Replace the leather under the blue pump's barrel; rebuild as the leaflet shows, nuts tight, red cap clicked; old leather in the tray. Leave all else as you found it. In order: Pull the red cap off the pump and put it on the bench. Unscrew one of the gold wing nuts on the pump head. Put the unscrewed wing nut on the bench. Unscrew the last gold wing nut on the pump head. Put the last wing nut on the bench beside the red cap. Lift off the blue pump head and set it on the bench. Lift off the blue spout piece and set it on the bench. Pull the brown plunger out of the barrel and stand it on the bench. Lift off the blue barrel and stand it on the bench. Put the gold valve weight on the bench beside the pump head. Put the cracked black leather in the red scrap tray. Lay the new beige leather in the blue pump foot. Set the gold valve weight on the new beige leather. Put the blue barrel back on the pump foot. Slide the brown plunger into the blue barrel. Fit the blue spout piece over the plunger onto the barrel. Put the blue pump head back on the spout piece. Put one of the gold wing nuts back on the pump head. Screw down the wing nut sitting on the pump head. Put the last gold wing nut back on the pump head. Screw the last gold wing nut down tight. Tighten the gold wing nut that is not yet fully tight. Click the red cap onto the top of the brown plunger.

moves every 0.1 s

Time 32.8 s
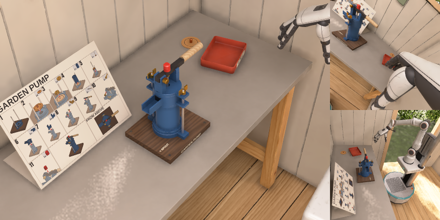C544 R612766585499600500417500556136t521485675i530648677m506649678r482650673l460647646e641669474

hold
R500499500
Re500505498
Re500511496
R500499499e500515495
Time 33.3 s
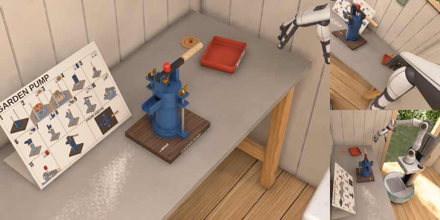C544 R612766585500600500417500556136t521485675i530648677m506649678r482650673l460647646e641671473

Re500516495
Re500517496
Re500517496
R500500500e500515497
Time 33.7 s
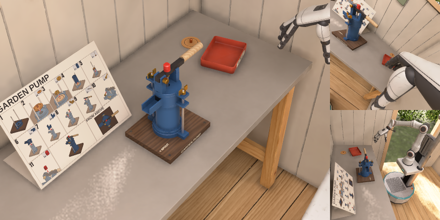C544 R612766585500600500417500556136t521485675i530648677m506649678r482650673l460647646e641678471

Re500511498
hold
hold
hold
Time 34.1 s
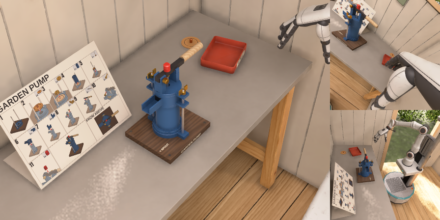C544 R612765585499600500417500556136t521485675i530648677m506649678r482650673l460647646e641681471

B502495500
B507483500
B512469500
B516459499
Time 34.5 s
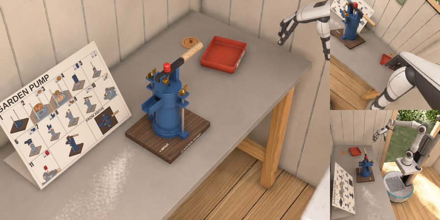C544 R613765592500600500417499556136t521484675i530648677m506649678r482650673l460647646e642681478

B518455499
B517458500
B512469500
B506484500
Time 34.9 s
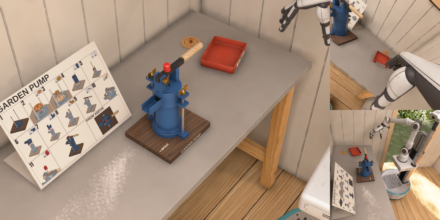C544 R617766612499600499417500556136t521484675i530648677m506649678r482650673l460647646e646681496

hold
hold
hold
hold
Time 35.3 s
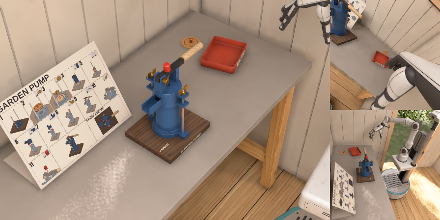C544 R617766612499600500417500556136t521484675i530648677m506649678r482650673l460647646e647681497

hold
hold
hold
Ri499500500m500496500
Ri497500500m500472496r500482502l500495503
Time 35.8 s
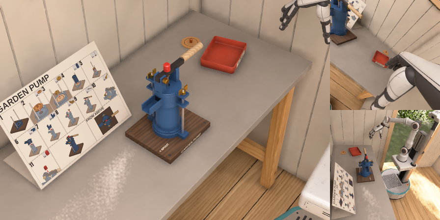C544 R617766612499600500417500556136t521485675i529649677m506646678r482649673l460647646e647681497

Ri494500500m501433475r500445491l503462510
Ri493500499m502424442r502415453l509421491
Rm503450437r504432429l510418449
Rm502483458r502472440l505454435
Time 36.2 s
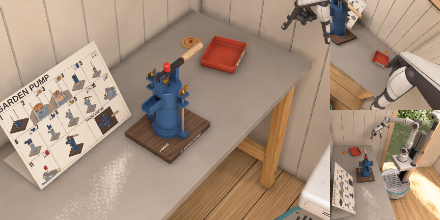C544 R618766612500600500417500556098t521484675i522644678m508563614r485557613l470555616e647681497

Rm501497485r501496470l500492456
Rm500500496l500504485
Rt500501500i500501500r501500495l501502493
R493498496500499500500t500506501i500495500m500500499l501500496
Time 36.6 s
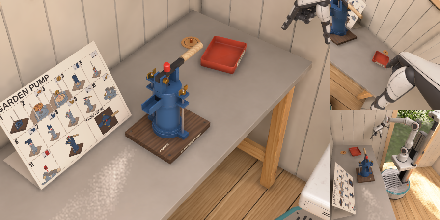C544 R617766612499600500417500556096t522485675i522643678m509562606r486557594l469556586e647681497

R482495491500497500500t500511501i500490500
R469491486500495500500t500515501i500488500
R459488481500493500500t500513501i500489500
R453486478500492500500t500512500i500488500
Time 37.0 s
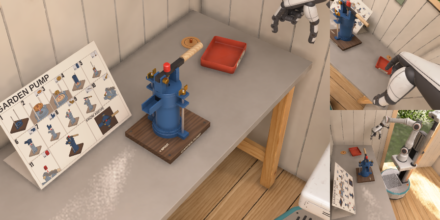C544 R603762605500600500413500549071t522502677i522627678m509562606r486557594l470556585e647681494

R452486478500492501500t500512500i500489500
R451486478500492501500t500510500i500489500
R452486477500492501500t500510500i500488500
R452486477500493501500t500510500i500488500
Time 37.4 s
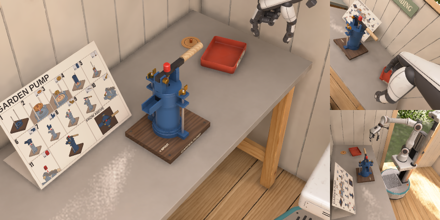C544 R581756596501600500408501538050t522516677i522612678m509562606r486557594l470556585e649681492

R452486478500493502500t500509500i500488500
R453487478499492502500t500510500i500490500
R453487478499492502500t500510500i500495500
R452486478500492502500t499510500i499496500
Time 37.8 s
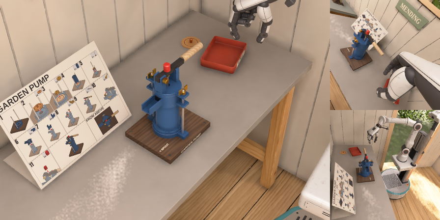C544 R561750586501600500404501527032t522529677i522601678m509562605r486557594l470556585e649681495

R452486478500492502500t500504499i500492499m500500499l500500499
R452486478500492501500t500500499i500499500m500501500
R452487478499492501500t500501500i500501500m500500501
R451487477499492502500t500502500m500500501l501500500
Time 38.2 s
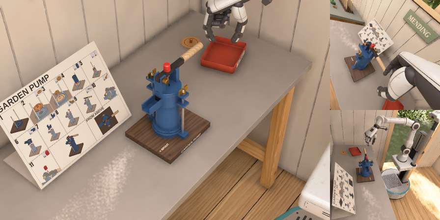C544 R539744577501600500401501515028t521532676i522599678m509562606r486557593l469556584e644681502

R452487478500493502500
R453486478500493502500
R453486478499492502500
R453487479499492502500
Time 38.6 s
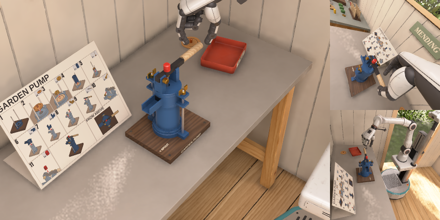C544 R518739568501600500400501504026t522533676i522599678m509562606r486557593l470556584e634682509

R453487479500492501500
R455488479500493501500
R458491480500494502500
R469499486500495502500
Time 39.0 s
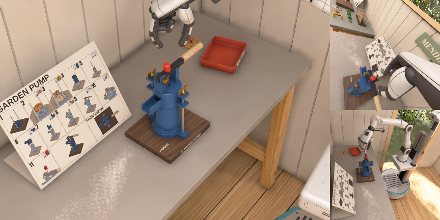C544 R499734559501600501400501493026t522533676i522599678m509562606r486557593l470556584e620686515

R483508492499497502500
R493511497
R499508500
R501504501500500501500
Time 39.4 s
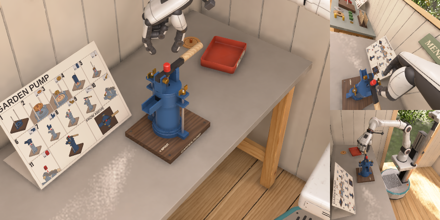C544 R496738558500600500400500492026t522533676i522599678m509562606r486557593l470556584e617688516

R502501500
hold
hold
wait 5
R503498500
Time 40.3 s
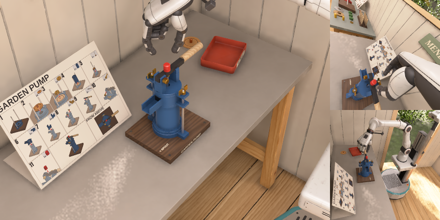C544 R496739558500600500400500492026t522533676i522599678m509562606r486557593l470556584e617688516

hold
hold
hold
R504509494
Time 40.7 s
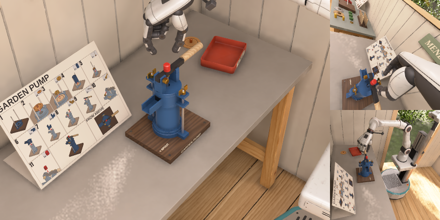C544 R496739558500600500400500492026t522533676i522599678m509562606r486557593l470556584e618688516

R506519489
R506523489
R505520492t500502501i500497500
R503514495t500507501i500495500
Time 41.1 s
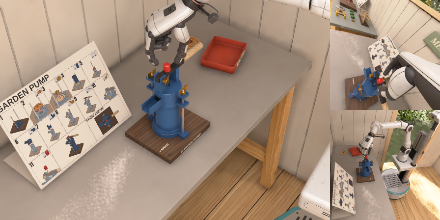C544 R498748554500600500400500492026t522533676i522599678m509562606r486557593l470556584e621686513

R502507498t500505500i499495500
R502502500t500506500i499495500
R502501500t500505500i500494500
R501501500i500494500
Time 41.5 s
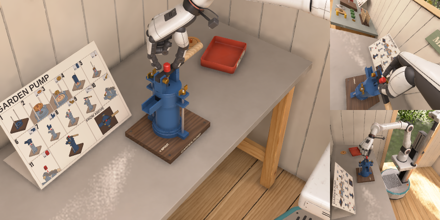C544 R498750553500600500400500492015t522541677i522592678m509562606r486557593l470556584e621686513

Rt500505500i501493500
Rt499505500i500494500
Rt500505500i501493500
Rt500501499i500498499
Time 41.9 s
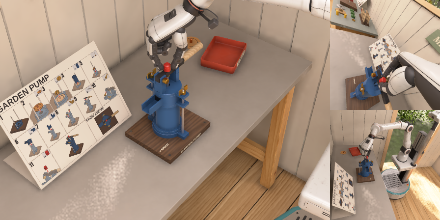C544 R498750553500600500400500492007t521546677i522586679m509562606r486557593l470556584e621686513

Rt501514496i502486495m500500498r499500498l500500499
Rt503528490i505473489m500499495r500500496l500500496
Rt504538485i507465484r500500496l501500496
Rt504536485m500500495r500500496l501501496
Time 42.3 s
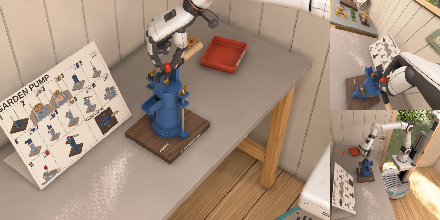C544 R498751553500600500400500492003t521548676i523584678m509561602r486557590l470556581e621686513

Ri506465484m500500495r500500496l501501496
Rr500501496
Rm500500496r500501496l500501497
Rm500500496r499501496l500501497
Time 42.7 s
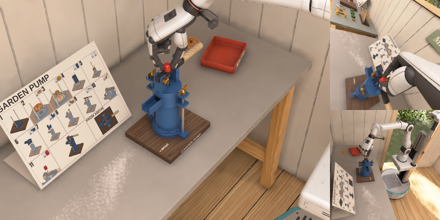C544 R498751553500600500400500492003t521548676i523584678m509561596r486558585l470557577e621686513

hold
Rm500500496r499501497l500501497
hold
Rm500501497r500502498l500501498
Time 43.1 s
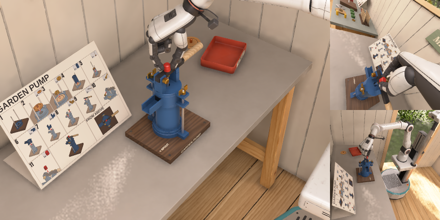C544 R498751553500600500400500492003t521548676i523584678m509562592r486558581l469559573e621686513

hold
R502496500m500502498r500502499
R502494500500501500500
R501493500
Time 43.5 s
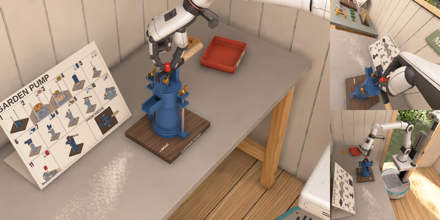C544 R498750553500600500400500492004t521548676i523584678m509564589r486560580l469559572e622686513

R501494500
R501496500
R502495500
R502494500
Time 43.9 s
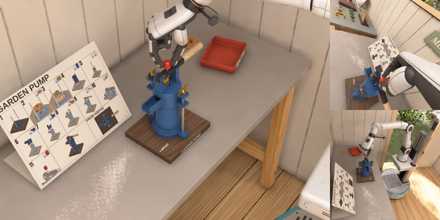C544 R498748553500600500400500492004t521548676i523584678m509564589r486560580l469559572e622686513

R501495500
R501497500
hold
hold
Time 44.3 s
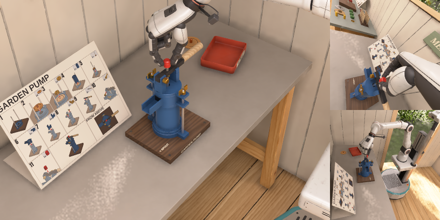C544 R498747553500600500400500492004t521548676i523584678m509564589r486560580l469559572e621686513

R502487500
R502476500
R501473503
R500482507t505535486
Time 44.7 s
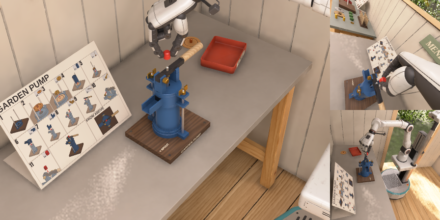C544 R498738554500600500400500492004t521548676i523584678m509564589r486560580l469559572e621686513

R499500516
R498516525
R498528533
R499533538
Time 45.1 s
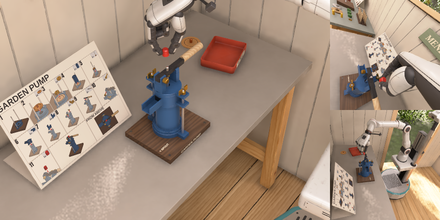C544 R497746566500600500400500492004t522548676i523584678m509564589r486560580l469559572e617688518

R502537539
R504538537
R507539535
R510541534
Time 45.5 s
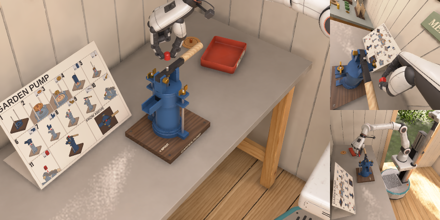C544 R498763582500600500400500492004t521548676i523584678m509564589r486560580l469559572e612692526

R512541532
R514541530
R517542528
R520542525
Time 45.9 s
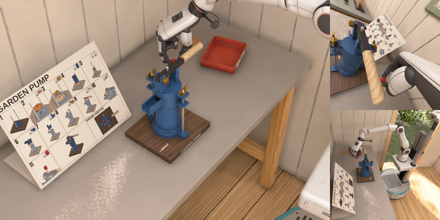C544 R505782595500600500400500492004t521548676i523584678m509564589r486560580l469559572e611696533

R522542523
R523543523
R524542522
R523542520t506535486
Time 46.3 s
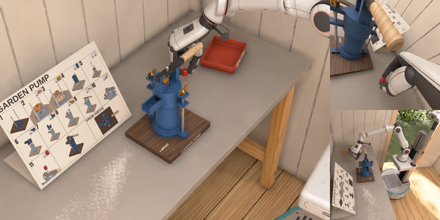C544 R514801605500600500400500492004t522548676i523584678m509564589r486560580l469559572e611699539

R517542514500500500500
R510541508
R504531502
R502522500
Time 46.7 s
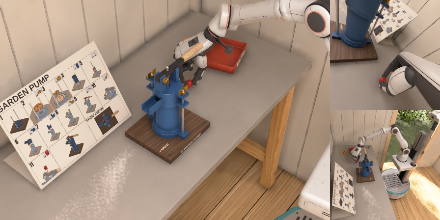C544 R518817608500600499400500492004t522548676i523584678m509564589r486560580l469559572e609704545

R501512499
R501507499
R501503499
hold
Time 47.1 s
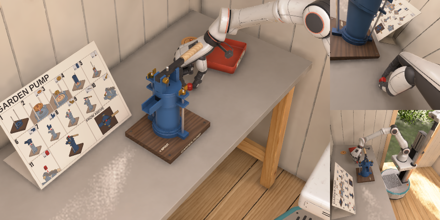C544 R518820608500600500400500492004t522548676i523584678m509564589r486560580l469559572e608705546

hold
hold
hold
R500500499
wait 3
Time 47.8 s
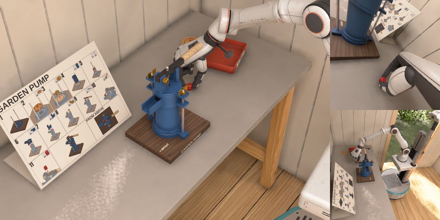C544 R518820608500600500400500492004t522548676i523584678m509564589r486560580l469559572e608705546

R500499500t502518494i502481493
Rt500501500i500499500
Rt500499500i500501500
Rt500499500i500502500
Rt500499500i500502500
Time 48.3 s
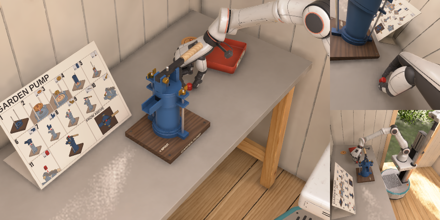C544 R518820608500600500400500492009t522545677i522587678m509564589r486560580l469559572e608705546

Rt500498500i500502500
Rt500492500i499508500m500498506r500499502l501498504
Rt500488500i499512500m500499506r500497509l500498504
Rt499491500m500499511l501498508
Rm499500506r500499504l501499506
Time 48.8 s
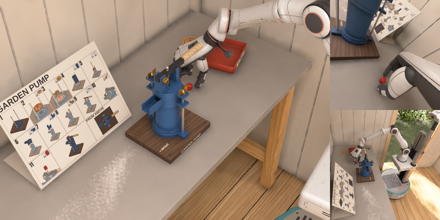C544 R518820608500600500400500492024t522535677i522598678m509562597r486557587l469557577e608705546

Rm499501505r500500503l500500504
R501496499m500500503r500500503l500500502
R501486499m500500503l500500502
R500473499t500504500i500496500m500499504r500500504l501499503
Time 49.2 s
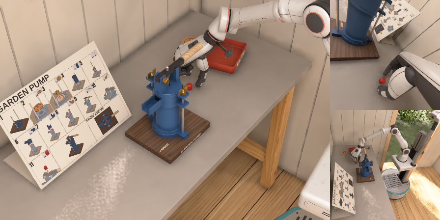C544 R518817608500600500400500492026t521533677i522600678m509562602r486557591l469556582e608704545

R500459497501500500500t500509500i500491500
R500448495501500501500t500501500i500498500m500500502
R500442492501499502500t501510498i501489497m500500499r500500499l501500499
R500444492501499502500t500501500i500496500m500500501r500499500l501500500
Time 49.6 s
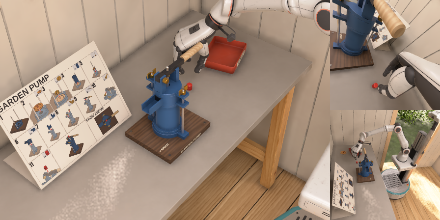C544 R518797606498600502400498492016t521540676i522593678m509562605r486557593l470556584e614697539

R500444491501499501500t500503500i499497500m500500501r500500501
R500444491501500501500t499501501i499499501r500500501l500500501
R500443491501500501500t500503500i500497500
R500444491501499501500t500503499i500496499
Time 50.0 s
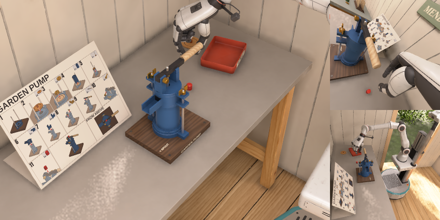C544 R517773602495600504400496491010t521544677i522588678m509561606r486557594l470555585e619692531

R500446488501499502500t501516496i502484495m500500497r500500497l500500497
R499448482502500502500t500501500i500500501m499500500r499500500l500500499
R498454471502499502500t500502500i500498500m500500499r500500499
R497461461502499502500t500493502i499508502m500500502r500500501l500500502
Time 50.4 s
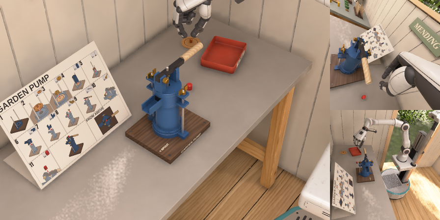C544 R516751594492599507401493490001t522550675i523583677m509562605r486557593l470556584e624687523

R497473453501499502500t500496501r500500501
R496483448501499502500i499505501
R495493445501500502500
R496498444502500502500l501500500
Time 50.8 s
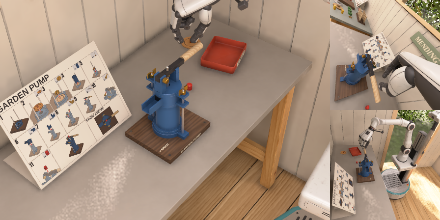C544 R514743572489599510401490490007t521546676i522586678m509562606r486557594l469556585e633683510

R496504444502499502500
R496509447501499502500
R497519452500499502500
R498526461501499502500
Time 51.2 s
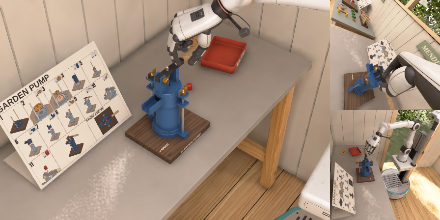C544 R511747550486598513401488489007t522546676i522587678m509562606r486557594l470556585e642681502

R499526475500499502500
R500520487
R501514496
R501509499
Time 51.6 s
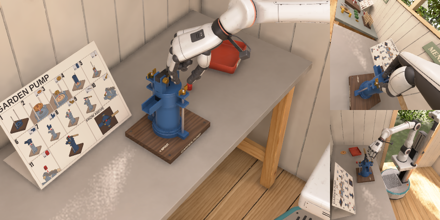C544 R510757542485598513402486488007t522546676i522587678m509562606r486557594l470556585e644681500

R501504500
hold
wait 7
R501499501
hold
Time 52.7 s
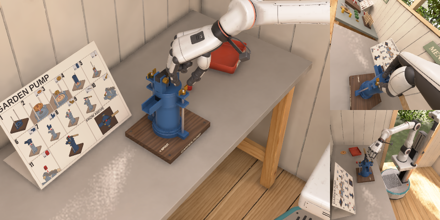C544 R510758542485598513402486488007t522546676i522587678m509562606r486557594l470556585e644681500

hold
hold
R500507501
R500514502501500500500
R500517502
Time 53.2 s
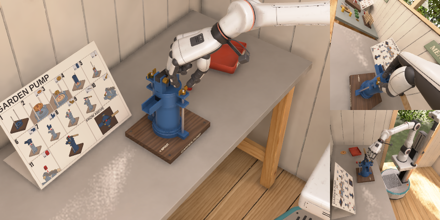C544 R510761543485598513402487488007t522546676i522587678m509562606r486557594l470556585e643681501

R501512501
R501508500
R501505500t500502500i500498500
R501502500t500504500i501496500
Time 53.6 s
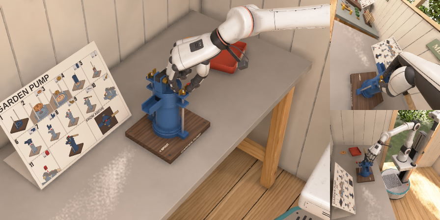C544 R510766543485598513402486488007t522546676i522586678m509562606r486557594l470556585e642681501

R501501500i501496500
Rt500499500i501496500
Rt500503499i500497499m500500499
Rt501510497i501491497m500500496r500501497l500500497
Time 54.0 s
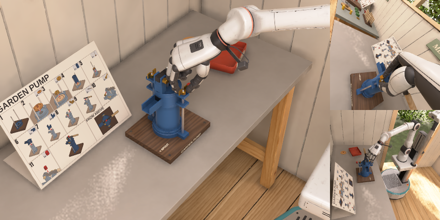C544 R510766543485598513402486488004t522547676i523583678m509562606r486557594l470556585e642681501

Rt501517495i502486495m500499495r500500496l501500496
Rt501518495i502485495m500500495r500500496
Rm500500495r500500496l501501496
R501500500500499500500m500500495r500500496
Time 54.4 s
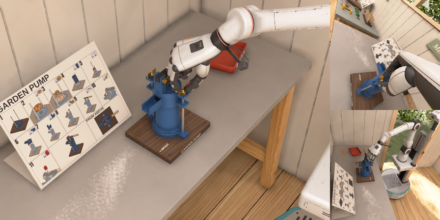C544 R510766543485598513402486488002t521549676i523582678m509562599r486557589l470556580e642681501

R501500500501492500500m500500496r500501496l501501497
R501500500503484499500t502516495i503485495m500500496r500501496l500501497
R501500500505477498500m500500496r500501496l500501497
R501501499505471496500i503484494m500500496r500501496l500501497
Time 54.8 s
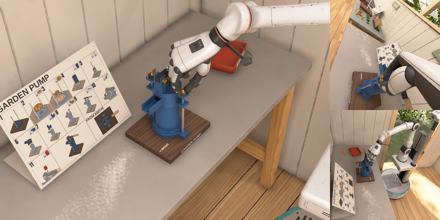C544 R510766543483597515406489467002t525549676i522583678m509562594r486558584l470558576e639682503

R501501498505468495500t496517495i503483494m500500496r500501497l500501497
R501501498505467495500
R502501499504468495500i503483494m500502498r499502498l500501498
R502501500504468494500
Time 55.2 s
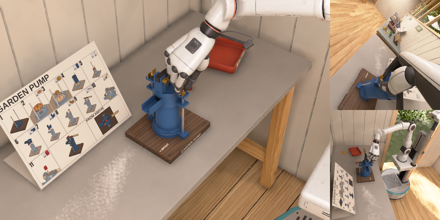C544 R510765543482597515432499427001t522549676i523581678m509563590r486559581l469559573e628684510

R501502500505468494500
R501502500505469494500
R501502501505474494500
R501502501504480495500
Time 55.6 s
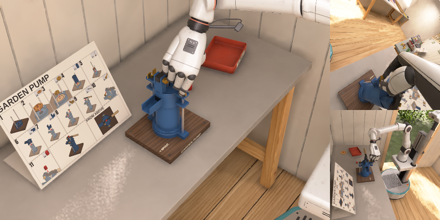C544 R510765542482597515470509405002t521550676i523581677m509564590r486560580l469559572e616688516

R501502501502488497500
hold
hold
R501501501499507500500t501513496i502489496r500501499
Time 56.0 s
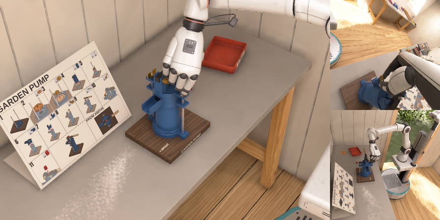C544 R510765542482597514481511402001t521550676i523581677m509564590r486560580l469559572e613690517

R501500501498514502500t500504499i500496499
R501500501498517503500t500499500i500501500r500499500
R501500501498518504500i500502500r500499500
R499500499498518504500t501498500i500502500
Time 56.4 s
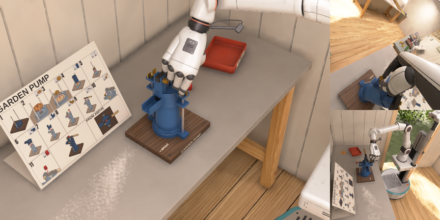C544 R510765542482597515459507409004t520548677i523582677m509564590r486560580l469559572e619687515

R498500497498517505500t501498500i499502500
R498500495498517505500t501494500i499506500m500499502r500500502l500499502
R499501495498516504500t501489499i499512500m500501505r500499505
R499501497499510503500t501487499i499514500m500500507l500499506
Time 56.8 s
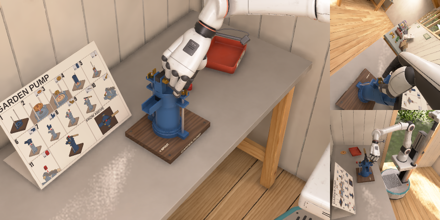C544 R509766541481597516437501422016t520540677i522589677m510564592r486559582l469558574e626684511

R499500499t501489499m499499505r500498509l502496506
R491498502t500497500m499496507l501498507
R482499502t500502501i500501501m500498506r500499506l501499506
R480499495m500500507
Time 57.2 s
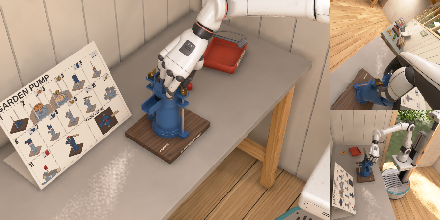C544 R504766541481597517435500424028t521531676i522599678m509561601r486557591l469556582e624685511

R484499486m500500503r500500503
R493498479t500505500m500501503l500500501
R503498477t500506499
R514498482t502507499
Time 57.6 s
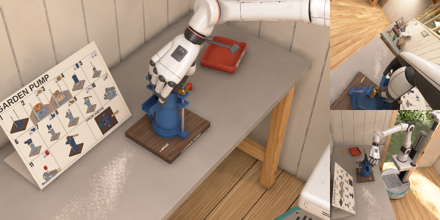C544 R500766535481597517435501424029t518530677i522599678m509562605r486557594l469556584e623685510

R522498488t504507499
R524499500t506503500l501500500
R522500511t506499500
R513500520t505496501
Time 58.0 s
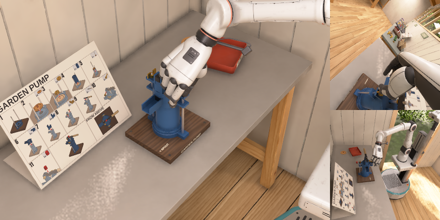C544 R508765533480596517435500424019t522540675i522599678m509562605r486557594l470556584e630683507

R503500523t503494501
R492500521t500493501
R483499515t497493501
R478499504t494495501
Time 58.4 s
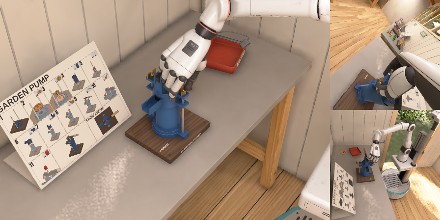C544 R506765541480597517435500424027t528533677i522599678m509562605r486557594l470556584e625684511

R478499492t493498500
R486499483t493501500
R496498478t495504499
R508498478t498506499
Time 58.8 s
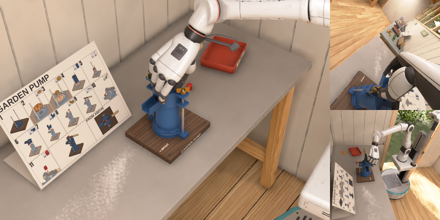C544 R500766536481597517435501424032t518527677i522599678m509562605r486557594l470556584e622685511

R517498483t501508499
R523498492t506508500
R525499503t509504501
R519500515t509499501
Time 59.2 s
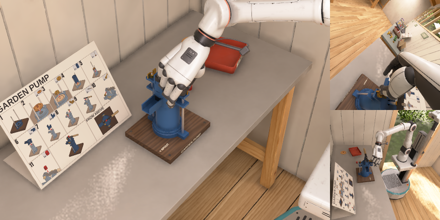C544 R507765532480596517436500423020t517540676i522599678m509562605r486557594l470556584e630683507

R510501522t507496501
R498501524t504492501
R488500521t499490502
R481500511t495491501
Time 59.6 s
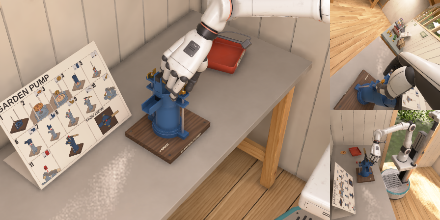C544 R507765540480597517435500424024t530535677i522599678m509562605r486557594l470556584e627684510

R478500500t492495501
R482499488t492499500
R489498481t493503499
R500498478t495506499
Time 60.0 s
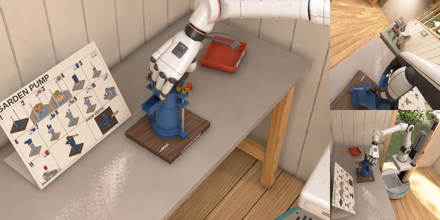C544 R500765537481597517435501424033t520526678i522599678m509562605r486557594l470556584e622686511

R511498479t499508499
R520498486t502509499
R525499496t507507499
R523500509t509503500
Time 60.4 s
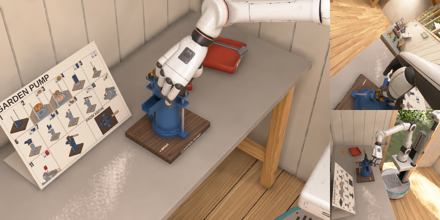C544 R506765531480596517436500423021t515538675i522599678m509562605r486557594l470556584e629683507

R517500519t509498501
R505500523t506495501
R496501523t502491502
R495500516t498490502
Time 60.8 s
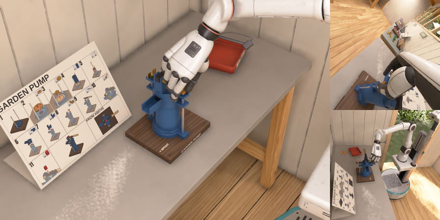C544 R509764539480597517435500424020t529539675i522599678m509562605r486557594l470556584e628684509

Rt494491502
R500500502t494494501
Rt494497500
R501500500500500500500t494499500
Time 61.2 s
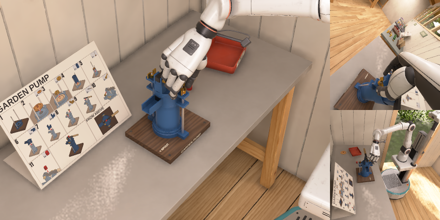C544 R508765541480597517435500424030t524530677i522599678m509562605r486557594l470556584e627684510

R497499501t495501500
R487499502t496503499
R480499499t497504499
R481499490t497505499
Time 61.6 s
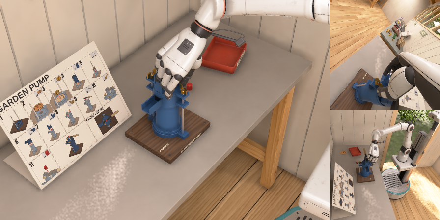C544 R503765541481597517435500424030t520529677i522599678m509562605r486557594l470556584e623685512

R488498482t499505499
R499498478t500506499
R509498479t502506499
R518498485t503506499
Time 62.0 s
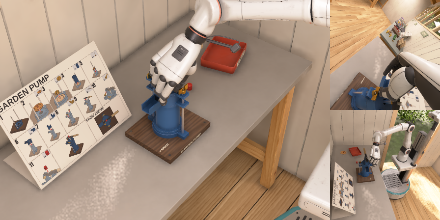C544 R501765533481597517435501424027t516532676i522599678m509562605r486557594l470556584e624685509

R523499493t505505500
R524500505t507502501
R518500516t507498501
R509500523t505495501
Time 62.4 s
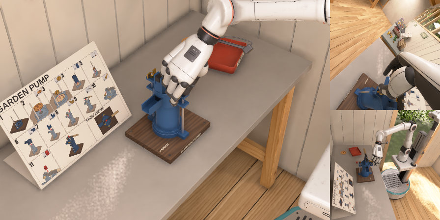C544 R509764534480596517435500424018t522541676i522599678m509562605r486557594l470556584e630683507

R498500523t502493501
R487499518t499491502
R484500514499500500500t495496501i500494500
R492500510497501501500t495500500i500489500
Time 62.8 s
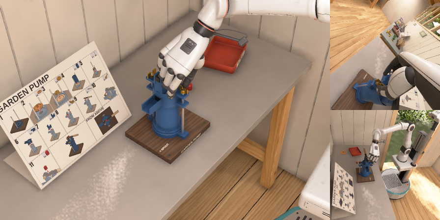C544 R505764542480597516435499424025t524533677i522598679m509562605r486557594l470556584e625685511

R502498508495502502500i500486500
R507496507494503502500t499506499i500496499
R507497507495503502500t500502500i500497500
R505498505496502502500t500506500i500497500
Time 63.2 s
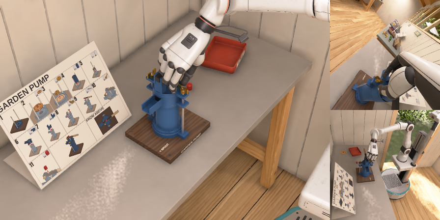C544 R506764544478597509432492427016t522538676i522587678m509562606r486557594l470556584e625685513

R503499503i501495500
R502500501499500500500t500505500i501493500
R502499501t500505500i501494500
Rt500505500i501494500
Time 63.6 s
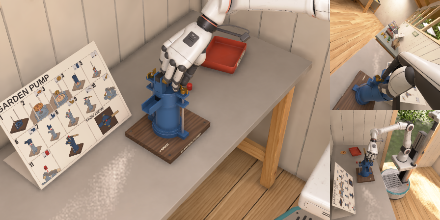C544 R507764545478597507432489427007t522543677i523580679m509562606r486557594l470556584e625685513

Rt500505500i501494500
Rt499505500i500495500
Rt500505500
Rt500505500
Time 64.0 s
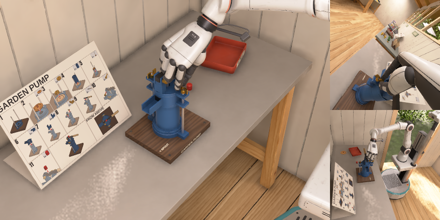C544 R507764545478597507432490427000t521549677i523574679m509562606r486557594l470556584e625685513

Rt500505500
Rt500505499i501493498m500500499r500500499
Rt501510496i502486495m500500495r500500496l500500497
Rt502516494i504479492l501500496
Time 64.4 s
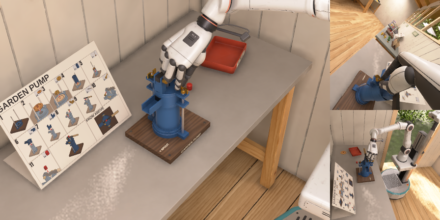C544 R507764545478597507432490427000t521552677i524573678m509562604r486557593l470556584e625685513

Rt502517494m500500495r500500496
R502497500t502518494m500500496r500500496l501501496
R502489500i502480492m500500496r500500496
R503480501m500500496r500501496l500501497
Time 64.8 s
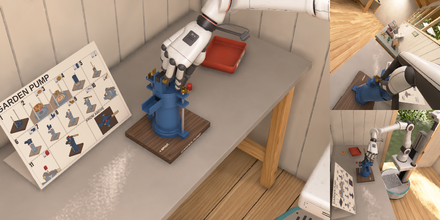C544 R507762545478597507432489427000t522553676i524572678m509562598r486557587l470557578e625685513

R504471501m500500496r500501496l500501497
R508474504m500500496r499501496l500501497
R518490511m500500496r499501496l500501497
R530506518m500501496l500501497
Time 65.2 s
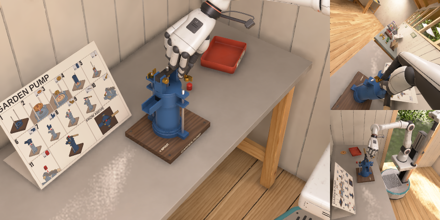C544 R511753547477597507432490427000t521553676i524572678m509563592r486558582l470558575e628684512

R540517523m500501497r500502498l500501498
R545521526
R545522528
R544524529r499502499
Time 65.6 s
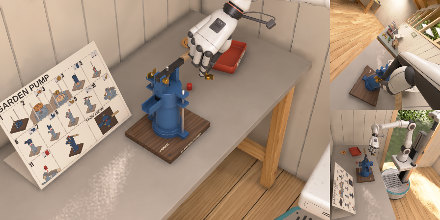C544 R529761558476597507432489427000t521553676i524572678m509564589r486559580l469559573e635683511

R540527531
R534530533
R528533536
R520535538
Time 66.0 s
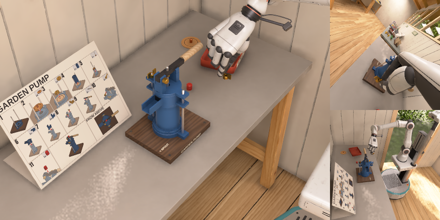C544 R543774572476597507432488427000t521553676i524572678m509564589r485561580l469559572e635684516

R511538540
R502539540
R494540540
R487539539
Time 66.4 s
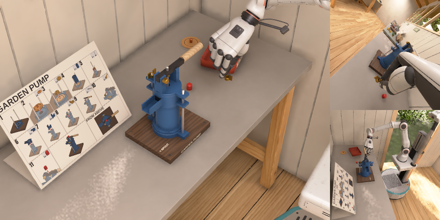C544 R545791589477597506432489427000t521553676i524572678m509564589r485561580l469559572e627690532

R481538537
R480538532t504518494
R484538521
R490535511
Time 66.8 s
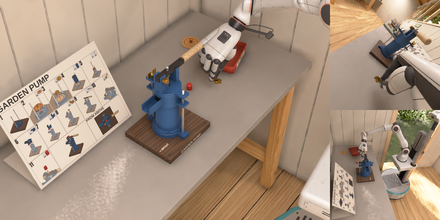C544 R538807603478597505432489427000t521553676i524572678m509564589r485561580l469559573e618702548

R496529504
R499520500
R500513499
R500508499
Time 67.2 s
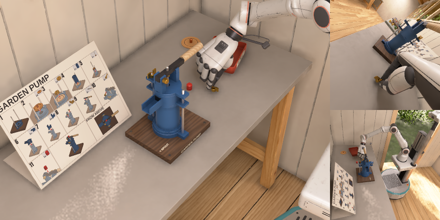C544 R537817605478597507432489427000t521553676i524572678m509564589r485561580l469559573e615705552

hold
hold
hold
hold
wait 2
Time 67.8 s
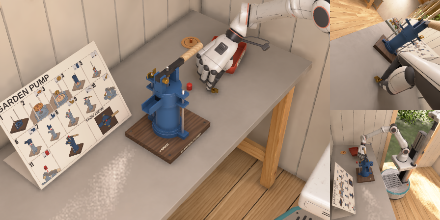C544 R537818604478597507432490427000t521553676i524572678m509564589r485561580l469559573e615706552

hold
R500499499
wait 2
R501499499
Rt504515495i503484494
Rt502506498i501493498
R501498499t500499500i500501500
Rt500499500
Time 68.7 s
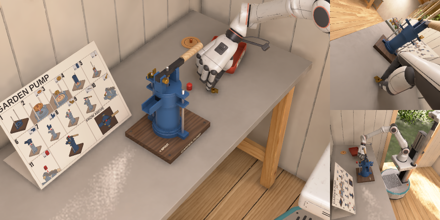C544 R537818604478597507432490427000t521551676i524573678m509564589r485561580l469559572e615705552

Rt500499500i500502500
Rt500498500i500502500
Rt500496500i499505500m500500501r500500501l500500501
Rt500491500i497515501m500501505r500498506l500500504
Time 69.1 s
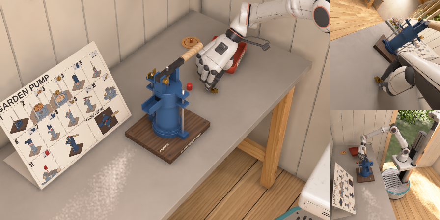C544 R537818604478597507432490427002t521547676i523577678m509564590r486560581l469559573e615705552

Rt500494500i498512500m500499506r500498505l500499505
Rt500498500m500498510r500498509l501497508
Rt501502500m500499506
R500498500t501503500m499502505r500499507l501499503
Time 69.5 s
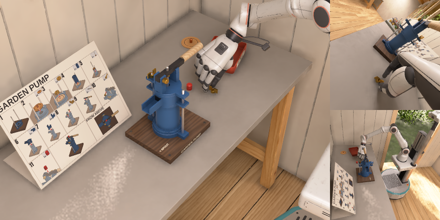C544 R537818604478597507432490427010t521544676i522587678m509562600r486558590l469556582e615705552

R500490500m499500503r500500503l501500502
R500480499m500500503r500500502l501500502
R496474500500501500500
R490473501499502499500m500500502l500499502
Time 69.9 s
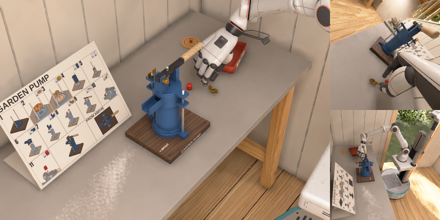C544 R535810604478597507431490428008t522546676i522588678m509563603r486558593l470556584e616703549

R478474502499505498500
R465473502498508497500m500499502
R458471502498509497500l501500500
R457470501498510497500
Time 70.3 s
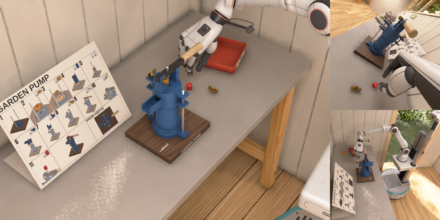C544 R520798606484598506423491437008t522546676i522588678m509562606r486558593l470555585e612704548

R457468497498511498500
R458467493499511498500
R460466488499512498500
R463466483499512498500
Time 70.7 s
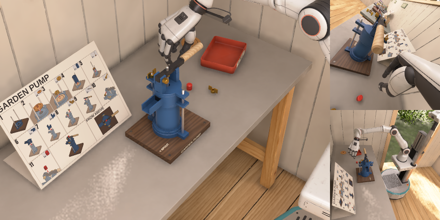C544 R503785602490599505413494451008t522546676i522587678m509562606r486558593l470555585e605707546

R467465477498512498500
R470464471498513498500
R476466466498512497500
R480467462499512497500
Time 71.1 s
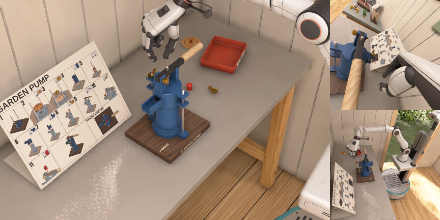C544 R491770589497600502405497468008t522546676i522588678m509562606r486558593l470555585e602704538

R485470460499511498500
R489471457498510498500
R492474457498509498500
R495478461499508498500
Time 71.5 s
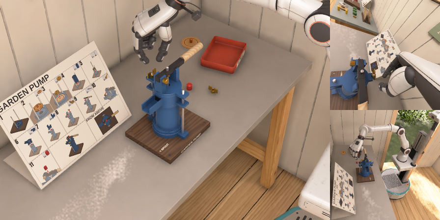C544 R486759571501600499401501483008t522546676i522587678m509562606r486558593l470555585e604698528

R498486470499506498500
R499495481499504499500
R500503490
R501505495
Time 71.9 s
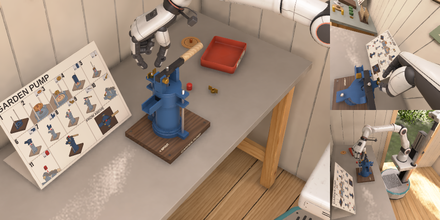C544 R485758563502600498401502488008t522546676i522588678m509562606r486558593l470555585e606695523

R501503499
hold
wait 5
R502499500
hold
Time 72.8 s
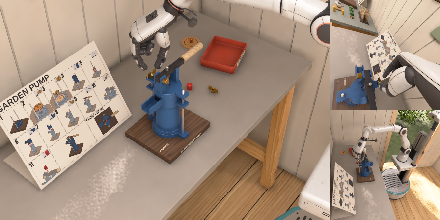C544 R485758563502600498401502488008t522546676i522587678m509562606r486558593l470555585e606695523

R502501500500498500500
R502504500500494501500
R502510500500494501500
R502515500500496500500
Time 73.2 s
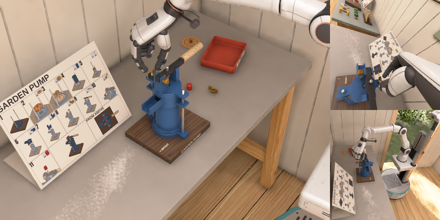C544 R485761563501600499402501482008t522546676i522587678m509562606r486558593l470555585e605695523

R501514500
R501509500i500498500
R502503500t500504500i501495500
R502501500i501495500
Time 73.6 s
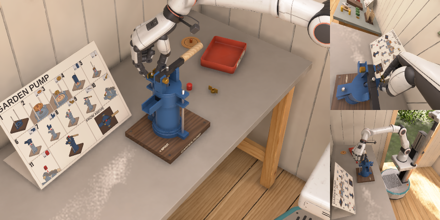C544 R485765564502600499402501481005t522548676i522586679m509562606r486558593l470555585e605696524

Rt500504500i500500499
Rt499501500i500496499
Rt500507498i501490497m500500497r500500498l500501498
R501499499t500509497i502487497m500499495r500500496l501500496
Rt500507498i502490497r500500496l501501496
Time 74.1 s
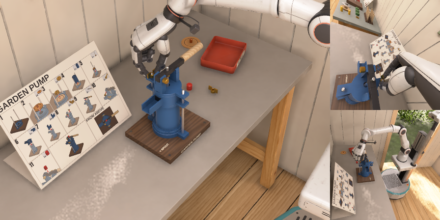C544 R485766564502600499402501481002t522550676i522584678m509561602r486557590l470556582e605696524

Rt500508498i502489497m500500495r500500496l501501496
Rt500511497i502487496m500500495r500500496l501501496
R502499499500493501500t500513496i502485495m500500496r500501496
R502499499501485502500t501514495i503483494m500500496r500501496l500501497
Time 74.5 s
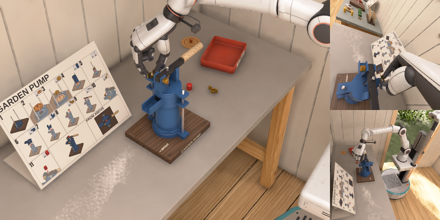C544 R485765564501600499403501475002t523550676i522584678m509562597r486558585l470557577e604696524

R502499499502477503500t500515495i503482494m500500496r500501496l500501497
R503500498503471503500m500500496r500501496l500501497
R503500497504467503500t498515495m500500496r499501497l500501497
R503500497504466502500
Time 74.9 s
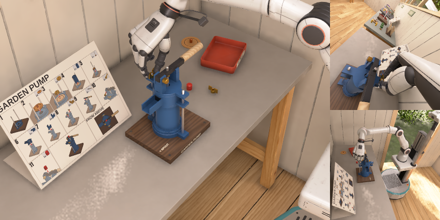C544 R485765564495600506423499437001t525550676i522583678m510562592r486559581l469559573e599701529

R504500497505465501500t498516495m500501497r499502498l500501499
R504500498506463501500
R502501499504473501500t503515495m500502498r500502499
R501502500501489499500t502509497i502487496m499501500
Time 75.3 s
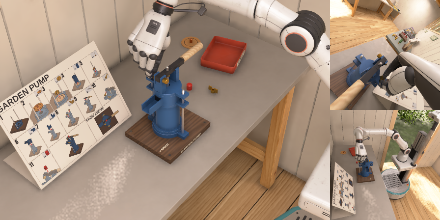C544 R486765563488599510456504410000t523554675i523580677m510564589r486561580l469559573e591710534

hold
R501502501499500499500t500509497i502487495
Rt501511497i503486495
Rt501510497i502487495
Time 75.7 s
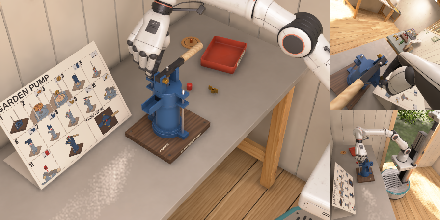C544 R486765563489599509457503410000t524555675i523580677m509564589r486561580l469559573e589712535

R501502501500504500500t500504499i500495499
R501501501499509501500t500498500i500501500
R501501500499511502500t500497500i500502500
R501501500499512502500t500497500i500503500
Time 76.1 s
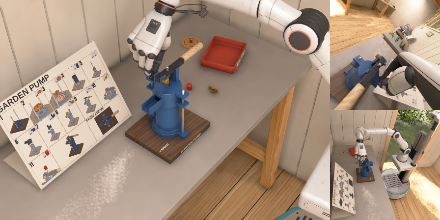C544 R486765563489599509446502416000t523554674i523581677m509564590r486561580l469559573e592708533

R500501499500512502500t500497500i499503500
R499501497500511502500t501494501i499505500r500500501l500500501
R498501495500508502500t499485502i498512501m500500503r500500504l500500504
R497502495t499478502i499515501m500496507r500499506l501497507
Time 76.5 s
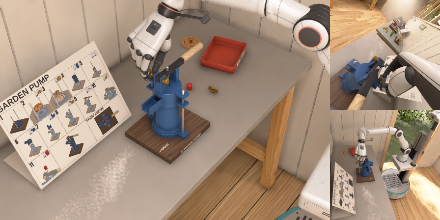C544 R485765561489599510435500424013t522543676i522590678m509564592r486561583l468559575e597703530

Rt499478501m500498511r500495507l501498504
R499500500t500488501m500501507r500497507l501498506
R493497502t500501501i500502500m500501506r500499506l501499505
R484498503t500506500r500501504l501498504
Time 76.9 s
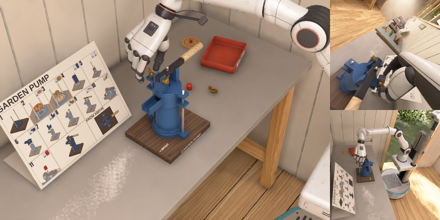C544 R482765561488599510435500424030t522529677i522599678m509562602r486557592l470556583e596704530

R480500497t500506500m500499504r500500503l500500502
R482499488m500500503l500500501
R491498479t499504500
R501498476t499506499l501500501
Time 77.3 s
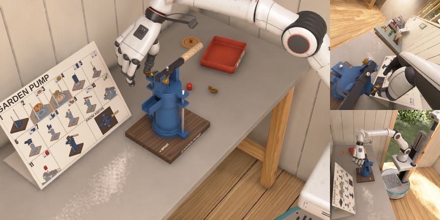C544 R476765557489599511435501424030t518529677i522600678m509561605r486557594l469556584e591708530

R512498479t501508499
R521498486t505507499
R525498497t507504500
R523499509
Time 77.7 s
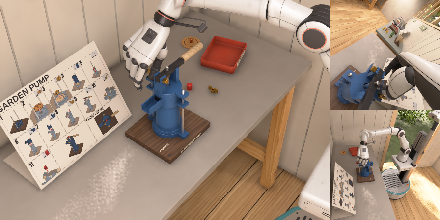C544 R483765552488599511435500424020t520540676i522600678m509561605r486557594l470556585e598700525

R515500519t505497501
R505500523t503495501
R494500521t501493501
R485500516t498493501
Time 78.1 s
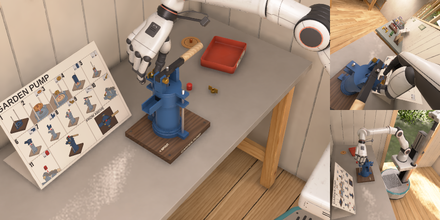C544 R483765560488599510435500424024t528536676i522600678m509561605r486557594l470556585e597702529

R480500506t495494501
R479500495t493498500
R485499484t493502499
R494498477t494505499
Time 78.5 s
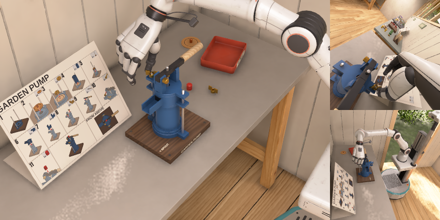C544 R476765558489599510435501424032t519527677i522600678m509561605r486557594l470556585e591709531

R505497476t497507499
R515497480t501508499
R522497490t506507500
R525498501t510503500
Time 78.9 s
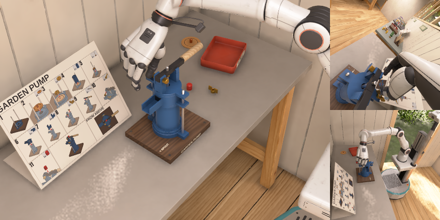C544 R481764552488599511436500424021t516539675i522600678m509561605r486557594l470556585e597701526

R520499513t510499501
R512500521t507496501
R500501522t504494501
R491500520t500493501
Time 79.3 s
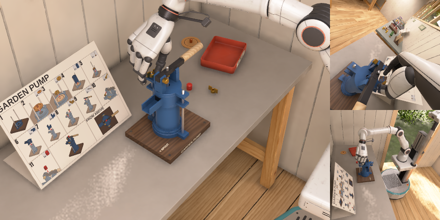C544 R484764559488599510435500424022t528538676i522600678m509561605r486557594l470556585e599701528

R483500511t497493501
R479499502t494495501
R481499490t493499500
R487499480t493503500
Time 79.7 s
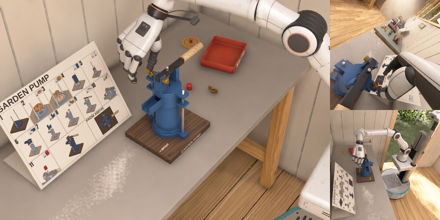C544 R476765560489599510435501424033t522527677i522600678m509561605r486557594l470556585e591708531

R498498476t495506499
R509497477t499508499
R518497484t504509499
R524498493t508506500
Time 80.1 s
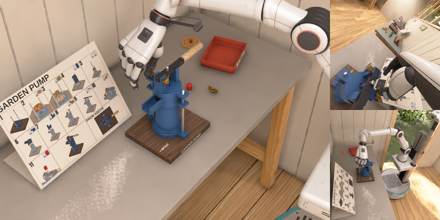C544 R480764552488599511436500424023t514537676i522600678m509561605r486557594l470556585e595703526

R523499506t510502501
R519499516t508498501
R508500522t506496501
R497500522t502494501
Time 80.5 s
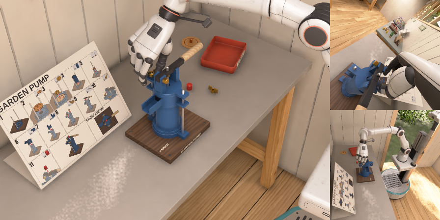C544 R485764558488599510435500424020t526539676i522600678m509561605r486557594l470556585e599700527

R495500516t499493501
R498500507t496493501
Rt494495500
Rt494496500
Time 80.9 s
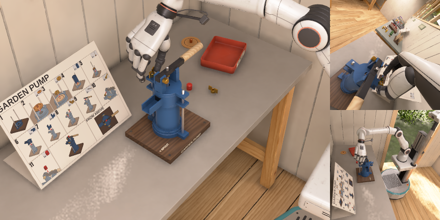C544 R484764561488599510435500424027t525532677i522600678m509561605r486557594l470556585e597703530

Rt494498500
R499498500t495499500
R490498501t495501500
R481499500
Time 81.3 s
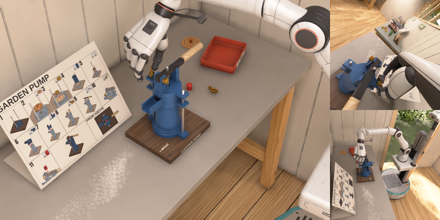C544 R481764562488599510435500424030t521530677i522600678m509561605r486557594l470556585e595704530

R480500493t496503499
R485499483t498504499
R496498477t499505499
R507498478t501507499
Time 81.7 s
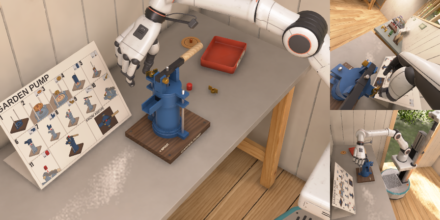C544 R476764556489599511435501424030t516530677i522600678m509561605r486557594l470556585e591708529

R516497483t503507499
R522498490t506506500
R524499503t507503500
R520500514t507499501
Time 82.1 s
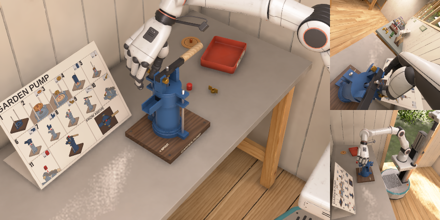C544 R483764553488599511435500424019t520540675i522600678m509561605r486557594l470556585e599700525

R511500522t505496501
R501500523t503494501
R490500519t500492501
R485500513t496496501i499496500
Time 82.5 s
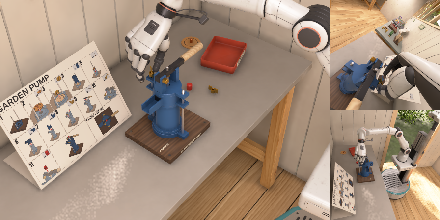C544 R482764561488599510435500424025t525534676i522600678m509561605r486557594l470556585e596703529

R492499509499501502500t496498501i500490500
R502498507498503505500t497500500i500487500
R508496507498503507500t499502499i500496499
R508497506498503507500t500510498i500495498m500500499r500500499l500500499
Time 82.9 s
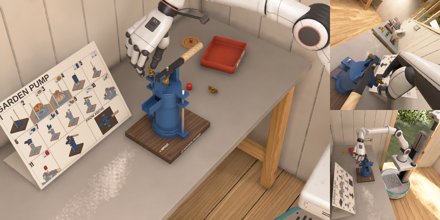C544 R482763564482598508433494426018t522536676i522589678m509562605r486557594l470556585e598703531

R506498504498502505500t500503500i501496500m500500501r500499500l500499500
R504499503499501503500t500502501i500498501r500500501
Rt499501501i500497501m500500501r500500501
R502499501499500501500t500504500i500495500l500501500
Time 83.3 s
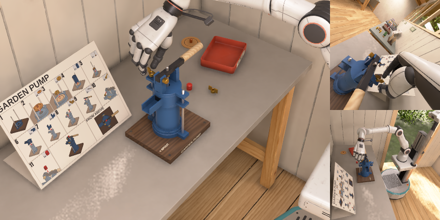C544 R483763565478597507432490427012t521540677i522585679m509562606r486557594l470555585e601701531

Rt500506500i501494500
R502499500t500505500i501494500
Rt500505500i501494500l501500500
Rt500505500i501494500
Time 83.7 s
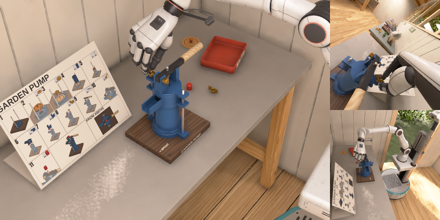C544 R483763565478597506432489428001t522547677i523577679m509562606r486557594l470556585e601700531

Rt500505500
Rt500505500i500497499
Rt500505500
Rt500502499i500496499
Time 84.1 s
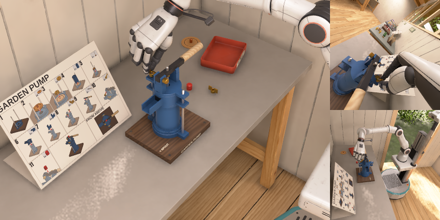C544 R483763565478597506432489428000t522552677i523575678m509562606r486557594l470556585e601700531

Rt500506498i501490497m500500497r500500497l500500498
Rt501511496i503485495m500499495r500500496l501500496
Rt501513496i503485495r500500496
Rt501514496i503485495m500500495r500500496l501501496
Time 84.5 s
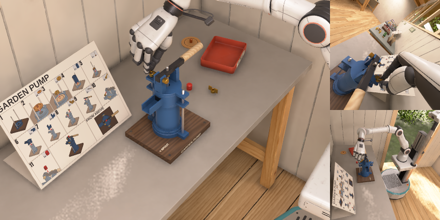C544 R483763565477597506432489428000t522552676i525572678m509561601r486557590l470556581e601700531

R502494500t501514496i502483494m500500495r500500496l501501496
R502488501t501516495i502482493m500500495r500500496
R502478501t502518494i503481493m500500496r500501496l500501497
R502471502t502520493i503483493m500500496r500501496l500501497
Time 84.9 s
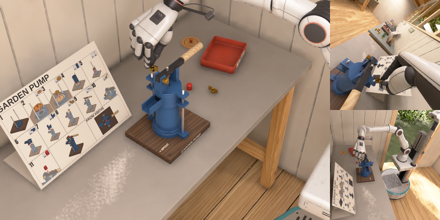C544 R483757566477597506432489428000t521551677i525570677m509561595r486557585l470557576e601700531

R505478505t503520494m500500496r500501496l500501497
R509495512t503520493m500501496r499501497l500501497
R514513521
R519525529t503518494m500502498r499502498l500501498
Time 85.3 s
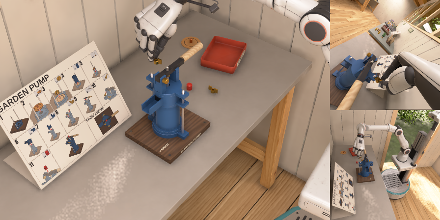C544 R487757572477597506432489427000t521553676i524572678m509562590r486558581l469559573e602701533

R523530533
R524532534
R524532535m500501499r500502499
R524532535
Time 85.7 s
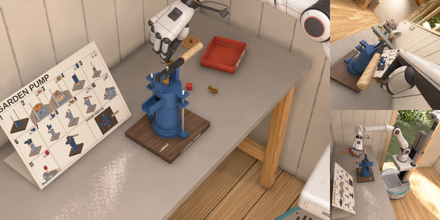C544 R497771588477597506432488428000t521553676i524572678m509564589r486560580l469559572e604703539

R524532534
R524532534
R524533535
R524532535
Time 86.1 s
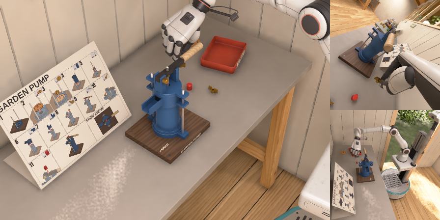C544 R507786603477597506432488428000t521553676i524572678m509564589r486561579l469559572e606707547

R523532535
R524532536
R523531533
R522531533
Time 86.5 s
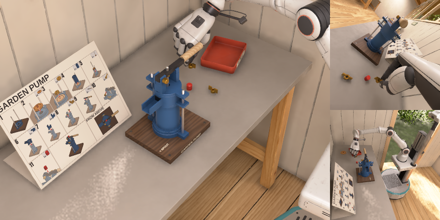C544 R518800618477597506432488427000t521553676i524572678m509564589r486561579l469559572e607716557

R518533526
R510534514
R504530505
R502524501
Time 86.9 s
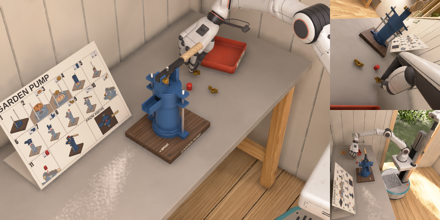C544 R521813624477597506432488428000t521553676i524572678m509564589r486561579l469559572e607724564

R501515499t504518494
R501509499
R500505499
hold
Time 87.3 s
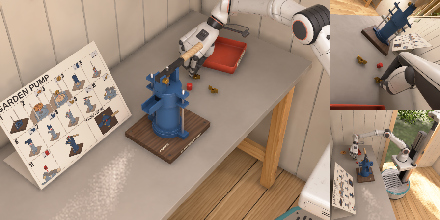C544 R521818624477597506432489428000t521553676i524572678m509564589r486561579l469559572e606725565

hold
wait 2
Rt503513496i502487495
R501498499t501504499i501496499
Rt500499500i500501500
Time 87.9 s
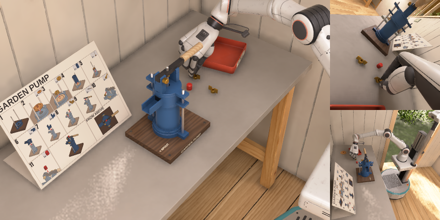C544 R521818624477597506432489428000t521552676i524573678m509564589r486561579l469559572e606725564

Rt500498500i500501500
Rt500498500i499503500
Ri498509502
Rt501496500i498515502m500499503r500499502l500499502
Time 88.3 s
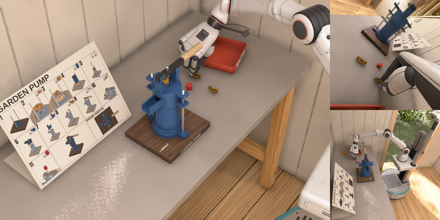C544 R521818624477597506432489428000t520548677i524572678m509564589r486561579l469559572e606725564

Rt501492499i498520499m500498509r500498506l500498505
Rt501494500i499513499m500498510r500498504l501497508
Rt500499500i499505499m500500504r500498509l500499505
R501497500t500503500i500499500m500500503l500500504
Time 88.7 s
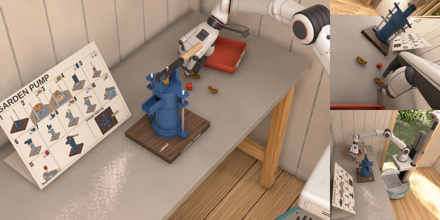C544 R521818624477597506432489428012t521542676i522590678m509562598r486558586l469556579e606725564

R501486500m500500503r500499506l500500504
R500476499t500502500r500500503l501500502
R500472499m499500503r500500502l501500502
R500476499m499500503r500500502l501500502
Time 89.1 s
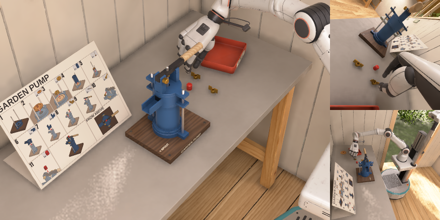C544 R521810624477597507432489428008t521545676i522588678m509562601r486557593l469557582e607722563

R501482500m500500503
R501489500m500500503l500499501
hold
R500498499
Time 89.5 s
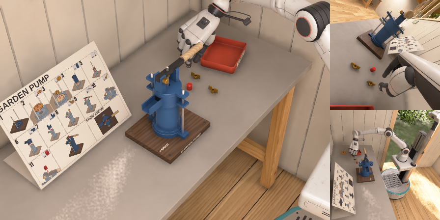C544 R522805624477597506432489428008t521545676i522588678m509562605r486557594l469556584e608721562

hold
Rl501500500
hold
Rt500494502i500509503m500500506
Rt499476504i501528504m499502527
Rt500457502i506544502m497531558
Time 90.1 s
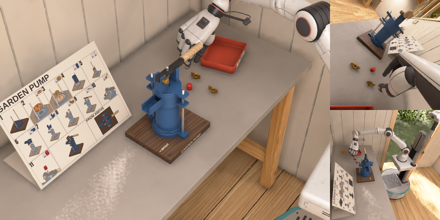C544 R521805624477597506432489428023t521536679i522600681m509561616r486557594l470556584e608721562

Rt501454498i506542498m496576562
Rt501464495i509531495m501573539
Rm503551510
Rt500492498i504507498m503521500
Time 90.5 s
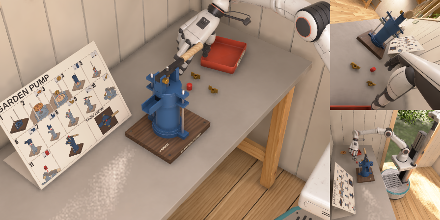C544 R521805624477597506432489428135t521487676i532647678m508640679r486557594l470556584e608721562

hold
R501497498t500502501i501496501m501496500
R500488493501500501500t500508501i500489501m500489500
R499477487503500502500t500513501i500488500m500489499
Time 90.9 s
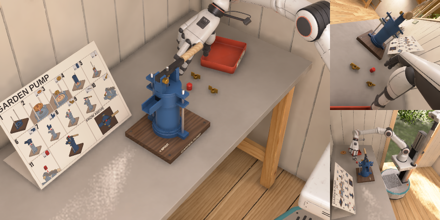C544 R521803623477597507432489428134t522487676i534642678m509642678r486557594l470556584e608719561

R498463480504500503500t500513501i500489500m500489500
R497454474505500504500i500496500m500495500
R496449471505500504500i500495500m500495500
R497450472505499504500t500502498i500496500m500496500
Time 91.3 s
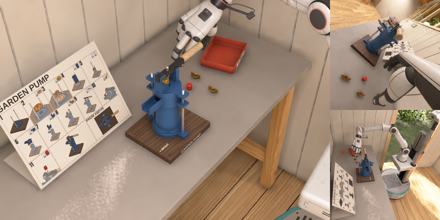C544 R519785613472595514432491427110t522501677i533632678m509632678r486557594l470556584e613704549

R497450473505499504500t500499500i500498500m500497500r500500499
R497450472505499504500t500507501i500495500m500494500r500500497l500500498
R497451472505500504500t499500500i501500500m501500500r499500500l500500501
R496452470505500504500t500507500i500498500m500498500r500500499l500500499
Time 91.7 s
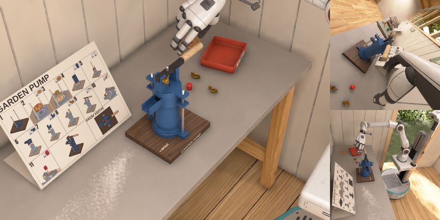C544 R517764602466591522433493426101t522505678i534627678m509627678r486557592l470556583e620693534

R496455467505499504500t500497499i500502500m500502500r500500501l500500501
R495458462506499505500t500499500i500499500m499500500
R495465456506499505500i500501500m500502500r500500501
R494473452506499505500t500501500m500501500
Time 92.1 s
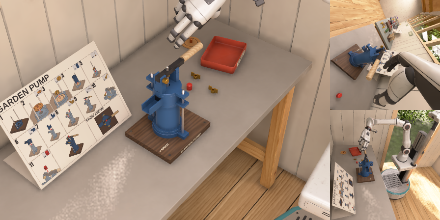C544 R515746586460586530434496425103t521503677i534628678m509628678r486557594l469556584e628685519

R493483447507499506500
R493493445507500506500
R493504445506499506500
R493511445506499505500
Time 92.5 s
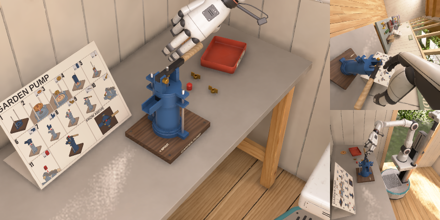C544 R510743563453579539434498425102t521505677i534628678m509629678r486557594l469556584e640681504

R493518451505499505500
R494522458504499504500
R495523474503499503500
R496520488
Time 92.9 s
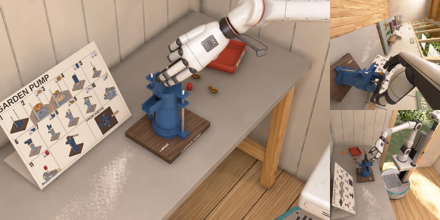C544 R507751546449573545434501425102t521505677i534628678m509629678r486557594l469556584e648681499

R498514497
R499509500
R500504501
hold
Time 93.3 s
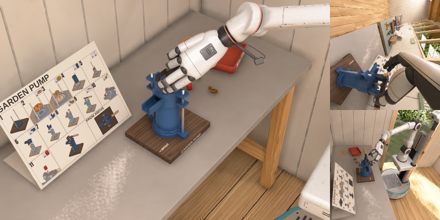C544 R506756546448573545435500424102t521505677i534628678m509629678r486557594l469556584e647681499

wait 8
R501500501
hold
hold
R501499500
R500500501
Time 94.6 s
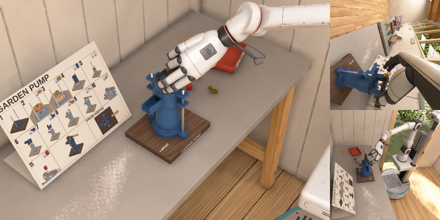C544 R506756546448573545435500424102t521505677i534628678m509629678r486557594l469556584e646681499

R497505504
R493512508
R489517511500499500500
R488517511
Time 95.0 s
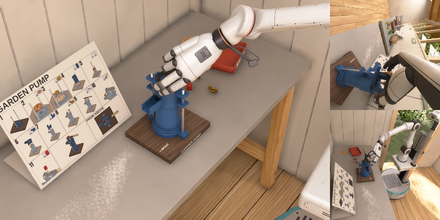C544 R502762549448573544435500424102t521505677i534628678m509629678r486557594l469556584e641681502

R491514509
R494510506t500501500i500498500m500497500
R497505504t500507500i500492500m500492500
R499502502t500510500i500489500m500489500
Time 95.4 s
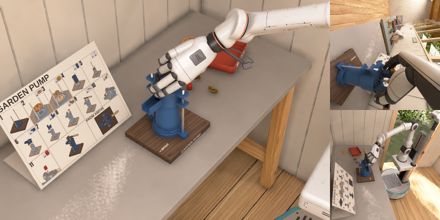C544 R499766552448573544435500424093t522509677i534623678m509623678r486557594l469556584e636682505

R500500501t500509500i500496500m500495500
R500500501t500502500i500495500m500495500
R500500501t500498500i500499500m500499500
Rt500512499i500493500m500493499r500500498l501500498
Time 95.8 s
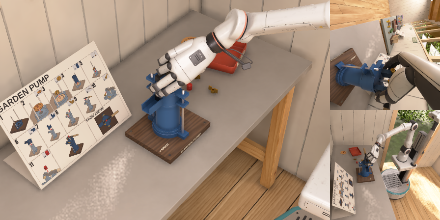C544 R498766552448573544435500424085t522513677i534619678m509618678r486557594l469556584e636682505

Rt501527497i499487499m500487497r500500496l501501496
Rt502537494i499481498m500482496r500500496
Rr500500496l501501496
Rt502538493i498478497m499479496r500500496l501501497
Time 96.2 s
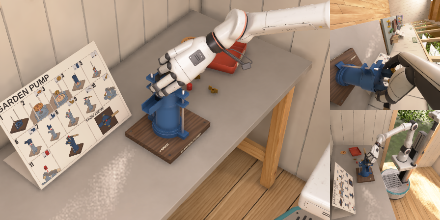C544 R498766552448573544435500424080t522516677i534617678m509617677r486557588l470557579e636682505

Rr500501496l501501497
Rr500501496l500501497
hold
Ri499479498m500480496r499501496l500501497
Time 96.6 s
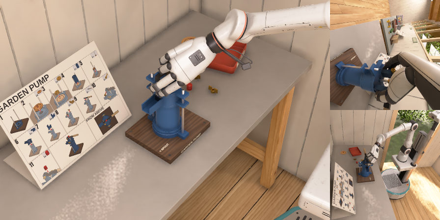C544 R498766552448573544436500424080t521516677i533616678m509616677r486558584l470558576e636682505

hold
Rr500501497l500501497
R501494500r500502498
R501484500
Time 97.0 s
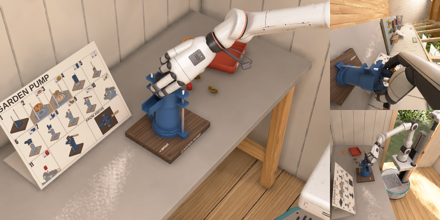C544 R498766552448573544436500424080t523515677i534616678m509616678r486559580l469559572e636682505

R501470500
R502456500t499539493r499502499
R502453500
R502454499
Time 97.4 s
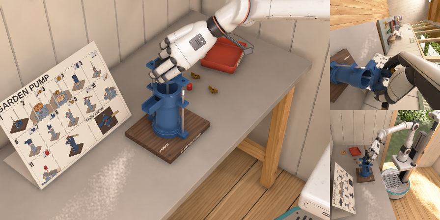C544 R498750552448573544436500423080t526515677i534616678m510615678r485561580l469559572e639682504

R502460499
R502471499
R502482500
R501486500
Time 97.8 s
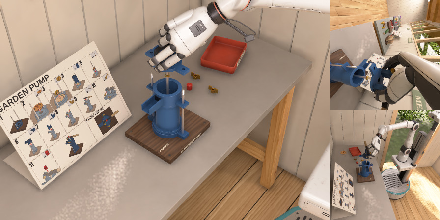C544 R498740552448573544436500424080t526515677i534616678m509615678r485561580l469559572e640681503

R502490500
R502493500
hold
hold
R499495488501501500500
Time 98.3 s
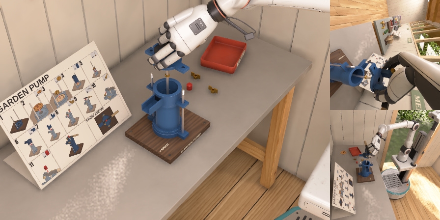C544 R498739552448573544435500424080t526515677i534616678m509615678r485561580l469559572e640681503

R495495474501502500500
R490498459501503500500
R487503453501504500500
R486513451501504500500
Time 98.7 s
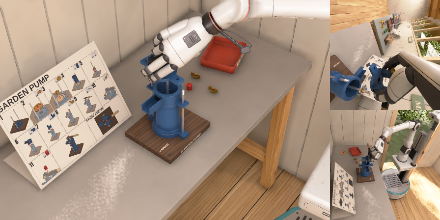C544 R493741538451573547432501427080t526515677i534616678m509615678r485561580l469559572e642681501

R487521453501503501500t496540493i498480498
R490530459501503501500
R492537464501503500500
R493543471500503500500
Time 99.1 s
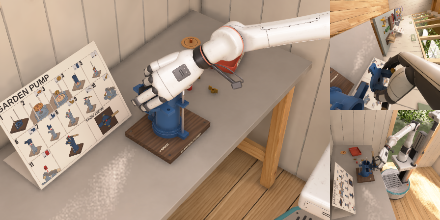C544 R487755521454573551427502432080t526515677i534616678m509615678r485561580l469559572e638682500

R495543476500503501500
R498534484501502501500
R499523488
R499515491500501500500
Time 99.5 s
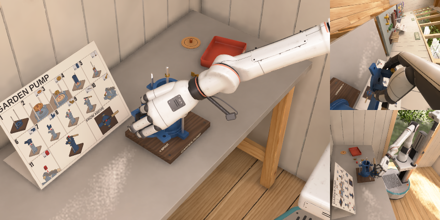C544 R485771513456572553424502435080t526515677i534616678m509615678r485561580l469559572e632682500

R500516491
R500516491501501500500
R500513492
R501509493
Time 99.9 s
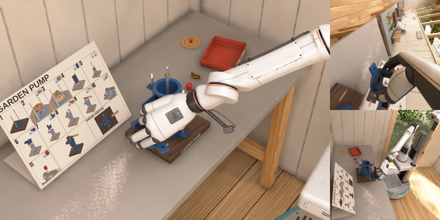C544 R484779510457572554423502436080t526515677i534616678m509615678r485561580l469559572e627683499

R501508494500501500500
R501509494
R501509494
R502508494
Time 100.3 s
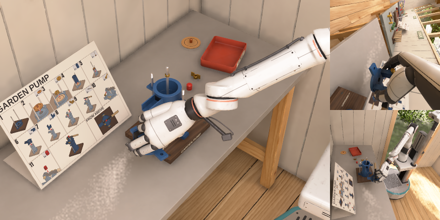C544 R483784508458573554423502437080t526515677i534616678m509615678r485561580l469559572e624684499

R502509494501501500500
R501509495
R501511494501501500500
R501515492501501500500
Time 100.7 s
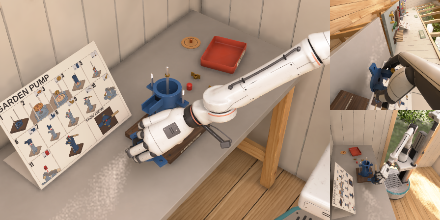C544 R482789506459573555422503438080t526515677i534616678m509615678r485561580l469559572e621685498

R501519491501502500500
R500519492t495539493
R500519491500501501500
R500526492
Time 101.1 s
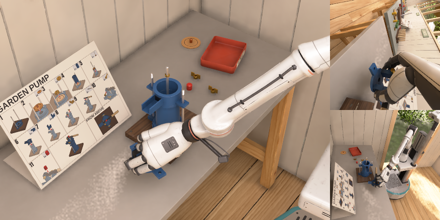C544 R481799502460572556420503440080t525515677i534616678m509615678r485561580l469559572e614687496

R500535494501501500500
R501535496
R502524498
R503512500t500539493
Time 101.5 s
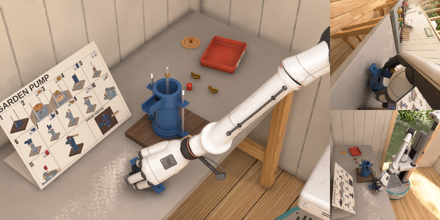C544 R480813500461572557419503441080t524515677i534616678m509615678r485561580l469559572e605692495

R503507501500500500500
R502502501
hold
hold
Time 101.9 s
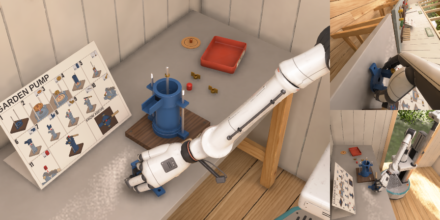C544 R481816500461572557419503441080t526515677i534616678m509615678r485561580l469559572e603692494

R502498500t498536494i498482498m499483496
R501501501t499516499i499492500m500492499
Rt500499500i501500500m501500500
R502500501i500501500m500501500
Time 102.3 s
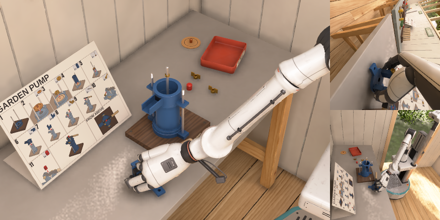C544 R480816500461572557419503441082t525514677i534617678m509616678r485561580l469559572e603693494

Rt500499500i500502500m500502500
Rt500499500i500502500m500502500
Rt500497500i500503500m500503500
Rt498492500i500510500m500510500r500497504l501498505
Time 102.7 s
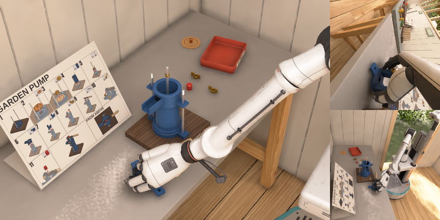C544 R481816501461572557419503441089t525511677i534621678m509620678r485561580l469559572e603693494

R501499501t497491500i500510500m500510500r501496506l500498504
Rt497495500i500505500r501497509l500497508
Rt497498500r500499507l500499505
R502498500r500500506l501500504
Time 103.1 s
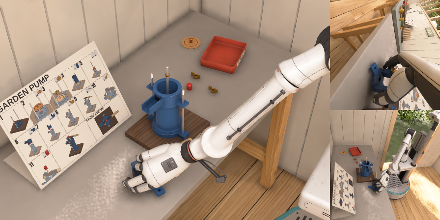C544 R481816501461572557419503441104t523504677i534629678m510629678r486557590l469556581e603693495

R505491494t497500500i499500500l501500502
R510483488r500500503l501500502
R515473481l500500502
R518466476t499501499l500500502
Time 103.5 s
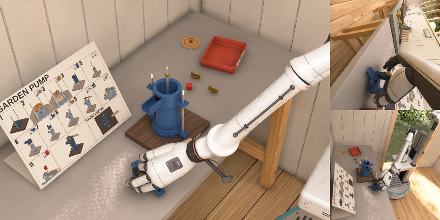C544 R485808494460572557419502441104t521504677i533629678m510629678r486557593l469556583e609690493

R517467482498501500500
R512473493497502499500t500499500i500501500m499501500l501499501
R507479506496503498500
R503482514495504497500
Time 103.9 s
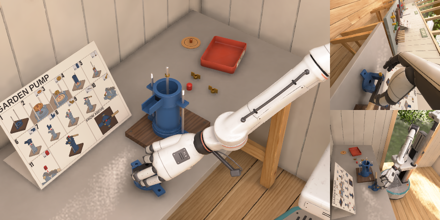C544 R490797493463575555418501443105t521503677i533629678m509630678r486557594l470555584e620685494

R502483518494505497500t501499500
R501483518494505498500
R502484517494505498500
R502484516495504498500
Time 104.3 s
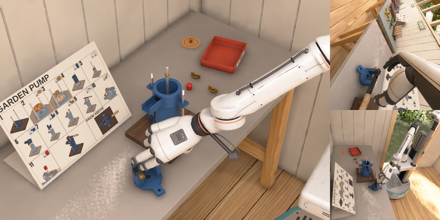C544 R491790500469581550414499449106t521503677i533629678m509630678r486557594l470555584e625684497

R502484516495504498500
R501484517495504499500
R501484517495505499500
R502483519494505498500
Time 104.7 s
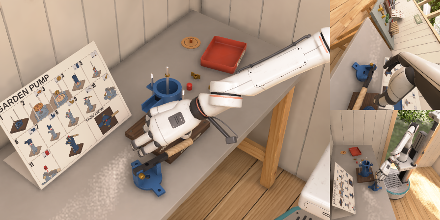C544 R491785505473585546411497454106t521503677i533629678m509630678r486557594l470555584e628683499

R502478523493506497500
R503476525492506497500
R503474528491507497500
R503469535489509496500
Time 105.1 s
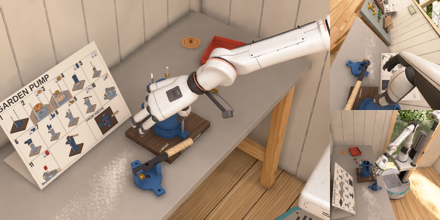C544 R493774517482592536407496464106t521503677i533630678m509630678r486557594l470555584e631683500

R503464540487510495500
R504462542487510495500
R504465545486511495500
R505474549486511495500
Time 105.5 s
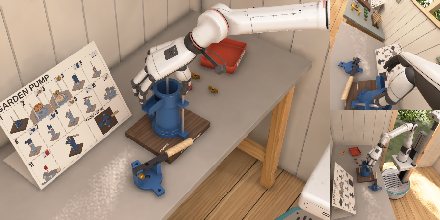C544 R495759534492598517402496479106t521503677i533630678m509630678r486557594l470555584e630683504

R505486552487511495500
R505500548488510495500
R505510540491508496500
R504515524495505497500
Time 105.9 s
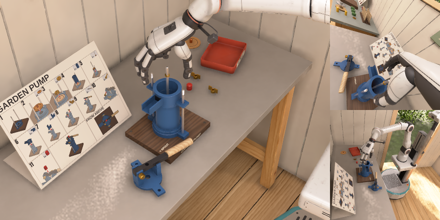C544 R497760552499600501400499492106t521503677i533630678m509630678r486557594l470555584e622685511

R503514511
R502511503500501500500
R502507501
hold
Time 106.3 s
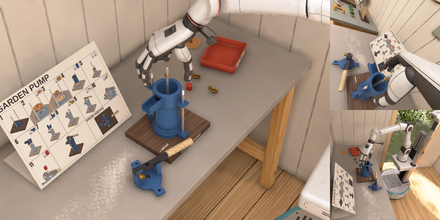C544 R497764553500600499400500494106t521503677i533630678m509630678r486557594l470555584e620686513

R501500500
hold
hold
hold
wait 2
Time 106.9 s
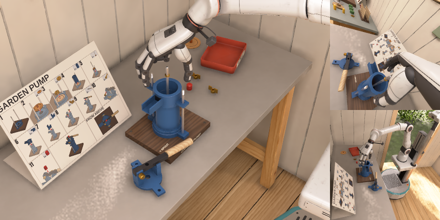C544 R497764553500600500400500494106t521503677i533630678m509630678r486557594l470555584e620686513

R501510500
R502520499
R502523499
R501519499t500503500i500499500m500497500
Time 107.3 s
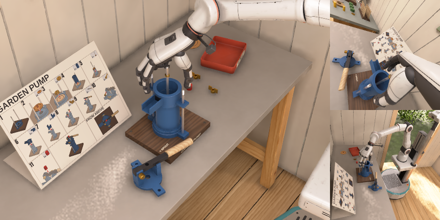C544 R497772553500600500400500494106t521503677i533630678m509630678r486557594l470555584e619687514

R501513500t500508500i500493500m500492500
R502506500t500510500i500490500m500495500
R502501500t500505500i500497500m500495500
R501500500t500499500i500497500m500495500
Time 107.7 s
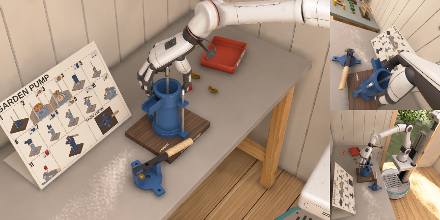C544 R497775553500600500400500494091t522510677i533622678m508622678r486557594l470555584e619687514

R501501500i500496500
Ri500497500m500495500
Ri500496500m501495500
R501499500i500496500m501500500
Rm500501500
Rt500514500i500495500m500493499r500500498l500500499
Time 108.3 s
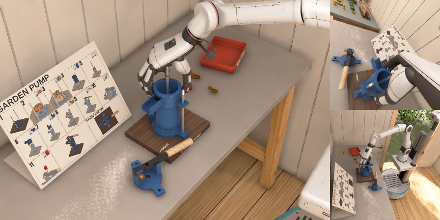C544 R497776553500600500400500494088t522509677i533617678m509619678r486557594l470555584e619687514

R502499500t501529498i499489499m499486497r500500496l500500496
Rt502540495i499482498m499481496r500500496l501501496
Rt502538495r500500496l501501496
Rt502539494i499480497m500479495r500500496l501501496
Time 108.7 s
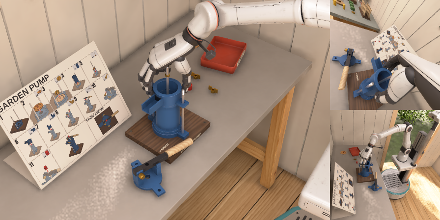C544 R497776553500600500400500494083t522512677i534617678m508617678r486557588l470556579e619687514

R501497500r500500496
R501487500m500479496r500501496l500501497
R501474500r499501496l500501497
R501458500
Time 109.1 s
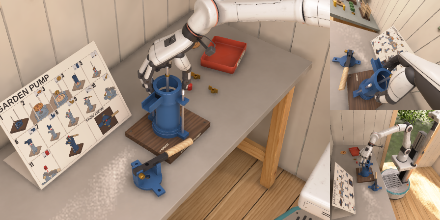C544 R497771553500600500400500494083t522512677i534616678m509617678r486558583l470558575e619687514

R501446500r499501497l500501497
R501445500
R501448501r500502498l500501498
R501451501
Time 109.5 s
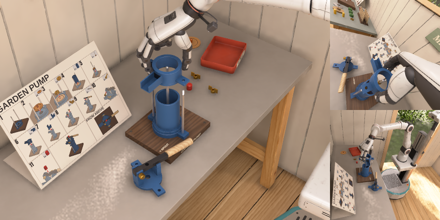C544 R497750553500600500400500494083t522512677i534616678m509617678r486559580l469559573e622686512

R500452501
R500454501r500502499
R501460504
R500478514
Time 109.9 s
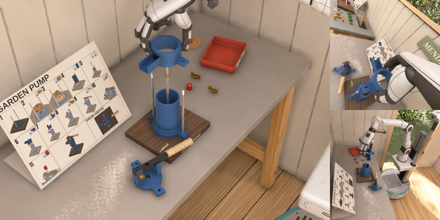C544 R497733555500600500400500494083t522512677i534616678m509617678r486561580l469559572e620686513

R499497526
R497512539
R498520546
R498526545
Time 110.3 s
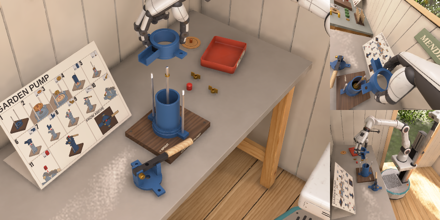C544 R496741571500600500400500493083t522512677i534616678m509617678r486561580l469559572e614690521

R498529541
R498534538
R498538535
R499541529
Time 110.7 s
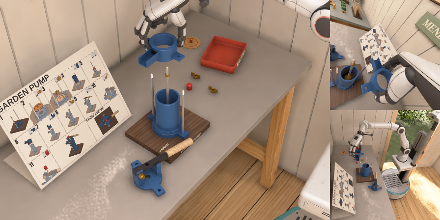C544 R494758588500600500400500493083t521512677i534616678m509617678r486561580l469559572e608696530

R499543525
R499544523
R499545522
R500545522
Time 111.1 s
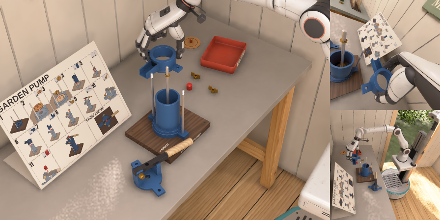C544 R494779598500600500400500493083t521512677i534616678m509617678r486561580l469559572e604702537

R499545521
R499544521
R499545521t503540494i497480498
R500543516
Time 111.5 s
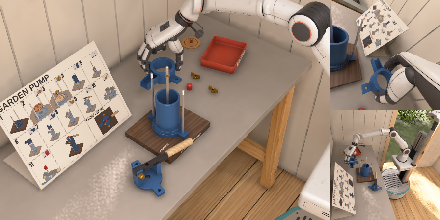C544 R493800608500600500400500493083t522512677i534616678m509617678r486561580l469559572e599711545

R500540509
R500530503
R501520499
R501509498
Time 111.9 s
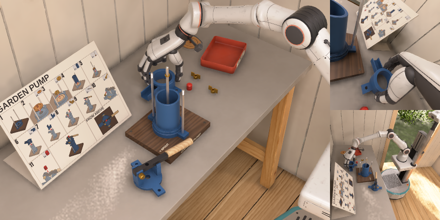C544 R493814609500600500400500494083t522512677i534616678m509617678r486561580l469559572e596716549

R500503499
R500500499
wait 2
R501501499t502520499i499490499m500489498
Rt501500500i500499500m500499500
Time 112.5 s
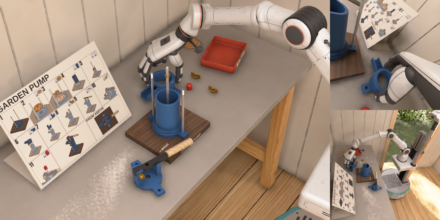C544 R493815610499600500400499494083t522512677i534616678m509616678r486561580l469559572e596717549

Rt500499500i500501500m500501500
Rt500499500i500502500m500502500
Rt500499500i500502500m500502500
Rt500498500i500503500m500502500
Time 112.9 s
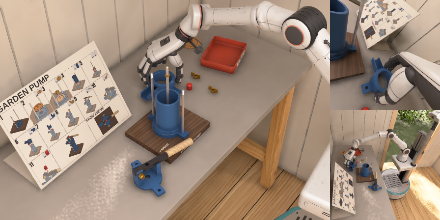C544 R493815609499600500400499494089t522509677i534618678m509619678r486561580l469559572e596717549

Rt500494500i500509500m500509500r500499502l501498504
Rt500493500i500511500m500511500r500497509l500498505
Rt500496500r500499507l501497505
R501496499r500499503l501499506
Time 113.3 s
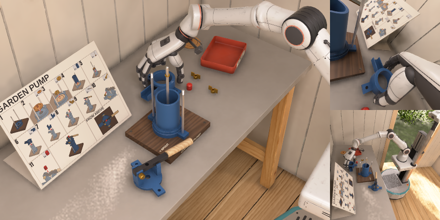C544 R493815609500600500400500494106t522502677i534629678m509630678r486559587l469556577e596717549

R501486499r500500503
R501474499t500503500i500498500m500497500r500498507l500500506
R501463494t500508500i500492500m500492500
R502459485500499499500t500512500i500489500m500488500
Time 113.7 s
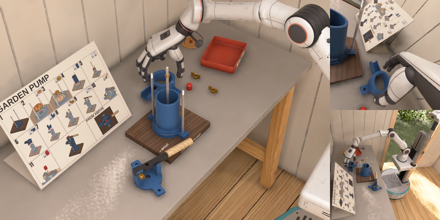C544 R493806608499600500400499494100t522506677i534627678m509627678r486557593l469556584e598713547

R503456475t500511500i500489500m500488500
R504457467500498500500t500510500i500488500m500488500l501500500
R504455462500497500500t500510500i500488500m500488500
R504457463t500509500i500488500m500487500
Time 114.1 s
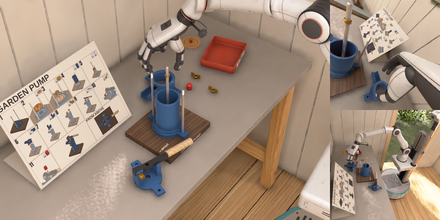C544 R494787596499600501400499491069t522520677i534611678m509610678r486557594l470556585e603702537

R504456463499498499500t500509500i500487500m500487500
R504457463499497499500t500509500i500487500m500487500
R504457463499497499500t500510500i500494500m500494500
R505456463499498499500t500510500i500494500m500495500
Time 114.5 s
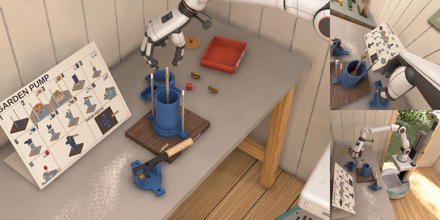C544 R495769580499600501401500488042t522532677i534596678m509595678r486557594l470556585e610694527

R505456463499498500500t500502499i500497499m500497499
R504458464499497500500t501512497i499490498m500491497r500501497l500500498
R504461467t500504500i500499500m500499500r499500500l500499500
R503466470499498499500t499502501r500500501l500500501
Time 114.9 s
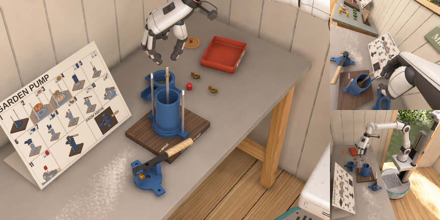C544 R497751564499600501401499485025t522542675i533588677m509588677r486557592l470555584e616689518

R503482477t499498501i500502501m500502501r500500501l500500501
R502498486i500501500m500502500
R502506493t500501500m500501500
R502507497
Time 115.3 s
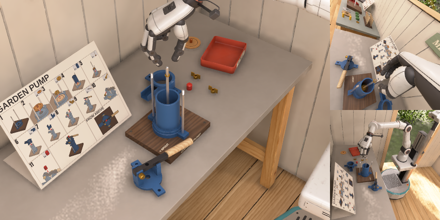C544 R497748557500600500401500484030t521540676i534591678m509592678r486557594l469555585e618687516

R501504499500499500500
hold
hold
hold
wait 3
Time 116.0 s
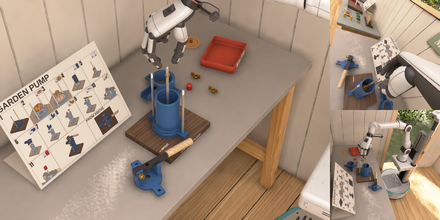C544 R497749557500600500401500483030t522541676i534592678m509592678r486557594l469555585e618687516

R503510495
R504521491
R504525491
R504521493t500502500i500498500m500497500
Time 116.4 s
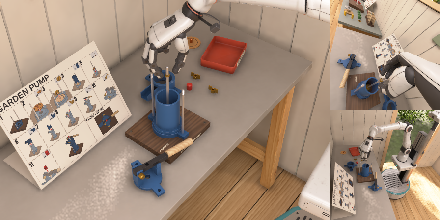C544 R498758554500600500401500483030t522541676i534592678m509592678r486557594l469555585e619687514

R503514497t500504500i500496500m500495500
R502507498t500504500i500496500m500495500
R502503500t500504500i500496500m500495500
Rt500504500i500496500m500495500
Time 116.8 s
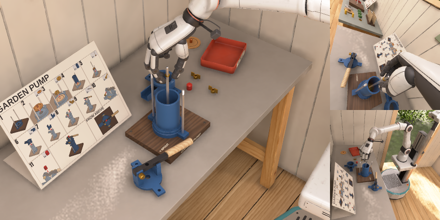C544 R499761553500600500401500483019t522546676i534587678m509585678r486557594l469555585e620687514

R501500500t500504500i500495500m500495500
R501500500t499504500i500495500m500495500
Rt499504500i500495500m500495500
Rt500504500i500495500m500495500
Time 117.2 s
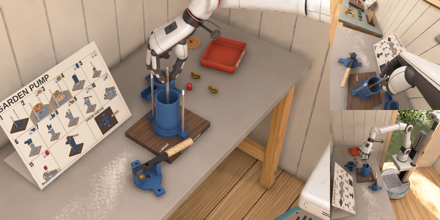C544 R498761553500600500401500483007t521551677i534580678m509579678r486557594l469555585e620687514

Rt500504500i500495500m500495500
Rt500504500i500495500m500495500
Rt500504500i500495500
Rt500502499i499499499m500499499
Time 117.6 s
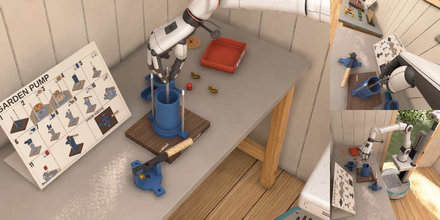C544 R498761553500600500401500483000t521554677i534575679m509574679r486557594l469555585e620687514

Rt501505498i499498499m500498498r500500497l501500497
Rt501506498m500497498r500500496l501501496
Rt501506498i499497499r500500496
Rr500500496l501501496
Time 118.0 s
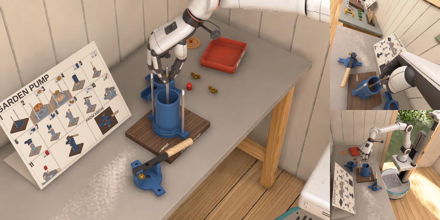C544 R498762553500600500401500483000t522555676i534576678m509574678r486557589l470556581e620687514

Ri499496499r500500496
R502497499t500505499r500501496l501501497
Rr500501496l500501497
hold
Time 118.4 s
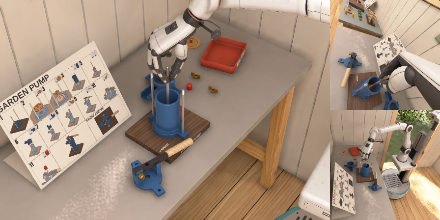C544 R499761553500600500401500483000t521555676i534575678m509574678r486558584l470558576e620686514

Rt500507498m500497499r499501497l500501497
hold
R501496500r499502498l500501498
R501492500
R501485500
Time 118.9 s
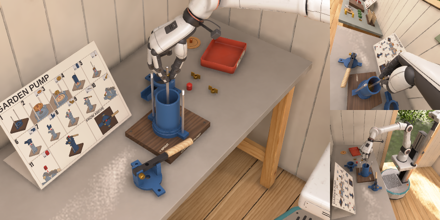C544 R498760553500600500401500483000t521555676i534575678m509574678r486560581l469559574e620686514

R502478500r500501499
R502469500
R501462500
R501457500
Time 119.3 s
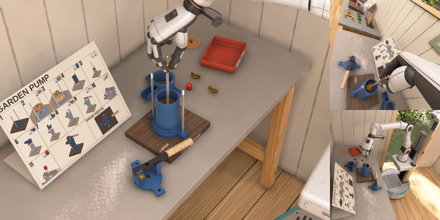C544 R499748553500600500401500483000t521555676i534575678m509574678r486560581l469559573e621686514

R501455501
R502456501
R505462501
R510471503
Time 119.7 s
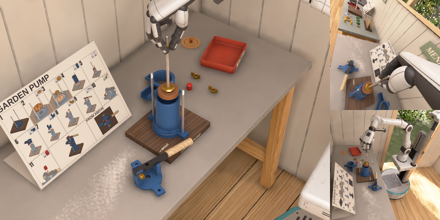C544 R499731553500600501401500483000t521555676i534575678m509574678r486560581l469559573e620687514

R517480505
R525493507
R532505509
R538515511
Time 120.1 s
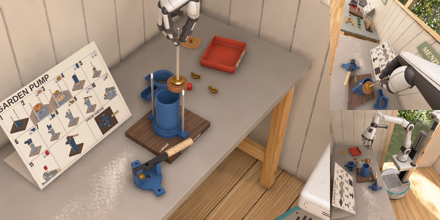C544 R509728556499600501401500483000t521555676i534575678m509574678r486560581l469559573e626684512

R542523512
R544528513
R544532513
R543534512
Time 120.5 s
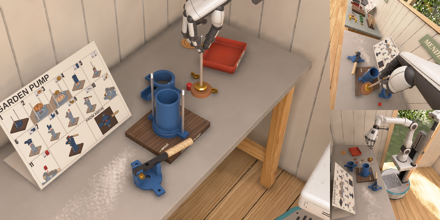C544 R527740561499600500401499483000t521555676i534575678m509574678r486560581l469559573e639682506

R541536511
R538538510
R533539509
R528539508
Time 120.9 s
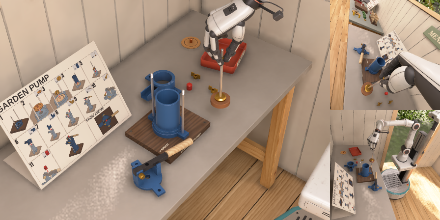C544 R543757566499600500401499483000t521556676i534575678m509574678r486560581l469559573e645681501

R521535506
R515531504
R509526502
R505521501500501499500
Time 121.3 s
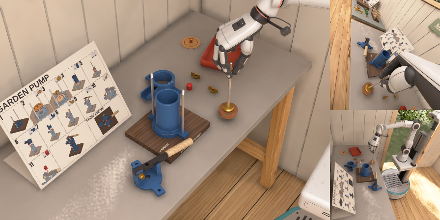C544 R550771568499600500401499483000t521556676i534575678m509574678r486560581l469559573e645681501

R502514500
R501507499
R501503500
R501501500
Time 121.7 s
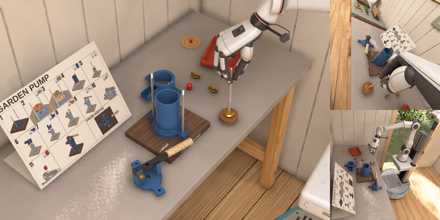C544 R550776568500600500401500484000t521556676i534575678m509574678r486560581l469559573e644681502

hold
hold
hold
hold
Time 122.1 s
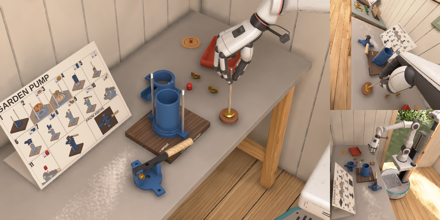C544 R550777568500600500401500484000t521556676i534575678m509574678r486560581l469559573e644681502

hold
R500499500
hold
hold
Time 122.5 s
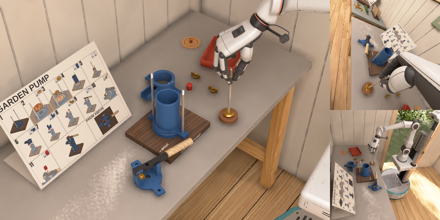C544 R550777568500600500401500484000t521556676i534575678m509574678r486560581l469559573e644681502

hold
R501500500
R500501500
R500501499
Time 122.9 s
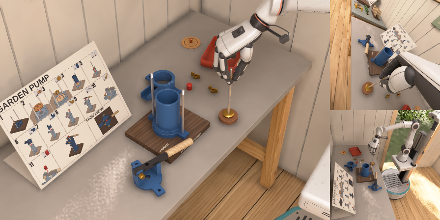C544 R550777568500600500401500484000t521556676i534575678m509574678r486560581l469559573e644681502

R501500499
hold
hold
Rt501506498
Rt501501499i500501499m500502499r500499502l501499502
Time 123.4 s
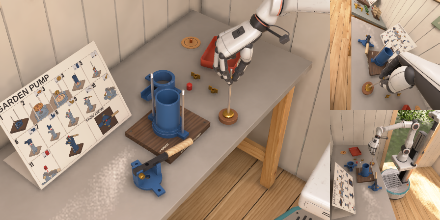C544 R550777568500600500401500484000t521556676i534575678m509574678r486560581l469559573e644681502

R500499500t500492500i501509500m500511500r500496505l501497507
Rt500486500i501517501m500514500r500498507l502496507
Rt500486501i500514500m500515501r500499505l501498508
Rt500490501r500500503
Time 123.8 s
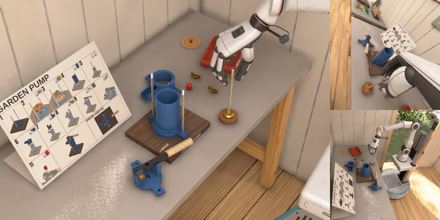C544 R550777568500600500401500484027t521542677i534591678m509590678r486557588l470555582e644681502

Rt500497500r500500503l500500503
Rr500500503
R501498500t500501500r500500503l500500501
R501488500r500500503
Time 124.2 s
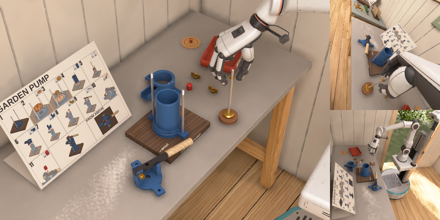C544 R550776568500600500401500484031t521540677i534592678m509592678r486557592l470555584e644681502

R501478500
R501475500
R500479500
R500484500
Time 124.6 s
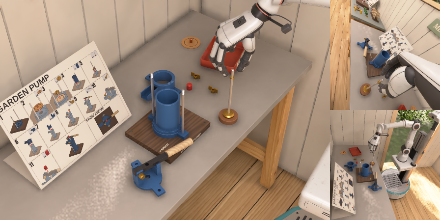C544 R550767568500600500401500484030t521541677i534592678m509592678r486557594l470555585e646681500

R500490500
R501495500
hold
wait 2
Rt500499500i500503501m500499499
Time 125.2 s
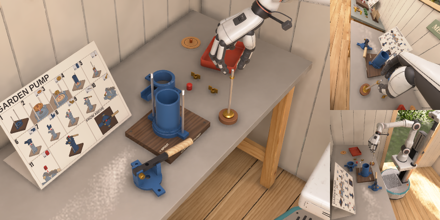C544 R550765568500600500401500484030t521541677i534592678m509592678r486557594l470555585e646681500

Rt499487503i498517504m499489492
Rt500467503i497532504m498474467
Rt501458500i493542499m499472445
Rt501459495i493536495m500486450
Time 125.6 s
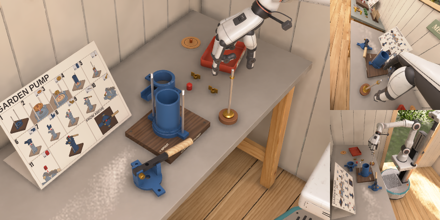C544 R550765568500600500401500484074t522503679i529633681m507562630r486557594l470555585e646681500

Ri492522494m501499468
Rm501500485
Ri497503499m501499492
Rt500499500m501499496
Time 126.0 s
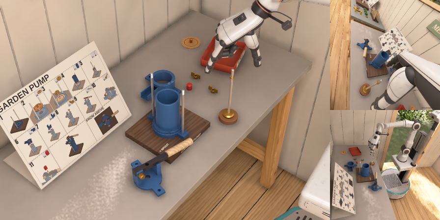C544 R550765568500600500401500484100t522484675i522649676m509562607r486557594l470555585e646681500

hold
R499499499500499500500t500509502i500497501
R491496497501496501500t500515502i500492502
R481492494503494502500t500516501i500488501
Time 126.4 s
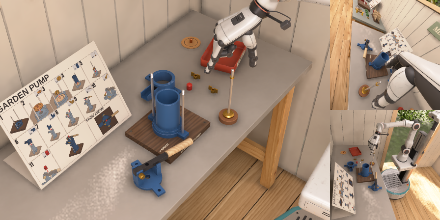C544 R547764567499600501402499480083t522496677i522640679m509562606r486557594l470555585e645681501

R469489489505490503500t499511500i499490500
R461488486507487504500t499509500i499493499
R456491484508485504500t500505500i500492499
R455495484507484505500i500498500m500500499l500500499
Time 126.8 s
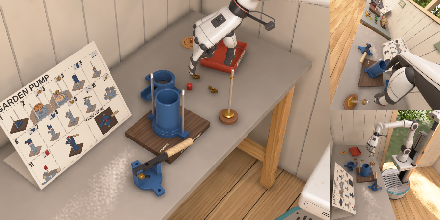C544 R530760562494599511408499461067t521507677i521628678m509562606r486557594l470555585e640682505

R454502484507484505500t500507500i500495501m500500496r500500496l501501497
R454507484507484506500t500499500i500499500m499500500r500500501l501500500
R457513484507484506500t500501500i500495500m499500500r499500500l501500500
R459517486507485506500t500497499i500502499m500500502r500500502l500500502
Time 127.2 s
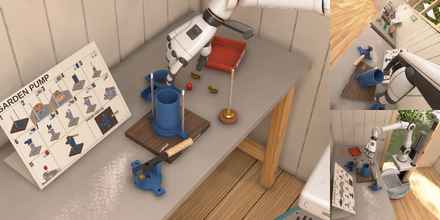C544 R509764556484597520420499440064t521508677i521625678m508562604r486557593l470555584e629684511

R465521488506487505500t500500499i500501500
R474523491505490504500t500499500i500501500
R484520494503494503500i500499500
R493516498501497503500
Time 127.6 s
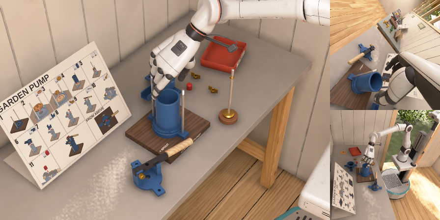C544 R498773552479595523428501430065t521507677i521626678m509562605r486557594l470556585e620687514

R499511500
R502507500
R502503500
hold
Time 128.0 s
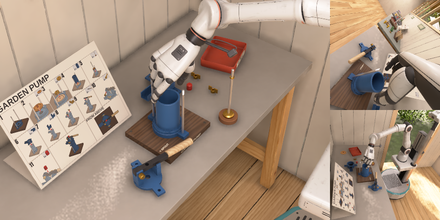C544 R498776552477595523429500430065t521507677i521626678m509562605r486557594l470556585e619687515

hold
hold
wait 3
R501511500
R501522500
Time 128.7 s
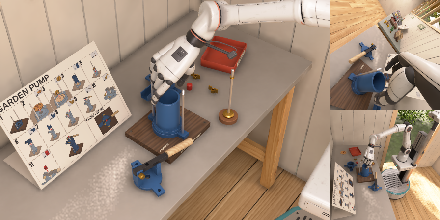C544 R498779552477595523429500430065t521507677i521626678m509562605r486557594l470556585e619687515

R501526500
R501522500t500502500i500498500
R502514500t500508500i500492500
R502508500t500503500i500497500
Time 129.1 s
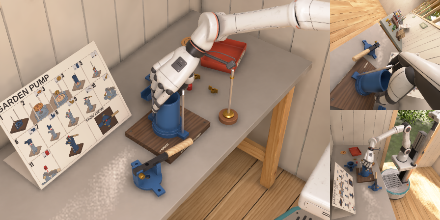C544 R498788552477595523429500430058t521512677i521621678m509562605r486557594l470556585e616688517

R502503500t501515500i501486500m500500497r500500497l500500498
R501501500t500503500i500497500m500500501r499500500l500499500
R501500500t500503500i500496500m500500501r500500501
Rt500508499i500491499m500500501r500500501l501500500
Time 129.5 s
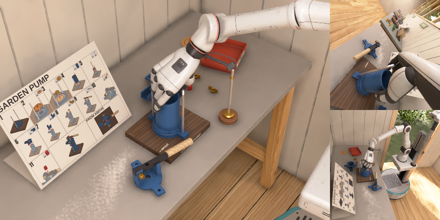C544 R498789553477595523429500430051t522516677i522615678m509562605r486557594l470555585e616688517

R501500500t501523497i502476497m500500496r500501496l501501497
Rt502537494i503464493r500500496l501501496
Rt502537493i503463492m500500495r500500496l501501496
Rt502540492i504461490m500500495r500500496l501501496
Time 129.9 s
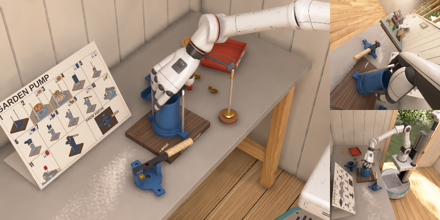C544 R498789553477595523429500430048t521518676i520613678m509562600r486557589l470556580e616688517

Rr500500496
Rm500500496r500501496l500501497
R501497500i505462491m500500496r500501496l500501497
R501488500
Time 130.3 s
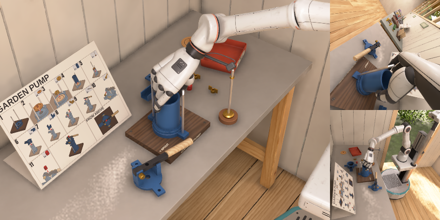C544 R498789553477595523429500430048t521518677i521613678m509562594r486558584l470558576e616688517

R502477501m500500496r499501496l500501497
R506469507
R513467514m500501497r500502498l500501498
R520478522
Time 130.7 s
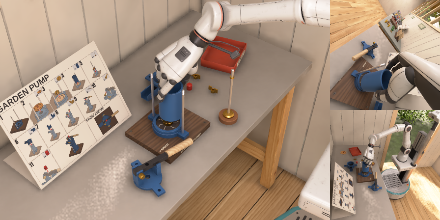C544 R501779557477594523429499430048t522518677i522613678m509563590r486559580l469559573e619687516

R525489528m500502498r500502499
R529496533
R531498537
R532504537
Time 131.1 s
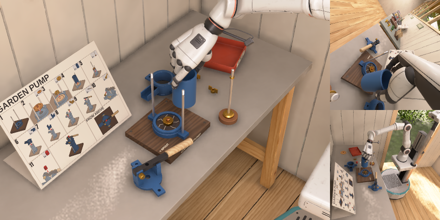C544 R514779571476594523429499430049t522518677i522612678m509564589r486560580l469559573e623686518

R532512536
R531517534
R528519531
R519523520
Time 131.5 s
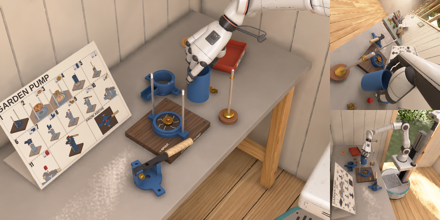C544 R526788585476594523429499430049t522518677i522612678m509564589r486560580l469559573e624688524

R509527508
R503523501
R502517499501500499500
R501508499
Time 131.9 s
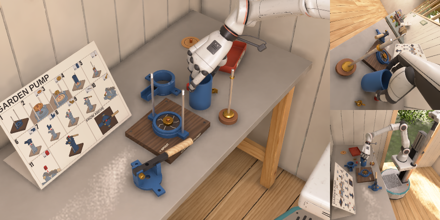C544 R527799586477595523429500430049t522518677i522612678m509564589r486560580l469559573e622690528

R501504499
R501499499
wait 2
R501501500t501521498i502480497
Rt501500500i501500500
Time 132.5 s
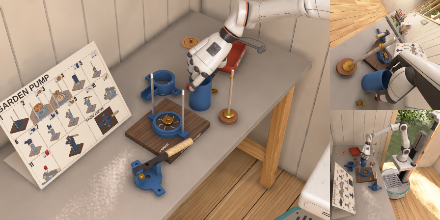C544 R527800586477594523429500430050t522518677i522613678m509564589r486560580l469559573e621690529

Rt500499500i500501500
Rt500499500i500501501
Rt500499500i500501501
Rt500498500i500502500
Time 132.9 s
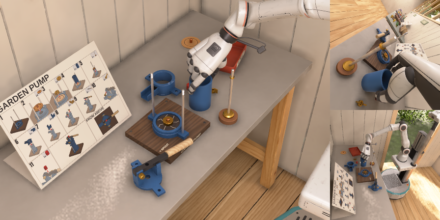C544 R527800587477595523429500430053t522515677i522616678m509564589r486560580l469559573e621690529

Rt500492500i500508500m500498506r500499502l501498503
Rt499491500i499510500m500497510r500497509l501496505
Ri499507500m500498511l501498507
R501496499t500498500m500500509r500499504l500499505
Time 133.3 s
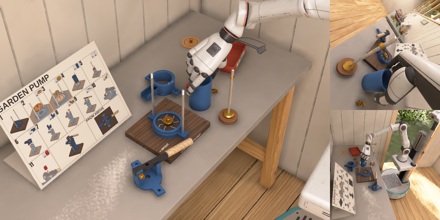C544 R527800586477595523429500430065t521507677i521626678m509561600r486557588l470556579e621690529

R501485499m500501506r500500503
R501473499r500500503l500500502
R500462499m500500502l501500502
R497459496t500503500i500498500r500500504l501500504
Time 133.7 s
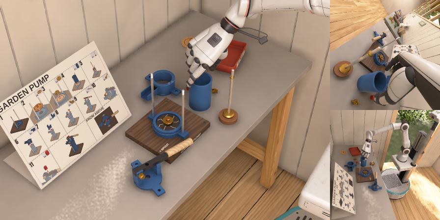C544 R527788586477594524429500430066t522507677i521626678m509562605r486557591l470556582e624688526

R487464486499498499500t500508500i500492500
R478473476498496498500t500511500i500489500
R470477468497494497500t500510499i500489497
R467477465496494498500t500509494i500489488
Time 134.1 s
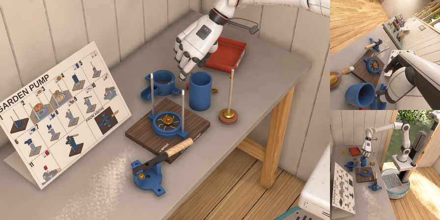C544 R516776575478596519434500425046t522519676i521612676m509562605r486557594l470556585e622688523

R466477463496494498500t500509488i502488480
R467479463497494498500t500508486i502490483
R467487463497494498500t500503491i501497491
R470498467497495499500t501505490i500497498
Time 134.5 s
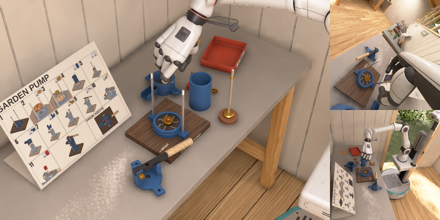C544 R502769559481597513440499420032t522528662i523600656m509562605r486557594l470556585e614690522

R478513476497496500500t502508492i499503509
R489525486t502513492i499501512m500500498r500500498l500500498
R497539495t500500498i500501499m500501500r499500500l500499500
R501549499t500499500i501499491m500500501
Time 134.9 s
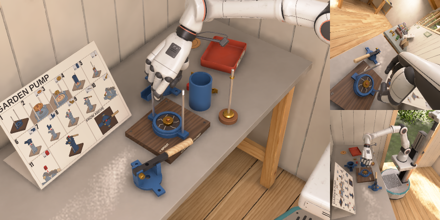C544 R496782554481598511442498418024t523536654i523601662m509562605r486557593l470555584e608693523

R502552501m500500501r500500501l500500501
R502547501t500500501i500498497
R502535501t501506499i501495499m500500498r500500499l501501499
R503523501t501513497i502488497m500499495r500500496l501501496
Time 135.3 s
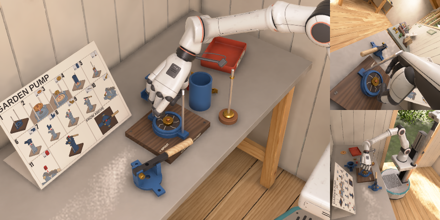C544 R496800554481598510442497418020t524539654i524597656m509562604r486557593l470556584e604697526

R502513500t500501500i500498499m500500501r500499500l501500500
R502507500t499494502i499503501r500500502
R501503500
Rl500500501
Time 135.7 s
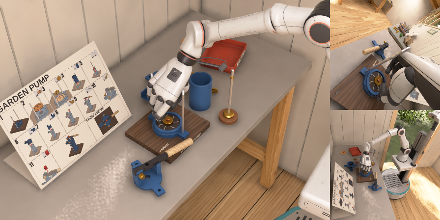C544 R497804554481598511442497418023t523536655i524598656m509562606r486557594l470556585e603698527

hold
hold
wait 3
R501508500500499500500
R500518500
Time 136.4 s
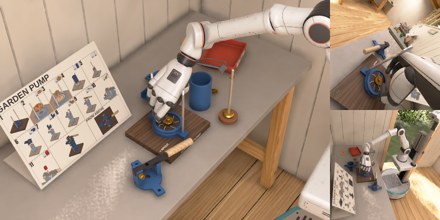C544 R497806554481598511443498418023t523535655i524598657m509562606r486557594l470556585e602698527

R500521500
R501516499
R501511499
R501508500
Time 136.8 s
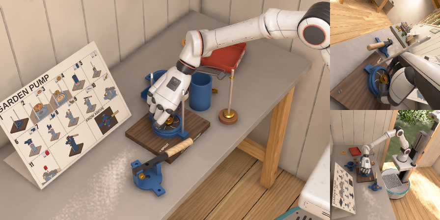C544 R496813554481598510443498418023t523535655i524598657m509562606r486557594l470556585e600701529

hold
hold
hold
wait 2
R501500500
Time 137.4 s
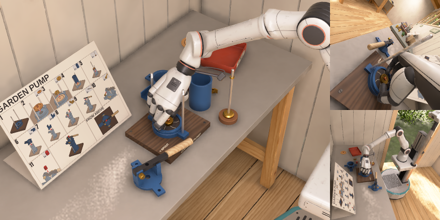C544 R496814554481598510443497418023t523535655i524598657m509562606r486557594l470556585e599701529

hold
R501501499
Rt501505500i500497500
R501500500t501508500i500495500
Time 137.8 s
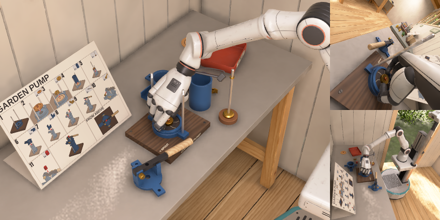C544 R496814554481598510443497418020t524538655i524596657m509562606r486557594l470556585e599701529

Rt501506500i501495500
Rt500498500i501495500
Rt500500498i501497498m500500499r500500499l500500499
R501500500t500507496i501492496m500500496r500500496l500500497
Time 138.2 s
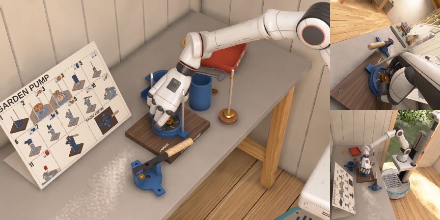C544 R496814554481598510443497418017t524539654i525593656m509562605r486557594l470556584e599701529

R501501500t502515494i502487494m500499495l501500496
Rt502515495i502487495m500500495r500500496l501501496
R501500500t502515495i503485495m500500495r500500496l501501496
R501501500m500500496r500500496l501501496
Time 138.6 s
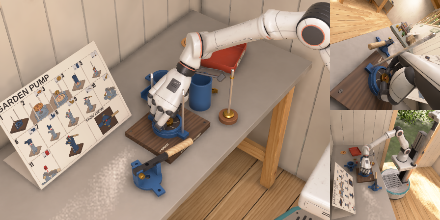C544 R496815554480598510443497418014t525541654i525591656m509562598r486557588l470557579e599701529

Rt501515495m500500496r500501496l501501497
Rm500500496r500501496l500501497
Rm500500496r500501496l500501497
Rm500500496r499501496l500501497
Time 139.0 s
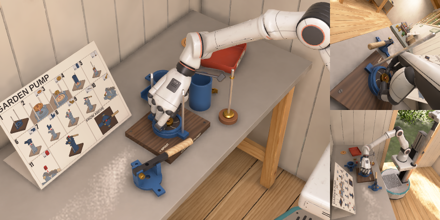C544 R496815554480598510443497418014t524541654i525591656m509562593r486558583l470558575e599701529

hold
Rm500501497r499502498l500501498
hold
R501497500m500502498r500502498
R501488500
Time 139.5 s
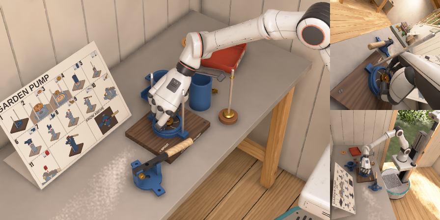C544 R496814554480598510443497418015t524541654i526592656m509563589r486560580l469559572e599701529

R501476500
R501463499
R501455500
R501452500
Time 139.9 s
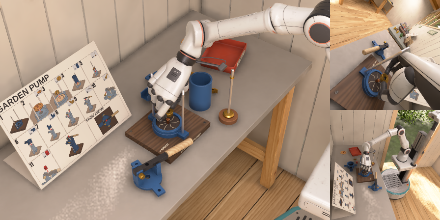C544 R496803554480597511443497418015t524541654i526591656m509564589r486560579l469559572e604697526

R501453500
R500453500
R500452500
R499458498
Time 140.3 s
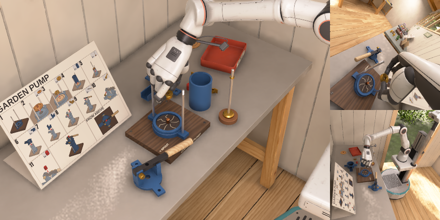C544 R496780554480597511443497418015t524541654i526592656m509564589r486560579l469559572e608694523

R495467495
R485486487
R476504478
R469518472
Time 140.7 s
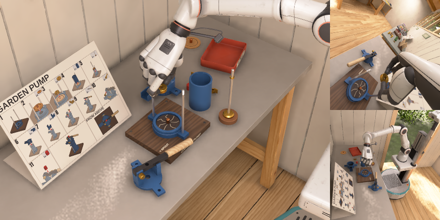C544 R490774548481598510443498418015t524541654i526591656m509564589r486560579l469559572e606695522

R466525468
R466531468
R468533470t503515495i502485493
R468535471
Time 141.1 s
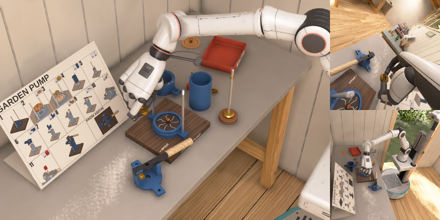C544 R475786535482598511443499418015t525541654i525591656m509564589r486560579l469559572e594701521

R469535471500501502500
R469535470
R469534471
R468535472
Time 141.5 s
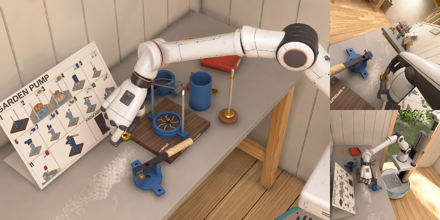C544 R461802523483598511442499418015t526541655i525591656m509564589r486560579l469559572e582711518

R470535473
R479536480
R488536488
R495531496
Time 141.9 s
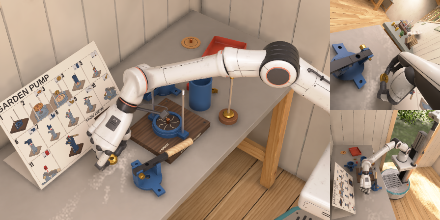C544 R451818514482598511442499418015t526541655i525591656m509564589r486560579l469559572e573723516

R499522499
R501514500
R502510500
R501504501
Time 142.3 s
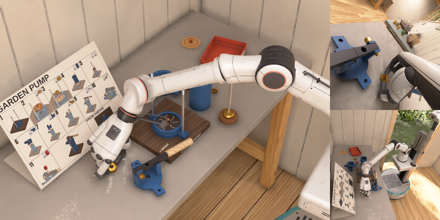C544 R450825514481598511442498418015t526541654i525591656m509564589r486560579l469559572e571726516

hold
hold
Rt500511496i501489495
R501500501t500504499i500496499
Rt500499500i501500500
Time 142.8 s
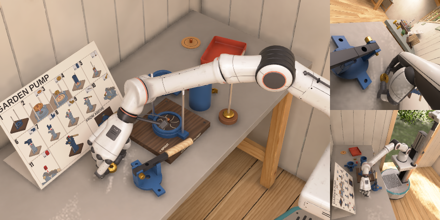C544 R450825514481598511442498418016t526541654i524592656m509564589r486560579l469559572e571726516

Rt500499500i501501500
Rt500498500i500502500
R502500500t500498500
Rt499496501i499504500
Rt500496501
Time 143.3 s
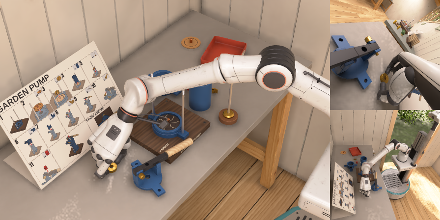C544 R450825514481598511442498418020t526538654i525594656m509564589r486560579l469559572e571726516

Rt500496500i500504500
R501496501i500501500
R501485501t500497500
R502471502t499500500m500499503r501499502l500499502
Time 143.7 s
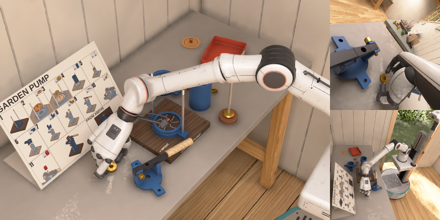C544 R450823514481598511442498418025t526534654i524598656m509564589r486560579l469559572e572725516

R506461504m500498509r501499505l500498505
R513459511t499507501i500496501m500498516r500497514l501496512
R523461520
R530464527499500500500t500505500i500495500l501499506
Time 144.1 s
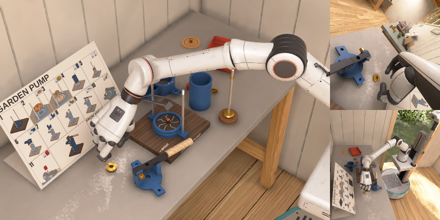C544 R455807519480597511442497418017t524539655i524594657m509561604r486557592l470555583e579715517

R533465529i500495500
R533465529499499500500
R533465529500499500500t500501500
R534464530t500503500
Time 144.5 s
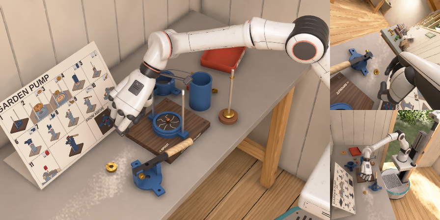C544 R469792531478597510443495418013t525541654i525590657m509562605r486557594l470555584e591703520

R533464529500500499500t500501499i501496498m500500499r500500499
R534465530t500499500i500499500m500500501r499500500
R535468532499500499500t500501500
R535473532r500500501
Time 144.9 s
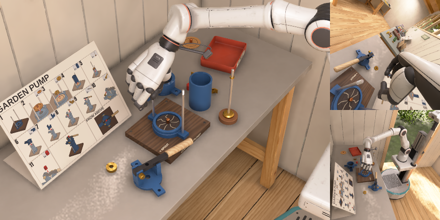C544 R483777543476597510443494418012t525542654i525589657m509561605r485557593l470555584e603696521

R535479532500499499500
R530490526500499499500
R521506518
R511523509
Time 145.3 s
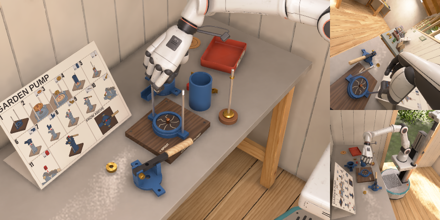C544 R495773554475597509444494417010t525544654i525589657m509561606r486557594l470555584e610693523

R504540503
R502549501
R502551500
R502544499
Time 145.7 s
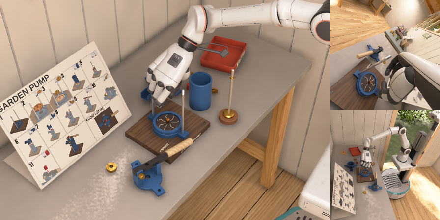C544 R496793555477597509444494417010t525544654i525589657m509561606r486557594l470555584e606696526

R502531499
R502520500
R502513500
R501506500
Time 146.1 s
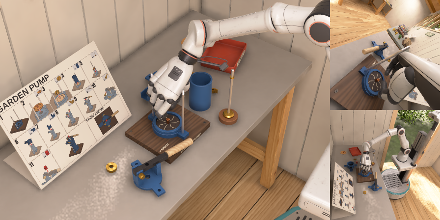C544 R496803554477597509444494417010t525544654i525589657m509561606r486557594l470555584e603698528

R501502500
hold
hold
hold
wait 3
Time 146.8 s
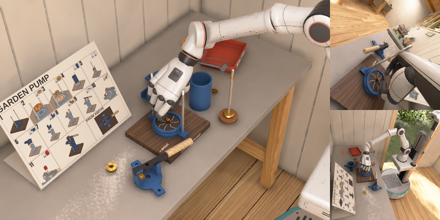C544 R496804554477597509444494417010t525544654i525589657m509561606r486557594l470555584e603698528

R500508499
R499518498
R499521498
R500516499t500502500i501497499
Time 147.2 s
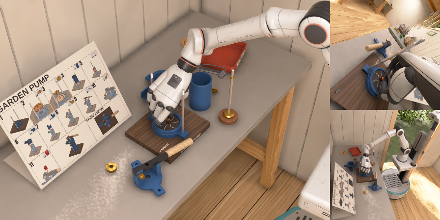C544 R495811554477597509444494417010t525544654i525589657m509561606r486557594l470555584e601700529

R501510499t500505500i501495499
R501507499i501495500
R501502500i500495500
R501501500t500502500i500495500
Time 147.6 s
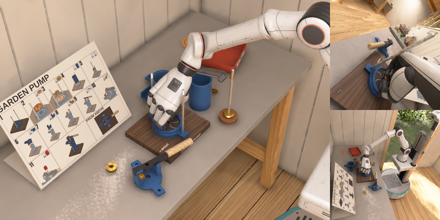C544 R496814554477597509444494417002t525549654i526583657m509561606r486557594l470555584e600701530

Rt499502500i500495500
Rt500499500i501495500
R501499500t500498500i501495500
Rt500501500i500499500
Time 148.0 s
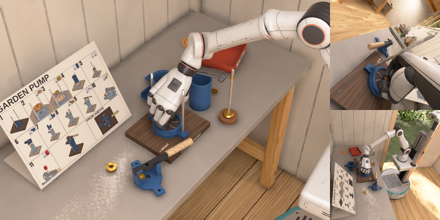C544 R495814554477597509444494417001t524547655i526578657m509561606r486557594l470555584e600701530

Rt500505499i500499499m500500498r500500498l500500499
Rt500507498i500497498m500499495r500500496l501500496
R501497500t501507497i501496497r500500496l501501496
R501487500t501506498i501495498m500500495r500500496l501501496
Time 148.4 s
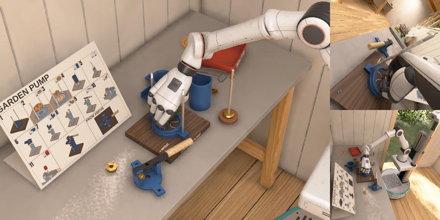C544 R496814554477597509444494417000t524550654i526579656m509561601r486557590l470556581e600701530

R501474500t500503499i500497499m500500495r500500496l501501496
R501462500m500500495r500500496
R501456500m500500496r500501496l500501497
R500453500m500501497
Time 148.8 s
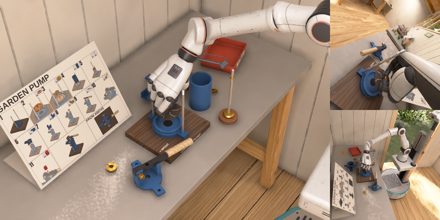C544 R496797554476597509444494417000t524550654i526579657m509561595r486557585l470557576e604697527

R500452500t501504499i501496498r499501498l500501498
R501454500t501504498i501495497m500501497r499501497l500501498
R501453501t501505498m500501497l500501498
R502458503500501500500t500506498i501494497m500501497r500501497l500501498
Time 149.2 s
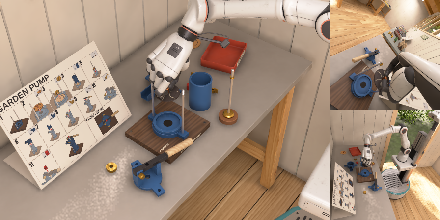C544 R496779554476597509444494417000t525551654i526579657m509562592r486558582l469558574e609693524

R504467507m500501498r500502498
R511482520499503500500m500501498r500502498l500501499
R519496533499505500500t501505498
R524506542499506500500r500502499
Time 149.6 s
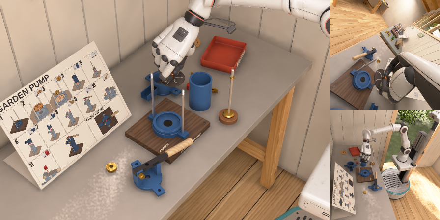C544 R501771564477597510439494421000t525551654i526579657m509564589r486560580l469560573e612692525

R527509547500507500500i501495497
R528512549500507499500t500503499i501497499r500501500
R527513548501507499500t500502499m500500502r500499502l501499501
R527516547501507499500t500503499i501496498m500499503l501499502
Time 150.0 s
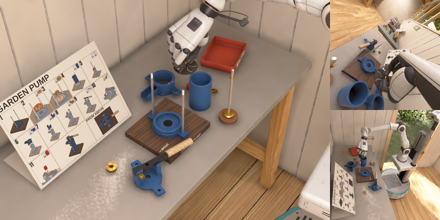C544 R513776585478597512431493428000t525550655i526579657m509564590r486561581l469559573e615693531

R527518546501507500500m500500502l501499501
R526520546501507500500t500505498i500495497m500500499r499500499l501500499
R525521546501507499500i500494497r499501498
R525522545501507499500i501495498l500501499
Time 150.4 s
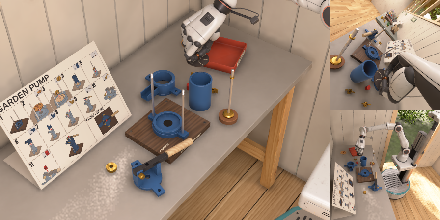C544 R524786605480597514424494435000t524551654i526579657m509563590r485561580l469559573e617697539

R525522543501507500500t501504498i501496498
R525521544501507500500
R525521544501507500500
R525522545501507500500i501495497
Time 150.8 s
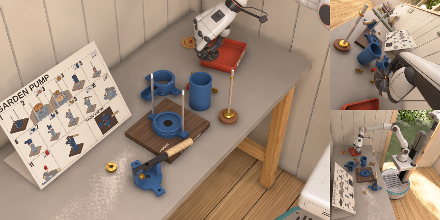C544 R535795624481597516418493443000t525551654i526579657m509563590r485561580l469560573e618702550

R525521544501507500500t500504499i501496498
R525521544501507499500i501495498
R525521543501507500500t500505498m500501499
R524521543501507500500i501494497
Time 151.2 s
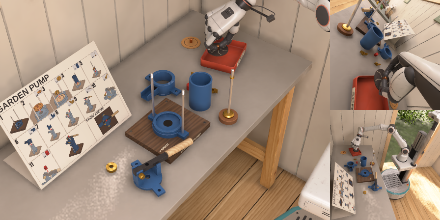C544 R546805644483597517413493452000t525551654i526579657m509564589r485561580l469560573e620711561

R523522541501506500500t501506498
R516525529502505500500
R508528514502503500500i501494497
R502526504
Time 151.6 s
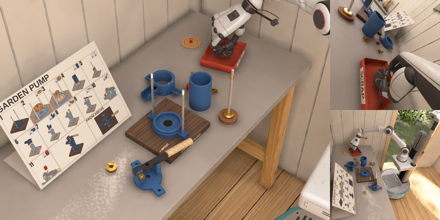C544 R552817655484597518410493457000t525551655i527579657m509564589r485561580l469560573e622721569

R500521500
R500515499
R500509499t500505498r500500499l500500499
R500503499t500503499i500496498l501500500
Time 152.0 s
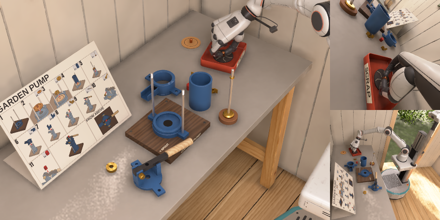C544 R552823655484597519410494457000t525551655i527579657m509564589r485561580l468560572e622724571

Ri500497498m500499503r500499502l501499502
Rm500499504r500499503
Rm500499504r500499503l501499503
Rr500499502l501499502
hold
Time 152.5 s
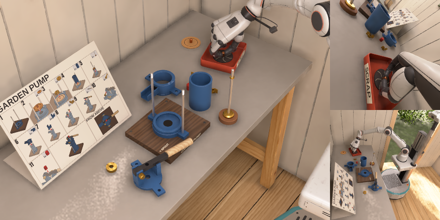C544 R552823655484597519410494457000t525550655i526579657m509563593r486559583l469558576e622724571

hold
R500498498
hold
Rm500500502r500500501
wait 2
Rt500502499i500498499m500500499
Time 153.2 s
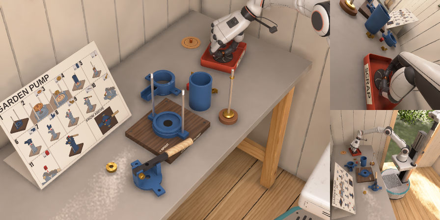C544 R552823655484597519410494457000t525550655i526579657m509563595r486559584l469558576e622723571

Rt501500500i500499500
R500498499t500499500i500501500
Rt500498500i500502500
Rt500498500i500503500
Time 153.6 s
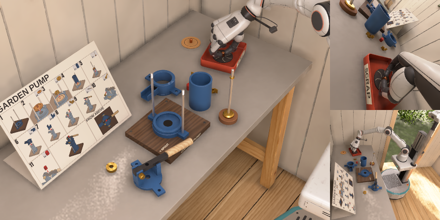C544 R552823655484597519410494457002t525549655i526581657m509563594r486559584l469558576e622723571

Rt500497500i500503500
Rt500494500i499508500m500500503r500500503l500499502
Rt500496500m500499508r500498506l501498505
Rm499500508r500498507l501499506
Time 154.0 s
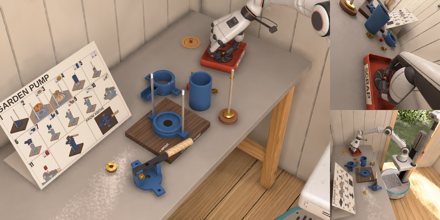C544 R552823655484597519410494457010t525544655i525588657m509562598r486558588l469556579e622723571

Rm499500507l501499505
R501495499r500500503
R501485499l500500502
R500475500500501500500m500500501r500500501
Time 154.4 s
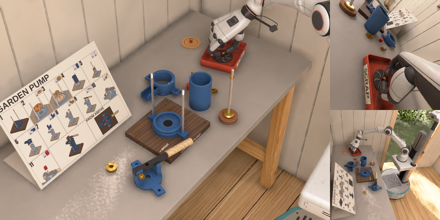C544 R552820655484597519410494457011t525543655i525590657m509562604r486557593l470555584e622722570

R498470501500503500500m500500501
R495474503500507500500
R489482508500515500500
R483490512500521500500
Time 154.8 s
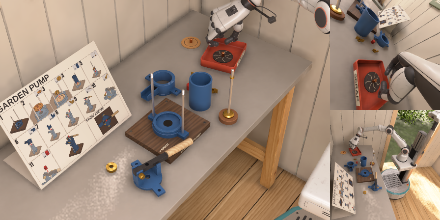C544 R550810657487597521405494469011t525543655i525590657m509562605r486557593l469556584e622718567

R479491515501526500500
R478490517502529500500
R477490516502529500500
R478491516502528500500
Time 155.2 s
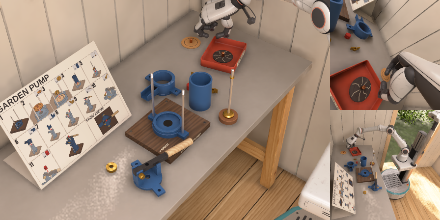C544 R541807665497597523401495510011t525543655i525590657m509562605r486557593l469556584e618715562

R480492515503525501500
R482492514503522501500
R483495512503521500500
R484498511502519500500
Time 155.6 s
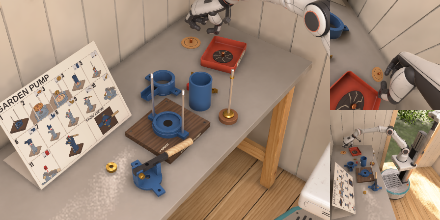C544 R534805671506597523410495543011t525543655i525590657m509562605r486557593l469556584e612715560

R483500511502519500500
R484503512502519500500
R484507512502520500500
R487512511502518499500
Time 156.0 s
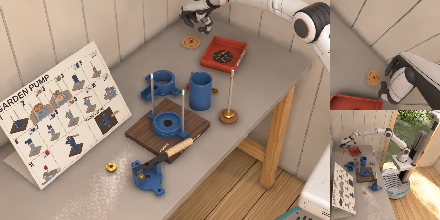C544 R528807677511597520427495568011t525543655i525590657m509562605r486557593l469556584e605722561

R491515507503512499500
R495514503503506499500
R499510501502502500500
R500507500
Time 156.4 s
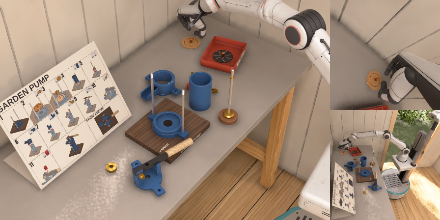C544 R525812679515597520435494576011t525543655i525590657m509562605r486557593l469556584e600728563

hold
R500500499
hold
hold
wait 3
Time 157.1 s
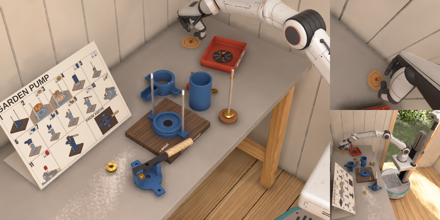C544 R525814679515597520435494576011t525543655i525590657m509562605r486557593l469556584e600728563

R499509500
R497518501
R497522501
R498517501t499503500i500496500
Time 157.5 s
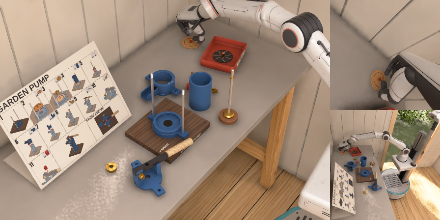C544 R524820680515597520435494576011t525543655i525590657m509562605r486557593l469556584e599732564

R500511500t500505500i501494500
R500506499
R500502499t500503500i500494499
Rt500502500i500494500
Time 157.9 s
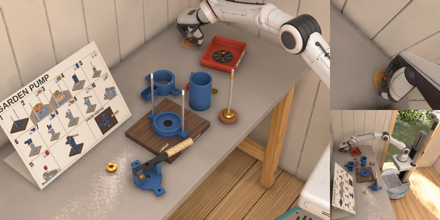C544 R524824680515597520435494576003t525548655i526584657m509562605r486557593l469556584e598734565

R501500499t500502500i501494500
Rt500503500i501494500
Rt500500499i500498498
Rt500502498i500497497m500500499r500500499l501500499
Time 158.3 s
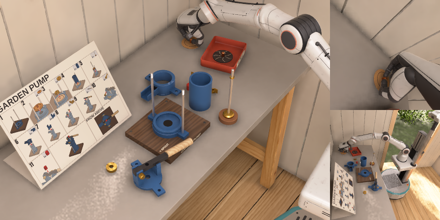C544 R524824680515597520435494576000t525549655i526579658m509562605r486557593l469556584e599734565

Rt501505497i501495496m500500495r500500496l501501496
hold
R500496499t501506498i501495498m500500495r500500496l501501496
R500486500m500500496r500500496l501501497
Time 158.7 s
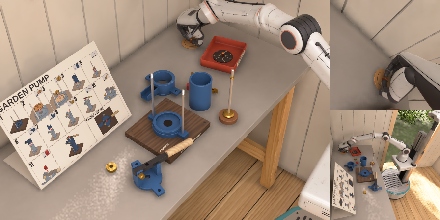C544 R524824680515597520435494576000t525550654i526579656m509562600r486557589l470557580e599734565

R500474499m500500496r500501496l501501497
R501466494500498500500m500500496r500501496l500501497
R501467486500495500500m500500496r500501496l500500497
R502472473500490500500m500500496r499501496l500501497
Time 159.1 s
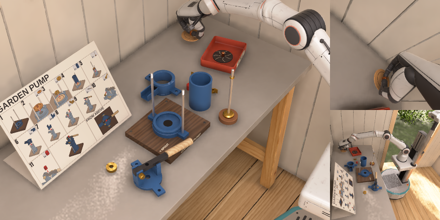C544 R524812677514597521433493574000t525550654i526579657m509562594r486558584l470558576e601726562

R502476462499485500500m500500496r499501496l500501497
R503478456499482499500
R503479454499481499500m500502498r500502498l500501498
R503479453498481500500
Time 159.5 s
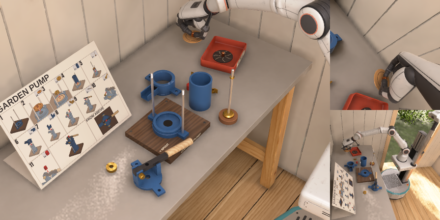C544 R524802660509596525416493554000t525550654i526579657m509563590r486559580l469559573e608709551

R503479453498481500500
R502479453498481500500
R501480453497481500500
R500480454497481500500
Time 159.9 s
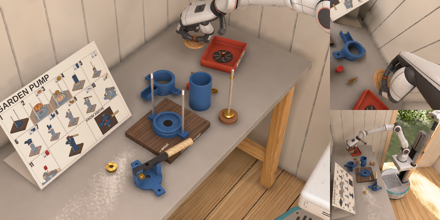C544 R524793639501596527404493528000t525550654i526579657m509564590r486560580l469560572e615698540

R499481454498481500500
R497482453498481500500
R494483454497481499500
R492484454497480499500
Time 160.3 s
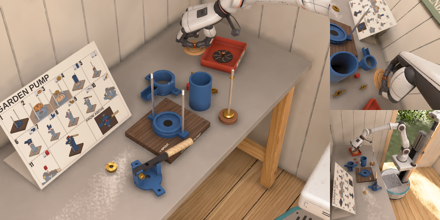C544 R522785620494596526400494500000t525550654i526579657m509564590r486560580l469560572e620692532

R492485454498480499500
R490485454498481500500
R488486454498481500500
R486488454498481499500
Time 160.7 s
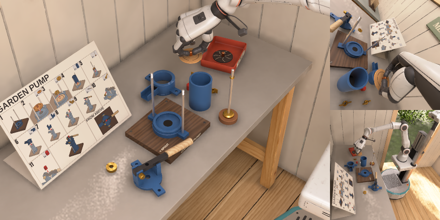C544 R516779600487596523404494472000t525550654i526579657m509564590r486560580l469560572e622689526

R484489454498480499500
R483489455498480500500
R482490455498480500500
R481490456499481500500
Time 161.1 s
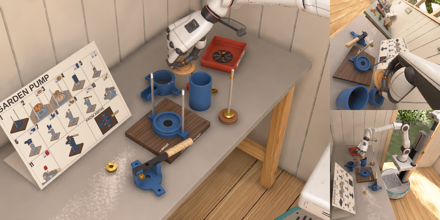C544 R508775580482596519416495445000t525550654i526579657m509564590r486560580l469560572e619689524

R480491455498481500500
R479490455498481499500
R480492457499481499500
R484497465499485500500
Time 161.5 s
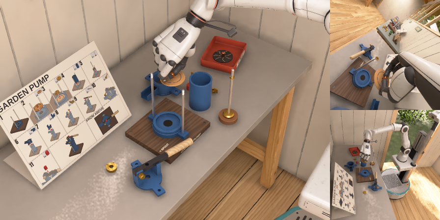C544 R499771561478597513435495424000t525550654i526579657m509564590r486560580l469560572e614691523

R489504474498489500500
R495521486498494500500
R499538495499497500500
R501550499
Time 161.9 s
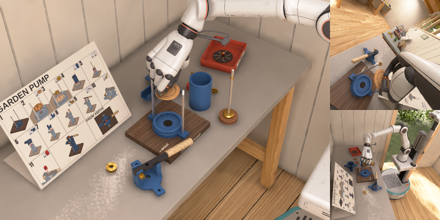C544 R496780554477597510444495418000t525550654i526579657m509564590r486560580l469560572e609693524

R501552500
R502552500
R502546500
R502535500
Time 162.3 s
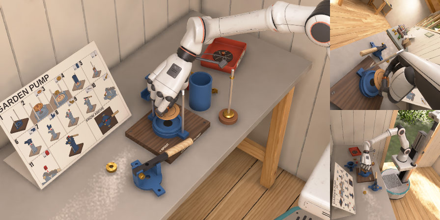C544 R495802554477597509444494417000t525550654i526579657m509564590r486560580l469560572e603698527

R502524500
R501514500
R501508500
R501503500
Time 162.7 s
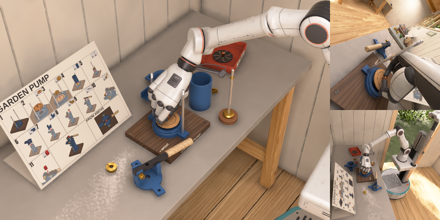C544 R495810554477597509444494417000t525550654i526579657m509564590r486560580l469560572e601700529

hold
hold
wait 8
R502499501
hold
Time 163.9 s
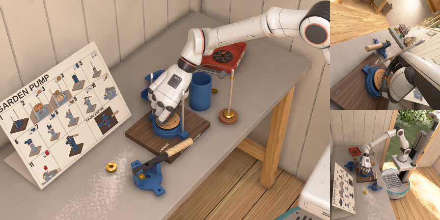C544 R496810554477597509444494417000t525550654i526579657m509564590r486560580l469560572e601700529

hold
hold
R501501500
R501503501500500501500
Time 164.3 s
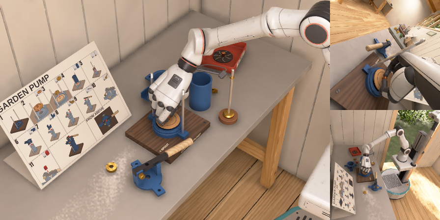C544 R496811554477597509444494417000t525550654i526579657m509564590r486560580l469560572e601700529

R501504501
R501503501499500501500
R501504500
R501506500500500501500
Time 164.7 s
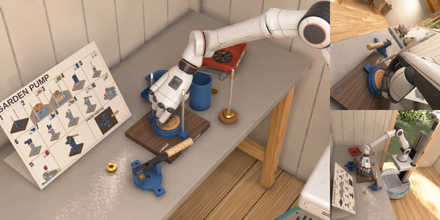C544 R496813554476597508444493418000t525551654i526579657m509564590r486560580l469560572e600701530

R501506500
R502505500
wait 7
Rt500503499i500497499
Rt499500500i500499500
R501500500t500499500i500501500
Rt500498500i500502500
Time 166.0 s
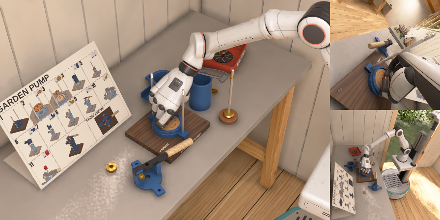C544 R496814554475596509444493418001t524550654i526580657m509564590r486560580l469560572e600701530

Rt501498500i500502500
Rt501497500i500503500
Rt500492501i499510500m500499506r500500504l501497503
Rt499492501i498511500m500498510r500498505l500498504
Rt499492501m500498511r500496506l501497508
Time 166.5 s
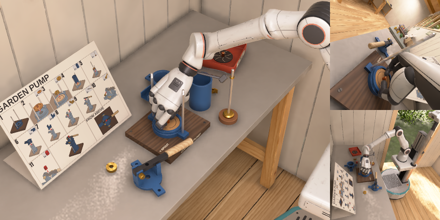C544 R496814554475596509444493418011t525544654i525590656m509562596r486559583l469557575e600701530

Ri500501500m500500508r500498508l500499505
R501495500i500498500m500500505
R501484500m500500503r500501505l501500502
R501469500t500501501r500500503l501500502
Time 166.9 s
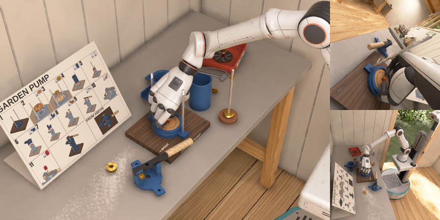C544 R496812554475596509444493418016t524538655i525591656m509562604r486557591l469556580e601700529

R501454500t500505500m500500501r500500503l501500502
R501447500i500499500l500500502
R500445500l500500502
R500447501l500499502
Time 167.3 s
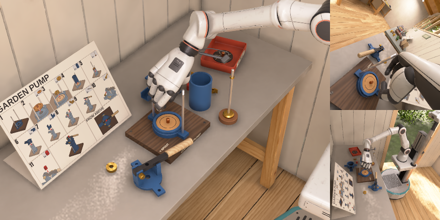C544 R496791554475596509444493418012t524543655i525590656m509561605r486557594l469556583e607695525

R500449500
R499459499
R495475495
R488493489t500494500i499505500
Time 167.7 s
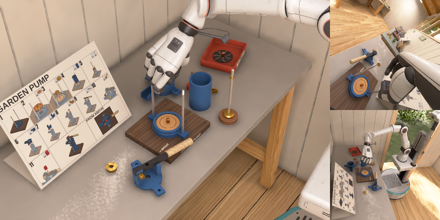C544 R495774553475596509444493417011t524543655i525590656m509561605r486557594l469555585e610693523

R480510481500500499500t500492500i499508500
R473521473500501499500
R469526470501501499500
R467528468
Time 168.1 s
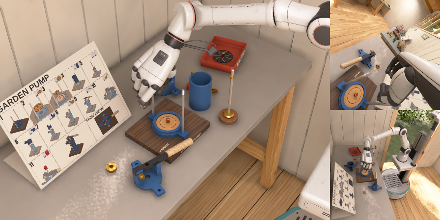C544 R483781543478597509443495418023t524536655i524598656m509561605r486557594l469555585e602697522

R467528469500500500500
R467527469500500500500
R466527469
R467527469501500501500
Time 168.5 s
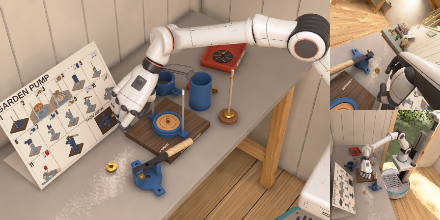C544 R468794530480598510443497418023t524536655i524598656m509561605r486557594l469555585e590705520

R466528469
R468527470500500501500
R471528472
R478525480
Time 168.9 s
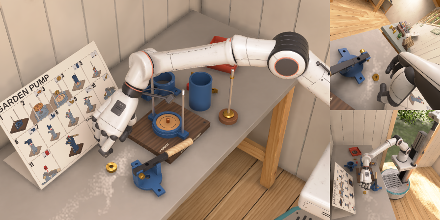C544 R454806518482598510443498418023t524536655i524598656m509562605r486557594l469555585e577717517

R488522488500500502500
R495516495
R499511498
R500505500
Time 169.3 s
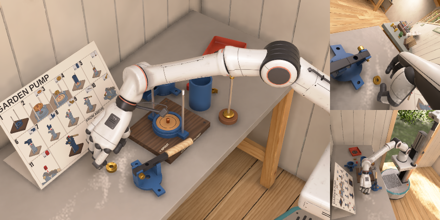C544 R450814514481598510443498418023t524536655i524598656m509562605r486557594l469555585e574722516

hold
hold
hold
hold
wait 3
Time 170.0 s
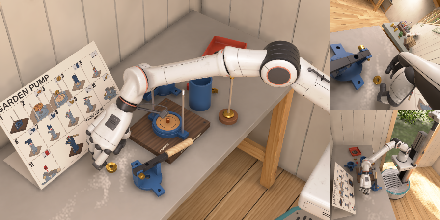C544 R450815514480598510443497418023t524536655i524598656m509562605r486557594l469555585e574722516

R501509499
R500519498
R500523498
R500518499
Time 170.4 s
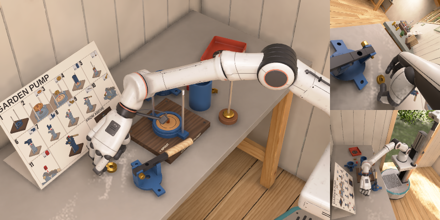C544 R450821514481598510443497418023t524536655i524598656m509562605r486557594l469555585e572725516

R501512499
R502508500
hold
hold
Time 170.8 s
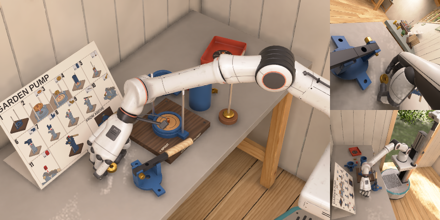C544 R450825513480598510443497418023t524535654i524598656m509562605r486557594l469555585e571726516

R501500500
hold
Rt499499500
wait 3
Rt501504501i500498501
Rt501506501i500496501
Rt501505500i501495500
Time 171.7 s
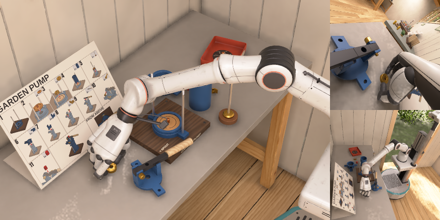C544 R450825513480598510443497418018t524539655i524595657m509561605r486557594l469555585e571726516

Rt500498500i501495500
Ri501495500
Rt500501499i500497499r500500499
Rt501509497i501493496m500500496r500500496l501501497
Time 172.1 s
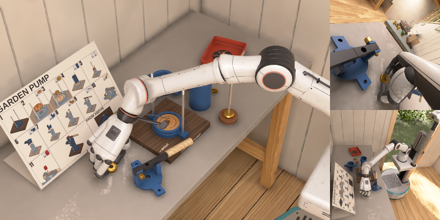C544 R450825513480598510443497418017t524538654i525591656m509561605r486557594l469555584e571726516

Rt501515495i502488494l501501496
Rt501515495i502487494m500500495r500500496
R501499500t501513496i502487495m500500495r500500496l501501496
R501500500t501508498i501491498r500500496
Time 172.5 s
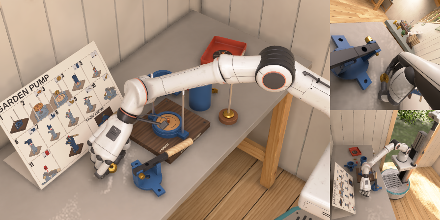C544 R450826513480598510443497418014t524541654i525591655m509562598r486557588l470557579e571726516

Rt501505499i501494499m500500496r500501496l501501497
Rt501507498i501492498m500500496r500501496l500501497
Rt501509497i501491497m500500496r499501496l500501497
Rt501511497i502489496m500500496r499501496l500501497
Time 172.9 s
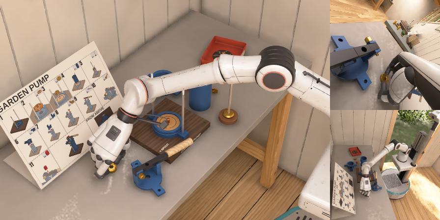C544 R450825513480598510443497418015t524540654i525591656m509562593r486558583l470558575e571726516

Rt501513496i502488495m500501497l500501497
Rt501514495i502486494m500501497r500502498l500501498
Rt502515495m500502498r500502498
Rt502516495i503485494
R501497500r499502499
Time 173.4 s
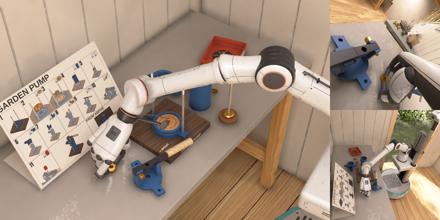C544 R450825513480598510443497418015t524541654i525590655m509564589r486560580l469560573e571726516

R501487500
R502475501t502514495i502486494
R506464505t501512496i501488495r500501499l500500499
R513459511t501510497i501490496m500500499
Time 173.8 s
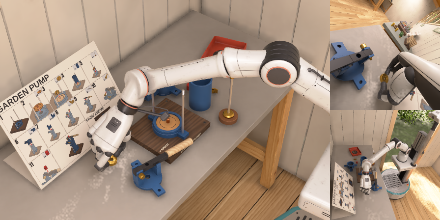C544 R451815515480597511443497418016t524540654i525591656m509564589r486561579l469560572e574722516

R522459519t501512496i502488496
R530461527t501514495i502486494l501500500
R534463530t501515494i503485493
R535463531t501516494i503484493m500500501
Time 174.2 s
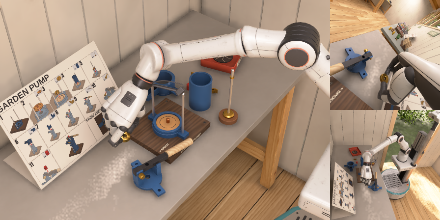C544 R464798525479597510443496418015t524541654i525590656m509564588r486562579l469560572e585709518

R534463530500500498500
R534463530
R535463531
R535464531
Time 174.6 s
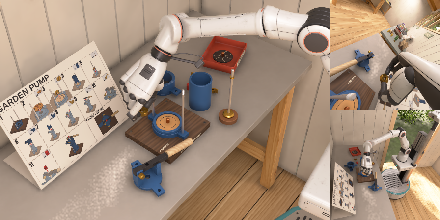C544 R478783538479597511443497418015t524541654i525590656m509564589r486562579l469560572e597699520

R536466532
R537470533
R535478530
R529489525
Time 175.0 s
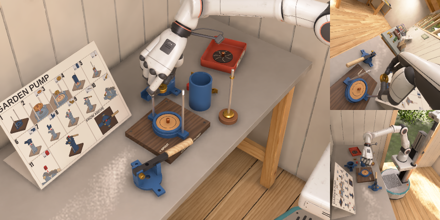C544 R493772551479597511443496418015t524541654i525590656m509564589r486562579l469560572e608693522

R518507516
R509526508
R503543502
R502551500
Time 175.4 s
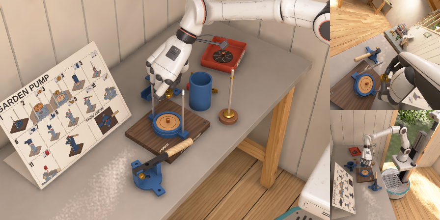C544 R496785554481598510443497418015t524541654i525590656m509564589r486562579l469560572e608694524

R502553500
R502548500
R502537500
R502527499
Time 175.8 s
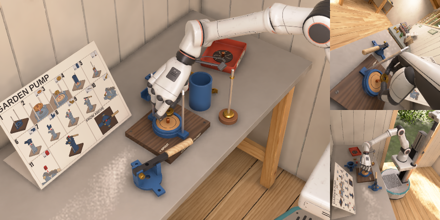C544 R496804554481598510443498418015t524541654i525590656m509564589r486562579l469560572e603698527

R501515499
R501509500
hold
hold
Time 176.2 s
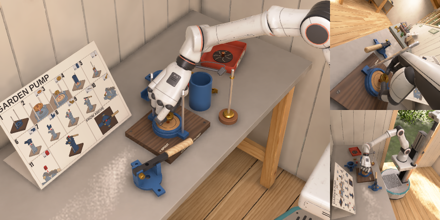C544 R496808554481598510443498418015t524541654i525590656m509564589r486562579l469560572e601699528

hold
hold
R501499500
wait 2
R501501501501500501500
R502504502
R502506501
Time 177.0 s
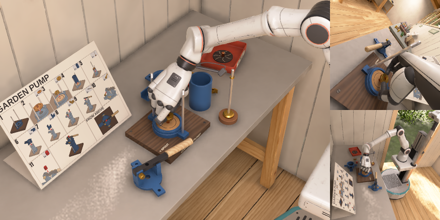C544 R496809554480597511443498418015t524541654i525590656m509564589r486562579l469560572e601699528

R502508500
R501509500
R501509500
R501506500
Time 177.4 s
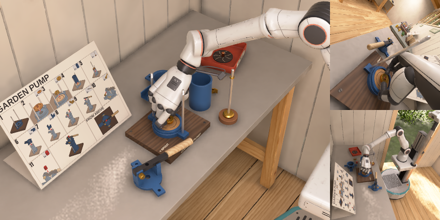C544 R496813554480597511443498418015t524541654i525590656m509564589r486562579l469560572e600700529

R501503500
R501501500
hold
hold
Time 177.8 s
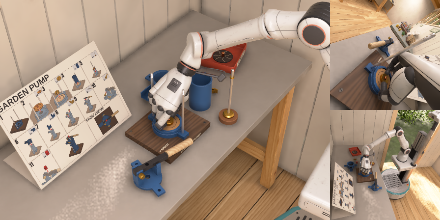C544 R496814554480597511443498418015t524541654i525590656m509564589r486562579l469560572e600701529

hold
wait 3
Rt501508498i501492497
R501498500t500499500i500499500
Ri500501500
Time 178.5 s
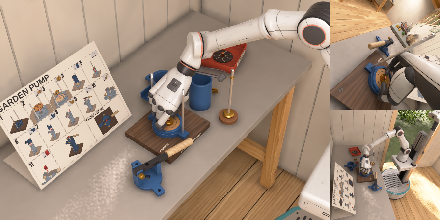C544 R496814554480597511443498418017t524539655i524591657m509564589r486562579l469560572e600701529

Rt500499500i500501500
Rt500499499i500502499
Rt500498500i500502500
Rt499495501i499506500m500499506r500498505l501498505
Rt499497500i499505500m500499508l500498504
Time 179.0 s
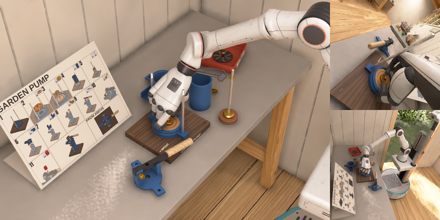C544 R496814554480597511443498418022t523536655i524595657m509563591r486561580l469559573e600701529

Rt500499500m500500508r500497509l501497508
R502495500m500500508r500500506l500499505
R502485500m500499507r500501505l501500504
R501472500i500499500m500499506r500500503l501500502
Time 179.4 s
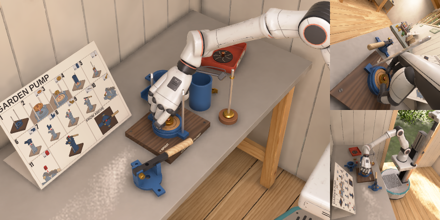C544 R497811554480597511443498418024t523535655i524598656m509562602r486559589l469557581e601700528

R500460501l501500502
R500451500r500499502l500500502
R501448500500500500500r500499502l500500502
R501449500
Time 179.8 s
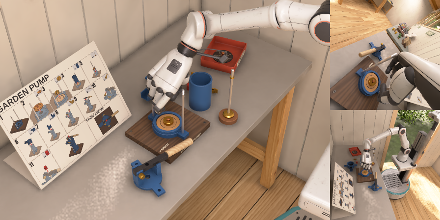C544 R496792554479597512443498418023t523535655i524598656m509562605r486558592l469556583e606695525

R501453500r500499502l501499501
R500461500l501499501
R500472500
R500481500
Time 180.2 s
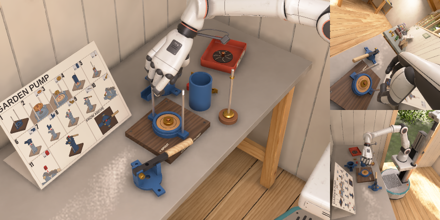C544 R496775554479597512443498418023t523535655i524598656m509562605r486557594l470555585e610693523

R501488500
R501492500
R501496500
hold
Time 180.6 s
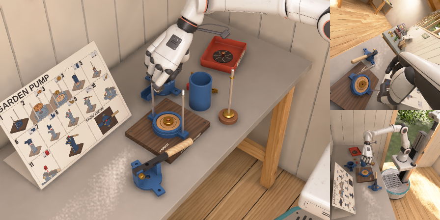C544 R496772554480597512443498418023t523535655i524598656m509562605r486557594l470555585e610692523

hold
Rt500500501i500501502
Rt501494508i500510511m499500511
Rt500478520i501527521m498512541
Rt499461520i504541517m498551565
Rt498459510i509536507m501582555
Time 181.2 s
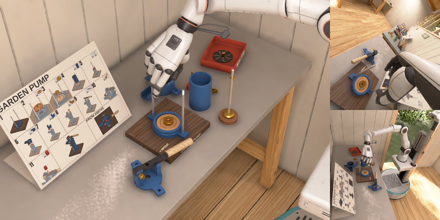C544 R496772554480597512443498418070t523512675i525629678m507577652r486557594l470555585e610692523

Rt498473500i504518500m502571526
Ri506506499
Ri503502500m501511499
hold
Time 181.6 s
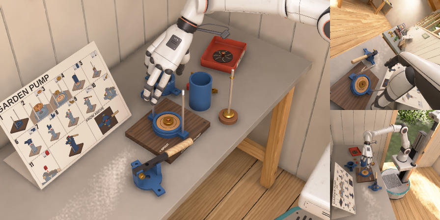C544 R496772554480597512443498418136t521485675i533646678m509648678r486557594l470555585e610692523

Rm500501500
R504500503t500508501i500494501m500495500
R510502509501502501500t500511501i500488501m500489500
R518503517501503501500t500513501i500486501m500488500
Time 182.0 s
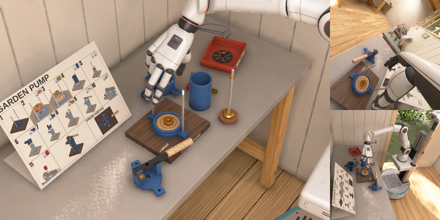C544 R498773556479597512442498419128t521493677i533641678m509643678r486557594l470555585e611692522

R527505526501504501500t500512500i500489500m500488500
R531507532502505502500t500511500i500490500m500488500
R534509535503506502500t500504500i500498500m500497500r500500499
R535508534503506501500t500501500i501500500m500499500r500499500
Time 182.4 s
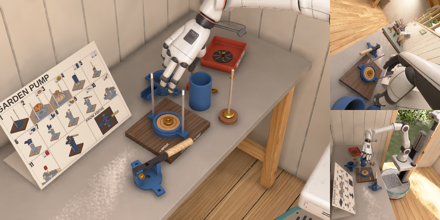C544 R510776569477596517436498423102t522506677i533628678m509629678r486557594l470555585e619689523

R534508534503506501500t500501500i501500500m500499500r500499500
R532509532503506501500t500512500i500494500m500493500r500500498l500500498
R528512528502505501500t499500500i499500500m500499500r500501500l500501500
R522514521502503500500t500501500i500499500m500498500l500500501
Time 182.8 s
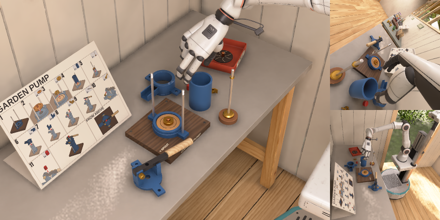C544 R524780583476595522430499429093t521512677i533626678m509626678r486557593l470556584e624687524

R513514512t500496500r500500501
R505512504501501499500
R502509501i500499500
R501506499
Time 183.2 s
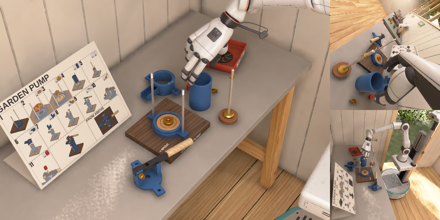C544 R527786586477595523429500430097t521508677i534626678m509626678r486557594l470555585e624688525

R501502499
hold
hold
hold
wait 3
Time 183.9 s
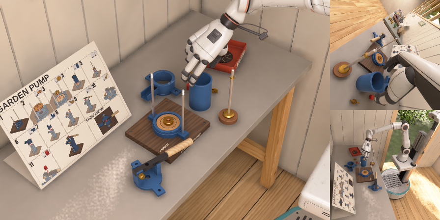C544 R527787586478595523429500430097t521508677i534626678m509626678r486557594l470555585e624688525

R501511500
R501523499
R501527499
R501522499t500501500i500498500m500497500
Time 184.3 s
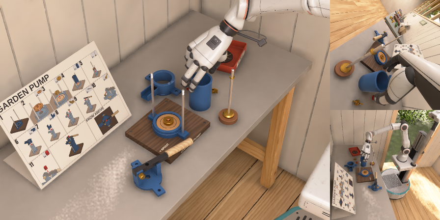C544 R527794586478595523429500430097t521508677i534626678m509626678r486557594l470555585e622689527

R501515500t500507500i500492500m500492500
R501508500t500500499i500501500m500499500
Rt500509500i500496500m500496500r500500498l500500498
R501500499t500501500i500498500r499500500l501500500
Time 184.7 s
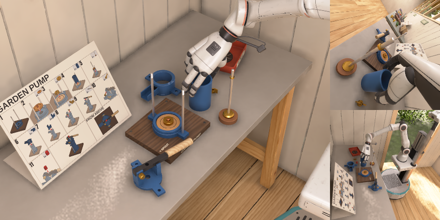C544 R527799586478595523429500430089t521512676i534623678m509621678r486557593l470555585e621690529

R501500499t500505500i500496500m500495500r500500501
R501501499t500504500i500496500m500495500r500500501l500500501
Ri500496500m500495500
Rt500499500i500495500m500495500
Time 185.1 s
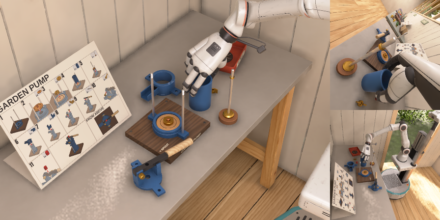C544 R527800586478595523429500430078t521516677i534617678m509615678r486557594l470555585e621690529

Ri500495500m500495500
Ri500495500m500500499
Ri500495500m500501500
Rt500509499i500497499m500495499r500500499l501500499
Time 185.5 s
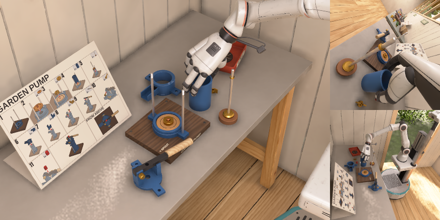C544 R527800586478595523429500430077t521515677i534612678m509614678r486557594l469555585e621690529

Rt501524498i499490499m500488498r500500496l501501497
Rt502536494i498483497m500482496r500500496l501501496
Rt503538493i498481497m499481495r500500496l501501496
Rt503539493i498479497m499479495r500500496l501501496
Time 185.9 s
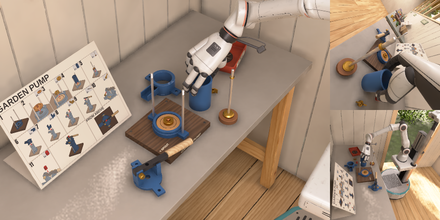C544 R527800586478595523429500430072t521518676i534612678m509612678r486557589l470556580e621690529

Rr500500496
Rr500501496l500501497
Rm500480495r500501496l500501497
R501497500
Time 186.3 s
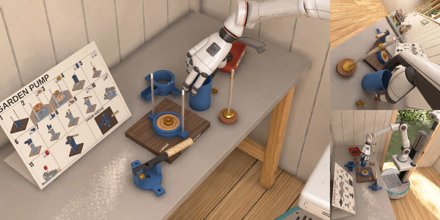C544 R527800586478595523429501430072t521518677i534611678m508611678r486558584l470558576e621690529

R501488500r499501496l500501497
R501476499500500501500
R498464497
R495457492t500540492m500481495r500502498l500501498
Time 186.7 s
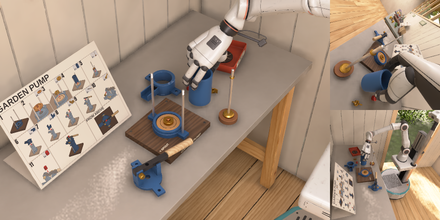C544 R526791585477595523429500430072t523517677i534611678m509611678r486558581l469559573e623689526

R485461482
R476469471
R469475463
R468478461
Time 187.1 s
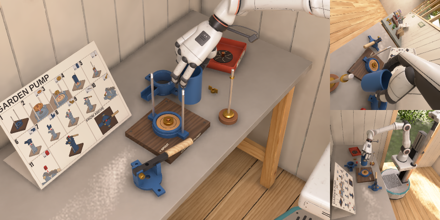C544 R515779573478595523429501430072t522517677i534611678m509611678r486560579l469560572e624687520

R468484461
R470491462
R473497465
R476498469
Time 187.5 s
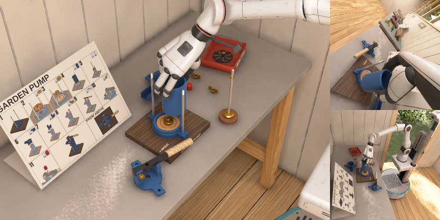C544 R502778557479595523429501430072t522517677i534611678m509611678r486560579l469560572e620687517

R484503478
R492508487
R498509495
R500505499
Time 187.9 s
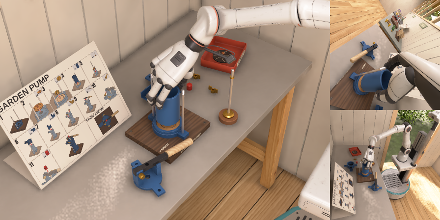C544 R497782552478595523429501430072t522517677i534611678m509611678r486560579l469560572e617688516

R502500500
hold
hold
Rt499539493r499501500
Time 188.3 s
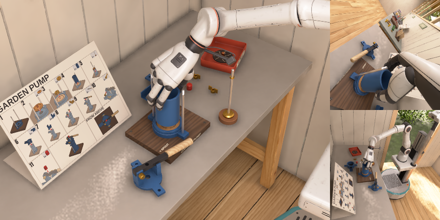C544 R498783552477595523429500430072t522517677i534611678m509611678r486560579l469560572e617688516

hold
hold
hold
hold
hold
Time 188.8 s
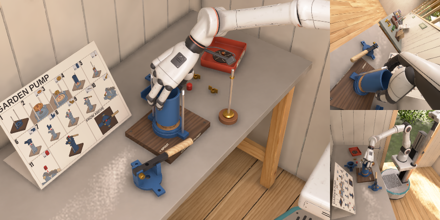C544 R498783552477595523429500430072t521517677i534611678m509611678r485561579l469560572e617688516

R502498500
R502500500
R502501500
R502501499
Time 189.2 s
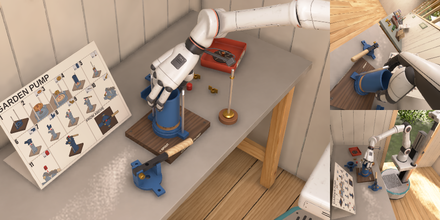C544 R498785553477595523429500430072t521517677i534611678m509611678r485561579l469560572e617688516

R502501499
R502501499t501540493
R502501500
R502501500
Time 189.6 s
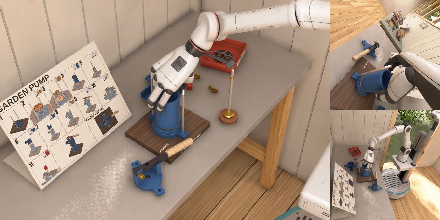C544 R498787552477595523429500430072t521517677i534611678m509611678r485561579l469560572e616688517

R502501500
R502501499
R502501499
R502501499
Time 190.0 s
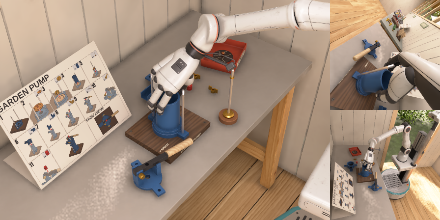C544 R498789552477595523429500430072t520517677i534610678m509611678r485561579l469560572e616688517

Rt503540492
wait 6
R501504500t502520498i499490499m500490498
R501503500t499500500i500499500m500499500
Rt500499500i500501500m500501500
Rt500499500i500502500m500502500
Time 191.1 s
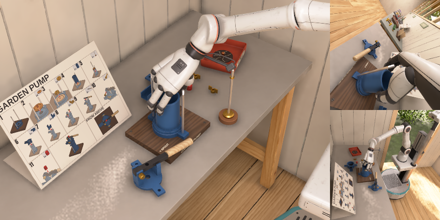C544 R498789552477595523429500430076t519515677i534611678m509612678r485561579l469560572e616689517

Rt501499500i500502500m500502500
Rt501499500i500503500m500503500
Rt501494500i500509500m500508500r500500504l501498504
Rt501491500i500512500m500512500r500498505l500498504
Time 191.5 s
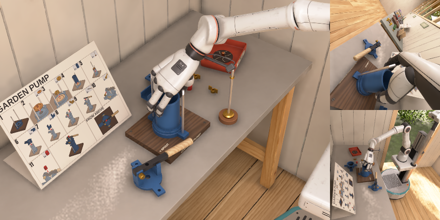C544 R498790552477595523429500430083t520512677i534616678m509617678r485560581l469559573e615689517

Rt501494500m500509500r500497510l501497508
Rl500499505
R501494500t500501500r500500505l500501504
R501484500r500500503l501500502
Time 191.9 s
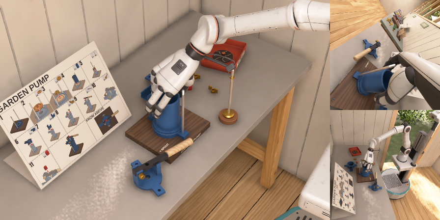C544 R498789552477595523429500430098t521507677i534625678m509626678r485558590l469557581e616689517

R502473500r500500503l501500502
R505465501500501500500
R511464504498504499500t500504500i499496500m500496500r500500502l501499503
R524468510496509498500t500509500i499491500m500490500
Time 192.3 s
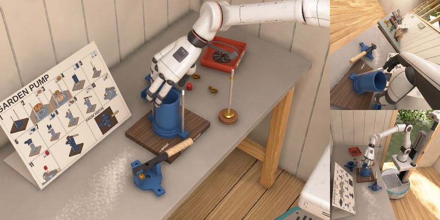C544 R500776553478595523427500432095t521508677i534624678m509625678r486558593l469557583e621686514

R536476515494513496500t500511500i500489500m500488500
R543479517492515496500t500511500i500489500m500488500
R546481518492516495500t500510500i500488500m500488500
R549483519492516495500t500509500i500488500m500488500
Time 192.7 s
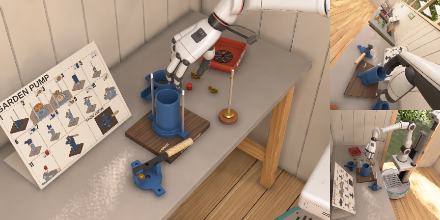C544 R517767559486598516414497449066t521522677i534610678m509609678r486557594l470556585e632683510

R549486520492516495500t500509500i500487500m500487500
R548487520492516494500t500510500i500487500m500487500
R547488519492515494500t500510500i500494500m500494500
R545490518493514495500t500506500
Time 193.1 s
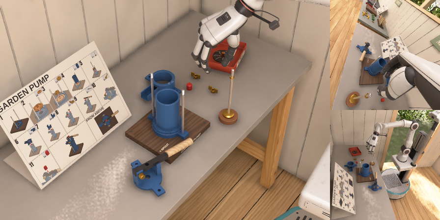C544 R538761567495600506405497470039t521534677i534594678m509594678r486557594l470556585e642681504

R538496515494512495500t501506499i500494499m500495499r500500498l500500499
R524505509496508496500t500501500i500498500m500498500r500500499l500499500
R512511504498504497500t500502500i500499500m500499500
R505512502t501513497i499495498m500495498r500500498l501500498
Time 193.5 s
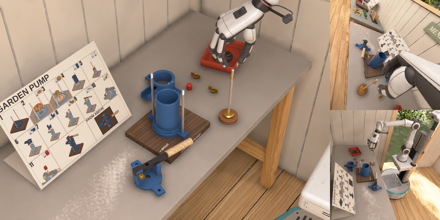C544 R550762571499600500401499483033t521538677i534592678m509591678r486557593l469555585e645681501

R501507500t500503500i500501500m500501500r500500501l501500500
R501503500i500502500
Rl500500501
hold
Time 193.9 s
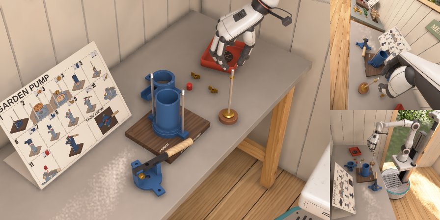C544 R551764571500600500401500483030t521541677i533592678m509592678r486557594l470555585e644681502

hold
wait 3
R501507496
R501515493
R501520492
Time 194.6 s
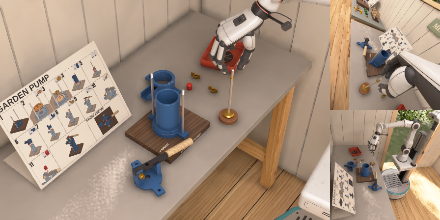C544 R551768569500600500401500483030t521541677i533592678m509592678r486557594l470555585e645681502

R502522493
R502518495
R502513497t500504500i500499500m500497500
R501507499t500506500i500493500m500495500
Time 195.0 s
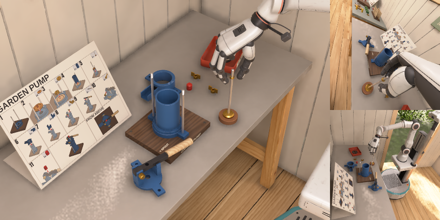C544 R551776567500600500401500483027t522543677i533592678m509591678r486557594l470555585e645681502

R501504499t500506500i500491501m500495500
R501502500t500505500i500496500m500495500
R500501500t500504500i500495500m500495500
R500501500t500504500i500494500m500495500
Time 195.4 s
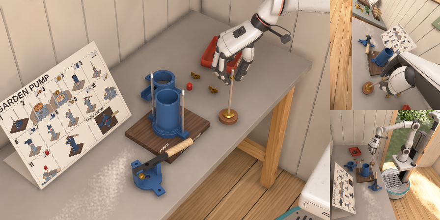C544 R551777567500600500401500483013t522549677i534583678m509584678r486557594l470555585e644681502

Rt500505500i500495500m500495500
Rt500505500i500494500m500495500
Rt500505500i500494500m500495500
Rt500505500i500494500m500495500
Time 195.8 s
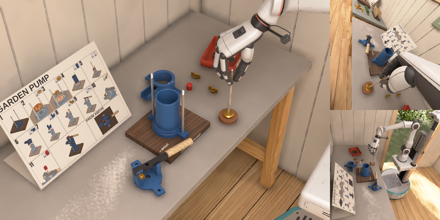C544 R551777567500600500401500483001t522554677i534576679m509577678r486557594l470555585e644681502

Rt500501499i500498499m500499499
Rt500504498i499498499m500499499r500500498l501501499
Rt500506497i499498498m500499498r500500496l501501496
R501499500t500506498i499497499m500498499r500500496
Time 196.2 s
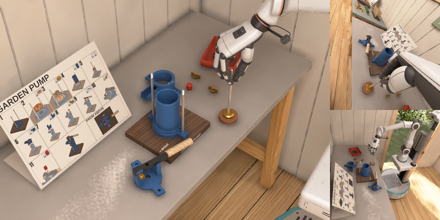C544 R551777567500600500401500483000t521556676i534575678m509577677r486557591l470556582e644681502

Rr500500496l501500496
R501498500t500504500r500500496l500501497
R500494500t500504499r500501496l500501497
R500490500r500501497l500501497
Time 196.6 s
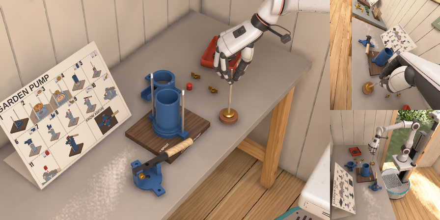C544 R551776567500600500401500483000t521556676i534575678m509577678r486558586l470557578e644681502

R499483500r500501497
R496477500
R490470501r500502498
R484467501t501505499l500501499
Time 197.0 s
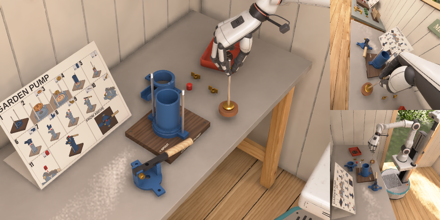C544 R548766568500600500401500483000t521556676i534575678m509577678r486559584l469557576e645681501

R476463502t501506499i499497499m500497499r499501498l500501498
R470463503t501506498r499501498
R464463503i499496499
R461463503r500501498l501500499
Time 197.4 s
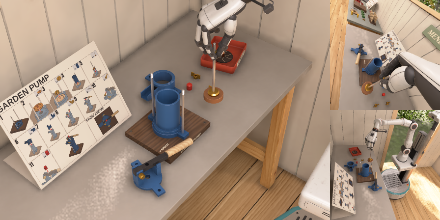C544 R534750569501600500401501483000t521556676i533575678m509577678r485560582l469558574e640682506

R460464503
R459464501
R460466497
R460466493
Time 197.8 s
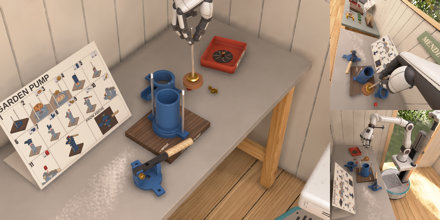C544 R516735569501600500401501483000t521556676i533575678m509576678r486560581l469558573e628685515

R464469486
R467473480
R473482476
R478490476
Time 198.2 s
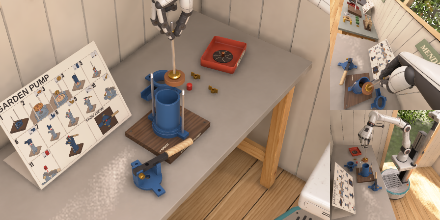C544 R502726560501600500401501483000t521556676i533575678m509576678r486560581l469558573e618688518

R485498478
R490504482
R495510489
R498511494
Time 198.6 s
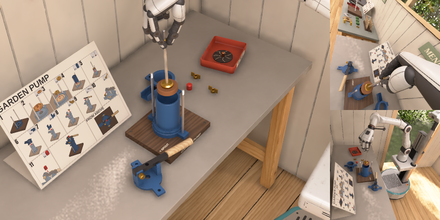C544 R497729554501600500401501483000t521556676i533575678m509576678r486560581l469558573e616688516

R501510498
R502508500
R502505500
R502502500
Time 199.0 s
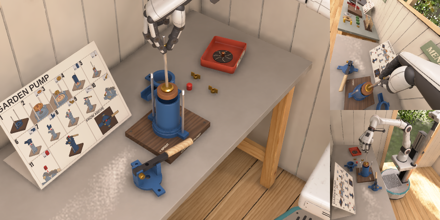C544 R497733554500600500401500483000t521556676i533575678m509576678r486560581l469558573e617688515

hold
hold
hold
hold
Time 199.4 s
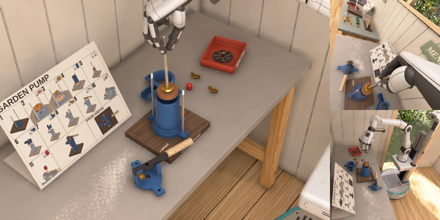C544 R497733554500600500401500483000t521556676i533575678m509576678r486560581l469558573e618688515

hold
hold
hold
R501499500
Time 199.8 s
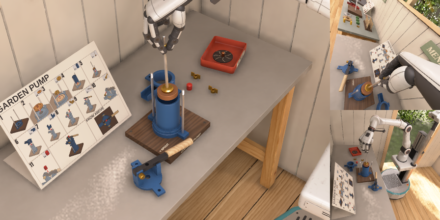C544 R497733554500600500401500483000t521556676i533575678m509576678r486560581l469558573e618688515

R500500500
R500501500
R501501500
R501501500
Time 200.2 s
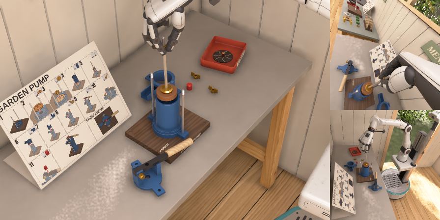C544 R497734554500600500401500483000t521556676i533575678m509576678r486560581l469558573e617688515

R501501500
R501501500
R501501500
R501502500
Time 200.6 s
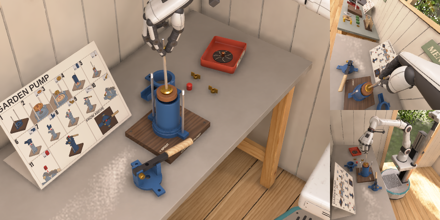C544 R496735554500600500401500483000t521556676i533575678m509576678r486560581l469558573e617688515

R501504499
R501505500
R502505500
hold
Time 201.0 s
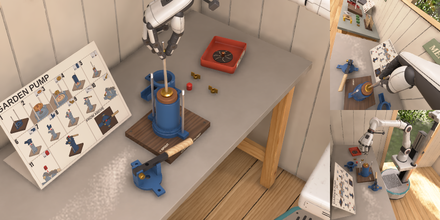C544 R496738554500600500401500483000t521556676i533575678m509576678r486560581l469558573e618687515

hold
R501498500
hold
R501500500
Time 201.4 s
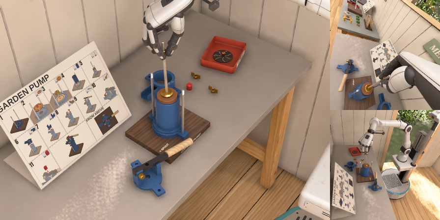C544 R496738554500600500401500483000t521556676i533575678m509576678r486560581l469558573e618687515

R502507500
R503517499
R504527499
R505532499
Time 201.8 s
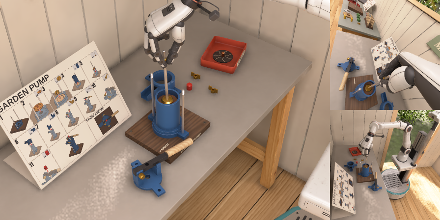C544 R497748553500600500401500483000t521556676i533575678m509576678r486560581l469558573e619687515

R505531500
R505529499
R503522499
R502515500
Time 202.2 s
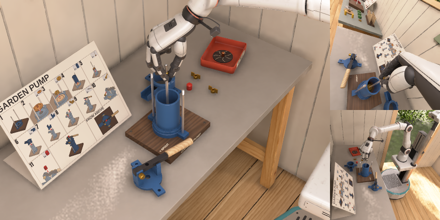C544 R498760553500600500401500483000t521556676i533575678m509576678r486560581l469558573e620687514

R502509500
R502506500
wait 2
R501501500l500501500
R502500500t500500499i500502500m500503500r500499502l501499502
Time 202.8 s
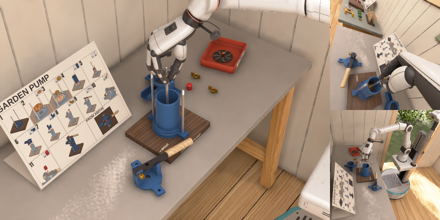C544 R498762553500600500401500483000t522557676i533574678m509576677r486560581l469559573e620687514

Rt500490501i500507499m500512501r500496505l502496504
Rt500483501i502519501m500514500r500498507l501498506
Rt500484501i500517500m500514500r500499505l500499505
Ri500511500m500508500r500500503l500499503
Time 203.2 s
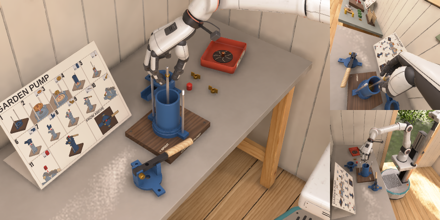C544 R498762553500600500401500483027t521542677i534591678m509590677r486558588l470556579e620687514

Rr500500503l500500502
Rr500500503l501500503
R501497500r500500503
R501486500r500500503l500500503
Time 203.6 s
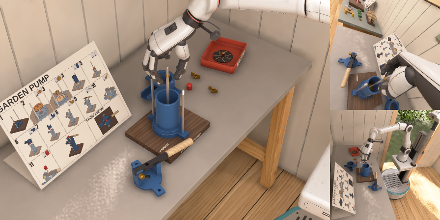C544 R498762553500600500401500483034t521539677i534594678m509594678r486557591l470555583e620687514

R501473500r500500503l500500502
R501462500
R501460501t500497500i500503500m500503500
R500473508t500492500i500509500m500509500
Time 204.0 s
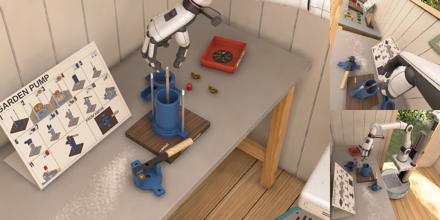C544 R498748553500600500401500483036t521538677i534594678m509595678r486557594l470555585e620686514

R499493517t500487500i500514500m500513500
R498514529500501499500t500484500i500516500m500516500
R497526539500502500500t500483500i500517500m500517500
R497535543500503500500t500482500i500517500m500517500
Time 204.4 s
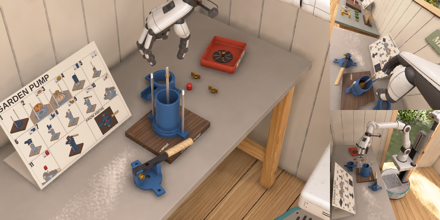C544 R497751565500600500401500485073t521520677i534614678m509614678r486557594l470555585e615689519

R497538542500503500500t500483500i500516500m500516500
R497540540500502501500
R497541539501502501500
R497542539501503501500
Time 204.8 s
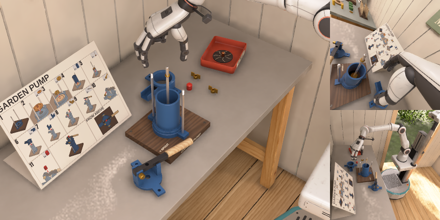C544 R495769583501600500401501488105t521503677i534629678m509630678r486557594l470555585e608695529

R497541538
R497541539501502501500
R497542538501503501500
R497542536501503500500
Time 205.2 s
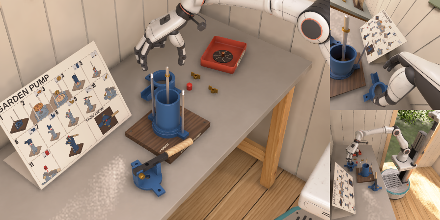C544 R494787599501600499400500491106t521503677i534630678m509630678r486557594l470555585e602705540

R497538531501502501500
R499532521
R500523510501501501500
R500515503
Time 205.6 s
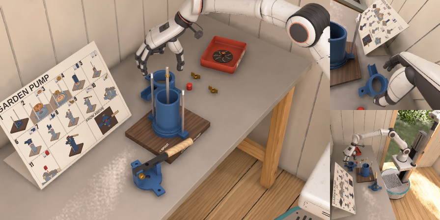C544 R493801609500600499400500493106t521503677i534630678m509630678r486557594l470555585e597713547

R501509501
R501504500
hold
R501499499
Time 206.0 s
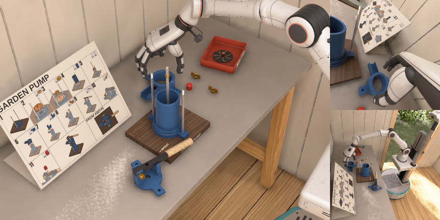C544 R493803609500600500400500494106t521503677i534630678m509630678r486557594l470555585e597714547

hold
hold
hold
hold
R501510500
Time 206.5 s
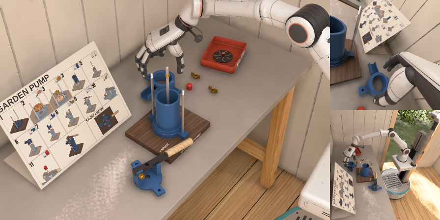C544 R493804609500600500400500494106t521503677i534630678m509630678r486557594l470555585e597713547

R501520501
R501523501500499500500
R501518500t500503500i500497500m500497500
R502511500t500508500i500492500m500491500
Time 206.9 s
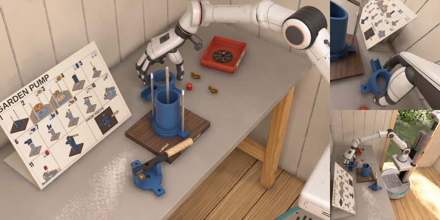C544 R493813610500600500400500493102t521504677i534628678m509628678r486557594l470555585e596716549

R501506500t500504500i500498500m500498500
R501501500t500516500i499493500m500493499r500500497l501501497
R501501499t500503500i500496500m500496500r500499500l501500500
Rt500498500i500495500m500495500r500500501
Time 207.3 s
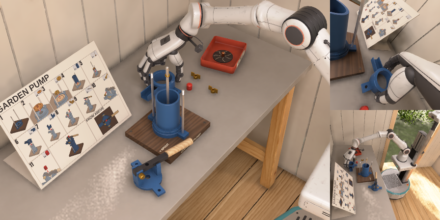C544 R493814610500600500400500493088t521511677i533621678m509621677r486557593l470556584e596717549

R499500499i500495500m500495501l500500501
hold
Ri500495500m500495500
Rt501512500i500496500m500496499r500500498l500500499
Rt501527498i499489499m500489497r500500496l500500496
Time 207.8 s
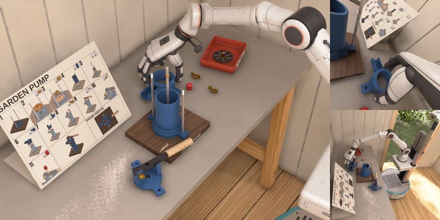C544 R493815610500600500400500493087t521509677i534617678m509617678r486557594l470556584e595717549

Rt502540495i499482498m500483496r500500496l501500496
Rr500500496l501501496
R501499500t502540494i498479497m499480496r500500496l501501496
Rr500500496
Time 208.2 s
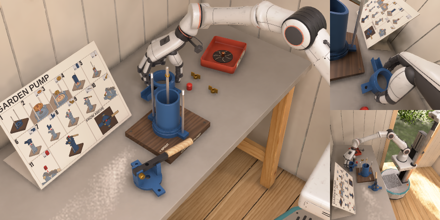C544 R493815610500600500400500493083t521512677i534616678m509617678r486557588l470557579e595717549

R501497500r500501496l500501497
R501487500m500480496r500501496l500501497
R501474499
R500455495i499480498r499501496l500501497
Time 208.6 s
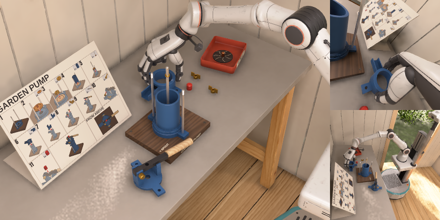C544 R493812610501600500400501493083t521512677i534616678m509616678r486558583l470558575e596716548

R500439490
R502438484
R503443479r500502499l500501499
R503447476
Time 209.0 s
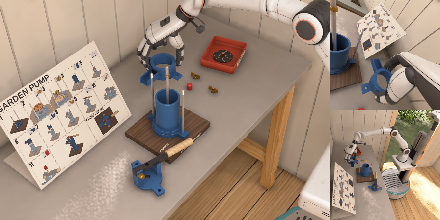C544 R494788603500600501400500493083t521512677i534616678m509617678r486559580l469559573e601706541

R502446476
R502445476r499502499
R502445475
R502445474
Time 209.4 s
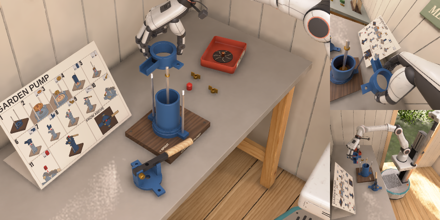C544 R494767593500600501400500493083t521512677i534616678m509617678r485561580l469560572e606699534

R503447474
R504450470
R504454465
R504458461
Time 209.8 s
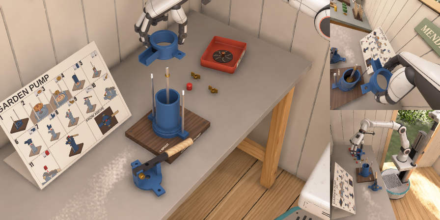C544 R495747580500600501400500493083t521512677i534616678m509617678r485561579l469560572e611693526

R505462457
R505467454
R505472453
R505482461
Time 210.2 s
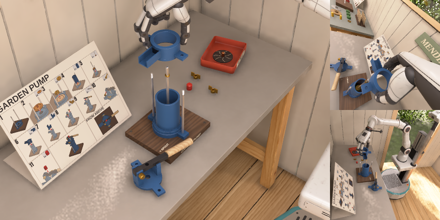C544 R497735561500600501400500493083t521512677i534616678m509617678r485561579l469560572e617688516

R504494472
R503513486499500500500
R502529495t504540494i497479497
R502538500
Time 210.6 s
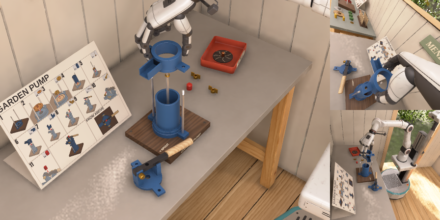C544 R497741553500600501400501493083t521512677i534616678m509617678r485561579l469560572e621686513

R502536501
R502528501
R502518500
R502509500
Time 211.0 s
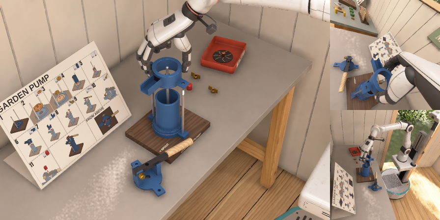C544 R497755553501600500400501493083t522512677i533616678m509616678r485561579l469560572e621686513

R502504500
hold
hold
hold
hold
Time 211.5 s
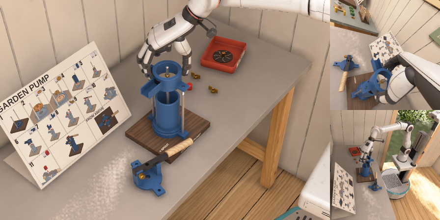C544 R497757553500600500400500493083t522512677i533616678m509616678r485561579l469560572e621686513

hold
Rt501540494
hold
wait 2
R501498501498500500500
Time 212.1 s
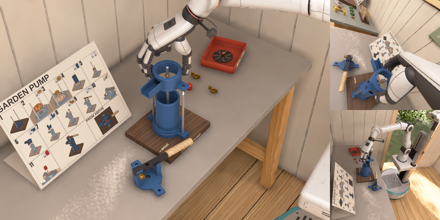C544 R497757553500600500400500493083t521512677i533616678m509616678r485561579l469560572e621686513

R501500501497500500500
R501502502497500501500
R501501501497499501500
R501502500
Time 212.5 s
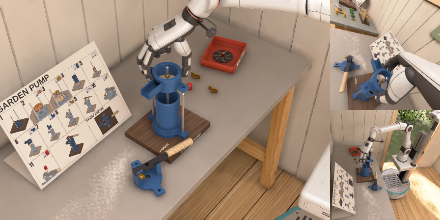C544 R497760553500600496400500492083t521512677i533616678m509616678r485561579l469560572e620687514

R501502500499500500500
R501502500
R501502500
hold
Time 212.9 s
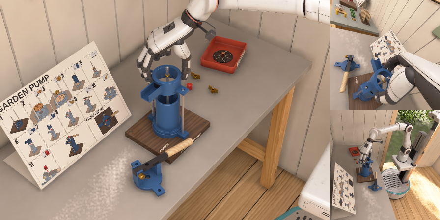C544 R497763553500600495400500492083t521512677i533616678m509616678r485561579l469560572e619687514

hold
hold
hold
R502504500
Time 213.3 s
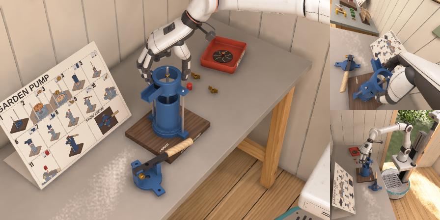C544 R497763553500600496400500492083t521512677i533616678m509616678r485561579l469560572e619687514

R502513500
R502520500
R502520500
R502516499
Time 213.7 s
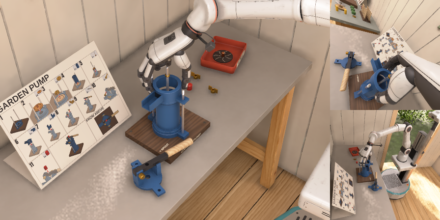C544 R497773553501600495400500492083t521512677i533616678m509616678r485561579l469560572e618687515

R502511500
R501506500
R501503500
hold
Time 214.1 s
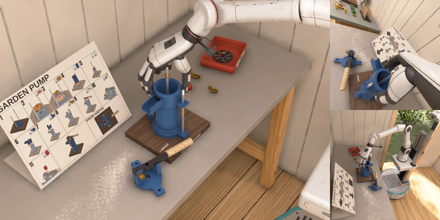C544 R497776553500600496400500493083t521512677i533616678m509616678r485561579l469560572e617688515

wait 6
R502505500t501521499i499490499m500490498
R502504500t500501500i500499500m500499500
Rt500499500i500501500m500501500
Rt500499500i500502500m500502500
Rt500499500i500502500m500502500
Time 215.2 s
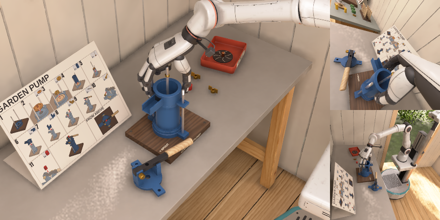C544 R497777553500600495400500492088t521509677i534618678m509618678r485561579l469560572e617688515

Rt500498500i500502500m500502500
Rt500493500i500509500m500509500r500497504l501498504
Rt500493500i500511500m500511500r500498504l500498504
Rt500496500r500497509l501497508
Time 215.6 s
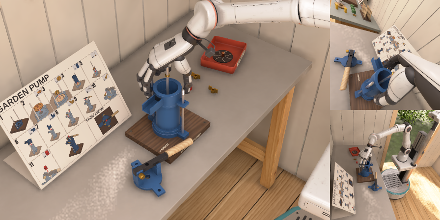C544 R497777553500600495400500492103t521503677i534627678m509627678r485559583l469558575e617688516

Rr500499506l501499505
R501494500l501500504
R501483500t501501500r500500503l501500502
R501471498r500500503l500500502
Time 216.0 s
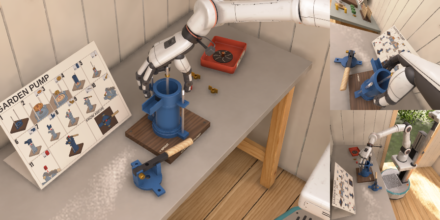C544 R497774553500600495400500492107t521502677i534630678m509630678r485558590l469557581e618687515

R501464496501499500500r500500503l500500502
R499466487504497501500t500502500i500499500m500499500r500499503l501499503
R497470471508495503500t500506500i500497500m500497500r500499501l501499501
R496482457512492505500t500502500i500499500m500499500r500500501l501499501
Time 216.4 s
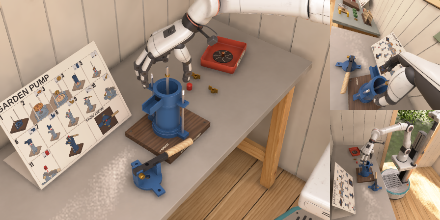C544 R496760547498600501401498488103t521505677i534628678m509629678r486557593l470556584e622685511

R495497450515490506500t500499500
R495512450516489506500t500498500r500500501
R496525453516489506500
R497534457515490506500
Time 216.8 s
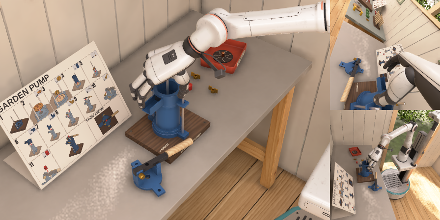C544 R493764528488596524404495473103t521505677i534628678m509629678r486557594l470555584e629683503

R497538459514490505500
R498535463512491505500
R499528471509493504500
R499521477507494503500
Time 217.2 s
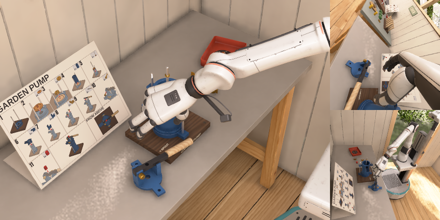C544 R491779513479589540408496460103t521505677i534628678m509629678r486557594l470555584e629683500

R499518480506495503500
R500518481505496503500
R500516483505496502500
R500514486504496502500
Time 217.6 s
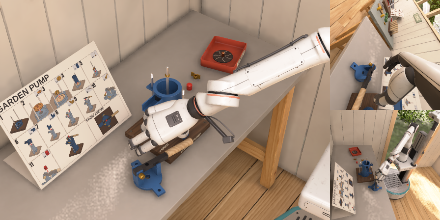C544 R489786505473584546411497454103t521505677i534628678m509629678r486557594l470555584e626684498

R501513486504496502500
R501513487504497502500
R500513486505497502500
R500514487505497502500
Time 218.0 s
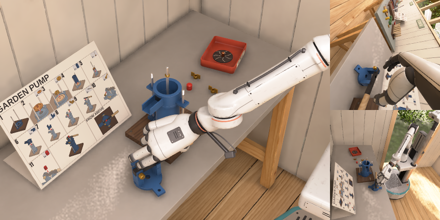C544 R489791500469581550413498450103t521505677i534628678m509629678r486557594l470555584e623684497

R499515487505496502500
R499517486505496502500
R499517486505496502500
R499517489504497502500
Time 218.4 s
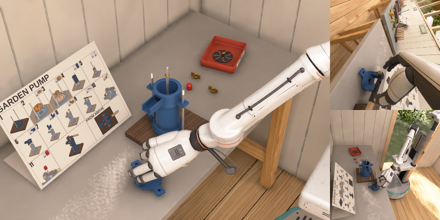C544 R487799494464575555416500445103t521505677i534628678m509629678r486557594l470555584e618686494

R499517495502498502500
R499514499501498501500
R500509500
R500504501
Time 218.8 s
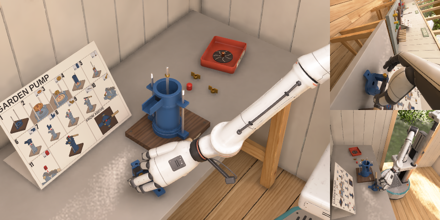C544 R486805492461573556418500443103t521505677i534628678m509629678r486557594l470555584e613688493

hold
hold
hold
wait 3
R498505505
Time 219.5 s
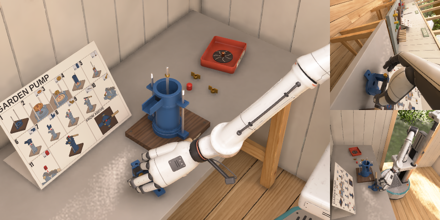C544 R486806492461573556418500443103t521505677i534628678m509629678r486557594l470555584e613688493

R495512510500501500500
R493517514
R492516514
R494514511
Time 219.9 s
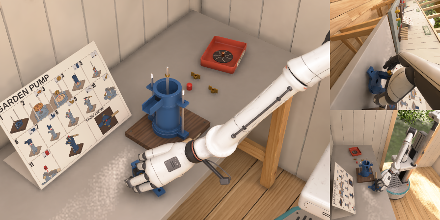C544 R483812497462573556417500444103t521505677i534628678m509629678r486557594l470555584e607691494

R496509508t500503500i500497500m500497500
R498504504t500508500i500491500m500492500
R499501503t500501500i500499500m500499500
R500501502t500510500i500495500m500495500r500500498l500501499
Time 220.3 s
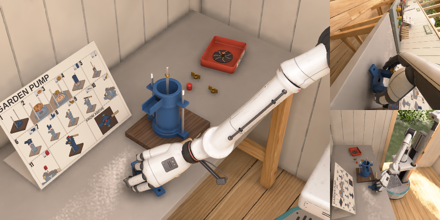C544 R481815500462573556417500444092t522510677i534623678m509624678r486557594l470555584e604692494

Rt500501500i500497500m500498500r501500500l500501500
R501500501t500504500i500495500m500495500r500500501
R501500501t500499500i500495500m500495500r500500501l500500501
Rt500499500i500495500m500495500
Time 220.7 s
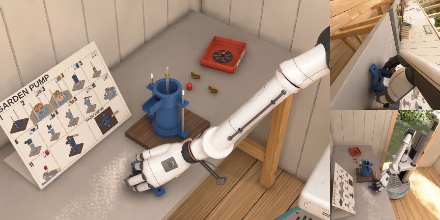C544 R481816500462573556417500444085t522513677i534619678m509620678r486557594l470556585e603692494

Ri500501500m501500500
R501499501t500514499i499494500m500494499r500500498l501500498
Rt501529497i499487499m500487498r500500496l501501496
Rt502538494i499481498m499482496r500500496
Ri499481498r500500496l501501496
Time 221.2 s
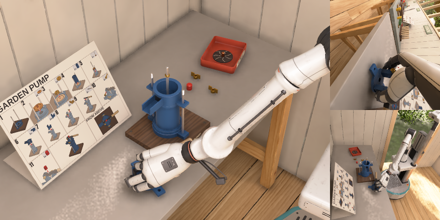C544 R481816500462573556417500444080t522516676i534617678m509617678r486557590l470557581e603692494

Rt502539493i499479498m499480496r500500496l501501497
Rr500500496l501501497
R501497500r500501496l500501497
R501486500
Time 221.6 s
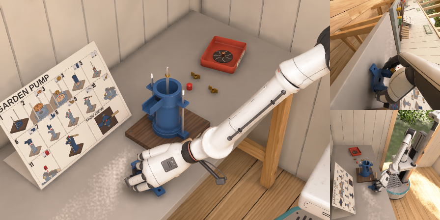C544 R481816500462573556417500444080t522516677i534617678m509617678r486557586l470558577e603692494

R501473500r500501496l500501497
R500459500
R501451499t496539493r499501497l500501497
R501453499
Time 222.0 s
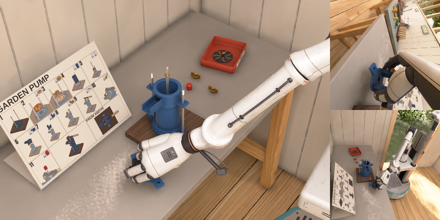C544 R481803500462573556417500444080t526516677i534617678m509616678r486558582l469559574e612688495

R501458499t495539493m500482496r499502498
R501463500
R501463500
R501461500r500502499
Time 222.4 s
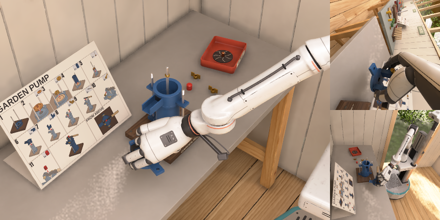C544 R481787500462574556417500444080t525516677i535617678m510616678r486560580l469560573e620685496

R501461500501500501500
R503462503
R505460510501499500500t495539493
R508462517501497499500
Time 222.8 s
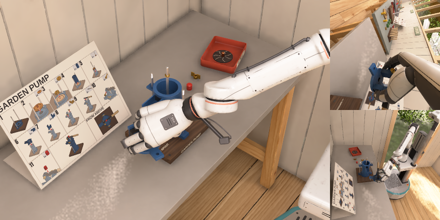C544 R482772502461573556418500443080t525516677i535617678m510616678r486561579l469560572e628683497

R509470521500497499500
R509475525500497500500
R509477526501496500500
R510475527501496500500
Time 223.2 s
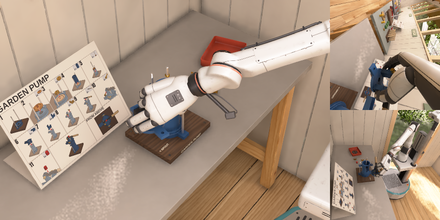C544 R485762512458573554421500439080t524516677i535617678m510616678r486561579l469560572e635682499

R511474527501496500500
R511474529501496499500
R512471533501496499500
R514468539501495499500t495539493
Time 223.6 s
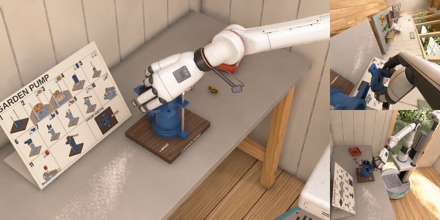C544 R488753522455573551425500434080t524516677i535617678m510616678r486561579l469560572e640681500

R516463543501494500500
R516463545500494500500
R516464543500495499500
R515468540501495498500
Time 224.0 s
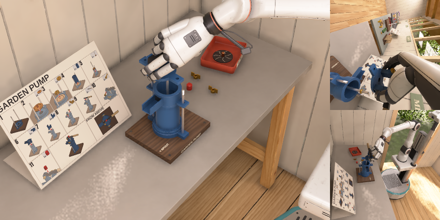C544 R495738542449573545432498426080t522516677i535616678m510616678r486561579l469560572e643681501

R513478532502496499500
R509493521501498499500
R506507510
R503514503
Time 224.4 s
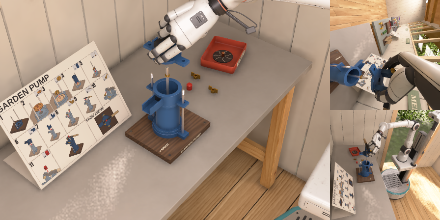C544 R498734552447573543436499423080t522516677i535616678m510616678r486561579l469560572e641681502

R503514499
R502508499
R503502499
hold
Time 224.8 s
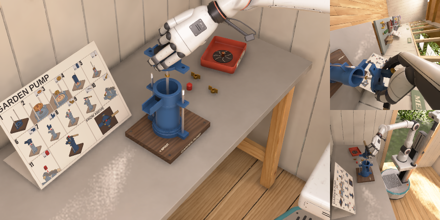C544 R498740552448573544435500424080t522516677i535616678m510616678r486561579l469560572e641681503

hold
hold
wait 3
R502498500t498540493
R502501500
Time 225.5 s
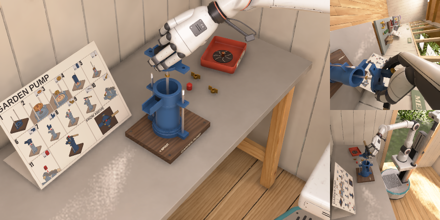C544 R498740552448573544435500424080t522516677i535616678m510616678r486561579l469560572e641681503

R502502500
R503502499501501500500
R503505499
R503509499
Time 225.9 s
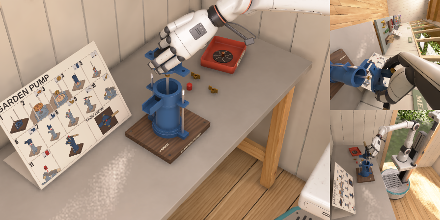C544 R498744552448573545435500424080t522516677i535616678m510616678r486561579l469560572e641681502

R502513500
R502515500
R503516499
R503516499
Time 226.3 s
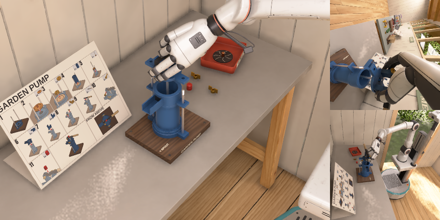C544 R498752552448573545435500424080t522516677i535616678m510616678r486561579l469560572e640682503

R503513499
R502509500
R502503499
R502501499
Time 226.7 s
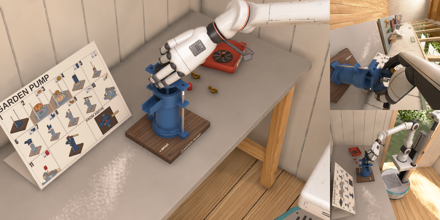C544 R498757552448573545435500424080t522516677i535616678m510616678r486561579l469560572e638682504

Rt499540493
hold
hold
R503496500
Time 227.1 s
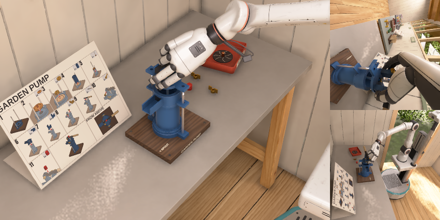C544 R498758552448573545435500424080t523516677i535616678m510616678r486561579l469560572e638682504

hold
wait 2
R502496499
R502497499
R502498500500499500500
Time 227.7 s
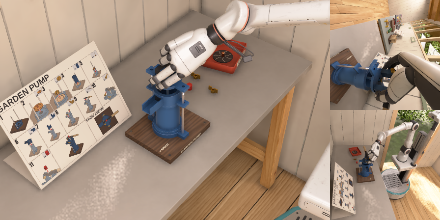C544 R498758552448573544435500424080t523516677i535616678m510616678r486561579l469560572e638682504

R502499500
R502500500
R502502499
R502503499
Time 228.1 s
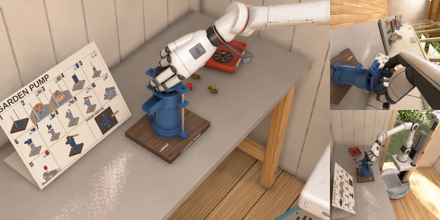C544 R498761552448573544435499424080t523516677i535616678m510616678r486561579l469560572e637682504

R502502499
R502501499
R502500499
hold
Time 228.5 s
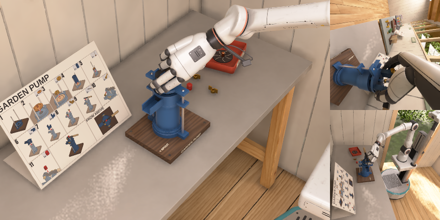C544 R498763552448573544435499424080t523516677i535616678m510616678r486561579l469560572e637682505

R503497500
hold
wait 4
R502497499501500500500
hold
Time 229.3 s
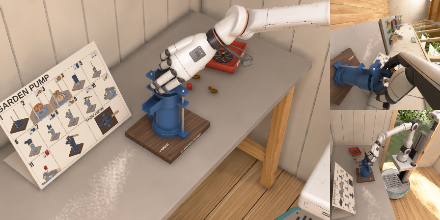C544 R498763552448573544435500424080t523516677i535616678m510616678r486561579l469560572e637682505

R502498498
R502498498501500500500
R503500499
R502500499
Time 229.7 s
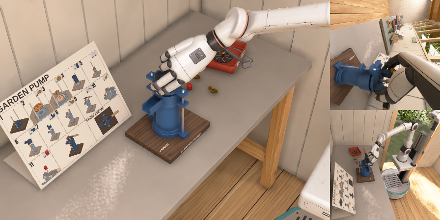C544 R498764552448573545435500424080t523516677i535616678m510616678r486561579l469560572e637682505

R502501499
R502502499
R502501499
R503501499
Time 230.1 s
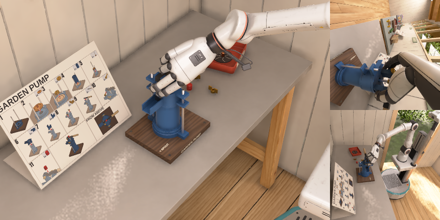C544 R498766552448573545435500424080t522516677i535616678m510616678r486561579l469560572e636682505

hold
hold
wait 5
R501503500t500520498i499490499m500490498
R501502500t501500500i500499500m500499500
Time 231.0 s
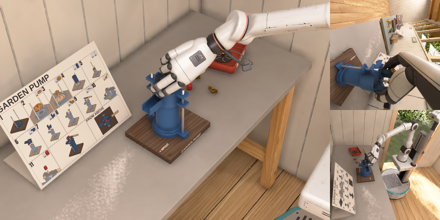C544 R498766552448572545435500424080t521515677i534616678m509617678r486561579l469560572e636682505

Rt500499500i500501500m500501500
Rt500499500i500502500m500502500
Rt500499500i500502500m500502500
Rt500498500i500503500m500503500
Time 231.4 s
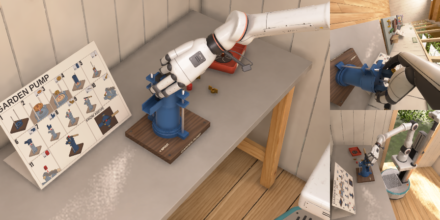C544 R498767552448573545435500424085t521512677i534619678m509619678r486561579l469560572e636682505

Rt500492500i500508500m500508500r500498505l501497503
Rt500491500i500510500m500510500l500498504
Ri500506500m500506500r500498509l501497508
Rt501498500r500498507l500499505
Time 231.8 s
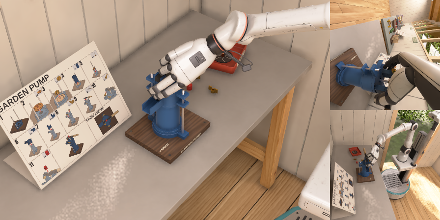C544 R498767552448573545435501424103t521504677i534628678m510628678r486559586l469557578e636682505

R504496498r500500505
R509489494t500501500m499500500r500500503l500500502
R514480489r500500503l501500502
R518474485l501500502
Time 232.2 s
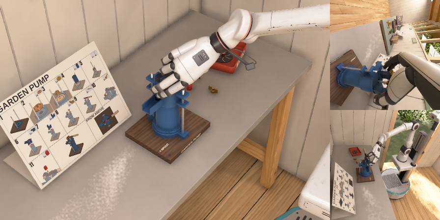C544 R501763549448572545435500424103t521504677i534628678m509628678r486558592l469556582e640681502

R518475486r500499502l501500502
R514481490
R509487493l500499502
R506492496
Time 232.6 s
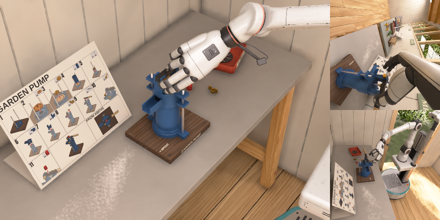C544 R507754544447572545435500424103t521504677i534628678m509628678r486557594l470556584e649681498

R504495498
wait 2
R501499500
hold
Ri499501500
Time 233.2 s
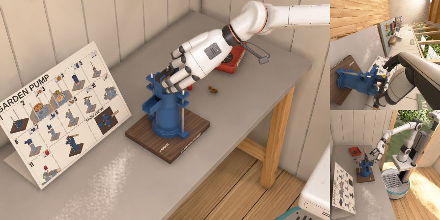C544 R508753543448573545435501424103t521504677i534628678m509628678r486557594l469555585e650681497

Rt500496501i497506501m499486498
Rt500489500i493512500m498456478
Rt500484499i491516499m499439445
Rt500485498i491512498m501456438
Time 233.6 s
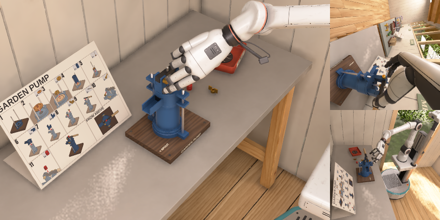C544 R508753543448573545435501424097t521493677i527642678m507580650r486557594l469555585e650681497

Ri495507498m502482461
Rm501496487
Rm501499493
Rm500500494
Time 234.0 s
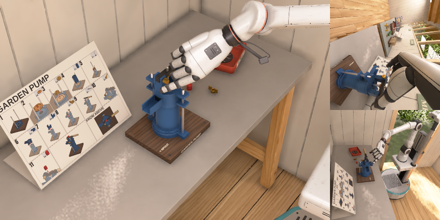C544 R508753543448573545435501424098t521484675i522646677m509562610r486557594l469555585e650681497

hold
hold
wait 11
R510503504498500499500t500506502i499498501
R521508509497500498500t500511502i499493501
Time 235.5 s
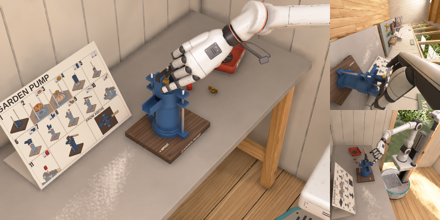C544 R510754544448573544435500424097t521485675i522645677m509562606r486557594l469555585e651681497

R533514515496500496500t500515501i500488501
R541518519494500495500t500511500i500488500
R543521523493500494500t500509499i500490499
R541523526493500493500t500511500i500489500
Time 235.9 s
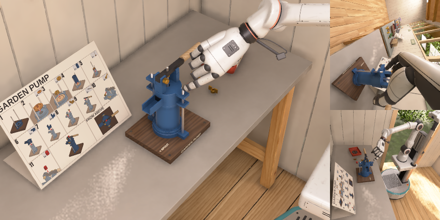C544 R526761550452579538436497423073t521502677i521629678m509562606r486557594l469555585e653682494

R537526530493500492500t500512500i500488500
R532528533492500492500t500512500i500487500
R526530536492500492500t500510500i500488500
R520531540492500492500t500510500i500488500
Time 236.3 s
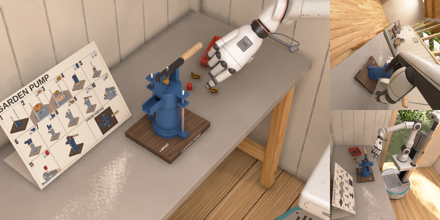C544 R540773563458587528437494423050t521517677i521613678m509562606r486557594l469555585e646681500

R513532543492501492500t500510500i500488500
R507532543493501492500t500509500i500488500
R500531544494500493500t500510500i500488500
R495530545494500493500t500510500i500488500
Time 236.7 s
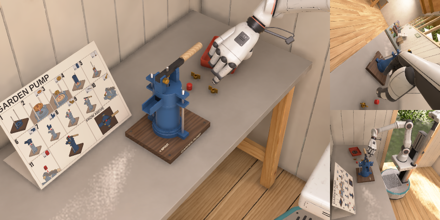C544 R544786581467593517436492424030t521529677i522599678m509562605r486557594l469555585e633685520

R491530545494500494500t500511500i500489500
R488529542495500495500t500511500i500494500
R488528538496500496500t500507500i500499500
R489527532496501496500t500508498i501489497m500500498r500500498l501501498
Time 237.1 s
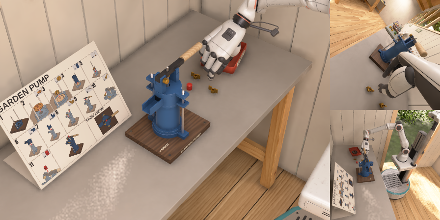C544 R540799599475597507436489424013t522542677i522589678m509562605r486557594l469555585e621697543

R493523520498501498500t500501500i500498500m500501500r500501500l501500500
R497518509t500502499i500498499m500500501
R500511502t501513497i502490497m500500498r500501498l500500498
R500507500t500501501i500502501m500499500r500499500l500501500
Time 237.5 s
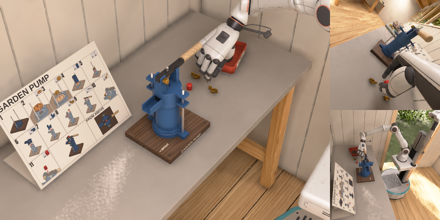C544 R538808605477597505435489425003t522548675i523582676m509562605r486558593l470555584e617704550

R500503499501500500500t500502500i500499500m500500499r500499500
R501501499t499494502i498508502m500500502r500500502l500500502
hold
hold
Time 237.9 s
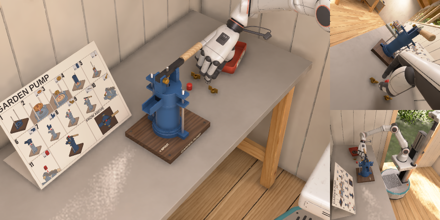C544 R538809605477597506435489424006t521547676i522585678m509562606r486557594l470556585e617704550

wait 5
R500499499
hold
hold
hold
R499508498
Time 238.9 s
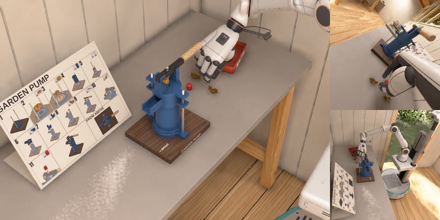C544 R538809605477597506435489424007t521546677i522586678m509562606r486557594l470556585e617704550

R498517498500501500500
R498520498
R500516499t500504500i500498500
R501510499t500504499m500500499r500500499l501500499
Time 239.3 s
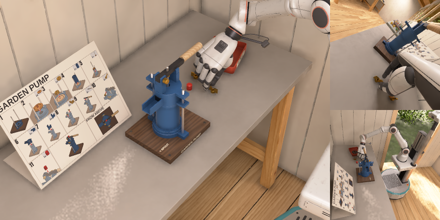C544 R537818605478597506435489425005t521548677i522585678m509562606r486557594l470556585e615706552

R500505499t501508498i501494498m500500496r500500497l501500497
R500502499t500504500i500497500m499500500r499500500l501500500
Ri500498501m500500501l500500501
R501500500t500501501r500500502
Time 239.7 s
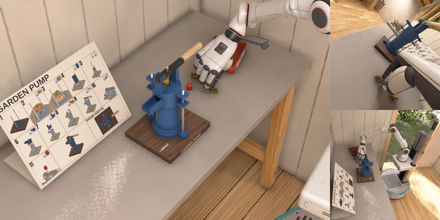C544 R537819605477597506435489425000t521552677i523582678m509562605r486557594l470556585e614707553

Rt500504500i501496500
Rt500504500i501495500
Rt500505500i501495500
Rt499500500i500499500
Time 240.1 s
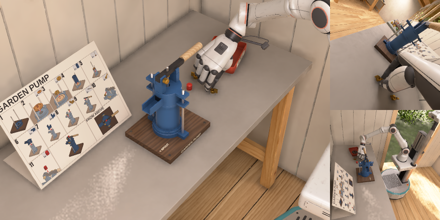C544 R537819605477597506435489425000t521556677i523578679m509562605r486557594l470556585e615707553

Rt501505498i501494498m500500499r500500498l500500499
Rt501511496i501489496m500499495r500500496l501500496
Rt502515494i502486494r500500496
R500497499t501514495m500500495r500500496l501501496
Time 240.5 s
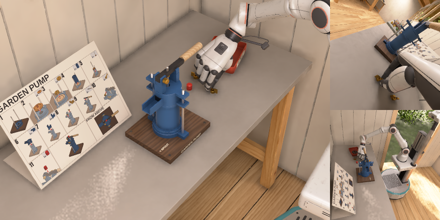C544 R537819605477597506435489425000t522557676i523577678m509561601r486557590l470556581e615707553

R500487499t501514495i502486495m500500495r500500496l501501496
R501476498r500500496
R505467494m500500496r500501496l500501497
R509464489m500500496r499501496l500501497
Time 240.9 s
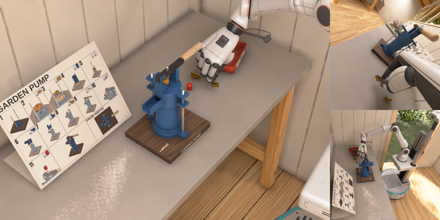C544 R538808603477597506435489425000t521557676i523577678m509562595r486557585l470557577e617703549

R515463479
R520464470m500500496r499501496l500501497
R519463464499501500500
R515461462m500501497r500502498l500501498
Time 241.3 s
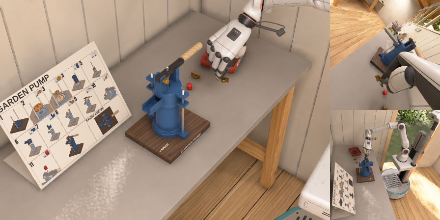C544 R545792590476597507434489426000t521557676i523577678m509562591r486558581l469559573e625692535

R508462461
R502461460499500499500m500502498r500502499
R493462460
R485463462
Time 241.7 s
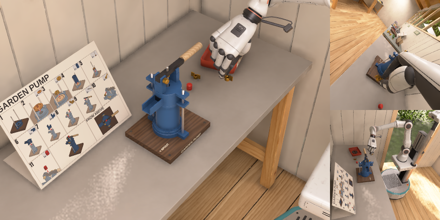C544 R544776573477597507433490426000t521557676i523577678m509564589r486560580l469559573e633684519

R477466464
R471468466499501500500
R465471468
R463473470
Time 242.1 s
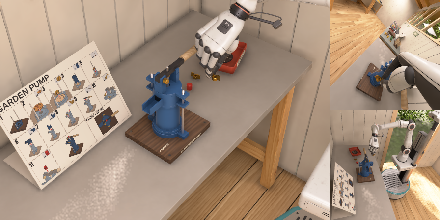C544 R531763559478597507433490427000t521557676i523577678m509564589r486560580l469559573e635683511

R460476473
R458476474
R459478475
R463481477499501502500
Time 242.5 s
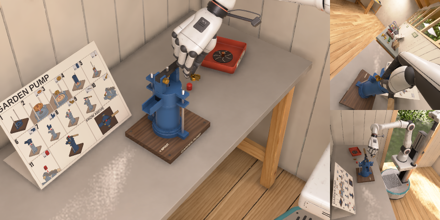C544 R513754548479598507433491427000t521557676i523577678m509564589r486560580l469559573e629684512

R474492484
R485504490
R494513496
R499517499
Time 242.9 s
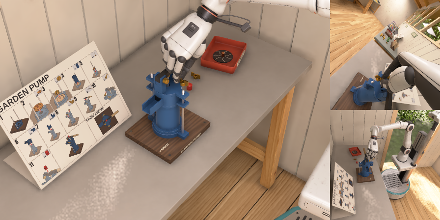C544 R507756545478597506432490427000t521557676i523577678m509564589r486560580l469559573e626685513

R501514501500500501500
R501509501
hold
R502501500
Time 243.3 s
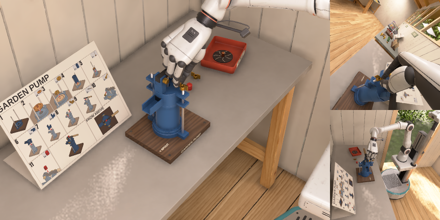C544 R507760545478597506432489427000t521557676i523577678m509564589r486560580l469559573e625685513

hold
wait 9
R501499501
hold
hold
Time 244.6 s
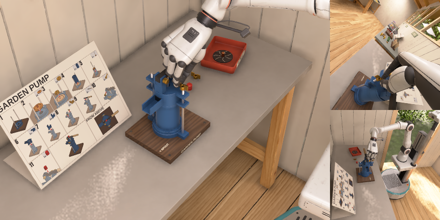C544 R507760545478597506432489427000t521557676i523577678m509564589r486560580l469559573e625685513

hold
R502499500501500500500
R502500500
R502501500501500499500
R501502500502500499500
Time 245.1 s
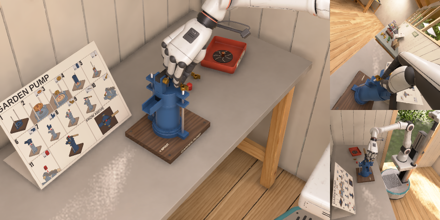C544 R507761545478597508432490427000t521557676i523577678m509564589r486560580l469559573e625685513

R501503500
R501505499
R501505500
R501504500
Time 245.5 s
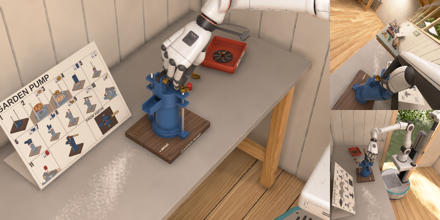C544 R507763545479597509432492427000t521557676i523577678m509564589r486560580l469559573e625685513

R502502500
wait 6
Rt501507498i501493498
Rt500501500i500499500
Rt500499500i500501500
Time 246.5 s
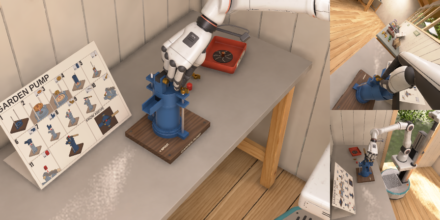C544 R507764545479597509432492427000t521555676i523577678m509564589r486560580l469559573e625685513

Rt500499500i500502500
Rt500498499i500502499
Rt500498500i499503500
Rt500491500i499509500m500498506r500500504l501498503
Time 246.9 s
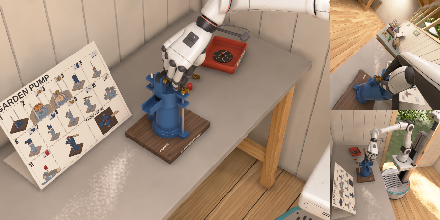C544 R507764545479597509432492427000t521553676i523580678m509564589r486560580l469559573e625685513

Rt500486500i498514500m500499506r500498505l501497505
Rt500483500i499517500m500498511r500496506l501498508
Rm499500506r500498507l500499505
R501499500m499502505r500499506
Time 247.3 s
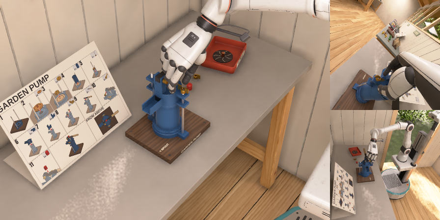C544 R507764545479597509432492427024t521535676i522598678m509562600r486557589l469556581e625685513

Rm500500503r500501505l500500502
Rm500500503r500500503l501500502
Rm500500503r500500503l501500502
R501500496503498500500m500500503l501500502
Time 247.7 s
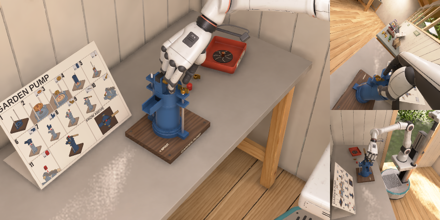C544 R507764545479597509432492427026t521534676i522599678m509563603r486557593l470556583e625685513

R502500488508496498500
R505500481508496498500l500499501
R510500478505498499500
R509500477m500500501
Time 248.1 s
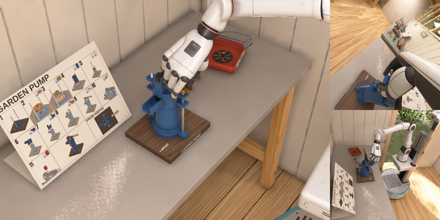C544 R509765538480596518435501424025t521534676i522599678m509562605r486557594l469555584e629684509

R501499477
R490499481
R481499488
R479500499t500505500
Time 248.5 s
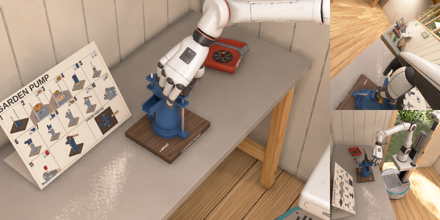C544 R504764531481597518435501424029t524530677i522599678m509562606r486557594l469555584e628683507

R480500511t498506500
R488499519t497505500
R499499524t495501500
R510500522t495498500
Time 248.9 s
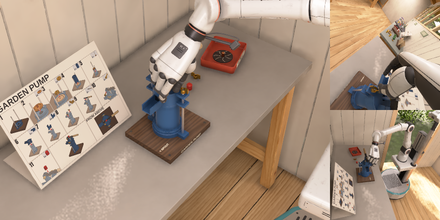C544 R500764538481597517435501424019t522541676i522599678m509562606r486557594l469555584e622685511

R520500516t496495500
R524500505t498492501
R524500493t501491501
R516500483t503493501
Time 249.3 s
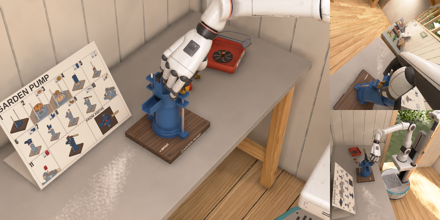C544 R509765539480596517436500424027t516532677i522599678m509562606r486557594l469555584e628684509

R505500477t505496500
R494500478t506500500
R484499484t506504500
R479499494t504507500
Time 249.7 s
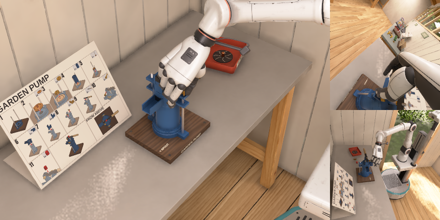C544 R505765531481597517435501424034t526525677i522599678m509562606r486557594l469555584e629683507

R478500507t500510499
R484500517t495509499
R494499524t493506499
R506499523t493501499
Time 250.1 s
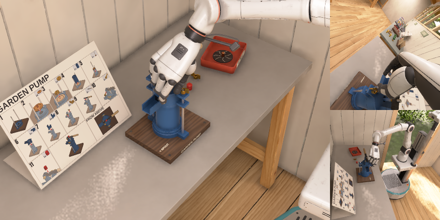C544 R500765537481597517435501424018t525542675i522599678m509562606r486557594l469555584e622685511

R516499519t493496500
R522500509t495492501
R524500497t499489502
R519500486t502490502
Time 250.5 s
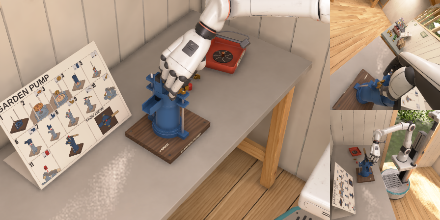C544 R508765539480596517436500424025t515534676i522599678m509562606r486557594l469555584e627684510

R510500478t505493502
R498500477t506498501
R486499481t506502500
R480499491t505506499
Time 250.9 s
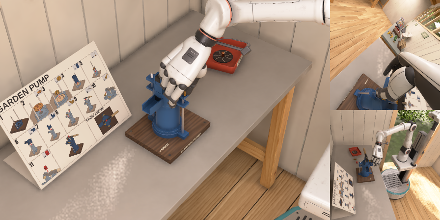C544 R506765531481597517435501424035t524524678i522599678m509562606r486557594l469555584e629683507

R477500503t502509499
R481500514t497510499
R489500523t493507499
R502499524t492504499
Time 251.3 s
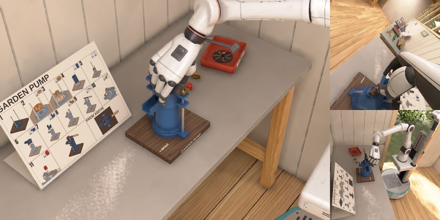C544 R500765537481597517435501424019t526540676i522599678m509562606r486557594l469555584e622685511

R514499521t491499500
R521500512t494494501
R524501501t497490502
R521500490t501489502
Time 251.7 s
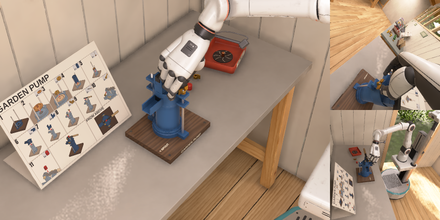C544 R508765540480596517436500424023t514536676i522599678m509562606r486557594l469555584e626684510

R514500480t505491502
R501500477t507496501
R489499480t508501500
R482499488t506505499
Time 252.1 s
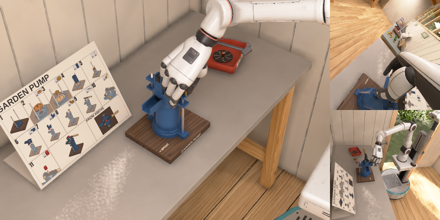C544 R507765532481597517435501424035t523525678i522599678m509562606r486557594l469555584e629683507

R478500498t503509499
R481500505t498510499
R489500505t494508499
Rt493506499
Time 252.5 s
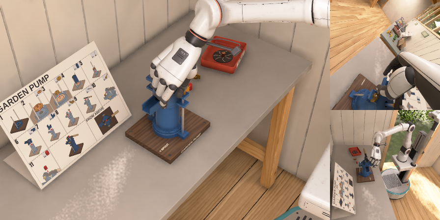C544 R500766532481597517435501424024t526535676i522599678m509562606r486557594l469555584e623685509

Rt493503499
R501498501t494501500
R501498502t496499500
R500499509t496498500
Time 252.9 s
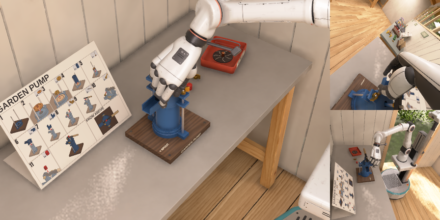C544 R500766533480597517435500424021t521538676i522599678m509562606r486557594l469555584e623685509

R498499519t497497500
R504499523t497496501
R514500520t498494501
R518500512t499493501
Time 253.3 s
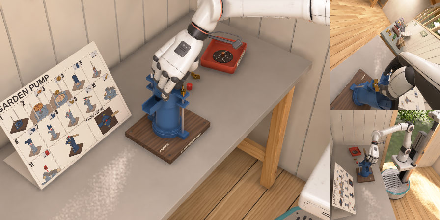C544 R503765541480596517435500424022t518537676i522599678m509562606r486557594l469555584e623685511

R517500504t501493501
R511500500t502494501
Rt503496501
Rt504497501
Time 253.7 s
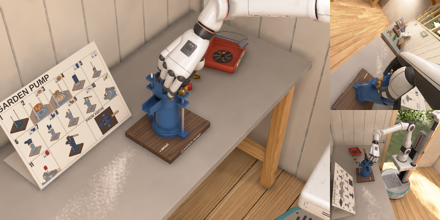C544 R506766541480596517436500424028t518531677i522599678m509562606r486557594l469555584e626684511

Rt504499500
Rt505501500
R500491501
R498480503t504502500
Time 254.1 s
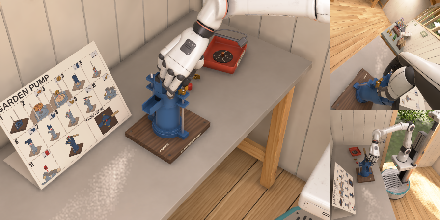C544 R506763541480597517436500424029t522531677i522599678m509562606r486557594l469555584e625684511

R499465502t502503500
R500455502t499503500i499498500
R497458508t498508500i499493500
R493468518499500500500t498513500i500488500
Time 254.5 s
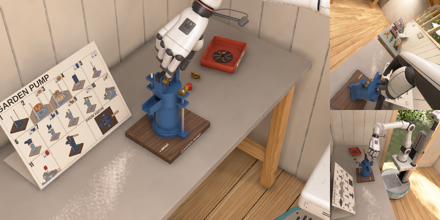C544 R504747544480596517436500424020t522537677i521595678m509562606r486557594l469555584e625684511

R488478532498499500500t500505499i501496499m500500499r500500499
R485484545498499500500t500501500i500498500m499500500
R487495552498500500500t500503500i500498500
R493506555498500500500t500506499i500495499m500500499
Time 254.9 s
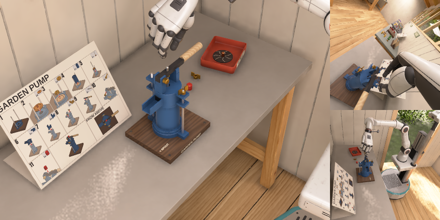C544 R499742563480597514436498423011t522543677i522589678m508562605r486557593l469555584e614690522

R501519553498499501500t500502500i500499500m501500500
R508529548t500502499i500498499m500499500
R513535541499500501500t500507498i501493498m500500498r500501498l501501498
R516539539499500501500t499500500i500501500m499500500r500500501l501500500
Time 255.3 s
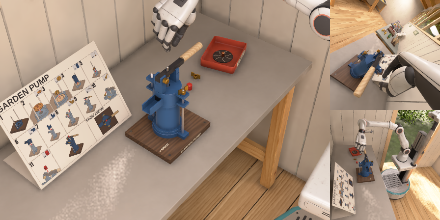C544 R502754582478597511437495422002t522549675i523583676m509562604r486557592l470556583e609697533

R517541537499499500500t500503500i500498500m500500499r500500499l500500499
R516540535499499500500t501507498i501494498m500500496r500500496l500501497
R516539535499500500500t501512497i501488497l501501496
R517540536499500500500t500495501i499505502m500500503r500500502l500500502
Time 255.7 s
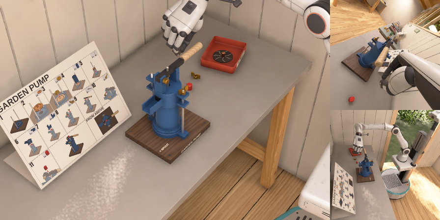C544 R509772598478597508438493422000t522557674i524577675m509562600r486557589l470556580e608703543

R517540536499499500500t499490503m500500503r500500503l500499504
R517539535499499500500m500500503r500500503l500500503
R517539535499500500500m500500501r500500502l501500501
R517540535499500501500
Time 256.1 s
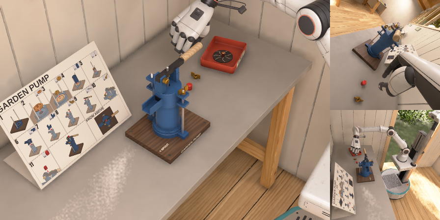C544 R517790614477597505439490421007t521546677i522587678m509562605r486557594l470556584e606713555

R515539532
R514537529500499500500
R509531519500499500500
R505524510
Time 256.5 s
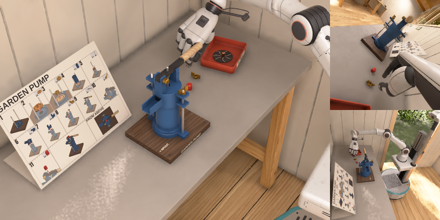C544 R521805624477597503440488421008t521546677i522587678m509562605r486557594l470556584e606726565

R502515503
R501508500
R501504499
hold
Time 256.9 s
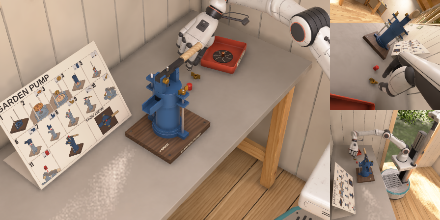C544 R522809625477597504440489421008t521546677i522587678m509562605r486557594l470556584e605728566

hold
hold
R500499499
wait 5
R500499499
hold
hold
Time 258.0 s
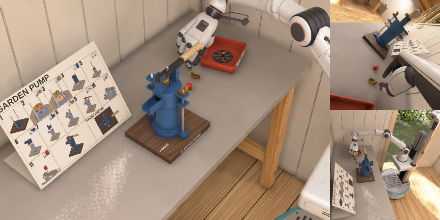C544 R522809625477597504440489421008t521546677i522587678m509562605r486557594l470556584e605728566

hold
R501508499
R501517498
R500519498
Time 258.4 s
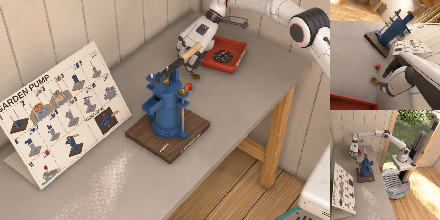C544 R522814625477597504440489421008t521546677i522587678m509562605r486557594l470556584e605729566

R500514499t500504500i500497500
R501510500t500505499i500497499r499500499
R501506500t501509498i501493498m500500497r499501496l500500497
R500503500t500504500i500496500m500500501r499500500l500500501
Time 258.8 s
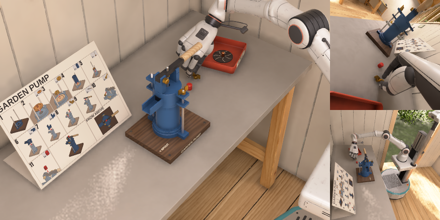C544 R522818625477597504440489421000t522553676i523582677m509562604r486557592l470556583e604731567

R500501499i500499501m500500501r500500501l500500501
Rt499501501i500499501
Rt500504500i501496500
Rt500505500
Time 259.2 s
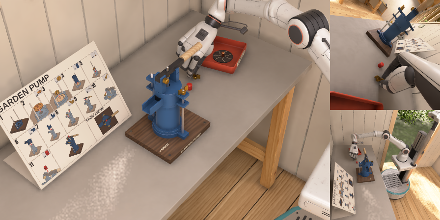C544 R521819625477597504440489421000t521555677i523579678m509562605r486557594l470556585e604731567

Rt500505500i500495500
Rt500502499i500498499
Rt501507497i501493497m500500498r500500498l501500498
Rt501513495i502488495m500499495r500500496l501500496
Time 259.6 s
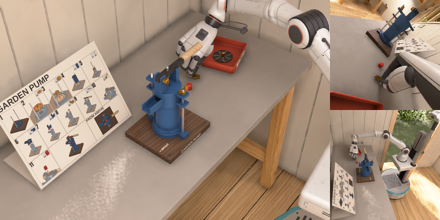C544 R521819625477597504440489421000t522557676i523578678m509562604r486557592l470556583e604731567

Rt501514495i502486495r500500496
R501497499t500507498i501493498m500500495r500500496l501501496
R501486499t501505499i501495499m500500495r500500496l501501496
R500474498r500501496
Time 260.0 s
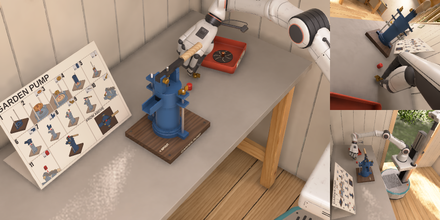C544 R521815625477597504440489421000t521556676i523578678m509561597r486557587l470557578e605730567

R497466494t501506498i501494498m500500496r500501496l500501497
R492465486i501495498m500500496r500501496l500501497
R485465476500501500500m500500496l500501497
R479464466500502500500m500501497r499501497
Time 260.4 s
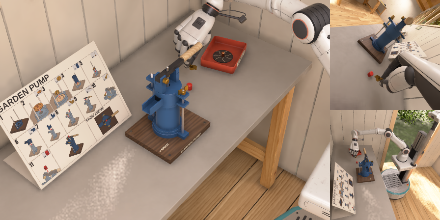C544 R516800617476597505439489421000t522557676i524578678m509562592r486558582l470558574e605722561

R478464463500502499500t501507498i501493498m500501497r499502498l500501498
R477463462t501508497i501492497m500502498
R477463462499501500500t501510497i501490497m500501498r500502498l500501499
R478465464500502501500t501511496i502489496r500502498
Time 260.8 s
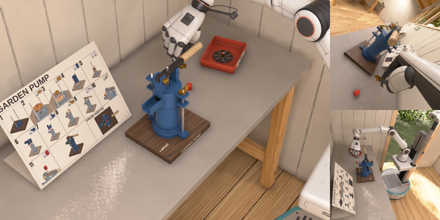C544 R506785601478597505437490423000t522557676i523577678m509564590r486560580l469559573e604711551

R477464463500502501500t501510497i502491497
R477464463500502500500t500508497i501493497
R478464463499502500500t500507498i500494498m500501499
R478464464t500505498i500495498
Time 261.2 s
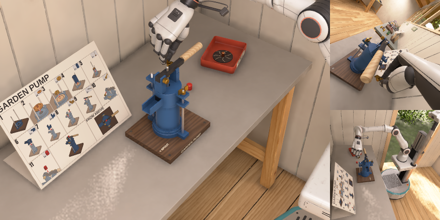C544 R496770585478597506435490425000t521557676i523577678m509564589r486561579l469559572e603705541

R478465464500501501500
R477464463500502501500m500499501
R479466466500502501500t501507498
R482471470
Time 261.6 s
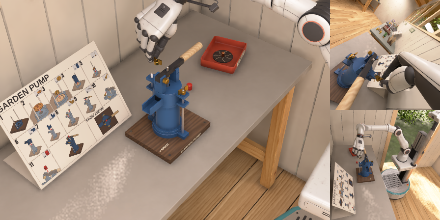C544 R486755571478597507433490426000t521556676i523577678m509564590r486561579l469559572e601702534

R487484477500501501500t501506499
R493499486
R498511495t501508498i501493498
R500516498499500501500t501505498i501495498
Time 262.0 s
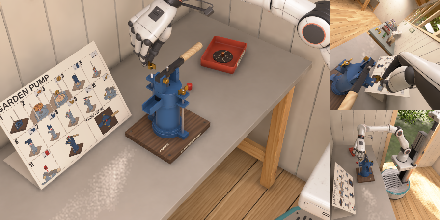C544 R482756565478597507432490427000t522557676i523578678m509564590r486561579l469559572e600701531

R501514500r500500501
R502509500
R502503500t501506498i501494498
Rt500505499i500495499
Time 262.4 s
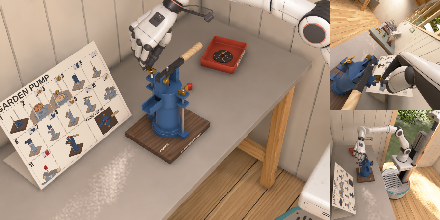C544 R482760565478597507432489427000t522556676i523578677m509564590r486561580l469559573e601701531

hold
hold
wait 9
R501500501
R501501501500500499500
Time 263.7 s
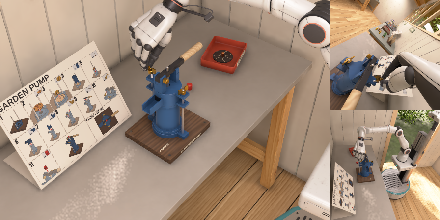C544 R482760566478597507432490427000t521556676i523578678m509564590r486561580l469559573e601701531

R501501501500500498500
R501501500
R501503500500500499500
R501505500
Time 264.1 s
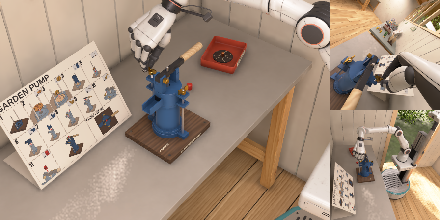C544 R482761566480598507432491427000t521556676i523578678m509564590r486561580l469559573e599702531

R501506500
R501504500
R501502500
hold
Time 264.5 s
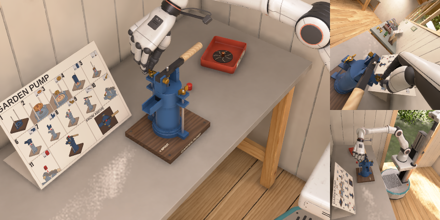C544 R482764566480598507432491427000t521556677i523577678m509564590r486561580l469559573e599702531

hold
Rt501507498i501494498
Ri501495498r500500499
Ri501494498
Ri501495499
Rt501508497i501494498
Rt500510497i501492497
hold
Rt501508498i501494498
Rt500503499i500498499
Rt500499500i500501500
Rt500499500i500501500
Rt500498500i500502500
Rt500498500i500503500
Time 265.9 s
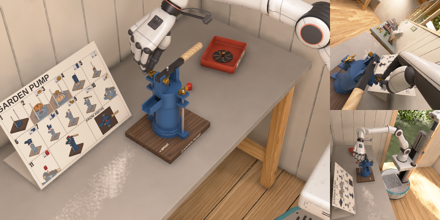C544 R482763566480598507432491427000t521554677i523578678m509564590r486561580l469559573e599702531

Rt500494499i499506500m500499502r500499502l500499502
Rt500489500i498512501m500499507r500498506l500500504
Rt500485500i498516500m500499506r500498505l500499505
Rt500486500i499514500m500496507r500498509l502496506
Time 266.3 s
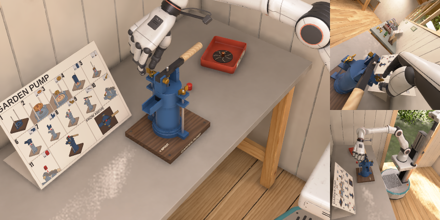C544 R482763566480598507432491427012t521543677i522590678m510562596r486559585l468559576e599702531

Rt500491500m499499508l502496505
Rr500499506l501499505
Rm499502505l500500503
Rr500500502l500500502
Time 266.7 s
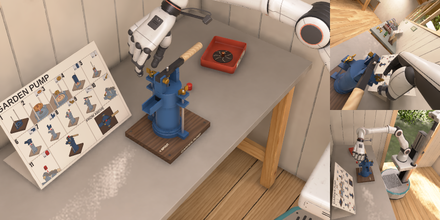C544 R482763566480598507432491427025t521534677i522599678m509561604r486557593l470556583e599702531

R501499498l500500502
R502499492503497496500
R503500486505495492500
R507501480504496493500
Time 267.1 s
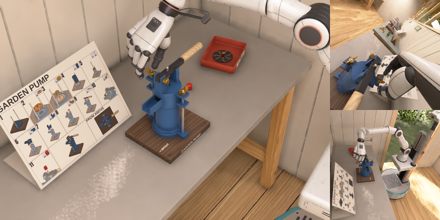C544 R483764563485598510435498424026t521534677i522599678m509561605r486557594l469555585e597703530

R510500478
R506498477
R496499478
R485500484
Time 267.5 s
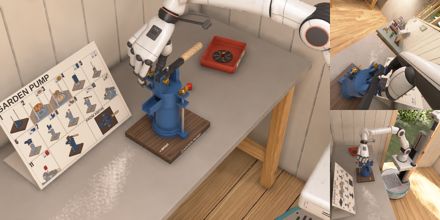C544 R484764554488599511435501424029t521530677i522599678m509561605r486557594l469556585e600699525

R479500492t501504499
R479500504t499506499
R483500515
R494499522t496504500
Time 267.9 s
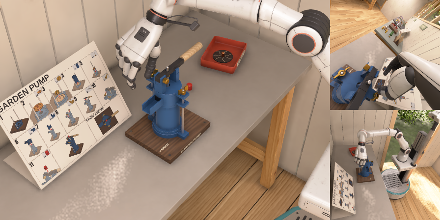C544 R476764554489599511435501424023t525536676i522599678m509561605r486557594l469556585e592706528

R505499524t495500500
R516499519
R523500511t496494501
R525500499t499491501
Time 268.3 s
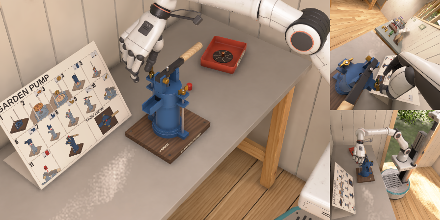C544 R480764561488599511436500423019t517541675i522599678m509561605r486557594l469556585e594705530

R521500488t502491502
R511500480t505493501
R500500477t507498501
R489500480t507502500
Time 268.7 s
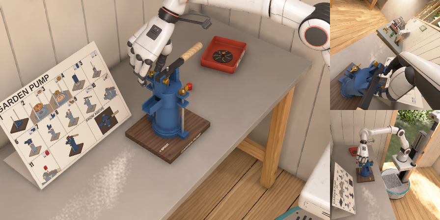C544 R484764555487599511436500423033t518527677i522599678m509561605r486557594l469556585e600699526

R481500488t506506500
R479500500t503508499
R482500512t498509499
R490499521t495507499
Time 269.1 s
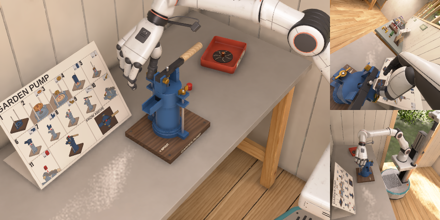C544 R476764553489599511435501424026t528533677i522599678m509561605r486557594l469556585e592706528

R501499525t493504499
R513499521t492499500
R521500514t494495500
R525500503t497492501
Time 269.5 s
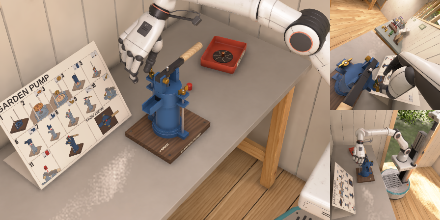C544 R479764561488599511436500423017t518542675i522599678m509561605r486557594l469556585e593706530

R523500492t500490502
R514500482t504491502
R504500476t506496501
R493500478t507500500
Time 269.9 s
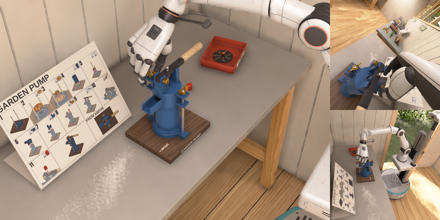C544 R485765555487599511436500423032t517527677i522599678m509561605r486557594l469556585e600699526

R484500485t506505500
R479500497t504507499
R480500508t500509499
R487500518t495508499
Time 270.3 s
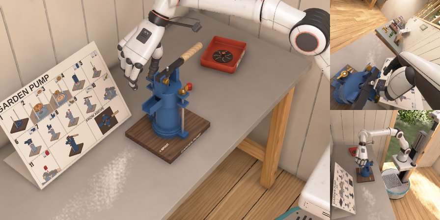C544 R477765553489599511435501424028t529531677i522599678m509561605r486557594l469556585e593705527

R497500524t493506499
R509499523t492501500
R519500517t492496501
R525500506t495493501
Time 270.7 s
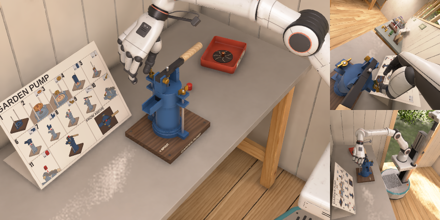C544 R479765561488599511436501424017t519543675i522599678m509561605r486557594l469556585e593707531

R524500495t499490502
R517500484t503491502
R508500478t506494501
R496500478t508499500
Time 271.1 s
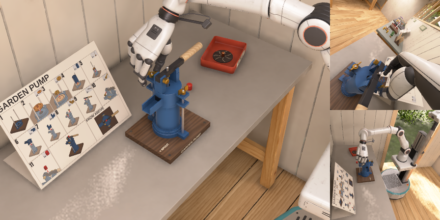C544 R485765556487599511436500424031t516528677i522599678m509561605r486557594l469556585e600700526

R486500482t507503500
R480500493t505507499
R479500502t501509499
R486500505t496509499
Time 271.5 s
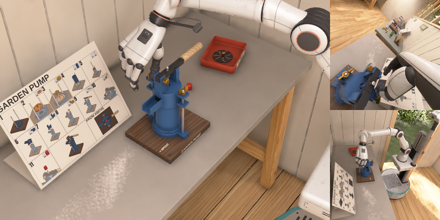C544 R477765552489599511435501424030t528530677i522599678m509561605r486557594l469556585e594704527

Rt494507499
Rt494504499
Rt494502500
R501499502t494500500
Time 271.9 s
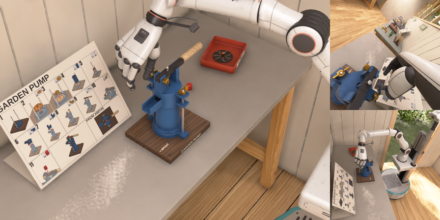C544 R476765553488599511435501424022t523537676i522599678m509561605r486557594l469556585e592705527

R499499511t495499500
R499499520t496498500
R507500523t497496500
R516500519
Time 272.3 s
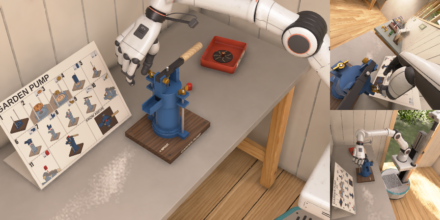C544 R476765559488599511436500424020t519539676i522599678m509561605r486557594l469556585e591708530

R523499508t499493501
R524500497t501492501
R519500486t503493501
R512499480t505496501
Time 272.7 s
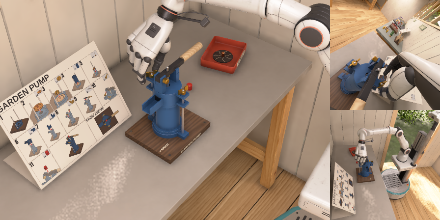C544 R485765559487599511436500423028t516531676i522599678m509561605r486557594l469556585e599701528

R504499481t506500501
R498499486t506503501
R493499492t504505500
R491499495t503507499
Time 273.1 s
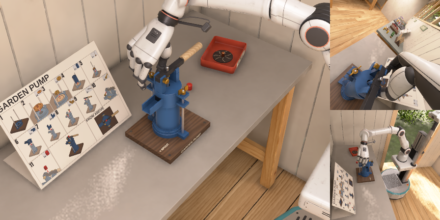C544 R484765553488599511435501424032t522527678i522599678m509561605r486557594l469556585e599699525

R491499495t502508499
R491500495t500508499
R491499499t499508499
R491499503t498508499
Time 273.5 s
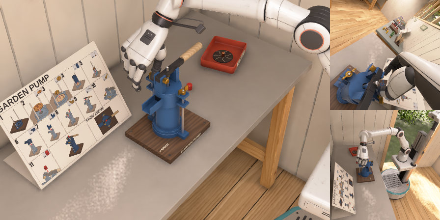C544 R480766552488599511435501424028t525531677i522599678m509561605r486557594l469556585e596702526

R492499506t497508498
R492499506t495507498
Rt493506498
R497499503t490504499
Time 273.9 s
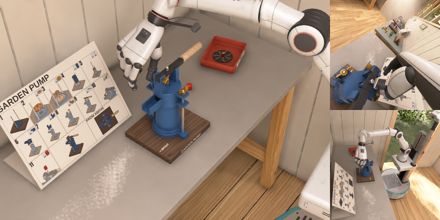C544 R477766553489599510435501424023t529536676i522599678m509561605r486557594l469556585e593705527

Rt488503499
Rt487502499
Rt485502499
R499498502t485501499
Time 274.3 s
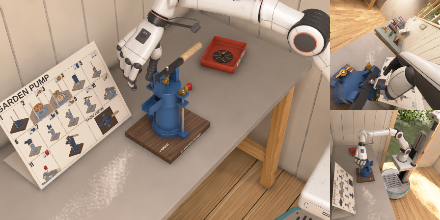C544 R477766553489599510435500424023t527536676i522599678m509561605r486557594l469556585e593705527

Rt484501499
R504497500t483501499
R511495496t483501499
R512486495t485500499
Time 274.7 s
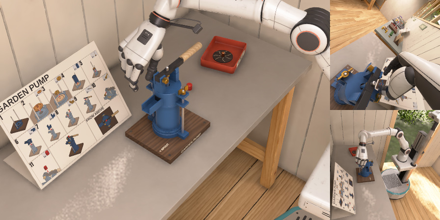C544 R479766552488599510435500424022t517538676i522599678m509561605r486557594l469556585e596702526

R510477496t491498500
R507476499t497497500
R505480503500497499500t506501501
R505488510500494499500t511506501i500494500
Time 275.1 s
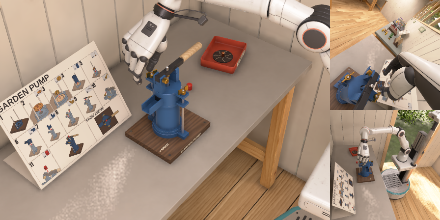C544 R482757551488599511437501423024t511536676i522599678m509561605r486557594l469556585e597701525

R506494517501490498500t510506501i500489500
R508497522501488498500t506505500i500489500
R508499522500487497500t502504500i500495500
R507501519500489497500t501504500i500497500
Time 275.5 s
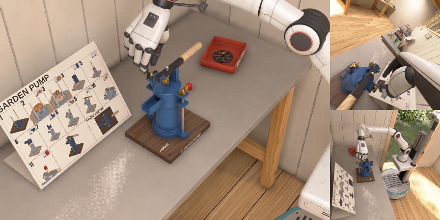C544 R484755559488599510450503413011t521543677i522589678m509562605r486557594l469556585e591709532

R505505513500493498500t500499500i500499500
R504506506501497499500t500503499i500494499m500500499r500500499l501500499
R503506503501499499500t500500499i500499500m500500501r499500500l501500500
R501504500t501505499i501495499m500500499r500500499l500500499
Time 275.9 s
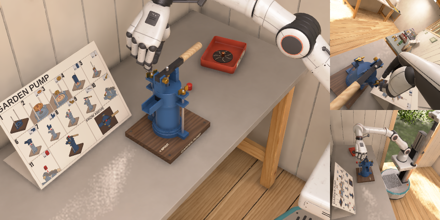C544 R486757563489599510456504410007t521545676i522585678m509562605r486557593l470556584e588713535

Rt501509498i502492497m500500496r500500496l500500496
Rt501511498i502490497l501500496
Rt499497501i498506501m500500502r500500502l500500502
Rm500500503r500500503l500500503
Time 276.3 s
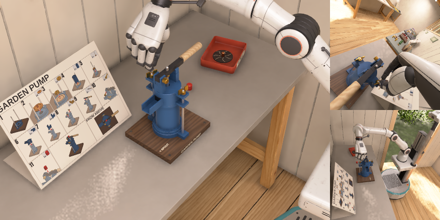C544 R485758563489599510456504410000t522553674i524579676m509561602r486557590l470555582e588714535

Rm500500503r500500503
Rt500497501m500500501
hold
hold
R502506501499499500500t500496500i499505500
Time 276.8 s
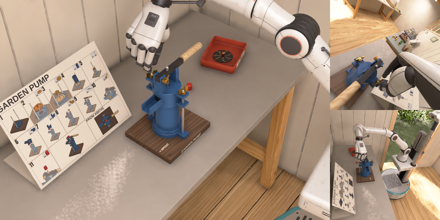C544 R485758563489599510456504410008t521545677i522586678m509562606r486557593l470556584e588714535

R501513501t500490500i499511500
R501516501t500490500i499511500
R501512500t500505500i500498501m499500500l501500501
R502507500t500507500i500496501
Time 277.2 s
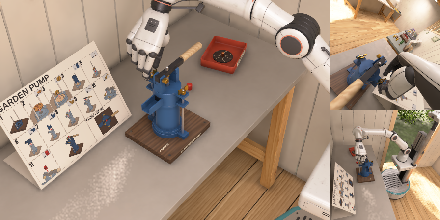C544 R485764563489599509457504410020t521538677i521596678m509562606r486557593l470556584e588714536

R502504500t500507500i501495500
R501502500t500505500i501493500
R501501500
Rt500499500i501494500
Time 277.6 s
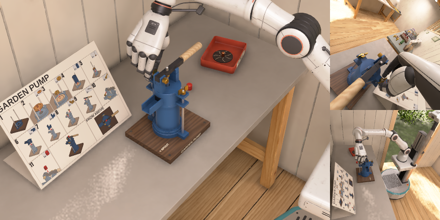C544 R485766563489599509457503410007t521546677i523587679m508562606r486557594l470556585e589713536

Ri501493500
Ri501493500
Rt501504499i500496498
Rt502511497i501491496m500500497r500501498l500500497
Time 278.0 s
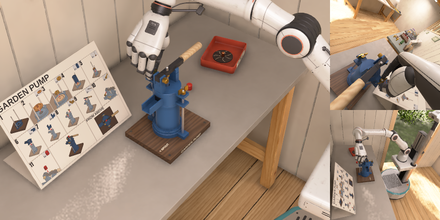C544 R485766563489599509457503410007t521544677i524582679m508562606r486557594l470556585e589713535

Rt502517496i501485494m501499495r500500496l500500496
Rt502512497i501488496m501500495r500500496l501500496
R502498500500501500500t503513497i502486495m501500495r500500496l501501496
R501498500499507500500t503514496i503484494m500500496r500500496l501501496
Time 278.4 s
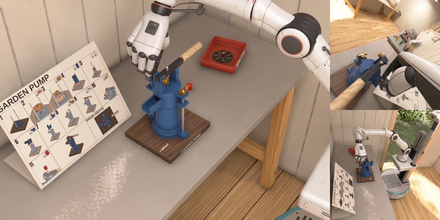C544 R485766563489599509457503410003t520548676i523582678m509562600r486557589l470556580e589713535

R501498501497514499500t503515496i503483494m500500496r500500496
R501498501496522499500m500500496r499501496l500501497
R500498502495529499500t505516495m500500496r499501496l500501497
R500498502495533498500m500500496r500501496l500501497
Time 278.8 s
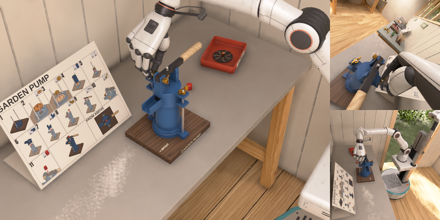C544 R485766563495600505432500427002t517548676i524581678m509562595r486557584l470558576e594706532

R501498502495534498500m500500496r500501497l500501497
R501498502497533498500
R500498502498533498500t510516496m500501497r499502498l500501499
R500498502499533498500
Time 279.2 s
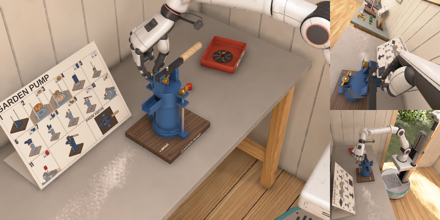C544 R485766563501600499406501467002t514549675i524581678m509563590r486559580l469559573e602698526

R501498502499534497500
R501498502500533497500t513516496m500501499r500502499
R501498502501533497500
R502497501502532498500
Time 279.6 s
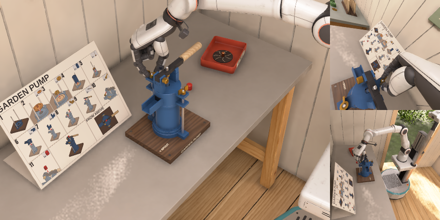C544 R485766563505600495401506514002t514549675i524581678m509564589r486561579l469559572e607693520

R502497501503531498500t515517496
R502497500503530498500
R502498500503531499500
R502498499503532499500
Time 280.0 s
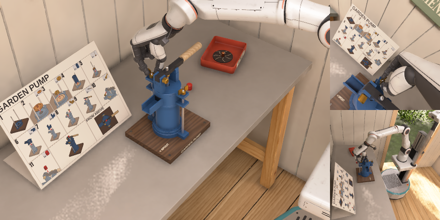C544 R485766564505600494417507556002t517549676i524581678m509564589r486561579l469559573e608692515

R502498499503533498500
R502498499503533497500
R502498499503534498500t514517495
R502498499503533498500
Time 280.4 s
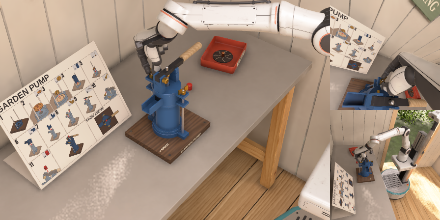C544 R485766564504600495448507585002t516550676i524581678m509564589r486561579l469559573e602694512

R502498499503533499500
R502498499504534499500
R503497499503534499500
R504497499502529499500t512515496i500482494
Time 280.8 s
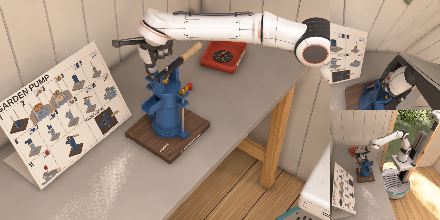C544 R484766564501600498499502600000t508551674i526581678m509564589r486561579l469559573e591702511

R502499500500495500500
R503499500499485499500
hold
hold
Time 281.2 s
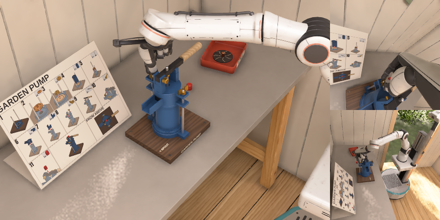C544 R484766564500600498492502600000t506552674i524578678m509564589r486561579l469559572e593700511

hold
R505498499498482497500
R506497499496461496500t515514497
R507497499496456497500t505507499i501492498
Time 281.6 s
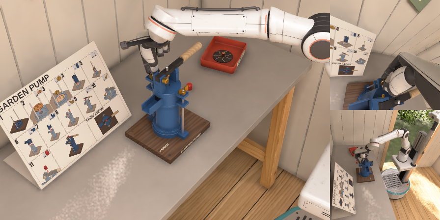C544 R485766564505600496464505593000t512552675i524579678m509564589r486561579l469559573e598696512

R506497498497462500500t494500499i501499499
R505498498497465502500t493496500i501499499
R503499499497471503500t494494500
R502499500498485502500t498495500i500497498
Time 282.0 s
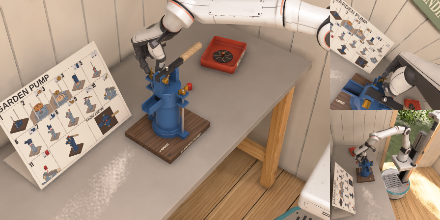C544 R486765564507600496422508563002t507551674i524584679m509564589r486561579l469559572e607692514

Rt499496500i500499499
Rt500498500i500499499
hold
R502495500i500498499
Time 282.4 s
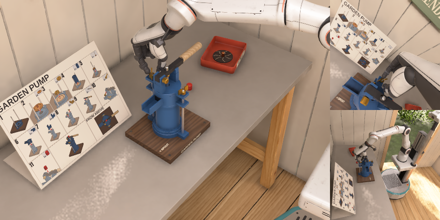C544 R486765564506600496420508560005t506548674i524585678m509564589r486561579l469559573e607692514

R502484500
R502475500500498500500t504495501i499504499m500498504r500498503l501498503
R502474499500495500500t509489502i498512500m500499506r500499505l501497504
R504477498501489500500t511488502i498514501m500499511r500496507l501498507
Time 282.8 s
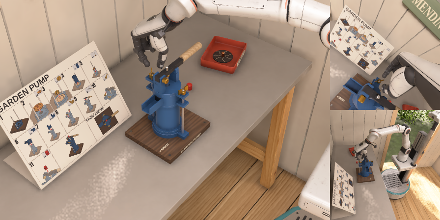C544 R486757563506600496418508557011t511543675i523589677m509563592r486559582l469557575e608691514

R506476496502480501500t509492501m500499509r500498508l500499505
R508475494503473501500m499501506r500499506
R511477492503470501500t503499500m499500503r500501505l500500502
R513480490503469501500m500500503r500500503l501500502
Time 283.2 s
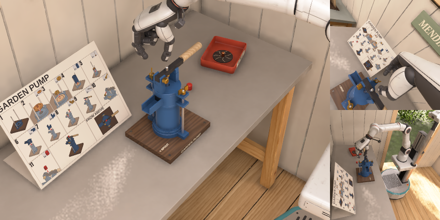C544 R489747561506600503403505524024t520535676i522598678m509562601r486557591l469556581e612689514

R516484489503468501500m500500503r500500503l501500502
R518487487502468501500m500500503l500500503
R520491484502468501500l500500502
R522495483502468500500
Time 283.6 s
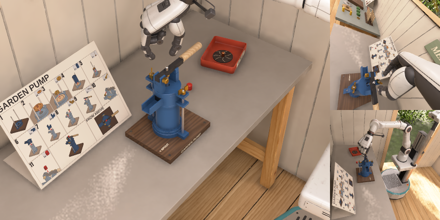C544 R495742556500599511403503476024t521535676i522598678m509562605r486557594l469556584e617688514

R523500482502468500500l501499501
R523504483502468500500
R521507485502468500500
R519511486503468499500
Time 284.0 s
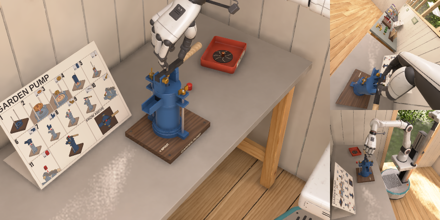C544 R504742548492599515425504434024t521535676i522598678m509562605r486557594l470555585e620687514

R517517488503468499500
R514519490502469499500
R512521493502471498500
R509522494502475498500
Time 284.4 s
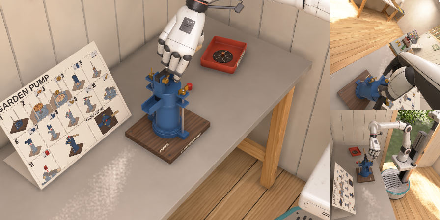C544 R509750544484597516463509408024t521535676i522598678m509562605r486557594l470555585e617688516

R506520496501482499500
R505516498500489499500
R503512499500495498500
R502507499
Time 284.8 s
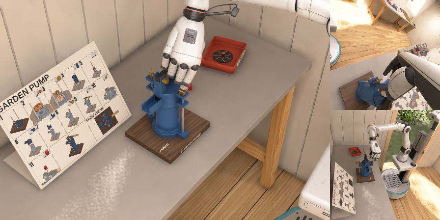C544 R510757543481597514481510402024t521535676i522598678m509562605r486557594l470555585e613690517

R502503500500500499500
R502500500
hold
hold
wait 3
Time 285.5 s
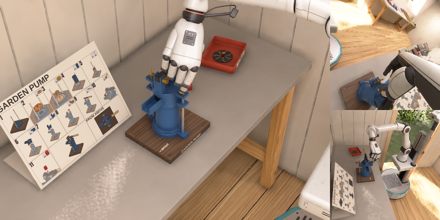C544 R510758542482597514481511402024t521535676i522598678m509562605r486557594l470555585e613690518

R501506500
R500513500
R500516500
R501512500t500501501i499497500
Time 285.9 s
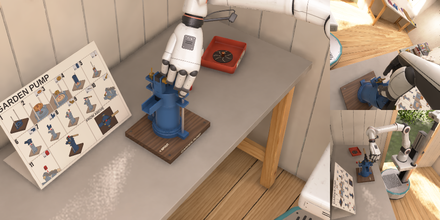C544 R510763543483598514481511402024t521535676i522598678m509562605r486557594l470555585e612690518

R502507499t501507501i500492500
R501502500t501503500i500496500
R501500500t501506499i501494499m500500499r500500499l500501499
R501501500t500502500i500497500m500500501r499500500l500501500
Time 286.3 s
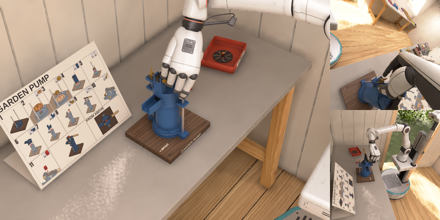C544 R510765542483597514481510402016t522540676i522592678m509562605r486557594l470555584e612690518

Rt500503500i500496500m500500501
R502500500t499503500i499496500l500500501
Rt500504500i500495500
Rt500504500i500495500
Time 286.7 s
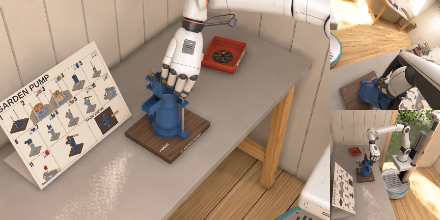C544 R510766542482597514481511402009t521544676i522587678m509562606r485557594l469556585e612690518

R501499500t500504500i501495500r501500500
Rt500504500i501495500
Rt500501500i500499500
Rt501506498i501493498m500500498r500500498l501500498
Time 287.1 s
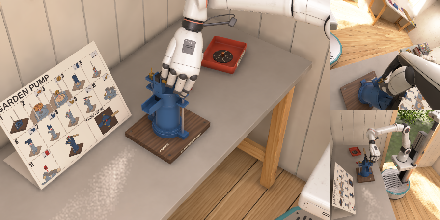C544 R510766542482597514481510402005t521546677i523584679m509562606r486557594l469556585e612690518

R501500500500501500500t501513496i502487495m500499495r500500496l501500496
R501499500499507501500t502517495i503484494r500500496
R502499501498514502500m500500495r500500496l501501496
R502499501497521504500t502517495i502484494m500500495r500500496l501501496
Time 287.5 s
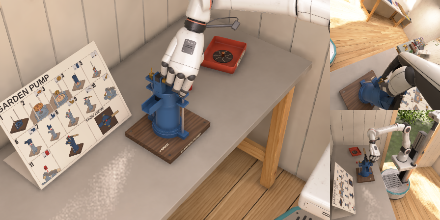C544 R510766542483598514467508406002t520548676i524582678m509561599r486557589l470557580e615689517

R502499500496528505500t504516495r499500496
R502498500495532505500m500500496r499501496l500501497
R501498501494533506500t506516495m500500496r500501496l500501497
R501498501495532507500
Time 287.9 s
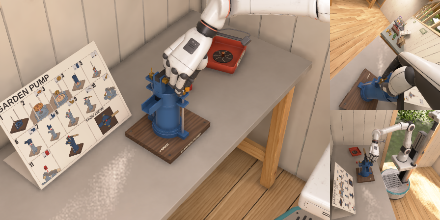C544 R510766542484598514428498430002t519549676i523582678m509562594r486558584l470558576e626684511

R502498500495532507500m500500496r500501496l500501497
R501498500495532506500
R501498501495532506500t507516496m500501497r499502498l500501498
R501497501495529505500
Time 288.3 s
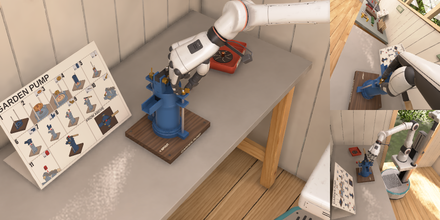C544 R510766543484598513405489470002t518549676i523582678m509562591r486559580l469559573e638682504

R501497501495527504500t508516496m500502498r499502499
R500498500496524503500
R501498500497521502500
R500498500497519502500
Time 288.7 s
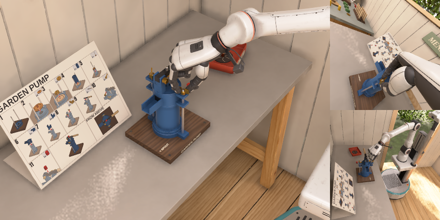C544 R510766543486598511401486505003t518550676i523582678m509564589r485560580l469559573e643681501

R500498500497518502500
R500498500497518501500t510516496i502484495r500501499
R500498500497518500500
R500498500497519500500
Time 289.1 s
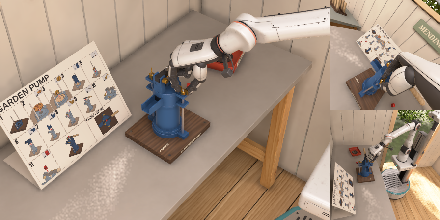C544 R510766543489599509406486531003t518549676i523582678m509564589r486561579l469559572e645681500

R500498500497519501500t510517495i502483494
R501498500498520501500
R501498499498521502500
R501499499498522502500
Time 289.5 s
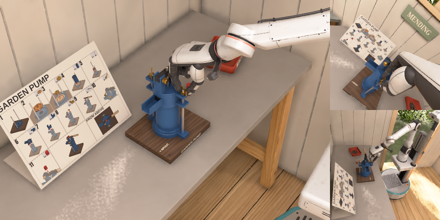C544 R510766543489599508420486558002t518549676i522582678m509564589r486561579l469559572e644681500

R501499499498526502500t512517495
R500498499497531502500
R500498500497534503500
R500498499497534502500
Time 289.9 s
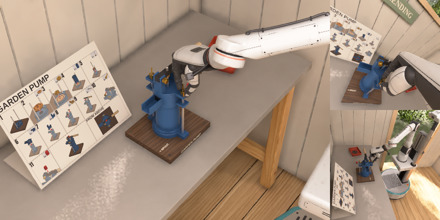C544 R510766543488599508454487588003t518549676i522582678m509564589r486561579l469559572e638682500

R500498499497533502500
R500499499497532502500
R500499500497533502500
R501499500496534502500
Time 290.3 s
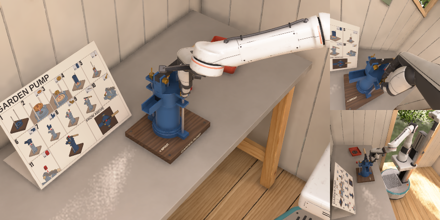C544 R510766543488599509500491600003t518549676i522582678m509564589r486561579l469559572e625684500

R501499499496533502500
R501499499496533502500
R502499499496534502500
R503499499496531502500t511517496i503482494
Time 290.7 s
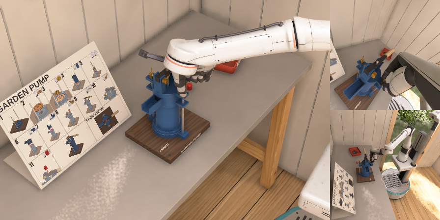C544 R509766544488599510545497589001t507550675i524581678m509564589r486561579l469559572e610689501

R502499500500496500500
hold
hold
Rt512515496i501488496
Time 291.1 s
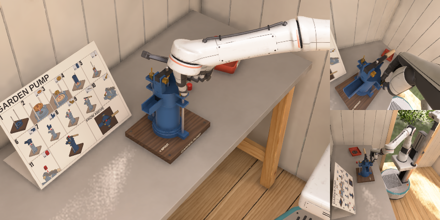C544 R510765543488599510536495593000t510552675i525574676m509564589r486561579l469559572e612688500

hold
R501501500500499499500
R501501500501481497500
R501502500503461495500t511515496
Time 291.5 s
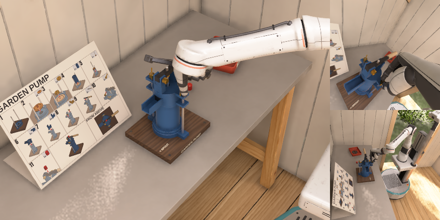C544 R510765543489599509518493598000t513552675i525574677m509564589r486561579l469559572e615687500

R501502500504452494500t504507498i501495498
R501502500505451495500t497500500i501500500
R501502500504459497500t495498500i500501500
R501502500502477499500t496498499i500503500
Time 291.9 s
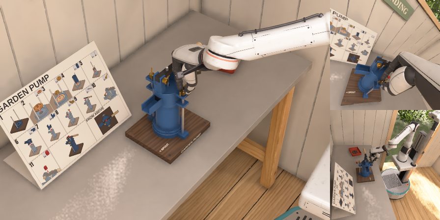C544 R510765543491599509455488589000t511551675i525574676m509564589r486561579l469559572e634682500

R501502500t499498499i500503500
Rt500496500i500505501
R501502500500500501500t505495501i498511501m500497505r500498506l501497504
Rt508497502i497514502m500499505r500498505l501496505
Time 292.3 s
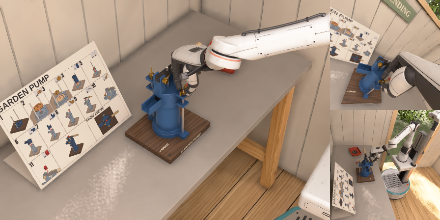C544 R509765543490599509453487587003t512547675i525579677m509563590r486560581l469558573e636682500

R502501501t508499501i497513501m500499510r500497509l500499506
R502494501t505500501i498504501l500499504
R501484501t503500500i499498500m500500504r500499506
R501473503m499500503l501500502
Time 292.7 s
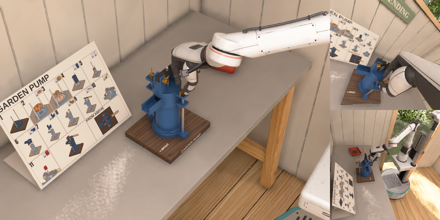C544 R509762543489599509453487587008t520546676i522589678m509562600r486557591l469555580e636682500

R502464507500498499500m499500503r500500503l501500502
R503460515500494499500t501495500i500504500r500500503l501500502
R504461528499490499500t500489500i499510500m500500503r500500502l501500503
R505470539499487498500t500489500i499511500m500500503
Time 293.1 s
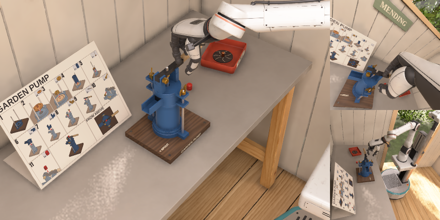C544 R511746552491599507444489582019t521538676i522594678m509562604r486557594l470556583e640681501

R505480547500486499500
R506489552500486499500i500503500m500500501l500500501
R507496555500486499500
R507500554500486499500
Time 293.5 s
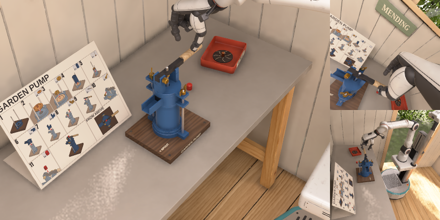C544 R513742573493600504427491567025t521534676i522599678m509562605r486557594l470556584e638682503

R507504554500485499500
R507510552500485499500
R507519551500484499500
R506529544500483499500
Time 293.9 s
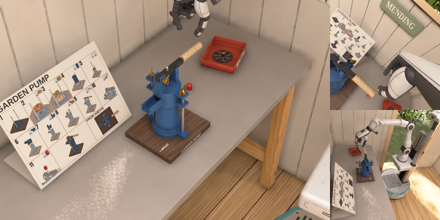C544 R516747595495600502412494548025t521534676i522599678m509562605r486557594l470556585e630684513

R505538535500483499500
R504546527500484499500
R503551518500485499500
R503553512500485499500
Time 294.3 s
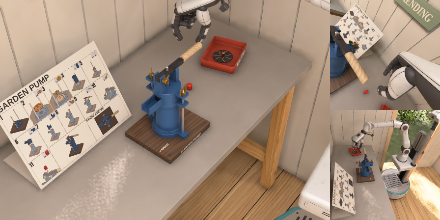C544 R517767606497600501403496524025t521534676i522599678m509562605r486557594l470556585e622689525

R502554508500486499500
R502553508499487499500
R502552508499486498500
R502550508500487499500
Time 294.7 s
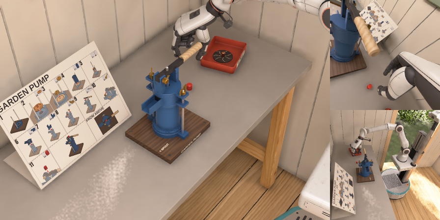C544 R518790610499600500400499503025t521534676i522599678m509562605r486557594l470556585e615696537

R501547506500489499500
R502539504500492499500
R502530502500495500500
R501518501
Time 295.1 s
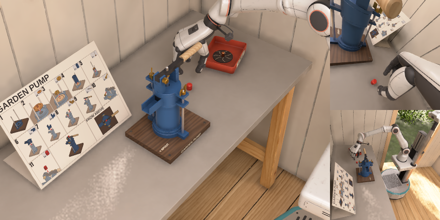C544 R518806612500600500400500492025t521534676i522599678m509562605r486557594l470556585e610703545

R501511500
R501506499
R501502499500500500500
hold
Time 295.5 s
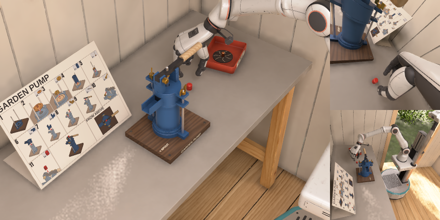C544 R518808612500600500400500492025t521534676i522599678m509562605r486557594l470556585e610704546

hold
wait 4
R501509494
R500518489
R500521489
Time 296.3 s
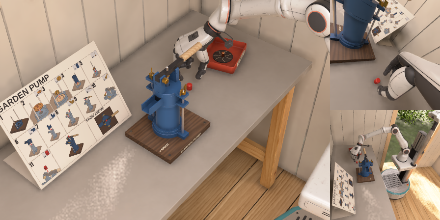C544 R518812610500600499400500492025t521534676i522599678m509562605r486557594l470556585e609704545

R501518493t501503500i500498500
R501512496t501505500i500495500
R500506498t500505500
R500502499t500504500i500495500
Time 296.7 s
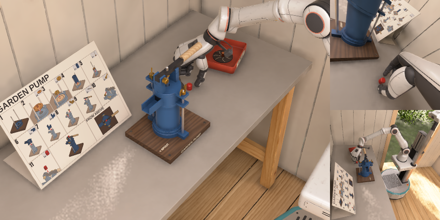C544 R518818608500600500400500492019t522538676i522595678m509562605r486557594l470556585e608705546

R501501500t500503500i500495500
R501501500t500503500i500495500
Rt500503500i500495500
R501500499t500504500i500495500
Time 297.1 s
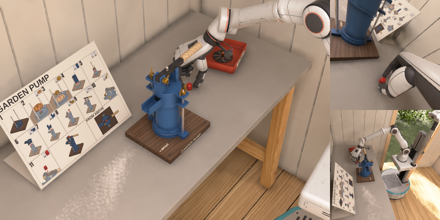C544 R518819608500600500400500492013t522542676i522590678m509562605r486557594l470556585e608705546

Ri500495500
Rt499504500i500494500
Rt499504500i500494500
Rt500501500i500498499
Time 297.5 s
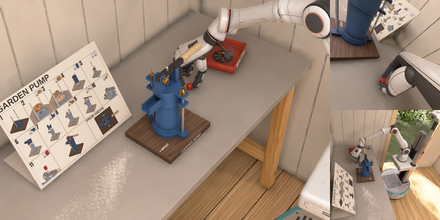C544 R518819608500600500400500492007t521545677i522584679m509562605r486557594l470556585e608705546

Rt501506498i501494497m500500498r500500498l501500499
Rt502512497i502489496m500499495r500500496l501500496
Rt502515496i502486496r500500496
R500492500m500500495r500500496l501501496
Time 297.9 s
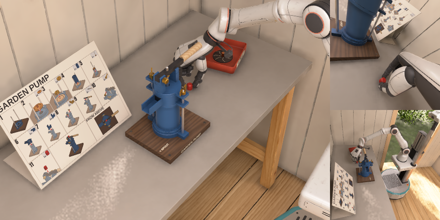C544 R518819608500600500400500492005t521546676i522583678m509561601r486557590l470556581e608705546

R500480500t501515496i502485496m500500495r500500496l501501496
R497467497r500500496
R492460491t502515496m500500496r500501496l500501497
R485456485m500500496r500501496l500501497
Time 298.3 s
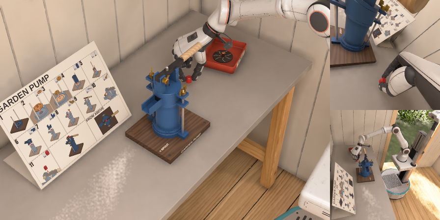C544 R516807606500600500400500493005t521546677i522583679m509562596r486557586l470557577e610701542

R480455480
R478454477500499500500m500500496r499501496l500501497
R478452475
R480452474m500501497r499502498l500501498
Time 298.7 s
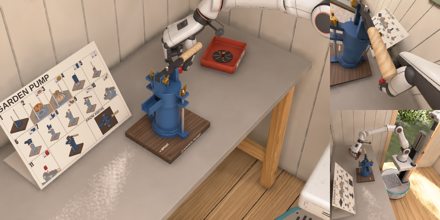C544 R507788597500600500400500492005t521546677i522583679m509562591r486558581l469559573e610697535

R482453472
R485455470i502486495m500502498r500502499
R487453468
R490455467
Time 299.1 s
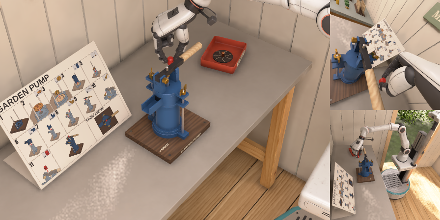C544 R499768584500600500400500492007t521546677i522582678m509564589r486560580l469559572e612693528

R492454465
R495456464
R498458464
R500459463
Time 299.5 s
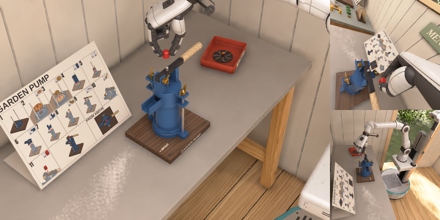C544 R496749569500600500400500492007t521546677i522583678m509564589r486560580l469559572e615689520

R503460462
R504469467
R504482477
R502498487
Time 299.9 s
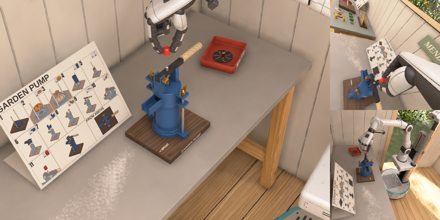C544 R497736555500600500400500492007t521546677i522583678m509564589r486560580l469559572e620687514

R502510495
R501516499
R501512500
R502507500
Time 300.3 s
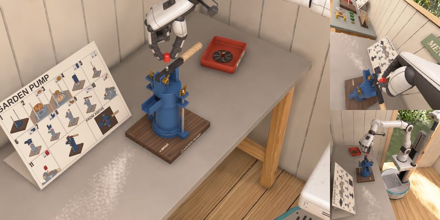C544 R497741554500600500400500492007t521546677i522583678m509564589r486560580l469559572e620686513

hold
hold
hold
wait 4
R501500500
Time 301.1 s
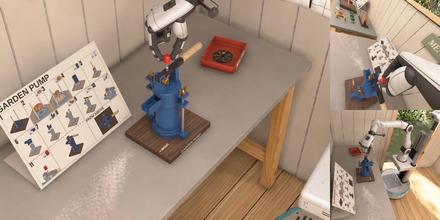C544 R497742554500600500400500492007t521546677i522583678m509564589r486560580l469559572e620686513

R501502499499500500500
R501504499
R501504500499500500500
R501504500499500500500
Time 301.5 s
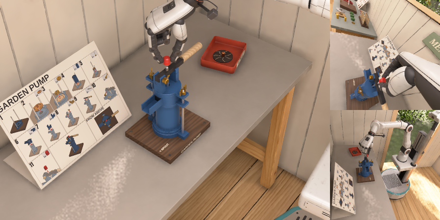C544 R497744553500600498400500492007t521546677i522583678m509564589r486560580l469559572e620686513

R501504500
R501504499
R502505499
R502505500
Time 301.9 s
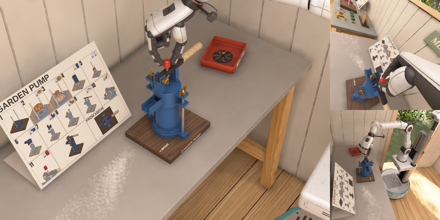C544 R497747553500600498400500492007t521546677i522583678m509564589r486560580l469559572e620686514

R502505500
R501504500
R501504500
R502504500
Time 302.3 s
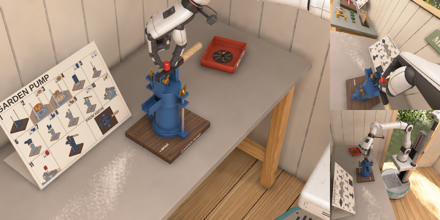C544 R497749553500600498400500492007t521546677i522583678m509564589r486560580l469559572e620686514

R502505500
R501504500
R501504500
R502505499
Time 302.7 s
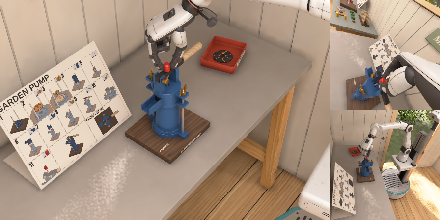C544 R497750553500600498400500492007t521546677i522582678m509564589r486560580l469559572e620686514

R502506499
R501508500
R501508500
R501508500
hold
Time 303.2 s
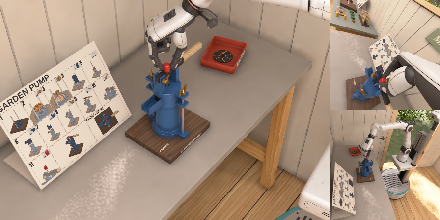C544 R497751553500600498400499492006t521546676i522582678m509564589r486560580l469559572e620686513

hold
R502506500t503513496i502489496r500501499
R502505500t501505499i501495499
Rt500499500i500500501r500499500
R501504500i500501500r500499500
Rt500498500i500501499
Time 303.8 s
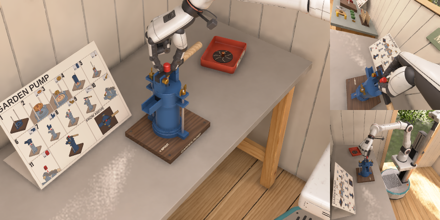C544 R497752553500600498400500492009t521544677i523584679m509564589r486560580l469559572e620686513

Rt500498500i500502499
Rt500496500i499505500m500500501r500500501l500500501
Rt500490500i498514500m500500503r500499502l500499502
Rt500490500i498519500m500498510r500498509l501497507
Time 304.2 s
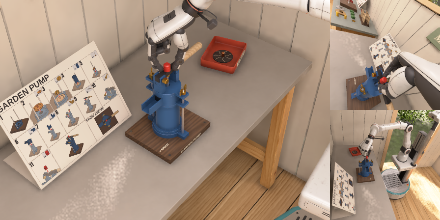C544 R497752553500600498400500492019t521536677i522590677m510564591r486559582l469558574e620686514

R501490499t500495500i499520500m499499506r500498507l501498505
R500478499t500501500m499499509l501497505
R504467497t500497500i500506500m500499507r500500503l501498504
R508462495t500491500i500504501m500499507
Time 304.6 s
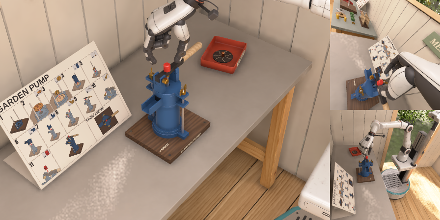C544 R498742552500600498400500492031t521532677i521607677m509562603r486557589l470554581e621686513

R513459491t500485500i500508501r500500503l501500503
R516458489t500483500i500512501r499500503
R516468489t500486500i500512500r499500503l500501502
R514482491t500491500r500500502
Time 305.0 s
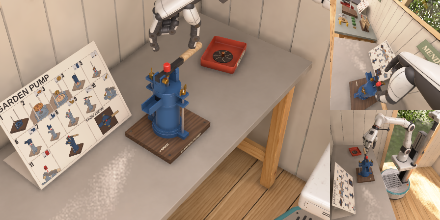C544 R504727548500600498400499492057t521513677i521620678m509562605r486557593l470555584e625684510

R509496495
R504503498
hold
R501501500
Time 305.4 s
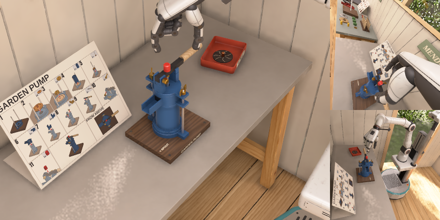C544 R505728547500600498400500492060t521511677i521622678m509562605r486557594l470555584e627684509

hold
hold
hold
hold
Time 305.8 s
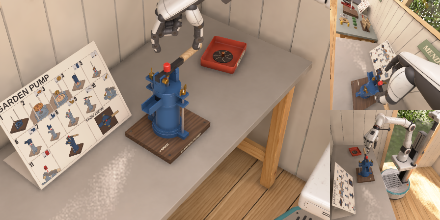C544 R505728547500600498400500492060t521511677i521622678m509562605r486557594l470555584e627684509

hold
hold
hold
hold
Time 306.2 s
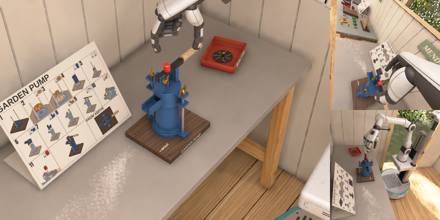C544 R505728547500600498400500492060t521511677i521622678m509562605r486557594l470555584e627684509

done
